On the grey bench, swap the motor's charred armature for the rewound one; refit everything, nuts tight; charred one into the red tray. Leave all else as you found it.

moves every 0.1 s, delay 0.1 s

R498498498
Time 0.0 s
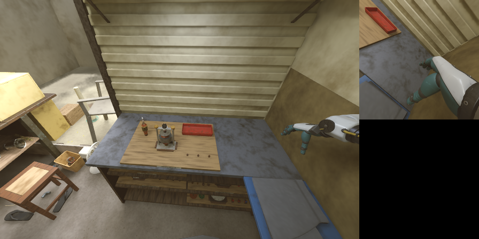C539 R635622358500600500488500599096t515488623i521606624m504606625r487607622l472604602e622553258 E493539

hold
Ri501500500r500489501l500498501
Ri502500500m501500500r500458494l502476507
Ri502500500m502500500r502437467l506446496
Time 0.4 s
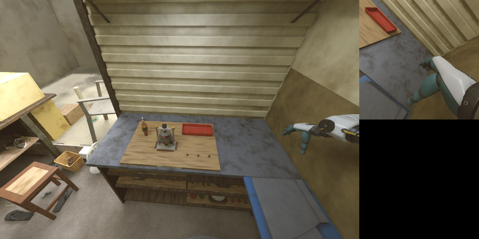C539 R635622358500600500488500599096t515488623i522605624m504606625r487589622l472597606e622553258 E493539

Rm502500500r503450448l507440468
Rl505462455
Rl501489465
Rl500500486
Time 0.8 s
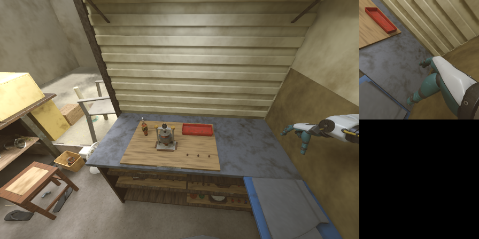C539 R635622358500600500488500599096t515488623i523606624m506606625r490539571l479538566e622553258 E493539

Rr500501495l500501494
hold
R498499497r500500498
R499500497500501500500r500500499
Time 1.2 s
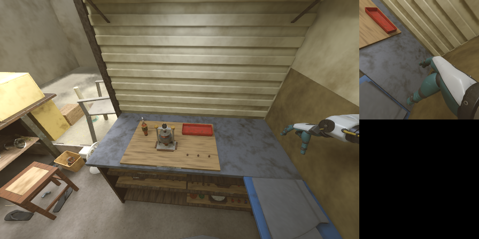C539 R635622358500600500488500599096t515488623i523606624m506606625r490540567l478539560e622553258 E493539

R499502496499502500500e501510497
R499503496499503500500e501514496
R499505496499503500500e501517496
R499507496499504500500e500519496
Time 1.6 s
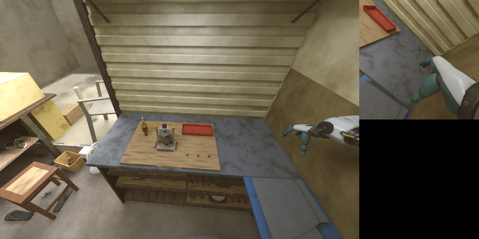C539 R635624357499600499491501600096t515488623i523606624m506606625r490540566l479539560e623557257 E493539

R498508496498505499500e500522496
R498508497498506499500e498524495
R497509498499507499500e498528496
R496510499499508499500e495531496
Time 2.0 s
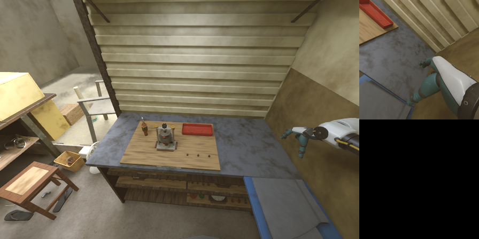C539 R635628357500600496500504600096t515488623i523606624m506606625r490540566l479539560e622566255 E493539

R495509500499510499500
R494510502500511499500
R494508505501512498500
R492506507502513498500
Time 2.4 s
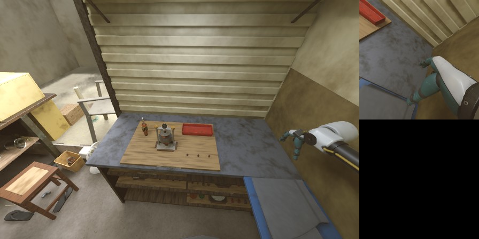C539 R633633358501600496515504599096t515488623i523606624m506606625r490540566l478539560e619579255 E493539

R490504509503515498500
R488502510504516498500
R485500512505516498500
R481498512505515497500
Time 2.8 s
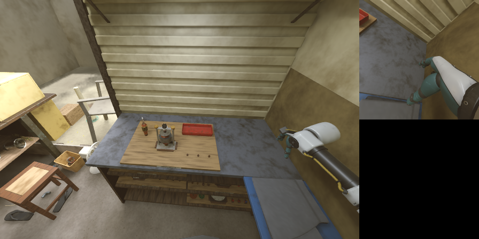C539 R629634362503600501536498593096t515488623i523606624m506606625r490540566l478539560e613594258 E493539

R476498512505514496500
R470499510504511495500
R465500508502507495500
R462500505499504495500
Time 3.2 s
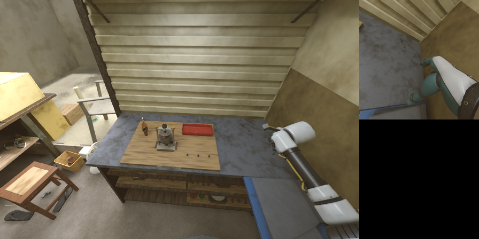C539 R618635367509599505550491586096t515488623i523606624m506606625r490540566l478539560e599610264 E493539

R459498503498502495500
R457497501497500495500
R456494499496499495500
R458492497496500496500
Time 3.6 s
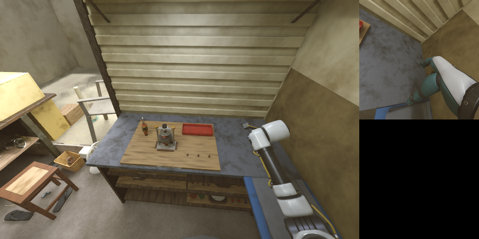C539 R602634367515599502550491586096t515488623i523606624m506606625r490540566l479539560e582621272 E493539

R459489495497500497500
R461488494497501498500
R462487493496501498500
R465487492496501499500
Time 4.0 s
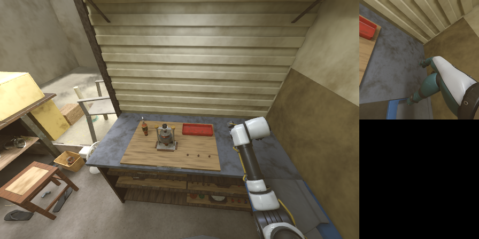C539 R587630365519598497551493586096t515488623i523606624m506606625r490540566l478539560e564626278 E493539

R468486491497501500500
R471486491497501500500
R473487491497501500500
R476488491497501500500
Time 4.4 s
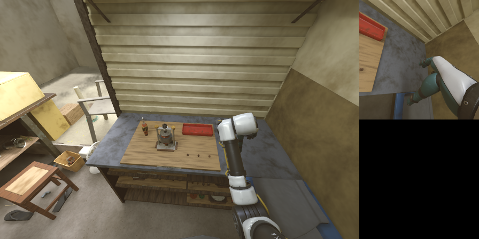C539 R575625362519598493552496585096t515488623i523606624m506606625r490540566l479539560e550627282 E493539

R480489491498501501500
R484491493498501501500
R488493494
R491495496
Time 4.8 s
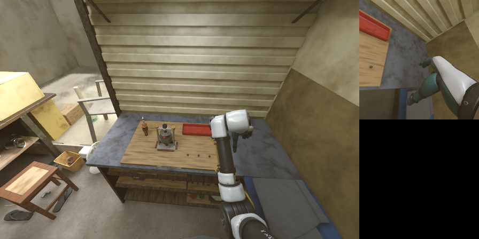C539 R568622359518598490553499585096t515488623i523606624m506606625r490540566l478539560e543626284 E493539

R495496497
hold
R499498498
hold
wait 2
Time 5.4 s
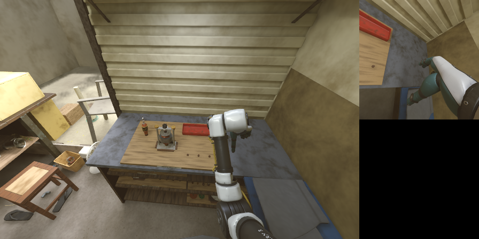C539 R567621359518598490553499585096t515488623i523606624m506606625r490540566l479539560e542626284 E493539

hold
hold
R498497498
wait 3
R499498499 B500500501
B502499508
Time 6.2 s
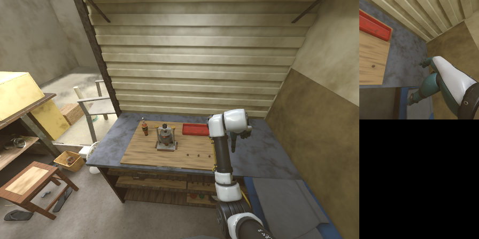C539 R567621358518598490553499585096t515488623i523606624m506606625r490540566l479539560e541626284 E493539

B506496520
B510494534
B513492546
B516490556
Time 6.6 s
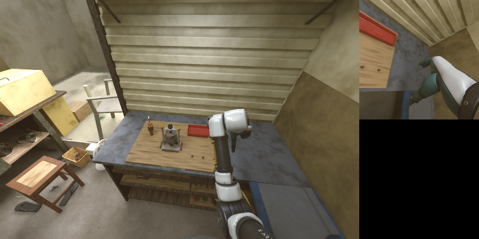C538 R567621359518598490553499585096t515488623i523606624m506606625r490540566l478539560e542626285 E493539

B519489565
B521488572
B522488577
B523487578
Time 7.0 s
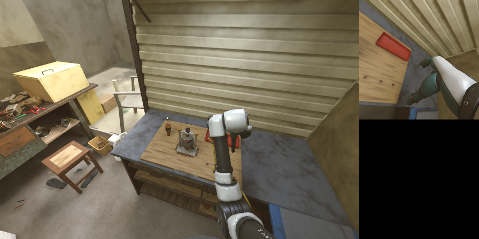C539 R567621358518598490553499585096t515488623i523606624m506606625r490540566l479539560e541626284 E493539

B523487578
B522488574
B519489568
R498497498500500500500 B517490561
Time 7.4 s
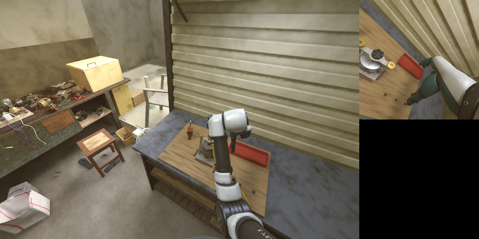C539 R567621358518598489553499585096t515488623i523606624m506606625r490540566l479539560e540626284 E493539

B514492550
B511493539
B507495526
B504498512
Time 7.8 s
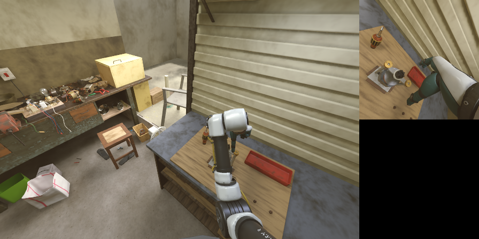C539 R567621358518598489553500585096t515488623i523606624m506606625r490540566l479539560e541626283 E493539

hold
hold
hold
hold
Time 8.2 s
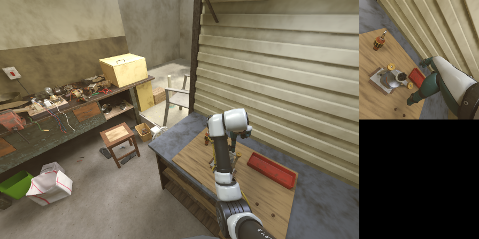C539 R567621358518598489553499585096t515488623i523606624m506606625r490540566l479539560e541626284 E493539

hold
E494501
E473503
E442506
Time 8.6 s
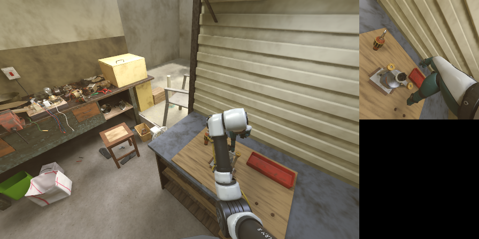C539 R564621360518598490551500586096t515488623i523606624m506606625r490540566l478539560e540626285 E491539

E413509
E398511
E404511
E430508
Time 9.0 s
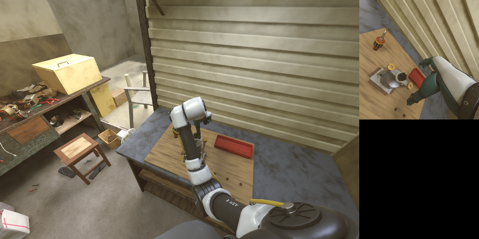C541 R511620375520598497516500599096t515488623i523606624m506606625r490540566l479539560e516625297 E470541

hold
hold
hold
hold
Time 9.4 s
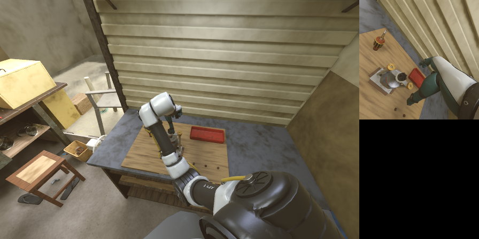C542 R491620376521598500502500600096t515488623i523606624m506606625r490540566l479539560e507624299 E462542

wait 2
R498502499500501502500t500502501i500497501m500498500
R496505499500502505500t500512501i500485501m500488500
R495509500500502507500t500511501
R494510500501502509500t500513501i501489500m500488500
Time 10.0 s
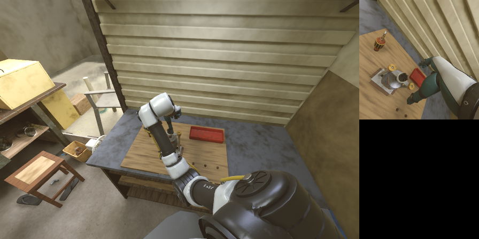C542 R490621376516599500504500600087t515495624i523595626m506599625r490540566l479539560e509625298 E462542

R494512500501503509500t500512500i501490500m500488500
R493511500501503509500t500512500i500489500m500488500
R494510500500503508500t500511500i500489500m500488500
R495506500500502506500t500510500i500495500m500490500
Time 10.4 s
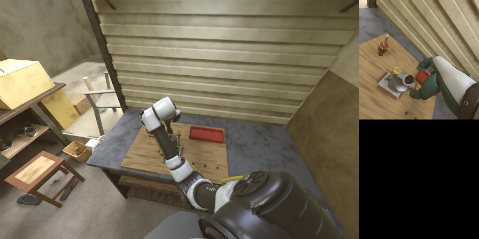C542 R487627377504600500507500600058t515510625i524581626m506584625r490540566l479539560e512627296 E462542

R498503499500501503500t500503500i500495500m500495500
R499500499t500502500i500497500m500497500
Rt500501500m500498500
Rt501513498i499493499m500493498r500500498l500501498
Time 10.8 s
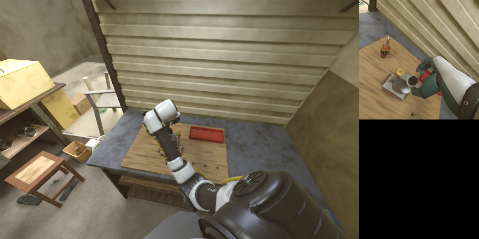C542 R486628377500600500509500600045t515516625i524575626m506576625r490540566l479539560e513628296 E462542

Rt500505499i500497499m500497499r500500499l500500499
R500501499t500499500i500502500m500501500r500500501
R500507498r500500501l501500501
R500512498
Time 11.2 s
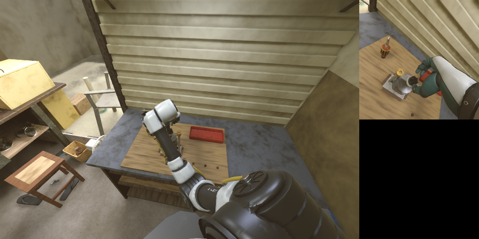C542 R486629377500600500509500600038t515520624i524574625m506574625r490540566l478539559e514628295 E462542

R499513497500500501500
R499509498
R499504498
hold
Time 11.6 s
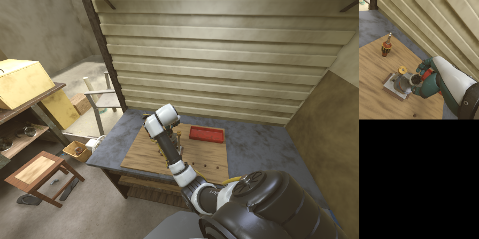C542 R486634377499600500509500600042t515518624i524575625m506575625r490540566l479539559e515629293 E462542

hold
Rt500513500i500488500m500489500
hold
Rt500505500i500494500m500495500
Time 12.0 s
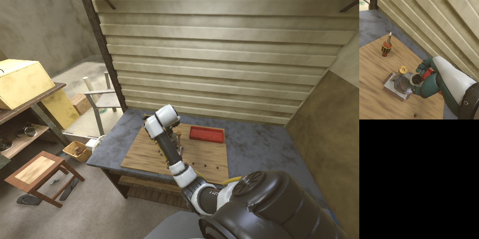C542 R486634377499600500509500600030t515524625i524569626m506569625r490540566l479539559e515629293 E462542

Rt500507498i499498499m500498499r500500499l500500499
Rt501517495i499494498m500494497r500500497l500500498
Rt502525491i499489496m500489495l500500497
Rr500500497
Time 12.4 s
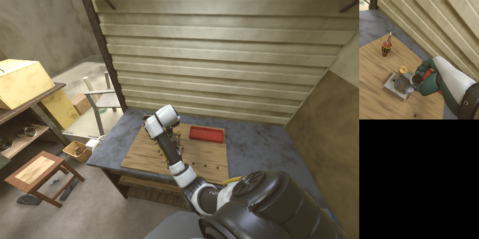C542 R486634377499600500509500600022t515529624i524566625m506567625r490540564l479539557e515629293 E462542

Rt503523492i498488497m500487496r500500497l501501498
Ri498488497r500500497l501501498
Rr500500497l500501498
Rt502523492m499488495r500500497l500500498
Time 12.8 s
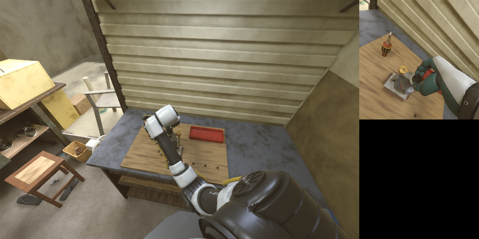C542 R486634377500600500509500600021t516529624i524565625m507566625r490540560l479540555e515629293 E462542

hold
Rr500501498l500501498
hold
R499496499
Rr499501499l500501498
hold
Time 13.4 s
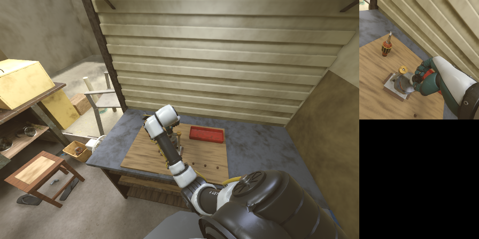C542 R486634377500600500509500600021t515529624i524565625m506566625r490541557l478542551e515629293 E462542

hold
R500491499r500501499
R500486499
R501479498
R505478497500501500500
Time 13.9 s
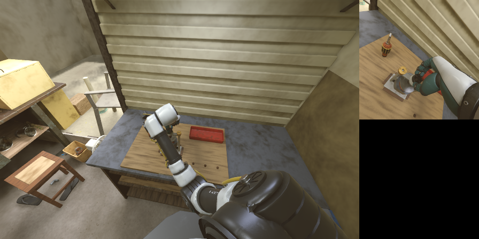C542 R486631377499600500509500600021t515529624i524565625m506566625r490542556l478542550e514628295 E462542

R521485493500505500500
R538493490500509500500
R550499487500512499500
R553502486500512499500
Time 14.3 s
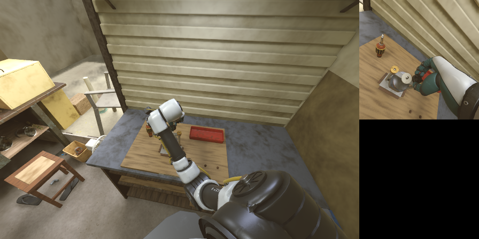C542 R496626374499600500517500599021t515529624i524565625m506566625r490542556l478542550e526629297 E462542

R550510487500510500500
R547519487499508500500
R539529489499503500500
R533537490
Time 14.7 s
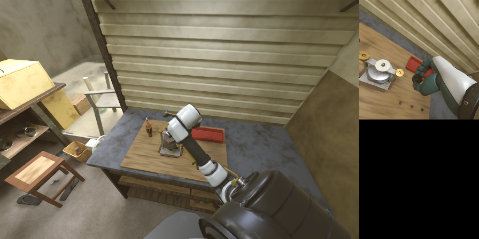C542 R516632369500600500530500596021t515529624i524565625m506566625r490542556l478542550e556627293 E462542

R528542492500497500500
R526544493500496500500
R526545493500496500500
R525546493500496500500
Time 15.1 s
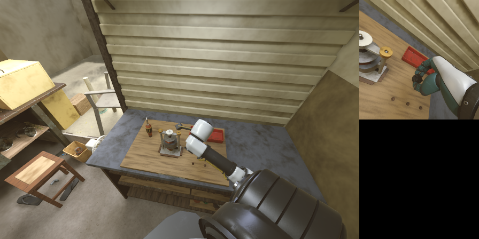C542 R528650367500600500526500597021t515529624i524565625m506566625r490542556l478542550e579617286 E462542

R525545493500496500500
R524545493501496500500
R518538495501497500500
R511533497
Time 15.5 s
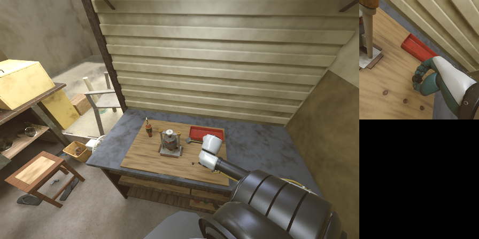C542 R538668364500600500520500598021t515529624i524565625m506566625r490542556l478542550e587613278 E462542

R504523499500499500500
R500515500
R498507500
hold
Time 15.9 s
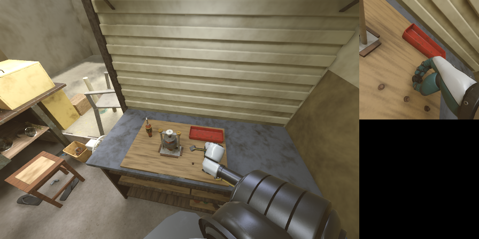C542 R540678363499600500519500598021t515529624i524565625m506566625r490542556l478542550e584617275 E462542

hold
hold
hold
hold
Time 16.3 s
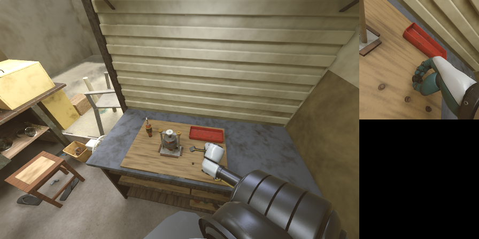C542 R540678363499600500519500598021t515529624i524565625m506566625r490542556l478542550e583617275 E462542

R498500501
hold
hold
hold
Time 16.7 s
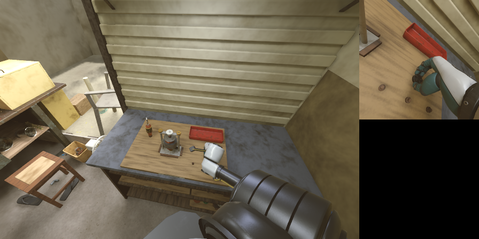C542 R540678364499600500519500598021t515529624i524565625m506566625r490542556l478542550e583618275 E462542

Rt501512497i499494498m500494498
Rt500501500i500499500m500499500
Rt500498500i500502500m500502500
Rt500496500i500504500m500504500
Rt500496500i500505500m500504500
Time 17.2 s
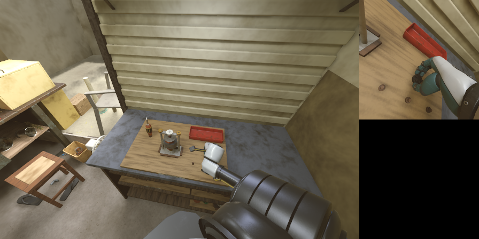C542 R540678364499600500519500598025t515527624i524567625m506568625r490542556l478542550e583617275 E462542

Rm500503500
Rt500497500m500500499
Rt500497500i500502500m500499500
R499495500i500502500
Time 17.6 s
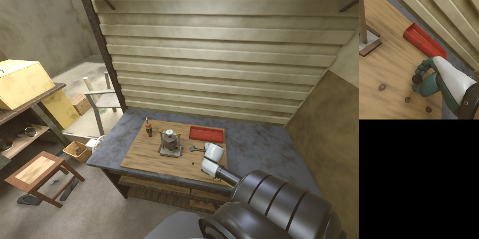C542 R540678364499600500519500598031t515524624i524570625m506570624r490542556l478542550e583617275 E462542

R499487500
R499480501t500499500r500499502l500499501
R499478501m500501500r500497503l501498505
R498483500r500499506l500498504
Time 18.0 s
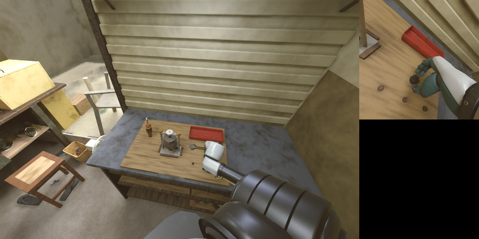C542 R540672364499600500519500598033t515522624i524572625m506570625r490541558l478541552e587613278 E462542

R498491499r500500504l500500504
Rr500500503l500499504
Rr500500502l501499504
Rr500500502
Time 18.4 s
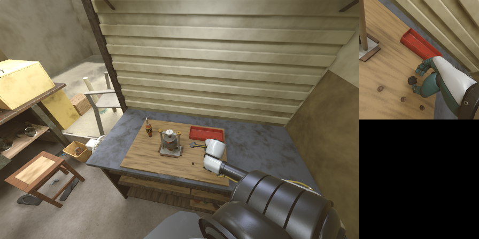C542 R540670364499600500519500598034t515522624i524572625m506571625r490540563l478539558e589611279 E462542

Rr500500502l500500501
Rt500496501i499505501m500497498
Rt500486502i497516502m499484487
Rt500475501i496526501m499475469r500500501
Rt500471498i495527497m501478461l501500501
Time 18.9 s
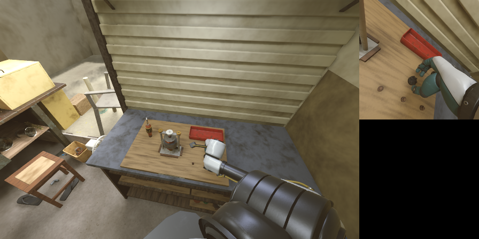C542 R540670364499600500519500598043t515513626i522583627m505559616r490540565l478539559e589611279 E462542

Rt500479497i494517496m501490470r500500501
Rm501498481
hold
Ri499503499m500500495
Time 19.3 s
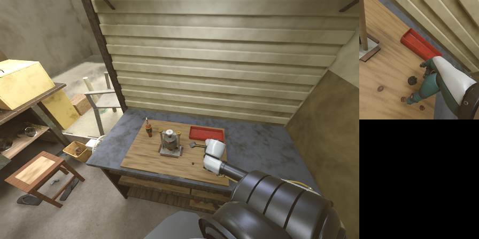C542 R540670364499600500519500598070t515488623i516603625m506544577r490540566l479539560e589611279 E462542

R498497500t500505502i499494501
R494490501t500511502i499488501
R488480503500502500500t500511501i500487499
R480467505500503499500t500511500i500490493
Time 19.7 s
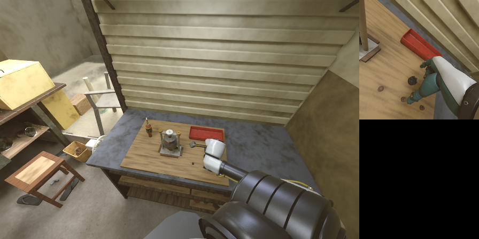C542 R538668364499600500519500598059t515494625i515593626m506544574r490540566l479539560e588611280 E462542

R474457506500504499500i500488484
R470452507500504500500i501490484
R470452507500504500500t500501497i500497492
R469450507500504500500t500506493i500499497
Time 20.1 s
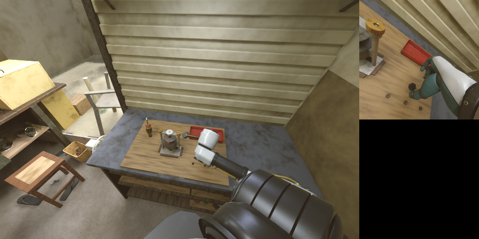C542 R529651366499600500525500597042t515504625i516578609m506544574r490540566l479539560e577618287 E462542

R469452507500504499500t501511485
R464456508500504499500t501511491i500498499
R459465509t500507502i501493498m500500498r500500498l500500498
R452478511499498500500t499497502i500500499m501500500r500500501l500499500
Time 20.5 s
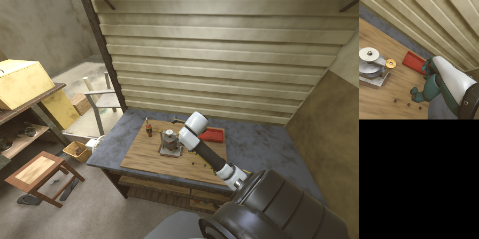C542 R516633370500600500530500595030t516515613i516577608m506544574r490540566l479539560e547629294 E462542

R448489512500495500500t500500492i500502500m500500501r500500501l500500501
R447499512500494500500t500499491m500500501l500500501
R449505511501494500500t500501493
R461506509501494500500t499502502i500496499m500500499r500500499l500500499
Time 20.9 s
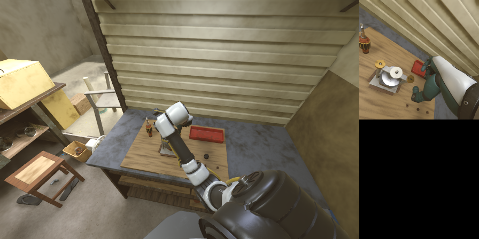C542 R493630375500600500523500597030t516515608i516578608m506544574r490540566l479539560e518629295 E462542

R473504505501496500500t500501499i499500500m499500500r499500500
R487501502i500501500m500500501r499500500
R495500500500499500500m500500501
R500498499t500499499
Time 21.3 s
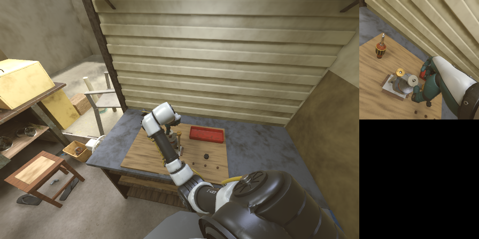C542 R486632377500600500519500598029t516517607i516578607m506544575r489540566l478539559e511628294 E462542

Rr501500500
Rl501500500
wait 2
R500498497
R501498497
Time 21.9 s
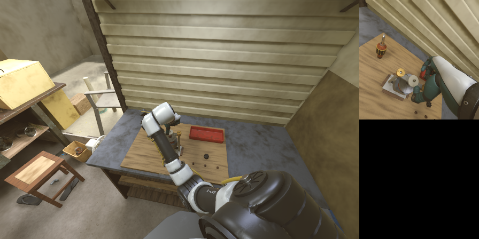C542 R486632377500600500519500598030t516516607i516578607m506544575r490540566l479539559e512628294 E462542

hold
hold
hold
R499504499
R499509499
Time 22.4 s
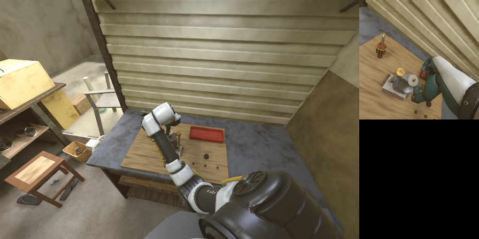C542 R486632377500600500519500598030t516516607i516578607m506544575r490540566l479539559e512628294 E462542

R500513499
R500513498
R500512498
R499510499
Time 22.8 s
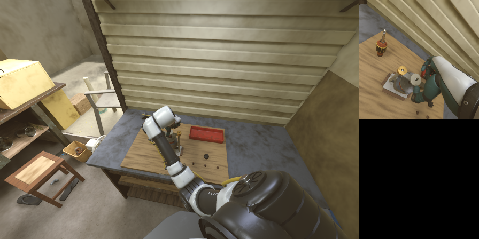C542 R486637377500600500519500598030t516516607i516578607m506544575r490540566l479539559e513630291 E462542

R500506499
hold
hold
Rt501505499i501494500
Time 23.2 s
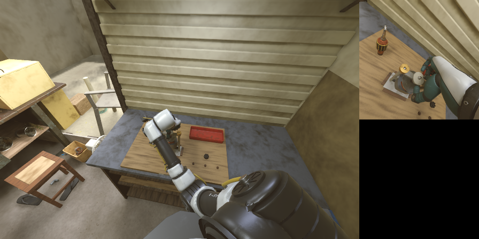C542 R487640377500600500519500598030t516516607i516578607m506544575r490540566l479539559e514630291 E462542

Rt500504500i500499500m500500499
Rt500504499i500497499m500500498r500500499l500500499
Rt500503500i500495500m500500499r499500500l500500501
Rt501503500i501495500m500500501l500500501
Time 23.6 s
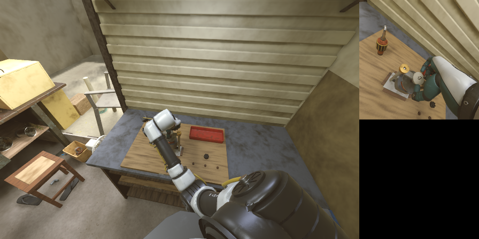C542 R487640377500600500519500598023t516521606i517573607m506544573r490540565l479539559e514630291 E462542

Ri501496500m500500501r500500501
Rt500502500i500497500
Rt500503500
Rt500500499i500499500
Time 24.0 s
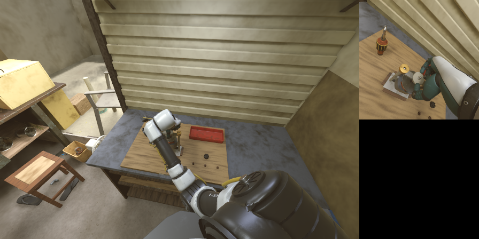C542 R487640377500600500519500598019t517523607i517570608m506544574r490540566l479539560e514630291 E462542

Rt500502499i500497499m500500498r500501498l500500498
R499499499m500500497r500500497
Rt501505499i501495499m500500497r500500497l501500497
Rt501505498i501494498m500500497r500500497
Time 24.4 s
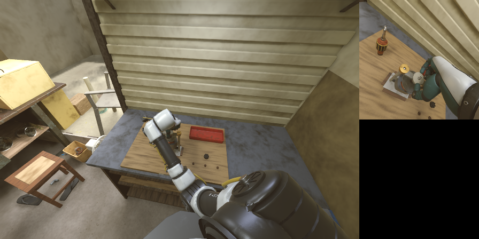C542 R486640377500600500519500598019t517523607i517570608m506544572r490540564l479539558e514630291 E462542

Rt500506498m500500497r500500497l501501497
Rm500500497r500500497
Rm500500497r500500497l500500498
R500496499i501493498m500500497r500500497l500500498
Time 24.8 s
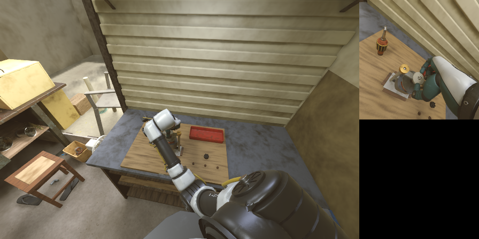C542 R486640377500600500519500598019t517523607i517570608m506544568r490540560l479540555e514630291 E462542

R500491499
R500483499m500500497r500501498l500501498
R499475499
R506472494500501500500
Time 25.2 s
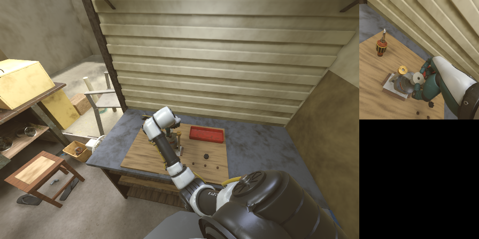C542 R486635377500600500519500598019t517523607i517569608m506544564r491541558l479540552e512629293 E462542

R518472488500503500500m500501498r499501499l500501499
R532480480500505500500
R542489473500507500500
R547500470500507500500r500501499
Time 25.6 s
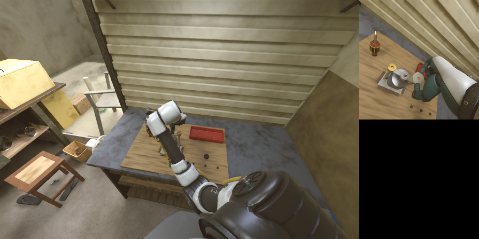C542 R498627370500600500525500597019t517523607i517569608m506545562r490542557l478541551e521630293 E462542

R547510470500505500500
R541522474500503500500
R533534478
R524543483499498499500
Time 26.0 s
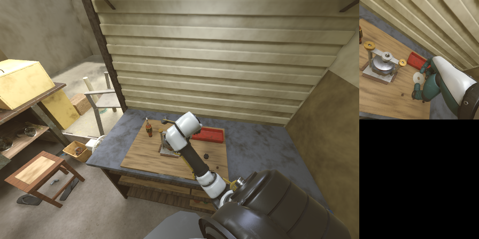C542 R514635360499600501530499595019t517523607i517569608m506545562r490542556l478541551e548633284 E462542

R519549487499496499500
R516552489500496500500
R516553489500496500500
R516552489500496500500
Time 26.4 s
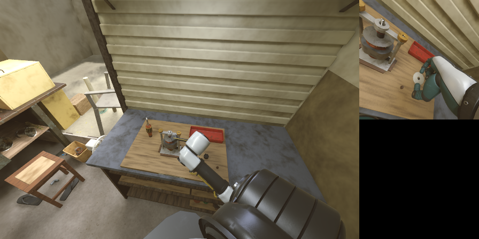C542 R522656355500600500525500597019t517523607i517569608m506545562r490542556l478541551e565630271 E462542

R516552490500496500500
R513548492501496500500
R509540494
R504531496500499500500
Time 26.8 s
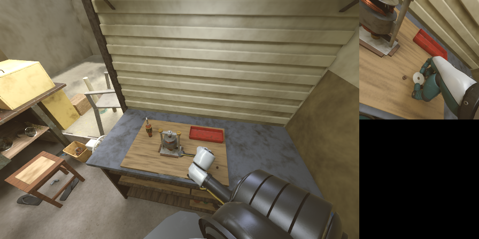C542 R527676352500600500520500598019t517523607i517569608m506545562r490542556l478541551e570628262 E462542

R501521498
R499513499
hold
hold
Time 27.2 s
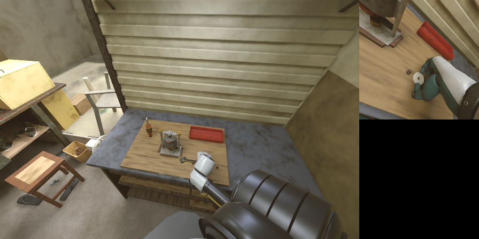C542 R528683351500600500520500598019t517523607i517569608m506545562r490542556l478541551e568629260 E462542

hold
R499499500500499500500
Rt500504499i501495498
R499499500500500500500t500501500i500498500
Rt500499500i500501500
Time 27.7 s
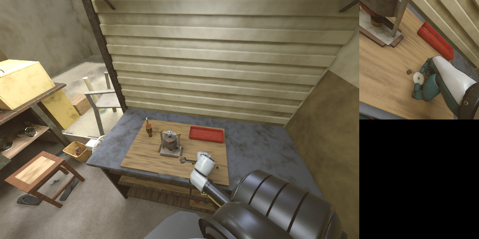C542 R528683351500600500519500598019t517523607i517569608m506545562r490542556l478541551e569628260 E462542

Rt500496500i500504500
Rt499494500i499506500
Rt499494500i499509500m500499505r500500503l500499502
Ri498508500m500499506r500499504l500498505
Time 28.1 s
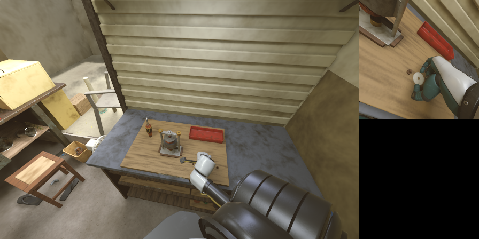C542 R528683351500600500519500598026t516518607i517574608m506545563r490542556l478541551e569628260 E462542

Ri499507500m500501507r500498507l500499504
R499498500m500500506
R499491501m500500505r500499505l501500502
R499484501i500499500m500499504r500500502
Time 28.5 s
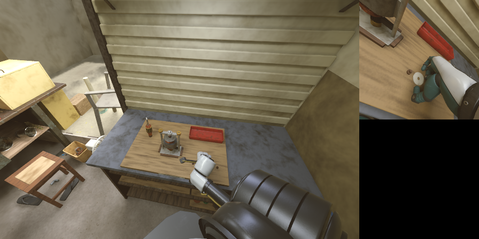C542 R528682351500600500519500598032t516516607i515582608m506544571r490540563l478540556e569628260 E462542

R498477500i500497500r500500502l500500502
R498475499i500497500l500500502
R499476500i500498500
R499480500
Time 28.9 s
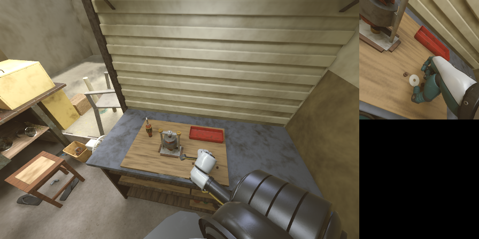C542 R528674351500600500519500598030t516516607i516579608m506543574r490540566l478540558e573626263 E462542

R499488500i500499500
Rl500499501
hold
hold
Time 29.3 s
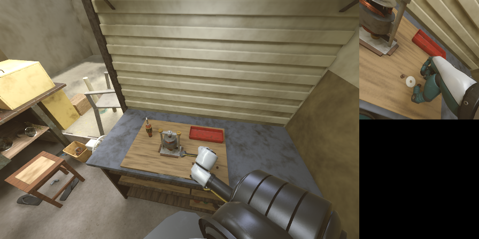C542 R528670351500600500519500598030t516516607i516578608m506543574r490540566l478539560e574625264 E462542

hold
hold
R498499501
R498499502
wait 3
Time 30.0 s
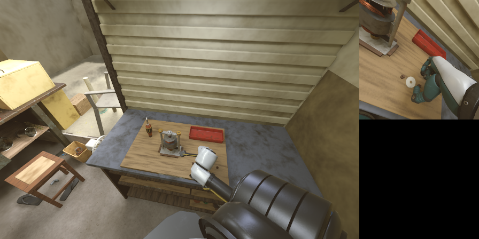C542 R528670352500600500519500598030t516516607i516578608m506543574r490540566l478539560e574625264 E462542

Rt500500501i500501502m500500501
Rt501496508i501507510m500501512
Rt503487515i502517516m499513534
Rt499478514i505523513m499544546
Rt499478508i506515506m501558536
Ri506505501m501541515
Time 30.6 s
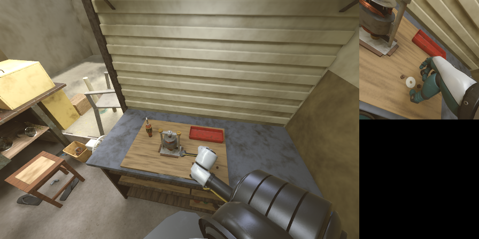C542 R528670352500600500519500598073t517498623i519601625m505570619r490540566l478539560e574625264 E462542

Rt499494499i503503499m501524501
Rt499497499
hold
Rm500502500
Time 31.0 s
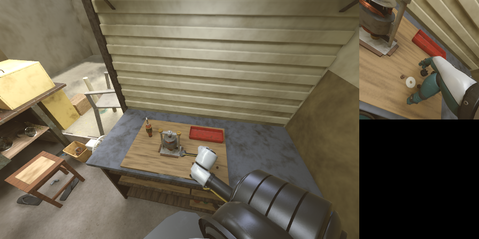C542 R528670352500600500519500598096t515488623i523605624m506605625r490540566l478539560e574625264 E462542

R497495500t500516501i500485501m500488500
R494487502500501500500t500518501i500484501m500487500
R489475505500502500500t500515501i500486500m500488500
R485462508500504500500t500514500i500488500m500488500
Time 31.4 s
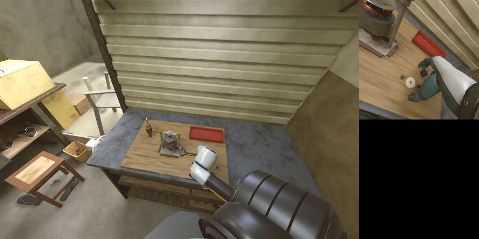C542 R527667352500600500520500598075t515503624i523591625m506594625r490540566l478539560e572626266 E462542

R482454510500504500500t500515500i500487500m500488500
R480450511500504499500t500513500i500487500m500488500
R479448511500505499500t500509500i500490500m500488500
R479447511500505500500t500502500i500496500m500490500
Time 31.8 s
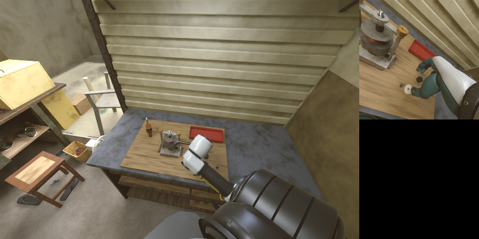C542 R520649356500600501526500597044t515518624i523576625m506580625r490540566l478539560e560631277 E462542

R476452514500505500500t500502500i500497500m500495500
R472460520500505500500t500499500i500499500m501500500
R467472525499504500500t500505500i500497500m500499500r500500499l501501499
R464485530499504499500t500501500i501500500m500499500r500501500l501500500
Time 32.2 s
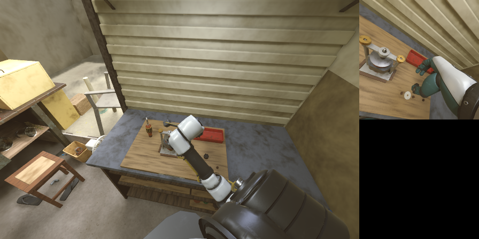C542 R511631363499600500533500595037t515520624i523572625m506573625r490540566l478539560e535632290 E462542

R467496529500503499500t500505499i500498500m500496499r500500499l500500499
R474501522t500499500i500501500m500499500r500500501l500500501
R485502512t500499500
R494500505i500501500
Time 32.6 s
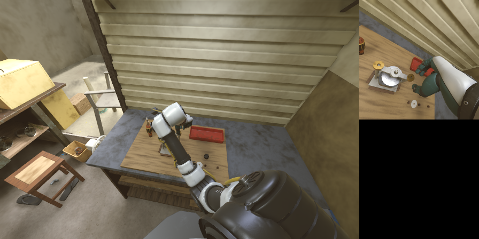C542 R499630373500600499536500593032t515523624i524571625m506571625r490540566l479539559e521629295 E462542

hold
hold
hold
hold
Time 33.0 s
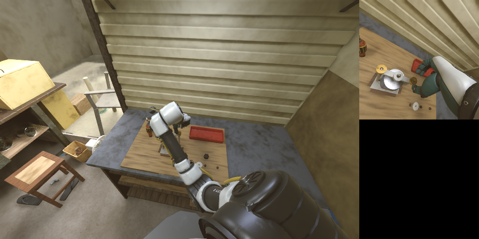C542 R498630375500600500536500593034t515522624i524572625m506571625r490540566l479539560e520629295 E462542

hold
R499498498
R500498497
hold
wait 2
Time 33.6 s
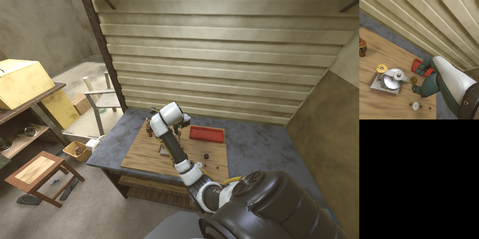C542 R499630374500600500536500593034t515522624i524572625m506571625r490540566l479539560e520630295 E462542

R500505499
R500511499
R500515499
R500513499
R500508499
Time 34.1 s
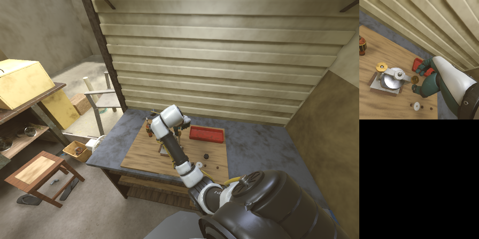C542 R499635374500600500536500593034t515522624i524572625m506571625r490540566l479539560e522631292 E462542

hold
hold
Rt500505500i500495500m500495500
Rt500511500i500489500m500489500
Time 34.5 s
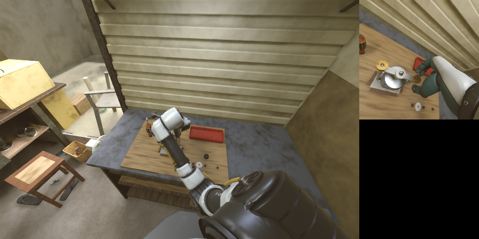C542 R499636374500600500536500593032t515523624i524570625m506570625r490540566l479539560e522631292 E462542

Rt500511500i500489500m500489500
Rt500507498i500497499m500497499r500500499l500500499
Rt502517494i499494497m500495496r500500497l500500497
Rt503528489i498488495m499489494l501500497
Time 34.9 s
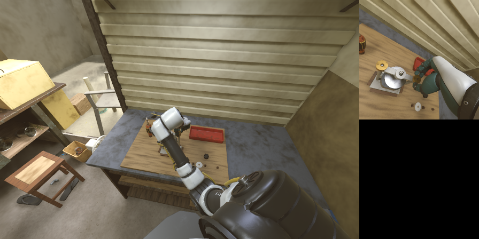C542 R499636374500600500536500593019t515530624i524564625m506563625r490540565l479539559e522631292 E462542

R499498499t503528489i498487496r500500497
Rt503528489i498486495m499487495r500500497l501501497
Ri497485495r500500497
Rr500500497l500500498
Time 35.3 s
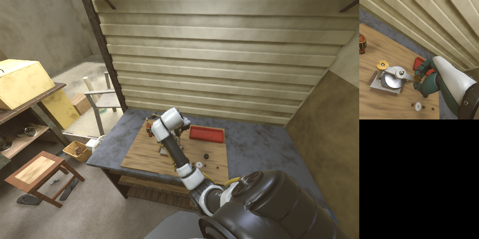C542 R499636374500600500536500593017t515531624i524563625m505562624r490540561l479540555e522631292 E462542

Rt504528489r500500497l500500498
hold
R500498499500494500500r500501497l500501498
R500498499500483500500
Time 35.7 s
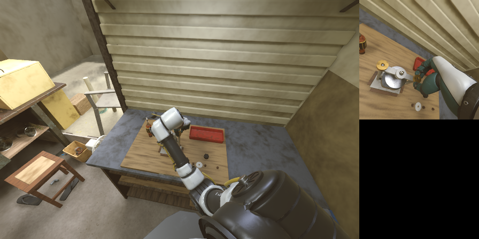C542 R499636374500600500530500595017t515531624i523563625m505562624r490541558l479541553e523631292 E462542

R500498499500470500500
R500498500500457500500r499501499l500501499
R500498500500450500500
R500498499500447501500
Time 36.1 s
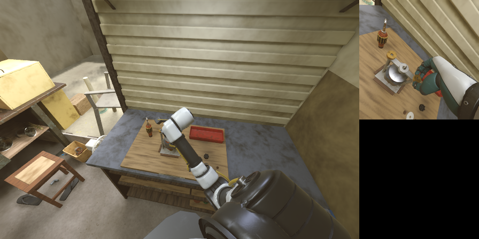C542 R499636375501600500480500598016t518531624i523564625m505561624r490542557l478542552e544629295 E462542

R499498499500447501500t500528488m501490495r500502499
R499498499500447501500
R498498499500446501500
R498498499500448501500
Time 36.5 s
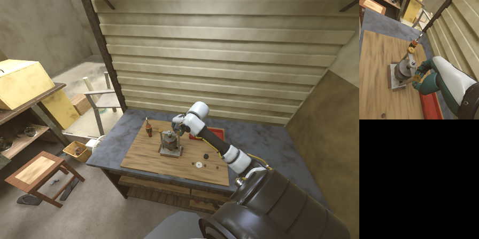C542 R499636374501600500419500559016t518532624i523564625m506562624r490543556l478542551e571612306 E462542

R498498499499449501500t499527489
R498498499499449500500
R498498499500448500500
R498498498500450501500t499524491i498487496m499490496
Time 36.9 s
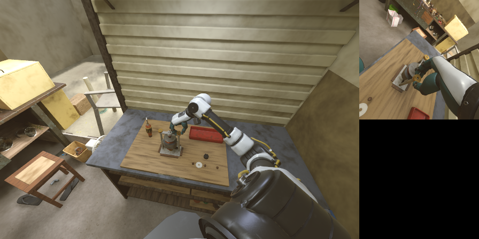C542 R499636374501600500400501492017t516532624i523564625m506562624r490543556l478542551e565607315 E462542

R499498498500457501500t498520493i499489497m500492497
R499498498500472500500t499513496i499493498m500495498
R499498498500496500500t501503499i500498499m501499499
R499498498500521499500t501499500i499502500m500501500
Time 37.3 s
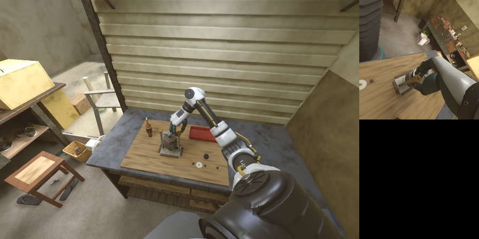C542 R499636374500600500411500455019t515530624i524564625m506563624r490543556l478542551e554608320 E462542

R501498498500540499500t501498500i500504500m500504500
R501498498500550500500t501498500i500505500m500504500
R500499498501552500500i500503500
R499499498501552500500i499500500
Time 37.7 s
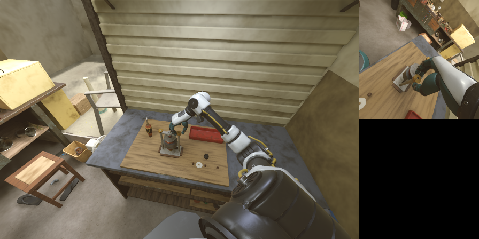C542 R499636374501600500401501515026t516527624i524569625m506567625r490543556l478542551e570606312 E462542

R498499498501551501500t500498500i500499500r500498503l500499501
R498498499501552501500m500501500r500499503l501497503
R498499499501552500500i501500500r500497504l501498505
R498499500500553500500i500501500r500499505
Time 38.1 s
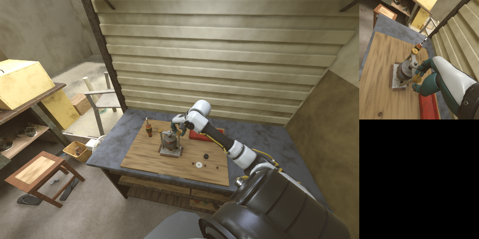C542 R498636374500600500435500576027t516526624i524568625m506568625r490541559l479539554e566617302 E462542

R499499500500553500500t499499500r500500504l500499503
R499499499500554499500r500500504l500500502
R499499498499554498500t499503500i500498500m500498500r500500504l500500503
R498499498499556499500t500505500i500496500m500496500
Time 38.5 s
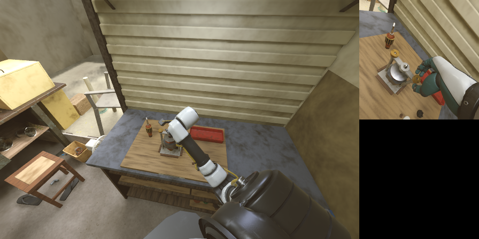C542 R499636374499600500502500600028t515525624i524568625m506568625r490540565l478539558e535631293 E462542

R498499499499558499500
R498499498500550498500t500504500i500496500m500496500
R499499498500538498500i500499500m499500500
R500499498500514499500t502514496i499495499m500495498r500500498l500500498
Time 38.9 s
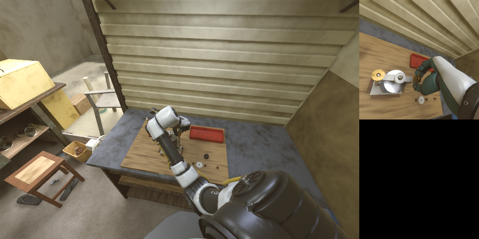C542 R499636374499600501566500576021t514529624i524565625m506565625r490541566l478539559e514629294 E462542

R500499499499488499500t504525490i498489496m499489495r500500497l501500497
R501499499499465499500t505529488i498487495m500487494r500500497
R500498500500450500500i498485495m499486495r500500497l501501497
R500498500501444500500t503528489m500488495r500500497
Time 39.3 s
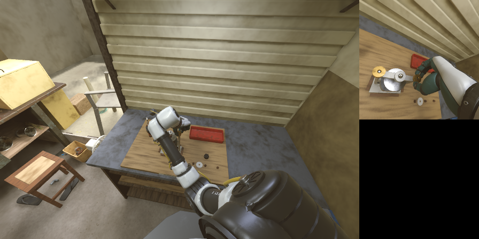C542 R499636374500600499535500594017t516532624i523565625m506562624r490541563l479539556e523631293 E462542

R500498500501442500500r500500497l500500498
R499498500500444500500t501528489m500490496r500500497l500500498
R499498499500446500500t501525490i498487496m500491496l500501498
R498498499500447501500t500522492i499489497m500493497r500501497l500501498
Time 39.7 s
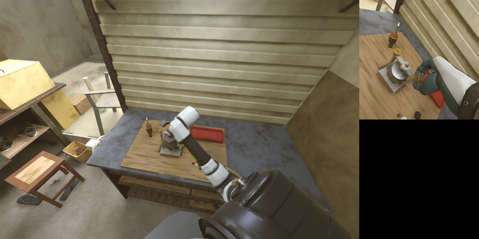C542 R499636375501600500459500591017t517531624i523564625m506562624r490541559l479540553e554625298 E462542

R498498499499447501500t499520493l500501498
R498498499499448501500t499519494i499490497m500494498
R498498499500448501500t499517494r499501498l500501499
R498498499500449501500
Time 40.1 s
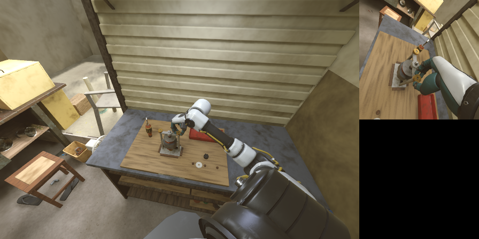C542 R498636374501600500409501542017t515531624i524565625m506563625r490542557l478541551e572608308 E462542

R499498499500448500500t500516495i498491497r500501499
R499498499500447500500t501517494r500501499
R498498499500450500500t501519494i498489497m500491497
R498498499499458501500t502520493m500491496
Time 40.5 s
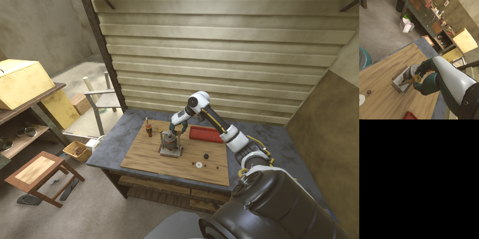C542 R498636374500600500406500466018t515531624i524564625m506562625r490543556l478542551e559607318 E462542

R499498498500477500500t501512496i499494498m500495498
R500498498500501500500t500502500i500500499m500501500
R500498498500525499500t499499500i500503500m500503500
R501498498500543500500t499497499i500505500m500505500
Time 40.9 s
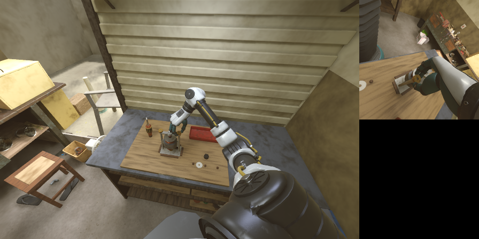C542 R499636374500600500406500467021t514529624i524565625m506564625r490543556l478542551e558607318 E462542

R501499498501550500500t500498499
R500499498501553500500t501499500i500501500
R498498498501552500500t501498500r500499501l500500501
R498498498501551501500m500501500r500498504l500498504
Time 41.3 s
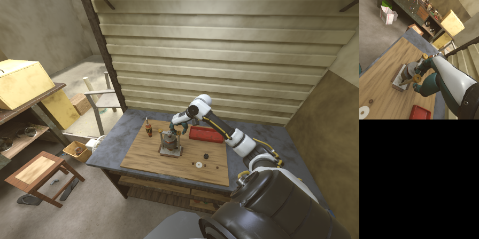C542 R499636374501600500407501536026t514527624i524568625m506568625r490543556l478542551e572607310 E462542

R498499499500551501500t501499500r500499503l500499503
R498499500500551500500t500499501r500499507l501498503
R498499500500552499500i500501501m500501501r500499505l501498503
R498499499500553499500r500499504l501498503
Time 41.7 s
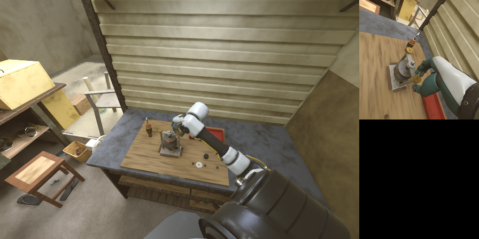C542 R498636374499600500453500588029t515525624i524568625m506569625r490540563l479539556e558623299 E462542

R499499499500553499500r500500502
R499499499500553499500t500506500i500494500m500495500r500500502l500501503
R499499498500555499500m500494500r500500502
R498499498499557499500t500505500i500495500m500494500
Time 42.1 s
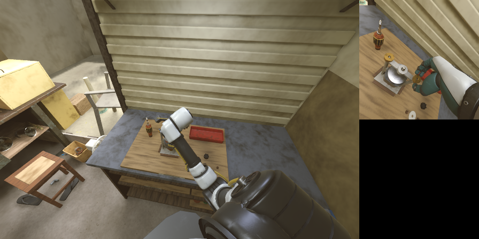C542 R499636375499600501524500597022t515528625i524565626m506565626r490540566l479539559e527631292 E462542

R498499498499549499500t501507498i499497499m500498499
R498499499499536498500t502516495i498491497m500494497r500500497l501500498
R499499499500511499500t503519493i498490496m500492495
R500498499500486499500t503512497i499493498m500496498r500500497l501500497
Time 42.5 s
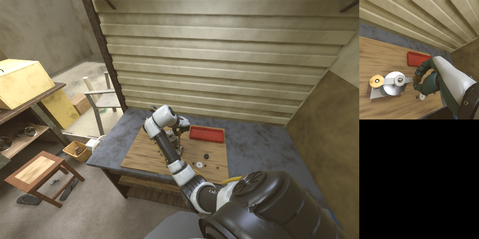C542 R499636374500600500567500574018t513531624i523564625m506564625r490540564l479539558e514628294 E462542

R501498498500463500500t504512496i499493498m500495498r500500497l501500497
R501498499500449500500t502515495i499492497m500495498r500500497
R500498499500445500500r500500497l500500498
R500498500500446500500t500518494i499490497m500494498r500500497l500500498
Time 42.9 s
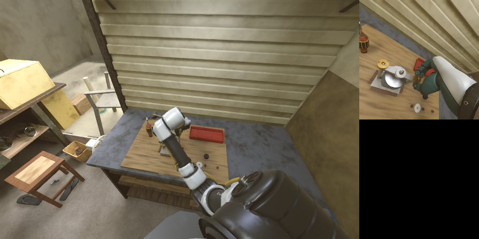C542 R499636375500600500512500599018t516531624i524564625m506563624r490540561l479539555e531631293 E462542

R499498500500447500500t501521492i498488496m499492496l500500498
R499497499500447500500t501526490i498486496m499490496r500501498l500501498
R499498499500448501500m500491496r500501498
R499498499500447501500t501526490i498485495m500490496l500501499
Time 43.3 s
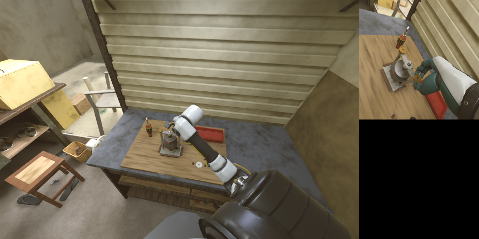C542 R499636374501600500443500582017t516532624i524564625m506563624r490540558l479540552e562620301 E462542

R499498499499448501500t501525491r499501499l500501499
R499498499499449501500t501522492i497486496m500490497
R498498500499450501500t501520493i497488496m500491496r500501499l500501499
R498498500500449501500t501517494i497490497m500493497r500502499
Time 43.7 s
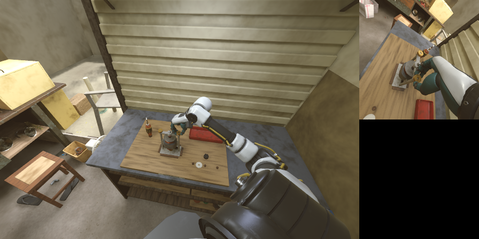C542 R499636374501600500403501525017t515532624i524564625m506563625r490541557l478541551e571606311 E462542

R498498499500447500500t500514495i498491497m500494497
R499498499500449500500t500510497i499493498m500496499
R498498499500458500500t500512496i499492497
R499498499500471500500t501518495i498490497m500493498
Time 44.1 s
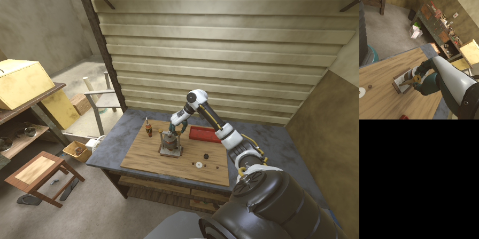C542 R498636374500600500408500460018t515530624i524563625m506563625r490543556l478542551e555608319 E462542

R499498498500485500500t501520494i498490497m500493497
Rt501522493i498489497m500493497
Rt501520493i498490497
Rt501518494i498491497m500494498
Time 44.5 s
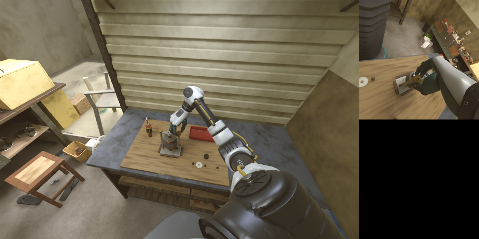C542 R498636374500600500415500447017t515530624i524563625m506562625r490543556l478542551e550608321 E462542

R499498499500502500500t500514496i499493498m500496499
R499498499500512500500t500506498i500497499m500498499
R500498499501524500500t500499500i500501500m500501500
R500498499501538499500t500497500i500503500m500503500
R500499499500547499500t500496500i500505500m500505500
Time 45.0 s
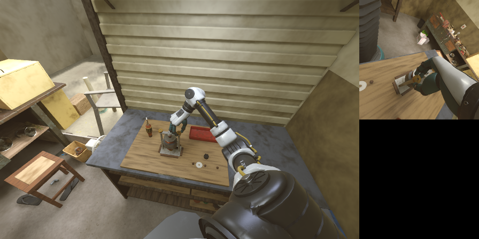C542 R498636374500600500406500467021t514528624i524564625m506564625r490543556l478542551e560607318 E462542

R500499498500552500500
R500498498501552501500m500502500r500499501l500499501
R499498498501550501500t501499500m500501500r500497503
R499499498501551500500r500498506l501498505
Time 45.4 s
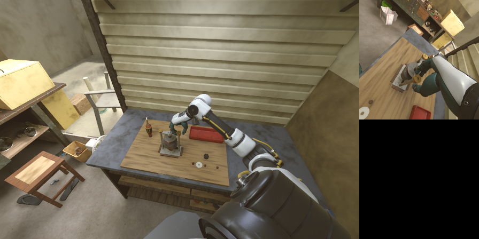C542 R499636374500600500407500536028t514525624i524568625m506568625r490542557l478541551e573608309 E462542

R498499499500552500500l501499503
R498499499500553500500r500500503l501498504
R498499500500553500500r500500502l501498503
R499500499500554499500r500500502
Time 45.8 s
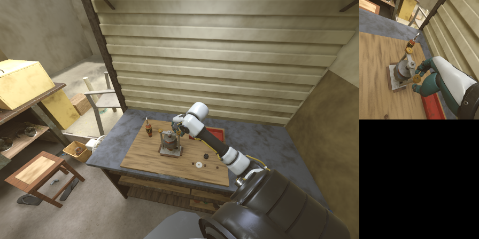C542 R498636374499600500453499588028t515525624i524569625m506568625r490540562l479539556e554625298 E462542

R499499499500554499500r500500502l500500502
R498499498499555499500t500504500i499495500m500496500r500500503l500501502
R498500498499558499500
R498500498499553498500t500504500i500495500m500496500
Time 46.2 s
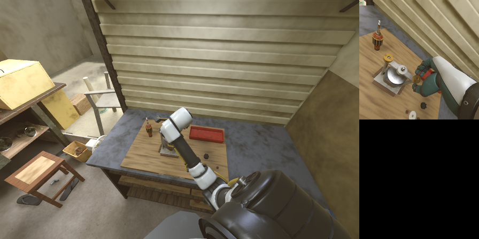C542 R499636375498600501527500596024t515527624i524566626m506566625r490540565l479539559e523631292 E462542

R498499498499542498500t500501500i500499500m501500500
Rt501509498i499495499m500497499r500500499l500500499
R500499498500496500500t502519494i498490497m500492497r500500497l500500497
R501499498500471500500t502520493i498489496m499490496l501500497
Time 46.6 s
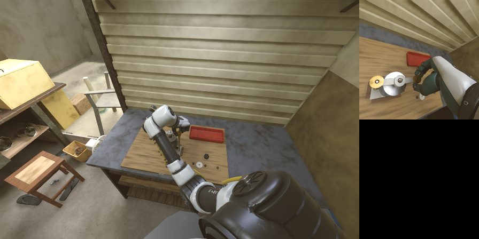C542 R499636374500600500567500574020t515529624i524564626m506565625r490540565l479539559e515629294 E462542

R501498498500453500500t502520493i499488496m500489496r500500497
R500498499500445499500t502523492i498487496r500500497l501501497
R500498500500443500500t501525490i498485495m500489495
R500498500500444500500t500527490i497485495m499489495r500500497l500500498
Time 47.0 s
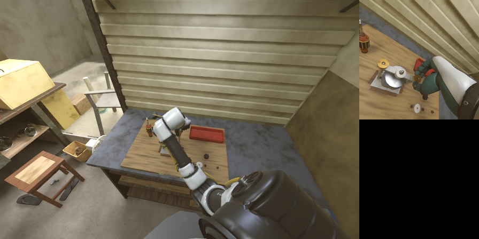C542 R499636375500600500511500599017t517530624i524564625m506562624r490540561l479539555e535631293 E462542

R499498499500445500500t500525491i498486495m499490496r500500497l500500498
R499498499500445500500t499523492i498487496m500492497
R499498499500447501500t499521493i498488496m500493497r500501498l500501498
R499498499499448501500t498518494i498490497m500494497
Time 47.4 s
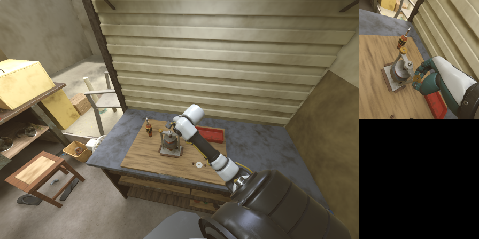C542 R499636375501600500440500580017t517531624i524563625m506562625r490540558l479540553e566617303 E462542

R499498499499448500500t498515495i499491497m500494498r500501498l500501499
R499498499500449500500t498514496r499501499l500501499
R499498499500449501500i499490497
R499498500499448501500t498515495r499501499
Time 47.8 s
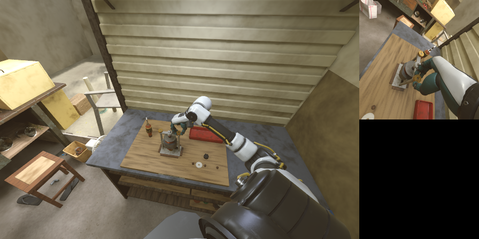C542 R499636374501600501403501522018t516531624i524563625m506563625r490541557l478541551e570606312 E462542

R499498500499448501500r500502499l500501500
R499498499500455501500
R499498499500468500500t499510497i498494498m500495498r500501500
R499498499500494500500t500503499i500498499m500499499r500499500l500499500
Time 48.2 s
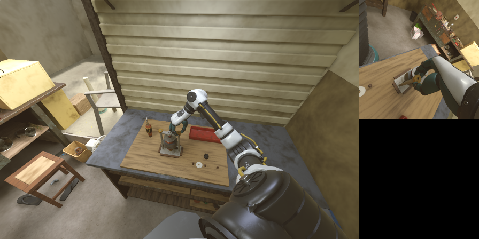C542 R499636374499600500409500458017t515531624i525563625m506563625r490543556l478542551e554608320 E462542

R499498499500518500500t500499500i500501500m500501500
R500498498500539500500t500497500i500503500m500504500
R501498498500549500500t500497500i500504500m500504500
R500498498500553500500m500503500
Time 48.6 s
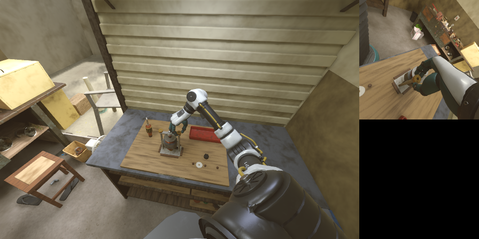C542 R499636374500600500401500486023t515527624i525565625m506566625r490542556l478541551e566606315 E462542

R499498498500552500500i500502500
R498499498501550500500m500501500r500499502l501500501
R497499498501551500500t500499500i499501500l501499503
R497499499501552500500r500499506l501497504
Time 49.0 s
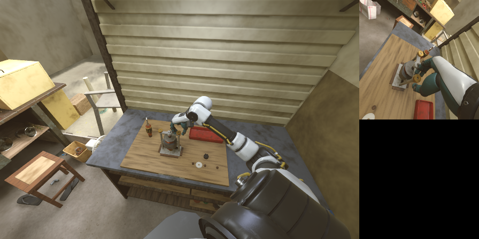C542 R499636374500600500416500554027t516526624i525568625m506568625r490541557l478541551e571612305 E462542

R498499499500552500500m501501500r500499504l500499505
R499499500500553500500
R499499500500553499500r500500502l500500502
R499500498499552499500i500499500m500499500r500500504l501500503
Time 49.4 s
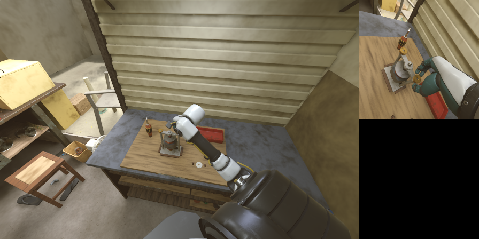C542 R499636375499600501473499596029t515525624i524569625m506569625r490540562l478539557e544629295 E462542

R498500498499554499500t500504500i500496500m500496500r500500504
R498499498499557499500m500496500
R498499498499552499500i500495500m500496500
R498499498499541499500t500503500m500497500
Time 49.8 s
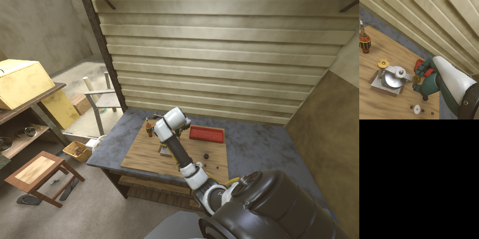C542 R499636374499600501547500588022t515528624i524566625m507565625r490540566l479539559e518630293 E462542

R499499499499519499500t501510497i499495498m500496498r500500499l500500499
R499499499500494499500t502522493i498491497m499491496r500500497l500500497
R500499498500469499500t503529488i498487495m499486493
R501498498500452500500m499487495r500500497l501501497
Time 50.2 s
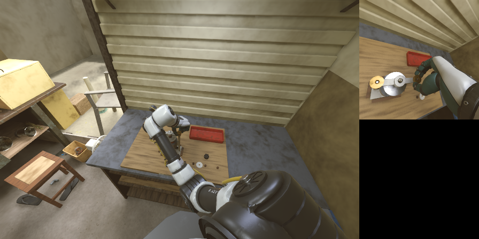C542 R499636374500600500560500580018t516531624i523563625m506564624r490540564l479539557e517630293 E462542

R501498499500444500500i498487496m500486495r500500497l501501498
R501498499500444500500t502527489l501501498
R500498500501446500500r500500497l500500498
R500498499500447500500t501525490i498488496m499488495l500500498
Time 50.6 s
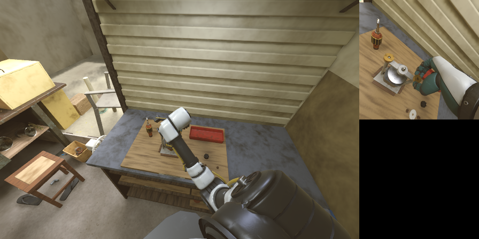C542 R499636375500600500491500600017t517531624i524563625m507563625r490540561l479540555e544629295 E462542

R499498499500447500500t500523492i498490497m499490496r500501497l500500498
R499498499500447500500t499520493i498491497m499491496l500501498
R499498499499447501500t498517494i499492497m500492496
R500498499499449501500m500492497r499501499l500501499
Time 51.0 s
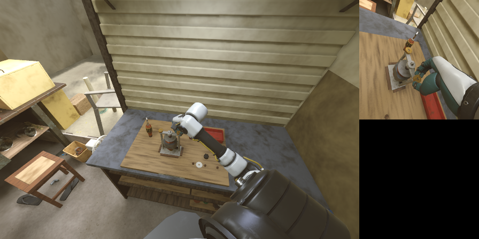C542 R498636374501600501427500568018t517531624i523564625m506563625r490541558l479541552e570612306 E462542

R499498500500449501500l500501499
R499498500500449500500t500522492i498488497m499487495r500501499
R499498500500447500500t501525490i498487496m499486494r500501499
R499498500499448501500t501526490i497486496m499485494
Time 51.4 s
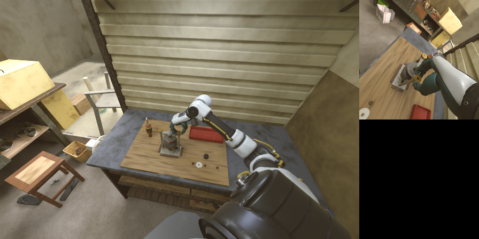C542 R499636374501600500400501505017t516531623i524563625m506564625r490542556l478542551e566607315 E462542

R498498499499454501500m500486494r500501499
R498498499500468500500t500518494i498491497m500491496r500501500
R499498499500493500500t500506498i500497499m500498499r500500501
R499498499500517500500t500499500i501502500m500502500r500499500
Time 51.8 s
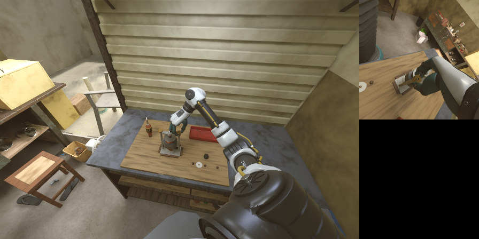C542 R499636374500600500411500454017t516531624i524563625m505563625r490543556l478542551e554608320 E462542

R500498499500538500500t500497500i501504500m500504500
R500498498501548500500i500504500m500504500
R500498497501552500500
R499498497500551501500
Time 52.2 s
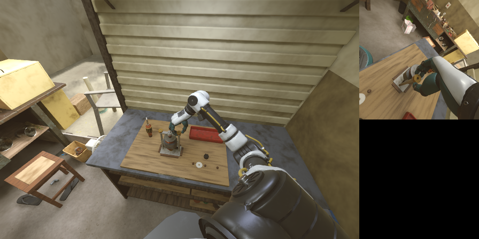C542 R499636374501600500400501504024t515528624i525567625m505567625r490542556l478542551e570606312 E462542

R498498498500551501500t500498500r500500503l500499501
R498499499500550501500i500501500m501501500r500499504l501498505
R498499499500552500500r500499508l500498504
R498499499500552500500i499501500r500499506l501499506
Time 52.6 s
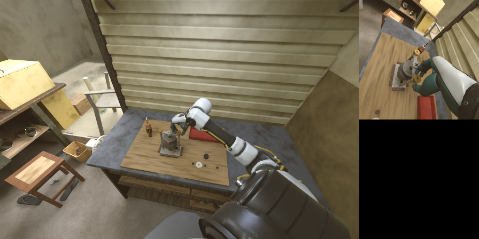C542 R499636374500600500427500568027t515526624i524568625m506568625r490541559l479540554e567616303 E462542

R498499500500552499500t500499500l500499504
R499500499500552499500r500500502l501499503
R498500498499553499500r500500502l500500502
R498500498499555499500t500503500i500496500m500496500l500500501
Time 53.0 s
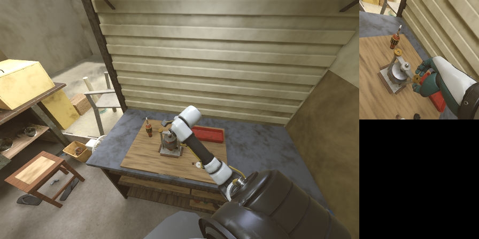C542 R499636375499600501490499600028t515525624i523569625m506569625r490540565l479539559e537631293 E462542

R498499499499557499500t500503501
R498499498499551499500i500496500m500496500
R498499498499541499500t500499500i500501500m500501500
R498499498499527499500t501508498i500496499m500496499r500500499l500500499
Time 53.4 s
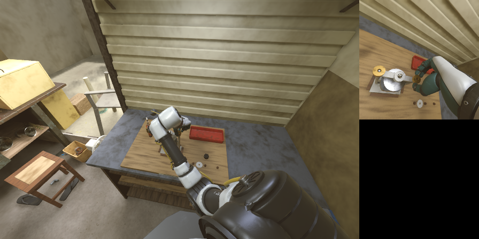C542 R499636374499600501559500581022t515528625i524565625m506565625r490540566l478539560e515629294 E462542

Rt502520494i499490497m500491497r500500497l501500497
Rt502521493i499489497m500490496
Ri498490497r500500497l501501497
Rt502520493i498489497m499490496r500500497l501500498
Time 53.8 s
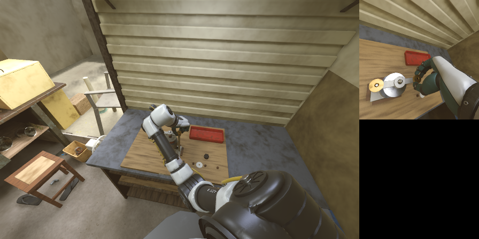C542 R499636374500600500572500570017t515531623i524564625m506563624r490540563l479539557e512628295 E462542

R500498499500498500500t502520493l500500498
R500498499500488500500t502521492i498488496r500500497l500500498
R500498499500474500500m500490496l500500498
R501498499500458500500r500500497l500501498
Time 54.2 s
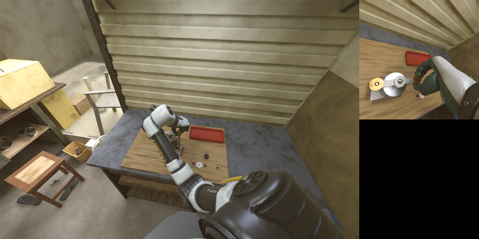C542 R499636374500600500564500577017t515531623i524563625m505563624r491540560l479540554e516629293 E462542

R501498499500448500500t502521493l500501498
R501498499500444500500
R500498499500445500500t501525491i498487496m500490496r499501499l500501499
R500498499500448500500t501524491i498488496l500501499
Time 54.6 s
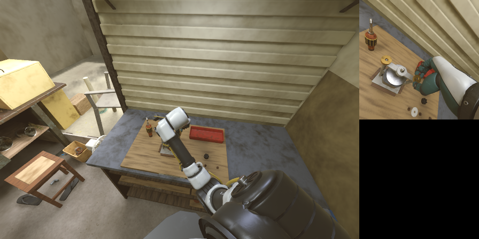C542 R499636375500600500499500600017t517531624i524563625m506562624r491540558l479541552e539630295 E462542

R499498499500447501500t500523491m500491496r500501499
R499499499500447501500t500522492i498489496r500501499
R499499499500448501500t499521493i498489497m500492497
R499498499499449500500t499520493r500502499
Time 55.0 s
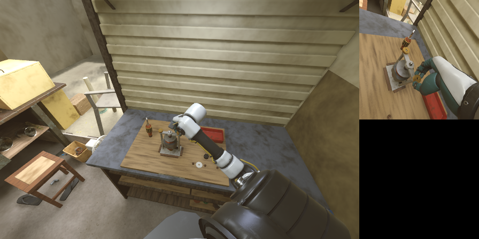C542 R498636374501600501433500574017t517531624i524563625m506562624r490541557l478542551e569614304 E462542

R499498499499450500500t499519493
R499499500499450501500t500518494
R499499500499449501500t500517495i499490497m500492497
R499499500500447500500t500516495i499491497
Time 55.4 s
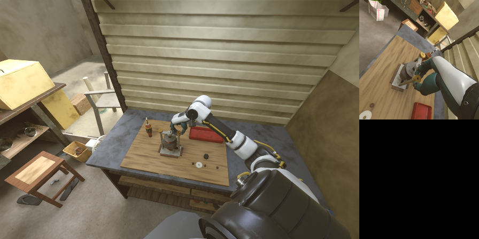C542 R498636374500600500401500513017t515531624i524563625m506563625r490543556l478542551e568606314 E462542

R499499499500451500500m500493497
R499498499500460500500t500514495i498492497m500494497
R499498499500481500500t500507498i499497499m500497499
R499498499500507500500t500501500i500501500m500501500
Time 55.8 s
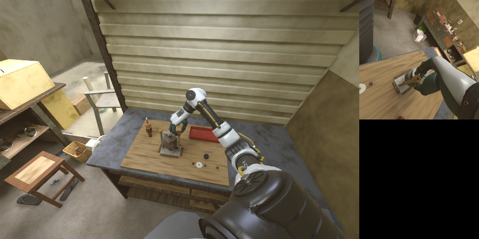C542 R499636374500600500411500454018t515530624i524563625m506562624r490543556l478542551e553608320 E462542

R500499498500530500500t500498500i500503500m500503500
R501499498500545500500t500497500i500504500m500505500
R501499498500551500500t500497500
R499498498501552500500i500502500
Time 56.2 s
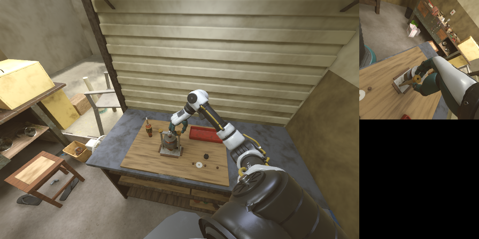C542 R499636374500600499400500495025t515527624i524567625m506567625r490543556l478542551e568606314 E462542

R498498498501551500500
R498498499501551500500i500501500r500498503l500499501
R498499499501551500500m500501500r500498506l500498505
R498499499501553500500t500499500r500499504l500499504
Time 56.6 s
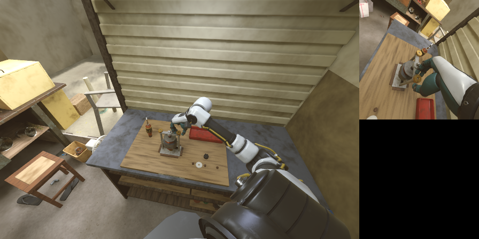C542 R498636374500600500421500562027t515526624i524568625m506568625r490542558l478541552e569614304 E462542

R499499500500552500500m501501501r500500502l500499503
R499499500500553500500r500500502l500500502
R499499499500552499500
R498500498499553499500t500505500i500496500m500495500r500499505l501499504
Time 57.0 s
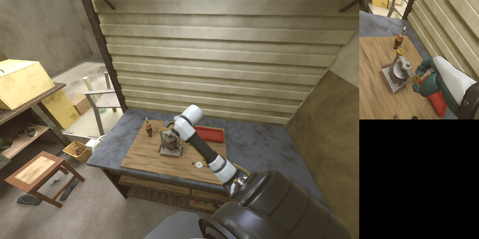C542 R499636375499600500482499598029t515525624i524569625m507569625r490541562l478540556e540630294 E462542

R498500498499555499500
R498499498499555499500i500496500m500495500l501500502
R498498499499547498500t500501500i500501500m500499500
R499498499499532498500t501512497i499495499m499494498r500500498l500501499
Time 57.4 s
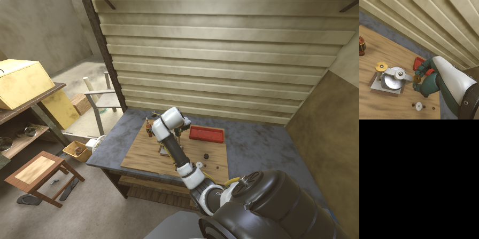C542 R499636374499600500553500585021t515529624i524565625m507565626r490540566l479539560e516629294 E462542

R499499498500506499500t503523492i498489497m499489495r500500497l500500497
R500499498500481500500t504529488i498486495m499486493
R501498499500460500500t504519493i499491497m500490495r500500497l501500497
R501498499500448500500t502517494i499492497m500492496r500500497
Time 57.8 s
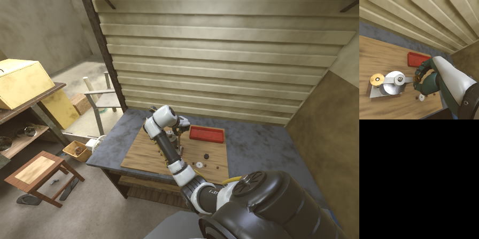C542 R499636374500600500554500584017t516531624i524564625m506563624r491540563l479539557e520630293 E462542

R500498500500444500500t501520493i498490497m500491497l501501498
R499498500501444500500t500525491i498488496m500490496r499500497l500500498
R499498500501446500500t500526489i498487495m500489495l500500498
R499498499500447500500i498488496m500490495r500501497l500500498
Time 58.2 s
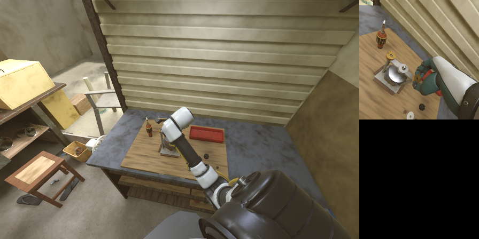C542 R499636375500600500481500598017t517531624i524564625m506562624r490540560l479540554e548628296 E462542

R499498499499448500500t500525490l500501498
R498498499499447501500r500501498
R498498499499448501500
R498498499500449501500t499524491r499501499l500501499
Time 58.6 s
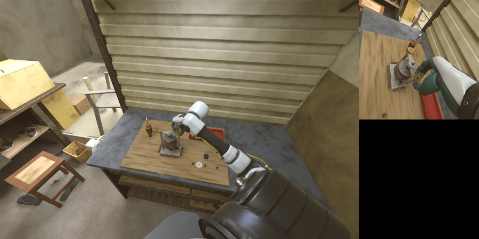C542 R499636374501600500421501561017t517532623i523565625m506562624r490541557l479541552e571610307 E462542

R498498499500450501500
R499498499500448501500t499523491r500501499
R499498499500447500500
R498498499500451500500t499518494i499490497m500492497r500502499
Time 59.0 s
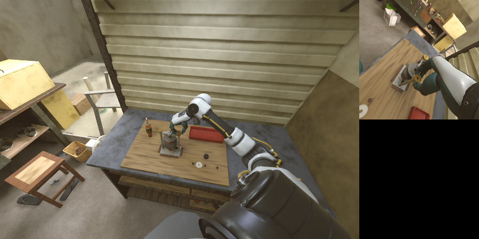C542 R499636374500600500400500495017t515532623i523564625m506563625r490542556l478542551e564607316 E462542

R498498499500460500500t500515495i499492498m500493497r500501499
R499498498500481500500t500508498i499496499m500497499
R499498498500506500500t500501500i500501500m500501500r500499500
R500498498500530500500t500499500i500503500m500503500
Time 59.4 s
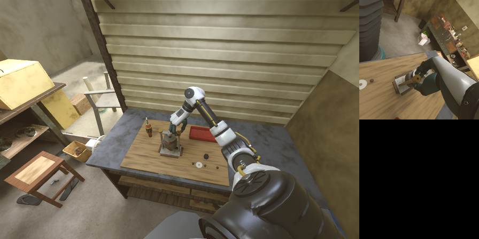C542 R499636374500600500411500454019t515530624i523564625m506563625r490543556l478542551e555608320 E462542

R501498498500545500500t500498499i500504500m500504500
R500499498500552500500
R499498498501552500500i500499500
R498498498501551500500t500498500i500499500m500501500r500499502l500499501
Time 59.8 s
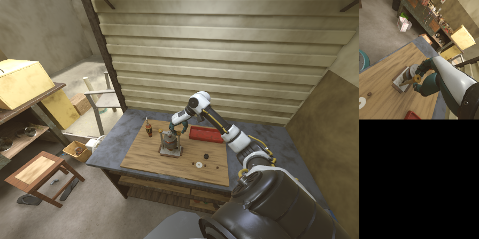C542 R498636374500600499401501514025t515528623i524568625m506567625r490542556l478542551e571606311 E462542

R498498499501550500500t500498501i500500501r500499504
R498499499500552500500m500501500r500499507l501498505
R499499500501552500500t501499501i500501500r500499506l501499504
R499499500501553500500i500501500
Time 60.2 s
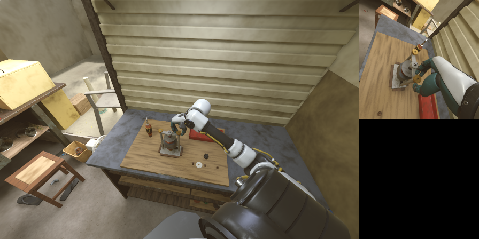C542 R498635374500600499433500574027t514526624i524568626m506568625r490541561l479540554e564619302 E462542

R499499499500553500500r500500502l500500502
R499499499500553499500t500499500r500500502
R499500498499554498500t500505500i500495500m500496501r500500502l500499504
R498500498499556498500
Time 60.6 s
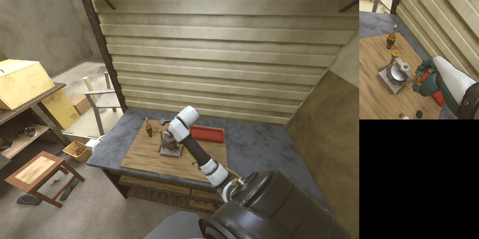C542 R499635375499600500500500600028t515525624i524568626m506568625r490540565l479539557e533631293 E462542

R498499498499556499500i500495500m500496500
R498498499500547499500t500506499i500496499m500497499
R499498499500532499500t502517494i499491497m500492496r500500498l501501498
R500499498500505499500t504527489i498486495m500488494r500500497
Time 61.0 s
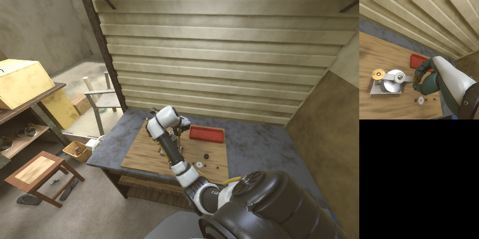C542 R499636374499600500564500577020t514529624i524564626m506564625r490540566l479539560e514628294 E462542

R501498498500481499500t504518494i498491497m500492497l501500497
R501498499500459499500t503515495i498492497r500500497l501500497
R500498499500448500500t501517494i498491497r500500497
R500498499500444500500t501520493i498490497m499493497r500500497l500500498
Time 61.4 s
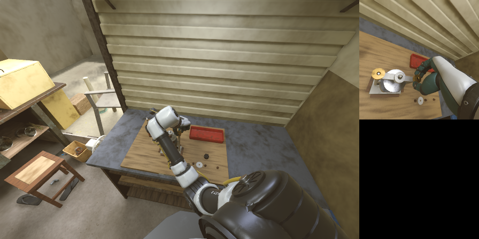C542 R499636374500600500537500593017t517531624i524564625m506563625r490540562l479539556e525631293 E462542

R500498500500446500500t501523491i498488496m499491496r500500497l500500498
R500497500500447500500l500500498
R499498499500448501500m500492497r500501497l500501498
R499498499500447501500t499522492l500501498
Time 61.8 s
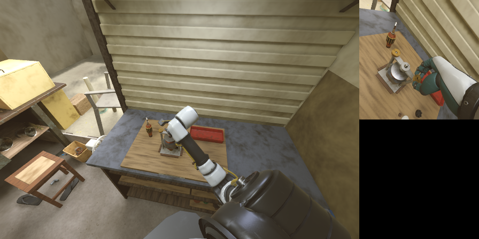C542 R499636375501600500464500593016t518531624i524564625m505562624r491540559l479539553e556624299 E462542

R499498499500448501500
R499498499499448500500t499521492r499501499l500501499
R499498499499448500500t499520493i498488496m501493497
R498498500499449501500
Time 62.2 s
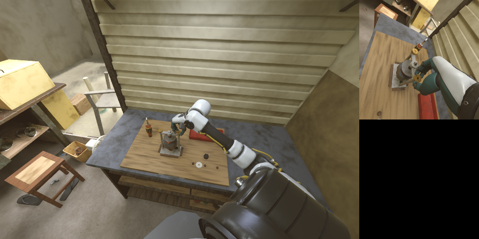C542 R499636374501600500411501546017t516532623i524564625m505563625r490541557l479541552e572607309 E462542

R499498500500448501500t499519493i498489496r500502499l500501499
R499498499500447501500
R498498499500451501500
R498497499500460500500t500516495i498490497m500493497
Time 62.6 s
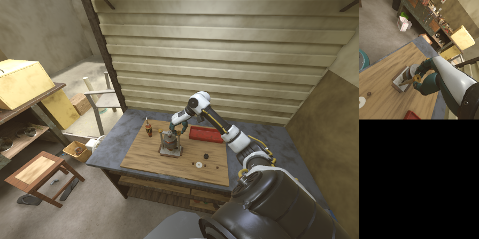C542 R499636374500600500403500477017t515531623i524564625m506563625r490543556l478542551e559607318 E462542

R498497498500475500500t500515495i498491497
R499497498500488500500t501519493i498490497m500492497
Rt501522492i498489497
Rt501525491i498488496m500491496
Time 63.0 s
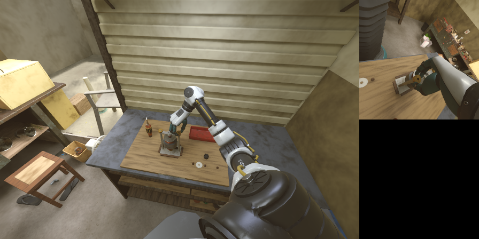C542 R499636374499600500415499448017t515531624i524563625m506563625r490543556l478542551e551607321 E462542

Ri498487496
R499498499501504499500t501517494i499491497m500493497
R499498499501514499500t500505498i500498499m500498499
R499498498500526500500t500499500i500502500m500501500
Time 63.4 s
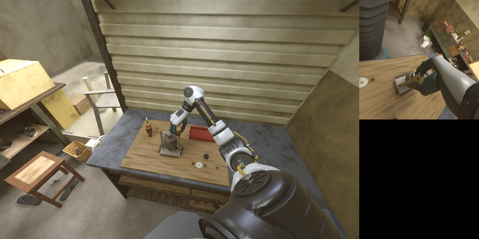C542 R498636374500600500411500454018t515530624i524563625m507563625r490543556l478542551e553608320 E462542

R500498499500540500500t500497500i499504500m500504500
R500498499500549500500i499504500
R500498498501552500500i500502500
R500498497501551500500t501499500i500501500m500502500r500499502l500499501
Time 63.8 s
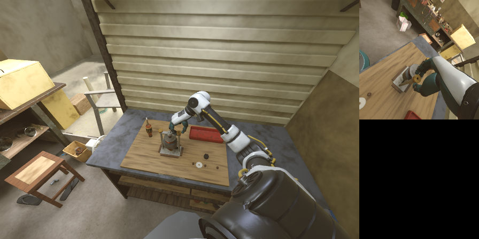C542 R499636374501600500401501513025t515527624i524567625m507567625r490543556l478542551e570606313 E462542

R499498498501551500500t500498500i500501500r500497503l501497503
R498499499501551501500r500498506l501498505
R498499499501552501500
R498499499500552500500m500501501r500499503l500499503
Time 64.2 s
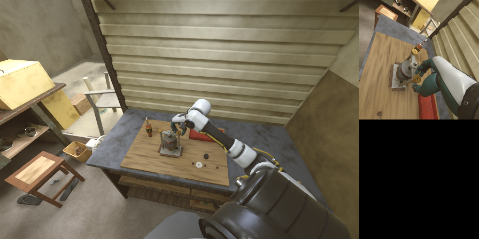C542 R499635374499600500434499575028t515525624i524568625m507568625r490541561l479539555e567616303 E462542

R498499500500552499500t500499501r500499503l500500502
R498500499499553499500r500499503l500500502
R499500498499553499500m500498500r500500503l500500503
R499499498499555499500t500506500i500497501m500494500
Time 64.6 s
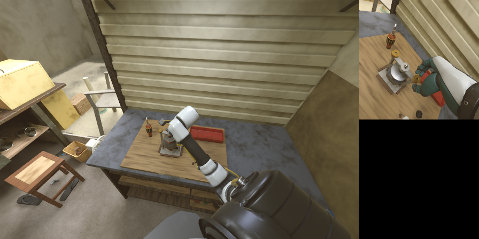C542 R499635374499600500509500600029t515525625i524568625m507568626r490540565l478539559e537631294 E462542

R499499499499557499500
R498499499499552498500t500506500i500495500m500496500
R498499499500541498500t501504499i500498499m500498499l501500500
R498499498500519499500t502514496i499494498m499494497r500501498l501501498
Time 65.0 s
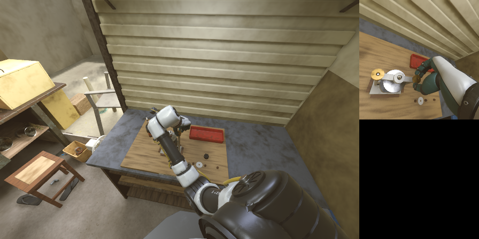C542 R499635374500600501564500577021t513529625i524565625m507564626r490540566l478539559e515629294 E462542

R499499498500494499500t504523492i499490497m499489495r500500497
R500499499499469500500l501500497
R500498499499452500500t504522492i499489497m500489496r500500497l500500498
R500498499500444500500r500500497l500500498
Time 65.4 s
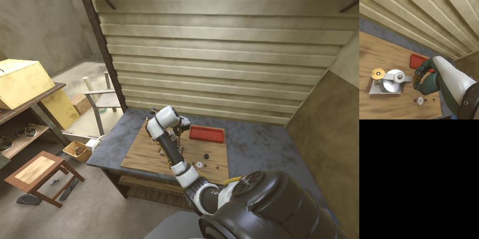C542 R499636374500600500537500593017t515531624i524564625m506562625r490540562l479539556e522631293 E462542

R500498500501445500500r500500497l500500498
R499498500500447500500t501517494i498491497m499492497r500500497l501501498
R498498499500448500500l500501498
R498498499500448500500t500516495i498492497m500494497r500501497l500501498
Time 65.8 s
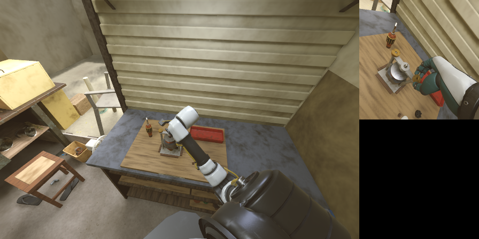C542 R499636375501600500464500593017t516530624i524564625m506562625r491540559l479540554e552626298 E462542

R499498499499448501500i499492498l500500498
R499498499499448501500t500517495i499491498m500493497l500501498
R499498499499449501500t501519494i499490497m500491497r499501499
R499498499499450500500
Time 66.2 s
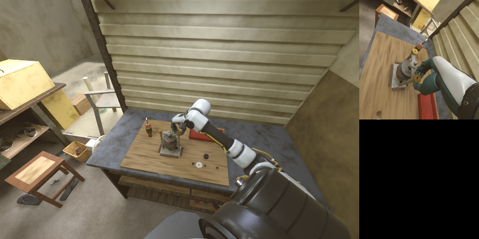C542 R498635374501600500411500546018t514531624i524564625m506563625r490541557l478541551e572608308 E462542

R499498499499450500500t502516495r499502499
R499498499499448500500t502515495i498491497m499492496
R499498499500448501500i498492498m499492497
R499498498500455501500t501512497i499494499m500494498
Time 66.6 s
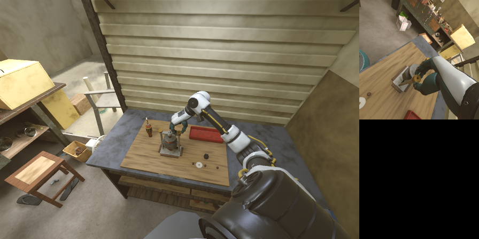C542 R499635374500600500403500478018t515530624i523564625m506562625r490543556l478542551e561607317 E462542

R499498498500469500500t500507498i500496499m500497499
R500498498500494500500t500502500i500499500m500499500
R500498498500518500500t500499500i500501500m500501500
R501498498500538499500t500498500i500504500m500504500
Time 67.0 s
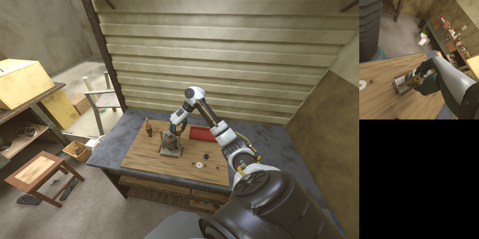C542 R499635374500600500407500463020t514528625i524564625m506563625r490543556l478542551e557607319 E462542

R501499498500549499500t500497500i500505500m500504500
R500499498501552500500i500502500
R499498499501552501500
R498498499501551501500
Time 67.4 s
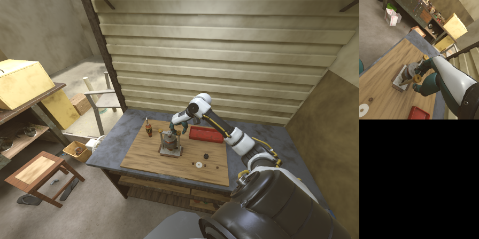C542 R499635374501600500405501531027t514526625i524568625m506567626r490543556l478542551e572606311 E462542

R498498499501551501500
R498499499501552500500
R498499499500553500500t501500500i500501500m500501500r500499502l500499501
R498498500500552500500r500498506l500499503
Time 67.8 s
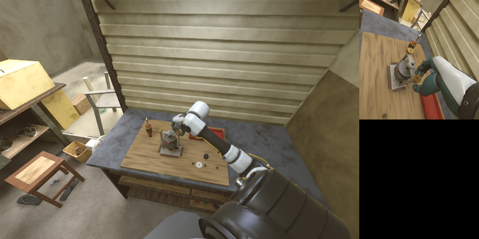C542 R498635374499600500448500586027t514525625i524568625m506567625r490542556l478541551e560621300 E462542

R499499499500552499500t501499500m500502500r500500505l501497504
R499499499500553499500t501502500i500499500m500498500r500499508l501499505
R498499498499554499500t500506500i500495500m500495500l501499506
R498499498499557499500
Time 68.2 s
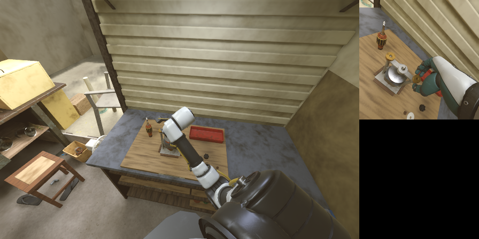C542 R499635375498600500519500598024t515527625i524567625m506566626r490540565l479539558e529631293 E462542

R498499498499552498500t500501500i500499500m500499500l500500502
R498499499500542498500t501509497i499497499m500497498r500500499l500500499
R499499499500520499500t503519494i498492497m500492496r500500497l500500497
R499499499500496500500t503521493i499491497m500490496l501500497
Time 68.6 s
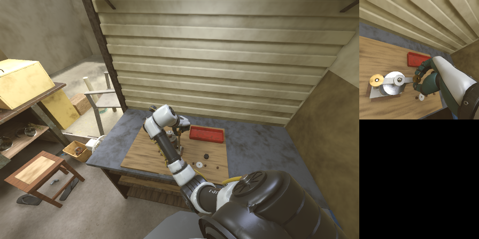C542 R499635374500600501568500573019t514530624i523564625m506564625r490540565l479539558e513628294 E462542

R500498499499473500500t505525490i499488496m500487494r500500497
R500498499500458500500t505524491i499490496m499489495r500500497l501501498
R500498499500450500500t504521493i498491497m499491496l501501498
R500498500501448500500t502518494i498492498m500493498r500500497l500500498
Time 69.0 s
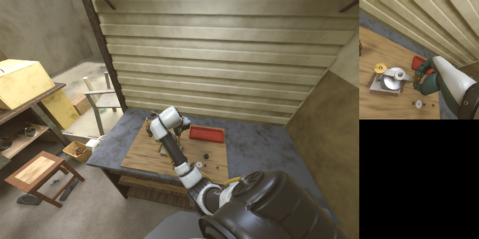C542 R499636374500600500526500597017t516531624i524565625m505563624r490540561l479540555e526631293 E462542

R499498500500447500500t502521492i498489497m500491497l500500498
R499498500500448500500t501524490i499488496m500491496r500501497l500500498
R498498499500448500500t501526489i499487495m500490495r500501497l500501498
R498498499500449501500t501525491i499487496
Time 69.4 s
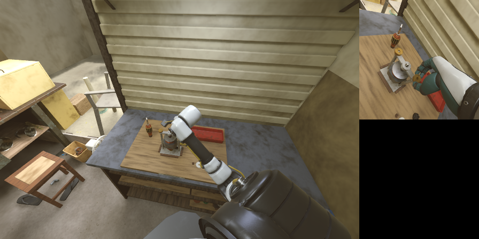C542 R499636375501600500455500589017t516531624i524565625m506562624r490541558l479540553e556624299 E462542

R498498499499448501500t501524491r500501498l500501499
R498498499499448501500
R498498499499449501500
R498498499500450501500t502522492i498489497m499490496r500501499l500501499
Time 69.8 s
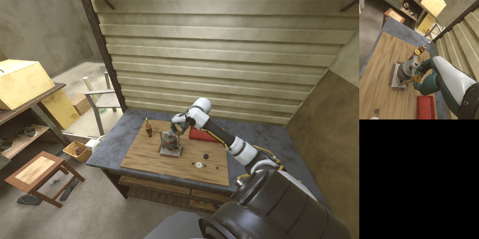C542 R498635374501600500407501537017t515531624i524564625m506563624r490542557l478541552e572607309 E462542

R498498499500455501500t502521493
R498498498500463501500t502520493i498490497m499491497r499501499
R499497498500476500500t502517494i498492497m500493497
R499496498500489500500t502518494i498491497
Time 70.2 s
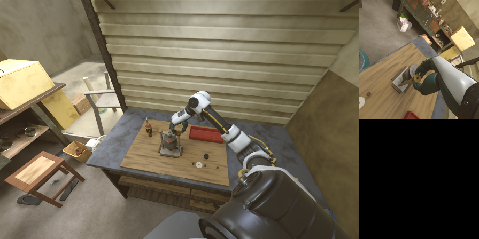C542 R498635374500600500401500487018t515531624i524564625m505563625r490543556l478542551e565606316 E462542

Rt502519493
Rt502523492i499489497m500491497
Rt502520493i499490497m500492497
Rt502519494i499491497
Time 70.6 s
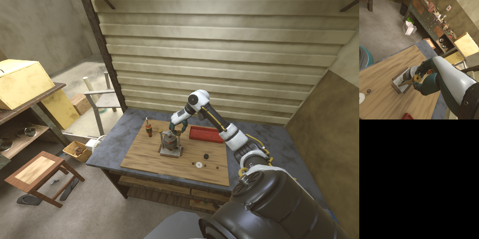C542 R498635374500600500401500484018t514531624i524564625m506563625r489543556l478542551e564606316 E462542

R499498499t503521493i499490497m500491496
R499497499t503524491i498488496m500489495
R499492499t502517494i499492497m500493497r500501500
R500488498500501500500t502516495i499492498m500494498
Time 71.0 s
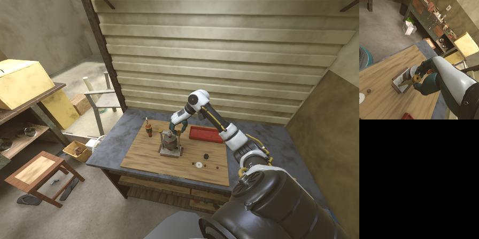C542 R498634374500600500401500484017t514531624i524564625m506563624r489543556l478542551e564606317 E462542

R500489498500510500500
R500495499500521500500
R500498499500535500500
R500498499500545500500
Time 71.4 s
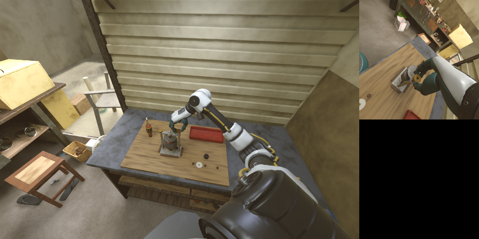C542 R499632374500600500401500511018t515531624i524565625m506564625r490543556l478542551e571604314 E462542

R499498498500550500500
R498498497500550500500t503519493i498489496m499491496
R498499498500550500500t503522492i498488496m499490495
R498499499500551500500t503523492m500489496
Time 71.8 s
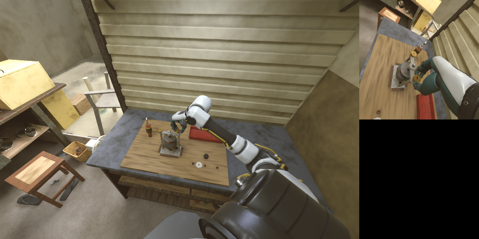C542 R498632374500600500431500572017t515532624i524564625m505563624r490543556l478542551e569613306 E462542

R498499499500544500500t503525490i497487495m500489495
R498499499500535499500i497486495
R499499499500522499500t503524491i498487496m500490496
hold
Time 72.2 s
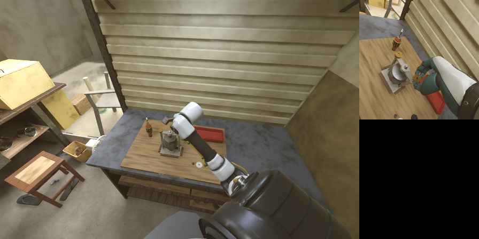C542 R499631374499600500474499597017t515532624i524565625m506563624r490543556l478542551e548627298 E462542

Rt502519493i498489496m500492497
Rt502514496i498491498m500494498
R499499498500500499500t502513496i498492498m500495498
hold
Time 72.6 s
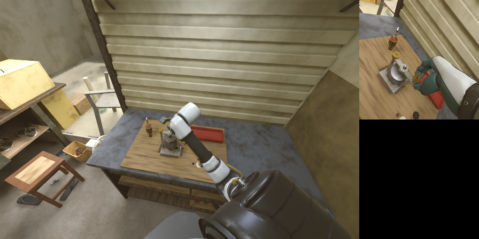C542 R499632374500600500476500597018t515531624i524565625m506563625r490543556l478542551e546627298 E462542

Rt501513496
R499496500
R500490500t501514496
R502485499500502500500
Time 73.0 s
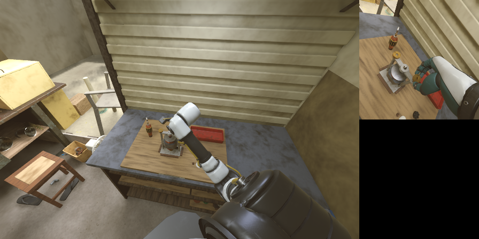C542 R499631374500600500476500597018t515531624i523565625m506563625r490543556l478542551e546627298 E462542

R506485497500506500500
R510490496500511500500
R513494495500516500500
R515497494500518500500
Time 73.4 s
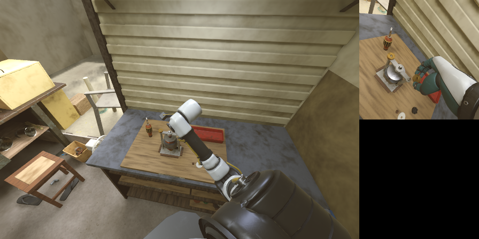C542 R503627373500600500490500599018t515531624i523565625m506563625r490543556l478542551e546627299 E462542

R516499493500518500500
R517500493500518500500
R518501493500519500500
R519507493499518499500
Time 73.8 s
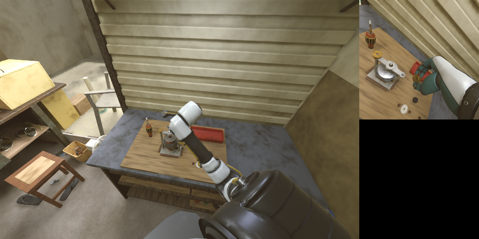C542 R510627371499600501515500599018t515531624i523565625m506563625r490543556l478542551e547627297 E462542

R521522493499513499500
R523537493500508499500
R521547494500502500500t500514496
R518550494500498500500
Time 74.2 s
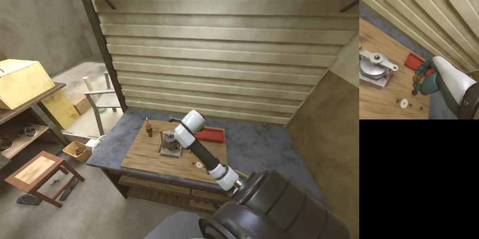C542 R518640369500600500528500596018t515531624i523565625m506563625r490543556l478542551e559627290 E462542

R516551495500496500500
R515551495500496500500t501517494i499490496m499493497
R514550495501495500500t501519493i499489496m499492496
R513548496501496500500t502521492i499488496m500491496
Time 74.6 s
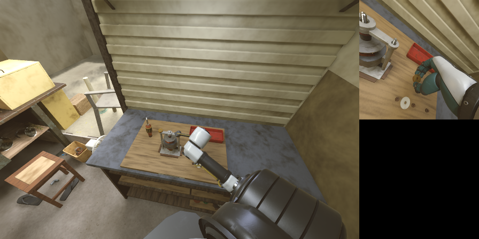C542 R525661367500600500522500598017t514532624i524564625m505563624r490543556l478542551e569626280 E462542

R509541497500497500500t503523491i498487496m500490496
R505532498500498500500t504525490i497486495m500489496
R502522499t503524491
R500514499t503520493i498487496m500491497
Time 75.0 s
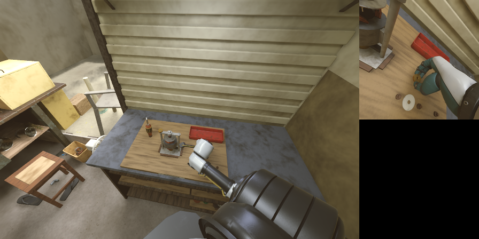C542 R528676366500600500519500598016t514532623i524565625m506563625r490543556l478542551e568627274 E462542

Rt502514495i498490497m500494498
Rt502513496i498491497m500495498
Ri498492498
R499499500
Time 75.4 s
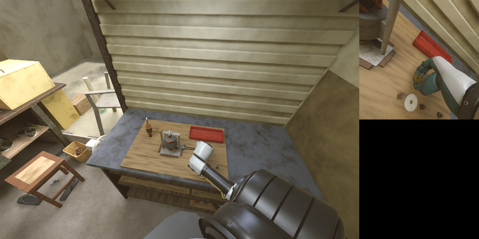C542 R528678366500600500519500598017t514531624i524565625m506563625r490543556l478542551e568628274 E462542

Rt502513496m500495498
Rt501506499i499496499m500498499
Rt500499500i500501500m500501500
Rt500498500i500503500m500503500
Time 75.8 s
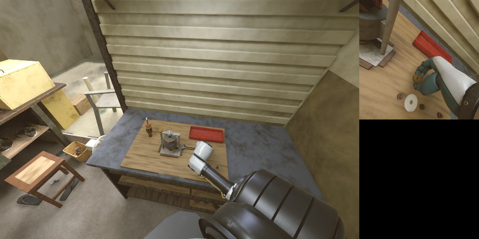C542 R528678366500600500519500598019t514530624i524565625m506564625r490543556l478542551e568628274 E462542

Rt500496500i500504500m500504500
Rt500497500
Rt500497500i500501500m500503500r500499501l500499501
Rr500500503
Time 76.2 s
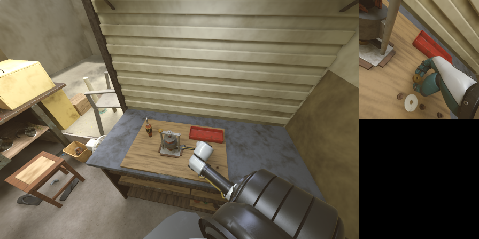C542 R528678366500600500519500598027t514527624i524569625m506568625r490543556l478542551e568628274 E462542

Rt501498500r500499504l501498505
R499492500m501501500r500498507l501499503
R498483500t501497500i500502500m501503500l501499506
R496471501500501500500r500500503
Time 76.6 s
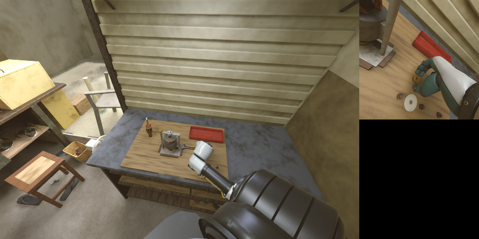C542 R528675366500600500519500598030t515524624i524569625m506570625r490541563l478540556e569627275 E462542

R492461501500502500500r500500502l501499504
R487453503500503500500r500500502l500500502
R484449504500504500500l500500501
R483448504500505500500r500499501
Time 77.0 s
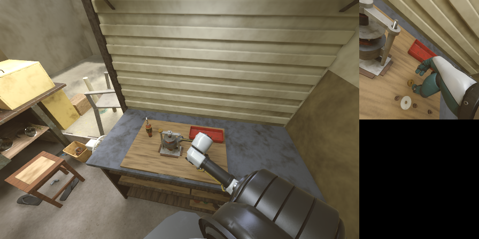C542 R524658367500600500523500597033t515523624i524571625m507572625r490541565l478539559e568626281 E462542

R483448503500505499500
R481449504499504499500
R479449505499504500500
R473456506500504500500
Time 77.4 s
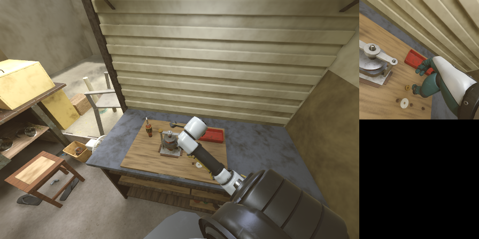C542 R517638369500600500529500596033t515523624i524571625m507572625r490540566l478539559e555628291 E462542

R465464507500504500500
R455478509500503500500
R449489511500502499500
R447499511500502499500
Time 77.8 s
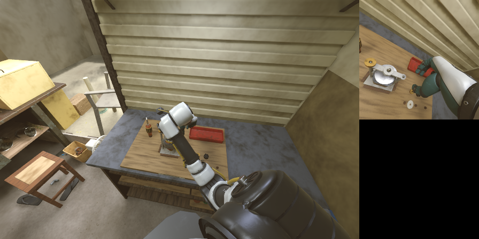C542 R499628373500600500534500594033t515523624i524571625m507572625r490540566l478539559e524630296 E462542

R447502511
R450503510
R453502509501501500500
R462501507
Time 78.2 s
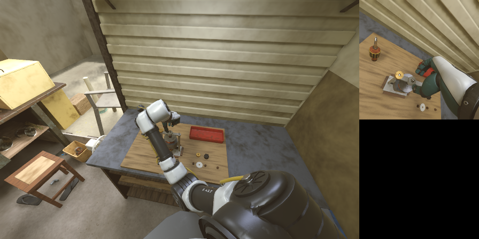C542 R481629377500600500535500594033t515523624i524571625m507572625r490540566l478539559e502625295 E462542

R472501505
R485500502
R494499500
hold
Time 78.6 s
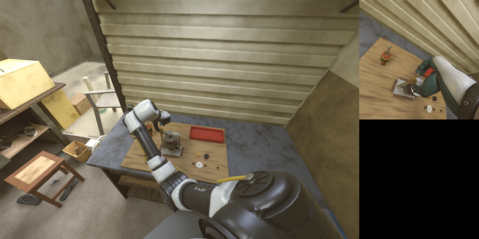C542 R473630379500600500535500594033t515523624i524571625m507572625r490540566l478539559e496622295 E462542

hold
hold
R500505498
R500511498
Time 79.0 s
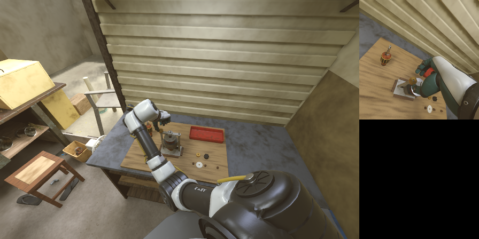C542 R473630379500600501535499594033t515523624i524571625m507572625r490540566l478539559e496622294 E462542

R500515498
R500513498
R500508498
hold
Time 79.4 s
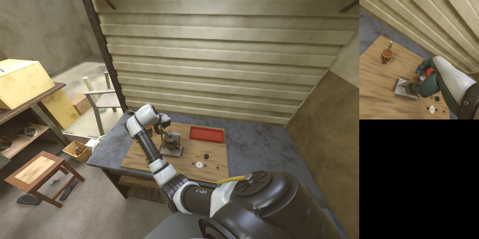C542 R473636379500600500535500593033t515523624i524571625m507572625r490540566l478539559e498624292 E462542

hold
Rt500504500i500495500m500495500
Rt500510500i500489500m500489500
Rt500510500m500489500
Rt500502500i500499500m500499500
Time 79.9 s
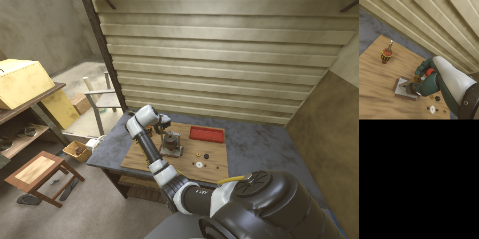C542 R473636379500600500535500594020t515529624i524564626m507564626r490540566l478539559e498624292 E462542

Rt501510497i499496498m499498498r500501498l501500498
Rt502520492i498491496m499493495r500500497
Rt503524491i498488496m499490495r500500497l501500497
R500498499t503525491i498486496m500488496r500500497
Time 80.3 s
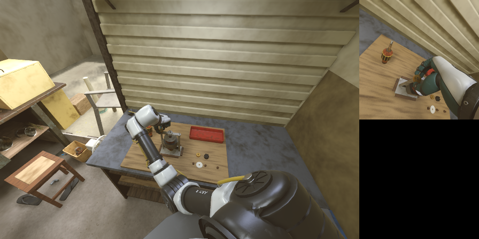C542 R473636379500600500535500594017t515531623i524564625m506563624r490540563l479539557e498624292 E462542

Rm500488496r500500497l501500498
Rt503525490i497486495r500500497l500500498
Rt503526490i497486495m499488495r500500497l500500498
Rt504527489l500500498
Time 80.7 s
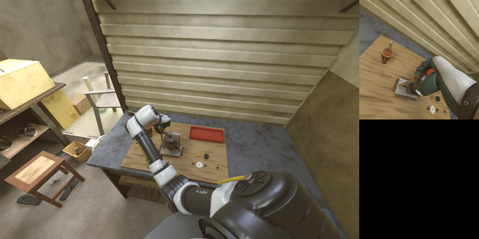C542 R473636379500600500535500594017t515531624i524563625m506563624r490540560l479539554e498624292 E462542

R500498499500495500500t504528489i497485495r500501497l500501498
R500498499500484500500l500501498
R501498499500469500500
R501498499500456500500
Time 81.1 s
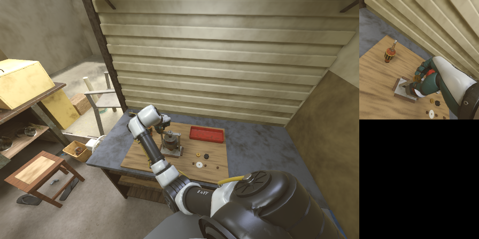C542 R474636379500600500515500599016t516531624i523563625m505562624r490541557l478540552e502626292 E462542

R500498499500447500500t501528488m501489495r500501499l500501499
R500498500500444500500
R500498499500443500500
R499498499500443500500r499502499
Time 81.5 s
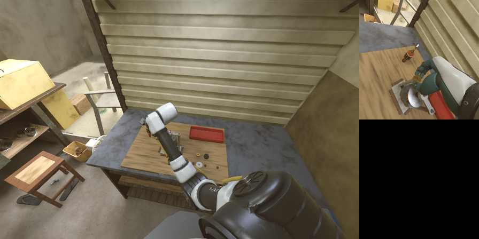C542 R473636379501600500443500582016t517531624i523564625m506562624r490542556l478541551e520627300 E462542

R499498499500444501500
R499498499499443501500t499527489
R499498499499443500500
R499498499499444500500
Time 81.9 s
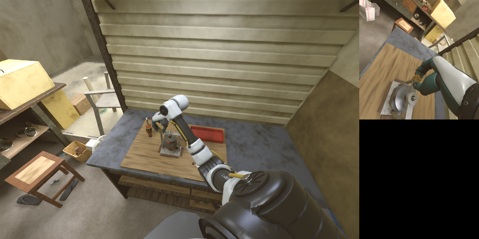C542 R473636379501600500402501519016t516531624i523564625m506562624r490543556l478541551e531619313 E462542

R499498499499449501500t498522492i499488496m500492497
R499498499499460501500t497518494i499490497m500494498
Rt499509498i499495499m500497499
R500498498500505500500t501500500i499500500m500499500
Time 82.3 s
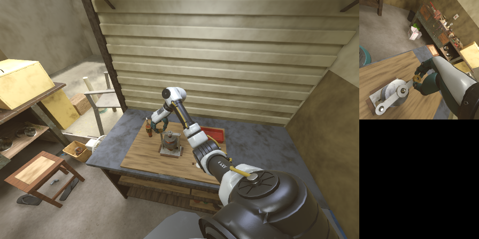C542 R473636379500600500406500465018t515530624i524563625m506562625r490543556l478541551e525611322 E462542

R500499498501529500500t501499500i499502500m500502500
R500499498501547500500t501497500i499504500m500504500
R500499498500556500500t501497499i500504499m500504499
R500498498500559500500i500503500
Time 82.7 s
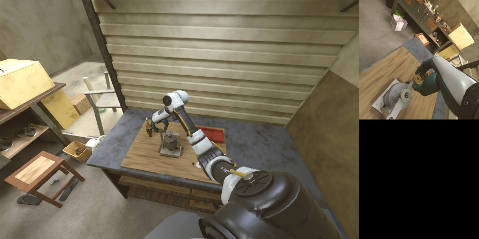C542 R473636379500600500402500519025t516527624i523567625m506566625r490543556l478541551e532619313 E462542

R499498498500559500500t500498500r500498502l500499501
R499498498500558500500t499499501m500501501r500499504l500499503
R499499498501556500500i501500500m500501501r501497504
R499499498500556499500r500499506l501499505
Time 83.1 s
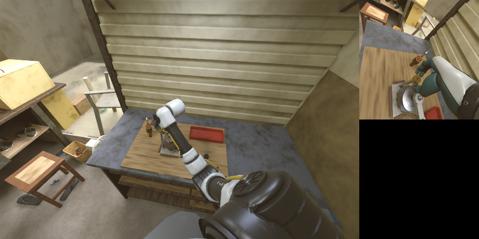C542 R473636379499600500445500583029t516525624i523569626m506568625r490541559l478540554e521627299 E462542

R499500498500557499500m500501500r500499503
R499499499500559499500r500500502l500500503
R499499499500560498500t500506500i500495500m500495500r500500504l501499503
R499498498499561498500m500495500
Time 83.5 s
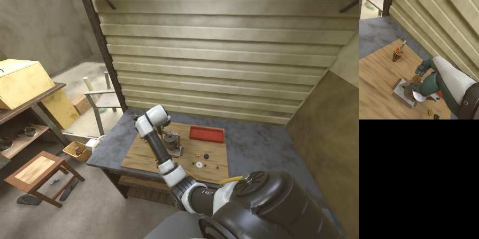C542 R474636379499600500522500598027t515526625i524568626m506568625r490540564l478539558e501625293 E462542

R499498498500557499500i500494500m500495500
R499498499500546499500t500504498i499498499m500499499
R499498499500529499500t502516495i499494498m500495497r500500497l500501498
R500498498500503499500t504525491i498489496m500490495l501500497
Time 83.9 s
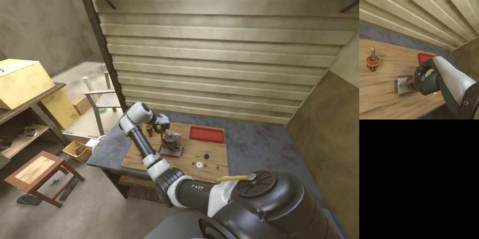C542 R473637379500600500577500564018t514531624i524564625m506564624r490540565l479539558e492617297 E462542

R500497498500479499500t504526490i498488496m500489495r500500497l501500497
R501497498500458500500r500500497l501500497
R501497499500446500500t502520493i498490497m500491497r500500497
R501497499500441500500t501518494i498491497m500492497r500500497l500500498
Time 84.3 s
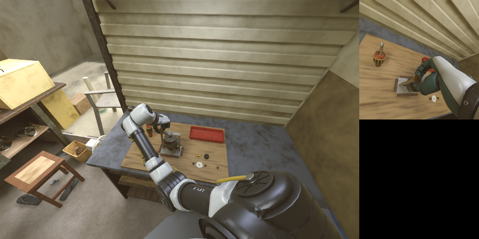C542 R474636379500600499538501592017t516532624i524564625m506563624r490540561l479539555e498624293 E462542

R500497500501440500500t501521493i498489497r500500497l500500498
R500497500501441500500t501522492i499489496m499492496l500500498
R500497500500441501500r500501497l500501498
R500497500500444501500t500520492i499490496m500493497
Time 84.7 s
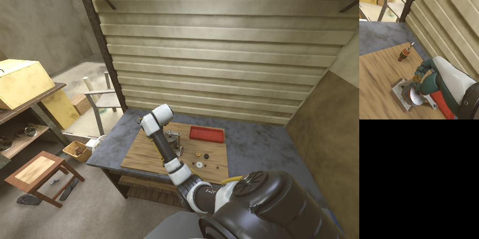C542 R474636379501600500459500591017t516531624i524563625m506563624r490540558l479539553e516628297 E462542

R499497500500444501500
R499497499500443500500t500521492i498490497r500501499l500501499
R499497499500440500500t501524491i497489497m500491497
R499497499499440501500t501526490i497487496m499490496r499501499l500501499
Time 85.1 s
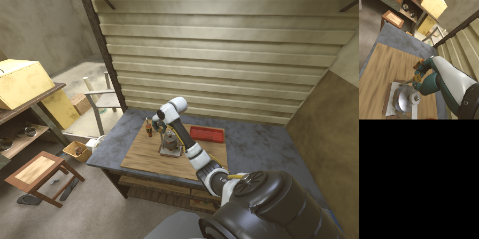C542 R473637379501600501406501535017t516532623i524564625m506563624r490541557l478541551e531621310 E462542

R499497499499441501500t501527489i498485495m499488495r499501499
R499497499499450501500t501526490r499502499l500501500
R498497499499463501500t500520493i498489497m500491497r500501500
R499497498500489501500t500508498i498496499m500497499
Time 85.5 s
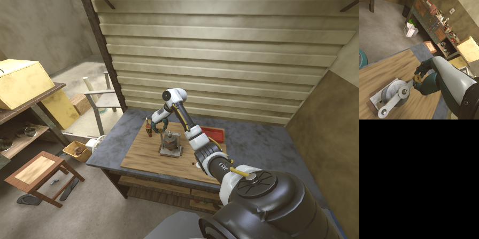C542 R473636379500600500405500467016t516531624i525563625m505562624r490543556l478542551e526611321 E462542

R499497498500514500500t500499500i499502500m500502500r500499500l500499500
R500498498500537500500t500498500i500504500m500504500
R500498498500551500500t500498500i500504500m500504500
R500498498500558500500t501499499m500502500
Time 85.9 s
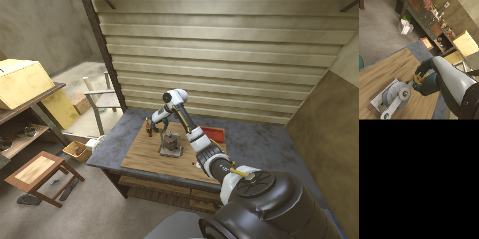C542 R473636379500600500400500507023t516528624i524567625m505566624r490542556l478541551e532617315 E462542

R499498498500559500500i500501500m500501500
R499499498500559500500t500498500m500501500r500499503l501499502
R499499498500556500500r500499504l501499505
R499499498500555500500t499498501m501501501l501499505
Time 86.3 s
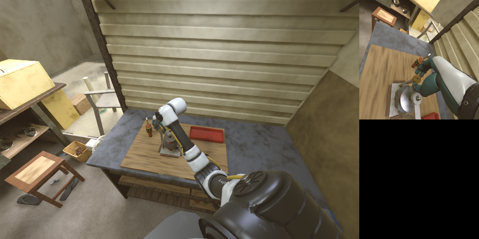C542 R473636379499600500436500577026t516526624i524568625m505567624r490541559l478540553e523627301 E462542

R499499498500555499500i500501500
R500499498500556499500m501501500r500500502l500500503
R499499498500558499500m500501500l500500502
R499500498500560498500t500505500i500496500m500495500r500500505l501499503
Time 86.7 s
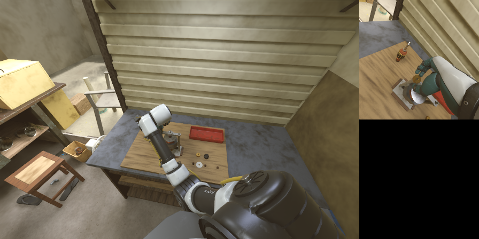C542 R474636379498600500508500600028t515525624i524569625m506568625r490541562l478540557e504626293 E462542

R498499499499560498500m500496500
R499498499500553499500t500505500i500496500m500495500
R499498499500544499500t500504499m500498499
R500498498500522499500t502516495i499494498m500493497r500500498l500501498
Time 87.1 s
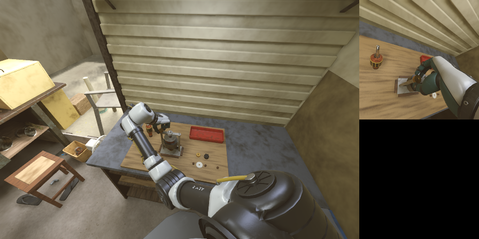C542 R473636379499600500573500569021t514529625i524565625m506564625r490541565l479539560e492618297 E462542

R500498498500496499500t504526490i498489496m499488495r500500497l501500497
R500498498500471500500t504528488i498487495m499487494l501500497
R501498498500453500500t504529488i498486495m499486494r500500497l501500497
R501497499500444500500t503527489r500500497
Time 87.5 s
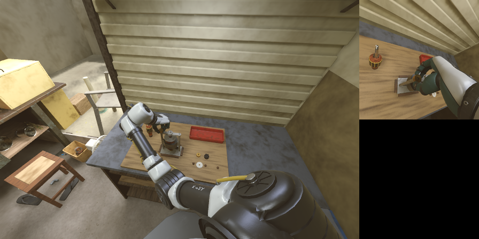C542 R473636379500600500550500587016t516532624i524564625m505563624r490540562l479539556e496622294 E462542

R501497500500441500500t502527489l500500498
R500498500500441500500t500526490i498487496m500488495r500501497l500500498
R500497499501441500500t500524491i498488496m501490496l500501498
R500497499501443501500t499521493i498490497m501492497r500501497l500501498
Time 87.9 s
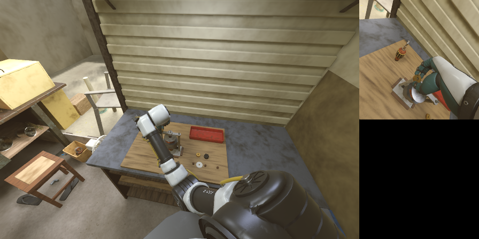C542 R474636379501600500471500596016t517531624i524563625m506562625r490541559l479539553e512628295 E462542

R499498499500444501500t498518494i498491498m500492497l500501498
R499498499499444500500t498516495i499493498m500494497r500501498
R499498499499443500500t498515495m500494498l500501499
R499498499499441500500t499514496i499494498m500495498r499501499
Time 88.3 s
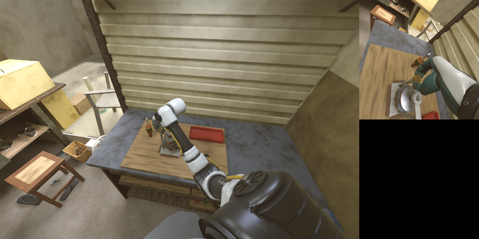C542 R473636379501600500412501548017t515531624i524563625m506563625r490542556l478541551e529623308 E462542

R500498499499440501500t499515495m500494497r499501499l500501499
R499498499499444501500t500516495i498493498m500493497
R499497499499454501500t500517494i499492498m500492497
R499497499500467501500t500520493i499490497m500491496
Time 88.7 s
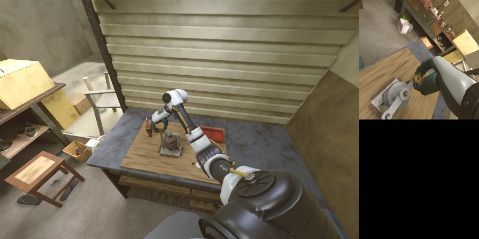C542 R473636379500600500403500474018t515531624i524564625m506563625r490543555l478542551e527612320 E462542

R499497498500482501500t500521492m500490496
Rt500521493
Rt500520493i498491497m499491497
hold
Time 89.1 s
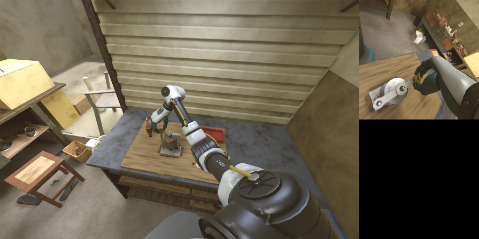C542 R473636379499600500409499459017t515531624i524563625m506563625r490543555l478542551e524610322 E462542

Rt500517494i498493498m499492497
R499498499500509499500t500508498i499497499m500497499
R499498499500520499500t500499500i501500500m501501500
R500498499500536500500t500498500i501503500m501503500
R500498498500550500500t500496500i500505500m501505500
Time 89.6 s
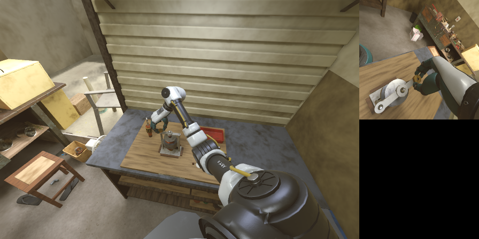C542 R473636379500600500403500476020t514529624i525564625m506564625r490543555l478542551e528614319 E462542

R501499498500557500500t501498500
R500499497501559500500i500501500m500502500
R499499498501558500500t501499500i499500500r500499502l500499501
R499498498500558500500t500499500m499501500r500498506l501498505
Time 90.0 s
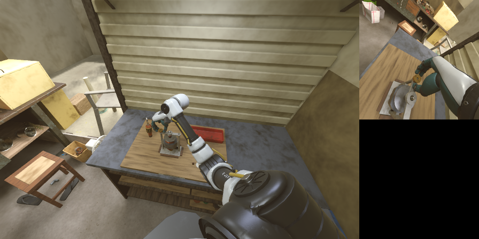C542 R473636379500600500414500551027t515526624i525568625m507568625r490543556l478542551e528625305 E462542

R499498499500556499500i499501500r500499504l501499504
R500499498500555499500t500499500r500499507l501499506
R500500498500555499500
R500500498500557499500r500499505l500499504
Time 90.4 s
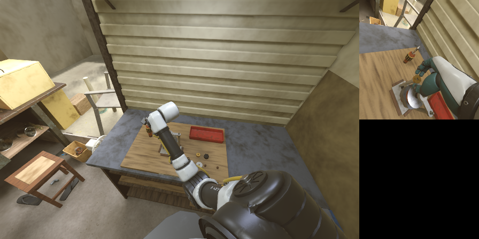C542 R473636379499600500474500597029t515525624i523568625m506569625r490541563l479540557e510628294 E462542

R499499499500559498500t500505500i500497500m500495500
R498498499500560498500
R499498499500555498500i500497500m500495500
R500498498500546499500t500503500i500497500m500497500l501500500
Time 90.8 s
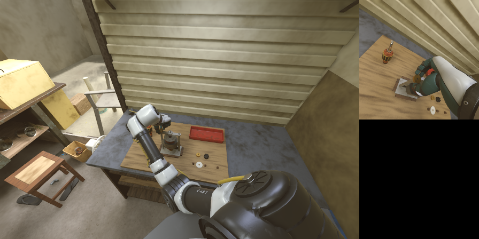C542 R473636379499600500552500585022t515529624i523566625m506565625r490540566l478539559e494621295 E462542

R500498498500527499500t501502499i500501500m500499499
R500498498500501499500t502514496i499495499m500494497r500501498l501500499
R500498498499476500500t504525491i499490497m500488495r500500497l501500497
R500498499500457500500t504530488i498486496m499486494
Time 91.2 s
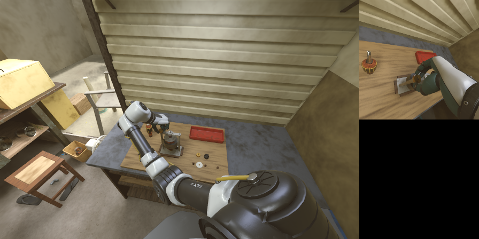C542 R473636379500600500571500570019t514530624i523565625m506564625r490540565l479539559e493619296 E462542

R501498499500445500500t503528489i498486495r500500497l501500497
R500498499501441500500i498486495m500486494r500500497
R500498500500441500500m500487495l500500498
R500498500500442500500t501525490i499487496m500489495r500500497l500500498
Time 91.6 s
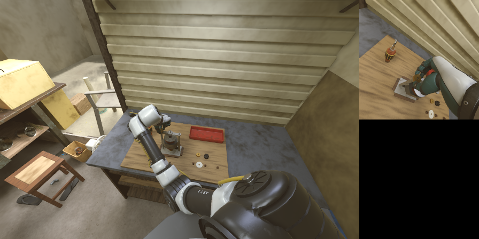C542 R474636379500600500505500600017t516531624i523564625m506562625r490540561l479539555e506627293 E462542

R499498499500445500500t501521492i499490497m500491496l500500498
R499498499500446500500t500521492r500501497l500501498
R499498499500445501500t500518494i498492498m501492497l500501498
R499498499500443501500t499516495i498493498m500494498r500501498
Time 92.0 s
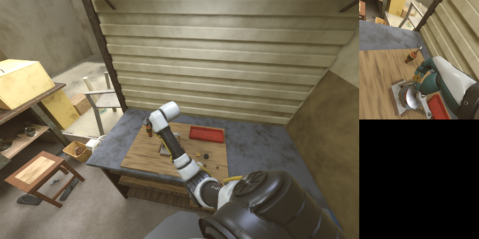C542 R473636379501600500434501575017t516531624i524564625m506562625r490540558l479540553e525626303 E462542

R499498499499442501500t499517494m500493497r500501498l500501499
R499498499499441500500t499516495
R499498499499442500500t499517495i499492498r500501499l500501499
R499498498500451501500t499519493i499490497m500491496r500502499l500501499
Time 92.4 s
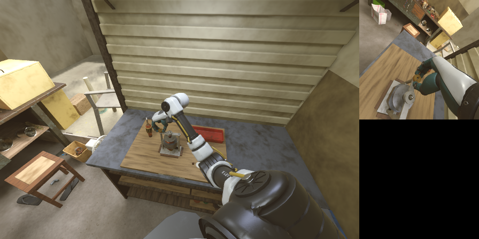C542 R473636379501600500400501504018t516531624i523565625m506562625r490541556l478541551e529615317 E462542

R499498498500464501500t500516495i499492498m500493497r500501500l500501500
R499498498500489501500t500506498i499497499m500497499l500500501
R500498498500514500500t500499500i500501500m500501500r500499500
R500498498500537500500t500498500i500504500m500503500r500499500
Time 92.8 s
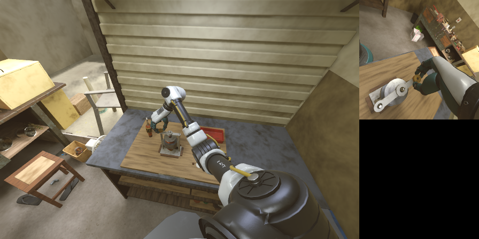C542 R473636379500600500405500468019t516530624i523564625m506562625r490542556l478542551e527612320 E462542

R500498498500551500500t501497500i500505500m500504500
R500499497500558500500t501498500i500503500
R499499497500560500500t500498500i500499500m500503500
R499498498501559500500i500499500r500499502l500500502
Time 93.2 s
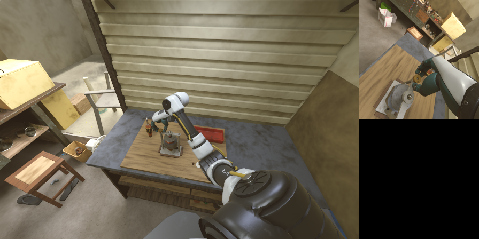C542 R473636379500600499407500537026t516527624i524569625m506567625r490542556l478541552e530623308 E462542

R499498499501556500500r500499506l501498505
R499498499501555499500t500499500i500501500r500499505l501499503
R499499499500554499500l500500502
R499499498500556499500r500500502l500500502
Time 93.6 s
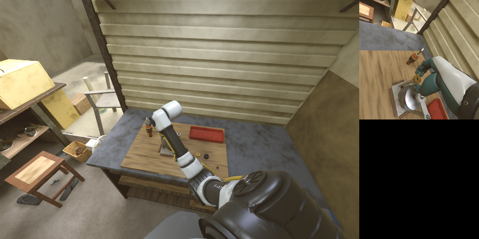C542 R473636379499600500460500592028t516526624i524568625m506568625r490540561l478540555e513628296 E462542

R500499498500558499500r500500502
R499499498500560499500t499504500i500496500m500496500r500500504l501499504
R499498499500560499500
R499497499500553498500t500504500m500496500
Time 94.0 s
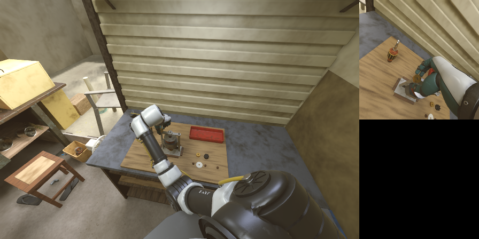C542 R473636379499600500538501593024t515527624i524567625m506566625r490540565l479539559e496623294 E462542

R499497499500543498500t500499500i500501500m501500500
Rt501510497i499496499m500496498r500500499l500500499
R500498498500496500500t503522493i499490497m500490496r500500497l500500497
R501498498500472500500t503525491i499488496m499488495l501500497
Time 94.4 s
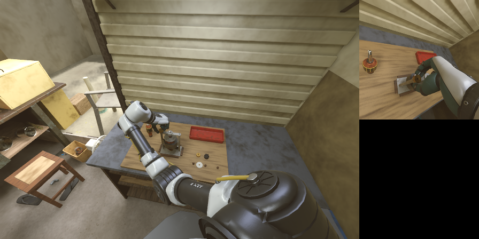C542 R473636379500600500576500565020t515530624i523565625m506565625r490540565l479539559e492618297 E462542

R501498498500453500500t502523492r500500497
R501498499500443500500t501523491m499488495r500500497l501501497
R501498499501440500500t501526490i498487496m500487495
R501498499501441500500t501527489m500486494r500500497l500500498
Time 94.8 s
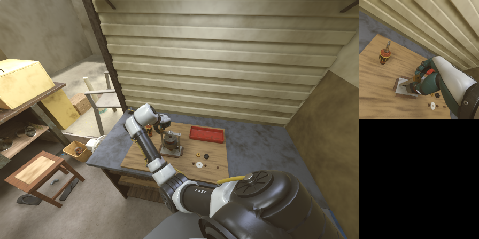C542 R473636379500600499522501597018t516531624i524564624m506564625r491540561l479540555e503626293 E462542

R501498499501442500500r499500497l500500498
R500498500500444500500l500500498
R500498500500445501500
R500498500500444501500t501526490i498488496m499487495r500501498l500501498
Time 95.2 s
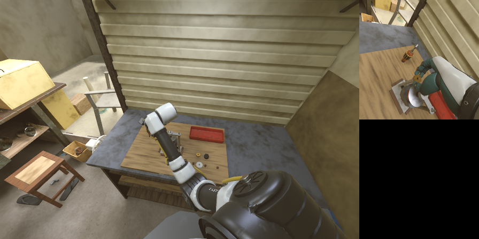C542 R473636379501600500447500585017t516531624i524563625m507564625r490540558l479540553e522627301 E462542

R500498499500442501500t501525490i498489496m499488495
R500498500499441500500t500524491i498490497
R499498500499441500500t500522492m499489496r500502499l500501499
R499498500500442501500i498490497
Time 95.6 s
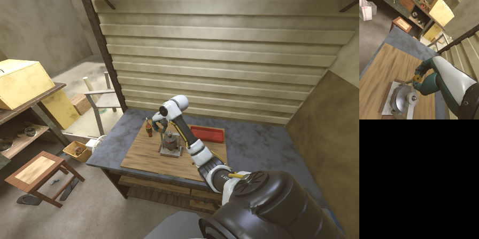C542 R473636379501600500402501521018t516531624i524563625m506564625r490541557l478541551e531618315 E462542

R499498499500451501500t500521492
R499497499500467501500t500515495i499493498m500493497
R499498499499494501500t500504499i500498499m500498499
R499498499499518500500t500499500i500501500m500501500r500499500
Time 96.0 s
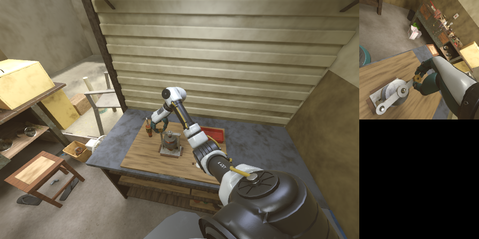C542 R473636379500600500406500465018t516530624i524564625m506564625r490542556l478542551e526611321 E462542

R500498498500540500500t500497500i500504500m500504500
R500498498500553500500t500497500i500504500m500504500
R500498497500559500500m500503500
R499498498500559500500t500498500i500501500m500501500r500500501l500499501
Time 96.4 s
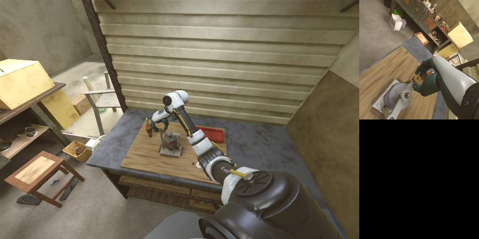C542 R473636379500600500402500521026t516527624i524567625m506568625r490542556l478542551e532620311 E462542

R498499498501558500500r500499502l500500503
R498499498501555500500r500499506l500499503
R499499498500554500500m500501500r500499504l501498506
R500499498499555499500l501499503
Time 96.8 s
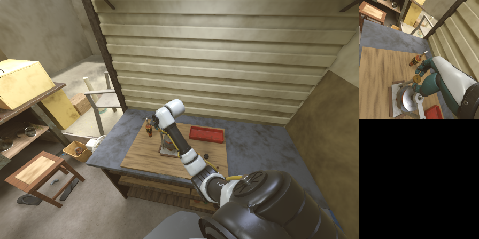C542 R473636379499600500446499584027t515526624i524568625m506568625r490540560l478541554e518628298 E462542

R499499499499556499500i500501501r500501504l500500503
R498499498500557498500t500501501i500500501m500498501r500500505l500499503
R498499498500559498500t500504500i500496500m500496500
R498499498500559499500i500494500m500495500
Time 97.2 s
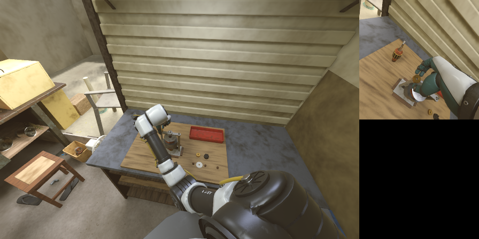C542 R474636379499600500523500597027t515526624i524568626m506568625r490540565l478539559e499624293 E462542

R499498499500551499500t500501500i500499500m500499500
R499498499499540499500t500509498i499496499m500496499r500500499l501501499
R500498498499525499500t502520494i498491497m500491496r500500497l501501498
R500498498t503530488i498486495m499486494l501500497
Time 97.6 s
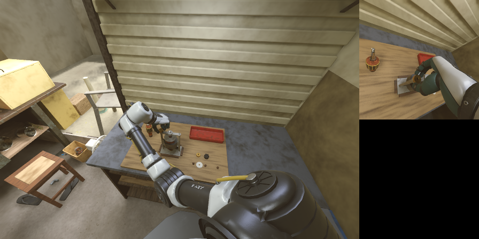C542 R473636379500600500577500564019t515530624i524564625m506564625r490540565l479539559e491616298 E462542

R500498498500502500500r500500497l500500497
Ri498486495m500487494r500500497
Rl500500498
R501498499500497500500t503525490i497487496m500488495r500500497l501501498
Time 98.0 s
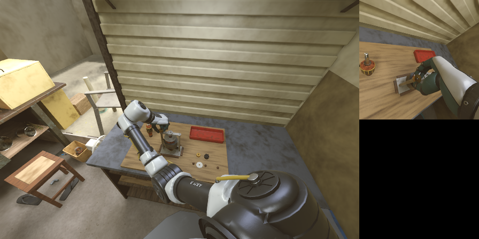C542 R473636379500600500580500560016t515532623i524563625m506563624r491540561l479539556e491616299 E462542

R500498499500486500500t503524491i497488496m499489496l501501498
R500498499500473500500t503522492i498489496m499490496r499500497l500501498
R501498499500457500500t502519493i499490497m500492497l500500498
R501498499500446500500t502518494i499491497r500501498l500501498
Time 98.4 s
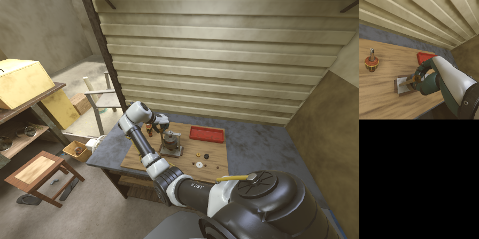C542 R473636379500600499562500578017t516531624i524563625m506563625r490540558l479541553e495621295 E462542

R501498499501441500500t501517495i498492498m500493498
R500498499501441500500l500501499
R500498499500442501500m500494498r499501499
R500498499500444501500t500516495
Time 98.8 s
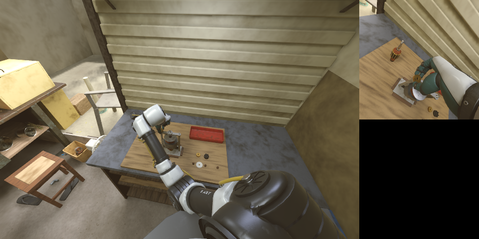C542 R474636379501600500487500599017t516531624i524564625m506563625r491541557l479542551e511628295 E462542

R500498499500445500500t500514496i499493498m500495498r499502499
R499498499500446500500t499513496
R499499499499444500500
R499499499499442501500t499513496m500496498
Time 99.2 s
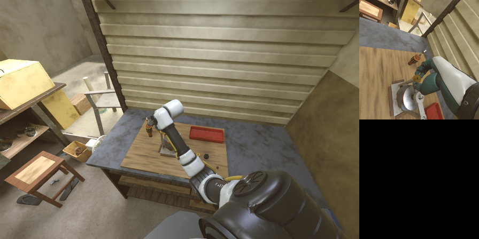C542 R473636379501600501422500563018t516531624i524564625m506563625r490543556l478542551e528624306 E462542

R499498499499440501500m500495498
R499498499499440501500
R499498499499449501500t500516495i499492497m500493497
R499498499499462501500t500514496i499493498m500494498
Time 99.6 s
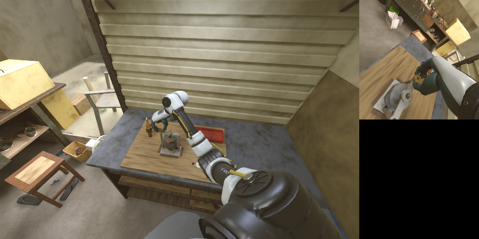C542 R473636379500600500401501487018t515531624i524564625m506563625r490543556l478542551e528613319 E462542

R499498498500486500500t500506498i500497499m500498499
R499498498500511500500t500499500i500501500m500501500
R500498498500535500500t500498500i500503500m500503500
R500499498500551500500t500497500i500505500m500505500
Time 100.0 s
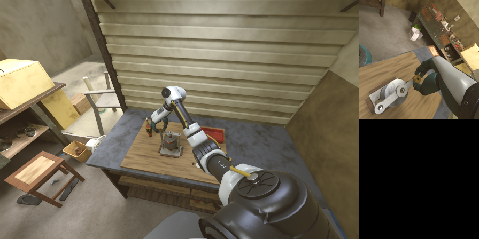C542 R473636379500600500403500477020t515529624i524564625m506564625r490543556l478542551e529614319 E462542

R500499498500558500500
R499498498500559500500
R499498498500559500500t500498500r500499502l500499501
R499499498501557500500r500498506l501498505
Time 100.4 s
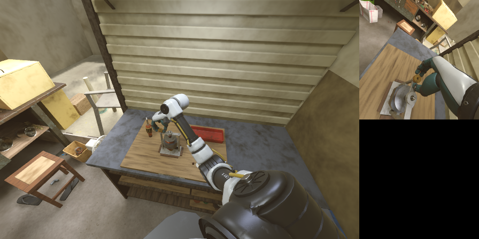C542 R473636379500600499415500553027t515526624i524569625m506568625r490543556l478542551e527625305 E462542

R499499498501555499500r500499504l500499504
R499499498500555499500m501501500r500499503l500499503
R500499499500556499500r501498503l500500502
R500499499500557499500r501498504
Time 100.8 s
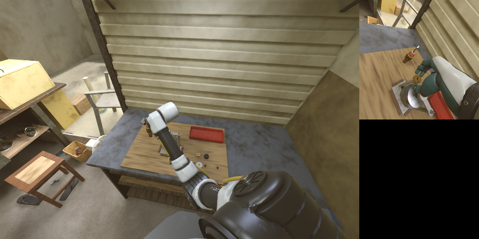C542 R473636379499600500476500597029t515525624i524569625m506569625r490541561l478540555e509627294 E462542

R499499498500559499500t500504500i500496500m500496500r500500504l501499504
R498498498500560499500
R498498499500556498500t500504500i500496500m500496500
R499497499500544498500t500499500i500501500m500501500
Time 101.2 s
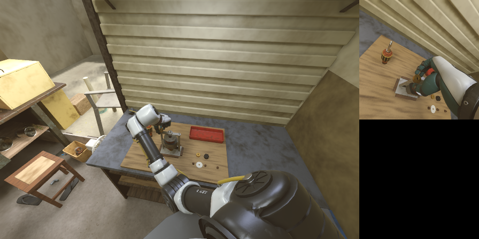C542 R473636379499600500554500584022t515528624i524565625m506566625r490540566l479539559e494620295 E462542

R500498498500524499500t501510497i499496499m500496498r500500499l500501499
R501498498500498500500t502521493i498490497m499490496r500500497l500500497
R500498498500474500500t503530488i498485495m499486494l501500497
R501498498500455500500t503528489m499488495r500500497l501501497
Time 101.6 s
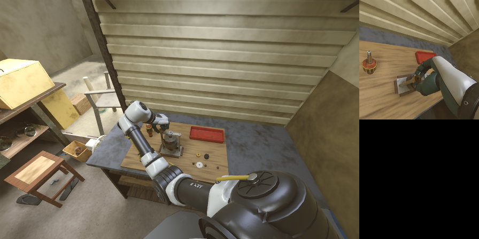C542 R474636379500600500571500570018t515531623i524564625m506563624r490540564l479539558e493619295 E462542

R501498499500444500500m500488495r500500497
R501497499500440500500l500500498
R500497500500440500500r500500497l500500498
R500498500501442500500l500500498
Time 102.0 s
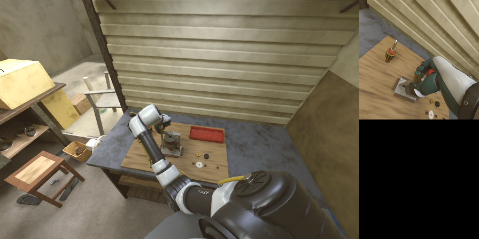C542 R474636379500600499503501600016t516532623i524564625m506563624r490540561l479540555e507627294 E462542

R500498500501444500500t501526490i497487496m500489496r500501497l500501498
R500498499500445501500t500525490i497488496m500490496l500501498
R499498499500445501500t500524491l500501498
R499498499499443500500t500522491i498488496m500491496r500501499
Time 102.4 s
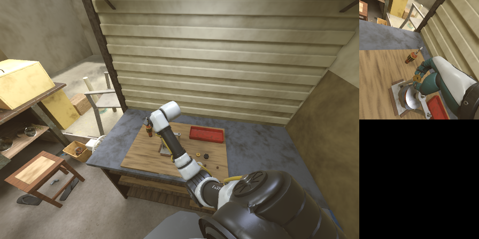C542 R473636379500600500433500574017t516532624i524564625m506563624r490541558l478541552e526626304 E462542

R499498499499441500500t499522492m500491497l500501499
R499498500499440501500t499521492r499501499
R499498499499442501500t499522492r499501499
R499497499499451501500i498489496
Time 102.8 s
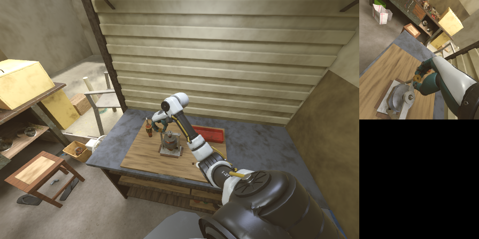C542 R473636379501600500400501502017t516531624i524564625m506563624r490542557l478542551e529615318 E462542

R499497499499465501500t499516495i499492498m500493498
R499498499500491501500t500506498i500497499m500498499
R499498498500517500500t500499500i500501500m500501500
R500498498500539499500t500498500i500503500m500504500
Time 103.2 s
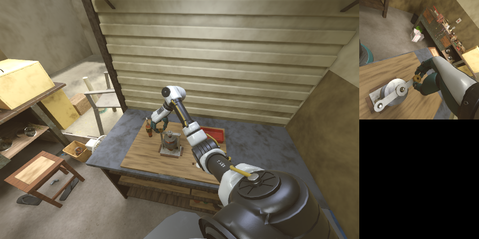C542 R473636379500600500405500469019t516530624i524564625m506563625r490542556l478542551e527612320 E462542

R500498498500552500500t500498500i500504500m500504500
R500499498500559500500i500503500
R499498498500560500500t501498500i499500500r500499501l500499501
R498498498500559500500t500498500i499500500m500501500r500499504l501498503
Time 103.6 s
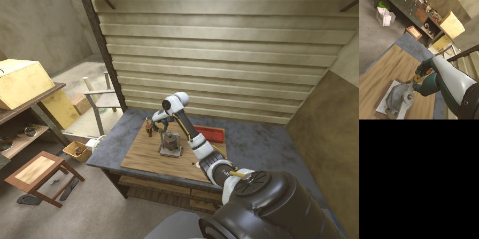C542 R473636379500600500408500539025t515528624i524568625m506567625r490542556l478542551e530623308 E462542

R499498498501556500500t500498500l501497504
R499499498501554500500i500501500r500499507l501499505
R500499498500555499500
R499499498500556499500r500500504l500500502
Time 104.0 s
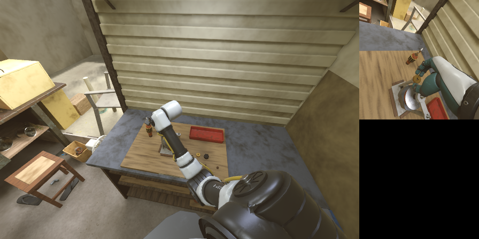C542 R473635379499600500461499592027t515526624i523568625m506568625r490540563l479539556e513628295 E462542

R499499499500558499500r500500503l500499503
R499499498499559499500t500503501i501497501m500496501r500500502
R499499499499560499500
R498498499500554498500t500504500i500496500m500495500
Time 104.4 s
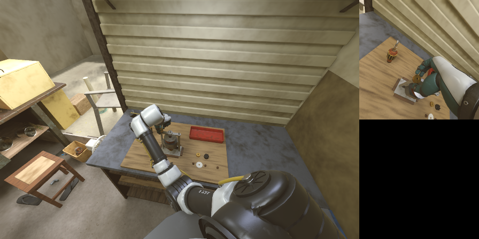C542 R474636379498600500540501592025t516527624i524567626m506566625r490540566l478539559e496622294 E462542

R499498499500541498500t500504499m500498499
R499497498500519499500t501514496i499493498m500494497r500500498l501501498
R500498498500494500500t503524492i498488496m500488495r500500497
R501498498500469500500t503526491i498488496m499487495r500500497l501501497
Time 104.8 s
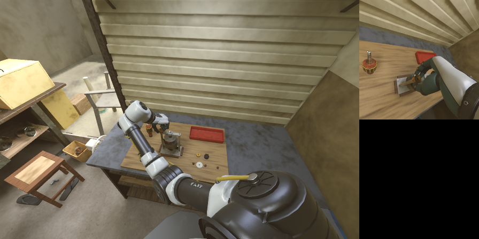C542 R473636379500600500576500565019t515530624i524564625m506564625r490540565l479539558e492618297 E462542

R501498498500452500500t502520493i499490497m499489496r500500497
R501498498500442500500m500491496r500500497l501500498
R500498499500440500500t501521493r500500497l500500498
R500498499500441500500t500521492i498488496m500491496r500500497l500500498
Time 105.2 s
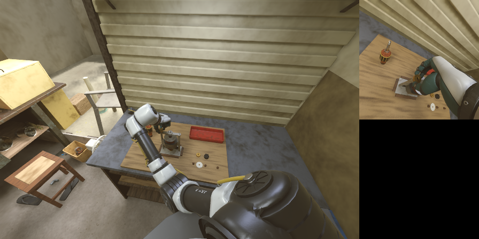C542 R474636379500600500519500598017t517531624i524564625m506562625r490540562l479540555e503626293 E462542

R499497499501443500500t500522492m499490496l500500498
R499497499501444501500t499520493i498489496m500491496r500501497l500501498
R499498499500445501500t499519494i498490497m500492497l500501498
R499498499499444500500t499518494i498491497r500501498l500501498
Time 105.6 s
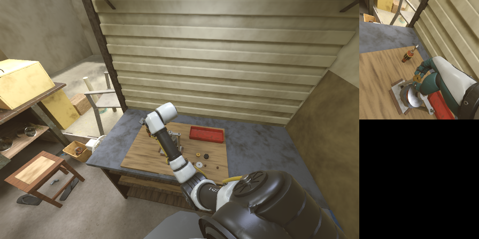C542 R473636379500600500444500583017t517531624i524563625m506562625r490541558l478540553e522627301 E462542

R499498499499443500500r500501498
R499498499499441501500t498517495m500493497l500501499
R500498499499440501500i498492498r500501499
R500497499499443501500r500502499
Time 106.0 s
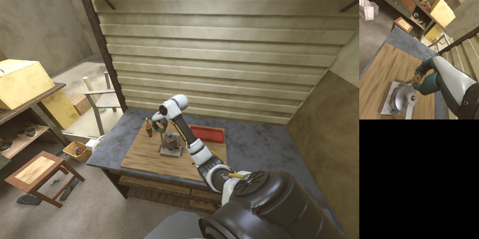C542 R473636379501600500402501519018t516530624i524563625m506562625r490542556l478542551e531617315 E462542

R499497499499453501500t499516495i499492498
R499497499500467501500
R499497498500483501500t498514495m500494497
R499497498500494500500i499493498m500494498
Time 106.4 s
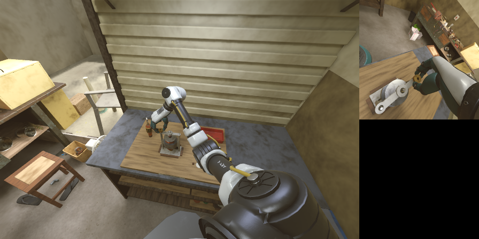C542 R473636379500600500408500462018t516531624i524564625m506563625r490543556l478542551e524610322 E462542

Rt498513496
Rt499516495i498492497m500493497
Ri498492498
R500498498500508500500t500507498i499497499m500497499
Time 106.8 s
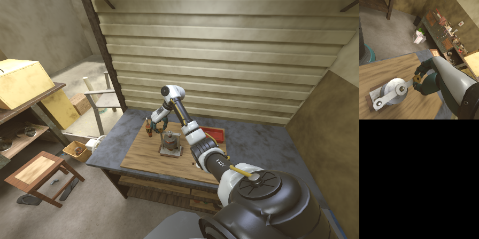C542 R473636379500600500409500460018t515530624i524563625m506563625r490543556l478542551e524609322 E462542

R500498499501520500500t500499500i501501500m500501500
R500498498501536500500t500498500i501503500m500503500
R500498498500550500500t500496500i500504500m500504500
R500499498500557500500
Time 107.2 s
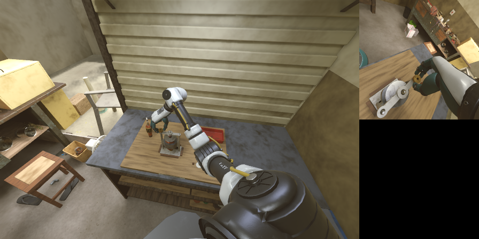C542 R473636379500600500400500494023t515527624i525566625m506565625r490543556l478542551e531617316 E462542

R500499498500559500500t500498500m500503500r500499502l500499501
R499499498500559500500i500501500r500498504l500498504
R499498498500556500500r500497505l501497504
R499499498500555499500r500499506l501499505
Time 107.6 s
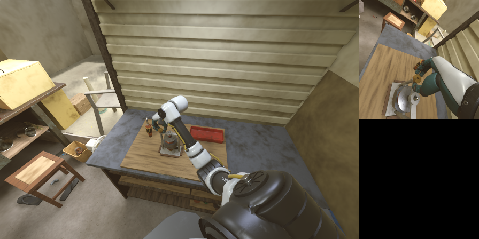C542 R473635379499600500426500567028t515525624i524568625m506568625r490542559l478540553e524626302 E462542

R499499498500555499500m501500500
R499499498500555499500r500501503l500500503
R499499498500557499500r500500502
R499500498499559498500t500505500i499495500m500495500r500499503l500500502
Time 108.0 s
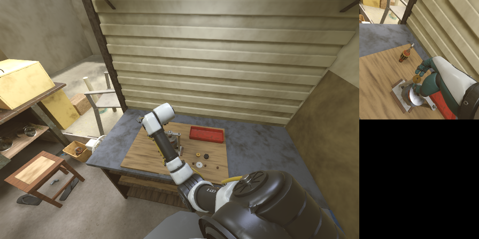C542 R473635379499600500494500600028t515525624i524568625m507569625r490541564l478539558e505627293 E462542

R498499499499560498500
R498498499500556499500i500495500m500495500
R499498499500545499500i500499500m500499500
R500498498500527499500t502514496i499494498m499494497r500500498l501500499
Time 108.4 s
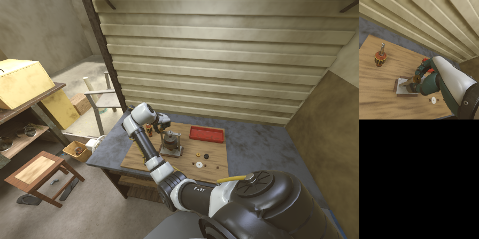C542 R473635379499600500566500575021t514528624i524564626m507565626r490540566l478539559e492618297 E462542

R500498498500501499500t504525491i498489496m499488494r500500497l501500497
R500498498500476500500t504528489i498487495m499487494
R501498498500456500500t504528488i498486495m500486494r500500497l501500497
R501498498500446500500t503528489r500500497
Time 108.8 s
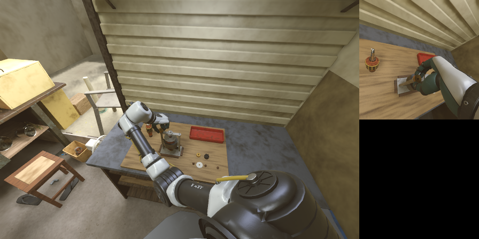C542 R473636379500600500561500579017t516531624i524563625m506563624r491540563l479539557e495621294 E462542

R501498499500441500500t502527489l500500498
R500498499500441500500t502526490m499487495r499500497l500500498
R500498499501442500500t501523491i498488496m499489496l500500498
R500498499501444500500t501521492i498489496m500490496r500501497l500501498
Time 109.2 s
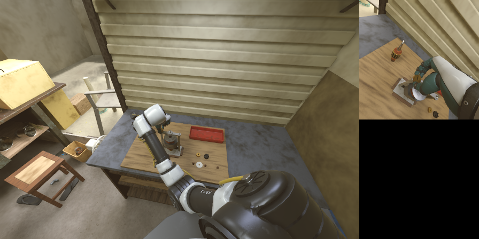C542 R473636379500600500485500599017t516531624i524563625m506563625r490540560l479540554e511628295 E462542

R500498499500445501500t500519493i498490497m500491496l500501498
R500498499499445501500t500517494i498491497m500492497r500501498
R500498499499443500500i498492498r500501498l500501499
R500498499500442500500l500501499
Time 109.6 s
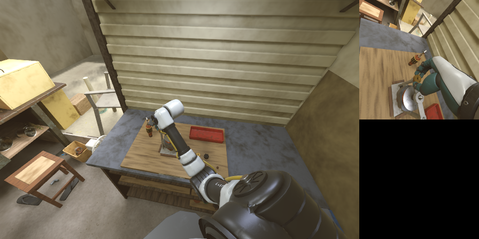C542 R473636379501600500421500561017t516531624i524563625m506563625r490541557l479541552e529624307 E462542

R499498499499440501500t500519494i498490497r499501499
R499498499499440501500
R499498499499449501500
R499498499500463501500t500516495i499492498m500493497r500501500
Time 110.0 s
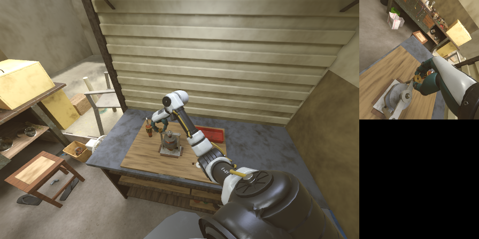C542 R473636379500600500401500485017t515531624i523563625m506563625r490542556l478542551e527613320 E462542

R500498499500489500500t500506498i500497499m500497499
R500498499500514500500t500499500i500501500m500501500r500499500
R500498499500538500500t500497500i500503500m500503500r500499500
R500498498500552500500t500497500i499504500m500504500
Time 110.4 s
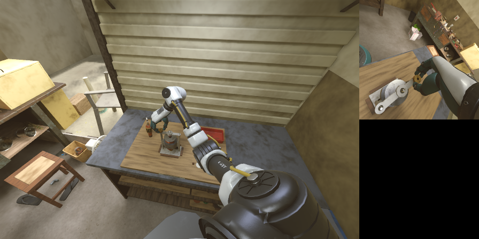C542 R473635379500600501402500479020t515529624i524564625m506564625r490542556l478542551e530614318 E462542

R500499498500558500500
R499499497500559500500
R499498498500558500500t500499500i500501500m500501500r500499504l500500503
R498498498500557500500t500499500l500499503
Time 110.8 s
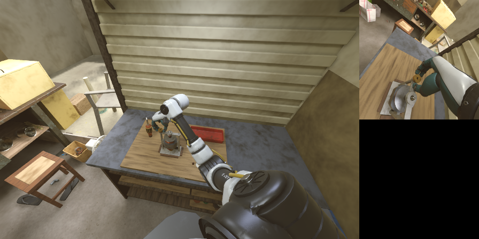C542 R473635379500600500416500554026t515526624i523567625m506568625r490541556l478541551e527625305 E462542

R499499499500556500500i501501500m500501500l501497504
R499500498500554499500t500499500r500500505l501498504
R499499498500556499500l500500503
R499498498500558499500r500500504l500500503
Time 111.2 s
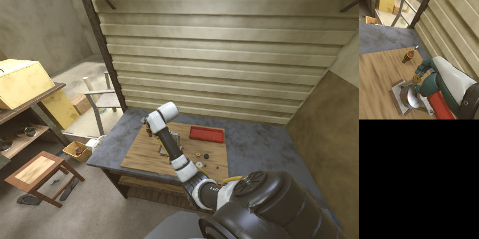C542 R473635379499600500478500597028t515526624i524568625m506569625r490540563l479539556e508627294 E462542

R499499498499560499500t500504500i500496500m500496500r500500503l500500503
R498499498499560499500
R498499499500554498500i500496500m500496500
R499498499500543498500t500500501i500497500m500497500
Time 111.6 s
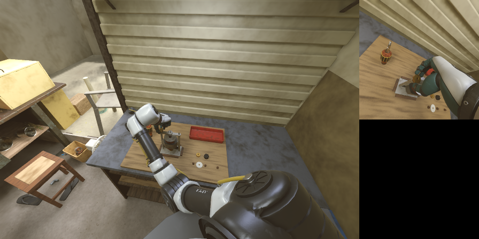C542 R473635379499600500556501583022t514528624i524565625m506565625r490540566l478539560e494620296 E462542

Rt501509498i499496499m500496499r500500499l501500499
R500498498499498500500t503521493i498491497m500491496r500500497l501500497
R500498497499475500500t504529488i498487495m500488494
R501498498500458500500t503526490r500500497l501500497
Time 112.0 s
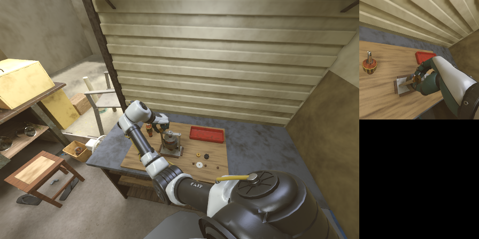C542 R473636379500600500571500570017t515531624i524563625m506563625r490540564l479539558e493619296 E462542

R501498499501448500500t502527490i498485495m500487495r500500497l501500498
R500497499501445500500r500500497l500500498
R500498499500445500500t501526490i497486496m499488495r500500497l500500498
R500498499500445500500t501522492i497489497m499490496r500500497l500500498
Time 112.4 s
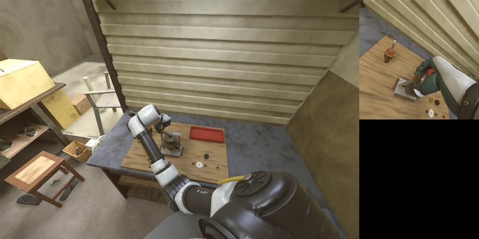C542 R474636379500600500509500600016t516531624i525563625m507563625r490540561l479539555e505627293 E462542

R500498499500445500500t500518494i498491497m499492497l500501498
R500498499500445500500t499514495i498492497m500494497r500501498l500501498
R500498499500445501500t499512496i499493498m500495498r500501498
R500498499499444501500t499511497l500501499
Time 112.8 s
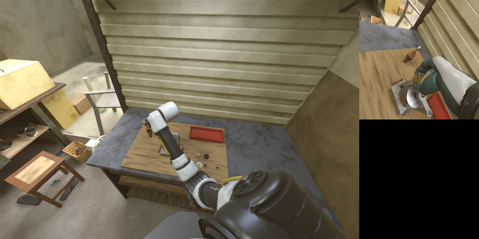C542 R473635379501600500438500579017t516531624i524563625m506563625r490540558l479540552e524626302 E462542

R500498499499444501500t499515496i498492498m500493498r500501499l500501499
R499498499499445500500t500519494i498490497m500491497
R499498499500451501500r499501499l500501499
R499498499499461501500t501517494r499501499
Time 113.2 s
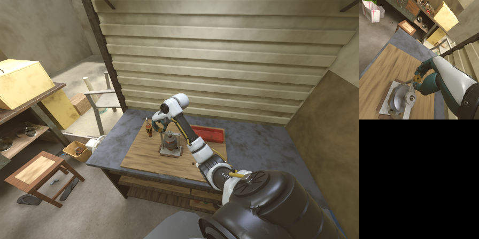C542 R473635379501600501401501515017t514531624i524563625m506563625r490541557l478541551e531617315 E462542

R500497499499474501500t501516495i498492497m500492497r499501499
R500496499500488500500t501515496m500493497r500502499
Rt500512496i499494498m500495497
Rr500501500
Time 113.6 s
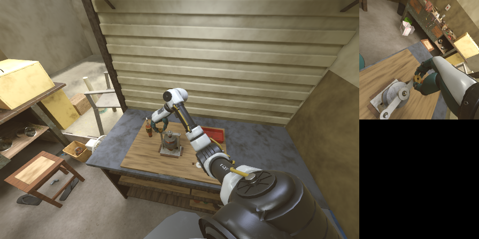C542 R473635379500600500401500483017t514530624i524563625m506563625r490543556l478542551e529613319 E462542

R500497499t500513496m500494498
hold
Rt502515496i498492498m500492498
R500497499m500492497
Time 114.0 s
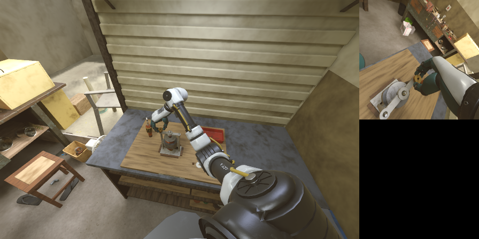C542 R473635379500600500401500484017t514531624i524563625m506563625r490543556l478542551e529613319 E462542

R500492498
R500488498500502500500t501513496i499493498m500493497
R499489499500510500500t500512497m500494498
R499494498500521500500t500511497i499494498m500495498
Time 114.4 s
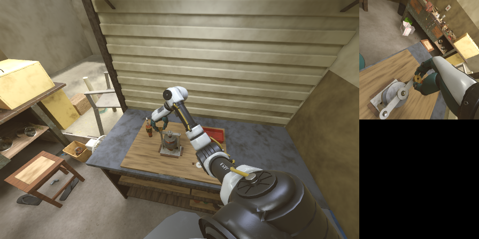C542 R473632379500600500401500486017t514530624i524563625m506563625r490543556l478542551e530613319 E462542

R500498498500536500500t500510497
R500499497500547500500i499495499
R500499497500552500500t501511497
R499498498500553500500t502514496i499493498m500494497
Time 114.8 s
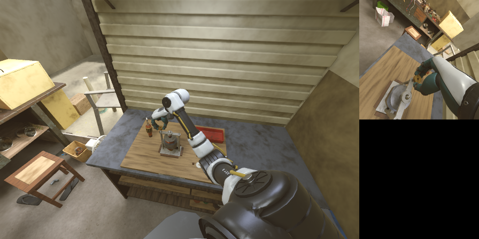C542 R473632379500600500407500538018t514530624i524563625m506563625r490543556l478542551e530621310 E462542

R499498499500553500500t502515496m500493497
R498498498501552500500t502514496
R499499498501543499500
R499499498500532499500t501514496
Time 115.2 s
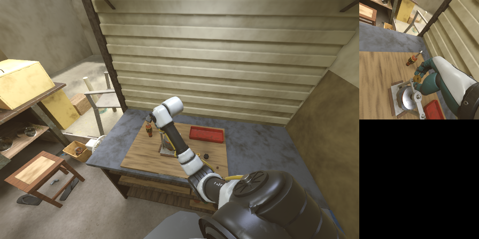C542 R473632379499600500455499589017t514530624i524563625m506563625r490543556l478542551e515627298 E462542

R500499499500518499500
Rt501511497i499494498m500495498
R500498499500501499500t501510497i499495498
Rt501509497m500496498
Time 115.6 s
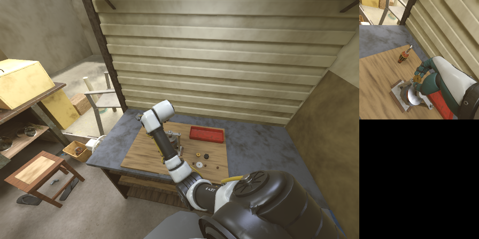C542 R474632379499600500475499597018t514530624i524563625m506563625r490543556l478542551e510627296 E462542

R499498498t501510497
R499495498t501513497i499494499m500494498
R500488498t501515496i498493498m500493498
R507484497500502500500t502516495i498492497m500492497
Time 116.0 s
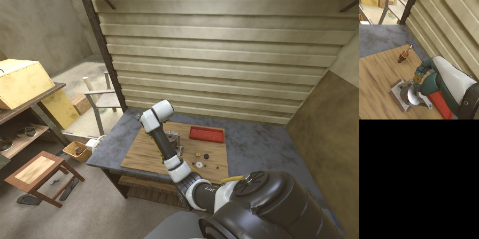C542 R473631379500600500476500597018t514531624i524563625m506563625r490543556l478542551e509626297 E462542

R519486495500507500500t501514496i498492497
R532491492500513500500t501513496i499493498m500493497
R541496490500516500500t501512496
R545497489500518500500
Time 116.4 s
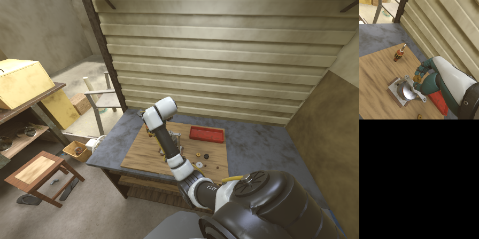C542 R482627377500600500488500599017t514531624i524563625m506563625r490543556l478542551e517628297 E462542

R545498489500518499500m500494498
R546499489500519499500
R546501489500519500500t502515496i499492498m500493497
R543509490500516500500t501514496
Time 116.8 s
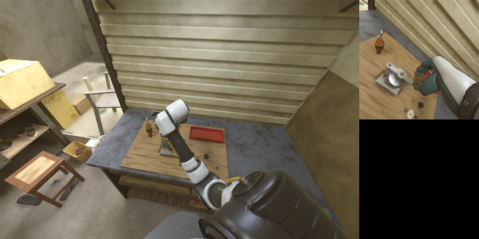C542 R501627373500600500513500599017t514530624i524563625m506563625r490543556l478542551e534629297 E462542

R538523491500512499500t501513497i498493498
R528538493499507499500t501512497m500494498
R514547495500501500500
R505551497500497500500t501512497i499494498m500495498
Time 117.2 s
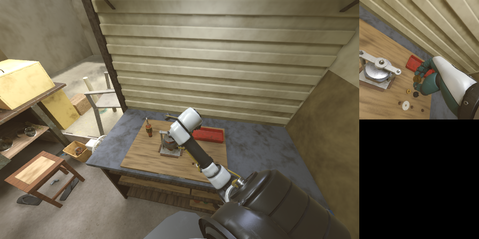C542 R515638370500600500528500596018t514530624i524563625m506563625r490543556l478542551e551630290 E462542

R501553498500496500500
R501553499500496500500t501513496i499493498m500494498
R501554499500495500500t502515495m500493497
R501547499500496500500i499492497
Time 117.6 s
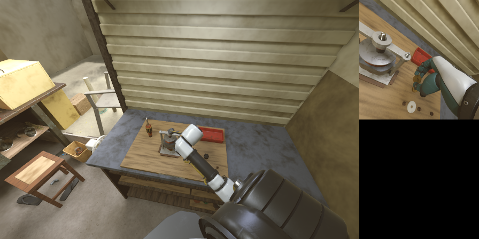C542 R516660370500600500522500597018t514530624i524563625m506563625r490543556l478542551e554632280 E462542

R500540499500497500500
R500529499t501515495
R499519500501499500500t502518494i498491497m500492496
R499511499t502519494i498490497m500491496
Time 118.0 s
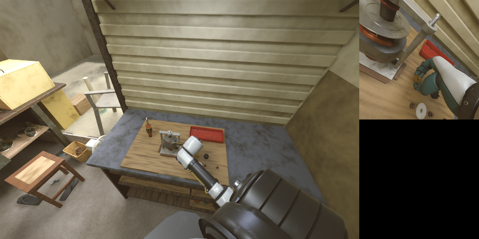C542 R516675370500600499519501598017t514531624i524562625m506563625r490543556l478542551e553633276 E462542

Rt501513496i498493498m500494498
Rt501514496
hold
Rm500493497
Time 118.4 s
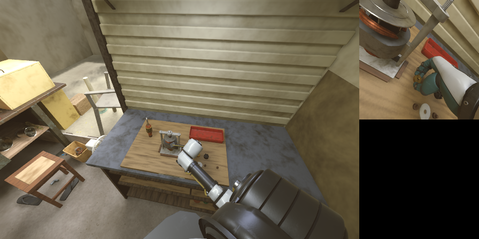C542 R516678370500600500518500598017t514531624i524563625m506563625r490543556l478542551e552633276 E462542

hold
hold
R499498501
hold
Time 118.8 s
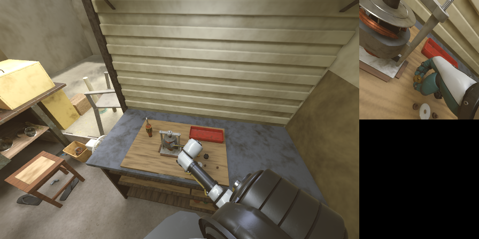C542 R516678370500600500518500598017t514530624i524563625m505563625r490543556l478542551e552633276 E462542

R499499501
hold
hold
hold
Rt500507498i500496499m500497499
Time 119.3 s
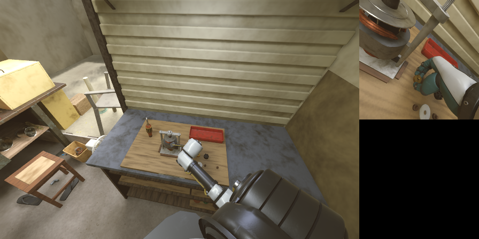C542 R516678370500600500518500598017t514530624i524563625m505563625r490543556l478542551e552633276 E462542

Rt500499500i500499500m500499500
Rt500498500i500502500m500502500
Rt500496500i499505500m500504500
Rm500504500
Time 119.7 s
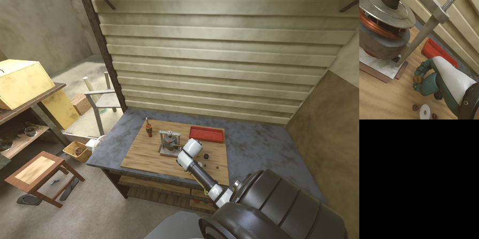C542 R516678370500600500518500598021t514528624i524564625m505564625r490543556l478542551e552633276 E462542

Ri500503500m500503500
Rt501499500i500502500m500502500r500500503l500499501
Rt501499500r500498506l501498505
R499493499i500501500m501501500r500496505l500498504
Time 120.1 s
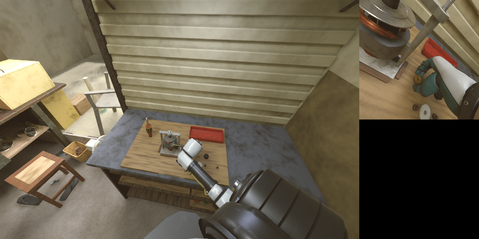C542 R516678370500600500518500598028t514526624i523568625m505568625r490543558l478541551e552633276 E462542

R499484499r500498505l501498506
R499471500500501500500t500493500i500506500m501507500r500501503
R499459500500502500500r500501503l501500504
R498450500500504500500r500500502l500500502
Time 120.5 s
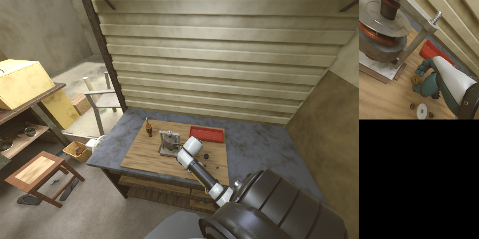C542 R516670370500600500519500598035t515522624i523572625m507572625r490541564l479539558e554632278 E462542

R497445500500505500500
R496443500500505500500r500499501
R496442500500505499500
R492444501499504499500
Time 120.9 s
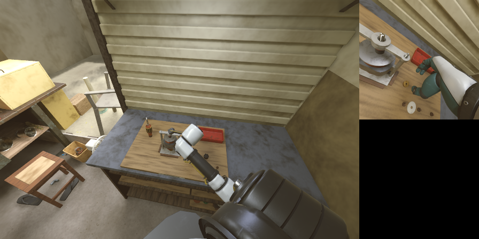C542 R515649370500600501526499597042t515518624i523575625m507575625r490540566l478539559e553630287 E462542

R485446503499503500500
R473457506500500500500
R459473508500497500500
R449489509500495499500
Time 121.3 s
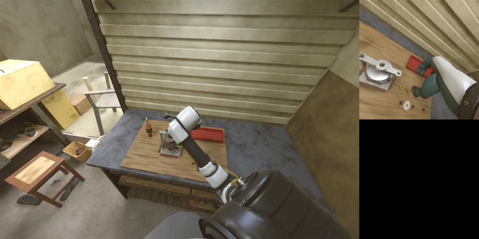C542 R508629372500600500528500596042t515518624i523575625m507575625r490540566l478539559e533630296 E462542

R447497510500494499500
R456501508500494500500
R468502506500495500500
R481501503
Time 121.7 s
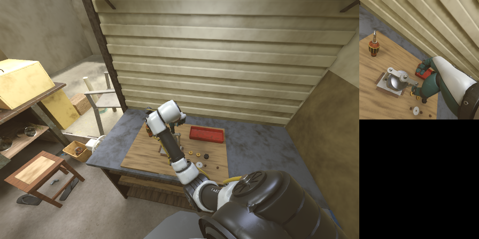C542 R490629376500600500520500598042t515518624i523575625m507575625r490540566l478539559e513628295 E462542

hold
R498498499
hold
hold
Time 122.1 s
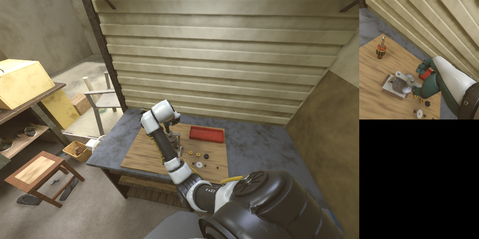C542 R486629377500600500519500598042t515518624i523575625m507575625r490540566l478539559e510627295 E462542

hold
hold
R500499498
hold
hold
R500498498
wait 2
R500504498
R500511498
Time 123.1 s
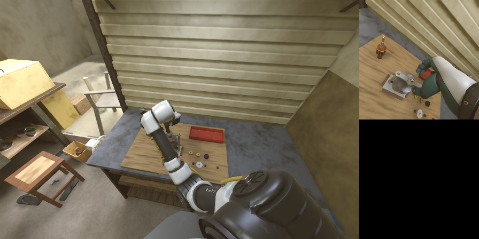C542 R486630377500600500519500598042t515518624i523575625m507575625r490540566l478539559e511628295 E462542

R499515498
R499515499
R499514499
R500513498
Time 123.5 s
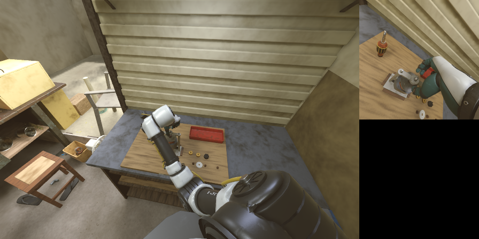C542 R486637377500600500519500598042t515518624i523575625m507575625r490540566l478539559e512629292 E462542

R500507498
hold
R499499499
Rt500505500i500495500m500495500
Rt500511500i500489500m500489500
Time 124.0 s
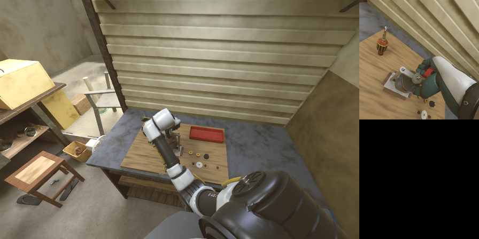C542 R486639376500600500519500598042t515518624i523575625m507575625r490540566l478539559e513630291 E462542

Rt500511500i500489500m500489500
Rt500509500i500495500m500495500
R500498499500499500500t501500499
Rt501509497i499495498m499495498r500500498l501501498
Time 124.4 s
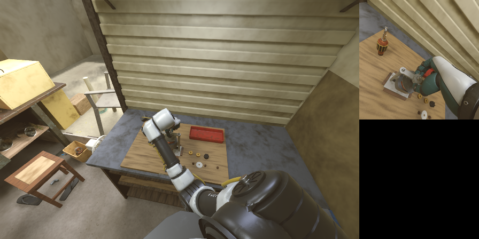C542 R486639376500600500519500598025t514527625i524567626m507567626r490540566l478539559e513630291 E462542

Rt502518494i499490497m499491496r500500497
Rt502520494i499489497m499490496r500500497l501500497
Rt502520494i499488497m500490496r500500497l500500498
Rt502517495i498490497m500492497r500500497l500500498
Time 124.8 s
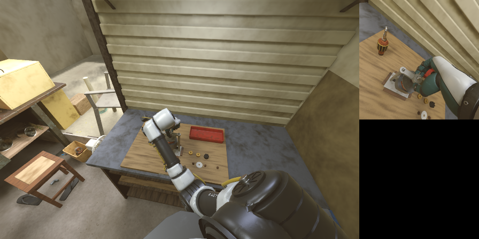C542 R486639376500600500518500598022t515528623i524566625m506565625r490540563l479539557e513630291 E462542

Rt502513497i498492498m500494498r500500497l501500498
Rr500500497l501501498
Ri499492498l500501498
Rr500501497l500500498
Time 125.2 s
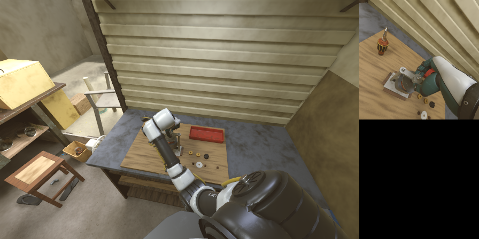C542 R486639377500600500518500598023t514528624i523566625m506565625r490540559l479540554e513630291 E462542

R500495498l500500498
R500489498
R499485499
R499483499r500501499l500501499
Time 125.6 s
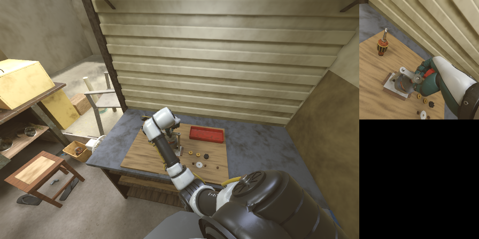C542 R486636376500600500518500598023t515528624i524566625m506565625r490541557l479540552e512629292 E462542

R500481498
R501476498t502515496i499491497m500493497r499501499
R512478500500502500500t502517495i499490497m500492497r499502499l500501500
R531484501500505500500t502520494i498489497m500491497
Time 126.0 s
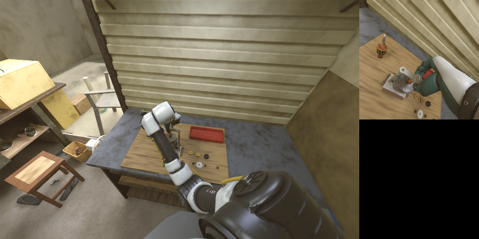C542 R488628377500600500519500598023t515528624i524565625m507565625r490542556l478541551e512628296 E462542

R549493502500507500500t502521494i498489497
R558498502500507500500
R557507502500506500500t501513497i499492498m499494498
R551519502500504500500
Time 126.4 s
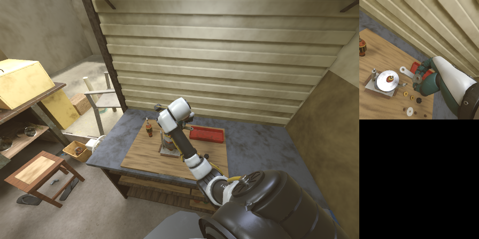C542 R509628378500600500528500596023t515528624i524566625m507565625r490543556l478542551e538627301 E462542

R542533501500501500500t501514496
R532543500500498500500
R525550500500496500500t502516495i499490497m500493497
R521553501500496500500t502518494i498489497m500492497
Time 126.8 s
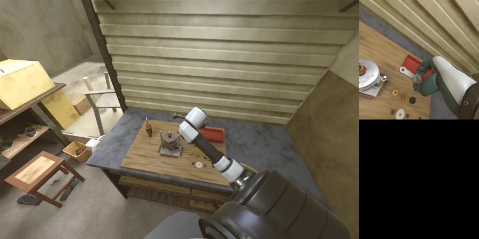C542 R523645379500600500527500596023t515528624i524566625m506565625r490543556l478542551e564622295 E462542

R520554501501496500500t502520493i498488496m500491496
R520554501501495500500
R518550500500495500500t502520494
R513542500500497500500
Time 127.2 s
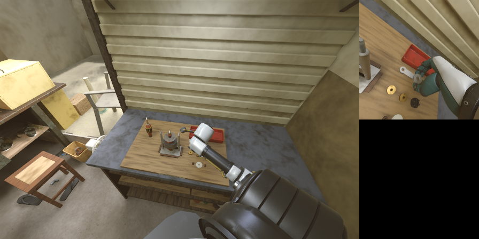C542 R531667379500600500520500598022t515528624i523565625m506565625r490543556l478542551e571622287 E462542

R506533500
R502523500501499500500
R499513499
Rt501514496i499492498m500495499
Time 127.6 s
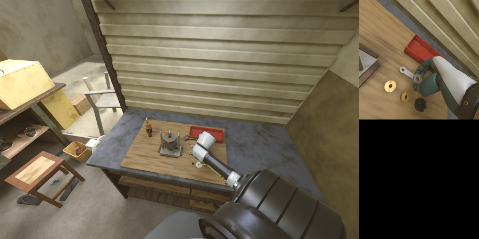C542 R533678379500600500519500598022t515528624i523565625m506564624r490543556l478542551e569624284 E462542

R499500500
hold
Rm500494498
hold
hold
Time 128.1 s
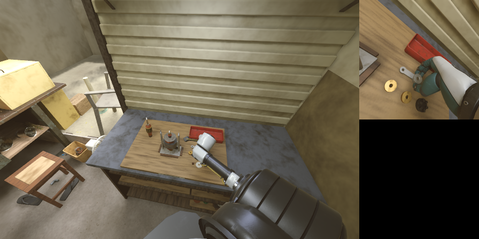C542 R533678379500600500519500598023t514528624i524565625m506565625r490543556l478542551e568625284 E462542

hold
R499499500
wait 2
R499499500t501510497i499494498m500495498
Rt500504499i500498499m500498499
Rt500499500i500501500m500501500
Rt500497500i500504500m500504500
Rt500496500i500505500m500506500
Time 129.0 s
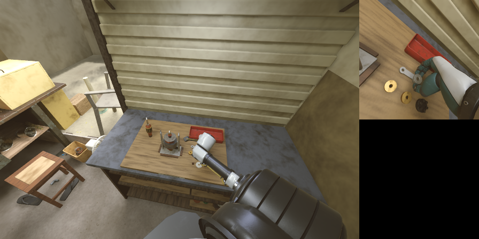C542 R533678380500600500519500598026t514526624i524566625m506566625r490543556l478542551e568625284 E462542

Rt501495500i500507500m500507500r500498504l501498503
Rt501497500i500504500m500504500l500499503
Rr500498507l500499504
R499498500r500500504l500499502
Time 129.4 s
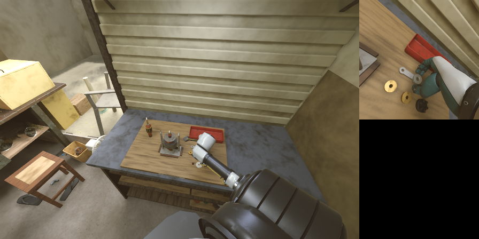C542 R533678380500600500519500598036t515521624i524572625m507572625r490541559l478541554e568625284 E462542

R499490500r500500504l500500502
R498480499t500504500i500496500m500496500r500500504l501499504
R494468499500501500500r500499503
R489459499500503500500
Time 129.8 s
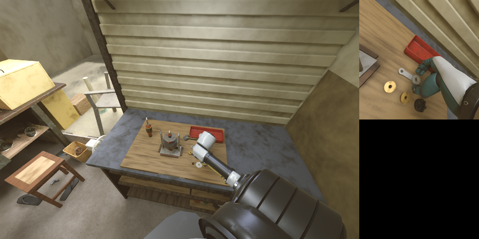C542 R533673379500600500519500598033t515523624i524571625m507570625r490541565l478540558e571623286 E462542

R483452499500504500500t500503500
R481450499500504499500t500501500
R479448499500504499500t500506499i499497499m500496499r500500499
R479449498500504500500t500498500i500501500m500501500r500501500
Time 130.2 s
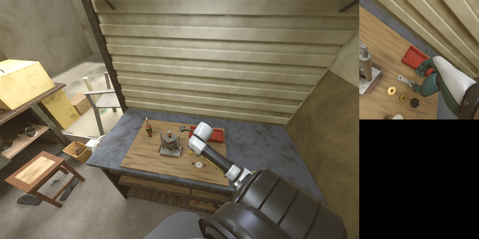C542 R527655379500600501524499597027t515526624i524568625m506568625r490540566l479539559e567622292 E462542

R478449498499504500500t500506499i500497500m500497499r500500499l500500499
R477451498499504500500t500497501i500501501m500502501r500500501l500500501
R469457498l500500501
R461467497500500500500
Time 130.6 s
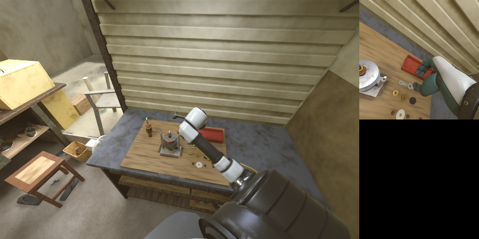C542 R518635379499600500530500596024t515528624i523567625m507567625r490540566l478539559e551625300 E462542

R453480496500497499500
R448491496500495499500
R449499496500494500500
R453501496500494500500
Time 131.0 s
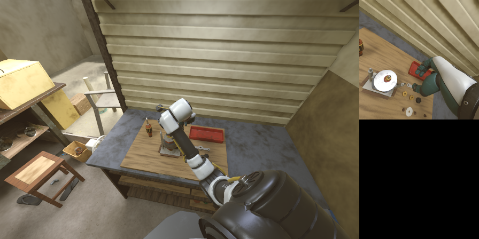C542 R499628377500600500525500597028t515525624i523568626m507568625r490540567l478539560e522628298 E462542

R464502497500495500500
R476501497500496500500
R488500498
R496499498
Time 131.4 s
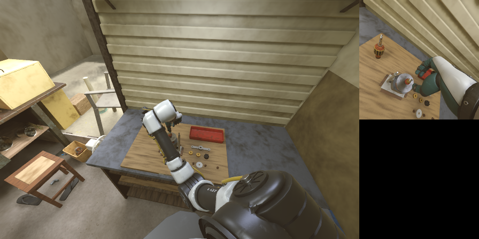C542 R486629377500600500519500598028t515525624i523568626m507568625r490540567l478539560e511627295 E462542

hold
hold
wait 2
R500498498
hold
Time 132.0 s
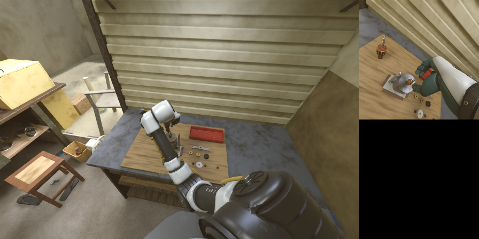C542 R486629377500600500519500598028t515525624i523568626m507568625r490540567l478539560e510627295 E462542

R500498498
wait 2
R500505499
R500512499
R500517500
R499517500
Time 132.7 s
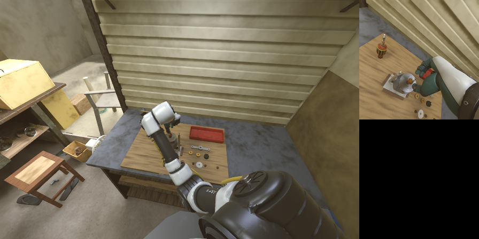C542 R486634377500600500519500598028t515525624i523568626m507568625r490540567l478539560e512629293 E462542

R499517500
R499515499
R499509499
hold
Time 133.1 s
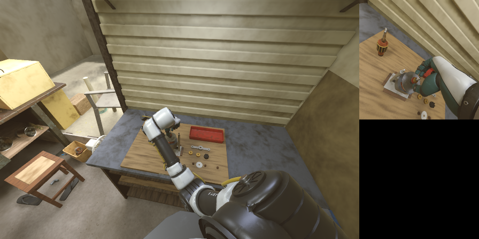C542 R486640377500600500519500598028t515525624i523568626m507568625r490540567l478539560e514630291 E462542

R500499499
Rt500505500i500495500m500495500
R500498499
Ri500494500m500495500
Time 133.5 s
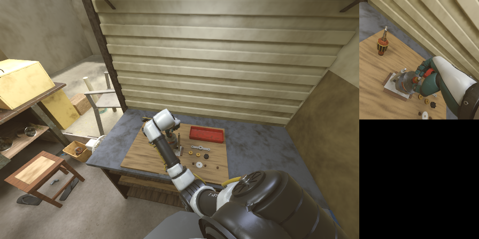C542 R486640377500600500519500598023t515528624i523566626m507566626r490540567l478539560e514630291 E462542

Rt500504500i500494500m500494500
Ri500494500m500495500
Rt500504500i500495500m500494500
Rt500504500
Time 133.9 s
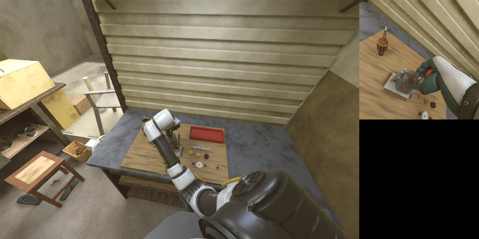C542 R486640377500600500519500598012t515532624i523559626m507559626r490540567l478539560e514630291 E462542

Rt500503499i500498499m500498499r500500499l501500499
Rt500508497i500497498m499497497r500500497l501500498
Rt501511496i499495498m499495497l501500497
Rr500500497
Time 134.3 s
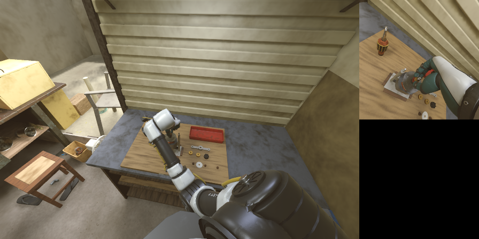C542 R486640377500600500519500598009t515533624i524557625m506558625r490540565l479539558e514630291 E462542

Rt500506498i499497499m500496499r500500497l501500497
Rr500500497
Rr500500497l500500498
Rr500500497l500500498
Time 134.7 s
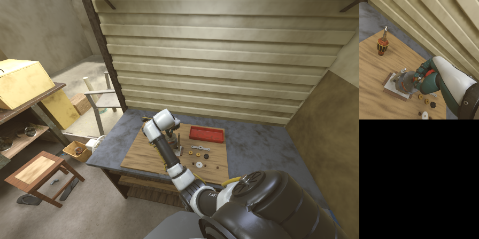C542 R486640377500600500519500598009t516534624i523557625m506558625r490540561l479539555e514630291 E462542

hold
R500495499r500501498l500501498
R500490499
R499486499
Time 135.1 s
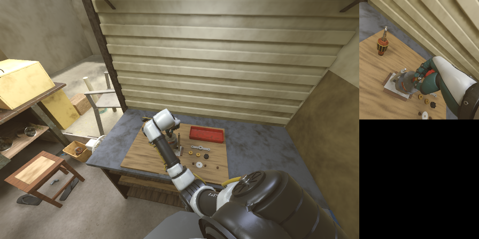C542 R486639377500600500519500598009t516533624i523557625m506558625r490540559l479540553e513630291 E462542

R499485498r500501499l500501499
R500484498
R500483499
R501481498r499501499
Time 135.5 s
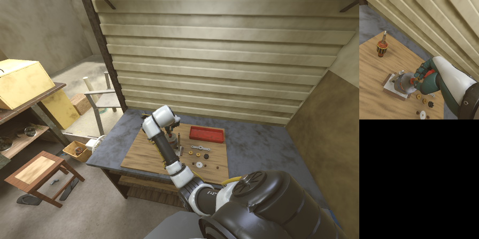C542 R486634377500600500519500598009t516533624i523557625m506558625r490541558l478541552e512628294 E462542

R504478495500501500500
R515479487501502500500
R529487476500504500500
R540497468500506500500
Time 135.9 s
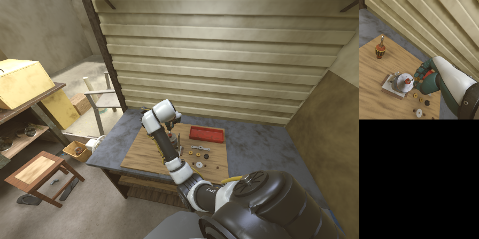C542 R490627374500600500521500598009t516533624i523557625m506558625r490542557l478541552e515629294 E462542

R545500465500507500500t499508498i499497499m500496498r500501499
R543508466500506499500t499509498i499496499
R536521471t500510497m500495497
R526536478t500508498m500495498l500501499
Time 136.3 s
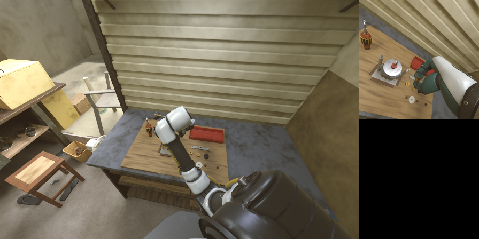C542 R507629361500600501529499596009t515534624i523557625m506558625r490543556l478541552e534634285 E462542

R513546488499498500500t500506498i500497499m500496498
R504553495499497500500
R500555499500496500500
R499556499501495500500t500507498i499497499
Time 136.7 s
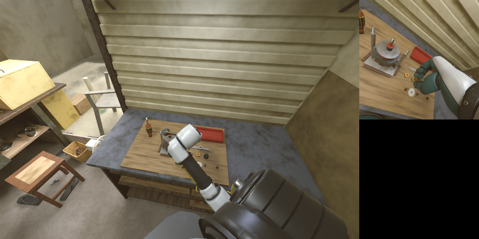C542 R512648357500600500526500596009t515534624i524556625m506558625r490543556l478542551e546635272 E462542

R499554499501495500500t500509498i499496499m500495498
R499550499500496500500t501510498
R499542500500497500500t501510497
R499531500i499495498m500493497
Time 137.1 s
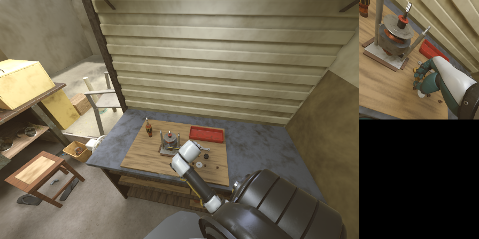C542 R512670357500600500520500598008t515534624i524556625m506558625r490543556l478542551e549636265 E462542

R499520500t500510497
R499512499t499506498i499497499m500495498
hold
Rt500507498
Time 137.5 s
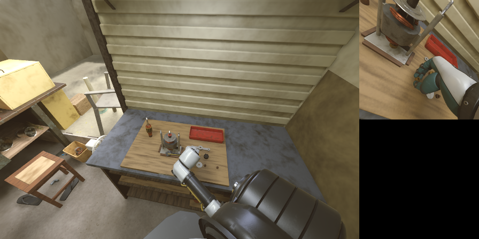C542 R512678357500600500519500598008t515534624i524556625m507558625r490543556l478542551e548636263 E462542

hold
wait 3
R498499502
hold
hold
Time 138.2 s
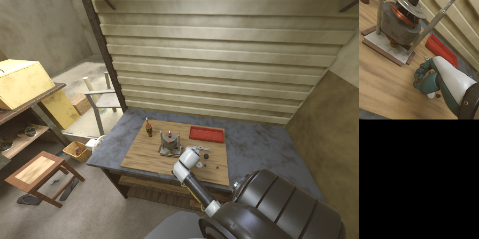C542 R512678357500600500519500598009t515533624i523556625m507558625r490543556l478542551e548636264 E462542

hold
Rt500506499i500498499m500497499
Rt500502500i500499500m500499500
Rt500499500i500501500m500501500
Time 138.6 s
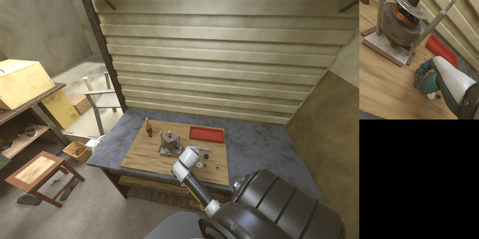C542 R512678357500600500519500598009t515533624i524556625m507559626r490543556l478542551e548636264 E462542

Rt500497500i500503500m500503500
Rt500495500i500505500m500505500
Rt500494500i500509500m500507500r500498503l501498503
Rt500494500i500506500m500505500r500498506l501497504
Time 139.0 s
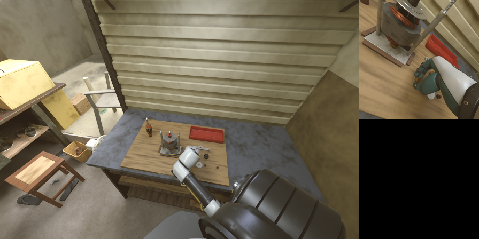C542 R512678357500600500519500598019t515529624i524562625m507564625r490542557l478542551e548636264 E462542

Rt500495500m500502500r500500505l500499504
R499497500r500500503l500499502
R499489500t500498500r500500502l500500502
R499477500t500494500i500507500m499507500r500500502
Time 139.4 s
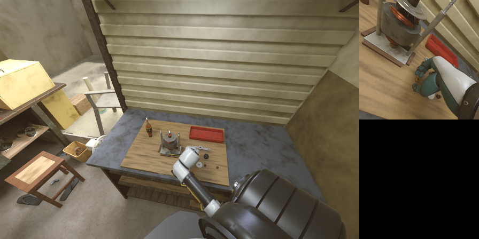C542 R512677357500600500519500598026t515524624i524565625m507566625r490541562l478540556e548636264 E462542

R499462499500501500500t500489500i500514500m499514500r500500502l501500502
R499450499500503500500t500491500m500512500r500500502
R499444500500504500500r500500502l500500502
R499440500500505500500l500500502
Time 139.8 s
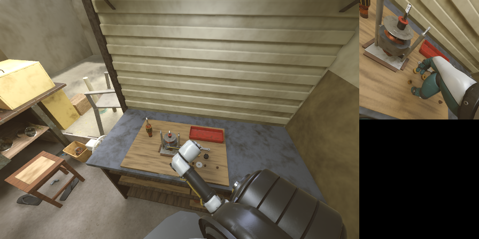C542 R512659357500600500523500597049t515515624i524578625m506579625r490541564l478540558e548635269 E462542

R499440500500505500500r500499501
R497440501500505499500t500495500i500505500m500505500r500499501
R488445507499504499500t500484500i500517500m500517500
R477452515t500484500
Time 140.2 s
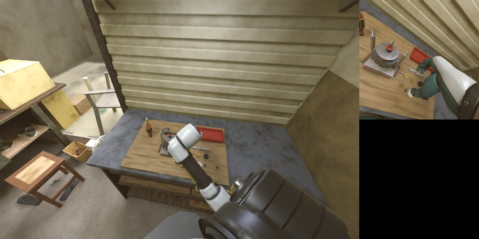C542 R510636358500600501529499596062t515508624i524586626m507586626r490540566l478540559e539635281 E462542

R464471525499498500500
R456490530500495500500
R454501532500494500500i500501500
R456504530501494500500
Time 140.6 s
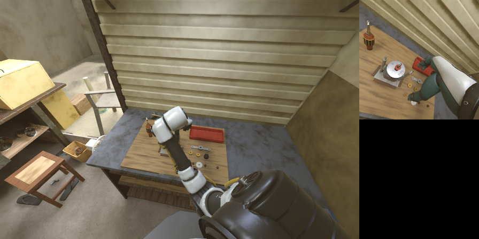C542 R495629369500600499525501597084t515497624i524596625m507596625r490540566l478540559e518631291 E462542

R465504524501495500500
R476503516501496500500
R488500507
hold
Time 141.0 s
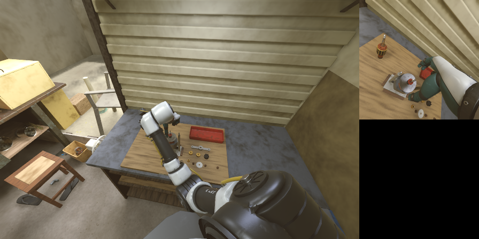C542 R485631377500600500519500598084t515497624i524596625m507596625r490540566l478540559e510627294 E462542

hold
hold
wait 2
R500499498
hold
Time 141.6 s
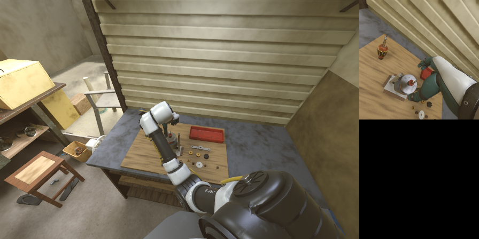C542 R485631377500600500519500598084t515497624i524596625m507596625r490540566l478540559e510628294 E462542

hold
R500498498
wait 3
Rt500498500i499503500m499502500r500499505l501499501
Rt500494500i498506500m499505500r499501525l502497514
Rt500492499i498508499m498508500r497527550l499509538
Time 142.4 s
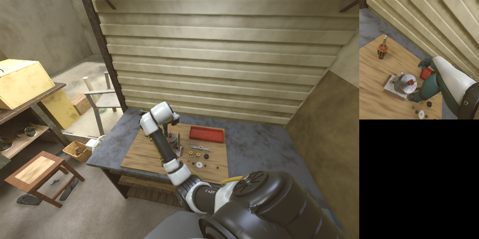C542 R485631377500600500519500598090t515494624i523600625m506598626r490538575l479537563e510628294 E462542

Rt501493499i498506499m498508500r497560548l493541546
Rr499558527l491562528
Rr500534506l495553504
Rr501515498l499525494
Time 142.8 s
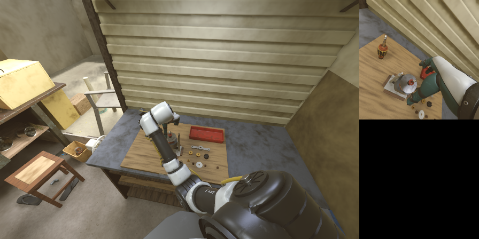C542 R485631377500600500519500598096t516488623i521604625m504606626r488598623l471595607e510628294 E462542

Rr500509499l500510495
R500503499t499510502i500495501m500496500r500499499l500498501
R500512498i500495501r500496500l500499501
R500520498i500497500m500496500l501498501
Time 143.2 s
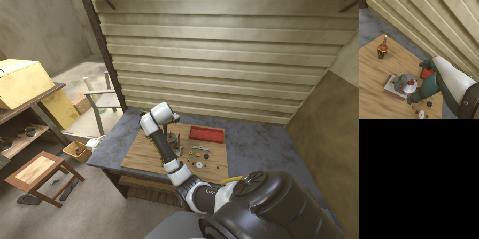C542 R485633377500600500519500598090t515495625i521597627m504603626r488601622l472600605e510628293 E462542

R500524498t500502500i500502499m500496500r500496500l501497501
R500526499m500496500
R499526499i500508498m500496500
R499525499t500503501i500506499m500500499l499502499
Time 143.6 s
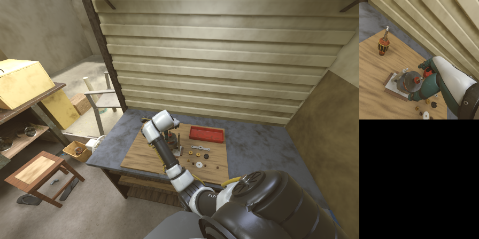C542 R485644377500600500519500598085t515497625i521597627m504598625r488597622l473594607e513631289 E462542

R500522498t500500499i500504499m500498500
R500516498t500500499i500498499
Ri500497499
Rt500499500i500497499
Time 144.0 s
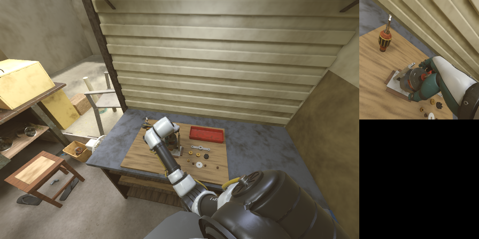C542 R485651377500600500519500598084t515498624i521598626m504596625r488597622l473594607e515632287 E462542

hold
hold
Rt500513500i500487500m500488500r500489500l500487502
hold
Rt500511500i500488500m500488500r500489500l500489501
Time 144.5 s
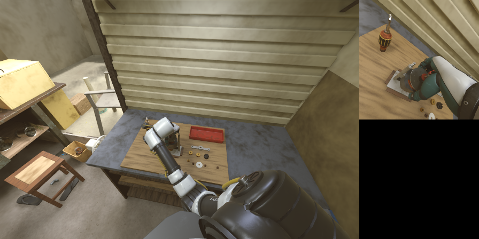C542 R485651377500600500519500598065t515507624i521586625m504587626r488589622l473583610e515632286 E462542

Rt500511500i500488500m500488500r500489500
Rt500501500i500499500m500500499r500494500l500501500
Rt500502500i500499500m500501499
hold
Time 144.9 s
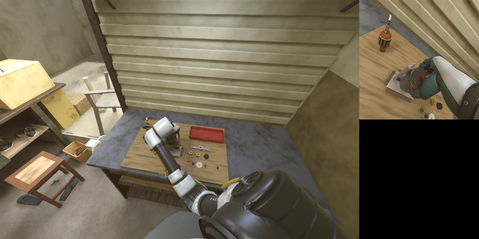C542 R485651377500600500519500598061t515509624i521585625m504585625r488580622l473582609e515632286 E462542

Rm500499500
hold
Rt500501500i500497500
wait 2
R500492499
R500484499
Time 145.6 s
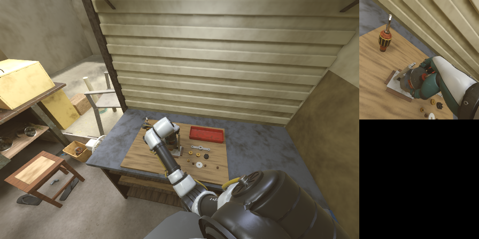C542 R485651377500600500519500598060t515510624i521585625m504586625r488580622l473582609e515632287 E462542

R499478499
R499477498t500503500i500497500m500498500r500498500l500498500
R499476499
R500477499t501504500
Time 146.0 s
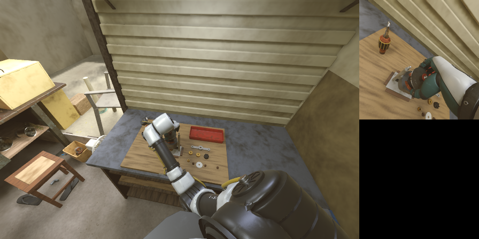C542 R485643377500600500519500598059t515510624i521584625m504584625r488579622l473581609e513630289 E462542

R500476499
R499477499
R496477502500498500500
R491480506500496500500
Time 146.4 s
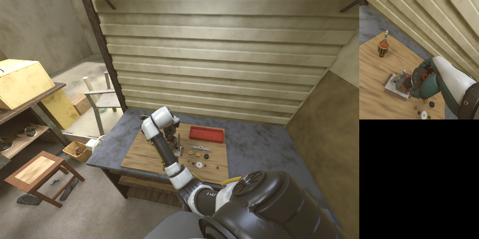C542 R484634377500600500519500598057t516511624i521583625m504583625r488579622l473580609e510628293 E462542

R481487513500493500500
R472494520500490500500
R467499524500487500500t499503500i500497500m500498500r500498500l500499500
R466500525500486500500
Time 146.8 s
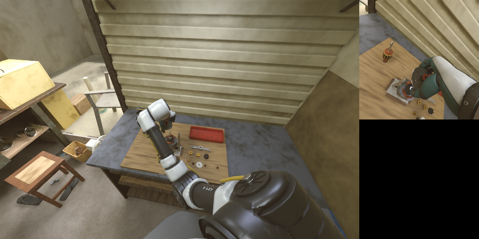C542 R476630383500600500508500600057t516511624i521583625m504583625r488579622l473580609e504623299 E462542

R466500525501486500500
R466499524501486500500
R467499523501487500500
R469499522501488501500
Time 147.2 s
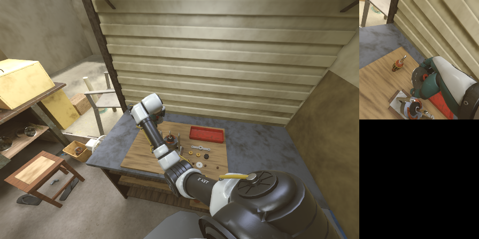C542 R463631394501600500488500599056t515511624i521583625m504582625r488578622l473579609e498615306 E462542

R471499521501489501500
R473499520500489501500
R477502517500490500500
R482505513501492500500
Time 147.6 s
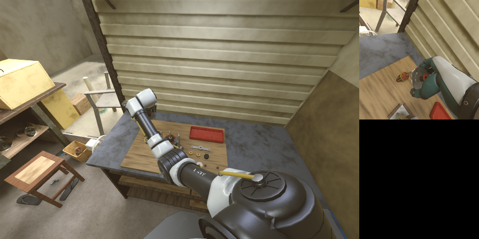C542 R452632403500600499473501596056t515511624i521583625m504582625r488577622l473579609e493607313 E462542

R489509507
R495510502
R499506500
hold
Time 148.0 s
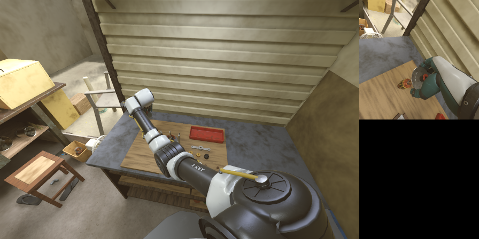C542 R448636406500600500468500595056t515511624i521583625m504582625r488577622l473579609e492605314 E462542

R500498499
Rt501504500
hold
R500500498500499500500
R500503497
R500505497
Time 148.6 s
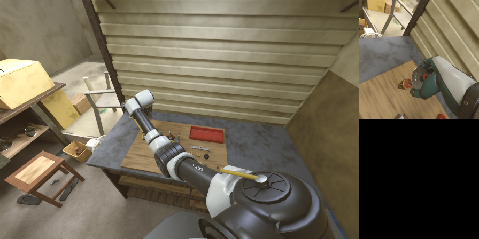C542 R448637406500600500467500594056t515512624i521583625m504582625r488577622l473579609e492605314 E462542

R500505498
R500504498
hold
hold
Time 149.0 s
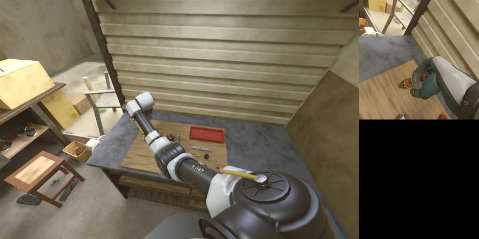C542 R448639406500600500467500594056t516512624i521583625m504582625r488577622l473579609e492606313 E462542

hold
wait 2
R500502499
R500505499
R500508498
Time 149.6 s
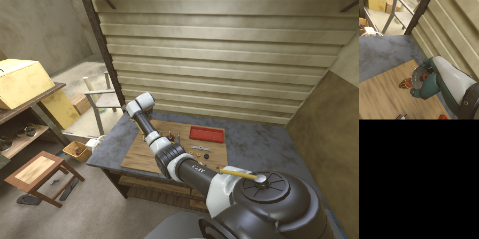C542 R448641406500600500467500594056t516512624i521583625m504582625r488577622l473579609e493606313 E462542

R500507498
R500507498
R500507499
R500507499
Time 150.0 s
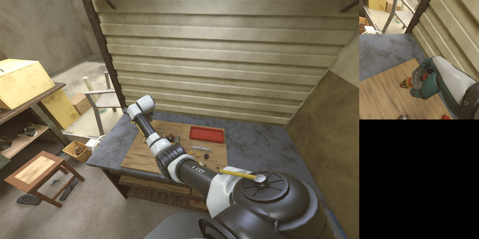C542 R448644406500600500467500594056t516512624i521583625m504582625r488577622l473579609e493607312 E462542

R500506499
hold
R500500498
hold
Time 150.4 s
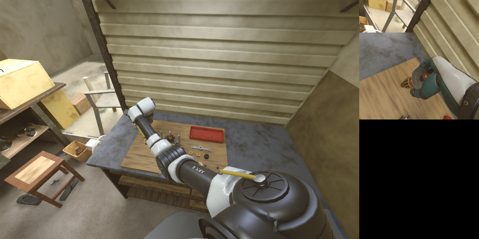C542 R448647406500600500467500594056t516512624i521583625m504582625r488577622l473579609e493607312 E462542

hold
R500504499
R500510499
R500514499
R500512498t500502500
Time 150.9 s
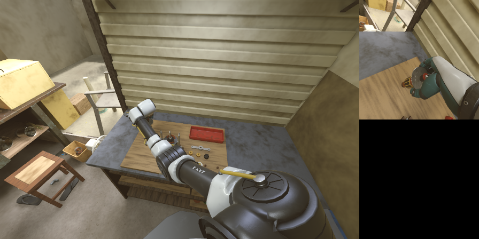C542 R448651406500600500467500594055t516512624i521583625m504581625r488577622l473579609e493607312 E462542

R500507498t500501500i500499500
R500502498t500499500i500501500m500501500r500501500l500501500
Rt500497500i500503500m500504500r500504500l500504500
Rt500495500i500505500m500506500r500506500l500506500
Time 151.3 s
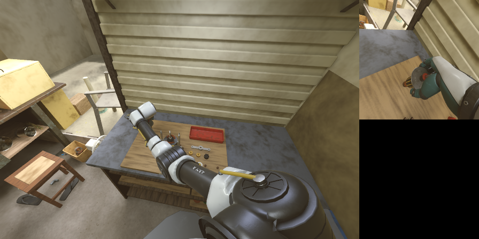C542 R448653406500600500467500594058t515510624i521584625m504583625r488578622l473581609e493608312 E462542

Rt500486500i500515500m500514500r500519500l500514498
Rt500488500i500511500
Rr500511499l500507498
Rl500504498
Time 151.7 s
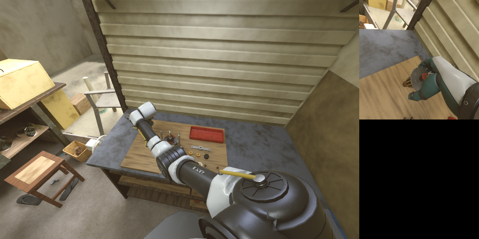C542 R448653406500600500467500594084t515497625i521597625m504596625r488596622l473594607e493608312 E462542

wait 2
R500489499
R500479499
R500468499
R500465498
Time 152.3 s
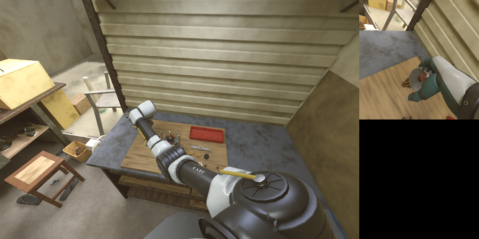C542 R448648406500600500467500594085t515497624i521597625m504597625r488597622l473594607e493607312 E462542

R499462498
R499463498
R500468499
R500475499
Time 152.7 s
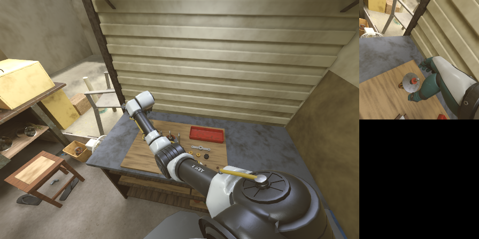C542 R448634406500600500467500594085t515497624i521597625m504597625r488597622l473594607e492604314 E462542

R500486499
hold
hold
hold
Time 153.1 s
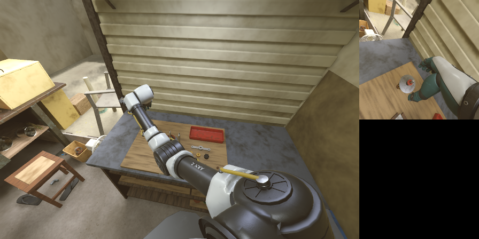C542 R448630406500600500467500594085t515497624i521597625m504597625r488597622l473594607e491603315 E462542

R500498498
Rm500499500
Rt500498500i499502500m500486498r500492500l499502499
Rt500495499i496506499m501460482r500466492l501483503
Rt500493499i495508499m501454464r501448469l505454492
Rt500493499i496506499m502466454r502457452l507446466
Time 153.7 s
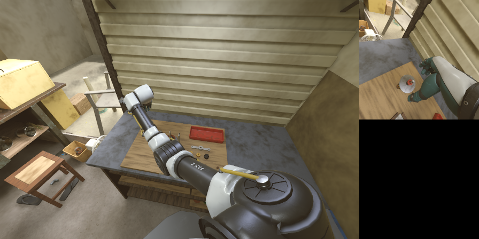C542 R448630406500600500467500594073t515492624i518603624m505557607r488561611l475571610e491603315 E462542

Rm501486468r502479457l504468453
Ri499500500r500496476l501491465
Rr501500492l500501486
Rm500500499
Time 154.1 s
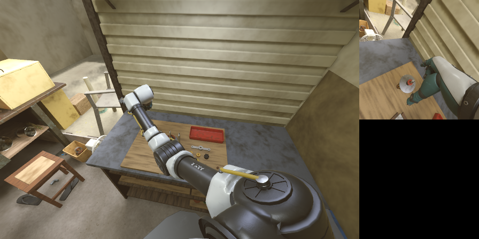C542 R448630406500600500467500594071t515488623i516605624m506543575r490540567l479538563e491603315 E462542

Rr501500499l501500498
R500498498501499499500t500515501i500489501r500500499l500501497
R501498498503497498500t500516501
R502498497506494495500t500514498i500487499
R503498496508491493500t500509493i500487489
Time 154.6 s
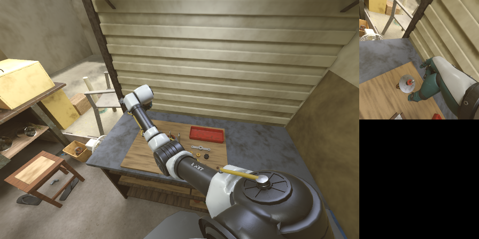C542 R448630406502600503465498593052t515502624i516594625m506544575r490540566l479539560e491605313 E462542

R503498496510489491500t500511485i500486483
R503498495511488490500t501510485i501489485
R503498495511488490500t501511490i501490493
R503498496511488490500t501511495i501490498
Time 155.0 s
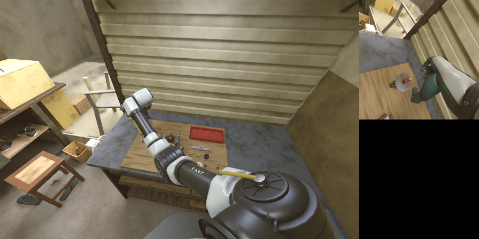C542 R450629405513598517450491586030t516515609i516577608m506544575r490540566l479539560e492609309 E462542

R504499496511488491500t501509498i502488500
R504499496511488490500t501509499i501492500
R504499495511488490500
R504498495511487490500t500505500i500497500
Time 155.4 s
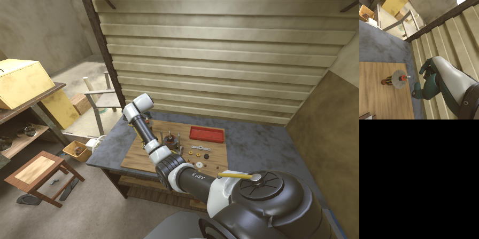C542 R452629405522591535435487575012t517527606i518564608m506543574r490540566l479539560e493614305 E462542

R504499495511487491500t500498500l500500499
R505499496511488490500t499496500i500496499m500500498r500500498l500500498
R505500496511488490500t500502500i500499500m501500500r500500499l501500500
R505499496511488490500m500500501r500500501
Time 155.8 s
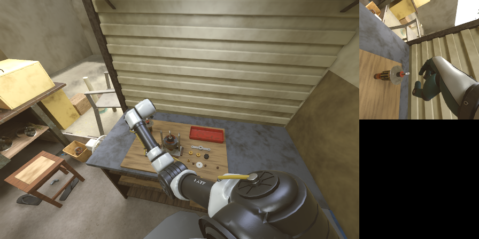C542 R454629404526581552421487560010t517527606i518561608m506543573r490540565l478539559e496619300 E462542

R505499496511487490500m500500501r500500501l500500501
R505499496511487490500t500500499i500498499l500500499
R506500496511488491500t500500499m500500497r500500498l500500498
R506500495512488491500i500499500m500501500r500500499l501500500
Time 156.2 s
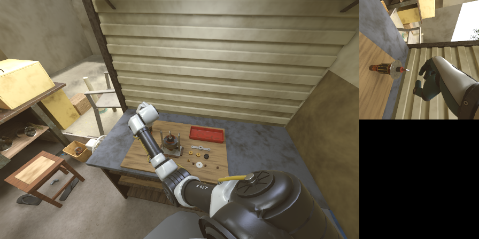C542 R456629404526569568410491543006t517531606i518561608m506543574r490540566l479539559e500623296 E462542

R509500493512488491500t500501500i500499500m500500499r500500498l500500499
R514501489513488491500i500501501m500500502r500500501l500500501
R520501483513489493500i500501500
R526502477514489494500
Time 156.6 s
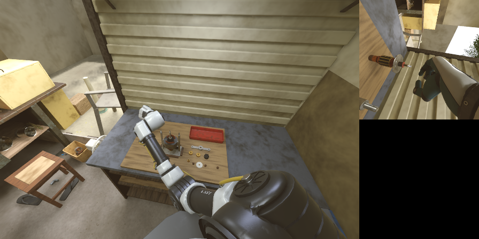C542 R460629401521553583404496527005t517532606i518561608m506543574r490540565l479539559e509629289 E462542

R532502472515489495500
R538503467515490496500
R540503464515491497500
R540503464515491498500
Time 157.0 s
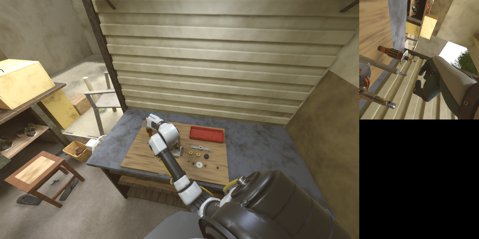C542 R473630390511534594401499512006t517532606i518562608m506543574r490540566l479539559e530636275 E462542

R534502470513493498500
R524501478509495499500
R512500487505497499500
R504500495
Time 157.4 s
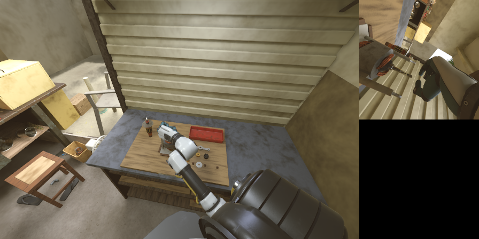C542 R484630380502518598400499502006t517532606i518562608m506543574r490540566l479539559e548636266 E462542

hold
hold
R499499500500500500500
R499499499
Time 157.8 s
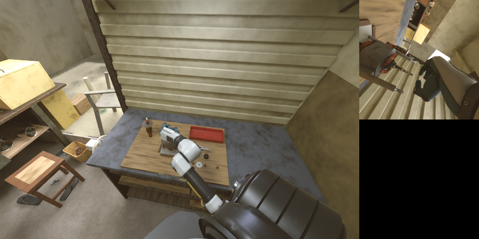C542 R485631379502517598400500502006t517532606i518562608m506543574r490540566l479539559e549635266 E462542

R499500499
R499504500
R499510500
R499514500
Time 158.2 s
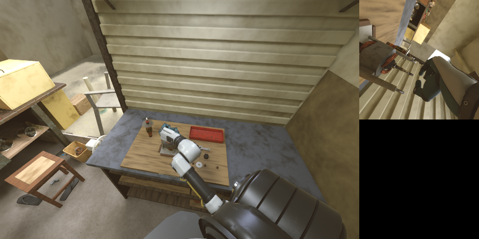C542 R485632379502517598400500502006t517532606i518562608m506543574r490540566l479539559e549636266 E462542

R499515500
R499514500
R499512499
R499506499
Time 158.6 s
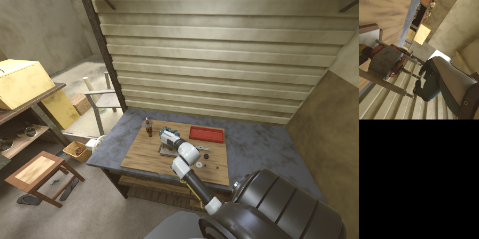C542 R485638380502517598400500502006t517532606i518562608m506543574r490540566l479539559e548636264 E462542

R499502499
hold
Rt500504501i500495500
hold
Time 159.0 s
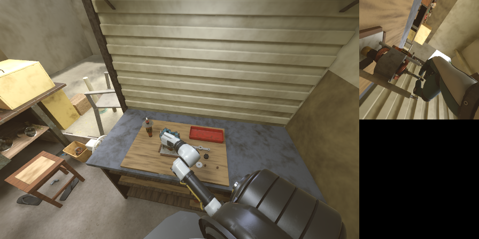C542 R485640379502517598400500502004t517533606i518561608m506543574r490540566l479539559e548636264 E462542

Rt500504500i500495500
Ri501495500
Ri501495500
Rt500498500i500499500
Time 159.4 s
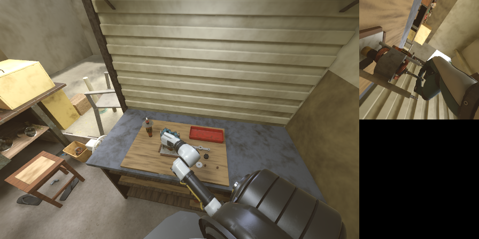C542 R485640379502517598400500502000t517536606i519555609m506543574r490540566l479539559e548636264 E462542

Rt501507496i501493495m500500498r500500499l500500499
Rt503516490i503486489m500500497r500500497l500500497
Rt503521486i504482486m500500497l501500497
Rt503519487m500500497r500500497
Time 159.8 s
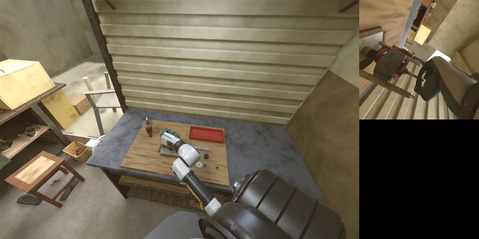C542 R485640379502517598400500502000t518537605i519553607m507543572r490540563l479539557e548636264 E462542

Rt503520487i504481486m500500497r500500497l501501498
Rm500500497l500500498
Rm500500497r500500497l500500498
Rm500500497r500500497l500500498
hold
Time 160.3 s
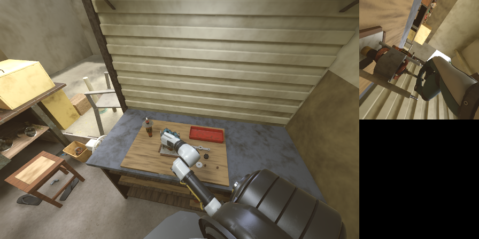C542 R485640379502517598400500502000t518538605i519553607m507544567r491540559l479540554e548636264 E462542

Rm500500497r500501498l500501498
R498499501
hold
Rm500501498r499501499l500501499
hold
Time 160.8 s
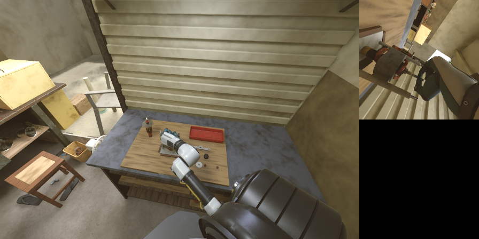C542 R485640380502517598400500502000t518538605i519553607m507544563r490541557l478541552e548636265 E462542

hold
R499494499i504481485m500501500r500501499
R499488499
R499481499
R499477499
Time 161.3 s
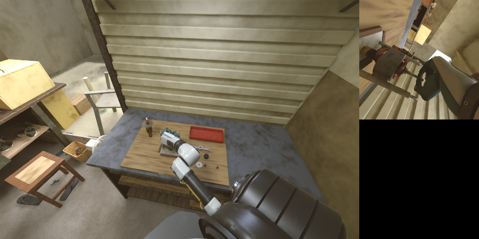C542 R485638379502518598400500502000t518538605i519553607m507545563r490542556l478542551e548636265 E462542

R499470498
R499464498
R498459499
R498459499
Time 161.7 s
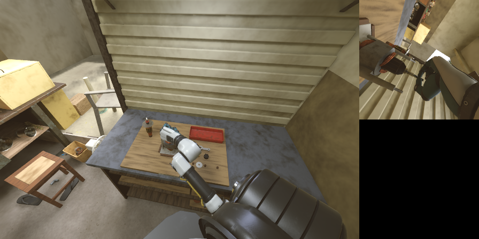C542 R485626379502517598400500502000t518538605i519553607m507545563r490542556l478542551e549635268 E462542

R499459500
R501460502500501500500
R505470512500503500500
R510481523500506500500
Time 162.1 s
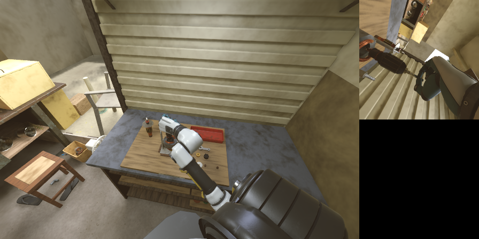C542 R486611380502517598400500502000t518538605i519553607m507545563r490542556l478542551e550634277 E462542

R514491531500508500500
R517496533500509500500
R520500531500511500500
R523503527500513500500
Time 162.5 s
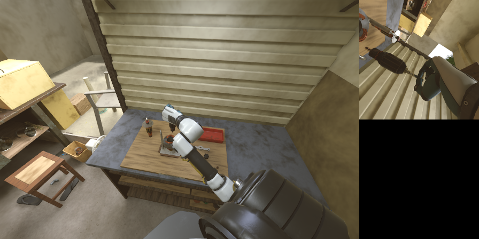C542 R492609393513518598401500513000t518538605i519553607m507545563r490542556l478542551e553630287 E462542

R525506521500515500500
R526509517500516500500
R526511514500516500500
R527511514500516500500
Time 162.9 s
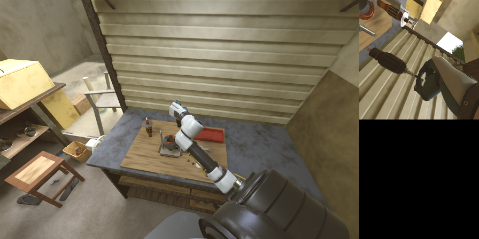C542 R504612402533518593406500533000t518538605i519553607m507545563r490542556l478542551e554629290 E462542

R527511514500516500500
R528511514500517499500
R527511514500517499500
R526512514500516500500
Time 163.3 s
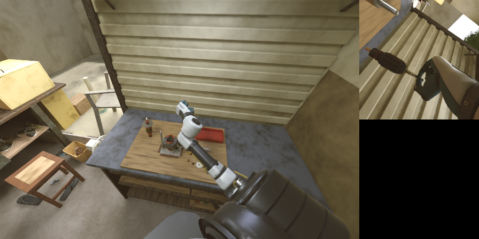C542 R516618407553518583416500554000t518538605i519553607m507545563r490542556l478542551e553628293 E462542

R522517511500513500500
R517523508500510500500
R510522504500506500500
R503516501
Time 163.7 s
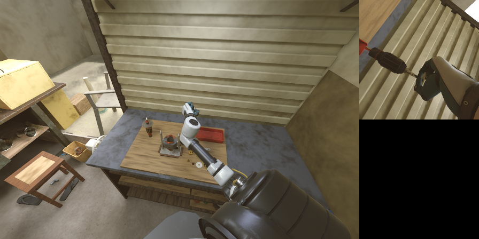C542 R525626412566518573426500567000t518538605i519553607m507545563r490542556l478542551e551628294 E462542

R500508498
R499502498500500500500
hold
hold
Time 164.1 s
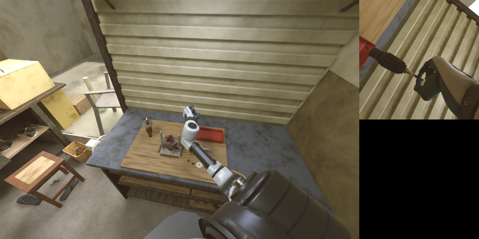C542 R525630412567517572427500568000t518538605i519553607m507545563r490542556l478542551e551628294 E462542

R500497498
R501501498
R503509498
R503516498
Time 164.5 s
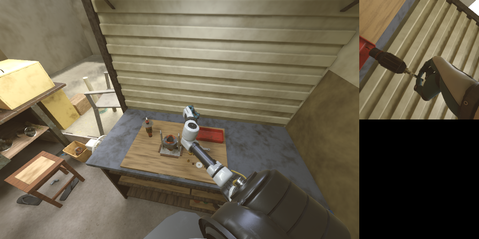C542 R526631412567518572427500568000t518538605i519553607m507545563r490542556l478542551e551628293 E462542

R502519498
R503516498500500502500
R507511497501500506500
R515506496502500511500
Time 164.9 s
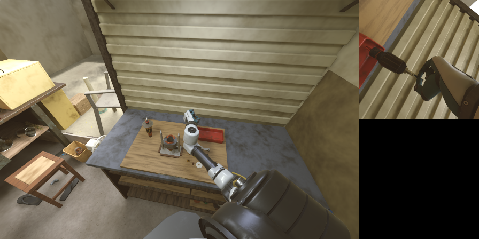C542 R527639412567519572427499568000t518538605i519553607m507545563r490542556l478542551e552628292 E462542

R523504494503500515500
R527503493503503517500
R528505493501507517500
R526507495499510516500
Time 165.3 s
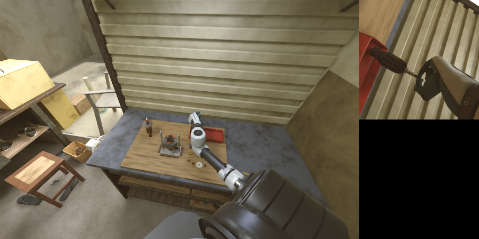C542 R536642410564529571431481570000t518538605i519553607m507545563r490542556l478542551e563625291 E462542

R523508496498512515500
R521509496497514514500
R519509496496514513500
R518510497495515512500
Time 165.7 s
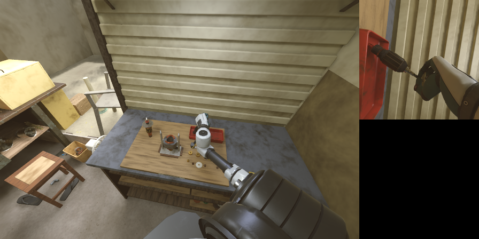C542 R546647408567545559449470581000t519538605i519553607m507545563r490542556l478542551e565624291 E462542

R517510497494515512500
R515511497494514512500
R514511497493513512500t501519488i504480484r500501499
R513511498493513512500
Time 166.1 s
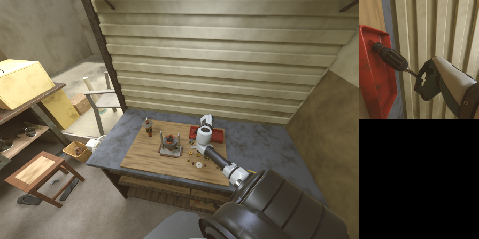C542 R553652406567561542471470591000t519538605i519553607m507545563r490542556l478542551e564623293 E462542

R513512498492513512500
R512513498492512513500
R511513498492511514500
R510513498492510514500
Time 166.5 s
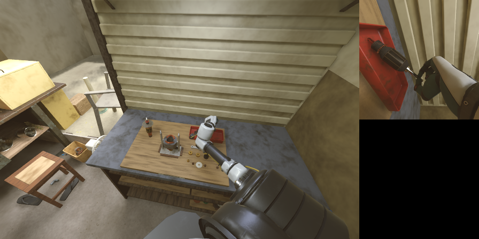C542 R558659405560577523492477597000t518538605i519553607m507545563r490543556l478542551e563622297 E462542

R510514498492510515500
R510515498492509515500
R509515498493508516500
R507515498493506517500
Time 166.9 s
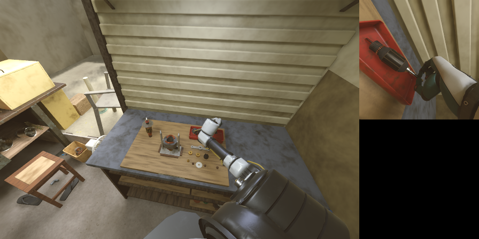C542 R562666404544590507509488599000t518538605i519553607m507545563r490543556l478542551e566618301 E462542

R507515498494505517500
R506514498496504517500
R505514499498502517500
R503511499500501515500
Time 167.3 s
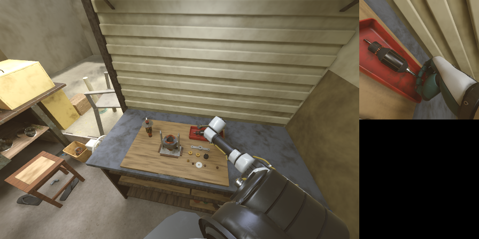C542 R564673403521598498517498598000t518538605i519553607m507545563r490543556l478542551e571614302 E462542

R502509499501500512500
R500505498501500507500t501510495i502489493
Rt501500500i500499500
R499499499t500498500i500502500
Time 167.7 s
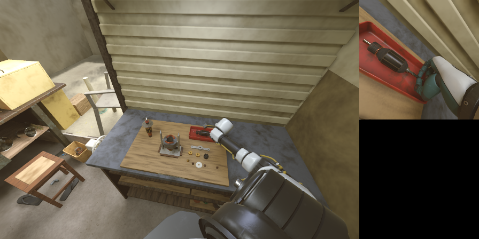C542 R564677403505600499518500598000t518537606i519553608m507545563r490543556l478542551e574612301 E462542

Rt500496500i500504500
Rt500493500i499510499m500499503r500499502l500499501
Rt500493502m500499506r500497503l500499504
Rt500498500i499505500r500498506l500499503
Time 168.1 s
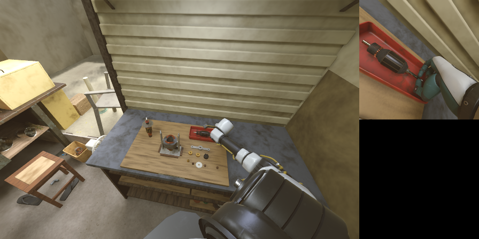C542 R564677403506600499518500598006t518531606i519560607m507545565r490542557l478541552e574612301 E462542

Rt500501500m500500506r500499504l501499505
Rm500500505l500500503
Rm500499505r500500502l500500503
Rr500500502
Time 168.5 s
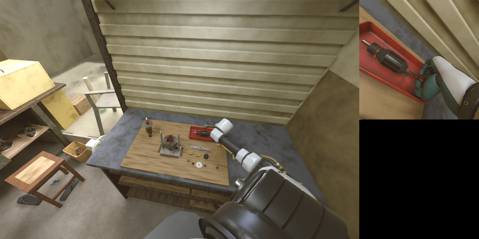C542 R564677403506600499518500598008t518531606i518563608m507544572r490540562l478540557e574612301 E462542

Rr500500502
Rr500500502l501500501
R499497499r500500502
R499489499i499500500r500500502
R498478500l500499501
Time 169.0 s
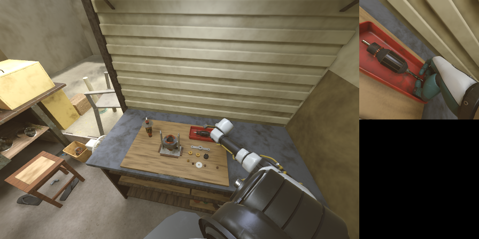C542 R564677403506600499518500598007t518531606i518563608m507543574r490540565l479540559e575612301 E462542

R496468500500499499500t500503499i500497499m500500499l500499500
R490463501500497498500t500501500i500499500m499500500l500499501
R477463503501492496500t500504499i501497499m500500499r500500499l500500499
R464466506501487493500t500500501i500500501m500500501r500500501l500500501
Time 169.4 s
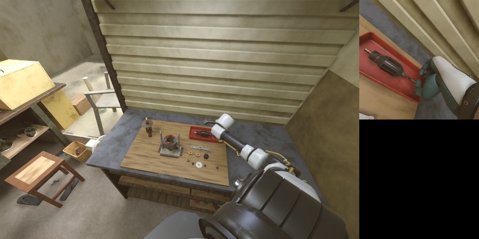C542 R562665404508600499515499599005t518533606i518562607m506543574r490540566l479539559e580606303 E462542

R456469508501484491500
R454470509501483491500r500500501
R454471509501484491500t500499500
R454471508502484491500
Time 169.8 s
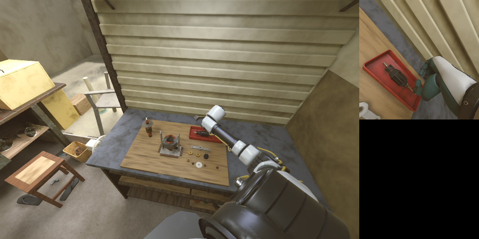C542 R545653407519598504493497600004t518533607i518562608m506543574r490540566l478539560e568612307 E462542

R454472508502483491500
R455472507502483490500
R454473507502484490500
R454476505503485490500
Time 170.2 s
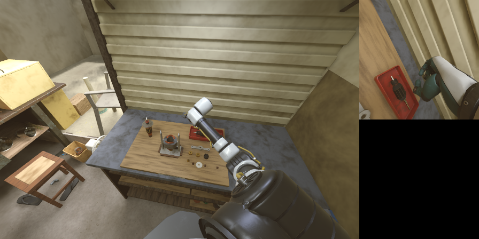C542 R528642411530594512470497595005t518532607i518562608m506543574r490540566l478539560e550617312 E462542

R454479503505486489500
R455482500507487488500
R456486498509488487500
R458490496510489488500
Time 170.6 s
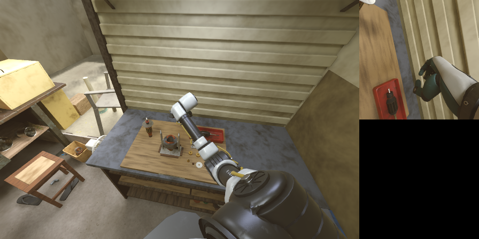C542 R510634413541587526452497588005t518532607i518562608m506543574r490540566l478539560e530620312 E462542

R458493494511490488500
R460495494512491488500
R460495494512491488500
R460496494512491488500
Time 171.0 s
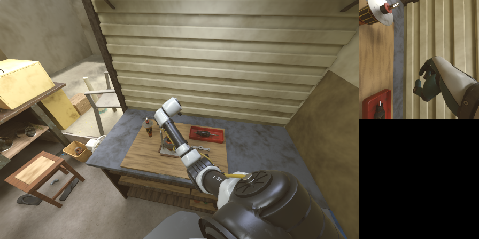C542 R494631413551574544440494579005t518532607i518562608m506543574r490540566l478539560e515623305 E462542

R460495494512491488500
R461496494512491487500
R461496494512492488500
R461497494512491488500
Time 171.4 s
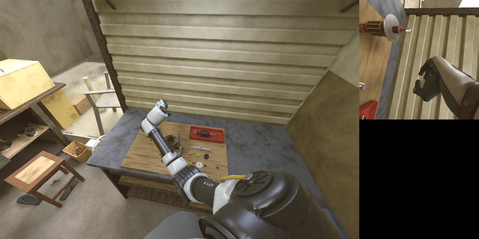C542 R478629412556556561429493570005t518532607i518562608m506543574r490540566l478539560e504623299 E462542

R461496494512491488500
R462495494512491488500
R461495494512491488500
R462497495511491488500
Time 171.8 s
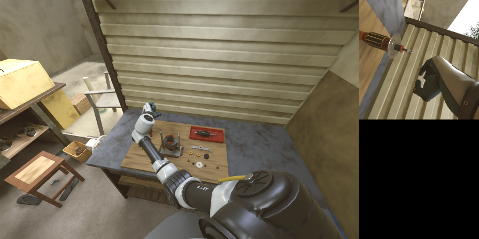C542 R462627410555535576420496560005t518532607i518562608m506543574r490540566l478539560e497622295 E462542

R468503496510493490500
R477510497508494492500
R486514497
R494513498502498498500
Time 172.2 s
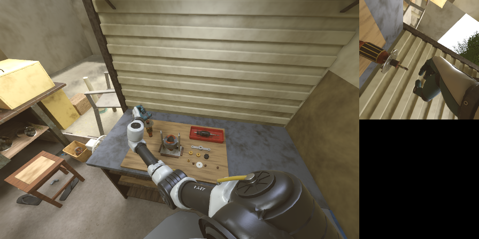C542 R450630410551518584415500552005t518532607i518562608m506543574r490540566l478539560e495621296 E462542

R499508499
hold
hold
R500498498
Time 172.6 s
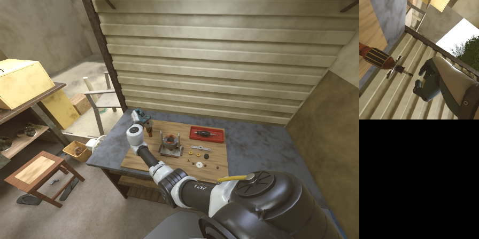C542 R449633410551517585414500551005t518532607i518562608m506543574r490540566l478539560e496621296 E462542

hold
hold
hold
R501497498
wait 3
R500503498
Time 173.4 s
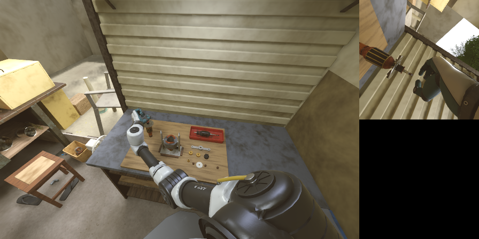C542 R449633409551517585414500551005t518532607i518562608m506543574r490540566l478539560e496621296 E462542

R500509498
R501513498
R500514499
R500514499
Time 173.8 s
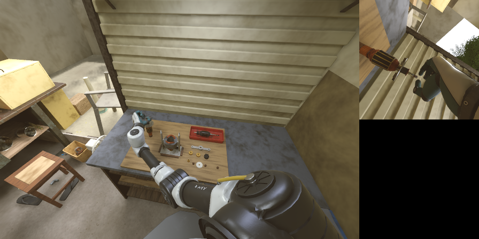C542 R450638409551517584414500551005t518532607i518562608m506543574r490540566l478539560e497621297 E462542

R500511498
R500506498
hold
hold
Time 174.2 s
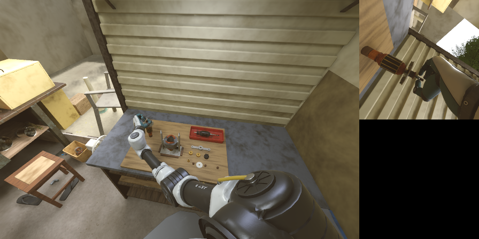C542 R450642409551517585414500551005t518532607i518562608m506543574r490540566l478539560e497621297 E462542

Rt500505500i501494500
hold
Ri501494500
Ri501494500
Rt500501498i500496497m500501499r500500499l500500499
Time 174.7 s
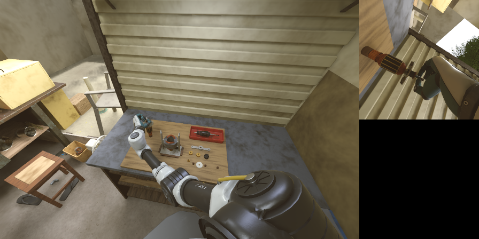C542 R450642409551517585414500551000t518536607i519556609m506543574r490540566l478539560e497621297 E462542

Rt501510492i502489491m500500497r500500497l501500497
Rt503519487i504483486
Rt503520487i504483487m500500497r500500497l501501497
Ri504481487m500500497r500500497l501500497
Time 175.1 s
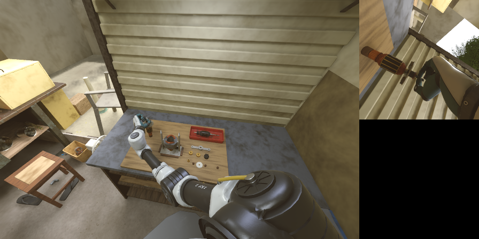C542 R450642409551517585414500551000t518538605i519554607m507543572r490540564l479539557e497621297 E462542

Rm500500497r500500497l500500498
Rt502519488m500500497r500500497l500500498
Rm500500497r500500497l500500498
hold
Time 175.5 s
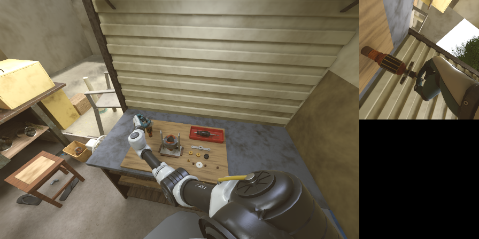C542 R450642409551517585414500551000t518538605i519553607m507543568r491540560l479540554e497621297 E462542

Rm500500497r500501497l500501498
R500496499
R500492499
R499487499m500501498r499501499l500501499
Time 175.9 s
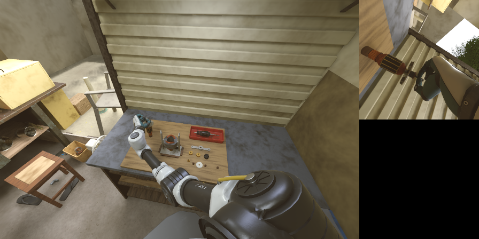C542 R450641409551517584414500551000t518538605i519553607m507544565r491541557l479540552e497621297 E462542

R499484498
R501483497
R503482496500499500500m500501499r500502499
R506480496500498500500
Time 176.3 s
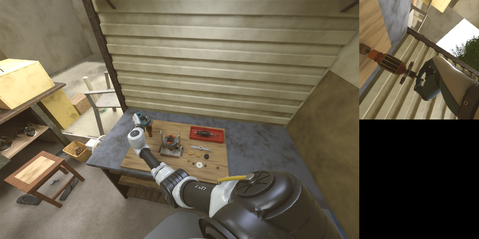C542 R450637409550517585414500551000t518538605i519553607m507545563r490542556l478541551e497622295 E462542

R508479496500498500500
R510477496500497500500
R511475495500497500500
R511475494500497500500
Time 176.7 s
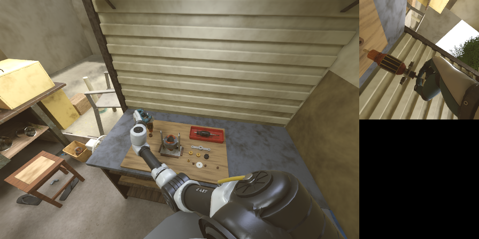C542 R453629408547517586412500548000t518538605i519553607m507545562r490543556l478541551e499624292 E462542

R511475495500497500500
R512476495500497500500
R514478495500496500500
R515481494500496500500
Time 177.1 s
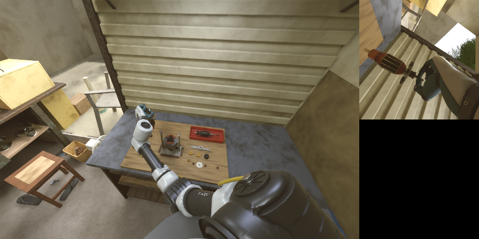C542 R458621406543518589410500544000t518538605i519553607m507545562r490543556l478541551e501627289 E462542

R516482493500495500500
R517483493500495500500
R519486492500494500500
R520488492501494500500
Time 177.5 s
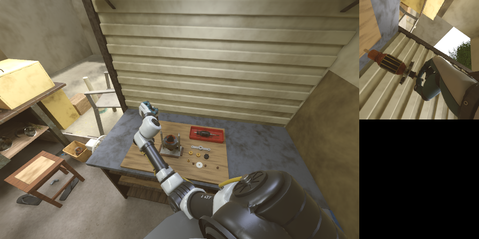C542 R464615405536518591407500537000t518538605i519553607m507545562r490543556l478541551e507629287 E462542

R521490492500493500500
R522491492500493500500
R523490491500492500500
R524491489500491500500
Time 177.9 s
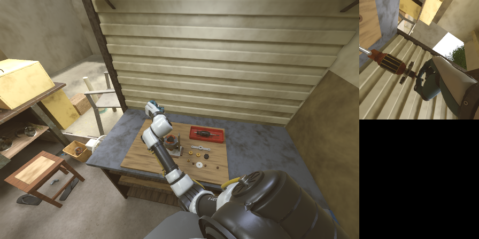C542 R473612402527518595404500527000t518538605i519553607m507545562r490543556l478541551e518632286 E462542

R525490487500491500500
R524491483500491500500
R520492478500491500500
R514494473500492500500
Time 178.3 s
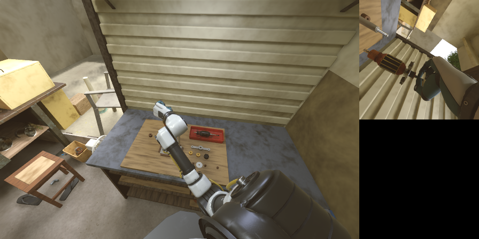C542 R482609397514517597401500515000t518538605i519553607m507545562r490543556l478541551e536634286 E462542

R509495471500494500500
R505497471500495499500
R502498472500495500500
R501500474500496500500
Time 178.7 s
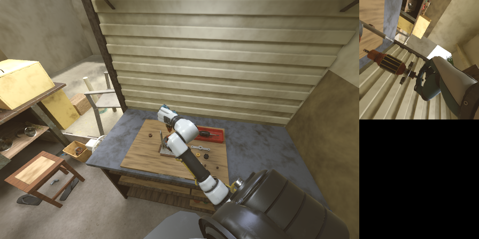C542 R485609386506517598400500506000t518538605i519553608m507545562r490543556l478541551e546634279 E462542

R501504478500497500500
R500508484
R500510491
R499507497
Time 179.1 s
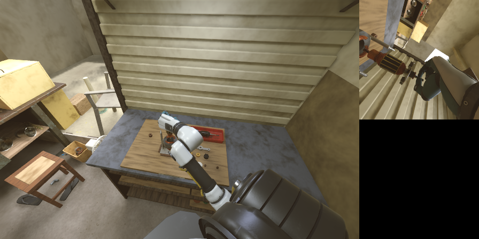C542 R485612378502517598400500502000t518538605i519553608m507545562r490543556l478541551e548635272 E462542

R499503499
R499499499500499500500
hold
hold
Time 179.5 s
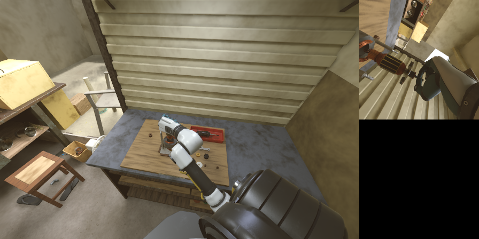C542 R485614378501517599400500502000t518538605i519553608m507545562r490543556l478541551e549635272 E462542

hold
hold
R498498499
hold
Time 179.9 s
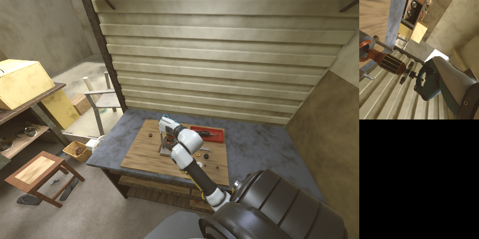C542 R485613378501517599400500501000t518538605i519553607m507545562r490543556l478541551e549635272 E462542

R498498500
hold
Ri504481485
hold
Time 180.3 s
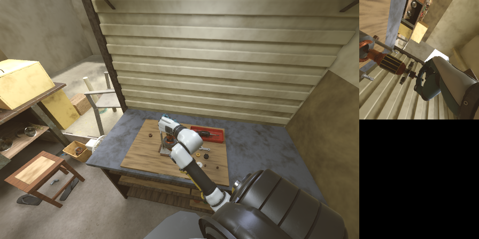C542 R485614378501517599400500501000t518538605i519553607m507545562r490543556l478541551e549635272 E462542

hold
R499501500
R500506501
R500511501
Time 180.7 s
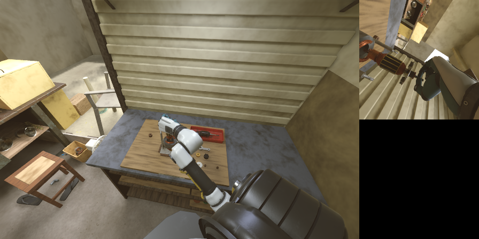C542 R485614379501517599400500501000t518538605i519553607m507545562r490543556l478541551e549635272 E462542

R500513500
R499514499
R499514498
R499511498
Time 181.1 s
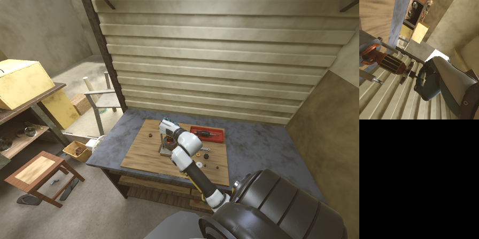C542 R485621379501517599400500501000t518538605i519553607m507545562r490543556l478541551e549635269 E462542

R499508498
R499504499
hold
hold
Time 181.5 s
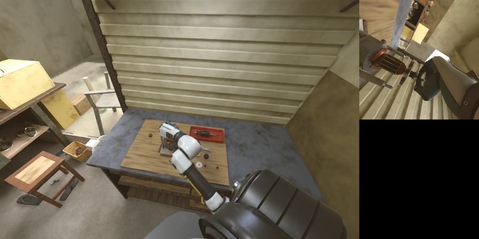C542 R485624379501517599400500501000t518538605i519553607m507545562r490543556l478541551e549635268 E462542

hold
R499498499
R499500500
R499503500
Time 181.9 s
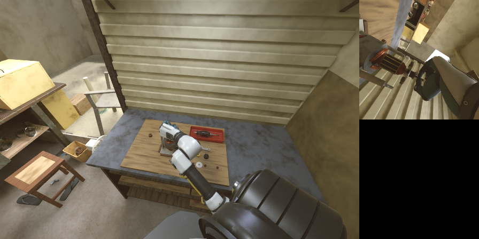C542 R485625379501517599400500501000t518538605i519553607m507545562r490543556l478541551e549635268 E462542

R500504499
R500504499
R499503499
R499503499
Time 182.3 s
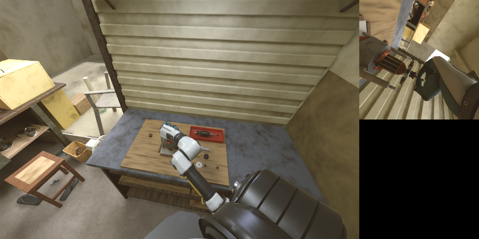C542 R485627380501517599400500501000t518538605i519553607m507545562r490543556l478541551e549635267 E462542

R499503499
R499503498
R499503498
R499503499
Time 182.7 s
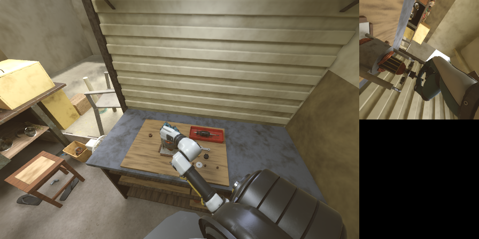C542 R485629379501517599400500501000t518538605i519553607m507545562r490543556l478541551e549635266 E462542

R499503499
R499504499
R499504499
R499503499
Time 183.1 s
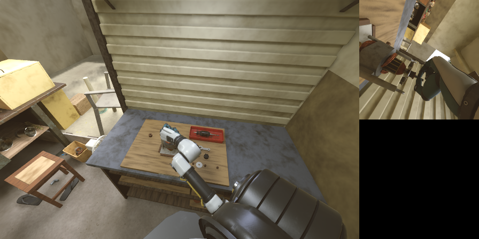C542 R485632379501517599400500501000t518538605i519553607m507545562r490543556l478541551e549636266 E462542

R499503498
R499504498
R499504498
R499503499
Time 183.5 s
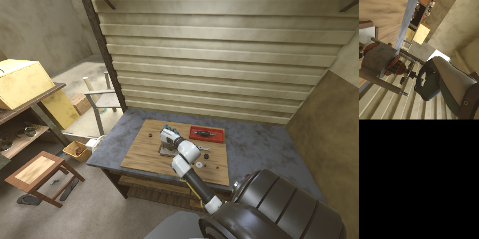C542 R485634379501517599400500501000t518538605i519553607m507545562r490543556l478541551e548636265 E462542

R499503499
R500503499
R500504499
R499504499
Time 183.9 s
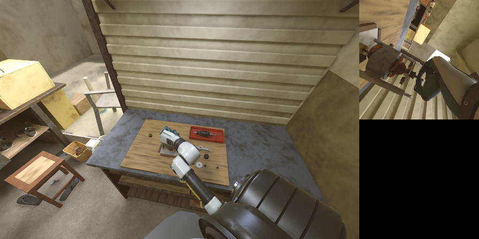C542 R485636379501517599400500501000t518538605i519553607m507545562r490543556l478541551e548636265 E462542

R499504499
R499503499
R499503498
R499502498
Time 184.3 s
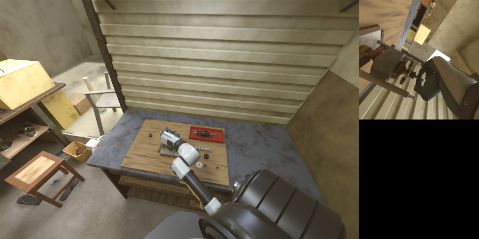C542 R485639379501517599400500501000t518538605i519553607m507545562r490543556l478541551e548636264 E462542

hold
hold
R499499499t502515491i503485489
Rt501505497i501494497
Rt500499500i500501500
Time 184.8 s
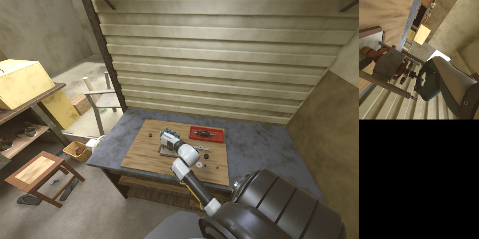C542 R485639379501517599400500501000t518537606i519553608m507545562r490543556l478541551e548636264 E462542

Rt500497500i500503500
R500499500t500495500i500505499
Rt500493502i499508500m500499505r500498504l500499502
Rt500498500i499506500m500498507r500499503l500498505
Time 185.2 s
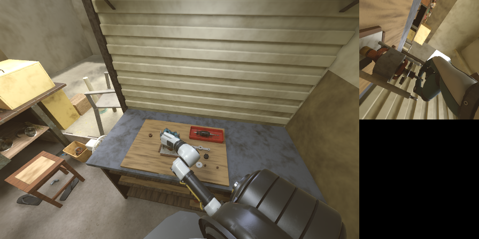C542 R485639380501517599400500501005t518532606i519559607m507545564r490543557l478541552e548636264 E462542

Rt499500500m500499508r500498507l500499504
R499498499m500500506r500500504
R499492499m500500504r500500504l501500502
R499486499m500500503r500500502
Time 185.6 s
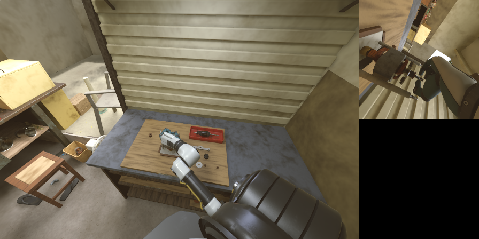C542 R485639379501517598400500501006t517532606i518562607m507544572r490541563l478540556e548636264 E462542

R499480500r500500502l500500502
R499477500l500500502
R499478499r500499501
R499483499r500499501
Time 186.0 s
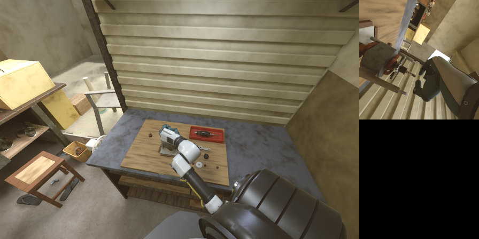C542 R485631379501517598400500501006t517532606i518562607m507544574r490541565l478540559e549635266 E462542

R498489499r500499501l500499501
hold
hold
R499499500l501500500
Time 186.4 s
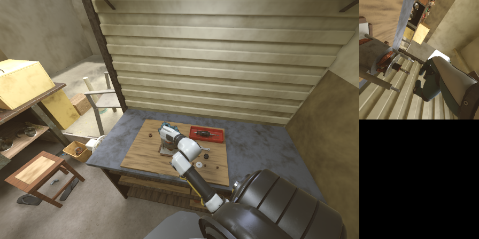C542 R485628379501517598400500501006t517532606i518562607m507544574r490540566l479539559e549635267 E462542

hold
Rt500499502i499501503m499500501
Rt501493510i499510512m499501512
Rt501477517i500525517m498513533
Rt501467516i504536513m499543547
Rt498466507i506528505m501557537
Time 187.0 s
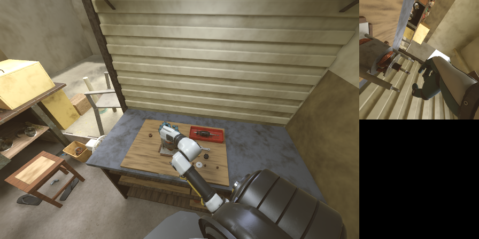C542 R485628379501517598400500501048t519510624i518589626m504557610r490540566l479539559e549635267 E462542

Rt497478499m502547515
Ri503506498m502525501
hold
hold
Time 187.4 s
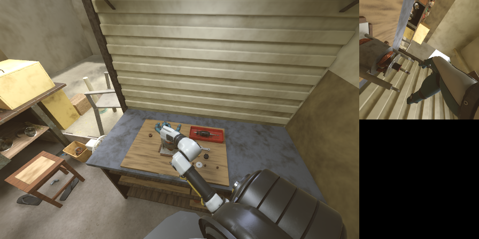C542 R485628379501517598400500501096t516489623i523602625m507605625r490540566l479539559e549635267 E462542

hold
R500498498497502501500t499504501i501500500m500497500
R502498496494504502500t499517501i500491500m500488500
R504497494490506503500m500488500
R506497492487507503500t500512500i500492499m500488500
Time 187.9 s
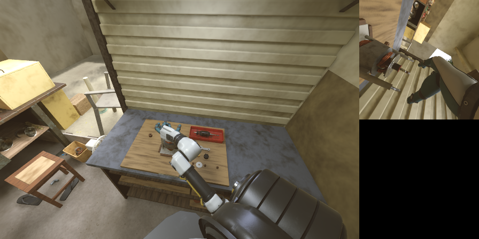C542 R486628378504523597400498505083t515499625i523595627m507598625r490540566l479539559e548636266 E462542

R506496491485508504500t500512500i500492499m500488500
R507496491484509504500t500514500i500490500m500488500
R507496491483509504500t500514500i500489500m500488500
R507497492483509504500t500510500i500488500m500488500
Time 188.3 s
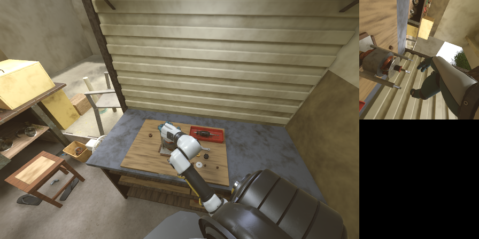C542 R490628375513543589402495517054t515515624i523584626m507583625r490540566l479539559e546636268 E462542

R507497492483509505500t500508500i500489500m500488500
R507497492484509505500t500501500m500495500
R507496492484509504500t500502500i500494500m500495500
R507496492484509504500t500503499i500497499
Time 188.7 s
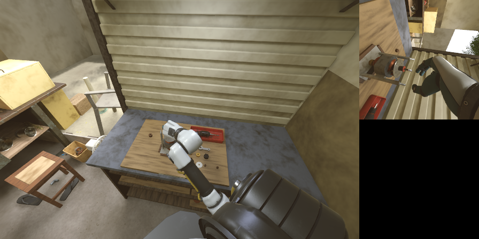C542 R493628371520563575405493530034t515523624i523572626m507572625r490540566l479539559e545635273 E462542

R507497492484509504500t501517496i499492498m499491498r500500498l500500498
R508498492484510504500t501506499i500496499m500497499r499500500l500501500
R507499493484511505500t501514496i499491498m500493497r500501498l500501498
R507500493486511506500t499492502i501503501m500503501r500500501l500500501
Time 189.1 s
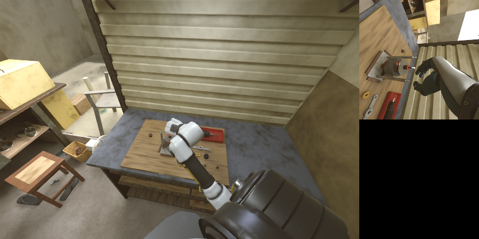C542 R497628367524579556410496544017t516533622i523565624m506565624r490540565l479539559e547634281 E462542

R507503494488512506500t499491502
R508506494490514507500m500505502
R507508495492516507500
R507510495493517507500
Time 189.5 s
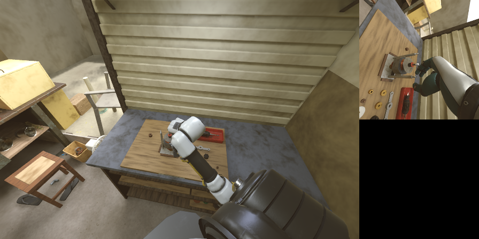C542 R500631364524589538420496560027t515526624i524568625m506568625r490540566l479539559e550632283 E462542

R505511496495517507500
R506512496496517507500
R506512496497517507500
R506512497497517507500
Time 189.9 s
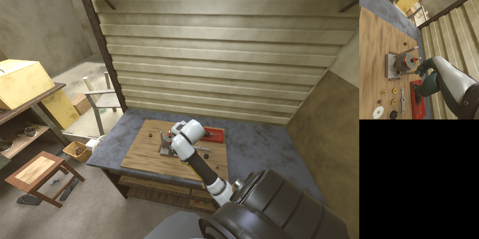C542 R503636362522594525437494578028t515525624i524568625m506568625r490540566l479539559e550633280 E462542

R506512497496517507500
R507512496496517507500
R507513496497517507500
R507513496497518507500
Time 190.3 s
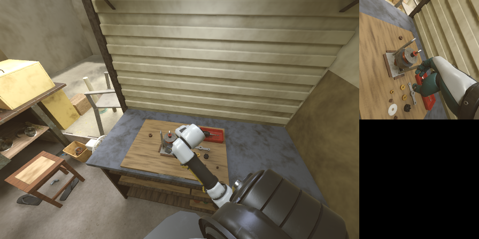C542 R506642361517597516458493591028t515525624i524568625m506568625r490540566l479539559e551634276 E462542

R506512496496518507500
R506512496496517507500
R507513497496517507500
R507513497497517506500
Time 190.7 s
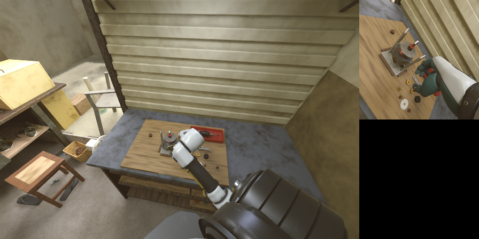C542 R508647359510599507482495598028t515525624i524568625m506568625r490540566l479539559e552634274 E462542

R507514497497517506500
R506517496497517506500
R504525497497515505500
R502531498498513503500
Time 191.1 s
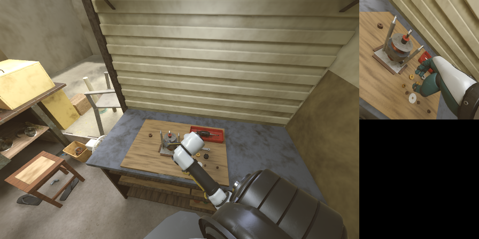C542 R511654358502600501506498600028t515525624i524568625m506568625r490540566l479539559e552634271 E462542

R501531498499510502500
R500524499500507500500
R499513499
hold
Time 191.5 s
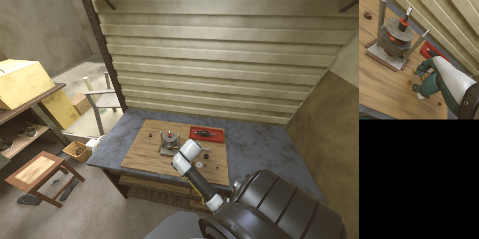C542 R512666357500600500519500598028t515525624i524568625m506568625r490540566l479539559e549635267 E462542

hold
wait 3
R499499501
hold
hold
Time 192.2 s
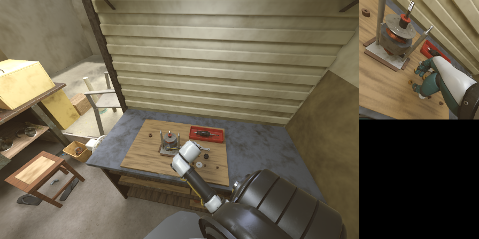C542 R512666358500600500519500598028t515525624i524568625m506568625r490540566l479539559e549635267 E462542

hold
R500507499
R501515498
R501521497
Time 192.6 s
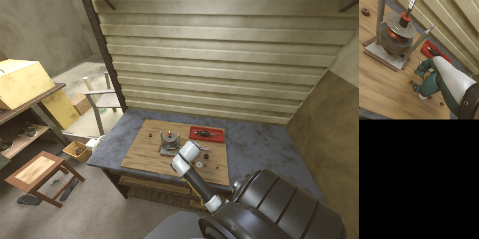C542 R512669358500600500519500598028t515525624i524568625m506568625r490540566l479539559e549635266 E462542

R500521498
R499519498
R499514499
R499507500
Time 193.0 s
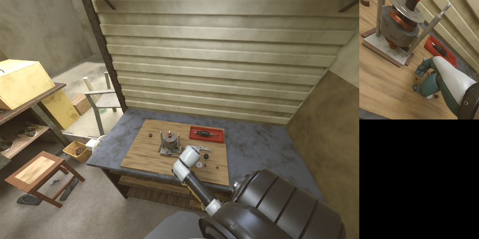C542 R512677357500600500519500598028t515525624i524568625m506568625r490540566l479539559e549636264 E462542

R499502500
hold
Rt500505500i500496500m500495500
hold
Ri500496500m500495500
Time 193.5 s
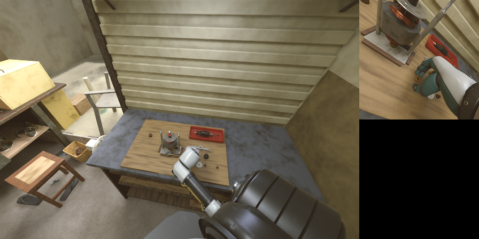C542 R512678357500600500519500598021t515529624i524564625m506564625r490540566l479539559e549636264 E462542

Rt500504500i500496500m500495500
Rt500504500i500496500m500495500
Ri500496500m500495500
Rt500504500i500495500m500496500
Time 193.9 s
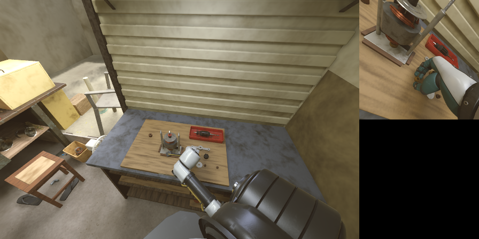C542 R512678357500600500519500598013t515532624i524560625m506559625r490540566l479539559e549636264 E462542

Rt500505500i500495500
Rt500501500i500498500m500499500
Rt501505498i499499499m500498499
Rt501509497i499497499m500496498r500500498l500500498
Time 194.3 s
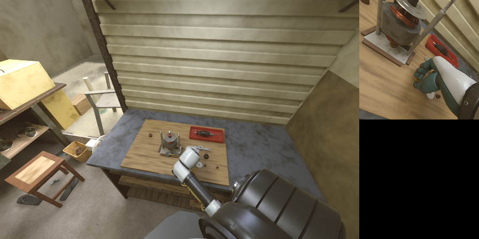C542 R512678357500600500519500598010t515532625i524558626m506557626r490540566l479539559e549636264 E462542

Rt501512496i499496498m500495497r500500497l501500497
Ri499495498r500500497
Rt501511497i499494498m499495498r500500497l501501497
Rr500500497
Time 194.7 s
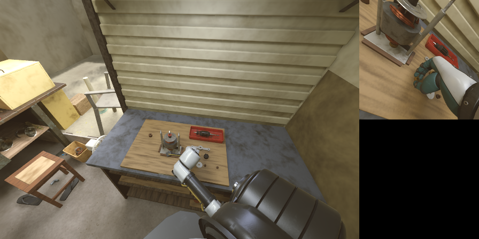C542 R512678357500600500519500598008t515534624i524558625m506556625r490540562l479539556e549636264 E462542

Rr500500497l500500498
Rr500500497l500500498
hold
R499494500t500510497r500501498l500501498
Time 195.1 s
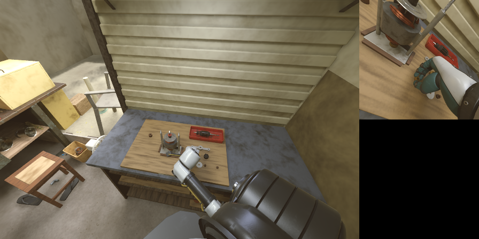C542 R512678357500600500519500598007t515535624i524558625m506556625r490540559l479540553e549636264 E462542

R499486500
R499473500500501500500
R499461500500502500500r500501499l500501499
R499452500500503500500
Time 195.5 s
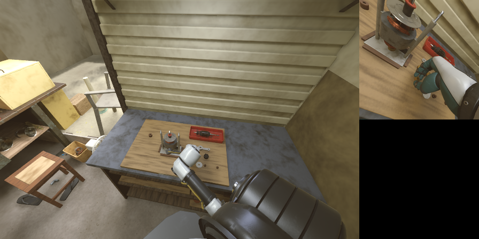C542 R512669357500600500520500598007t515535624i524558625m506556625r490541557l478541552e549635266 E462542

R499447500500504500500
R498445500500505500500r499501499
R498444500500505500500
R496445502499504499500
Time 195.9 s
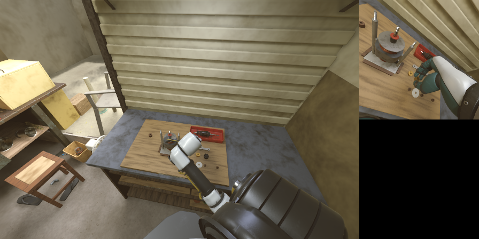C542 R512648357499600501526500596007t515535624i524558625m506556625r490542556l478542551e546635274 E462542

R493446504499504497500
R485454510499503495500
R474465516498500491500
R466478521496498488500t499509497r500501499
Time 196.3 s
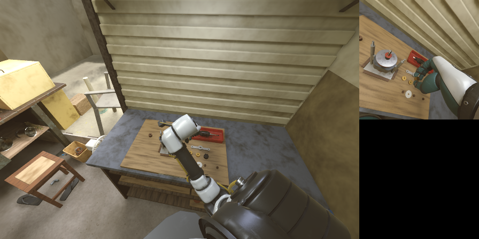C542 R507629361506600499530499596007t515535624i524558625m506556625r490542556l478542551e528634287 E462542

R463488523496496487500
R463496523497495487500
R464499522497495487500
R467500521498495488500
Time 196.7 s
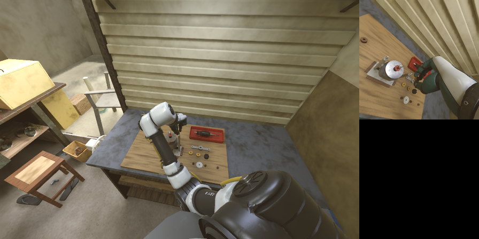C542 R494627370524597494524500597007t514535624i524557625m505556625r490543556l478542551e505627293 E462542

R469501519498496489500
R476505514498497492500
R485510509499498495500
R494511503
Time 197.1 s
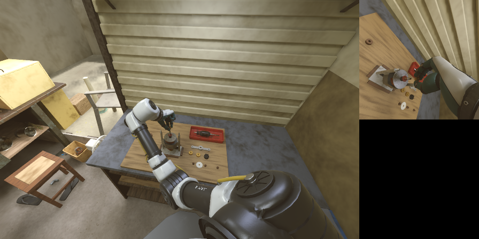C542 R485629377536593492519501598007t514535624i524557625m505556625r490543556l478542551e496621296 E462542

R498506500
hold
hold
hold
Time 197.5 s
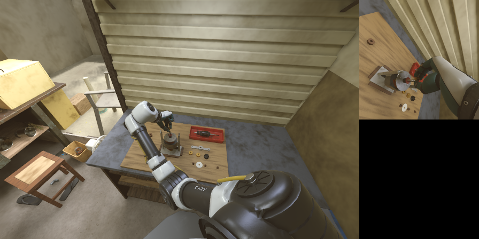C542 R484631377536593493519500598007t514535624i524557625m505556625r490543556l478542551e496622295 E462542

hold
R500498498
R501498497
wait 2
R500498499
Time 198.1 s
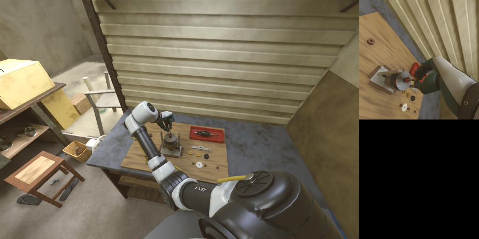C542 R484631377536593493519500598007t514535624i524557625m505556625r490543556l478542551e496622295 E462542

hold
hold
R500500498
R500502498
R500503498
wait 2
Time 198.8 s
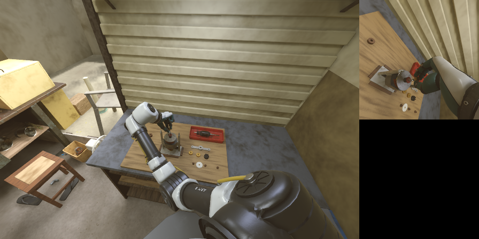C542 R484632377536593493519500598007t514535624i524557625m505556625r490543556l478542551e497622295 E462542

R501498498
R503498498
R504498498501500502500
R504498498502500507500
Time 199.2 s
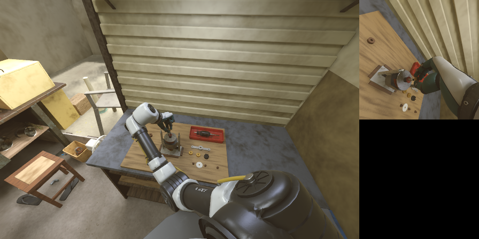C542 R485632377536593493519500598007t514535624i524557625m505556625r490543556l478542551e498623294 E462542

R504498498502500513500
R504498498503500516500
R504497498503500517500
R503498497503500517500
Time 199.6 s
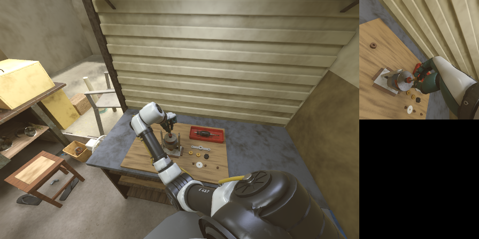C542 R486633377519598496519500598007t514535624i524557625m506556625r490543556l478542551e505626294 E462542

R503498498503500515500
R501500498502500510500
R500499498501500506500
hold
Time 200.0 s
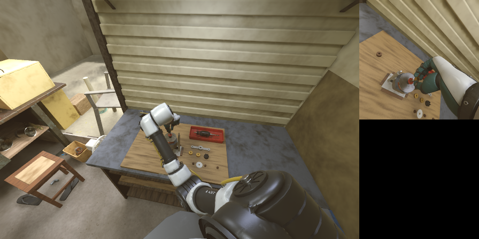C542 R486633377501600499519500598007t514535624i524557625m505556625r490543556l478542551e511628293 E462542

hold
hold
R500504499
R500509499
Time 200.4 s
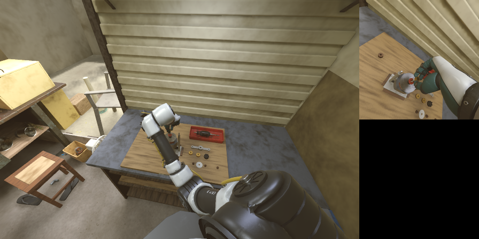C542 R486633377500600500519500598007t514535624i524557625m505556625r490543556l478542551e512629293 E462542

R500513498
R500512498
R500510499
R500508499
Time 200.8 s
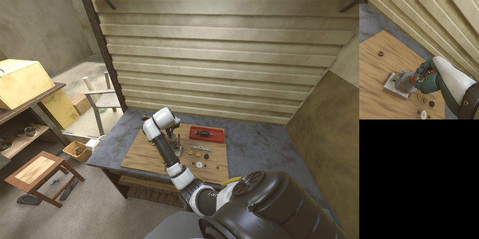C542 R486639376500600500519500598007t514535624i524557625m505556625r490543556l478542551e513630291 E462542

hold
hold
Ri498494498m501495498
hold
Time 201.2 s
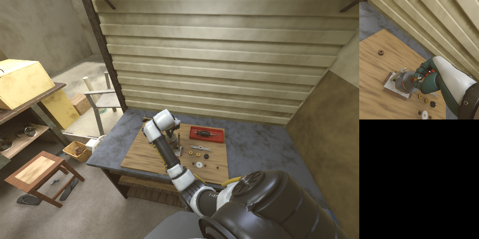C542 R486640377500600500519500598007t514535624i524557625m506556625r490543556l478542551e514630290 E462542

hold
Rt500505499i500497499m500497499
Rt500501500i501500500m499500500
Rt500498500i500502500m499502500
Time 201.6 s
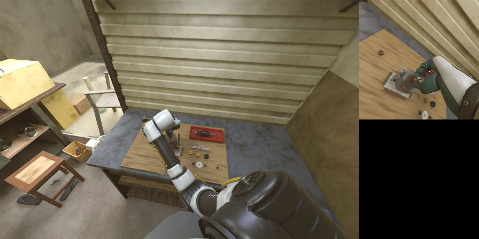C542 R486640377500600500519500598009t514533624i524557625m506557625r490543556l478542551e514630290 E462542

Rt500496500i500505500m499504500
Rm500504500
Ri500503500m500503500
Ri500502500m500504500r500498504l500499502
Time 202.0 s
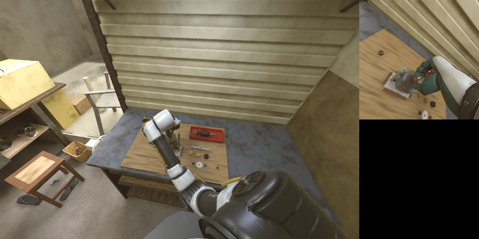C542 R486640377500600500519500598017t514530624i524562625m506561625r490543556l478542551e514630290 E462542

Ri500502500r500499504l501498505
R500494499t501500500r500498507l500499504
R500486499m501501500
R501477499t501489500i500512500m501511500r500500503l500500502
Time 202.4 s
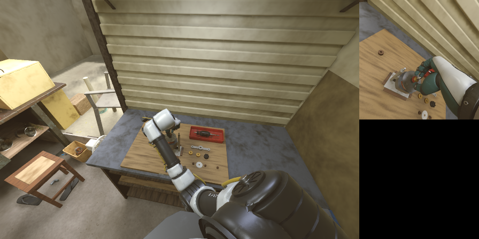C542 R486638377500600500519500598019t515530624i524564625m506564625r490540563l478540556e513630291 E462542

R505473499r500500502
R517475500500502500500t500491500m500509500r500500502
R534482501500505500500r500500502l500500502
R548490502500507500500
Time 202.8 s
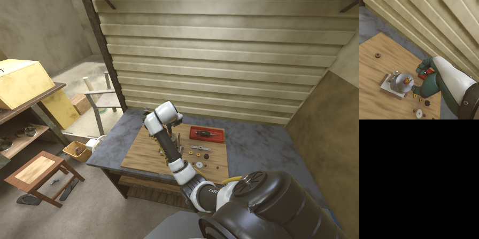C542 R493629377500600500522500598041t515519624i524576625m507575625r490540565l478540557e518628297 E462542

R554495503500507500500r500500501
R553502502500505500500l501500501
R548512502500503500500
R540525501l501499501
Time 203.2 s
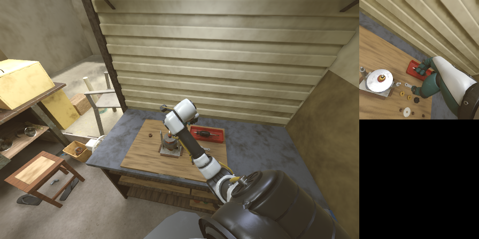C542 R514631378500600500529500596042t515518624i524576625m506576625r490540566l479540559e547626300 E462542

R532536501500498500500
R526545500500496500500
R522547500501495500500
R520547500501495500500
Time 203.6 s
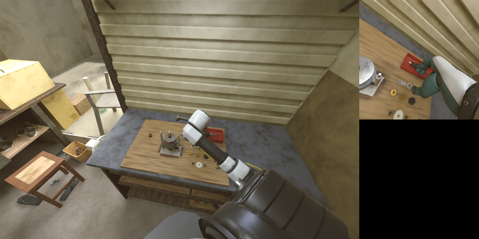C542 R525648379500600500525500597042t515518624i524576625m506576625r490540566l479539560e569620294 E462542

R519545501500495500500
R517539501500496499500
R512527501
R507516500501498500500
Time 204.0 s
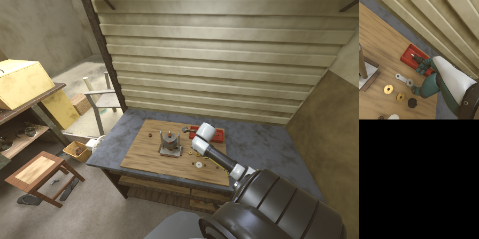C542 R532664379500600500520500598042t515518624i524576625m506576625r490540566l479539560e574620289 E462542

hold
R500501499
hold
hold
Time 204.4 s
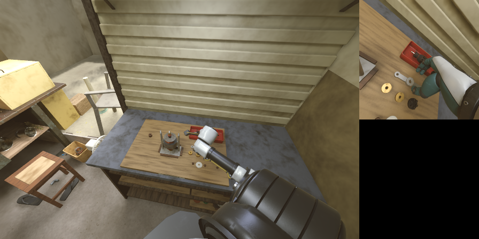C542 R533666379500600500519500598042t515518624i524576625m506576625r490540566l479539560e575619288 E462542

R499498500
hold
R498498501
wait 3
R499507499500501500500
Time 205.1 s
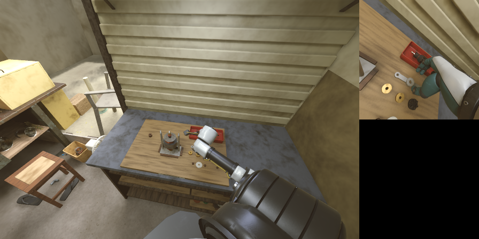C542 R533666380500600500519500598042t515518624i524576625m506576625r490540566l479539560e574620288 E462542

R498516499
R498521499500501500500
R498521499500501500500
R499519499
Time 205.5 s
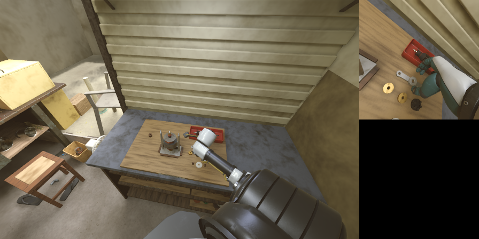C542 R533673380500600500520500598042t515518624i524576625m506576625r490540566l479539560e570624286 E462542

R499515499
R499507499
R499502499
hold
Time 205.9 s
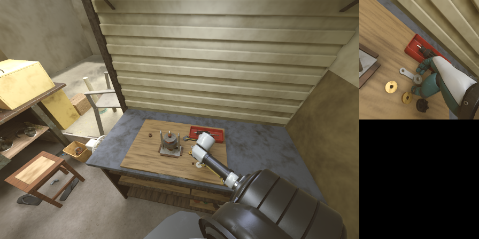C542 R533678379500600500520500598042t515518624i524576625m506576625r490540566l479539560e567625284 E462542

Rt500506500i500495500m500494500
Rt500512500i500489500m500488500
Rt500512500i500489500m500488500
Rt500503500i500499500m500498500
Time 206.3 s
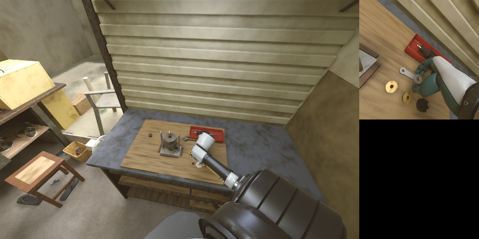C542 R533678380500600500520500598026t515526625i524567625m506567626r490540566l479539560e568625284 E462542

Rt501510497i499497499m500496498r500500498l500500498
Rt502519494i499493498m499492496r500500497
Rt502521493i499491497m499490495r500500497l501500497
Rt501520493i499489497m499488495r500500497
Rt501520494m500488496r500500497l501501497
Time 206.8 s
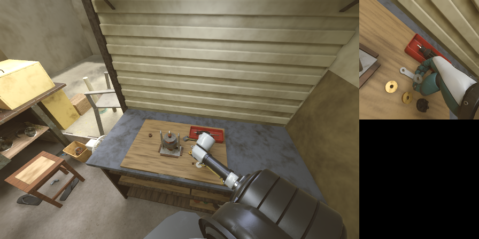C542 R533678379500600500520500598022t516529624i524566625m506566625r490540563l479539557e568625284 E462542

Rt500513497i499493499m500491498r500500497
Rr500500497l500500498
Rr500501497l500500498
R499494500t500515496l500500498
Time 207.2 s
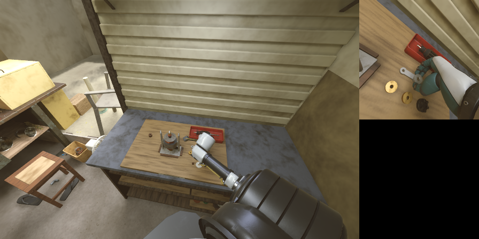C542 R533678379500600500520500598022t515529624i524565625m506566626r490540560l479540554e568625284 E462542

R499485500t501517495i498492498m500490496r500501498l500501498
R496473500500501500500t501519494i498492497r500501498
R491461499500502500500m500490496l500501499
R485452499500503500500r499501499l500501499
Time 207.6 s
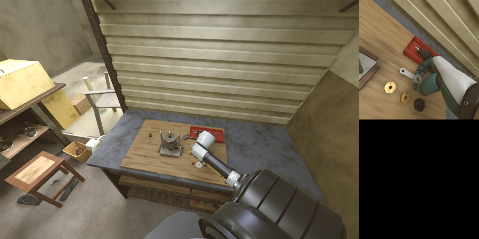C542 R532671379500600500521500598022t515528624i523565625m506566625r490541557l479541552e570623287 E462542

R481449498500503500500t501520494r499501499
R479447498500504499500t501521493i499491497m500489495
R479447499500504499500r500501499
R478447499499504500500i499491498
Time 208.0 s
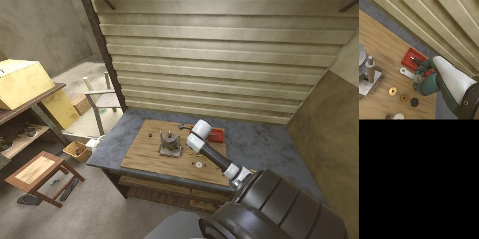C542 R525651379500600501526499597022t515528624i524565625m506566625r490542556l478542551e565623293 E462542

R477449498499503500500
R470453498
R461463497
R452474496500497500500
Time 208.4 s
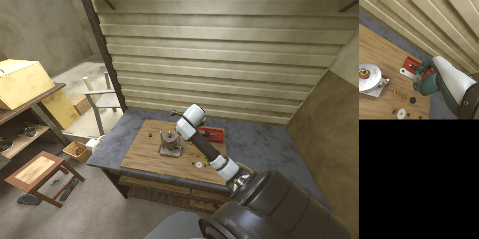C542 R515632378500600500530500596022t515529624i524565625m506566625r490543556l478542551e544626300 E462542

R447485496500495500500
R447494496500494499500
R448499496500493500500
R459504496500494500500
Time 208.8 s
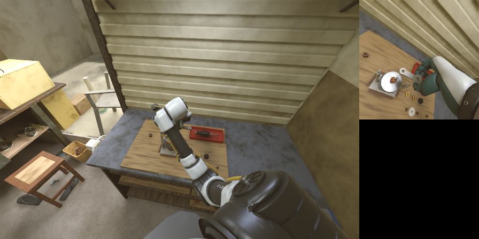C542 R495627377500600500523500597022t515529624i524565625m506566625r490543556l478542551e516627298 E462542

R476510497
R490511498501499500500
R497507498
hold
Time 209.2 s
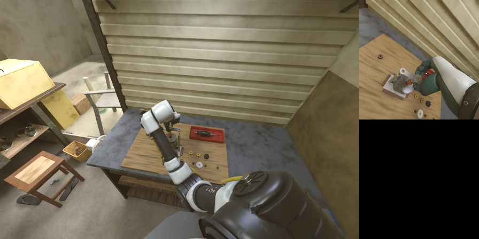C542 R485631377500600500519500598022t515529624i524565625m506566625r490543556l478542551e510628294 E462542

hold
hold
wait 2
R501498498
hold
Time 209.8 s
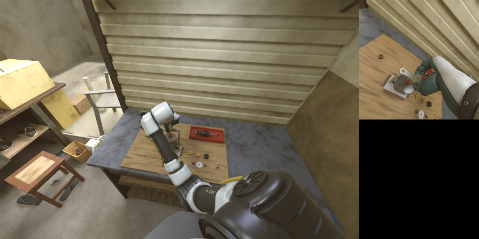C542 R485631377500600500519500598022t515529624i524565625m506566625r490543556l478542551e510628294 E462542

hold
R500498498
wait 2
R499499499
R499501499
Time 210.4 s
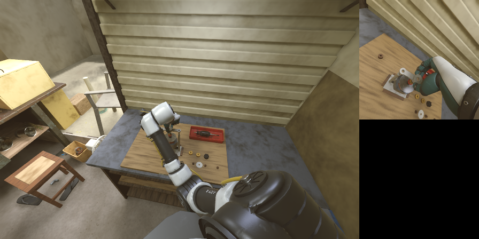C542 R486631376500600500519500598022t515529624i524565625m506566625r490543556l478542551e511628294 E462542

R500503498
R500504498
R500504498
R499504499
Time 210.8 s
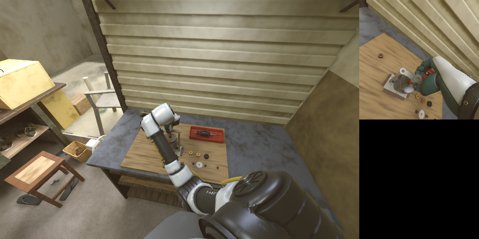C542 R486633376500600500519500598022t515529624i524565625m506566625r490543556l478542551e511629293 E462542

R500504499
R500503499
R500503498
R499503498
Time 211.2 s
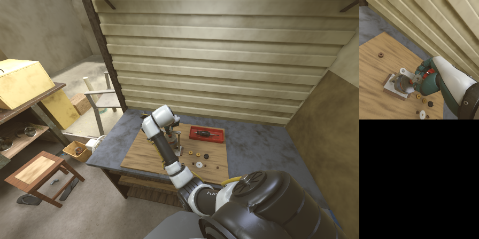C542 R486635377500600500519500598022t515529624i524565625m506566625r490543556l478542551e512629292 E462542

R499504499
R500504499
R500504499
R500504498
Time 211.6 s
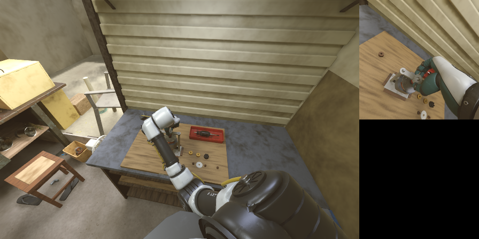C542 R486637377500600500519500598022t515529624i524565625m506566625r490543556l478542551e512630291 E462542

R500503498
hold
hold
Rt500515496i498493498m500492498
Rt500505499i499497499m500497499
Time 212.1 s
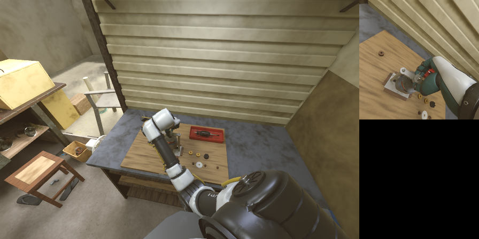C542 R486638376500600500519500598023t515528624i524566625m506567625r490543556l478542551e513630290 E462542

Rt500499500i500501500m500501500
Rt500497500i501503500m500503500
Rt500496500i500504500m500504500
hold
R499498499t500497500i500502500r500499501l500499501
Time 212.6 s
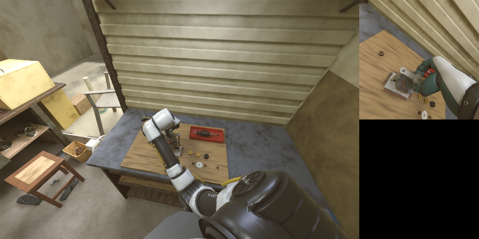C542 R486639376500600500519500598031t515524624i524570625m506571625r490543556l478541551e513630290 E462542

Ri500501500r500499502l501498503
R499497499i500501500r500498506l501498505
R500490499r500499504l500499503
R501481499l500500502
R509475497500501500500r500500502l500500502
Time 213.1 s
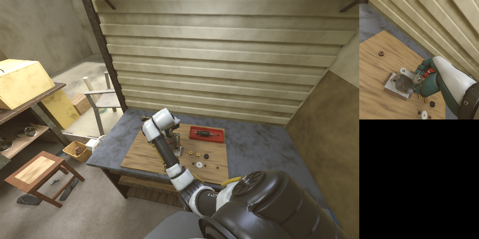C542 R486637376500600500519500598033t515523624i524571625m506571625r490541561l478539555e512629292 E462542

R519476495500503500500
R534481492500505500500r500500502
R546490489500506500500r500500502l501500502
R552498488500506500500r500500502
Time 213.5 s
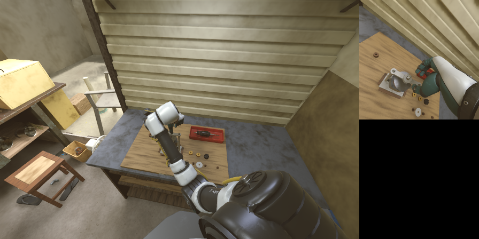C542 R495629375500600500524500597033t515523624i524571625m506571625r490541563l478539557e523630295 E462542

R551507489500505500500r500500502
R539523491r500500502l500500501
R525539493499499500500
R512550495499496500500
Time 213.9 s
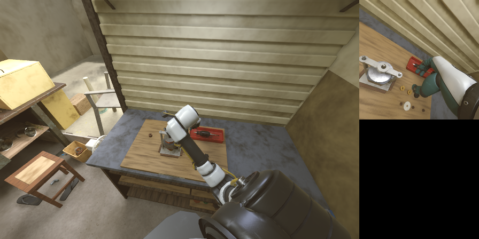C542 R513635371500600500529500596033t515523624i524571625m506571625r490541565l479539559e549629292 E462542

R505553498500495499500
R501551499501495500500
R501547499501495500500
R501536499500496500500
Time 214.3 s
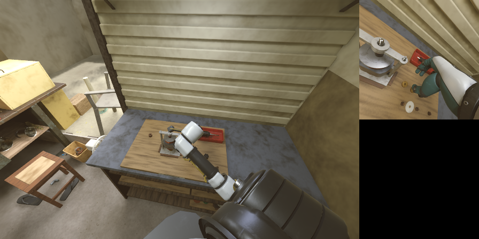C542 R516656370500600500522500598033t515523624i524571625m506571625r490541566l479539559e555631282 E462542

R501525499
R500512500500499500500
R499504499
hold
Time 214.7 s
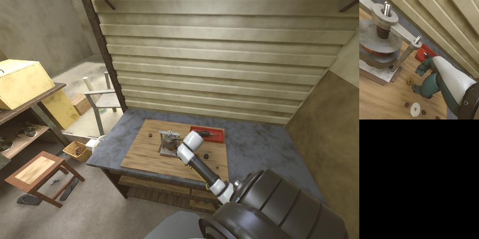C542 R516666370500600500519500598033t515523624i524571625m506571625r490541566l479539559e555632279 E462542

hold
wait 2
R498498501
hold
hold
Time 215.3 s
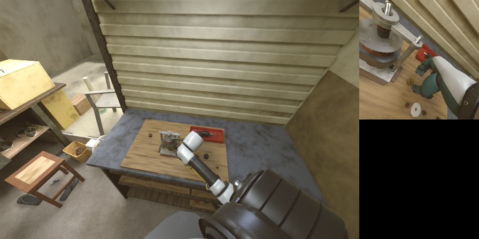C542 R516665370500600500519500598033t515523624i524571625m506571625r490541566l479539559e554632280 E462542

hold
R500508498
R501516498
R501522498
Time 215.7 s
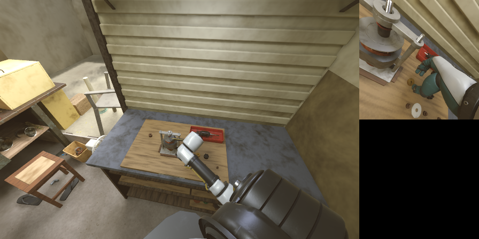C542 R516669370500600499519501598033t515523624i524571625m506571625r490541566l479539559e554632278 E462542

R500520499
R499519499
R499514499
R499508499
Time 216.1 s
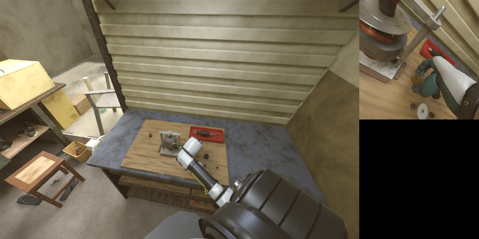C542 R516677370500600499519501598033t515523624i524571625m506571625r490541566l479539559e553633276 E462542

hold
hold
Rt500505500i500496500m500495500
hold
Ri500495500m500495500
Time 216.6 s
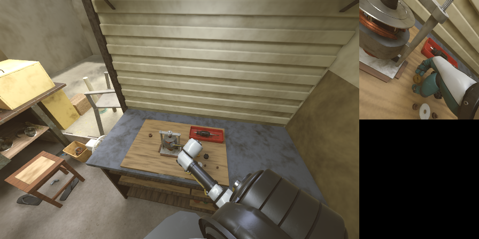C542 R516678370500600500519500598029t515525624i524569625m506568625r490541566l479539559e552633276 E462542

Rt500504500i500495500m500495500
Ri500495500
Rt500499500i499500500m500499500
Rt501507498i499498499m500497498r500500499l500500499
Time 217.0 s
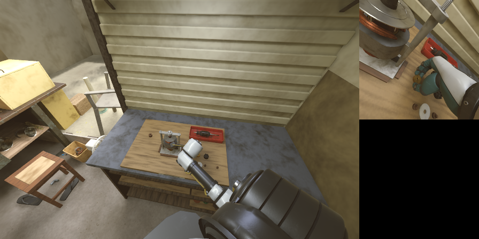C542 R516678370500600500519500598021t515528624i524564626m506563626r490541566l479539559e552633276 E462542

Rt501515496i499494498m500494497r500500497l501500497
Rt502519494i499491497m500492496
Rr500500497l501501497
Rt501517494i499490497m500491496r500500497l501500498
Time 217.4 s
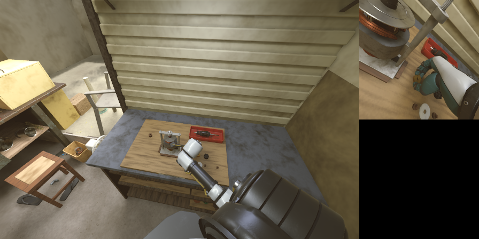C542 R516678370500600500519500598018t516531624i524564625m506563625r490541563l479539557e552633276 E462542

Rm500491497l500500498
Rr500500497l500500498
Rl500500498
R499493500
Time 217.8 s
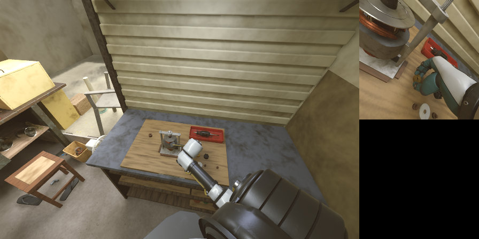C542 R516678370500600500519500598017t516531623i524563625m506563625r490540560l479540554e552633276 E462542

R499483500r500501497l500501498
R499469500501501500500
R498456500500502500500
R497447500500504500500
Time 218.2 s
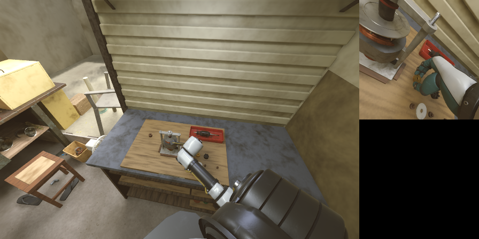C542 R516670370500600500520500598017t516531623i524563625m506563625r490541557l479541552e554632278 E462542

R496441501500505500500r499501499l500501499
R496440500500505500500
R496438500500505500500
R489442501
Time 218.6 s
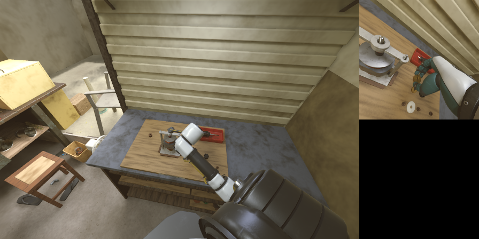C542 R515647370500600501526499596017t516531623i524563625m506563625r490542556l478542551e553630288 E462542

R479447504499500499500
R464459507499495499500
R451476509500489500500
R443489510500486500500
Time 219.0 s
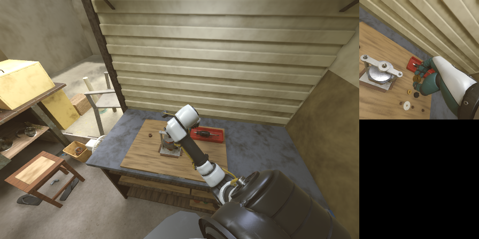C542 R505628372500600500524500597017t516531623i524563625m506563625r490542556l478542551e530630297 E462542

R442496511500484500500
R443498511500484500500
R445501510501485500500
R456506508501488500500
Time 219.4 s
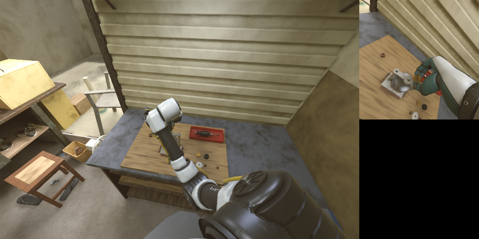C542 R483627377500600499502501600017t516531623i524563625m506563625r490542556l478542551e509626296 E462542

R473513504501492500500
R489513501
R498507499
R500500498500500501500
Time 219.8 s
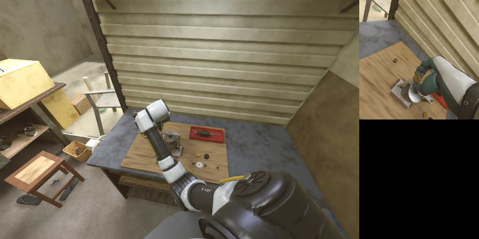C542 R473632379501600500493500600017t516531623i524563625m507563625r490542556l478542551e505626295 E462542

hold
hold
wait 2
R501498498
hold
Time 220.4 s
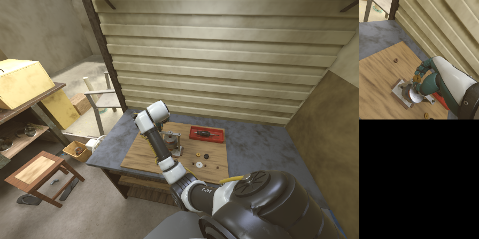C542 R473632379500600500493500600017t516531623i524563625m507563625r490542556l478542551e505626295 E462542

hold
hold
R500500499
R500501499
R500502498
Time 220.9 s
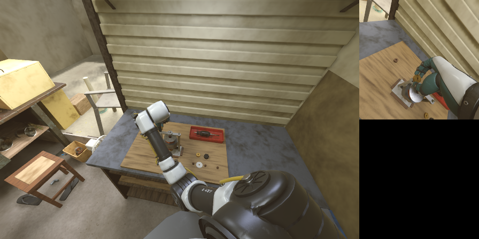C542 R473632379500600500493500600017t516531623i524563625m507563625r490542556l478542551e506626294 E462542

R500502498
R500502498
R500502499
hold
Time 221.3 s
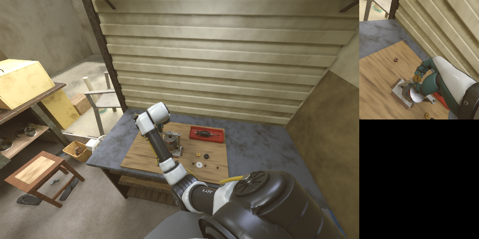C542 R474634379500600500493500600017t516531623i524563625m507563625r490542556l478542551e506627294 E462542

hold
hold
R500499498500483500500t501519494i498490497m499489496r500501500
R500499499500465500500t501521493i498489497m499489495
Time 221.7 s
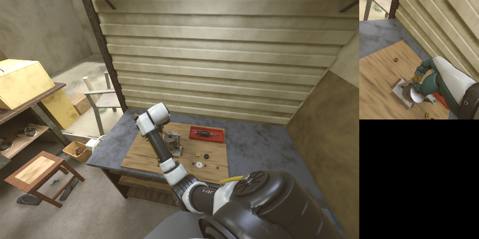C542 R473634379500600500491500600017t516531623i524563625m506563625r490542556l478542551e508627294 E462542

R501499499501455500500
R501499499501454500500
R500499499500453501500t501519494m500490496
R499499499500454501500t501518494i498490497m500491496
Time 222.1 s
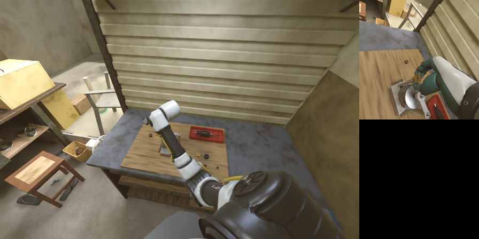C542 R474635379501600500436500577017t516531624i524563625m506562625r490543556l478542551e524626303 E462542

R499498499500454500500t501517494
R500498499500454500500t501517495i498491497
R500498499500453501500t500516495m500492497
R500498498499453501500t497516495
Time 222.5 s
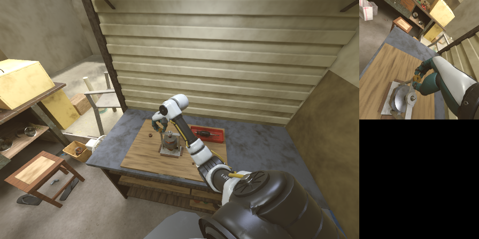C542 R473635379501600500403501524017t519531624i524564625m506561624r490543556l478542551e532618314 E462542

R499498497499454500500t493515495m500494498
R500499497500458500500t489515495m500496498
R500499496500482501500i498487496
R501499496500511500500m501499499
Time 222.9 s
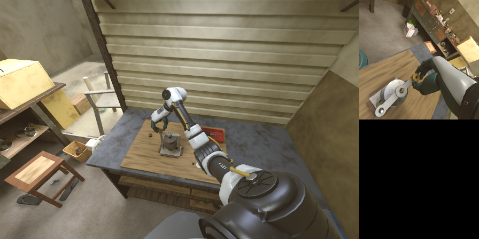C542 R473635379500600501406500467014t515533623i524567626m506557623r490543556l478542551e526611321 E462542

R503499496500538499500t501513496i499485495m500499500
R502499496500552500500t504512497i499486496m500499500
R501499496500558500500t506511497
R500499497500559500500t508508498i498490497
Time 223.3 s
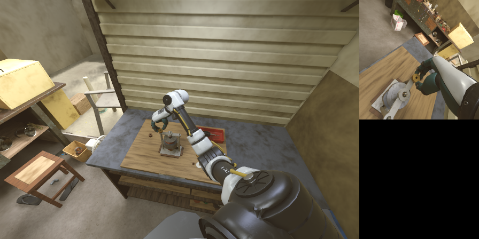C542 R473635379500600500402500519011t508535622i525564625m506558624r490543556l478542551e532620311 E462542

R499499497500559500500t509506499i498492498m500499500
R498499497500557500500t509503500i498493499m500501501
R498499497500556500500t509503500i499494499m500503502
R497499497500556500500t508502500i499495499m501504502l500500501
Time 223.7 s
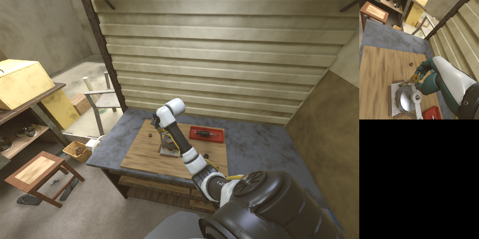C542 R473635379500600500445500583014t510532623i524564626m506558624r490543556l478542551e517627298 E462542

R497499497500557500500t507502500i499496499r500500502l501500502
R496499497500558499500t506502500i499497499m500500499r500499503l501499503
R496499498501560499500t506501500r500499503l501499503
R496499498501561499500i500497499r500499503l500499503
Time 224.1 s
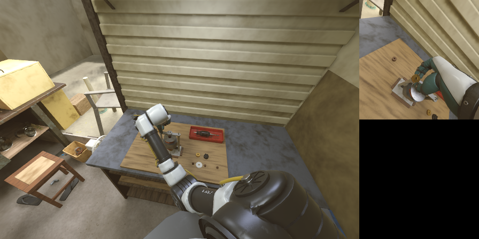C542 R474635379500600499520501598017t511530624i523564626m506561625r490542559l479541553e499624293 E462542

R496499499501553500500r500499503
R497498499501542500500t505507499i500495499m500497500r500499501
R499498499500519499500t501504499i500498499m500498499r500500499
R499498499500494500500t499500500i500501500m500499499l500500499
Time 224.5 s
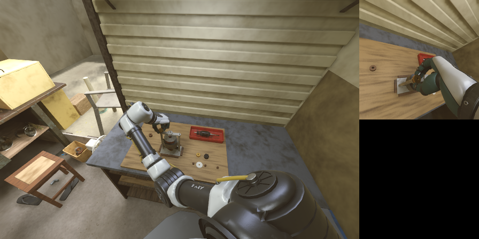C542 R474636379500600500576500565019t514529624i524564625m506562625r490541561l478540556e491617298 E462542

R499499499500470500500t499497500i499503500m500501499
R500499499500453500500t499495500i499505500m500504500
R500499499500443500500
R501498499501441501500
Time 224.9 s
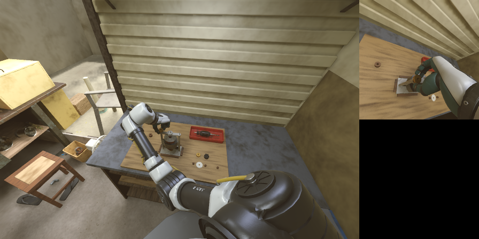C542 R474636379500600499540501592026t513525624i523568625m506565625r490541560l478540555e499624293 E462542

R501498499501441500500t501500500m500502500r500500502l501500502
R501497499501444500500t502501500i501500500m500502500r500499504l501499503
R500497499500445500500r500499505
R500498498500445500500r500499503l500499502
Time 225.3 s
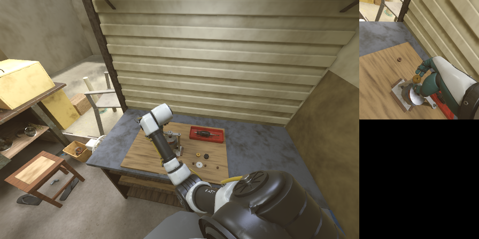C542 R474636379500600500462500593029t514525624i524569625m506568625r490541563l479539557e517628298 E462542

R499498498500444500500t501500500r500500502l500500502
R500499499499443501500
R500499500499442501500t501505500i500495500m500496500
R500498500499441500500
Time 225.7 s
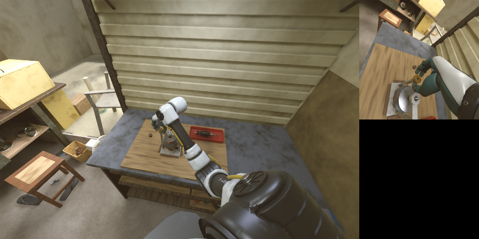C542 R473636379501600501408500538029t515525624i524569625m506568625r490540566l478539559e532620311 E462542

R500498499499444500500t500505500i500495500m500496500
R499497499499454501500t500504499i499498499m500499499
R500497499499471501500t501514496i499494498m500494498r500500498l501500498
R500497498500496500500t502525491i498488496m500490496r500500497
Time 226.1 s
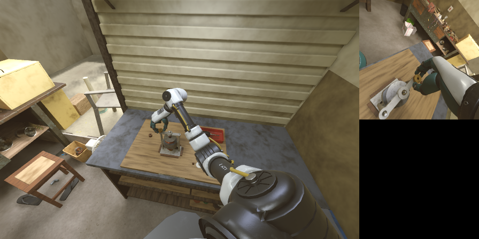C542 R473636379500600500405500470020t516529624i524565625m506564625r490540566l478539559e526611321 E462542

R501498498500521500500t502529488i498486495m500488495l501500497
R501498498500542500500t502529488i498484495m499487495r500500497
R500498498500555500500t503528489r500500497l500500498
R499498498501559500500t503526490r500500497l500500498
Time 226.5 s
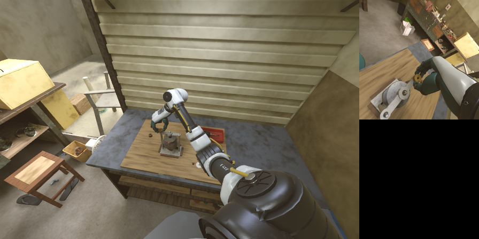C542 R473636379500600499400500503016t515532624i525564625m506563624r490540562l479539556e532618314 E462542

R499498498501560500500t503524491i497487496m500489495r500500497l500501498
R499498499500557500500t502521493i497490497m501491497l500501498
R499498499500555500500t502516495i498492498m501493498r500501497l500501498
R499498499500554499500t502514496i499493498m500494498l500501498
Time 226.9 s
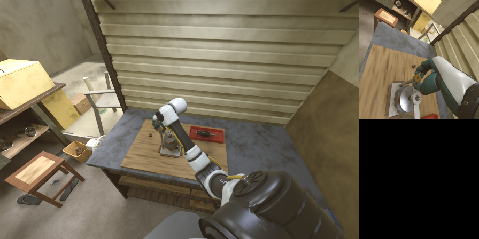C542 R473636379499600500433500575017t515531624i524564625m506563625r490540559l479540553e522627300 E462542

R499498499500555499500t501511497i499494498m500496498l500501498
R499498499499557499500t501510497i499495498r499501499
R499498499499558499500t501509498m500497499l500501499
R499498499500559499500t501511497r500501499
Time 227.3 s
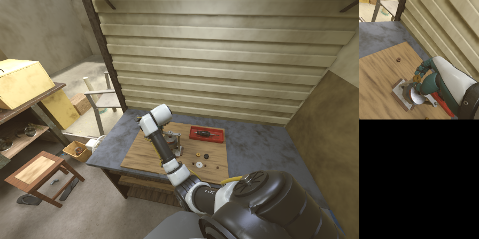C542 R474636379499600500505501600018t515530624i524564625m506563625r490541557l478541551e502626293 E462542

R499498499500559498500t502516495i498493498m500494497r500502499
R499498499500551499500t502518494i498492498m500493497
R500498499500539499500t502516495i499493498r500501500
R500498499500513499500t501506498i500497499m500497499r500499500
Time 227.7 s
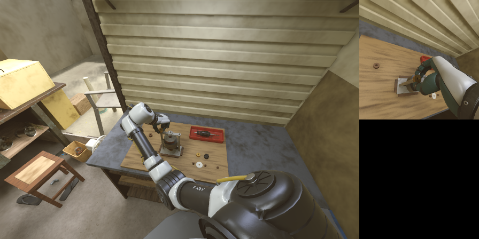C542 R473636379499600500571500570018t514530624i524564625m506563625r490543556l478542551e492618297 E462542

R501498499499489499500t500499500i500501500m500501500
R501498499499465500500t500497500i500503500m500503500
R501498498500450500500t500496500i500505500m500505500
R500498498500442500500i500503500
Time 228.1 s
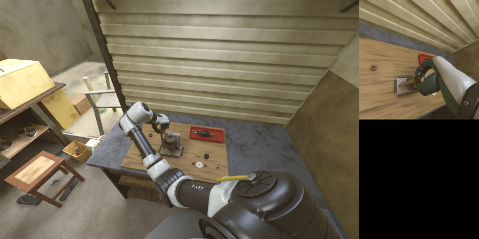C542 R474636379500600500554500584023t515527624i524565625m506565625r490542556l478542551e497622293 E462542

R500499498500440500500i500501500
R500498499500442500500t500499500r500499504l500499501
R500499499500443500500i500501500l501498505
R499498499500445501500m500501500r500499507l500498504
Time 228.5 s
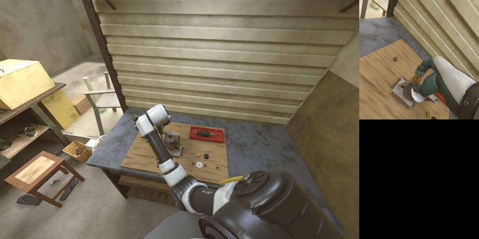C542 R474636379501600500476500597028t514525624i524568625m506568625r490541558l478541551e513628296 E462542

R499499499500445501500r500499505l501498506
R500498499499444501500r500499504
R500499499499443500500r500500502l501500504
R500498499499441500500t501505500i500496500m500496500r500500502l500500502
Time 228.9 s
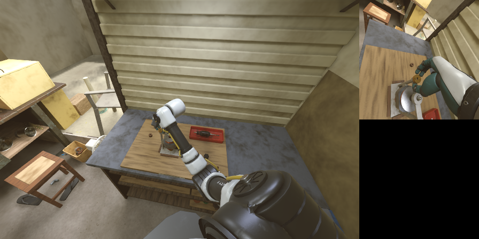C542 R473636379501600501416500553029t514525624i524569625m506569625r490540564l479539558e530623308 E462542

R499498499499440500500
R499498499499445501500i500496500
R499498499499456501500t500499500i500501500m500501500
R500497498499470501500t501510497i499496499m500497499r500500499l500500499
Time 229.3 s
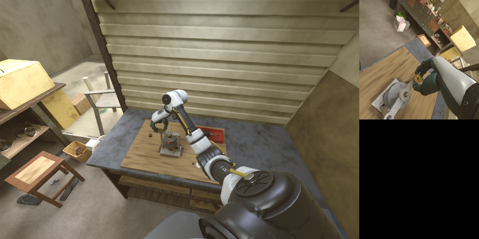C542 R473636379500600501402500478022t515529624i524565625m506565625r490540566l479539560e526612320 E462542

R500497498499485500500t502521493i498490497m500491497r500500497l501500497
Rt502526491i498488497m499489496
R500498498500500500500t502523492r500500497l501501497
Rt502524491i498488496m500489496r500500497l501501497
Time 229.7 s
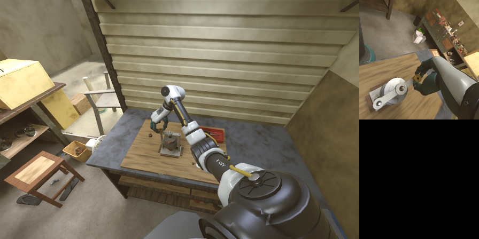C542 R473636379500600500408500460017t516532624i524564625m506563624r490540563l479539557e524610322 E462542

R499498498501502500500t502525491i498487496
R499498498500511500500t502526490i498486496m500488496r500500497l500500498
R500498498500523500500
R500498498500538500500t502525490i498489496m499489495r500501497l500500498
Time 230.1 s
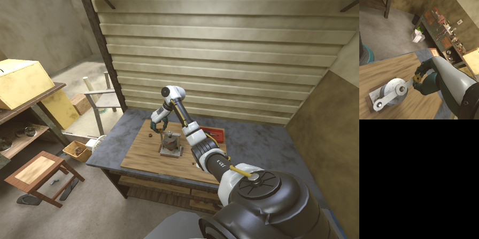C542 R473636379500600500405500469017t515531624i524563625m506563625r490540560l479540554e527612320 E462542

R500499499500551499500t503522492i499490497m500491496l500501498
R500499499500558500500t503519494i499492497m500492497
R499498498501559500500t503517494m500493497r499501499l500501499
R499498498501557500500t502516495i498493498l500501499
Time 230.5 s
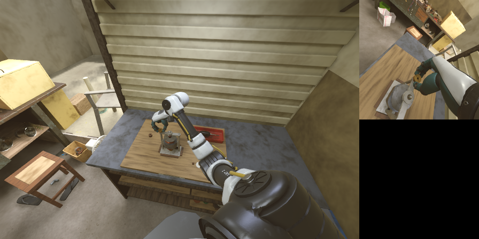C542 R473636379500600500407500538017t515531624i524563625m506563625r490541557l479541552e530623308 E462542

R499498499500556500500t502515495m500493497r500501499
R499498499500556500500t503516495r500501499
R499499499500556499500r500502499
R499499499500556499500t503518494i499492497m499492497
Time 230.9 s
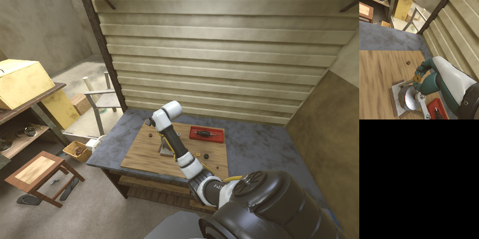C542 R473636379499600500461499592018t515531624i524564625m506563625r490542556l478542551e513628295 E462542

R499498499499557499500
R499498499499559499500
R499498500499560498500t503520493i498491497
R499498499500554498500t503522492i498490497m500491496
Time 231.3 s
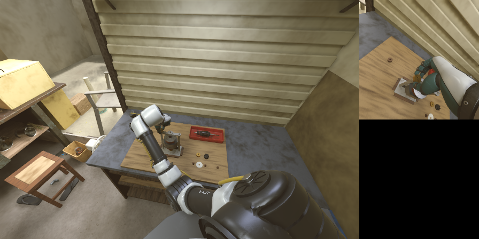C542 R473636379499600500539501592017t515531624i524563625m506563625r490543556l478542551e496622294 E462542

R500498499500543499500t503523492
Rt502511497i499495499m500495498
R501498499500496500500t501500500i500499500m500499500
R501498499500471500500t500498500i500502500m500502500
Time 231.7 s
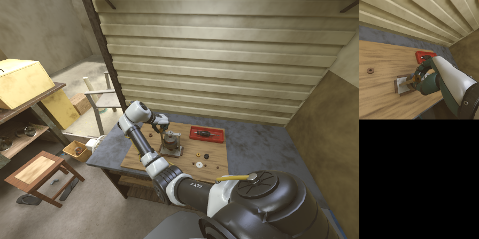C542 R474636379500600500577500564018t514530624i524563625m506563625r490543556l478542551e492618297 E462542

R501498499500453500500t500497500i500504500m500504500
R500499498500443500500
R500499498500440500500i500502500
R500498499500441500500t500499500m500501500r500499502l500499501
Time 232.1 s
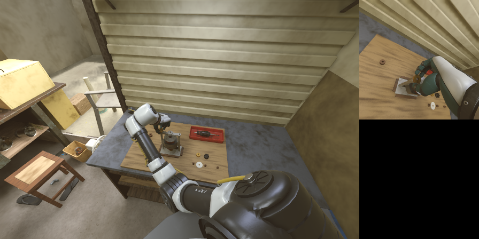C542 R474636379500600500522500597025t515527624i524567625m506567625r490543556l478542551e503626293 E462542

R500498500501443500500t500498500i500501500m500501500r500498504l500499503
R500498499501444500500m501502500r500497505l500499503
R499499498500445500500r500499506l501499505
R499498498499444501500
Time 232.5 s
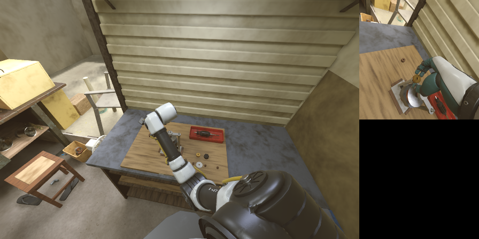C542 R474636379501600501447500585028t515525624i524568625m506568625r490541560l478540554e521627300 E462542

R499498498499443501500i499501500r500501503l500500503
R500498499499441501500t500505500i499496500m500496500r500499503l500499503
R500498499499441501500
R500498499499442500500
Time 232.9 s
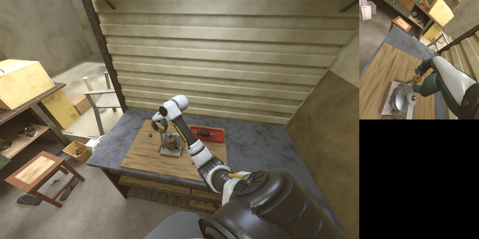C542 R473636379501600501402501521024t515528624i523566625m507567625r490540565l478539559e531618314 E462542

R499497499499452501500t500499500i500501500m500501500
R499497499499468501500t501511497i499495499m500496499r500501499l501501499
R500497498500494500500t502523492i499489497m499490496r500500497l501500497
R500498498500518500500t503529488i498486495m499487494l501500497
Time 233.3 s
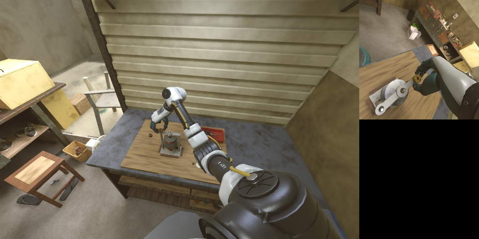C542 R473636379500600500406500465020t516530624i523565625m506565624r490540565l479539559e526611321 E462542

R500498498500540500500m499488495r500500497l501500497
R500498498500553500500t503528488i498486495m500488495r500500497l501500497
R499498498500559500500t503527489r500500497
R499498498500560500500i498485495r500500497l500500498
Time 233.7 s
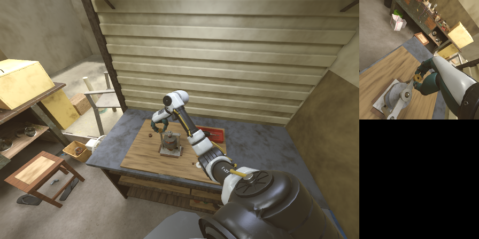C542 R473636379500600500402500521017t515532623i524564625m506564624r490540561l480539555e532620311 E462542

R498498498500559500500t504527489r500500497l500501498
R499498499501556500500t504525490i498487496m499489496
R499498499501555499500t505524491i498488496r500501498l500501499
R499498499500555499500t505522492i498489497m500490497l500501499
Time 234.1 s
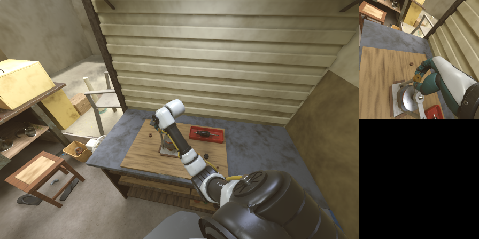C542 R473636379499600500447499585017t514532623i524564625m506564624r491540558l479540552e517628297 E462542

R499498499499557499500t504521493m500491497
R499498499500557499500t504520493i497490497m500492497r499501499l500501499
R499498499500559499500t503518494m500493497
R499498499500560499500t503517495i498492498m500494498r499501499
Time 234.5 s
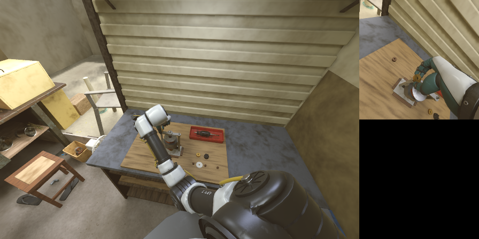C542 R474636379499600500522500598017t515531624i524564625m506563624r490541557l479541551e499624293 E462542

R499498499500552499500r500502499
R500498499500540499500t503515495m500495498r500501499
R501498499500517499500t501507498i499497499m500497499
R501498499500491500500t500499500i500501500m500501500r500499501
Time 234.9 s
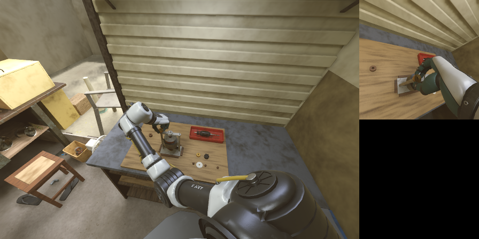C542 R473636379500600500577500564018t515531624i524564625m506563625r490542556l478541551e491617298 E462542

R501498499499467500500t500498500i500503500m500503500
R501498498499451500500t500497500i500505500m500505500
R501499498500442500500m500503500
R500499499501440501500t500497500i500501500l500500501
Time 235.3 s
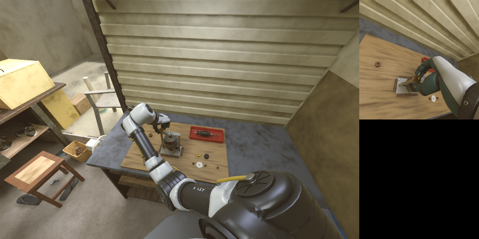C542 R474636379500600499538501592025t515527624i523568625m506567625r490541557l478541551e499624293 E462542

R500498499501440500500r500498503l501498502
R499498499500443500500m500501500r500499506l500498505
R499498499500443500500l500499503
R499498499500443501500i500501500r500499503l500500502
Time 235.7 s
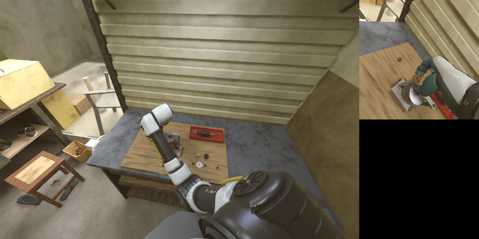C542 R474636379501600500459500591028t515525624i523568625m506568625r490540561l479539555e518628298 E462542

R500498498499444501500r500500502l500500502
R500499498499443501500r500500502
R500498499499442501500t500505500i500495500m500496500r500501503l501500504
R499498499499440501500i500495500
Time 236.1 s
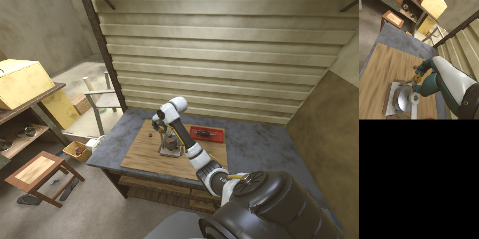C542 R473636379501600501406500535029t515525624i524569625m506568625r490540564l478539557e532620312 E462542

R499497499499445501500t500505500i500495500
R499498499499456501500t500501499i500499499m501500500
R500497499500476500500t501511496i499495498m500496498r500500498l500500499
R500497498500501500500t502522492i499490496m500491496r500500497l500500497
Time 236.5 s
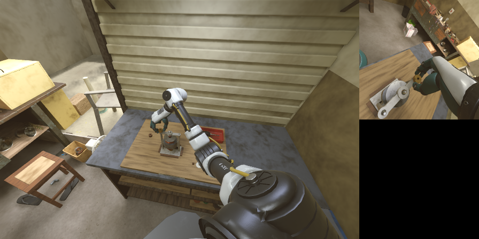C542 R473636379500600500405500468022t516529624i524565625m506565625r490541566l479539560e526611321 E462542

R500498498500526500500t501520494i499490498
R500498498500546500500i499491498r500500497l501500497
R500498498500556500500r500500497
R499498498500559500500t502520494i498490497m499491497r500500497l501500498
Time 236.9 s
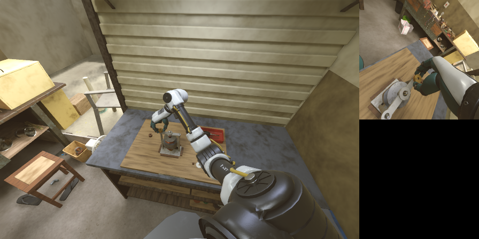C542 R473636379500600500400500508018t515531623i524564625m506565624r490540562l479540556e532619313 E462542

R499498498500559500500t503522492i498489496m499489496r500500497l500500498
R499498498501557500500t504525490i498487496m499487495l500500498
R499498499501557500500m500488495r500501497l500500498
R500498499500556499500i497488496l500501498
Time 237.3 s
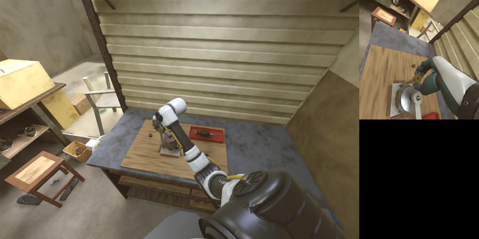C542 R473636379499600500437499577017t514532624i525563625m505564624r491540559l479540554e521628299 E462542

R500498499500556499500t504523491m500490496
R499498499500558499500t504521492i497489496r499501499l500501499
R500498499500559499500t503520493m500491497r499501499l500501499
R500498499500560499500t503519494i498490497m500492497
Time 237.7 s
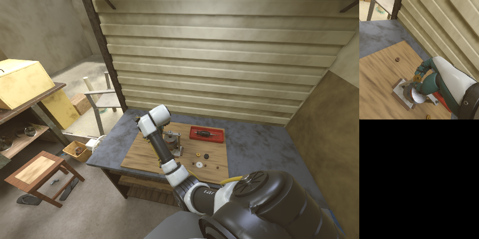C542 R473636379499600500510500599017t515532624i524564625m506564624r490542557l479541552e501625292 E462542

R500498499500558499500t503518494r500501499l500501499
R500498499500547499500i498491497m500493497
R501498499500534499500t503517494r500501499
R501497499500518500500
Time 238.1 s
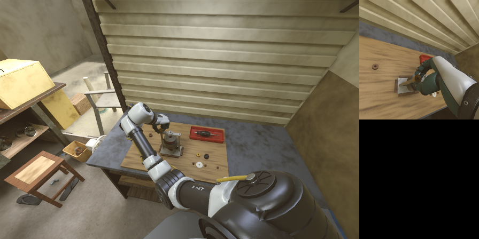C542 R473636379500600500574500568017t515531624i523564625m506564624r490542556l478542551e491617298 E462542

R501497498500507500500t503519493i499490497m500492497
Rt503522492
Rt503524491i498489496m500491496
Ri497487496m500490496
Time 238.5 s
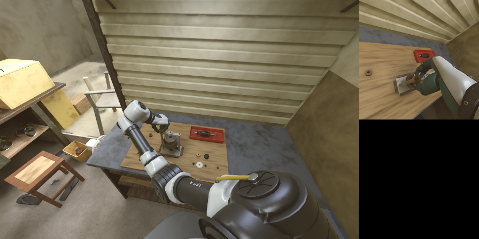C542 R473636379500600500581500559017t515531624i524563625m506563624r490543556l478542551e491616298 E462542

R501498499500493500500t501512496i499494498m500495498
R501498499500481500500t500499500i501500500m500501500
R501498498500465500500t500498500i500502500m500503500
R501498499500451500500t500497500i500504500m500504500
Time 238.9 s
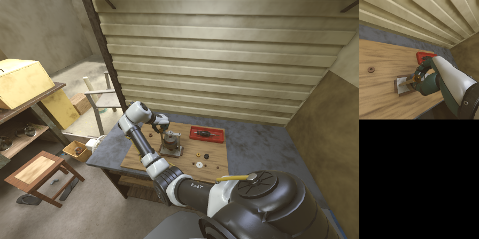C542 R474636379500600500564500577021t516529624i525565625m506565624r490543556l478542551e493620295 E462542

R501498499500443500500
R500498499500440500500m500501500
R500498499501441500500t500498500i500501500r500498502l500499502
R499498499501442501500m500501500r500499504l500499503
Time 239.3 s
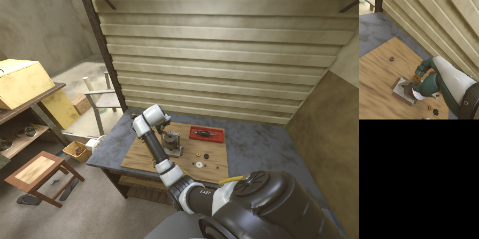C542 R474636379501600500490500599026t516527624i525568625m506567624r490542556l478542551e507627294 E462542

R499498499500443501500i499501500m500501501r500497505l501498506
R499498499500443501500r500499506l500499504
R499498498499444501500l500500503
R500499498499443500500m501501500r500501503l500500502
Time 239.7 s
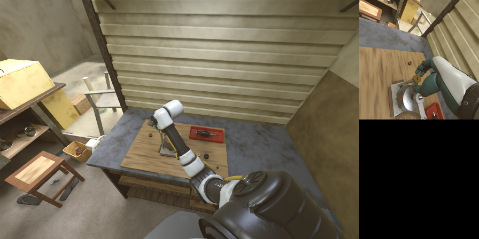C542 R473636379501600500422500563028t516526624i524569625m506568625r490540563l478540557e527625304 E462542

R500498499499442500500t499503500i500496500m501495500r500500503l501499503
R499498500499440501500m500495500
R499497499499444501500t500503500i500496500m500495500
R499497498499454501500t500503501i500501500m500501500
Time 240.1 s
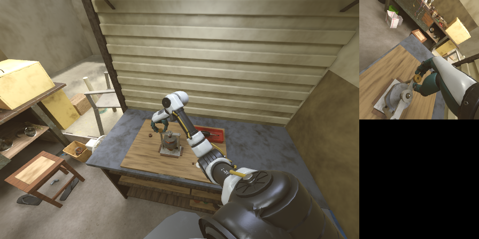C542 R473636379501600500401501488022t515528624i524565625m506564625r490540566l479539559e529614318 E462542

R500497498499473501500m500501500
R500498498500499501500t500507498i499496499m500495498r500500499l500500499
R501498498500524500500t501517494i499490497m499489496r500500497l500500497
R501499498500544499500t501513495i499492498m500492497l501500497
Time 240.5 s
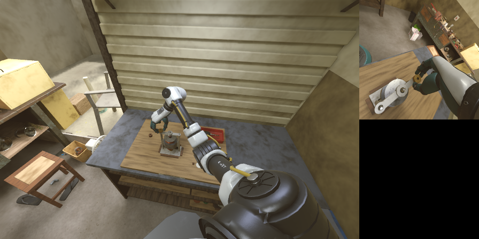C542 R473636379500600500402500479019t515530624i523564625m506564625r490540565l479539558e528613319 E462542

R500498498500555500500t502513496m500492497r500500497
R500498498501559500500t503516495i499492498m500490496r500500497l501501498
R500498498501560500500t504520493i499490497m499488495l500500498
R499498498500558500500t504522492i498489497m499487495r500500497l500500498
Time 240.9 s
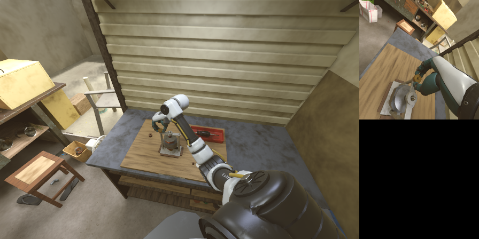C542 R473636379500600500416500554018t514531624i524564625m506564625r490540561l479540555e530624306 E462542

R499498498500556500500t504525490i498487496m499486494l500500498
R499498498500557499500t504526490m500486494r500501497l500501498
R500498498500558499500t504524491i498488496m500487495l500501498
R500498498500559499500t504522492i497489496m500488495l500501498
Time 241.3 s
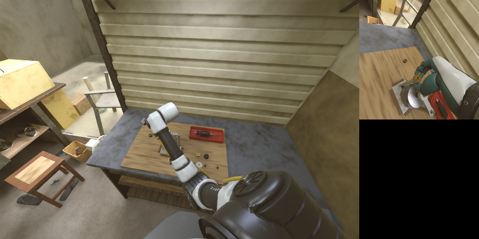C542 R473636379499600499478500598017t515531624i525563625m506563625r490541558l479540553e511628294 E462542

R499498498500560499500t504520493i497490497m499489496r500501499
R499498499500560498500t503518494i498491497m500491496l500501499
R499498498500559498500t503516494i498492497r499501499
R500498498500549499500t502515495m500492497r499501499
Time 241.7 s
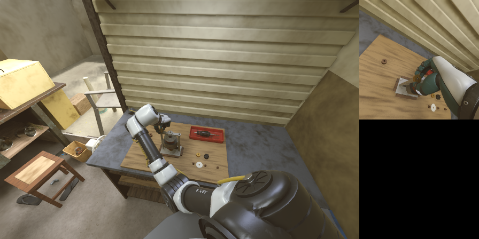C542 R474636379499600500556501583017t515531624i524563625m506562625r490542557l478541551e495621295 E462542

R500498499500534499500t502512497i499494499m500494498
R500497499500508500500t500504499i500498500m500498499r501500500
R500497498500483500500t500499500i500501500m500501500
R500498498500461500500t500498500i500503500m500503500
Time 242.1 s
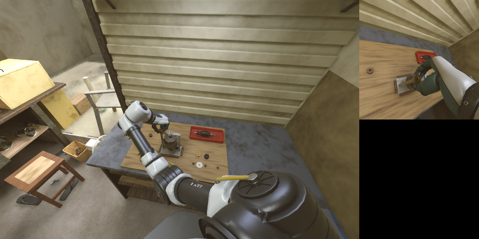C542 R474636379500600500570500571020t516529624i524564625m506563625r491542557l478542551e493619296 E462542

R500499498500448500500t500497500i500504500m500504500
R500499499500441500500
R500498499501441500500
R501498499501441500500t500499500m500502500r499499502l500499502
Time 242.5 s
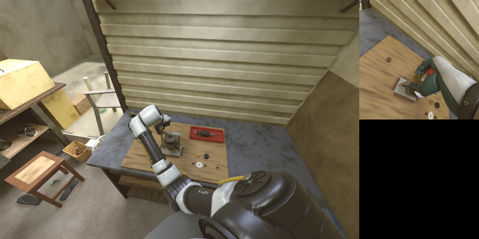C542 R474636379500600500502500600026t516526624i524568625m506567625r491542557l478542551e505627293 E462542

R500498499500442501500r499499504l500499503
R500498499500443501500t500499500l501497504
R500497499500445501500r500499506l501499505
R500498498500443500500l500500503
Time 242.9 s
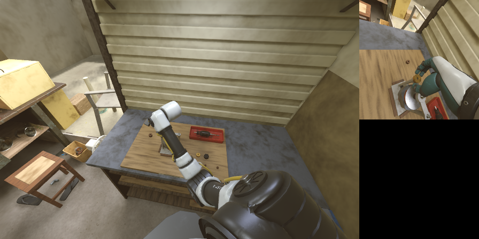C542 R473636379500600501430500572028t515525624i524568625m506569625r490540561l479539556e524626302 E462542

R499498499499441500500t500501500i500498500m500498500r500500505l500500504
R499498499499441500500t500504500i500496500m500495500
R500498500499442501500i500496500
R500498500499449501500t499503500i500496500m500496500
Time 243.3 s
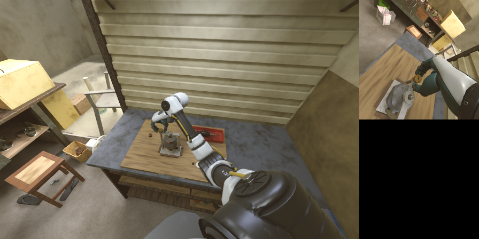C542 R473636379501600501400501498022t516528624i524565625m506565625r490540566l479539559e530616316 E462542

R500497499499460501500t499503500m500501500
R500497498500483500500t500507499i499496499m500496499r500500499l500500499
R500498497500509500500t501517494i498492497m500492496r500500497l501500497
R501498498500533500500t501517495
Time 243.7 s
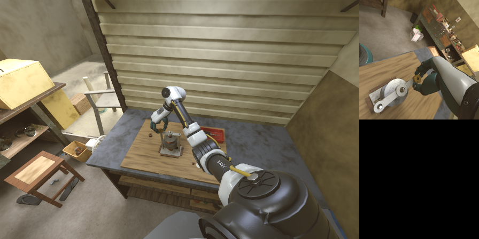C542 R473636379500600500404500471019t515530624i524563625m506564625r490540565l479539558e527612320 E462542

R501498498500550500500t502518494i499492497m500492496r500500497l501501497
R500498498500558500500t504520493i499490497m499490496r500500497l501500497
R499498498500560500500t504523491i498488496m499487495r500500497l500500498
R499498498501559500500t505525490i497486495m499486494r500500497l500500498
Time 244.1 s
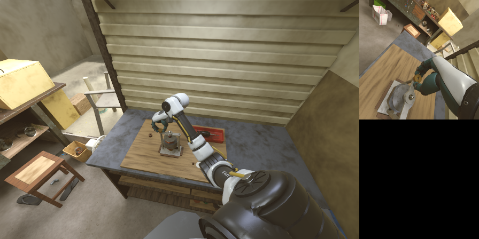C542 R473636379500600499410500543017t514532623i524563625m506564625r490540561l479539555e531622309 E462542

R499498499501557500500r500500497l500500498
R499498499501557500500t504525490l500501498
R500498499500556499500m500488495r500501498l500501498
R500498499500558499500t503523491i499487496m500489496r500501498
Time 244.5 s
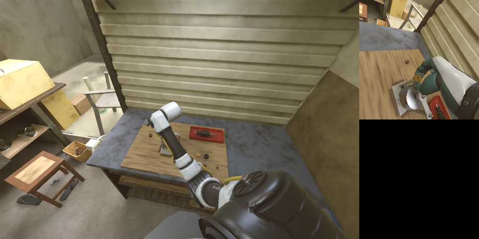C542 R473636379499600500466500594017t516532624i523564625m505563624r490540558l479540552e514628296 E462542

R500498499500560499500t502521492i499488496m500490496l500501499
R499498499500559499500t502518494i498490497m500492497r500501499l500501499
R499498499500560499500t502516494i498491497m501493497
R500497499500555499500t502512496i498493498m501495498r499501499
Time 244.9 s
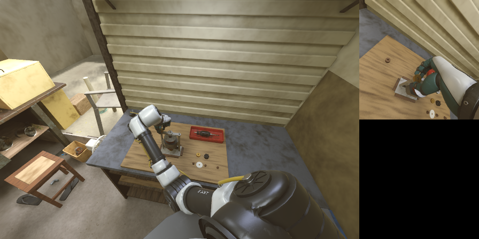C542 R473636379499600500546501589017t515531624i524563625m506563625r490541557l478541551e497623294 E462542

R500497499500544499500t502514496i498492498m500494498r499501499
R500497499500524499500t501508498i499496499m500497499r500501500
R500497498500498500500t500501500i500499500m500499500r501500500
R501498498500474500500t500499500i500502500m500502500
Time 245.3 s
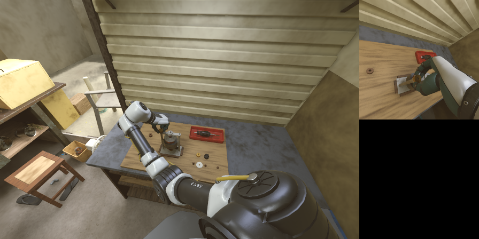C542 R474636379500600500574500567019t515529624i524564625m506563625r490542556l478542551e492618297 E462542

R501498498500455500500t500497500i500504500m500504500
R500498498500445500500
R500498499501440500500
R500499499501440500500i500501500
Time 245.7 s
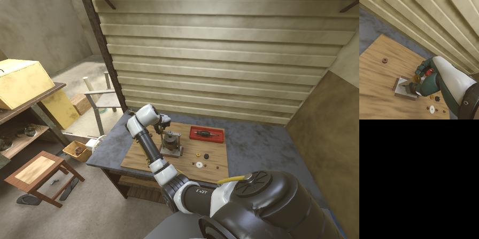C542 R474636379500600500515500599026t515527624i524567625m506567625r491542556l478542551e502626293 E462542

R500499499500441500500t500499500m500501500r499499502l500499502
R500498499500443501500r499499504l500499503
R500498499500443501500t500498500m500501500l500498506
R500498499500444501500r500499506
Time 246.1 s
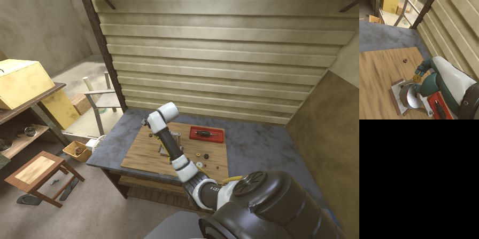C542 R473636379501600501439500579027t515526624i524568625m506568625r490541560l478540554e522627300 E462542

R499498498499443500500i500501500m500501500l500500503
R499498499499442500500t500504500i500496500m500496500r500500505l501500503
R499498499499440500500
R500498499499443501500i500495500m500495500
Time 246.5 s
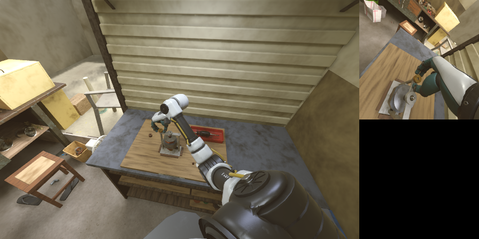C542 R473636379501600501401501511023t515528624i524566625m506566625r490540566l479539559e531618314 E462542

R500498499499453501500t500503500i499500500
R500497499499466501500t500504499i499498499m500498499
R500498498500482500500t501516496i499492498m500493497r500500497l500500498
R500498498500493500500t501520493i499489497m500491496
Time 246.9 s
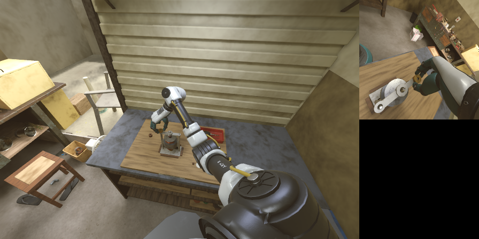C542 R473636379500600500408500461019t516530624i523564625m506564625r490540566l479539559e525610322 E462542

Rm500491496r500500497l501500497
Rt501520493i498489497m500490496r500500497
Rt502521493i498488497m500489496r500500497l501501498
R500497498500507500500t502519494i498489497m500490496r500500497l500500498
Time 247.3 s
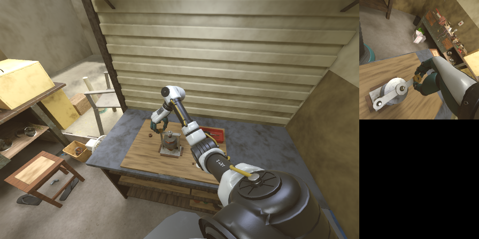C542 R473636379500600500408500460017t515531624i524563625m506563625r490540562l479540556e524610322 E462542

R500498498500519500500t502518495i499491497m500491497r500500497l500500498
R501498498500534500500t502516495i499492497m500492497l500500498
R501498498501548499500t503514496i499494498m499493498r500501497l500501498
R500498498501557500500t503512496i498495498m499494497l500501498
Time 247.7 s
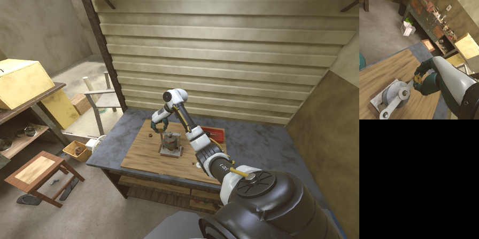C542 R473636379500600500400500501017t514531624i524563625m506564625r490540558l479540553e531616316 E462542

R500498498500560500500i498494498m500493497
R500498498500558500500t503513496i498493498m500492497r500501499l500501499
R499498499501557500500t504517495i498490497m500490496
R499498498501556499500t504520493i498488496m499488495r499501499
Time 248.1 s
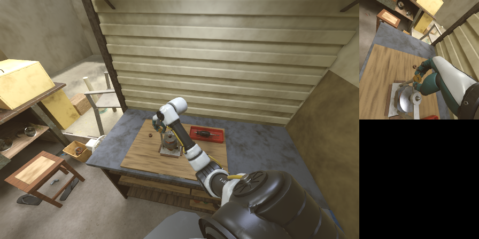C542 R473636379499600500432500573018t515531624i524563625m506563625r490542557l478541551e525626302 E462542

R500498498500557499500t503521493r499501499
R500498498500558499500
R500498498500558499500t503520494m500490496r500501499
R500498498500559499500
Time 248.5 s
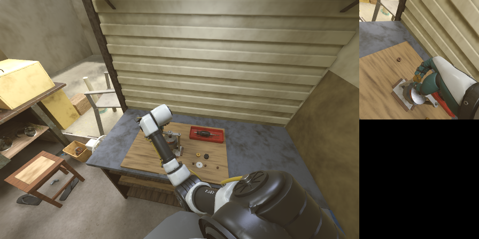C542 R474636379499600500504500600017t515531624i524563625m505562625r490542556l478542551e505627292 E462542

R500498499500560499500t502517495i498490497m501492497
R500498499500556499500t501512496i499493498m501494498
R500498498500546499500t501513496i499492498m500494498
R500498498500527499500t501508498i499495499m500496499
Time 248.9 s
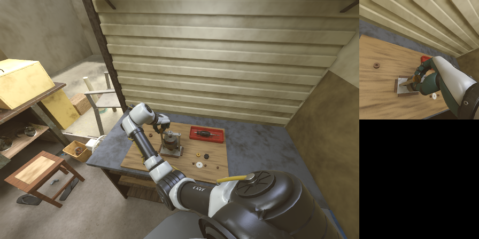C542 R474636379500600500572500570018t515530624i524563625m506563625r490543556l478542551e492618297 E462542

R500498498500500499500t500502500i499499500m500499500
R500498498500476500500t500499500i499502500m500501500
R500499498500456501500t500497500i500504500m500503500
R501499498500445500500t500496499i500504499m500504499
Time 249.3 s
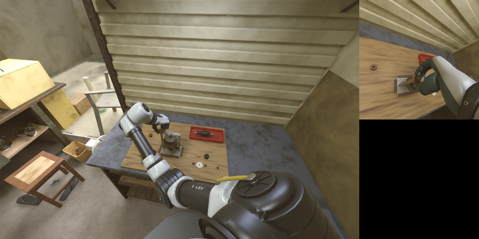C542 R474636379500600499554501584022t516528624i524566626m506565626r490543556l478542551e495622294 E462542

R500498499501441500500t500497500
R500498500501441500500i500501500
R500498500500442500500m500501500r500499502l500499501
R500498499500442500500r500498504
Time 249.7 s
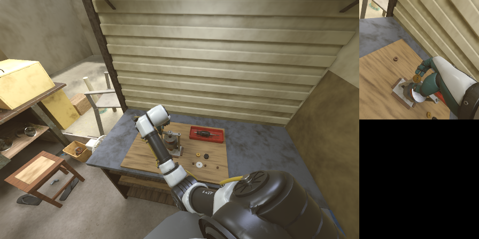C542 R474637379501600500476500597028t515525624i524568625m506568625r490543556l478541551e511628295 E462542

R500498499500444501500m500501500r500499503l501498505
R499498499500444501500r500499506l501499504
R500498498499443500500
R500498499499442500500t500505500i500495500m500496501r500499506l500499504
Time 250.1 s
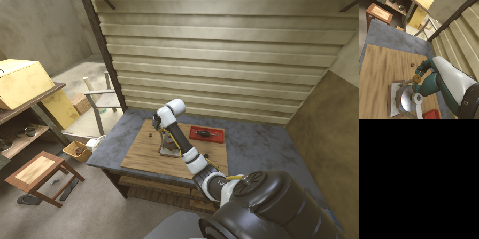C542 R473637379501600500414501551028t515525624i524568625m506569625r490541563l479540556e529624307 E462542

R500497500499441501500
R499497500499442501500t499505500i500495500m500496500
R499497499499451501500t500503499i499498499m500499499
R500497499499466501500t501513496i499494498m500495497r500501498l501501499
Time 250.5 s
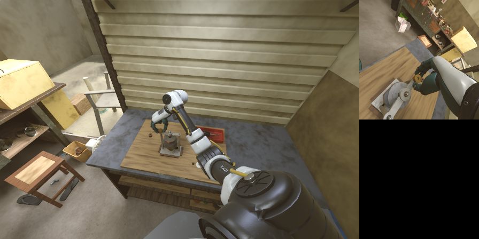C542 R473637379500600500403500477021t516529625i524564626m506565625r490540566l478539559e527613319 E462542

R500497498500491501500t502524491i498489496m500490495r500500497l501501497
R500498498500516500500t502527489i498487496m499488495r500500497
R500498498500539500500t502527489i498487495r500500497l501500497
R500497498500553500500t503528489i498485495m499487495r500500497
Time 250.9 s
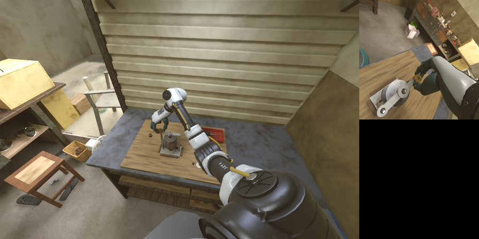C542 R473637379500600500401500489017t515532623i524563625m505564624r490540563l479539556e530615318 E462542

R499497498501559500500m500487495r500500497l500501498
R499498498501560500500t503526489r500500497l500500498
R499498499500559500500t503523491i497487496m501489496l500501498
R499498499500556500500t503519494i498490497m500491497r500501497l500501498
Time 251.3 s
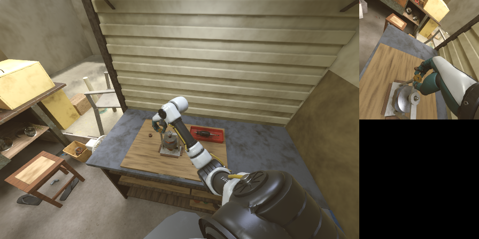C542 R473637379499600500424500565016t515532624i524563625m506564625r490540559l479540553e527626304 E462542

R499498499500556499500t503516494i498491497m500493497l500501498
R500498499500557499500t502514496i498493498m500494498
R500498499500558499500t502512496i498494498m500495498r500501499l500501499
R500498499500559499500i498493498
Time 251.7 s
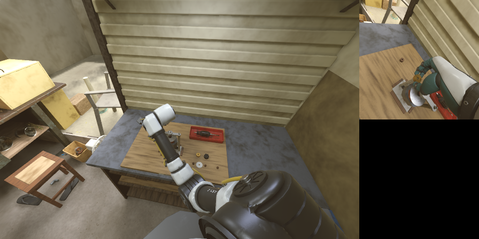C542 R474637379499600500493500600018t515531624i524563625m506564625r490541557l478541551e508627293 E462542

R500498498500559499500t502514496m500494498r499501499
R500498499500559499500t502517494i499491497m500493497r499501499
R500498499500551499500t502520493i498489497m500491497
R500497498500540499500t502518494i498490497m500492497
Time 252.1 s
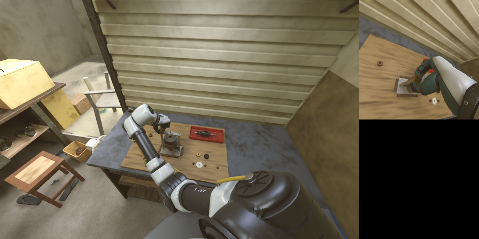C542 R473637379500600500565500576017t515531624i524563625m506563625r490542556l478542551e493620295 E462542

R501497498500517499500t501508498i499496499m500497499
R501498498500492500500t500499500i500501500m500501500
R501498498500467501500t500497500i500503500m500503500
R501498498500450500500t500497500i500504500m500504500
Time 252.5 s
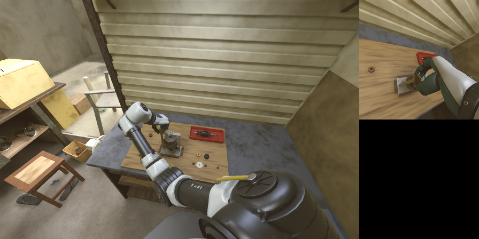C542 R474637379500600500563500578021t516529624i524565625m506565625r490543556l478542551e494620295 E462542

R501498499500442500500
R500498499500441500500
R500498500501441500500t500499500
R499498499501441500500t500498500i500501500r500498504l500498504
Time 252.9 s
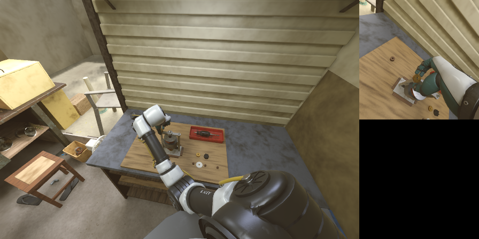C542 R474637379501600500487500599026t515527624i524568625m506568625r490543556l478542551e508627294 E462542

R499498499500443501500m500501500r500499504l500499503
R499498499500444501500r500500505l501498505
R500498498499445501500r500499505l501500503
R500498498499443500500r500499505l500500503
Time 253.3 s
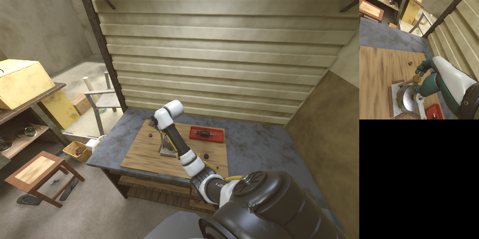C542 R473637379501600500421500561028t515525624i524569625m506569625r490541562l478540556e527625305 E462542

R500498499499441500500t500504500i500495500m500496500r500499504l500499504
R500498500499441501500t500505500m500495500
R499498500499445501500t500504500i500495500
R499497499499456501500t500503500i499499499m500501500
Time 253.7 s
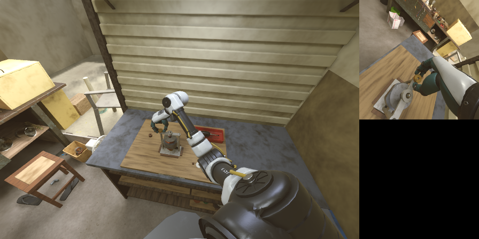C542 R473637379501600500401501486021t516529624i524565626m506565625r490540566l478539560e529614318 E462542

R499497498500470501500t499499500i499498499m501500500
R500497498500485501500t500510497i499494498m500495498r500500499l501500499
Rt501522493i499489497m499489496r500500497l501500497
Rt501524492i499488497m499489496
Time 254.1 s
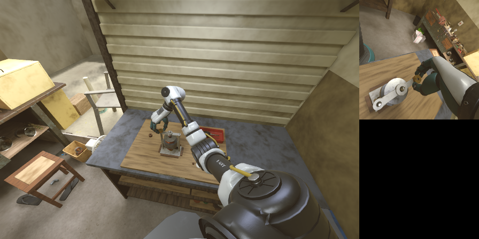C542 R473636379499600500408499460018t516530624i524563625m506564625r490540565l479539559e524610322 E462542

Rt500520493i498490497m500491496r500500497l501501497
R500498499500501500500t500520493i498490497r500500497l501501497
R500498499500506499500
R500498498500511499500r500500497l500500498
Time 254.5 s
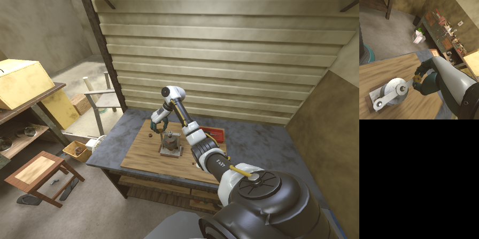C542 R473636379500600500407500463018t516531624i524563625m507564625r490540561l479540555e525610322 E462542

R500498498501519500500
R500498499501525500500m499490496r500501497l500500498
R500498499500529500500
R500498499500530500500
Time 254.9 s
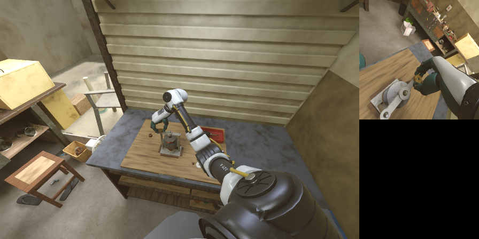C542 R473636379500600500400500493018t515531624i524563625m506564625r490541558l479540553e530615317 E462542

R500498499500530500500r500501498l500501499
R500498499501530500500
R500498499501529500500
R500498499500529500500r500501499l500501499
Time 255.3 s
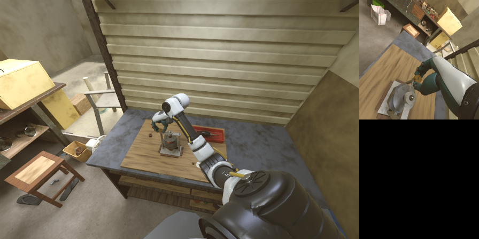C542 R473637379500600500406500534018t515531624i524563625m506564625r490541557l478541552e532621310 E462542

R500498499500530500500
R500498499500529499500
R500498499500530499500
R500498499500530499500
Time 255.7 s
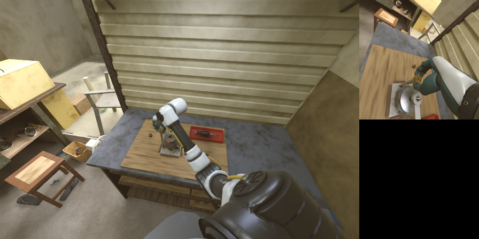C542 R473636379500600500428500569018t515531624i524563625m506564625r490542556l478542551e526626303 E462542

R501498499501530499500
R501498499501529499500
R501498499500530499500
R501498498500530499500
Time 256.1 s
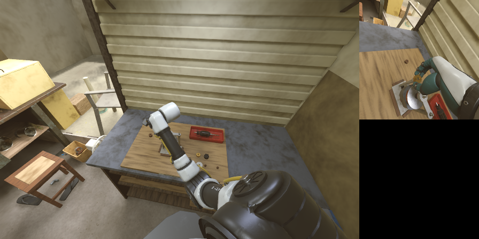C542 R473637379500600500461500592018t515531624i524563625m506564625r490542556l478542551e516628296 E462542

R501498498500530499500
R501498498500529499500t502521493m500489496r499501500
R501498498500529499500t502524491i498488496m499487495
R501498498500529500500t503527489i498487496m499486494
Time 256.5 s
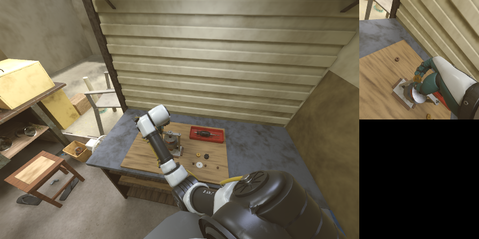C542 R473637379500600500502500600017t515531624i524563625m506564625r490543556l478542551e505627292 E462542

R501498498500529500500t503528488i498486495m499485493
R501498499500530499500
R500498499500530499500t502521492i497489496m500489495
R500498499500529499500t502519493i497490497m500491496
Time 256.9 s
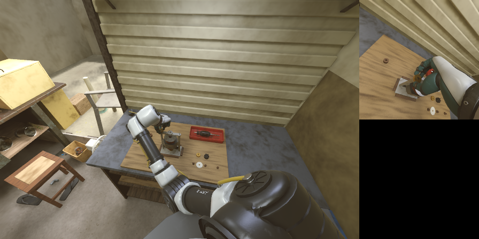C542 R473637379500600500542500591016t515532624i525562625m506563624r489543556l478542551e497623293 E462542

R501498499500524500500t502520493m500490497
R501498498500518500500t503524491i497488496m500488496
R501498498500510500500t503527489i497487496m500487495
Rt504528488i497486495m500486494
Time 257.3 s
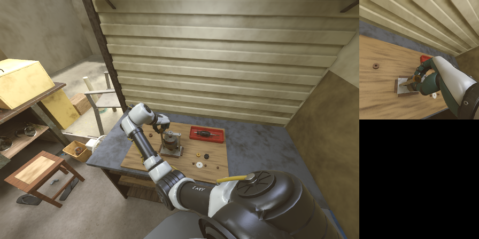C542 R474637379500600500565500576017t515531624i524563625m506563625r489543556l478542551e494620295 E462542

hold
hold
R501498498500489500500t502516495i498492498m499492497
R501498498500477500500t500501500i500499500m500499500
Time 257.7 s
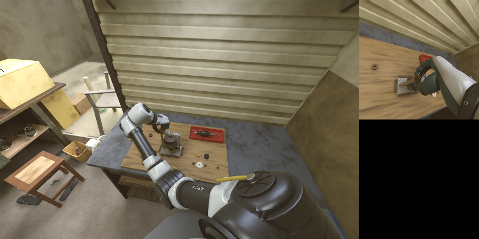C542 R474637379500600500562500578017t516531624i524563625m507563625r489543556l478542551e494620295 E462542

R501498498500461500500t499498500i500502500m500502500
R501499499500451500500t498497500i500504500m500504500
R500499499500444500500t498496500i500504500m500505500
R500498499500443500500t499497500m500503500
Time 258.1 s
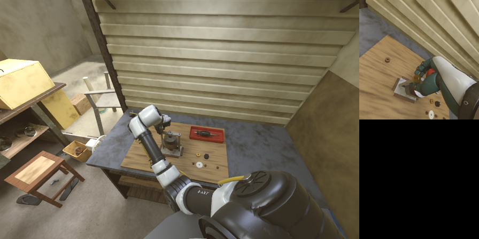C542 R474637379500600500507500600025t515527624i525567626m506567625r489543556l478542551e504626293 E462542

R499498499500443500500r500499501l500499501
R499498499500444501500t500499500i499501500r500500503
R499498499500444501500r500499504l501498505
R499497498501443501500r501497505l501499504
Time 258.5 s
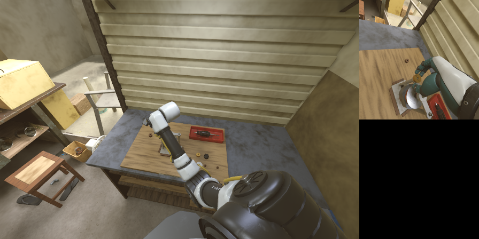C542 R474637379501600499435501576028t515525624i524569626m506569625r490542559l478540553e523627301 E462542

R499497498500444501500r500498506
R499497498500444501500t500504500i500494499m500495500r500499506l501500505
R499497499500444501500
R499497499500445502500t500504500i500494500m500495500
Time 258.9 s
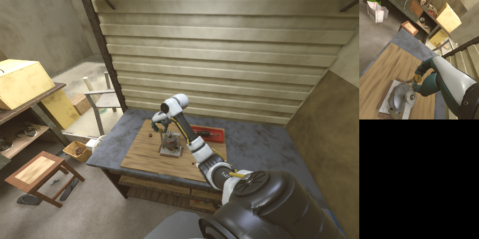C542 R473637379501600500400501509023t515528624i524565625m506566626r490540566l479539559e531618315 E462542

R499497499499455501500t500504500i499500500m500501500l500500501
R500497498499466501500t500504499i499498499m500498499r500500499
R500498498500481501500t501515495i499492497m500492497r500500497l500500498
Rt502525490i498486495m499486494
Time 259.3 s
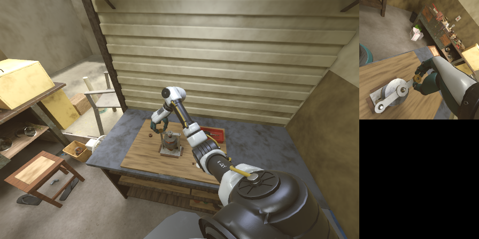C542 R474637379500600500408500461019t516531624i524564625m506564625r490540565l479539559e525610322 E462542

Rt502528488i498485495m499485493r500500497l501500497
R499497498t502527489i498485495r500500497
R499497498r500500497l501501498
Rr500500497l501500498
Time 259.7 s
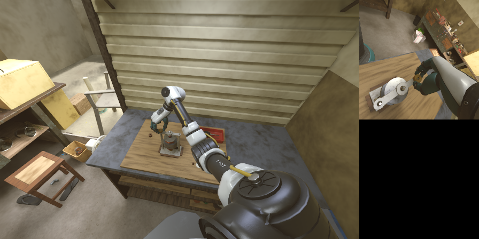C542 R473637379500600500408500460016t516532624i524563625m506563625r490540562l479540556e524610322 E462542

Rm500486494r500500497l500500498
R499497498
Rr500501497l500500498
hold
Rt502528488l500501498
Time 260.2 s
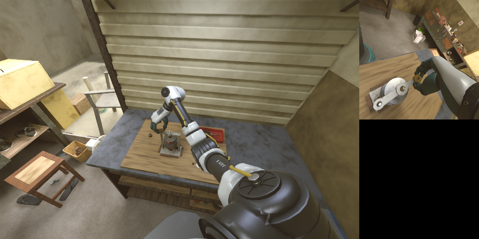C542 R473637379500600500408500460016t516531624i524563625m506563625r490540558l479540553e524610322 E462542

hold
Rr500501499
R499497498500503500500
R499497497500508500500r500501499l500501499
R499497497500516500500
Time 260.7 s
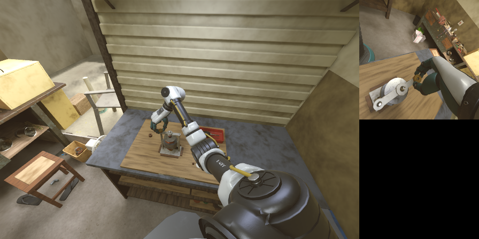C542 R473637379500600500407500463016t515531624i524562625m506563625r490541557l478541552e525611321 E462542

R499497498500523500500
R499497498500528500500i497488496r499502499
R500497498500530500500
R500497499501531500500
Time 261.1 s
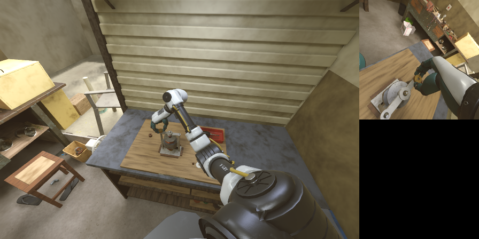C542 R473637379500600500400500494016t513531624i524562625m506563625r490543556l478542551e531616316 E462542

R499497499501530500500
R499497499501530500500
R499497499500530500500
R500497499500530500500
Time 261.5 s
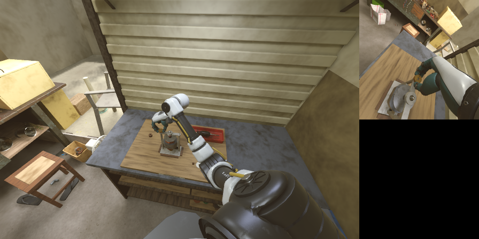C542 R473637379500600500406500535016t513531624i524562625m506563625r490543555l478542551e531622309 E462542

R500497499500530500500
R500497498501530500500t506528489
R500497498501530500500
R500497498500529499500
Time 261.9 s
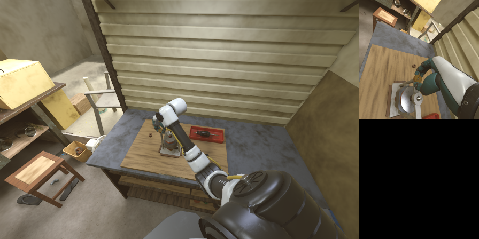C542 R473637379499600500428500570016t512532624i524562625m506564625r490543555l478542551e525627301 E462542

R500497499500530499500
R500497499500526499500
R500497499501518499500t509528488i498487495
R501497499501512499500
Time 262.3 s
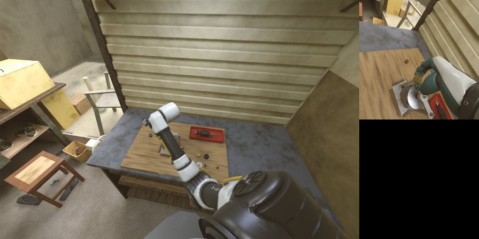C542 R473637379500600500459500591016t511532623i524562625m506564625r490543555l478542551e515628296 E462542

R500498499500498500500
hold
Rt511528489m499484493
R500498498
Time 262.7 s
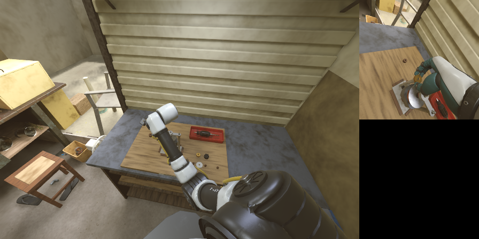C542 R473637379499600500459500591016t512532623i524562625m507564625r490543555l478542551e516628296 E462542

hold
R500498498500501500500
R500497499500505500500
R501497499500509500500
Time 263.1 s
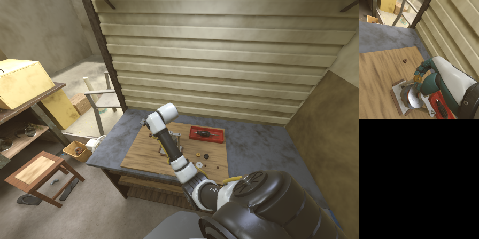C542 R473637379499600500459500591016t512532624i524562625m507564625r490543555l478542551e515628296 E462542

R500497499500511500500t511528488
R500497499500512499500
R500498499500500500500
hold
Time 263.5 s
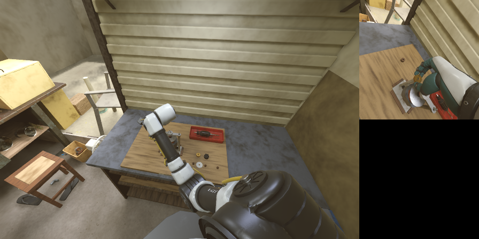C542 R473637379500600499472501596016t512532624i525562625m507564625r490543555l478542551e513628295 E462542

hold
R500498498
hold
Rt510526490i497488496m499486494
Rt505512497i498494499m499494498
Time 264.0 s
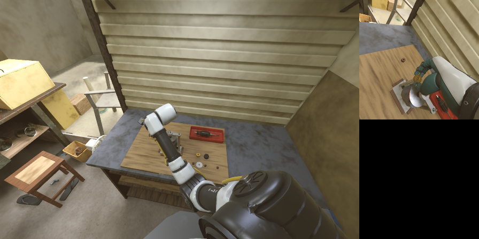C542 R473637379499600500467500594017t513531624i524562625m506564625r490543555l478542551e514628295 E462542

Rt500499500i500501500m500501500
Rt500497500i500502500m500502500
Rt501496500i500504500m501504500
Rt501492500i500508500m500507500r500499502l500499501
Rt501493500i499509500r500498506l501498505
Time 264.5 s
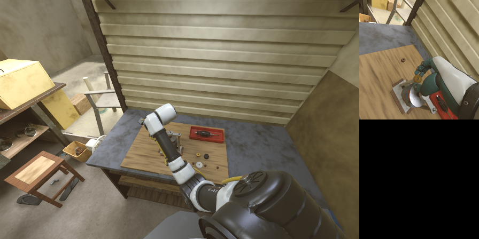C542 R473637379499600499467500595027t514526624i525567625m507569625r490543556l478542551e514628295 E462542

Rt501496500i499504500m500503500r500499504l500499504
Rr500497504l501498504
R500492499r500498504l501498503
R500483499l501499503
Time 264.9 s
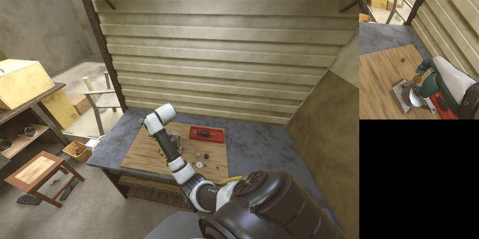C542 R473636379499600499467500595035t514522624i524571625m507572626r490540562l478539557e513628296 E462542

R509478497500504500500
R522481493500510500500r500500502l500500501
R534487490500516500500l500500501
R540492489500518499500
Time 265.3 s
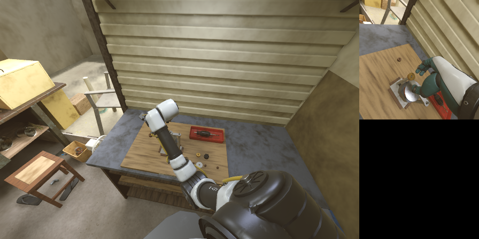C542 R481629377499600500479500598035t514522624i524571625m507572626r490539565l478538559e517628297 E462542

R540495489500519499500r500501501
R540495490500519499500
R539495490500519500500
R540495490500519499500
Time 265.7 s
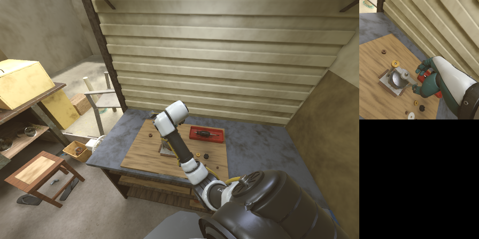C542 R497628373499600500506500600035t514522624i524571625m507572626r490540566l478539559e529630296 E462542

R542501489500518499500
R544510488500517499500
R540524489500511500500
R533537491
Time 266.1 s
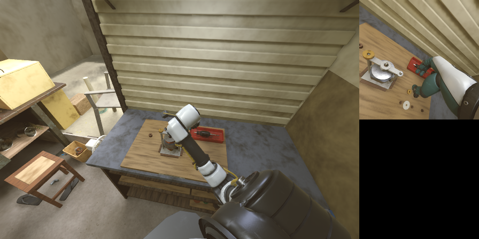C542 R514632369500600500528500596035t514522624i524571625m507572626r490540566l478539559e550629293 E462542

R525546493500499500500
R520550493500496499500
R518551494500495499500
R516548495500495500500
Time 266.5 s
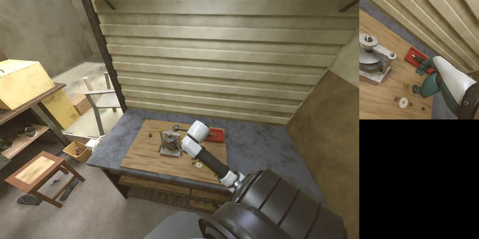C542 R523652367501600500524500597035t514522624i524571625m507572626r490540566l478539559e568625283 E462542

R513540496500496500500
R510528497500497500500
R505516498
hold
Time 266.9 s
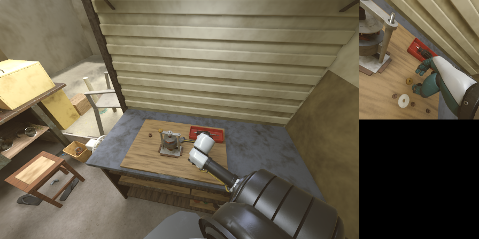C542 R528665366500600500520500598035t514522624i524571625m507572626r490540566l478539559e573624278 E462542

hold
hold
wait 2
R499499501
R499500502
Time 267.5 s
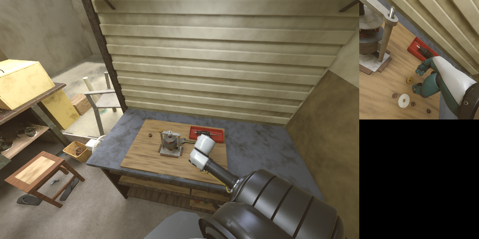C542 R528665366500600500520500598035t514522624i524571625m507572626r490540566l478539559e573624278 E462542

hold
R498499500
hold
hold
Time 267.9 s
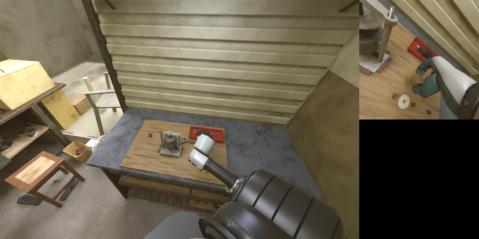C542 R528666366500600500520500598035t514522624i524571625m507572626r490540566l478539559e573624278 E462542

R498507500
R498516500500499500500
R498521500
R498521500
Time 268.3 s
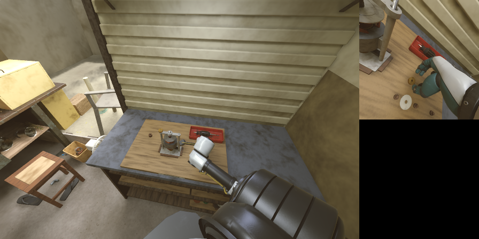C542 R528671366500600500519500598035t514522624i524571625m507572626r490540566l478539559e570626276 E462542

R499519500
R499515499
R499508499
hold
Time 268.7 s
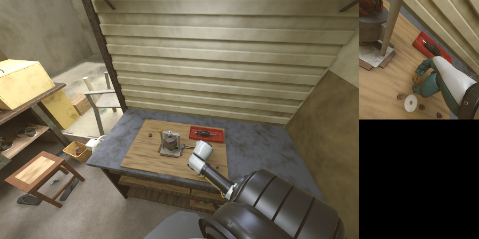C542 R528678366500600500519500598035t514522624i524571625m507572626r490540566l478539559e567628274 E462542

hold
Rt501505500i500496500m500494499
Rt501509500m500494499
Rt500503500i500496500m500495500
Rt500503500i500496500m500496500
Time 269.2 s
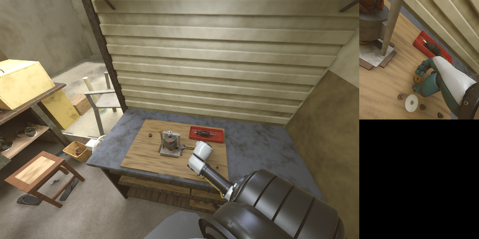C542 R528678366500600500519500598024t515528624i524568625m507567625r490540566l478539559e567628274 E462542

Rt500502500i500496500m500496500
Ri500496500
Ri500499500m500499500
Rt501510497i499496498m499496498r500500498l501501499
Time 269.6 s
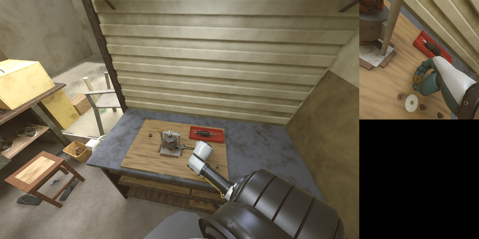C542 R528678366500600500519500598021t515528624i524564625m507564625r490540566l478539559e567628274 E462542

R499499500t501517495i499493498m499493497r500500497l501501497
Rt502518494i499492497m499492496r500500497
Rt501518495i499491498m500491497r500500497l501500497
Rr500500497
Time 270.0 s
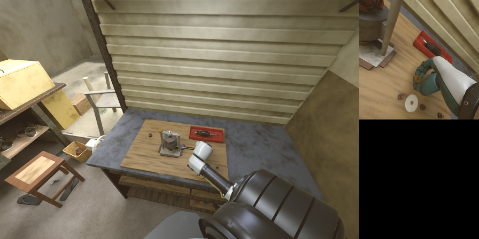C542 R528678366500600500519500598018t515530624i524564625m506563625r490540563l479540556e567628274 E462542

Rl500500498
Ri498490497r500500497l500500498
hold
Rt501517494r500501497l500501498
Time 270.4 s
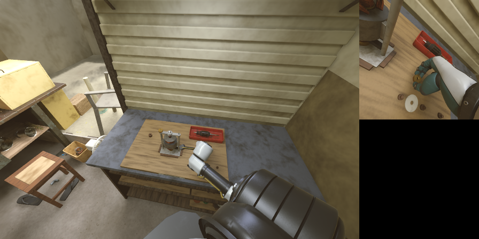C542 R528678366500600500519500598018t515530624i523564625m506563625r490540559l479540554e567628274 E462542

R499494500
R499485500
R497473501500501500500r500501499l500501499
R492462501500502500500
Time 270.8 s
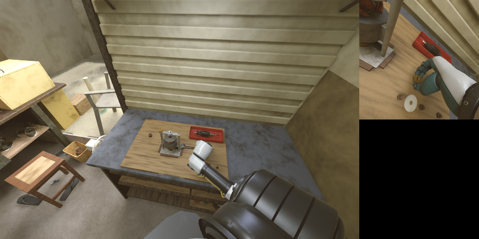C542 R528674366500600500519500598018t515530624i523564625m506563625r490541557l478541552e569627275 E462542

R487453503500503500500
R484449503500504500500r499501499
R483447504500505500500
R483447504500505500500
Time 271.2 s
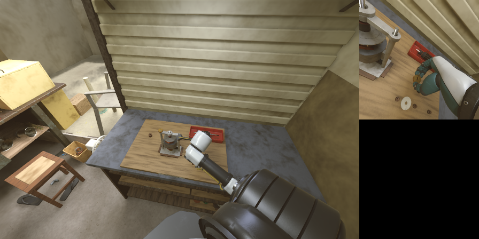C542 R523656367500600500524500597018t515530624i523564625m506563625r490542556l478541551e565627283 E462542

R482447504500504500500
R481447504
R477453505499498499500
R472462507499492499500
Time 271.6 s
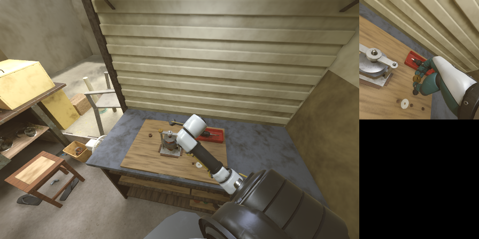C542 R516635369499600501528500596018t515530624i523564625m506563625r489542556l478541551e551628294 E462542

R469475507500487500500
R471487507500483500500
R474497506500482500500
R476502506500483500500
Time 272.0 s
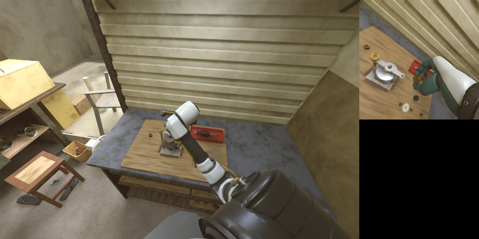C542 R505627372500600500510500600018t515530624i523564625m506563625r489542556l478541551e539628298 E462542

R481506504501486500500
R488512502501492500500
R495513500
R499507499500499501500
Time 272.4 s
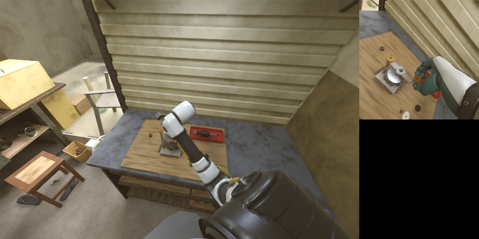C542 R499631374501600500493500600018t515530624i523564625m506563625r489542556l478541551e536630296 E462542

hold
hold
R499498499
hold
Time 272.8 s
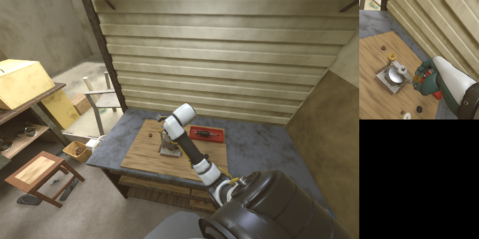C542 R499632374500600500493500600018t515530624i523564625m506563625r489542556l478541551e538630296 E462542

hold
R499498498
Rt500517495i499490497r500501499
hold
hold
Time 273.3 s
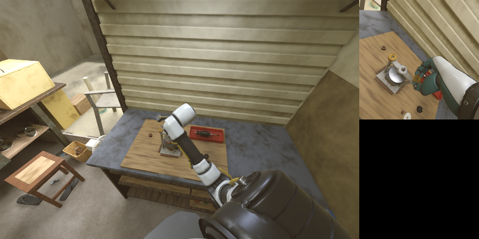C542 R499632374500600500493500600018t515530624i523564625m506563625r490543556l478541551e537630296 E462542

R500500499
R500501498
R500502498
R500502499
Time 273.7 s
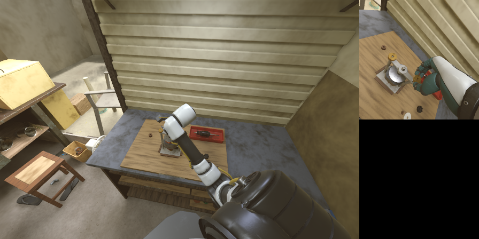C542 R499633374500600500493500600018t514530624i524563625m506563625r490543556l478541551e538630295 E462542

R500503499
R499503499
hold
hold
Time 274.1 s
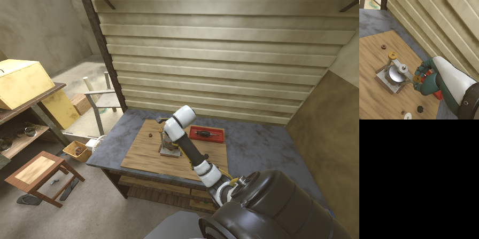C542 R499634374500600500493500600018t514530624i524563625m506563625r490543556l478541551e538630294 E462542

hold
R500499499500482500500
R500499500500463500500t502518494m500491496
R501499499500452500500
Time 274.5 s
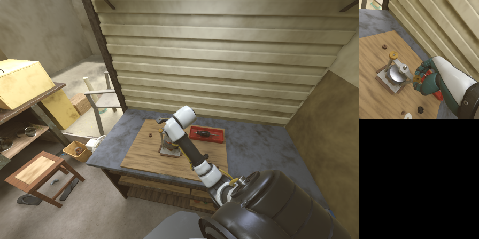C542 R499635374500600500478500598018t514530624i524563625m506563625r490543556l478541551e550627297 E462542

R500499498500450500500
R499499498500451501500
R499499499500452501500
R499499499500451500500
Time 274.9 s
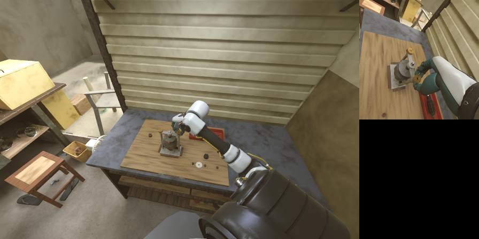C542 R499635374501600500421500562018t515531624i524564625m507563625r490543556l478541551e572609307 E462542

R499499499500451500500t502519494i498489497m499490496
R499498499499451501500
R499498499499451501500i498489496
R499499498500451501500t497518494m500492497
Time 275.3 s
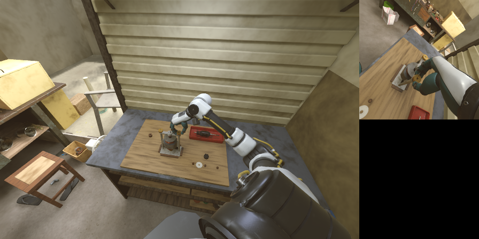C542 R499635374500600500400500499016t519532624i523565626m506561624r490543556l478541551e565606315 E462542

R499499497500456500500t494516495i499488496m500494498
R499498497500480500500t491515494m501497498
R500499497500510499500t489515494m501499499
R502499497500535499500t495515495m501501500
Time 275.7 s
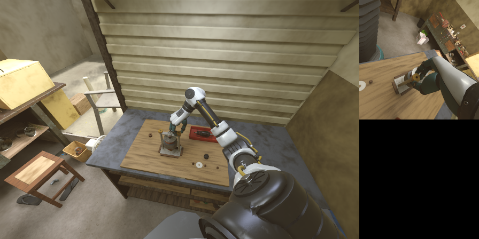C542 R499635374500600500409500459015t517532624i524565625m506557623r490543556l478541551e557607318 E462542

R502499496500548500500t498516494
R501498496500553500500t501516494i498487496m500497499
R500498497500552500500
R499498497500551500500t507514496m500493498
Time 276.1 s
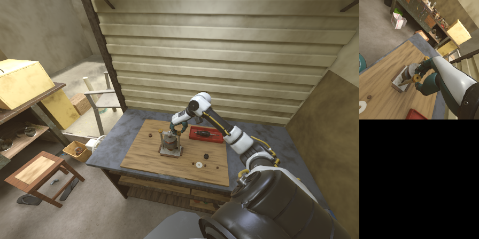C542 R499636374501600500402501521014t509533622i524564625m506562624r490543556l478541551e572606310 E462542

R498498497501552500500
R498498497501552500500t508515496
R498498497501553500500t508515495i498489496m500496498
R498498498501554500500t508513496i498490497m500497499
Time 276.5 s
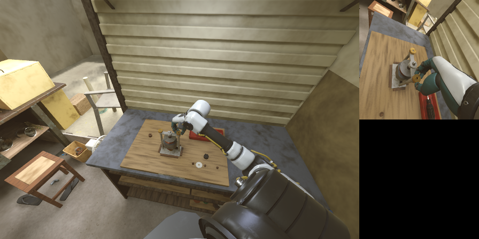C542 R499636374500600500439501579015t511532623i524564625m506560624r490543556l478541551e561621300 E462542

R497498498501554500500t507512496i498491497m500498499
R497498498500554500500t507513496i498490497
R497498498500555500500
R497498498500558500500t508516495i498489496m500496499
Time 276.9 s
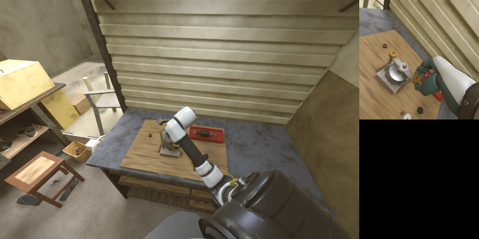C542 R499636374500600499508501600016t512532623i524564625m506560624r490543556l478541551e529631293 E462542

R496498499501554499500t508517495i498488496
R496498499501544499500
R497498500501523499500t504509498i499493498m500498499
R498498500501497500500t499500500i500499500m500500499
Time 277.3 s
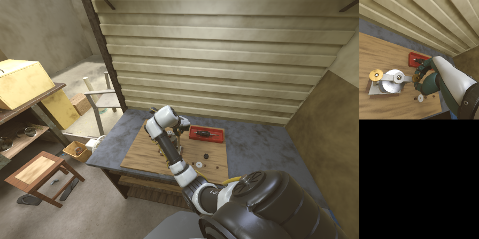C542 R499636374500600499567501574015t512532623i524565625m506560624r490543556l478541551e513628295 E462542

R499498501501472500500t500497500i500502500m500502500
R499498500501454500500t500496500i500504500m500504500
R499498500501446500500
R499498500501445501500i500501500
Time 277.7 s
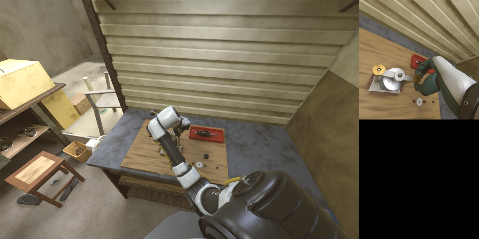C542 R499636374501600500531500595022t512529623i525568625m506564624r490543556l478541551e527631292 E462542

R500498500500447501500t500499500
R500498499500448500500
R500497498500447500500
R499497498500448501500t501499500m500502500r500499502l500500502
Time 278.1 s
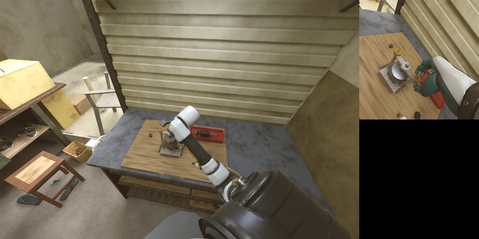C542 R499636374501600500459500591024t512527623i525568625m506565624r490543556l478541551e558623299 E462542

R499498499499448501500l500499503
R498498499499448501500m500502500l501498502
R498497500500450502500m500501501r500500502l500500501
R498497500500450502500t502503501i499495500m500502501r500498508l501499506
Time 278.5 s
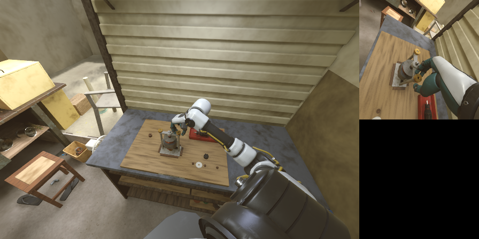C542 R498636374501600500408501540026t513527623i525568625m506568624r490542558l478540554e572607310 E462542

R499498501500448501500
R499498500500448500500i499495500
R499498500500455500500t501504499i499498499m500497499
R499498499500467500500t502515495i499493497m500492497r500501498l500500498
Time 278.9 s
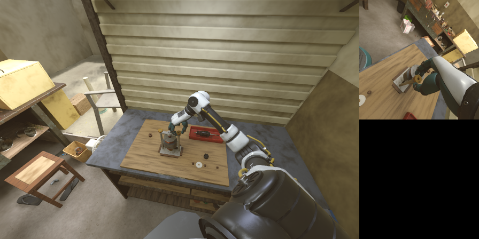C542 R499636374500600500404500472023t515529624i524564626m506569625r490540566l479539559e558607319 E462542

R499498499500492500500t503526490i498488495m500487495r500500497l501500497
R500498499500516500500t502528489i498486496m500488496r500500497
R500498498500537500500i498486496r500500497l501501497
R500498498500549500500t502526490r500500497
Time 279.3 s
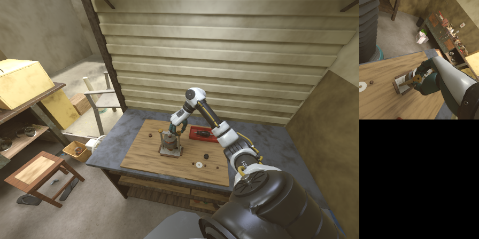C542 R499636374500600500405500469017t515532624i524563625m506564624r490540563l479539557e562607317 E462542

R499498498500552500500t501518494i498490497m499493498l500500498
R499499499501552500500t503518494m499492497r500501497l500500498
R499499499501550500500t503519493m500491497l500500498
R499499499500551500500t503520492i498489496r500501497l500501498
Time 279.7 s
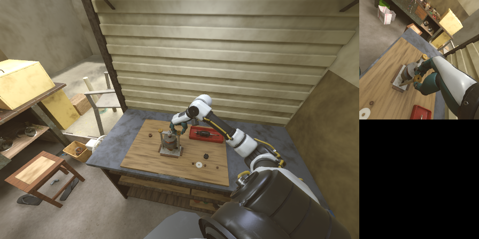C542 R499636374500600500408500538017t514532624i524563625m506565624r490541559l479540554e573608308 E462542

R499499500500551500500l500501498
R499498500500552500500t503520493r500501498
R500498500500553499500t504522492i498488496m499489496l500501499
R500499500500553499500t504523491i498487496m499489495r500501499
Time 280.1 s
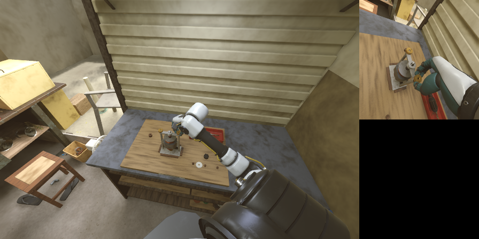C542 R498636374499600500455500589017t514532623i524563625m506565624r490542556l478541551e553626297 E462542

R500498500500553498500t503518494i499490497m500492497r500501499
R501498499500554498500t502516494i499491497m500493497
R501498499500557498500t502519494i498490497m500492497
R500498499500552499500t502521492i498489496m500491496
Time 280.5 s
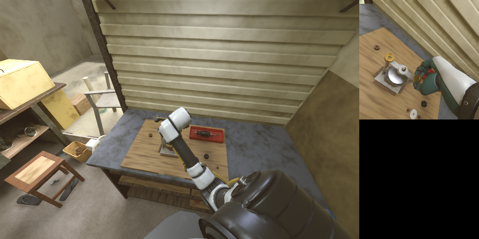C542 R499636374499600500528501596017t515532623i524563625m506564624r490543556l478542551e522631292 E462542

R500498499500542499500t502519494i498489497m500492497
Rt501509497i499495498m500496498
R501498498500495499500t501500500i500501500m500499500
R502498498500471499500t501498500i500503500m500502500
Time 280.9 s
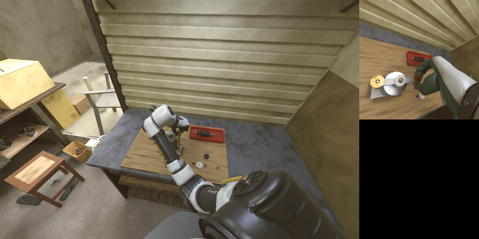C542 R499636374500600500568500573018t514531624i525563625m506565624r490543556l478542551e514629294 E462542

R502498498500453500500t500497500i500504500m500504500
R501498499500446500500
R500498500501444500500m500501500
R499498500501445500500t500499500m500498500
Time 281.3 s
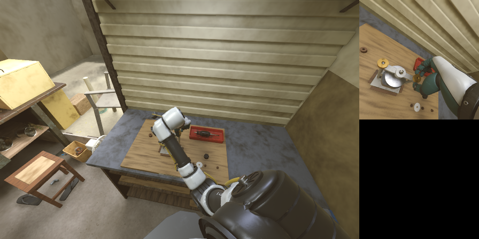C542 R499636374501600499513500599025t515528624i525567625m506569624r490543556l478542551e534631293 E462542

R499498499500447501500t500498500i500501500m500499500r500499502l500499501
R498498498500447501500
R498497498500446501500i499501500r500499504l501498503
R498498498499446501500t500499500m500501501l501499505
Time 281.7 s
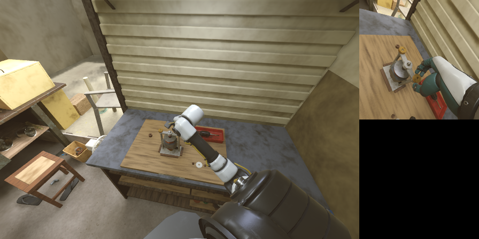C542 R499636374501600500443500582026t515526624i525568625m506567624r490542557l478541552e565618302 E462542

R498497499499448501500r500499506
R498497500500449501500t500499501m500501501l500500502
R498497500500449501500t500503500i500496500m500496500r500499505l500499504
R498498500499448501500t500504500
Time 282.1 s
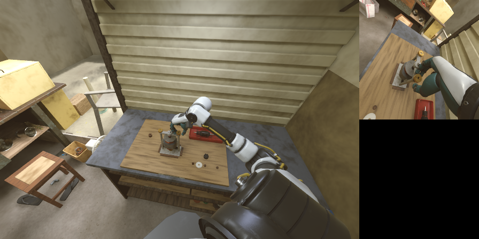C542 R499636374501600500403501525028t515525624i524569625m506568625r490540564l478540557e570606312 E462542

R498497500499447501500t500504500i500496500m500499500
R498498499500455501500t500503500i500501500m500502500
R499497498500465501500t501506499i499497500m500496499l501500499
R499498498500480500500t502517495i499492498m500490497r500500497l501501498
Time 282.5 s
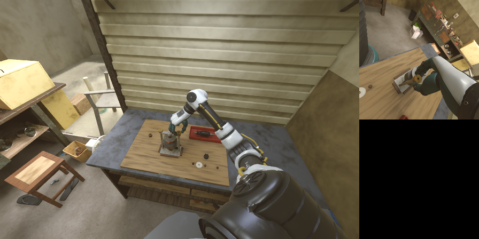C542 R499636374500600500408500460023t515529624i524566625m506567625r490540566l478539560e554608320 E462542

Rt503528489i498486495m499485494l501500497
Rt502528488r500500497l501500497
Rt501529488i498487496m499486495r500500497
Rr500500497l500500498
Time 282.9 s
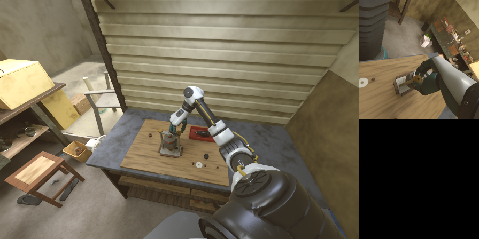C542 R498636374500600500414500449017t517531624i523563624m506563624r491540563l479539556e551608321 E462542

R499498499500507500500m500486494r500500497l500500498
R499498499500518500500t500526490i499488496m500487494r500500497l500500498
R500498499501532500500t500522492i499491497m500490496l500501498
R500499499501544500500t499518494i499493498m500492497r499501498l500501498
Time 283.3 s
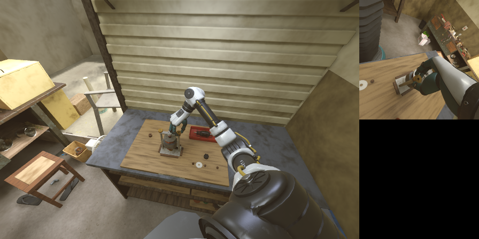C542 R499636374500600500407500463017t516531624i524562625m506563625r491540559l479539554e559607318 E462542

R500499499500551500500t499514496i499495499m500493498
R500498499500552500500t499512497i499496499r500501498l500501499
R499499499500550500500t500511497m500493497r500501499l500501499
R499499499501551500500t501510497i499496499
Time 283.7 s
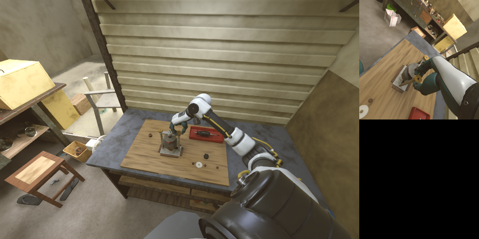C542 R498636374500600500405500530018t515531624i524563625m507565626r490541557l479541552e573607309 E462542

R499499499501552500500t501509497m499493497r500501499l500501499
R500499499500553500500t501510497r500501499
R500499500500553500500t501513496i499494498m499491497r500502499
R500499500500553499500t502518494i499492497m500489495
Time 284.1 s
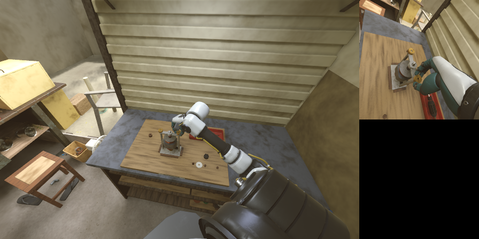C542 R498636374499600500447500585019t515531624i524564625m506565625r490542556l478542551e557624298 E462542

R500499499500552499500t502519493i499491497
R500498499500553498500t502521493i498491497m499488495
R501498499500555498500t502522492i498490497m499487495
R501498499500556498500t502523492i498489497m499486495
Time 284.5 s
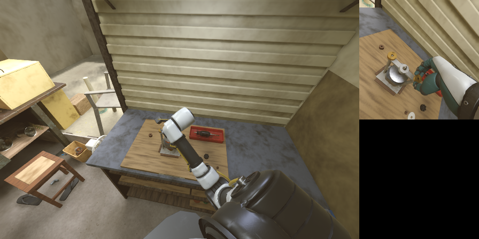C542 R498636374499600500518500598017t515531624i524563625m506565625r490543556l478542551e525631292 E462542

R501498498500549499500
R501498498500535499500t501517494i498492497m500490496
R501498498500508499500t500506499i499497499m500496499
R501498498500483499500t500499500i500501500m500501500
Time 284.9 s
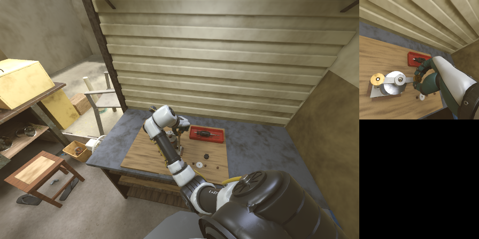C542 R499636374500600500569500572018t516531624i524563625m506565625r490543556l478542551e513628294 E462542

R502498498500461500500t500497500i500503500m500503500
R502499499500447500500t499497500i500503500m500504500
R501498500500441500500
R500498500501443500500i500501500m500501500
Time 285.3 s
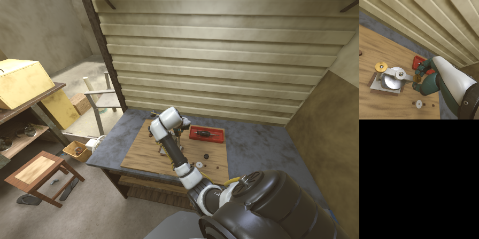C542 R499636374500600499522501598025t516528624i524567625m506568625r490543556l478542551e531631293 E462542

R500497500501444500500t500498500r500499502l500499501
R499497499501445501500i500501500
R498497498500446501500r500498506l501498505
R498497497500446501500t500499500r500499504l501499504
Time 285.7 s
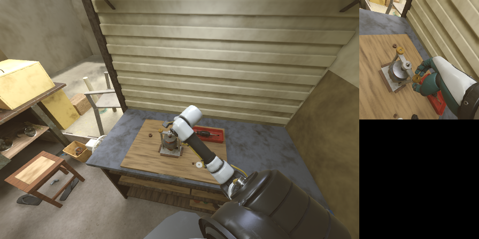C542 R499636374501600500450500586027t516526624i524568625m506569626r490542558l478541552e563620301 E462542

R498497498500447501500
R498497499500448501500r500500502l500500502
R498497500500449501500t499503500i500496500m500496500r500499505l500499504
R498497500500447501500t499505500i500495500m500495500
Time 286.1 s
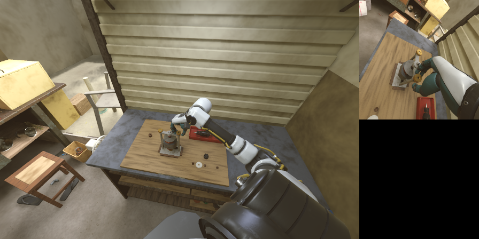C542 R499636374501600500405501532028t515526624i524568625m506568626r490541562l479540556e571607311 E462542

R498497500500446501500i500495500m500495500
R498497499500451501500t500502499i499498499m500498499
R499497498500460501500t501511497i499494498m500494497r500500498l500501499
R500497498500481500500t502523492i498489496m500490495r500500497l501500497
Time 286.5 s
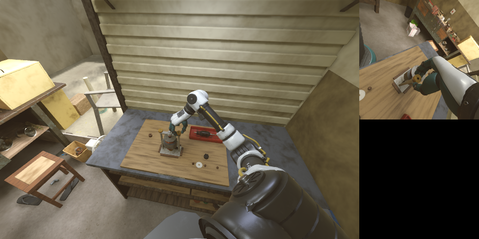C542 R499636374500600500406500465021t515529624i524565625m506564625r490540566l478539559e555608319 E462542

R500497498500506500500t503528489i498487496m499488495l501501497
R500498498500530500500i498487496m499488495r500500497
R500497498500545500500t502520493i498490497m500491496r500500497l501500498
R500497498500551500500t501518494m500491497l500500498
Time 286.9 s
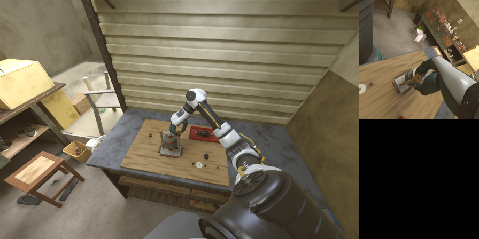C542 R499636374500600500402500479016t515532623i524564625m505563625r491540562l479540556e564607315 E462542

R499498498501551500500t502518494r499500497l500500498
R499498498501551500500t503519493m500490496l500500498
R499498499501551500500t503520493i499489497m500489496r500501497l500501498
R499498499501551500500
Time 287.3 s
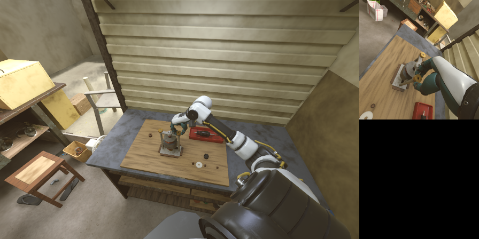C542 R499636374500600500412500548017t514532623i524564625m506564625r490540559l479540553e572610306 E462542

R499498499501552500500
R499498499500553500500t503518494i498491497m500491496r500501498l500501498
R499498500500554499500t503516495
R499498500500554499500t503515496i498492498m500492497r499501499
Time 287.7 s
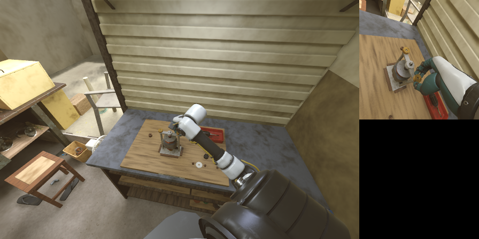C542 R498636374499600500465500594017t514531624i525563625m506563625r490541557l478541551e548628296 E462542

R499498499500555499500i498493498m500493498r499502499
R499498499499557499500t502515495m500494498
R499498499499555498500t502514496i499494498m500495498
R499498499499547498500t502512496i499495498
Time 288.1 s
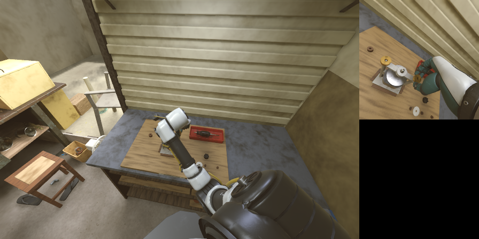C542 R499636374498600500540501592018t514530624i524563625m506563625r490543556l478542551e519630293 E462542

R499498498500530499500t501508498i499497499m500497499
R500498498500504499500t501502500i500499500m500499500
R500498498500479499500t501499500i500502500m500501500
R501498498500458500500t501497500i500504500m500503500
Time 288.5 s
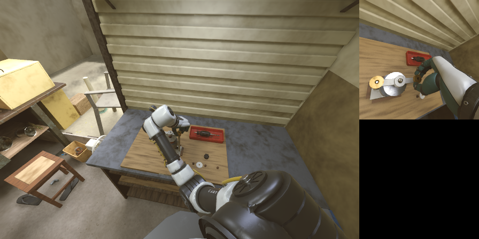C542 R499636374500600500564500577020t514529624i524564625m506564626r490543556l478542551e516629293 E462542

R500498499500446500500t500496500i500504500m500505500
R500498499500443500500t499497500
R500498499500444500500r500499502l500499501
R499498499500445500500t500499500r501496504l501498505
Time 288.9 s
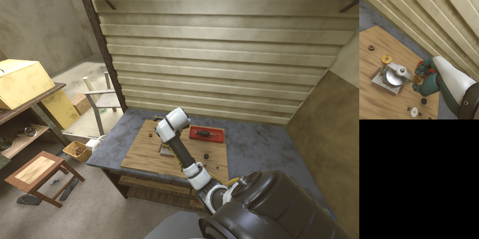C542 R499636374501600500498500600028t515525624i524568625m506568626r490543556l478542551e540630294 E462542

R499498498500447501500i499501500r500499505l500499504
R498499498499448501500r500499503l501498504
R499499498499448501500r500501504l500499504
R499498499499448501500r500500504l501499504
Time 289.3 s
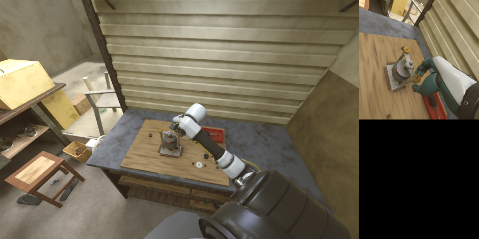C542 R498636374501600500431500573029t515525624i523569625m506569626r490541561l478539556e569614304 E462542

R499498500499449501500
R498498501500449501500t500505500i500495500m500494500r500499503
R498498501500448501500
R499498500500447501500t500505500i500495500
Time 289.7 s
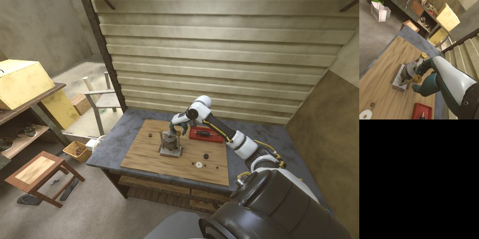C542 R498636374501600500401501510024t515527624i523566625m506566626r490540565l479539559e567606314 E462542

R499498499499454500500t501504499i500498499m500497498
R499498499500464500500t502515495i499493497m500493496r500501498l500501498
R499498498500487500500t502525490i498488495m500488494r500500497
R500497498500511500500t502527489i498487496m500488495r500500497l501500497
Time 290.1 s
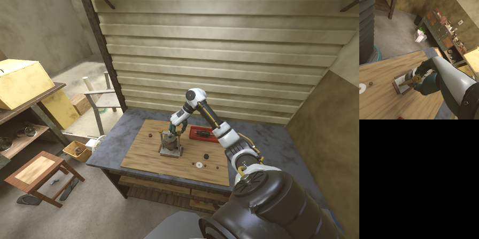C542 R499636374500600500411500454018t516531624i524564625m506563624r490541565l479539558e554608320 E462542

R501497497500534500500t501528489i498486496m499488495r500500497l501501498
R500497498501547500500t502526490i498487496r500500497l501501498
R500498498501552500500r500500497l500500498
R499498498500551500500t503524491i498488496r500500497l500500498
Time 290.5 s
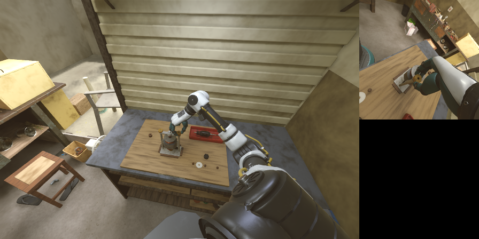C542 R499636374500600500400500510016t514532624i524564625m505563625r490540561l479540555e570606313 E462542

R499498498500550500500t503520493i498490497m500489496l500500498
R499498499501551500500t503518493m501490496r500501497l500501498
R499498499501553500500t503517494i499491497m501491496l500501498
R499498499501553500500t502516495i499492498m500492497
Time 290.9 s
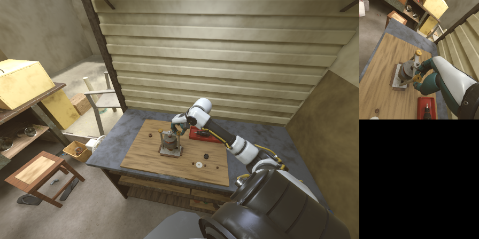C542 R499636374500600500424500565017t515532624i523564625m506563625r491541558l479541552e568615303 E462542

R499497499501553500500r499501499l500501499
R499498499500553499500
R499498499500554499500r499501499
R499498499500556499500
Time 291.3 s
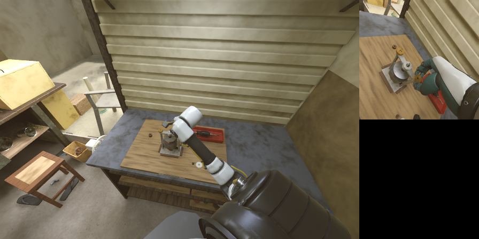C542 R499636374499600500487500599017t515531624i524564625m506563625r490542556l478542551e538631293 E462542

R500498499500558499500
R499498499500555498500t502515495m500493497r500501500
R499498499500544498500
R500497499500530499500t501510497i499495498m500496498
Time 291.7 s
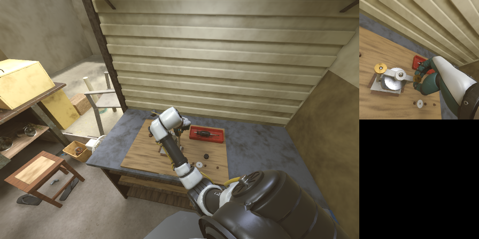C542 R499636374499600500559500581017t515531624i524564625m506563625r490542556l478542551e515629294 E462542

R500497498500514500500t502512496i499494498m500494498
Ri499495498m500495498
Rt502515495i499494498m500494498
Rt502516495i499493498m500493497
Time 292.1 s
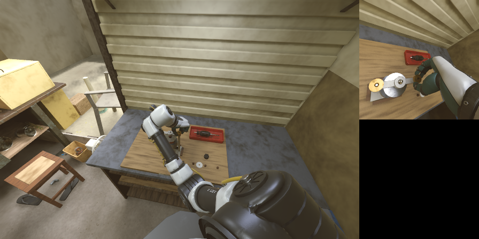C542 R499636374500600500573500569018t515531624i524564625m506563625r490543556l478542551e512628294 E462542

R500497499500499500500t502513496i499494498m500494498
R500498499500490500500t501505499i499498499m500498499
R500498499500477500500t500499500i500501500m500501500
R501498499500461500500t500497500i500503500m500503500
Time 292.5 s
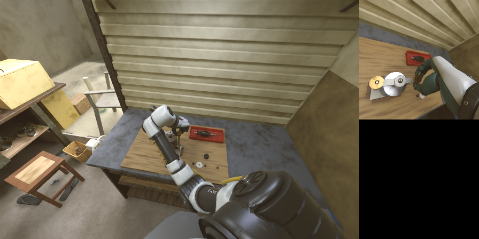C542 R499636374500600500562500579019t515530624i524565625m506564625r490543556l478542551e515629293 E462542

R501498499500449500500t499497500i500503500m500504500
R501498499500444500500
R500498499501444500500i500501500
R500498499500445500500t500498500m500501500r500499502l500498502
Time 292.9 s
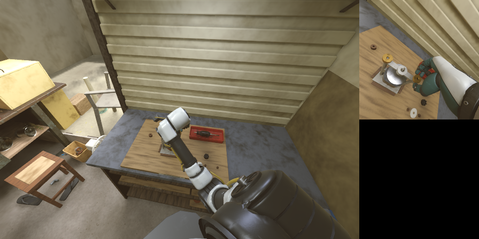C542 R499636375501600500494500600026t515527624i524568625m506567625r490543556l478542551e538631294 E462542

R499498498500446501500l501498503
R499498498499447501500
R498499498499448501500i500501500r500500502l501498503
R499499499499449501500m501501500r500499506l501498503
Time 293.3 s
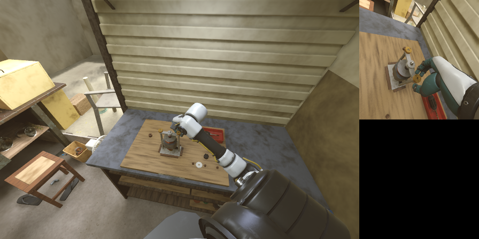C542 R498636374501600500428501570027t515525624i524568625m506568625r490542559l479539554e568615304 E462542

R499499499499449501500
R499498500500450501500t500501500m500498500r500499505l500501504
R498498501500449501500t500504500i500497500m500495500
R499498501499447501500
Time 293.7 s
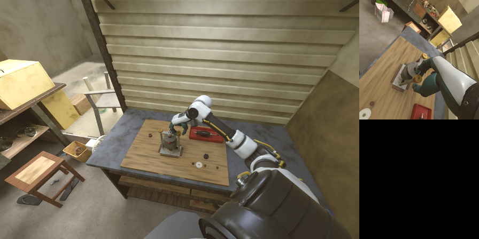C542 R499636374501600501400501507026t515527624i524568625m506567625r490540565l479539559e569606313 E462542

R499498500499451501500m500496500
R499498499500459500500t500503501i500497501m500501500
R499498498t500498501i500497501m500501500
R500498498500504500500t501503499i500499500m500497499
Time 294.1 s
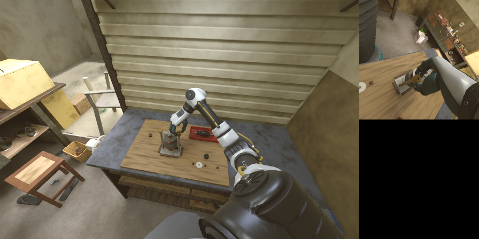C542 R499636374500600500411500454022t515528625i524564626m506566625r490540566l479539559e554608320 E462542

R501499498500528500500t501515495i499495498m500491497r500500498l500500498
R501499498500544500500t501517495r500500497l501500497
R500498498500552500500t502512496r500500497
R500498498500552500500t503515495i499493497m499491496r500500497l501501497
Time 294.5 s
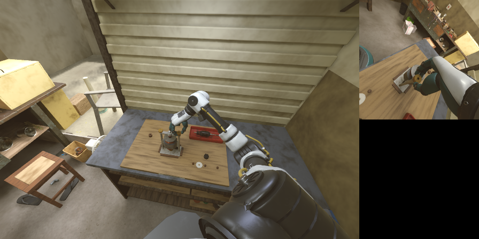C542 R499636374500600500400500504018t514531624i524564625m506564625r490540563l479539557e568606314 E462542

R499498498501551500500t503518494i498491497m499488495r500500497
R499498498501551500500t504521492i498489496m499487494r500500497l500500498
R498498498501552500500t504524491i498487496m500486494r500500497l500500498
R499498499501552500500t504526490m500485494l500500498
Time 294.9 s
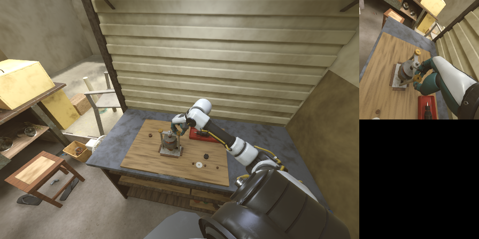C542 R499636374500600500426500567017t515532623i524564625m505563625r490540560l479540554e570614304 E462542

R499497499501553500500r500501498l500501498
R499498500500554500500r500501498l500501498
R499498499500555499500t503523491i498488496m500487494
R499498499500556499500t502521492i498490496m500489495r500501499l500501499
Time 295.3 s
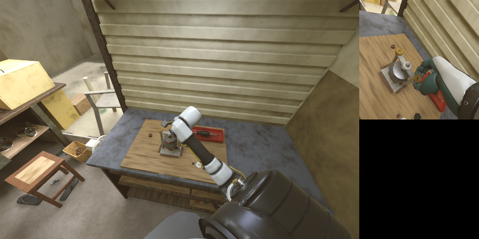C542 R499636374499600500500500600017t516531624i524563625m506563625r490541557l478541552e540630294 E462542

R499498499500557499500t502519493i498492497m500490496
R499498499500557499500t501517494m499491496r499501499
R499497499500548498500i498493498r499501499
R499497499500532499500t501512497i499495499m500494498
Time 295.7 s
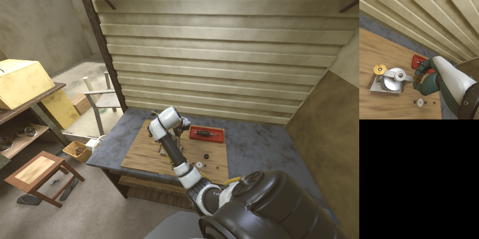C542 R499636374499600500560501580017t515531624i524563624m506562625r490542556l478542551e516629293 E462542

R500497498501506499500t501504499i500499499m501498499r501500500
R501498498501482500500t501499500i500501500m501501500
R501498498500460500500t501497500i500503500m500503500
R500498499500447500500t500497500i500503500m500504500
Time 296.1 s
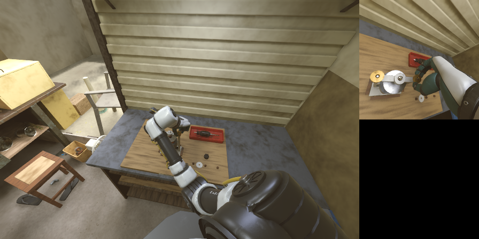C542 R499636374500600500547500588022t516528624i524565625m507565625r491542556l478542551e520631292 E462542

R500498499500444500500
R500498500500444500500t499498500m500502500r500499502l500499501
R499498499500446500500r499499504l500500503
R499498498500446500500m500501500l500499504
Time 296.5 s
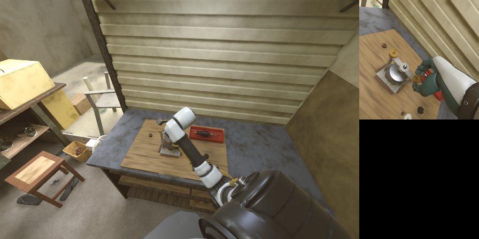C542 R499636374501600500472500596027t515526624i524567625m507568625r491541558l478541552e547628296 E462542

R499498498500447501500t500499500i500501501r499499506
R499498498499448501500l501497504
R499498499499448501500r500500504l501498503
R498498500499449501500r500500502l501499503
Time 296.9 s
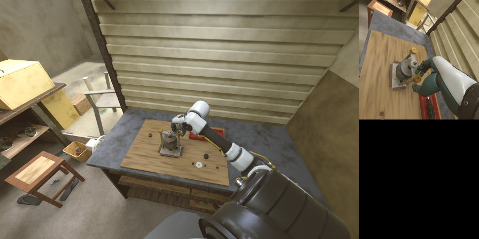C542 R499636374502600500415501553028t515525624i524569625m507568625r490540564l479539557e571610307 E462542

R498498501500450501500t500504500i500495500m500496500r500500502l500500502
R498498501499449501500
R499498500499447501500i500495500m500495500
R499498499500453501500t500503500i500499499m500501500
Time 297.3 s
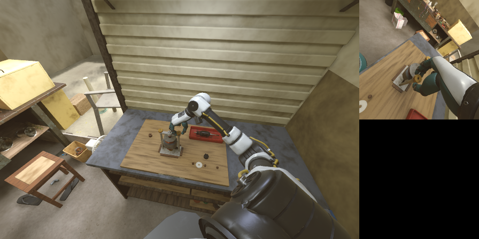C542 R499636374501600500401501484022t515528624i524565626m506565625r490540566l478539559e563607316 E462542

R499498499500462501500t500505499i499495499m500497499
R500498499500484500500t501517495i498491497m499492497r500500497l501501498
R500498499500509500500t502527489i498485495m499486494
R500498498501532499500t502527489i498486495r500500497l501501497
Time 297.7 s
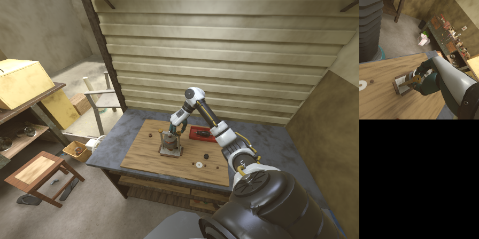C542 R499636374500600500408500460017t516531624i524562625m506563625r490540564l479540558e556608319 E462542

R500498498501546499500t501519494i498489497m500491497r500500497
R500498498500552500500r500500497l500500498
R500498499500551501500r500500497l500500498
R499499499501551500500m500490496r500500497l500500498
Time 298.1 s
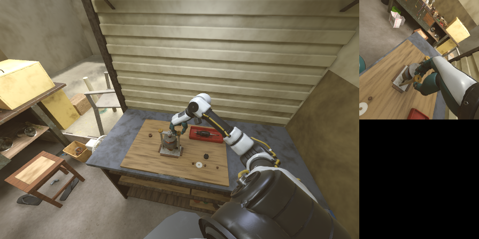C542 R499636374500600499403500524017t514531624i524562625m506564625r490540561l479540555e572606311 E462542

R499499499501551500500
R499499499501552500500t503515495i498491497m500491496r500501497l500501498
R500499499500553500500t503513496i499493498m500492497l500501498
R500498500500554499500t503512496m500493497l500501498
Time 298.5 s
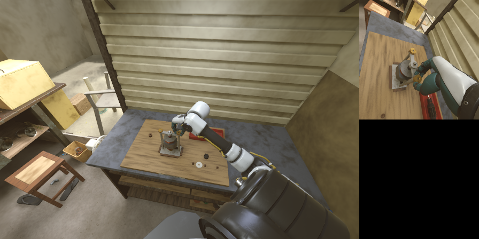C542 R498636374499600500443499582017t515531624i524563625m506564625r490540557l478541552e563620301 E462542

R500498500500553499500t502513496r500501499
R499498499500554499500l500501499
R500499499500555499500t501515495i498492497r500502499
R500499499500557499500m499493497
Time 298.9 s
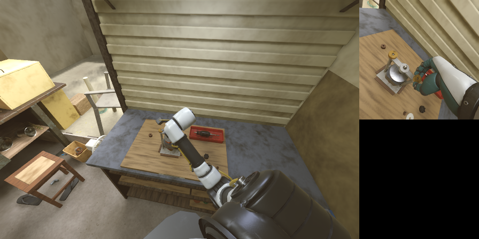C542 R499636374499600500514500599018t515530624i525562625m507564625r490542556l478542551e531631292 E462542

R500498498500555498500t502513497i498493498m499493498
R500498498500545498500t502512497m500494498
R500498499500526499500t501507498i499496499m500496499
R500498498500501500500t500501499i500499499m500499499
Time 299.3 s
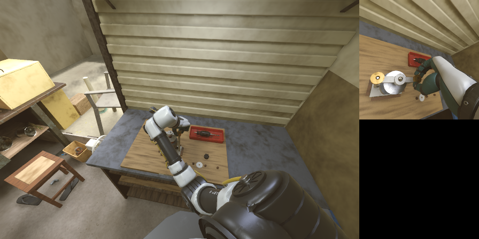C542 R499636374500600500568500573018t515530624i524563625m506564625r490543556l478542551e514629294 E462542

R501498498500476500500t500498500i500501500m500501500
R501498498500456500500t500497500i500504500m500504500
R501498499500446500500t499497500
R500498500500443500500m500502500
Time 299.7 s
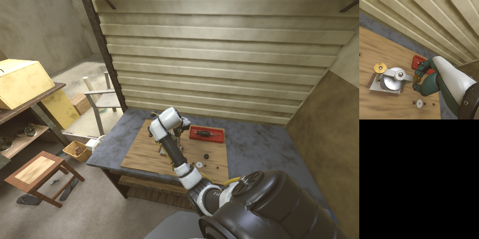C542 R499636374500600500525500597025t515527624i524567625m506567625r490543556l478542551e526631292 E462542

R499498500501444500500
R499498499501445500500i500502500r500499502l500500502
R498498498500446500500t500499500m500501500r500498506l501498505
R498497498499446501500r500499505l501497505
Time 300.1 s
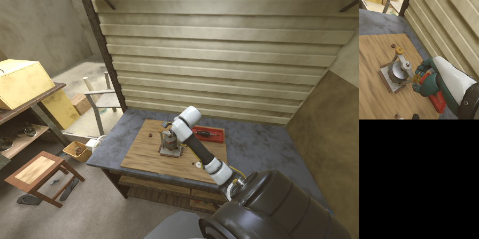C542 R499637374501600500452500588027t515526624i524568625m506568625r490541558l478541553e557623299 E462542

R498497498499447501500i499500500r500499503l501498505
R499498499500448501500t500499501r500500502l500500503
R498498499500449501500r500500502l500500502
R498497500499449501500t500504500i500495500m500495500r500500504l500500502
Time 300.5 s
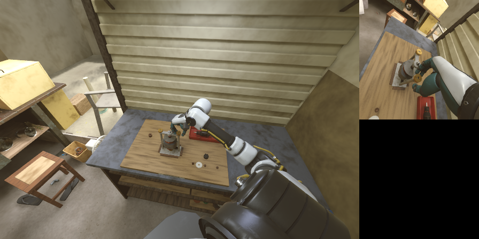C542 R499637374502600500406501534029t515525624i523568625m506568625r490541563l478540558e572607309 E462542

R498497500499448501500t500506500
R498498500500447501500i500495500m500495500
R498498499500453501500t500502499i500498499m500499499
R499498499500464501500t501512496i499494498m500495498r500500498l500500499
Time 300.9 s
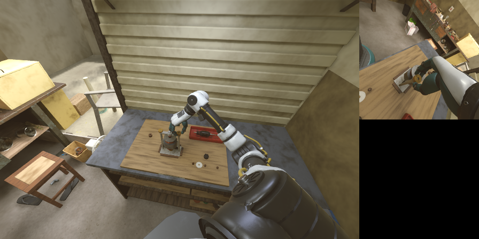C542 R499636374500600500406500467020t515529625i524564625m506564625r490541566l478539559e558608318 E462542

R500497499500479500500t502523491i498490496m500491495r500500497l501500497
R500497498500491500500t502528489i498487496m500488495
Rr500500497l501501497
Rt501521493i499489497m500491497r500500497
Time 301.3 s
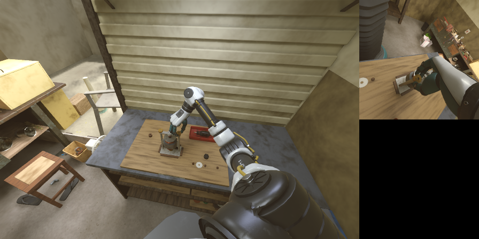C542 R499637374500600500414500449017t516531623i524563625m506563624r490541562l479540556e551608320 E462542

R499497498l500500498
R499497498500506500500t502524490i498488496m499489495r500500497l500500498
R500498498500516500500t502524491i498489496l500500498
R500498498500530500500t502522492i498491497m500491496r499501497l500501498
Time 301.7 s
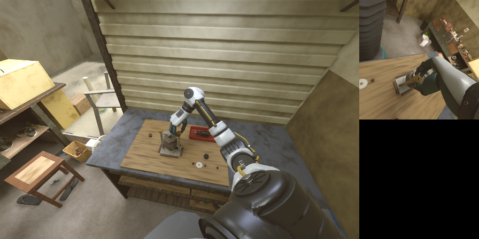C542 R499636374500600500410500457017t515531624i524562625m506563624r491540559l479540554e555608319 E462542

R500498499501543500500t502518494i498492497m500493497l500501498
R500498499501550500500t502513496i499495498m500495498
R500498498500551500500r500501499l500501498
R499498498500551500500t502515495i498492498m500493497
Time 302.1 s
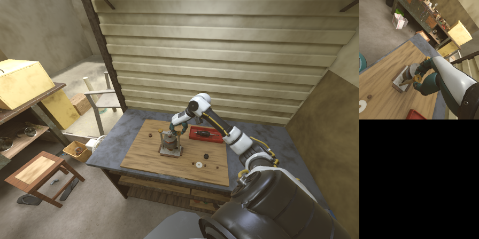C542 R499637374500600500402500520018t514531623i524564625m506564625r490541557l478541551e571606312 E462542

R499498499500551500500t503520493i498489497m500489496r500501499
R499498499501552500500t504526490i497486495m500486494r500501499
R499498499501553500500
R499498499500552500500
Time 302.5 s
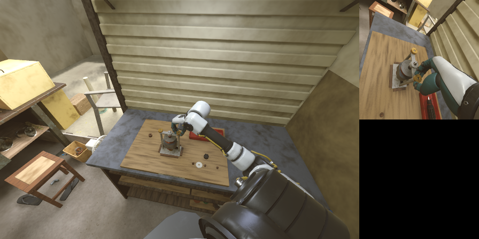C542 R498637374500600500438500579017t515532623i524563625m507564625r490543556l478542550e565618301 E462542

R499498500500553500500t503524491i498487496m499488495
R499498500500553499500t503523491i498488496
R499498499499555499500t503522492i498489497m499490496
R500498499499557499500t503520493i498490497m500491497
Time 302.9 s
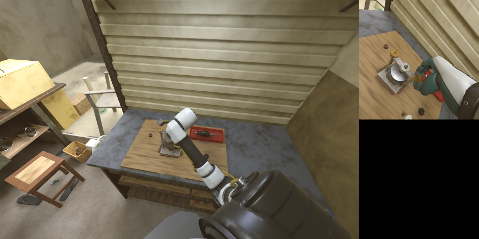C542 R499637374499600500508500600017t515531624i524563625m506563624r490543556l478542550e533631292 E462542

R500498499499557498500t502519494m500492497
R500498499500548498500t501515495i499492497m500494497
R500498499500534499500t501509498i499495499m500496499
R500498498500508499500t501503499i500499500m500499500
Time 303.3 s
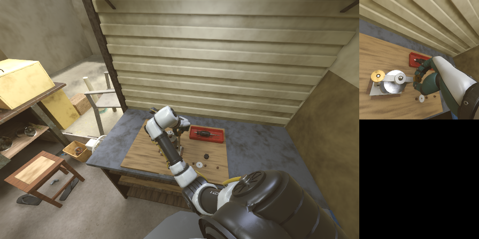C542 R499637374500600500567500574018t515531624i524563625m506564625r490543556l478542550e514629294 E462542

R501498498500483499500t501499500i500501500m500501500
R501498498500461500500t501498500i500503500m500503500
R501498499500448500500t500497500i500504500m500504500
R500498499500443500500
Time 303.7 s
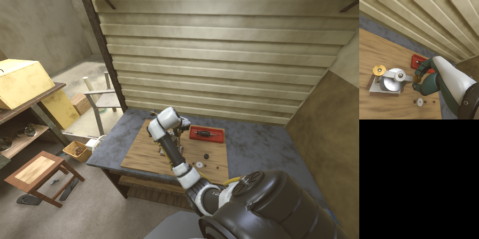C542 R499636374500600500531500595024t516528624i524567625m506567625r490543556l478542550e524631292 E462542

R500498499500443500500m500501500
R499498499500445501500t499498500m500501500r500498503l500499501
R498498498500446501500r500498506l501498505
R498498498500447501500r500499505l500498504
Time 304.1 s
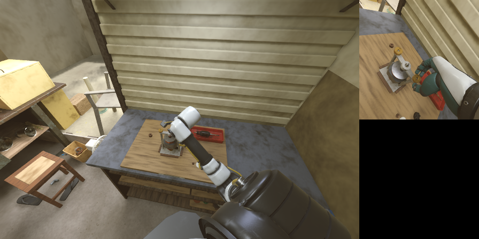C542 R499637374501600500457500590028t516526624i524568625m506568625r490541559l478541552e555625298 E462542

R498498498500447501500r500500503l501499506
R498498498499448501500r500500502l500499504
R498498499499449501500r500500502l501499504
R498498500499450501500t500503500i500496500m500497500r500499504
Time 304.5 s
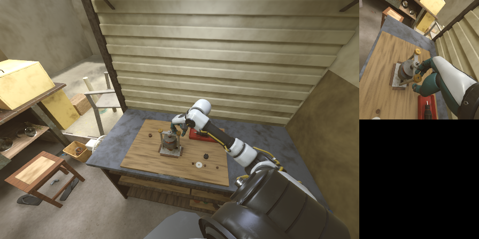C542 R499637374501600500408501539028t515525624i524568625m506569625r490541563l479539558e572608309 E462542

R498498501500449501500t500504500i500495500m500495500
R498498500500447501500t500504500i500495500r500500502
R499498499500451501500t500504500i500499500m500496500
R499497499500460500500t500502499i499497499m500499499
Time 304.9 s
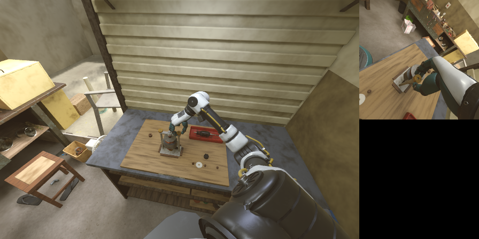C542 R499637374500600500404500471021t516529624i524564626m506564625r490540566l479539559e559608318 E462542

R499497499500481500500t501514496i498492497m500494497r500500498l500501498
R500498498500506500500t502524491i498486495m500489495r500500497l500500497
R501498498500530500500t502528489i498485495m499488495l501500497
R501498498500545500500t501524491i498487496m499490496r500500497l501500497
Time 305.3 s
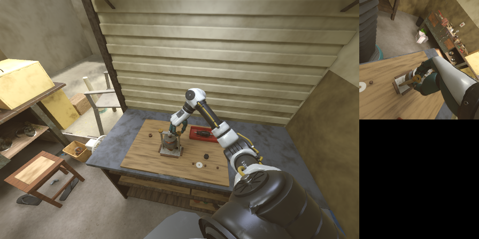C542 R499637374500600500404500471017t515531623i524563625m506563624r490540563l479539557e560607317 E462542

R500498498500551500500t502520493i498489497m500491497r500500497
R499498498500552500500t503522492i498488496m500490496l500500498
R499498499501551500500t504523491i498487495m500488495r500500497l500500498
R499498499501551500500t504522492i498487496m500489495l500501498
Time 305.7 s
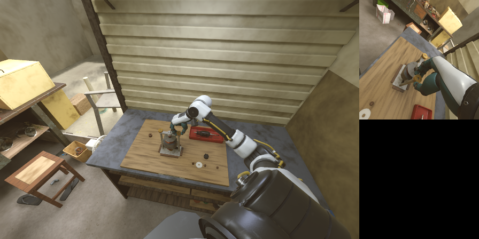C542 R499637374500600499408500539016t514531623i524563625m506563625r491540560l479539554e573607309 E462542

R499498499501552500500t504520493i498489496m500490496r500501497l500501498
R499498499501552500500t504519494
R499498499500552500500t503518494i497490497m500491497l500501499
R499498499500554499500m500492497r499501499l500501499
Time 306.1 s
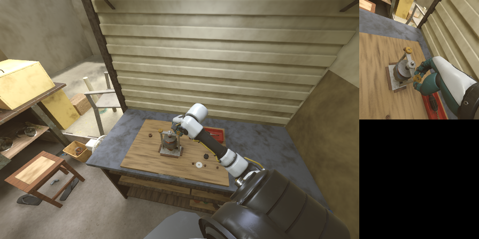C542 R498637374499600500456500590017t515531624i524563625m506563625r491541557l479540552e557624298 E462542

R499498499500554499500t503517494
R499498499500556499500t502517495i498490497r499501499l500501499
R500498499500557499500m499493497r500501499
R499498498499555498500
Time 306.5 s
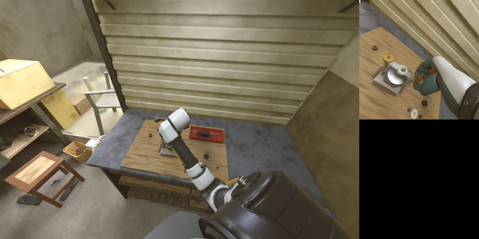C542 R499637374499600500531500595017t515530624i524563625m506563625r490542556l478542551e525631292 E462542

R499498498499546498500t502516495i499491497r500501499
R500498498500529499500t501509498i499495499m500497499r500501500
R500498498500504500500t501502500i500499500m500499500r499500500
R500498498500479500500t500498500i500502500m500501500r500499500
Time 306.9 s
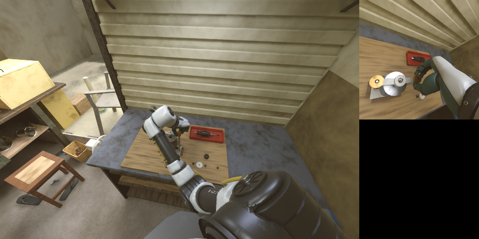C542 R499637374500600500567500574019t515530624i524564626m506564625r490543556l478542551e514629294 E462542

R501498499500457500500t500496500i500503500m500503500
R501499499500446500500t499496500i499504500m500504500
R500498499501443500500
R499498499501444500500i500502500r500499502l500499502
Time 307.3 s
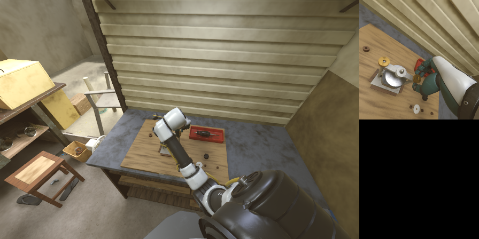C542 R499637374500600500507500600027t515526624i523568626m506567625r490542556l478542551e533631293 E462542

R499498499500446500500m501501500r500499506l500499503
R499498499500446500500r500499505l501498506
R498498498499447501500l500499504
R498498498499448501500m500501500r500500502l500500502
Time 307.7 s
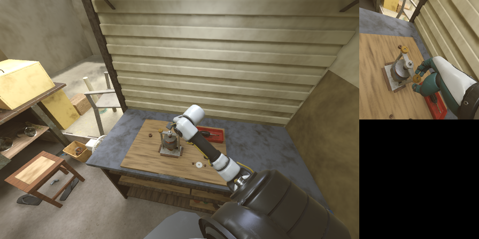C542 R499637374501600501438500578028t515525624i524569626m506568625r490540561l478540556e564619301 E462542

R499498499499449501500r500500502l500500502
R499498500499449501500r500500502
R499498500499449501500t500505500i500494499m500495500r500500504l501499503
R498498500499448501500i500494500m500490500
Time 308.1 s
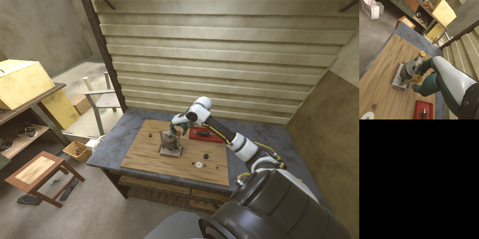C542 R499637374501600500402501520026t515526624i524567626m506568625r490540564l478539558e571607311 E462542

R498498500500447501500t500505500i500494500m500495500
R498498500500453501500t500504500i499500500m500502500
R499498499500462501500t501509497i499496498m500496498r500500499
R500498498500477500500t501520493i498490497m500490496r500500497l500500498
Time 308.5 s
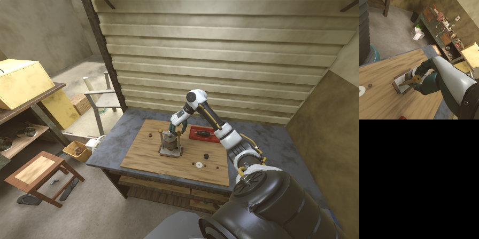C542 R499637374500600500410500456020t516530625i523565625m506565625r490540566l479539560e554608320 E462542

Rt502530488i498484495m499484494l501500497
Rt502530488m499486494r500500497
R500498499500500500500t501524491i499489496m500489495r500500497l501501497
Rt501521492i499491497m500491496r500500497
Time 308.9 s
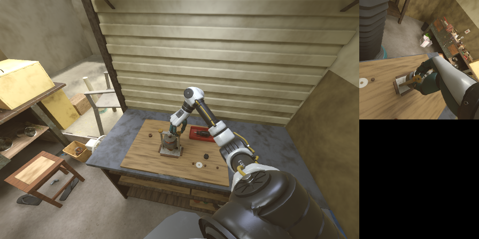C542 R498637374500600500414500449017t516531624i524562625m506563625r490540562l479539556e551608321 E462542

Rr500500497l500500498
R499498498500502500500r500500497l500500498
R499498498501508500500
R500498498501515500500r500501497l500501498
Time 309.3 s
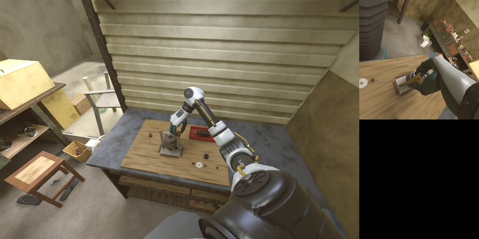C542 R498637374500600500412500453017t515531624i524562625m506563625r490540559l479540553e553608320 E462542

R500498498500522500500t501524491i498489496m500489495l500501498
R500498499500527500500t501521493i498491497m500490496
R499498499500529500500t502521493r499501499l500501499
R499498499500530500500t503521493
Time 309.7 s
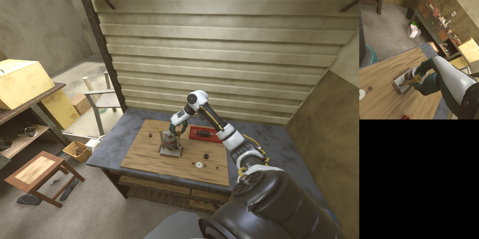C542 R498637374500600500401500485017t514531624i524562625m506563625r490541557l478541551e564607316 E462542

R500498499500530500500
R500498499500529500500r500502499
R499498499500529500500t503522492i498490497m500489496
R499498499500530500500t503521493
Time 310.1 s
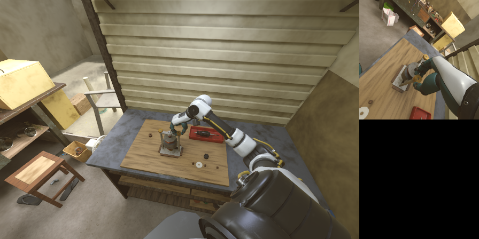C542 R499637374500600500403500526017t514531624i524562625m506563625r490543556l478542551e572606311 E462542

R500498499500530500500
R500498499500530500500
R499498499500529499500
R499498499500530499500
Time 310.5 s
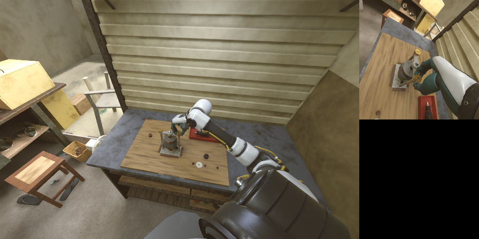C542 R499637374499600500422500563017t514531624i524563625m507564625r490543556l478542551e572612305 E462542

R499498499500530499500
R500498499500530499500
R500498499500529499500
R500498499501530499500t504520493
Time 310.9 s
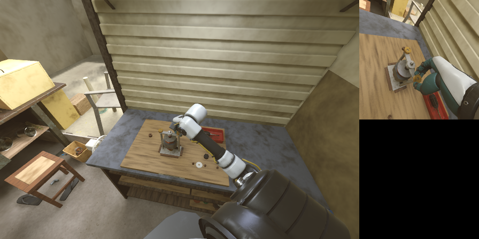C542 R499637374499600500454500589017t514531624i524563625m507564625r490543556l478542551e558624298 E462542

R500498499501530499500
R500498499500529499500m499489495
R500498499500529499500
R500498499500530499500
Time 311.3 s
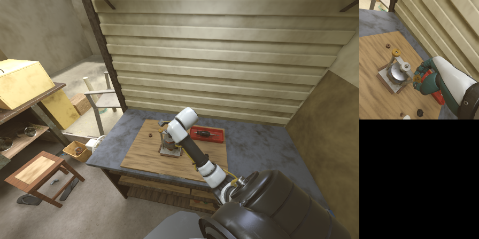C542 R499637374500600500493500600017t516531624i524563625m506563625r490543556l478542551e539631293 E462542

R499498499500530499500
R500498499500529500500
R500498498500529500500
R500498498500527499500
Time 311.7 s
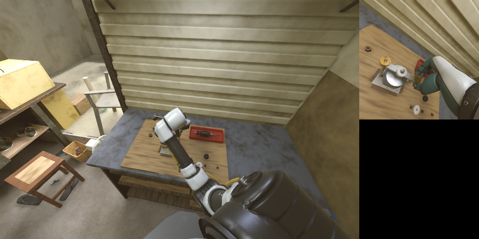C542 R499637374499600500535500594017t516531624i524563625m506563625r490543556l478542551e523631292 E462542

R500498499500522499500t502521493
R500498499500515499500
R500498498500507500500
Rm500490496
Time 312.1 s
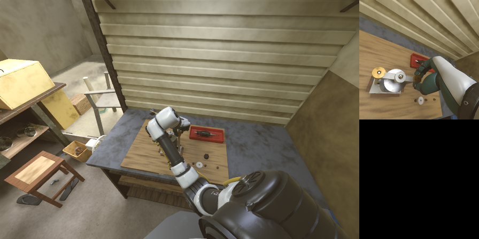C542 R499637374500600500555500583017t516531624i524563625m506563625r490543556l478542551e517630293 E462542

R500498499500500500500t502522492m500489496
hold
Rt501518494i498491497m499491497
R500498499500492500500t500508498i499496499m500496499
R500498499500480500500t500499500i500501500m500501500
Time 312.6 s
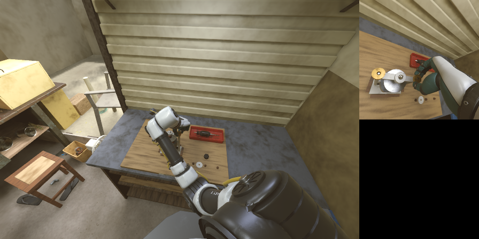C542 R499637374500600500552500585017t516531624i524563625m506563625r490543556l478542551e518630293 E462542

R501498498500465500500t500497500i500503500m500503500
R501498498501454500500t500496500i500505500m500505500
R500498499501448500500t499496500i500505500m500505500r500498504l500499501
R500498499500446500500t499497500i500503500l501498505
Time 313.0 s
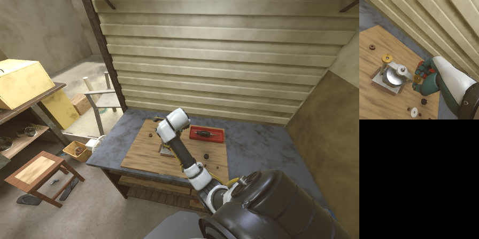C542 R499637374501600500497500600027t516526624i524568625m506568625r490543556l478541551e537631293 E462542

R499498499500447501500m500501500r500498507l500499504
R499498498499447501500r500500504l500499503
R499498498499448501500r500500504l500500502
R499498499499447501500r500500502
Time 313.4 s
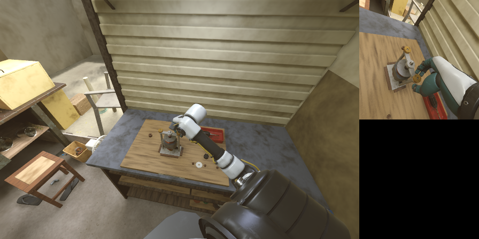C542 R499637374501600500431501572030t515524624i524569625m506569625r490541563l478540556e567616303 E462542

R498498500499448501500r500500502l500500502
R498498501500449501500r500500502
R498498501500449501500t500505500i500495500m500495500r500499502l501499503
R499498500500448501500
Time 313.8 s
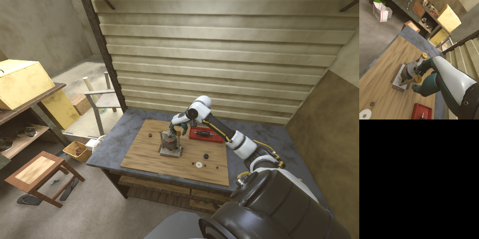C542 R499637374501600500400501509028t515525624i524568625m506568626r490541566l478539558e569607313 E462542

R499498500499450501500t500505500i500495500m500495500
R499498499500458500500t500505500i500494500m500500499
R499498499500471500500t500504499i499497499m500498499
R499498498500485500500t501515495i498492497m500493497r500500498l500501498
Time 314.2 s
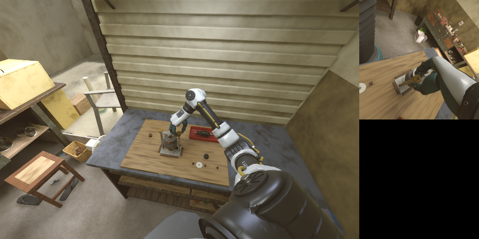C542 R499636374500600500412500453020t516529625i524563626m506565625r490540566l479539560e553608320 E462542

Rt502526490i498488495m500487495r500500497l501500497
Rt502530487i498486495m499487494r500500497l501500497
Ri498486495m499486494r500500497l501500497
Rr500500497
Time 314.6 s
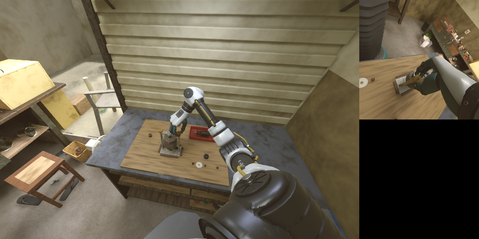C542 R498637374500600500414500449016t516531624i524563625m505563624r490540563l479539556e551608321 E462542

R499498498501505500500r500500497l500500498
R499498499500511500500r500500497l500500498
R500497499500519500500
R500498499500525500500r500501497l500501498
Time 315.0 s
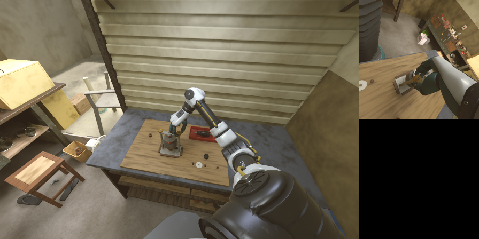C542 R498637374500600500408500462016t516531624i524562625m505562624r490540559l479539554e556608319 E462542

R500498498501529500500
R499498498501529500500
R499498499500529500500t502528488r499501499l500501499
R499498499500530500500
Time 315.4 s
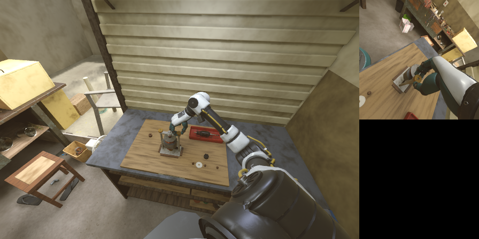C542 R498637374500600500400500501016t515531624i524562625m505562625r490541557l479540552e567607314 E462542

R499498499500530500500
R499498499500530500500r500501499l500501499
R500498499500530500500
R499498499500529500500
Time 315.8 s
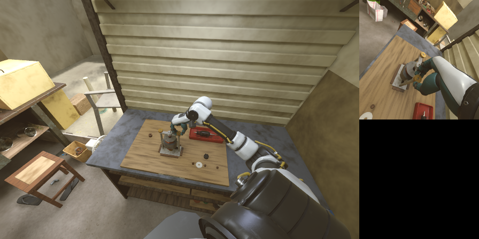C542 R498637374500600500409500541016t515532624i524562625m505563625r490542556l478542551e573607308 E462542

R499498499500529500500
R500498499500530500500
R500498499500530499500
R500498499500530499500
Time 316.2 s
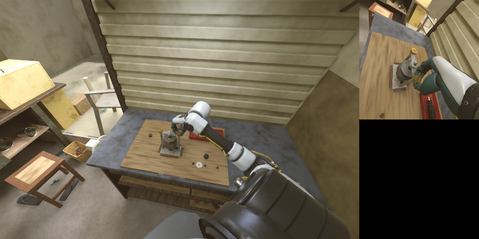C542 R499637374499600500433500574016t514532624i524562625m505563625r490542556l478542551e568616302 E462542

R499498499500530499500
R500497499500530499500
R500498500500530499500
R500498500500529499500
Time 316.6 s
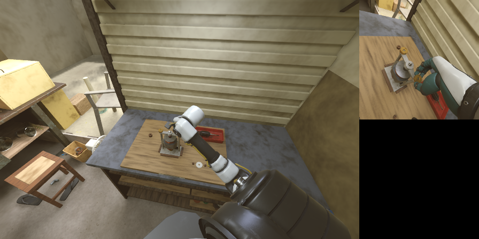C542 R499637374499600500469500595016t512532623i524562625m505563625r490542556l478542551e550627296 E462542

R500498499500500500500
hold
Rt509528489m500484493r500501499
hold
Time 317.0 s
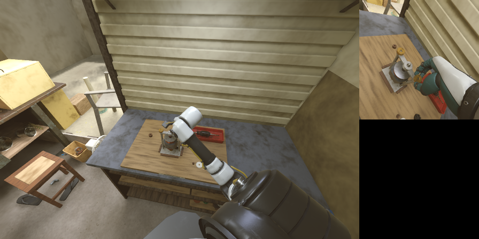C542 R498637374499600500469500595016t513532623i524562625m505563625r490542556l478542551e551627296 E462542

hold
hold
hold
R499498499500504499500
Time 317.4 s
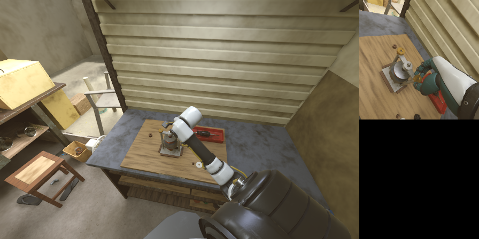C542 R499637374499600500469500595016t514532624i524562625m505563625r490543556l478542551e551627296 E462542

R499497499500509499500
R499497499501512499500
R500498499501511499500
R500498499500508499500
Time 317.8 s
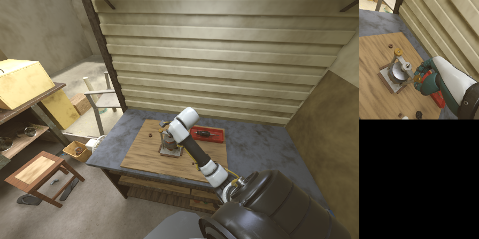C542 R499637374500600500481500598016t512531624i524562625m505563625r490543556l478542551e543630294 E462542

R500498499500498500500
hold
Rt509529488i497486495
hold
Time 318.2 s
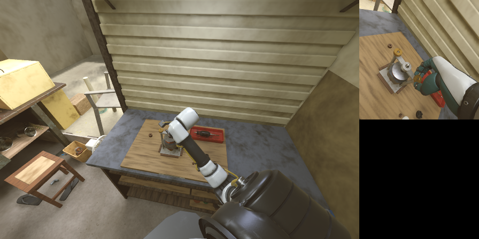C542 R498637374500600500479500598016t513531624i524562625m505563625r490543556l478542551e544629294 E462542

hold
Rt505519494i498491497m500490496
Rt501505499i499498499m500497499
Rt500499500i500502500m500501500
Rt500497500i500504500m500503500
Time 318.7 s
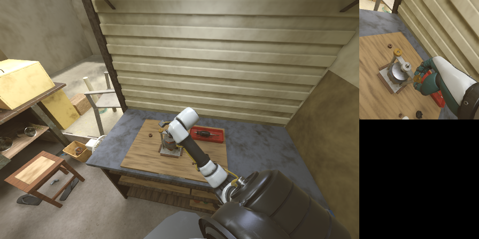C542 R499637374500600500479500598019t513530624i524563625m505564625r490543556l478542551e544629294 E462542

Rt501493500i500506500m500506500r500500501l500500501
Rt502492500i499508500m500508500r500499504l500498504
Rt501495500i499506500m501505500r500497505l500499503
Rt501498500i500503500r500498506l501498505
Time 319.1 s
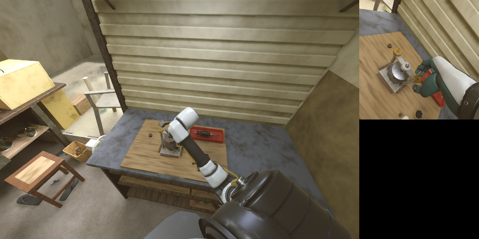C542 R499637374500600500480500598034t514522624i524571625m506572625r490541559l478540554e544629294 E462542

R498497499r500499503l500500503
R498490499i500499500r500500502l500500503
R499484499r500500502l500500502
R499481499
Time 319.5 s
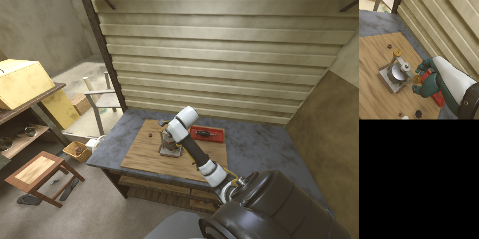C542 R498634374500600500480500598035t515522624i524571625m506572625r490540563l478540557e543629296 E462542

R500484499r500500502l501500501
R499490499r500500502l501500501
hold
Rl500499501
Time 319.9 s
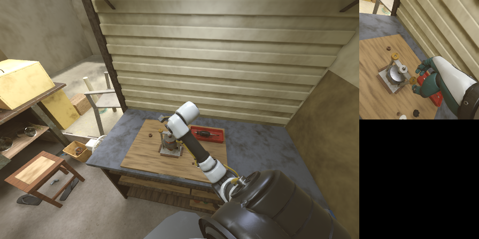C542 R498630374500600500480500598034t515522624i524571625m506572625r490540565l479540559e543628298 E462542

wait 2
Rt500499501i499503501m500498499
Rt500490502i498513503m499487492
Rt500478501i496525501m499478476
Rt501471499i495528498m500475461
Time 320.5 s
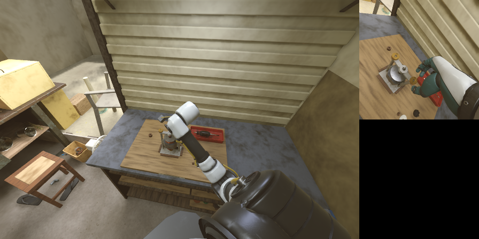C542 R498630374500600500480500598045t515512626i522585628m507557614r490540566l478539560e543628298 E462542

Rt500476497i496521496m498487464
Rm500494479
Ri496503499m501498492
Rm501500494
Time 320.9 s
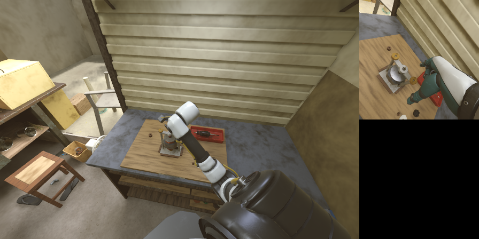C542 R498630374500600500480500598070t515488623i517604624m505543579r490540566l478539560e543628298 E462542

hold
Rt501500500
R501498497500502500500t501515502i500484501
R504497495500505500500t501516500i500483498
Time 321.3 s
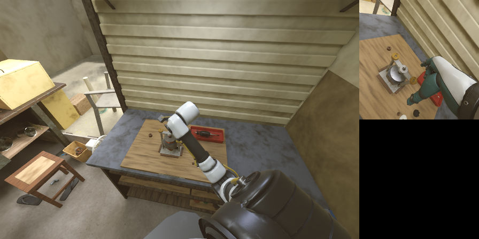C542 R499630374500600500481500598066t515491624i515601625m506544574r490540566l478539560e543628298 E462542

R508497491500509500500t500514498i500486495
R512496487500514500500t500509492i501487483
R515495484500517500500t500511485
R515494483500518500500t500510485i500497492
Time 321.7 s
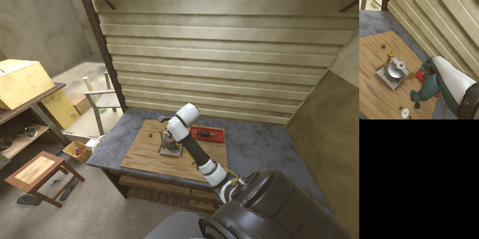C542 R503629369500600500498500600036t516510616i516578610m506544574r490540566l478539560e543629295 E462542

R516496483500518500500t500504491i500500497
R517497483500519500500t499501499i500499499
R519506481500517500500t500505501i501493498m500500498r500500498l501500498
R522522480499513499500t500501499i500499500m501500500r500500501l501500500
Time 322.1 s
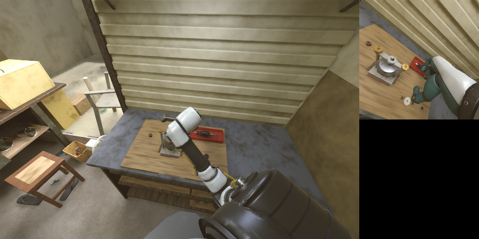C542 R510629363499600501523500597029t515516609i516576607m506544574r490540565l479539559e543631290 E462542

R524537481499507499500i500501500r500500501
R522546484m500500501l500500501
R519550487500497500500
R517552488500495500500i500501500
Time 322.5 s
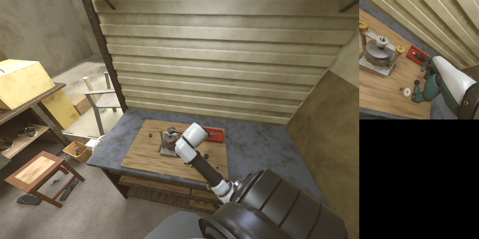C542 R519646356500600500528500596029t516516607i516577607m506544574r490540566l479539560e560631276 E462542

R516550488500495500500
R516548488500496500500
R513540491500496500500
R509530493500497500500
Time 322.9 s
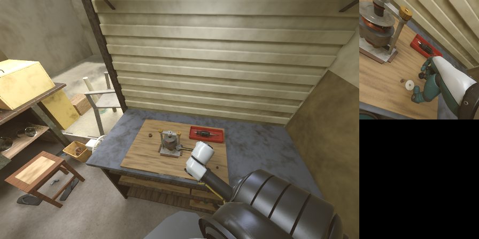C542 R526666352500600499521501598030t516516607i516578607m506544574r490540566l479539560e571627266 E462542

R505517496
R502507498
hold
hold
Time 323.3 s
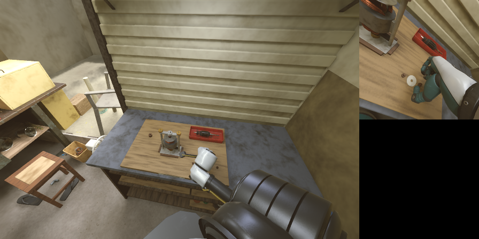C542 R528671351500600500520501598030t516516607i516578607m506544574r490540566l479539560e573626263 E462542

hold
hold
R498499501
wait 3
R499507500
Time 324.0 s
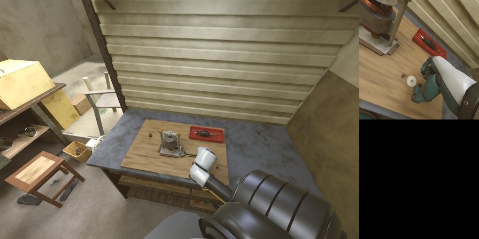C542 R528671351500600500520501598030t516516607i516578607m506544574r490540566l479539560e573626263 E462542

R500516500501499500500
R500522500
R500522500
R499519500
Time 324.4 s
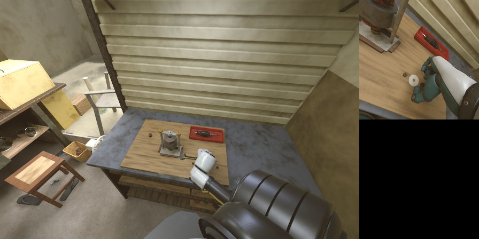C542 R528677351500600500519500598030t516516607i516578607m506544574r490540566l479539560e570628261 E462542

R499514500
R499508500
hold
R499500500
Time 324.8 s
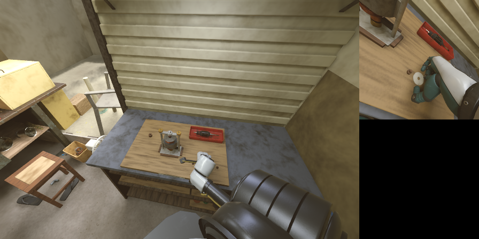C542 R528683351500600500519500598030t515516607i516578607m506544574r490540566l479539560e568629260 E462542

Rt501505499i500494500
Rt501504500i500499500
Rt501504499i501497499m500500498r500500498l500500499
Rt501505499i501495499m500500497r500500497l501500497
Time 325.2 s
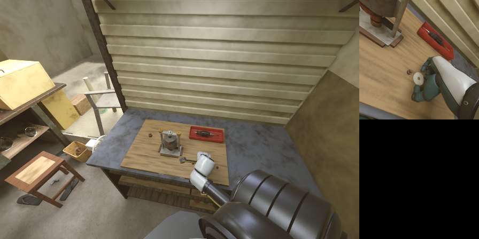C542 R528683351500600500519500598025t516520606i516575607m506544574r490540566l479539560e568629260 E462542

Rm500500497r500500497
Rt500504499m500500497r500500497l501500497
Rt500503500i500497500m500500497r500500497l500500497
Rt500504499i500496499m500500497r500500497
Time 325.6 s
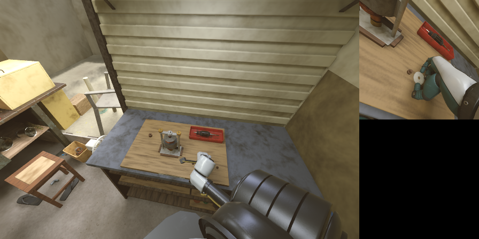C542 R528683351500600500520500598019t517524606i517571607m506544570r490540562l479539556e568629260 E462542

Rm500500497r500500497l500500498
Rt501505499i501495499m500500497r500501497l500501498
Rm500500497l500501498
Rm500500497r499501498
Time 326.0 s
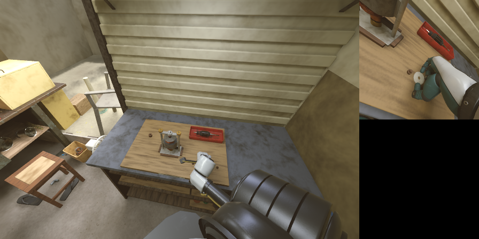C542 R528683351500600500520500598019t517524606i517571607m506544566r491540558l479540553e568629260 E462542

Ri501494499m500500497r499501498l500501499
hold
hold
R499490500t500506498m500501500r500502499l500501499
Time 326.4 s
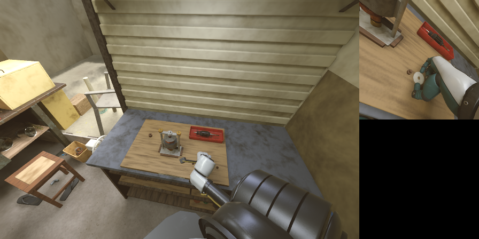C542 R528683351500600500519500598018t517524606i517570608m506544563r490541557l478541552e568629260 E462542

R498480500
R496467502500501500500
R492460504500502500500
R486451508500503500500
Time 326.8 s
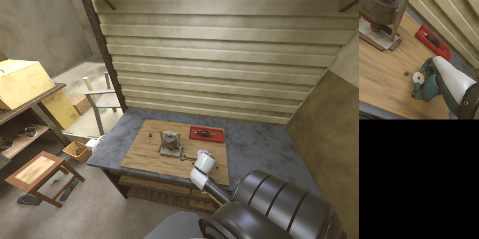C542 R527674352500600500521500598019t517524606i517570608m506545563r490543556l478542551e571627263 E462542

R482446510500504500500
R480444511500505500500
R480444511499505499500
R480444511499504499500
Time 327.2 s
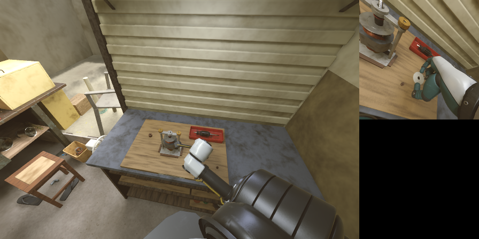C542 R521653355499600501526499596019t517524606i517570608m506545563r490543556l478542551e562630274 E462542

R478445512500504499500
R472451516
R464459520500500500500
R457473525499497500500
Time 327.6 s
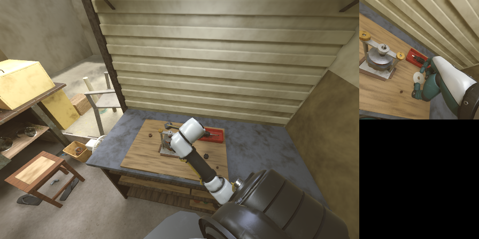C542 R512632361500600501530499595019t517524606i517570608m506545563r490543556l478542551e537633288 E462542

R452484528500495500500
R450494529500493500500
R454501527501493500500
R467510519501495500500
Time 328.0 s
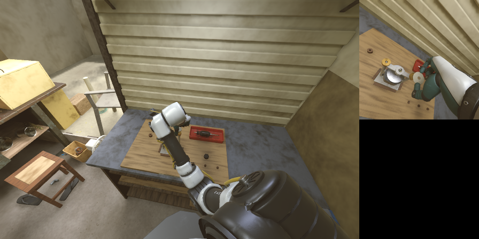C542 R493627373500600499523501597019t517524606i517570608m506545563r490543556l478542551e514628295 E462542

R481518510
R494520503
R499517500
R500509498
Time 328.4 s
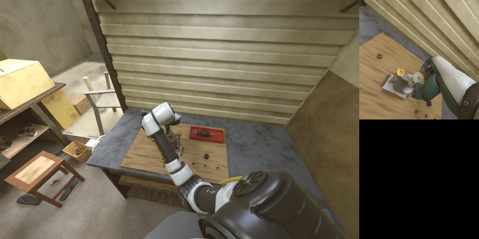C542 R486634377500600500520500598019t517524606i517570608m506545563r490543556l478542551e512629293 E462542

R500503498500499500500
hold
R500498499500500500500
hold
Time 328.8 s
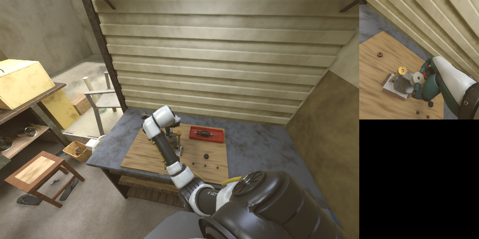C542 R486636377500600500519500598019t517524606i517570608m506545563r490543556l478542551e513629292 E462542

hold
R500500498
hold
R500501498
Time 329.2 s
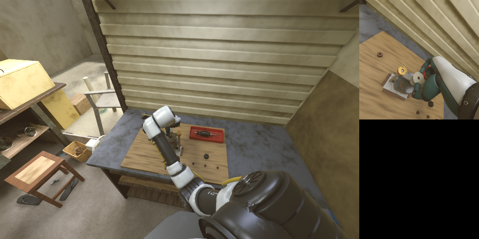C542 R486636377500600500520500598019t517524606i517570608m506545563r490543556l478542551e513629292 E462542

hold
R499500499
R499500499
hold
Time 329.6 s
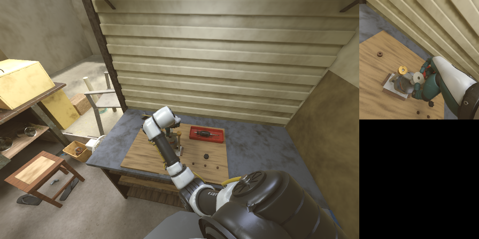C542 R486637377500600500520500598019t517524606i517570608m506545563r490543556l478542551e513629292 E462542

R500500498t500505499i501494497
R500498499
R500498499
hold
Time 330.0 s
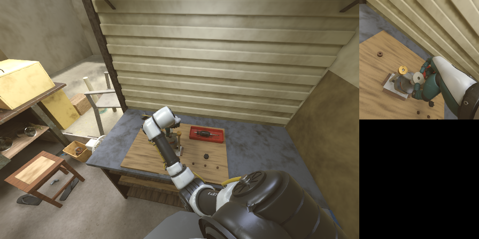C542 R486637377500600500520500598019t517523607i518570607m506545563r490543556l478542551e513629292 E462542

hold
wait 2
R500497498
R500496498
R500496498
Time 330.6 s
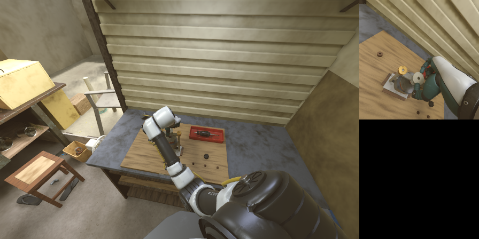C542 R487636377500600500520500598019t517523607i518570607m506545563r490543556l478542551e513629292 E462542

hold
R500497498
hold
hold
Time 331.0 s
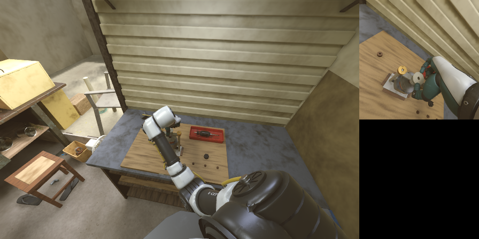C542 R487636377500600500520500598019t517523607i518570607m506545563r490543556l478542551e513629292 E462542

hold
hold
hold
R500499497
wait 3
R500498499
hold
R499499500
hold
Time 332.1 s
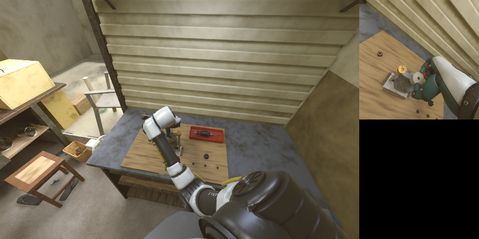C542 R487636376500600500520500598019t517523607i518570607m506545563r490543556l478542551e513630292 E462542

R499500500
R500500499
R500500499
R500500498
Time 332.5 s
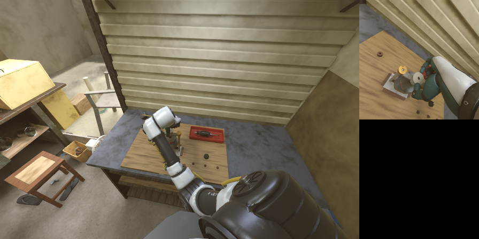C542 R487637377500600500520500598019t517523607i518570607m506545563r490543556l478542551e513630292 E462542

hold
R500500498
R499500499
R499501499
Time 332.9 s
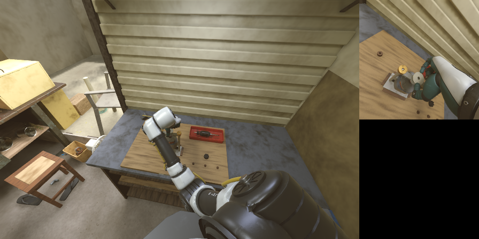C542 R487637376500600500520500598019t517523607i518570607m506545563r490543556l478542551e513630291 E462542

R500501499
R500501499
R500501499
R499502498
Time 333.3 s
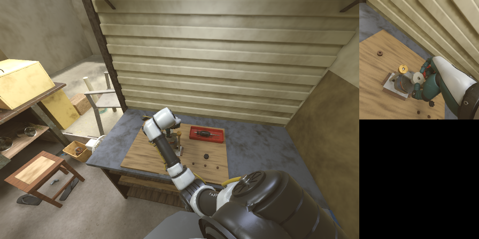C542 R487638377500600500520500598019t517523607i518570607m506545563r490543556l478542551e514630291 E462542

R500502498
R500501499
R500500499
R499500499
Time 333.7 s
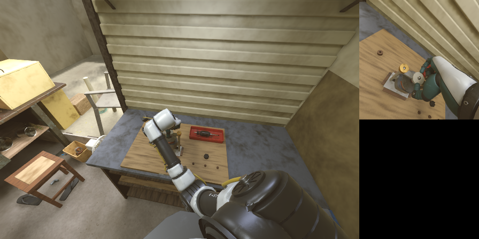C542 R487639377500600500520500598019t517523607i518570607m506545563r490543556l478542551e514630291 E462542

hold
hold
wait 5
Ri500496499
Rt500503499i500498499
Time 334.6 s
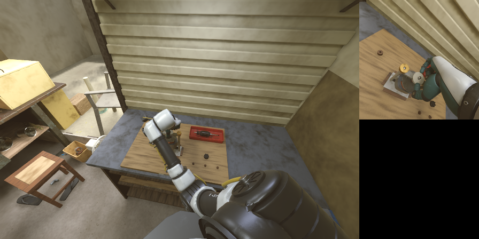C542 R487640377500600500520500598019t517523607i517570607m506545563r490543556l478542551e514630290 E462542

Rt500499500i500501500
Rt500497500i500503500
R500498499t500495500i500505500
Rt499493500i499506500m500499504r500499502l500499501
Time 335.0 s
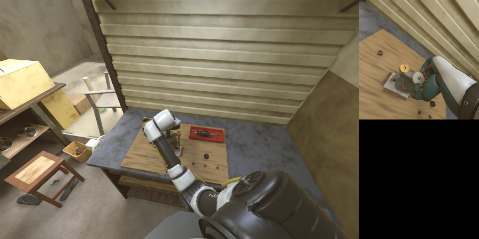C542 R487640377500600500520500598023t517521607i517573607m506545563r490543556l478542551e514630290 E462542

Ri499505500m500499507r500498506l501498505
Rm500498507r500499505l500499504
Rm500500506r500499503l501498504
R500494499m500500504r500500502l501498503
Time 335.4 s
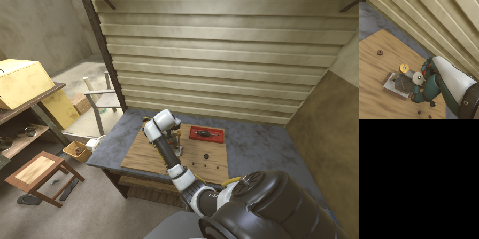C542 R487640377500600500520500598030t516516607i516578607m506543571r490541561l478540555e514630290 E462542

R500488498r500500502l501499503
R499482498m500500502r500500502
R499480498r500500502
R499480499r500500502l500500501
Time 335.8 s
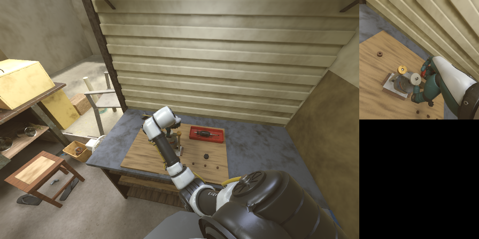C542 R487634376500600500520500598030t516516607i516578607m506543574r490541564l479539558e512629292 E462542

R500483499l500500501
R500489499r500499501
Rr500499501
hold
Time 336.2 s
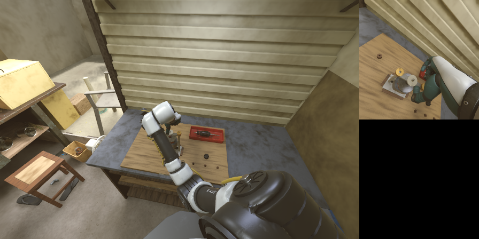C542 R487630376500600500520500598030t516516607i516578607m506543574r490540565l478539559e511628294 E462542

hold
Ri500500501
Rt501498505i500504507m500500506
Rt502490513i502514515m499504525
Rt501481516i504522515m499529544
Rt498476510i506518509m500553541
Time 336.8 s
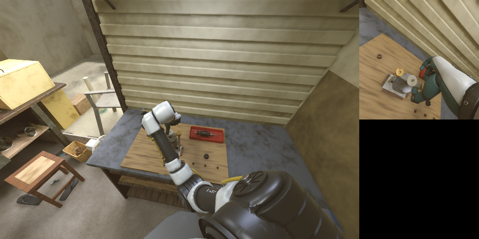C542 R487630377500600500520500598051t518506620i518594623m505549602r490540566l478539559e511628294 E462542

Rt498484503i505509502m501555523
Rt498491500i504505500m502533505
Rm501515500
hold
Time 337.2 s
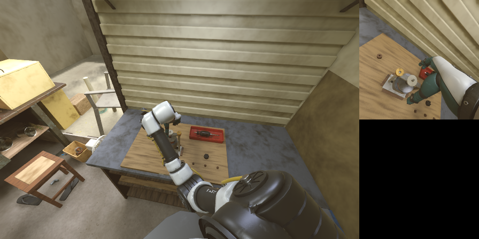C542 R487630377500600500520500598096t515488623i524605624m506603625r490540566l478539559e511628294 E462542

Rm500503500
R501497498t500509502i500492501m500493500
R509496496501501500500t500515502i500485501m500488500
R520496494501503500500i500486500m500488500
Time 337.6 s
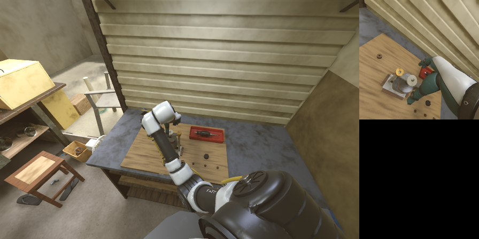C542 R488630376500600500520500598088t515495624i524597626m506599625r490540566l478539559e512628294 E462542

R535495491500505500500i500489500m500488500
R546494488500507500500i500488500m500488500
R552497487500507500500t500502498i500487500m500488500
R553504486500505500500t500507499i500490500m500488500
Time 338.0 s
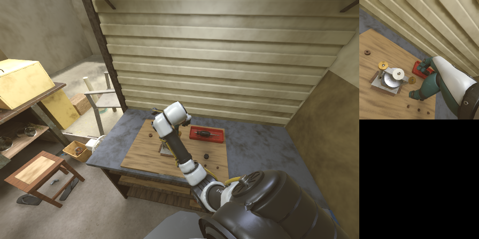C542 R504629372500600501528499596063t515504625i524580625m506583625r490540566l478539559e531630295 E462542

R548515488t500510500m500495500
R541524489t500511500m500496500
R534533490499498500500t500502500i500498500
R530539491500496500500t500505499i500496499m500494499r500500498l500501499
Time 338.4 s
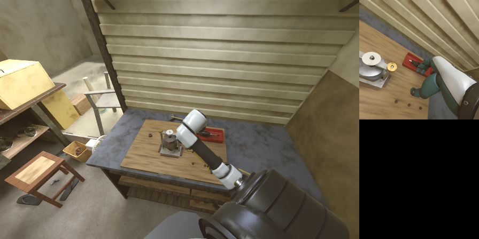C542 R522638368500600501529500596046t515515625i524575625m506576625r490540566l478539559e566623291 E462542

R527542492500496500500t500501500i500499500m500499500r500500501l500501500
R527543492500496500500t500506500i500499500m500498500r500501500
R526541493500496500500t500502500i500502500m500502500r500500501l501500501
R525539494500496500500i500502500
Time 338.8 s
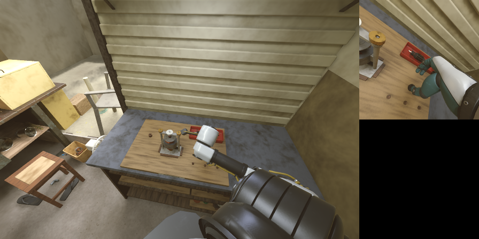C542 R533655365500600500524500597040t515518624i524573625m506574625r490541566l478539559e587610285 E462542

R519531495500496500500
R513521496
R506510498
R502503500
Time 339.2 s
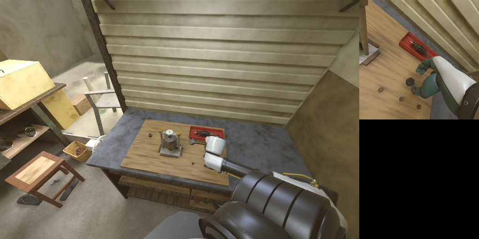C542 R540665363500600500520500598042t515518624i524575625m506575625r490540566l479539560e592606282 E462542

hold
hold
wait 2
R498499500
R497499501
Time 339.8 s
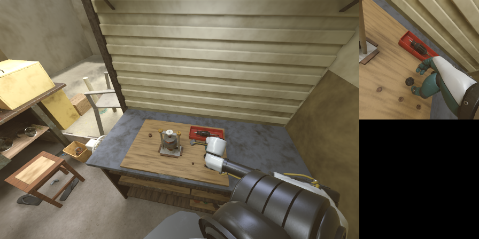C542 R540666364500600500520500598042t515518624i524575625m506575625r490540566l479539560e592606282 E462542

hold
hold
hold
R499507500
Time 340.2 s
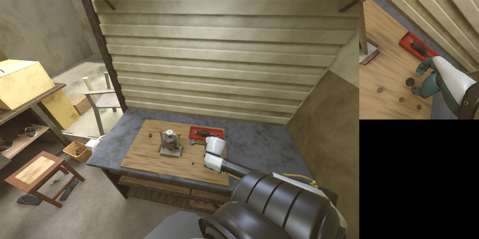C542 R539666364500600500520500598042t515518624i524575625m506575625r490540566l479539560e591607282 E462542

R499516500
R499522499
R499522500
R499519500
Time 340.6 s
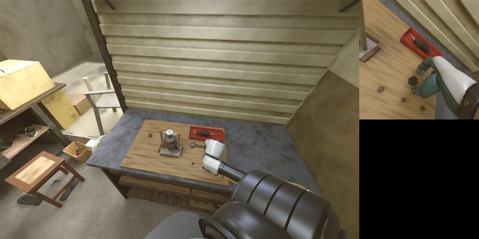C542 R540673364500600500520500598042t515518624i524575625m506575625r490540566l479539560e586615277 E462542

R499515500
R499507500
hold
R499499500
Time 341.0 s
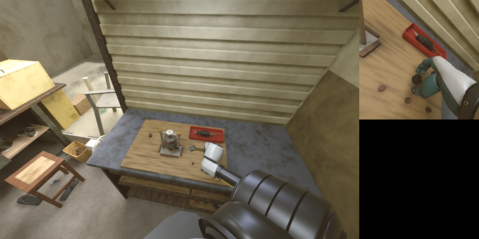C542 R540678364500600500520500598042t515518624i524575625m506575625r490540566l479539560e583618275 E462542

Rt500506500i500495500m500495500
Rt500512500i500489500m500489500
Ri500488500m500489500
Rt500502500i500499500m500499500
Rt500510497i499497499m500497498r500500498l500500498
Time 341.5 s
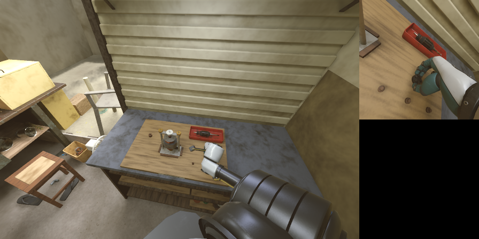C542 R540678364500600500520500598025t515526625i524566626m506567625r490540566l479539560e583618275 E462542

Rt501520493i498493497m499493496r500500497
Rt502523492i498489497m499489496r500500497l500500497
Rt502520493r500500497
Rt502520493i499488496m500488496r500500497l501501498
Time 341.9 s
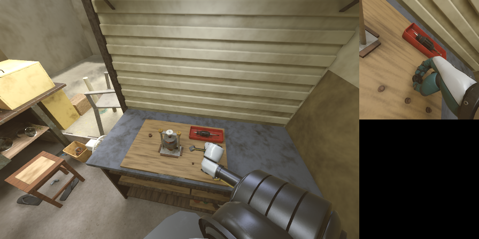C542 R540678364500600500520500598022t516530623i523566625m505567624r490540563l479539557e583618275 E462542

Rr500500497l501501498
Rr500500497l500501498
hold
R498493500i498489497r500501497l500500498
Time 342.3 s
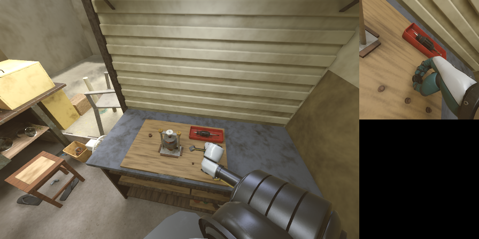C542 R540678364500600500520500598021t515530623i524565624m506566624r490540559l479541554e583618275 E462542

R498484500
R494472501l500501498
R486462503500502499500
R477454505500503500500t501521493r499501499l500501499
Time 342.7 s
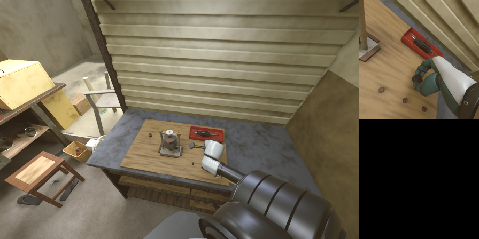C542 R538668364500600500521500598021t515530623i524566625m506566624r490541557l478541552e586614279 E462542

R471450506500504500500
R470450506500504500500
R470449507500505500500r500502499l500500499
R470450507499504499500
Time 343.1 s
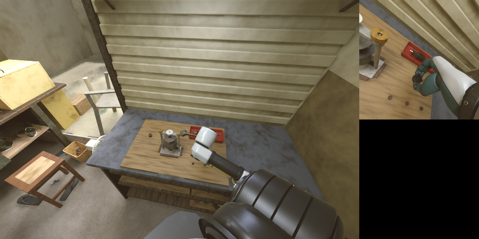C542 R527648367499600501527499596021t515530623i524565625m506566624r490542556l478542551e575620287 E462542

R469451507499504499500
R465455508
R460462509
R453474510500498500500
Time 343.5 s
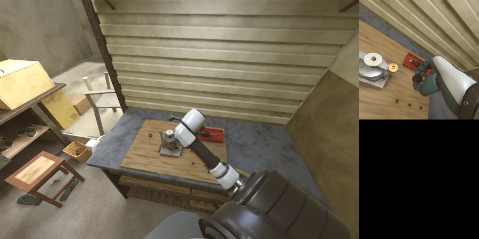C542 R514631370500600500530500595021t515530623i524565625m506566624r490543556l478542551e546629295 E462542

R447483511500496500500
R445492511500494500500
R447498511501493500500
R458505509501494500500
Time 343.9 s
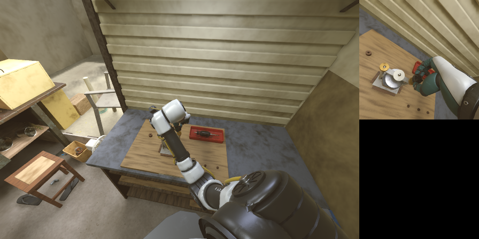C542 R493627375500600500523500597021t515530623i524565625m506566624r490543556l478542551e516628296 E462542

R475512505501496500500
R490512501
R498507498
hold
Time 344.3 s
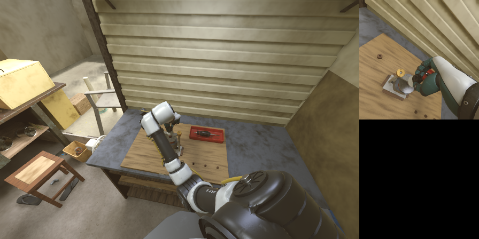C542 R486631377500600500520500598021t515530623i524565625m506566624r490543556l478542551e511628294 E462542

R499498499500500500500
R499498499
hold
R500500498
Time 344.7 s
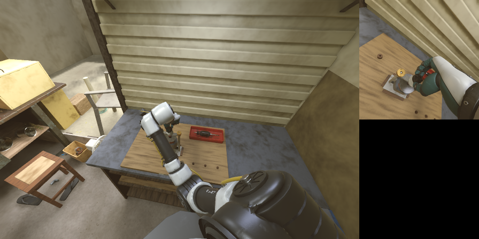C542 R486631377500600500520500598021t515530623i524565625m506566624r490543556l478542551e511628294 E462542

R500501497
R500501497
R500501498
R500502499
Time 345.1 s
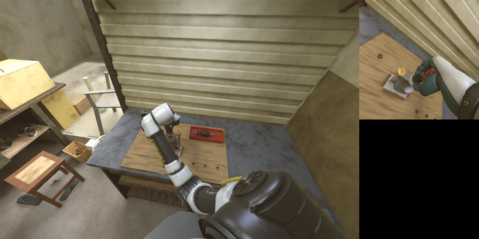C542 R486632377500600500520500598021t515530623i524565625m506566624r490543556l478542551e511628293 E462542

R500502499
hold
hold
R499502499
R499504499
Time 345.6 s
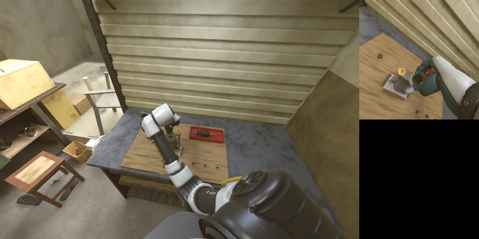C542 R486633377500600501520499598021t515530623i524565625m506566624r490543556l478542551e511629293 E462542

R500505498
R500506498
hold
hold
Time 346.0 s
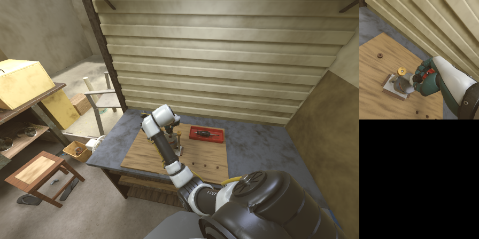C542 R486634377500600501520499598021t514530623i524565625m506566624r490543556l478542551e512629293 E462542

R499506499
R499507499
R499506498
R500503498
R500501499
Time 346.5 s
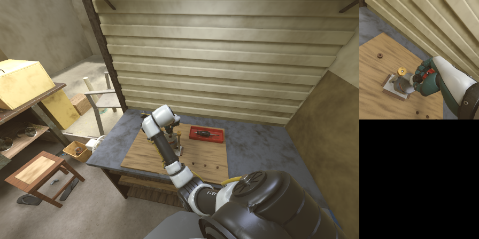C542 R486634377500600501520499598021t514530623i524565625m506566624r490543556l478542551e512629293 E462542

R499499499t502516495i499492498m500491497
Rt501505499i499497499m500497499
Rt500499500i500501500m500501500
Rt500497500i500503500m500503500
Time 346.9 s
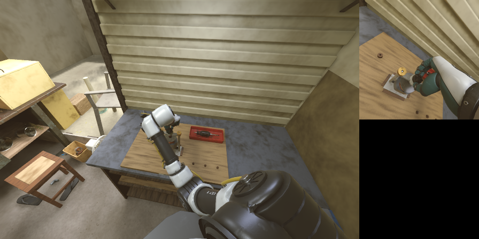C542 R486634377500600500520500598023t514528624i524565625m506567624r490543556l478542551e511629293 E462542

Rt500497500i500504500m500504500
hold
Rt500497500m500501500r500499502l500499501
Rt500497500i500502500m500501500r500498504l500499504
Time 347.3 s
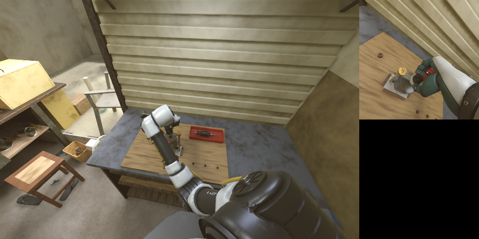C542 R486634377500600500520500598030t514525624i524569625m506571624r490543556l478542551e511629293 E462542

R500497499r500497505l501497504
R500490499t501498501m501501501r500499506l501499505
R500483499i500501501
R500480499r500501503l500500503
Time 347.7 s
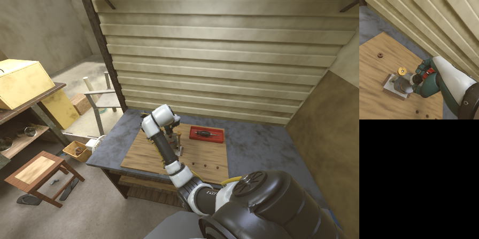C542 R486632377500600500520500598034t515522624i524571625m506572625r490541562l478539556e511628294 E462542

R500482499r500500502
R500489499r500500502l500500502
hold
Rr500499501l501500501
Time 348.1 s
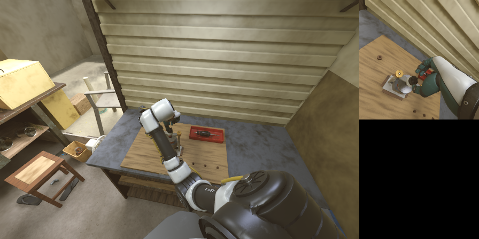C542 R486627377500600500520500598035t515522625i524572626m507572625r490541565l478539559e509627296 E462542

Rt500506500i500494500m500495500r500499501
hold
Rt500506500i500493500m500494500
Rt500505500i500493500m500494500
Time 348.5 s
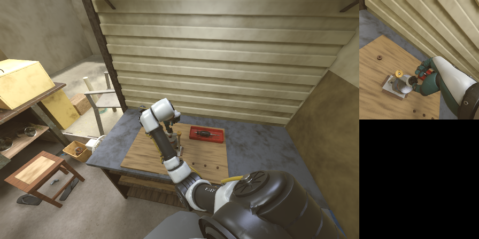C542 R486627377500600500520500598024t515527625i524566626m507567625r490540566l479539559e509627296 E462542

Rt500505500i500494500m500494500
Rt500505500i500493500m500494500
Rt500505500m500494500
Rt500505500
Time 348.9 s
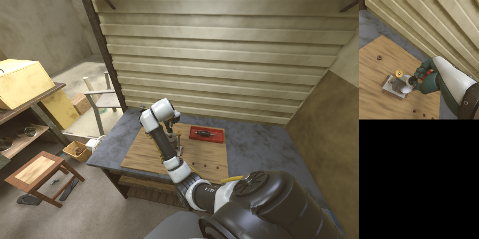C542 R486627377500600500520500598010t515533625i524558626m507559626r490540566l479539559e509627296 E462542

Rt500504499i499497499m500498499
Rt501511497i499494498m499495498r500500498l500500498
Rt500501500i500500499m500499500r499500500l500500501
R500501499r500500501l500500501
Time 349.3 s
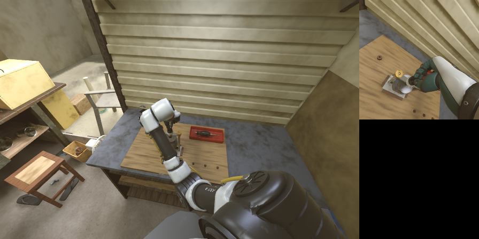C542 R486627377500600500520500598000t516541623i523553624m506554624r490540565l479539559e509627296 E462542

R500505499i500503501r500500501
R500507498i500501501m500501500
R500507498
R499509498
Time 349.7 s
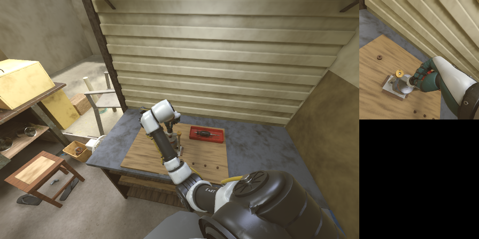C542 R486629377500600501520499598003t515538624i523556625m506556625r490540566l479539560e510627295 E462542

R499512498
R500515498
R500517499m500501501
R500516499i501501500
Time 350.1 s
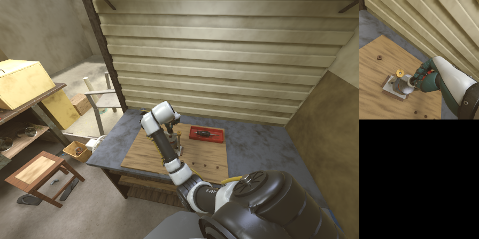C542 R486630378499600502520498598003t514537624i523555625m506556625r490540566l479539560e511628295 E462542

hold
Ri501502500
hold
Ri500501501
Ri500501501
Rt501499501
R499511499
R499504499i500502501m500501501
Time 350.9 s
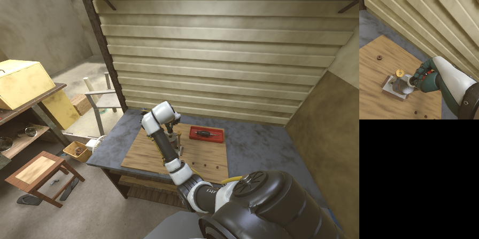C542 R486630378499600502520498598003t514538624i524556625m506556625r490540566l479539560e511628296 E462542

R500495498t501485500i500515501m500514501
R502485496499498499500t502470499i501526500m499526500
R507478492500496500500t500475499i500528499m500526499
R513478485500494500500t499489499i500512499m500512499
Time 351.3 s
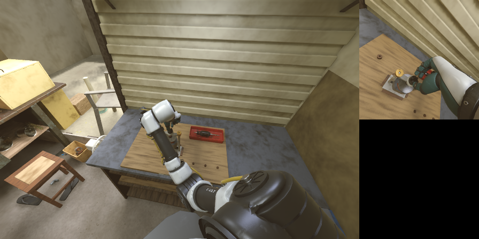C542 R487627376500600500518500598041t516518625i524575626m506575626r490540566l479539560e511627296 E462542

R517481481500492500500i499501500m500501500
R519483480500491500500t500502500i500496500m500497500
R517485484500492500500
R513489487500494500500
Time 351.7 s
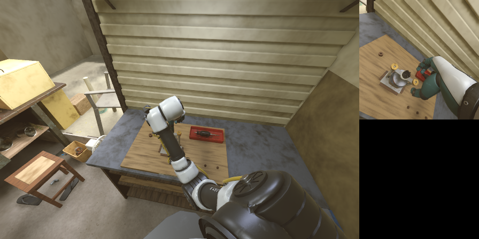C542 R494620370500600500507500600052t515513624i524580625m506580625r490540566l479539560e519628297 E462542

R508492491500496500500
hold
hold
hold
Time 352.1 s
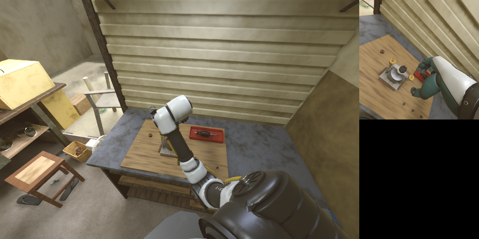C542 R497617367500600500503500600051t515514624i524580625m506580625r490540566l479539560e523629298 E462542

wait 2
R500498499
R500498498
R500498498
hold
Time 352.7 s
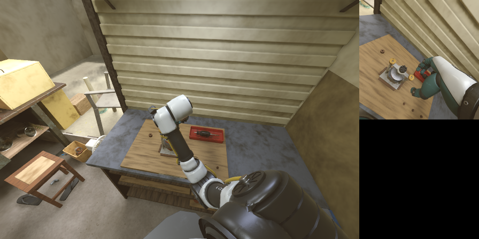C542 R497617367500600500503500600051t515514624i524580625m506580625r490540566l479539560e523629298 E462542

hold
hold
hold
hold
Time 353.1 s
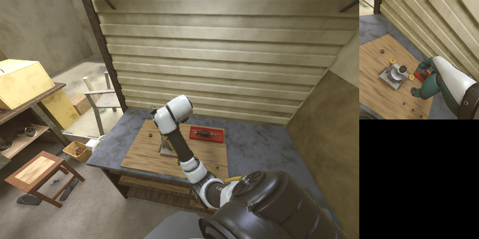C542 R497617367500600500503500600051t515514624i524580625m506580625r490540566l479539560e523629298 E462542

hold
hold
hold
hold
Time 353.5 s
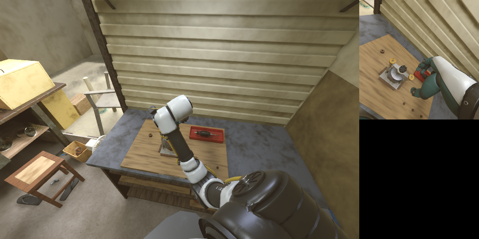C542 R497617367500600500503500600051t515514624i524580625m506580625r490540566l479539560e523629298 E462542

done
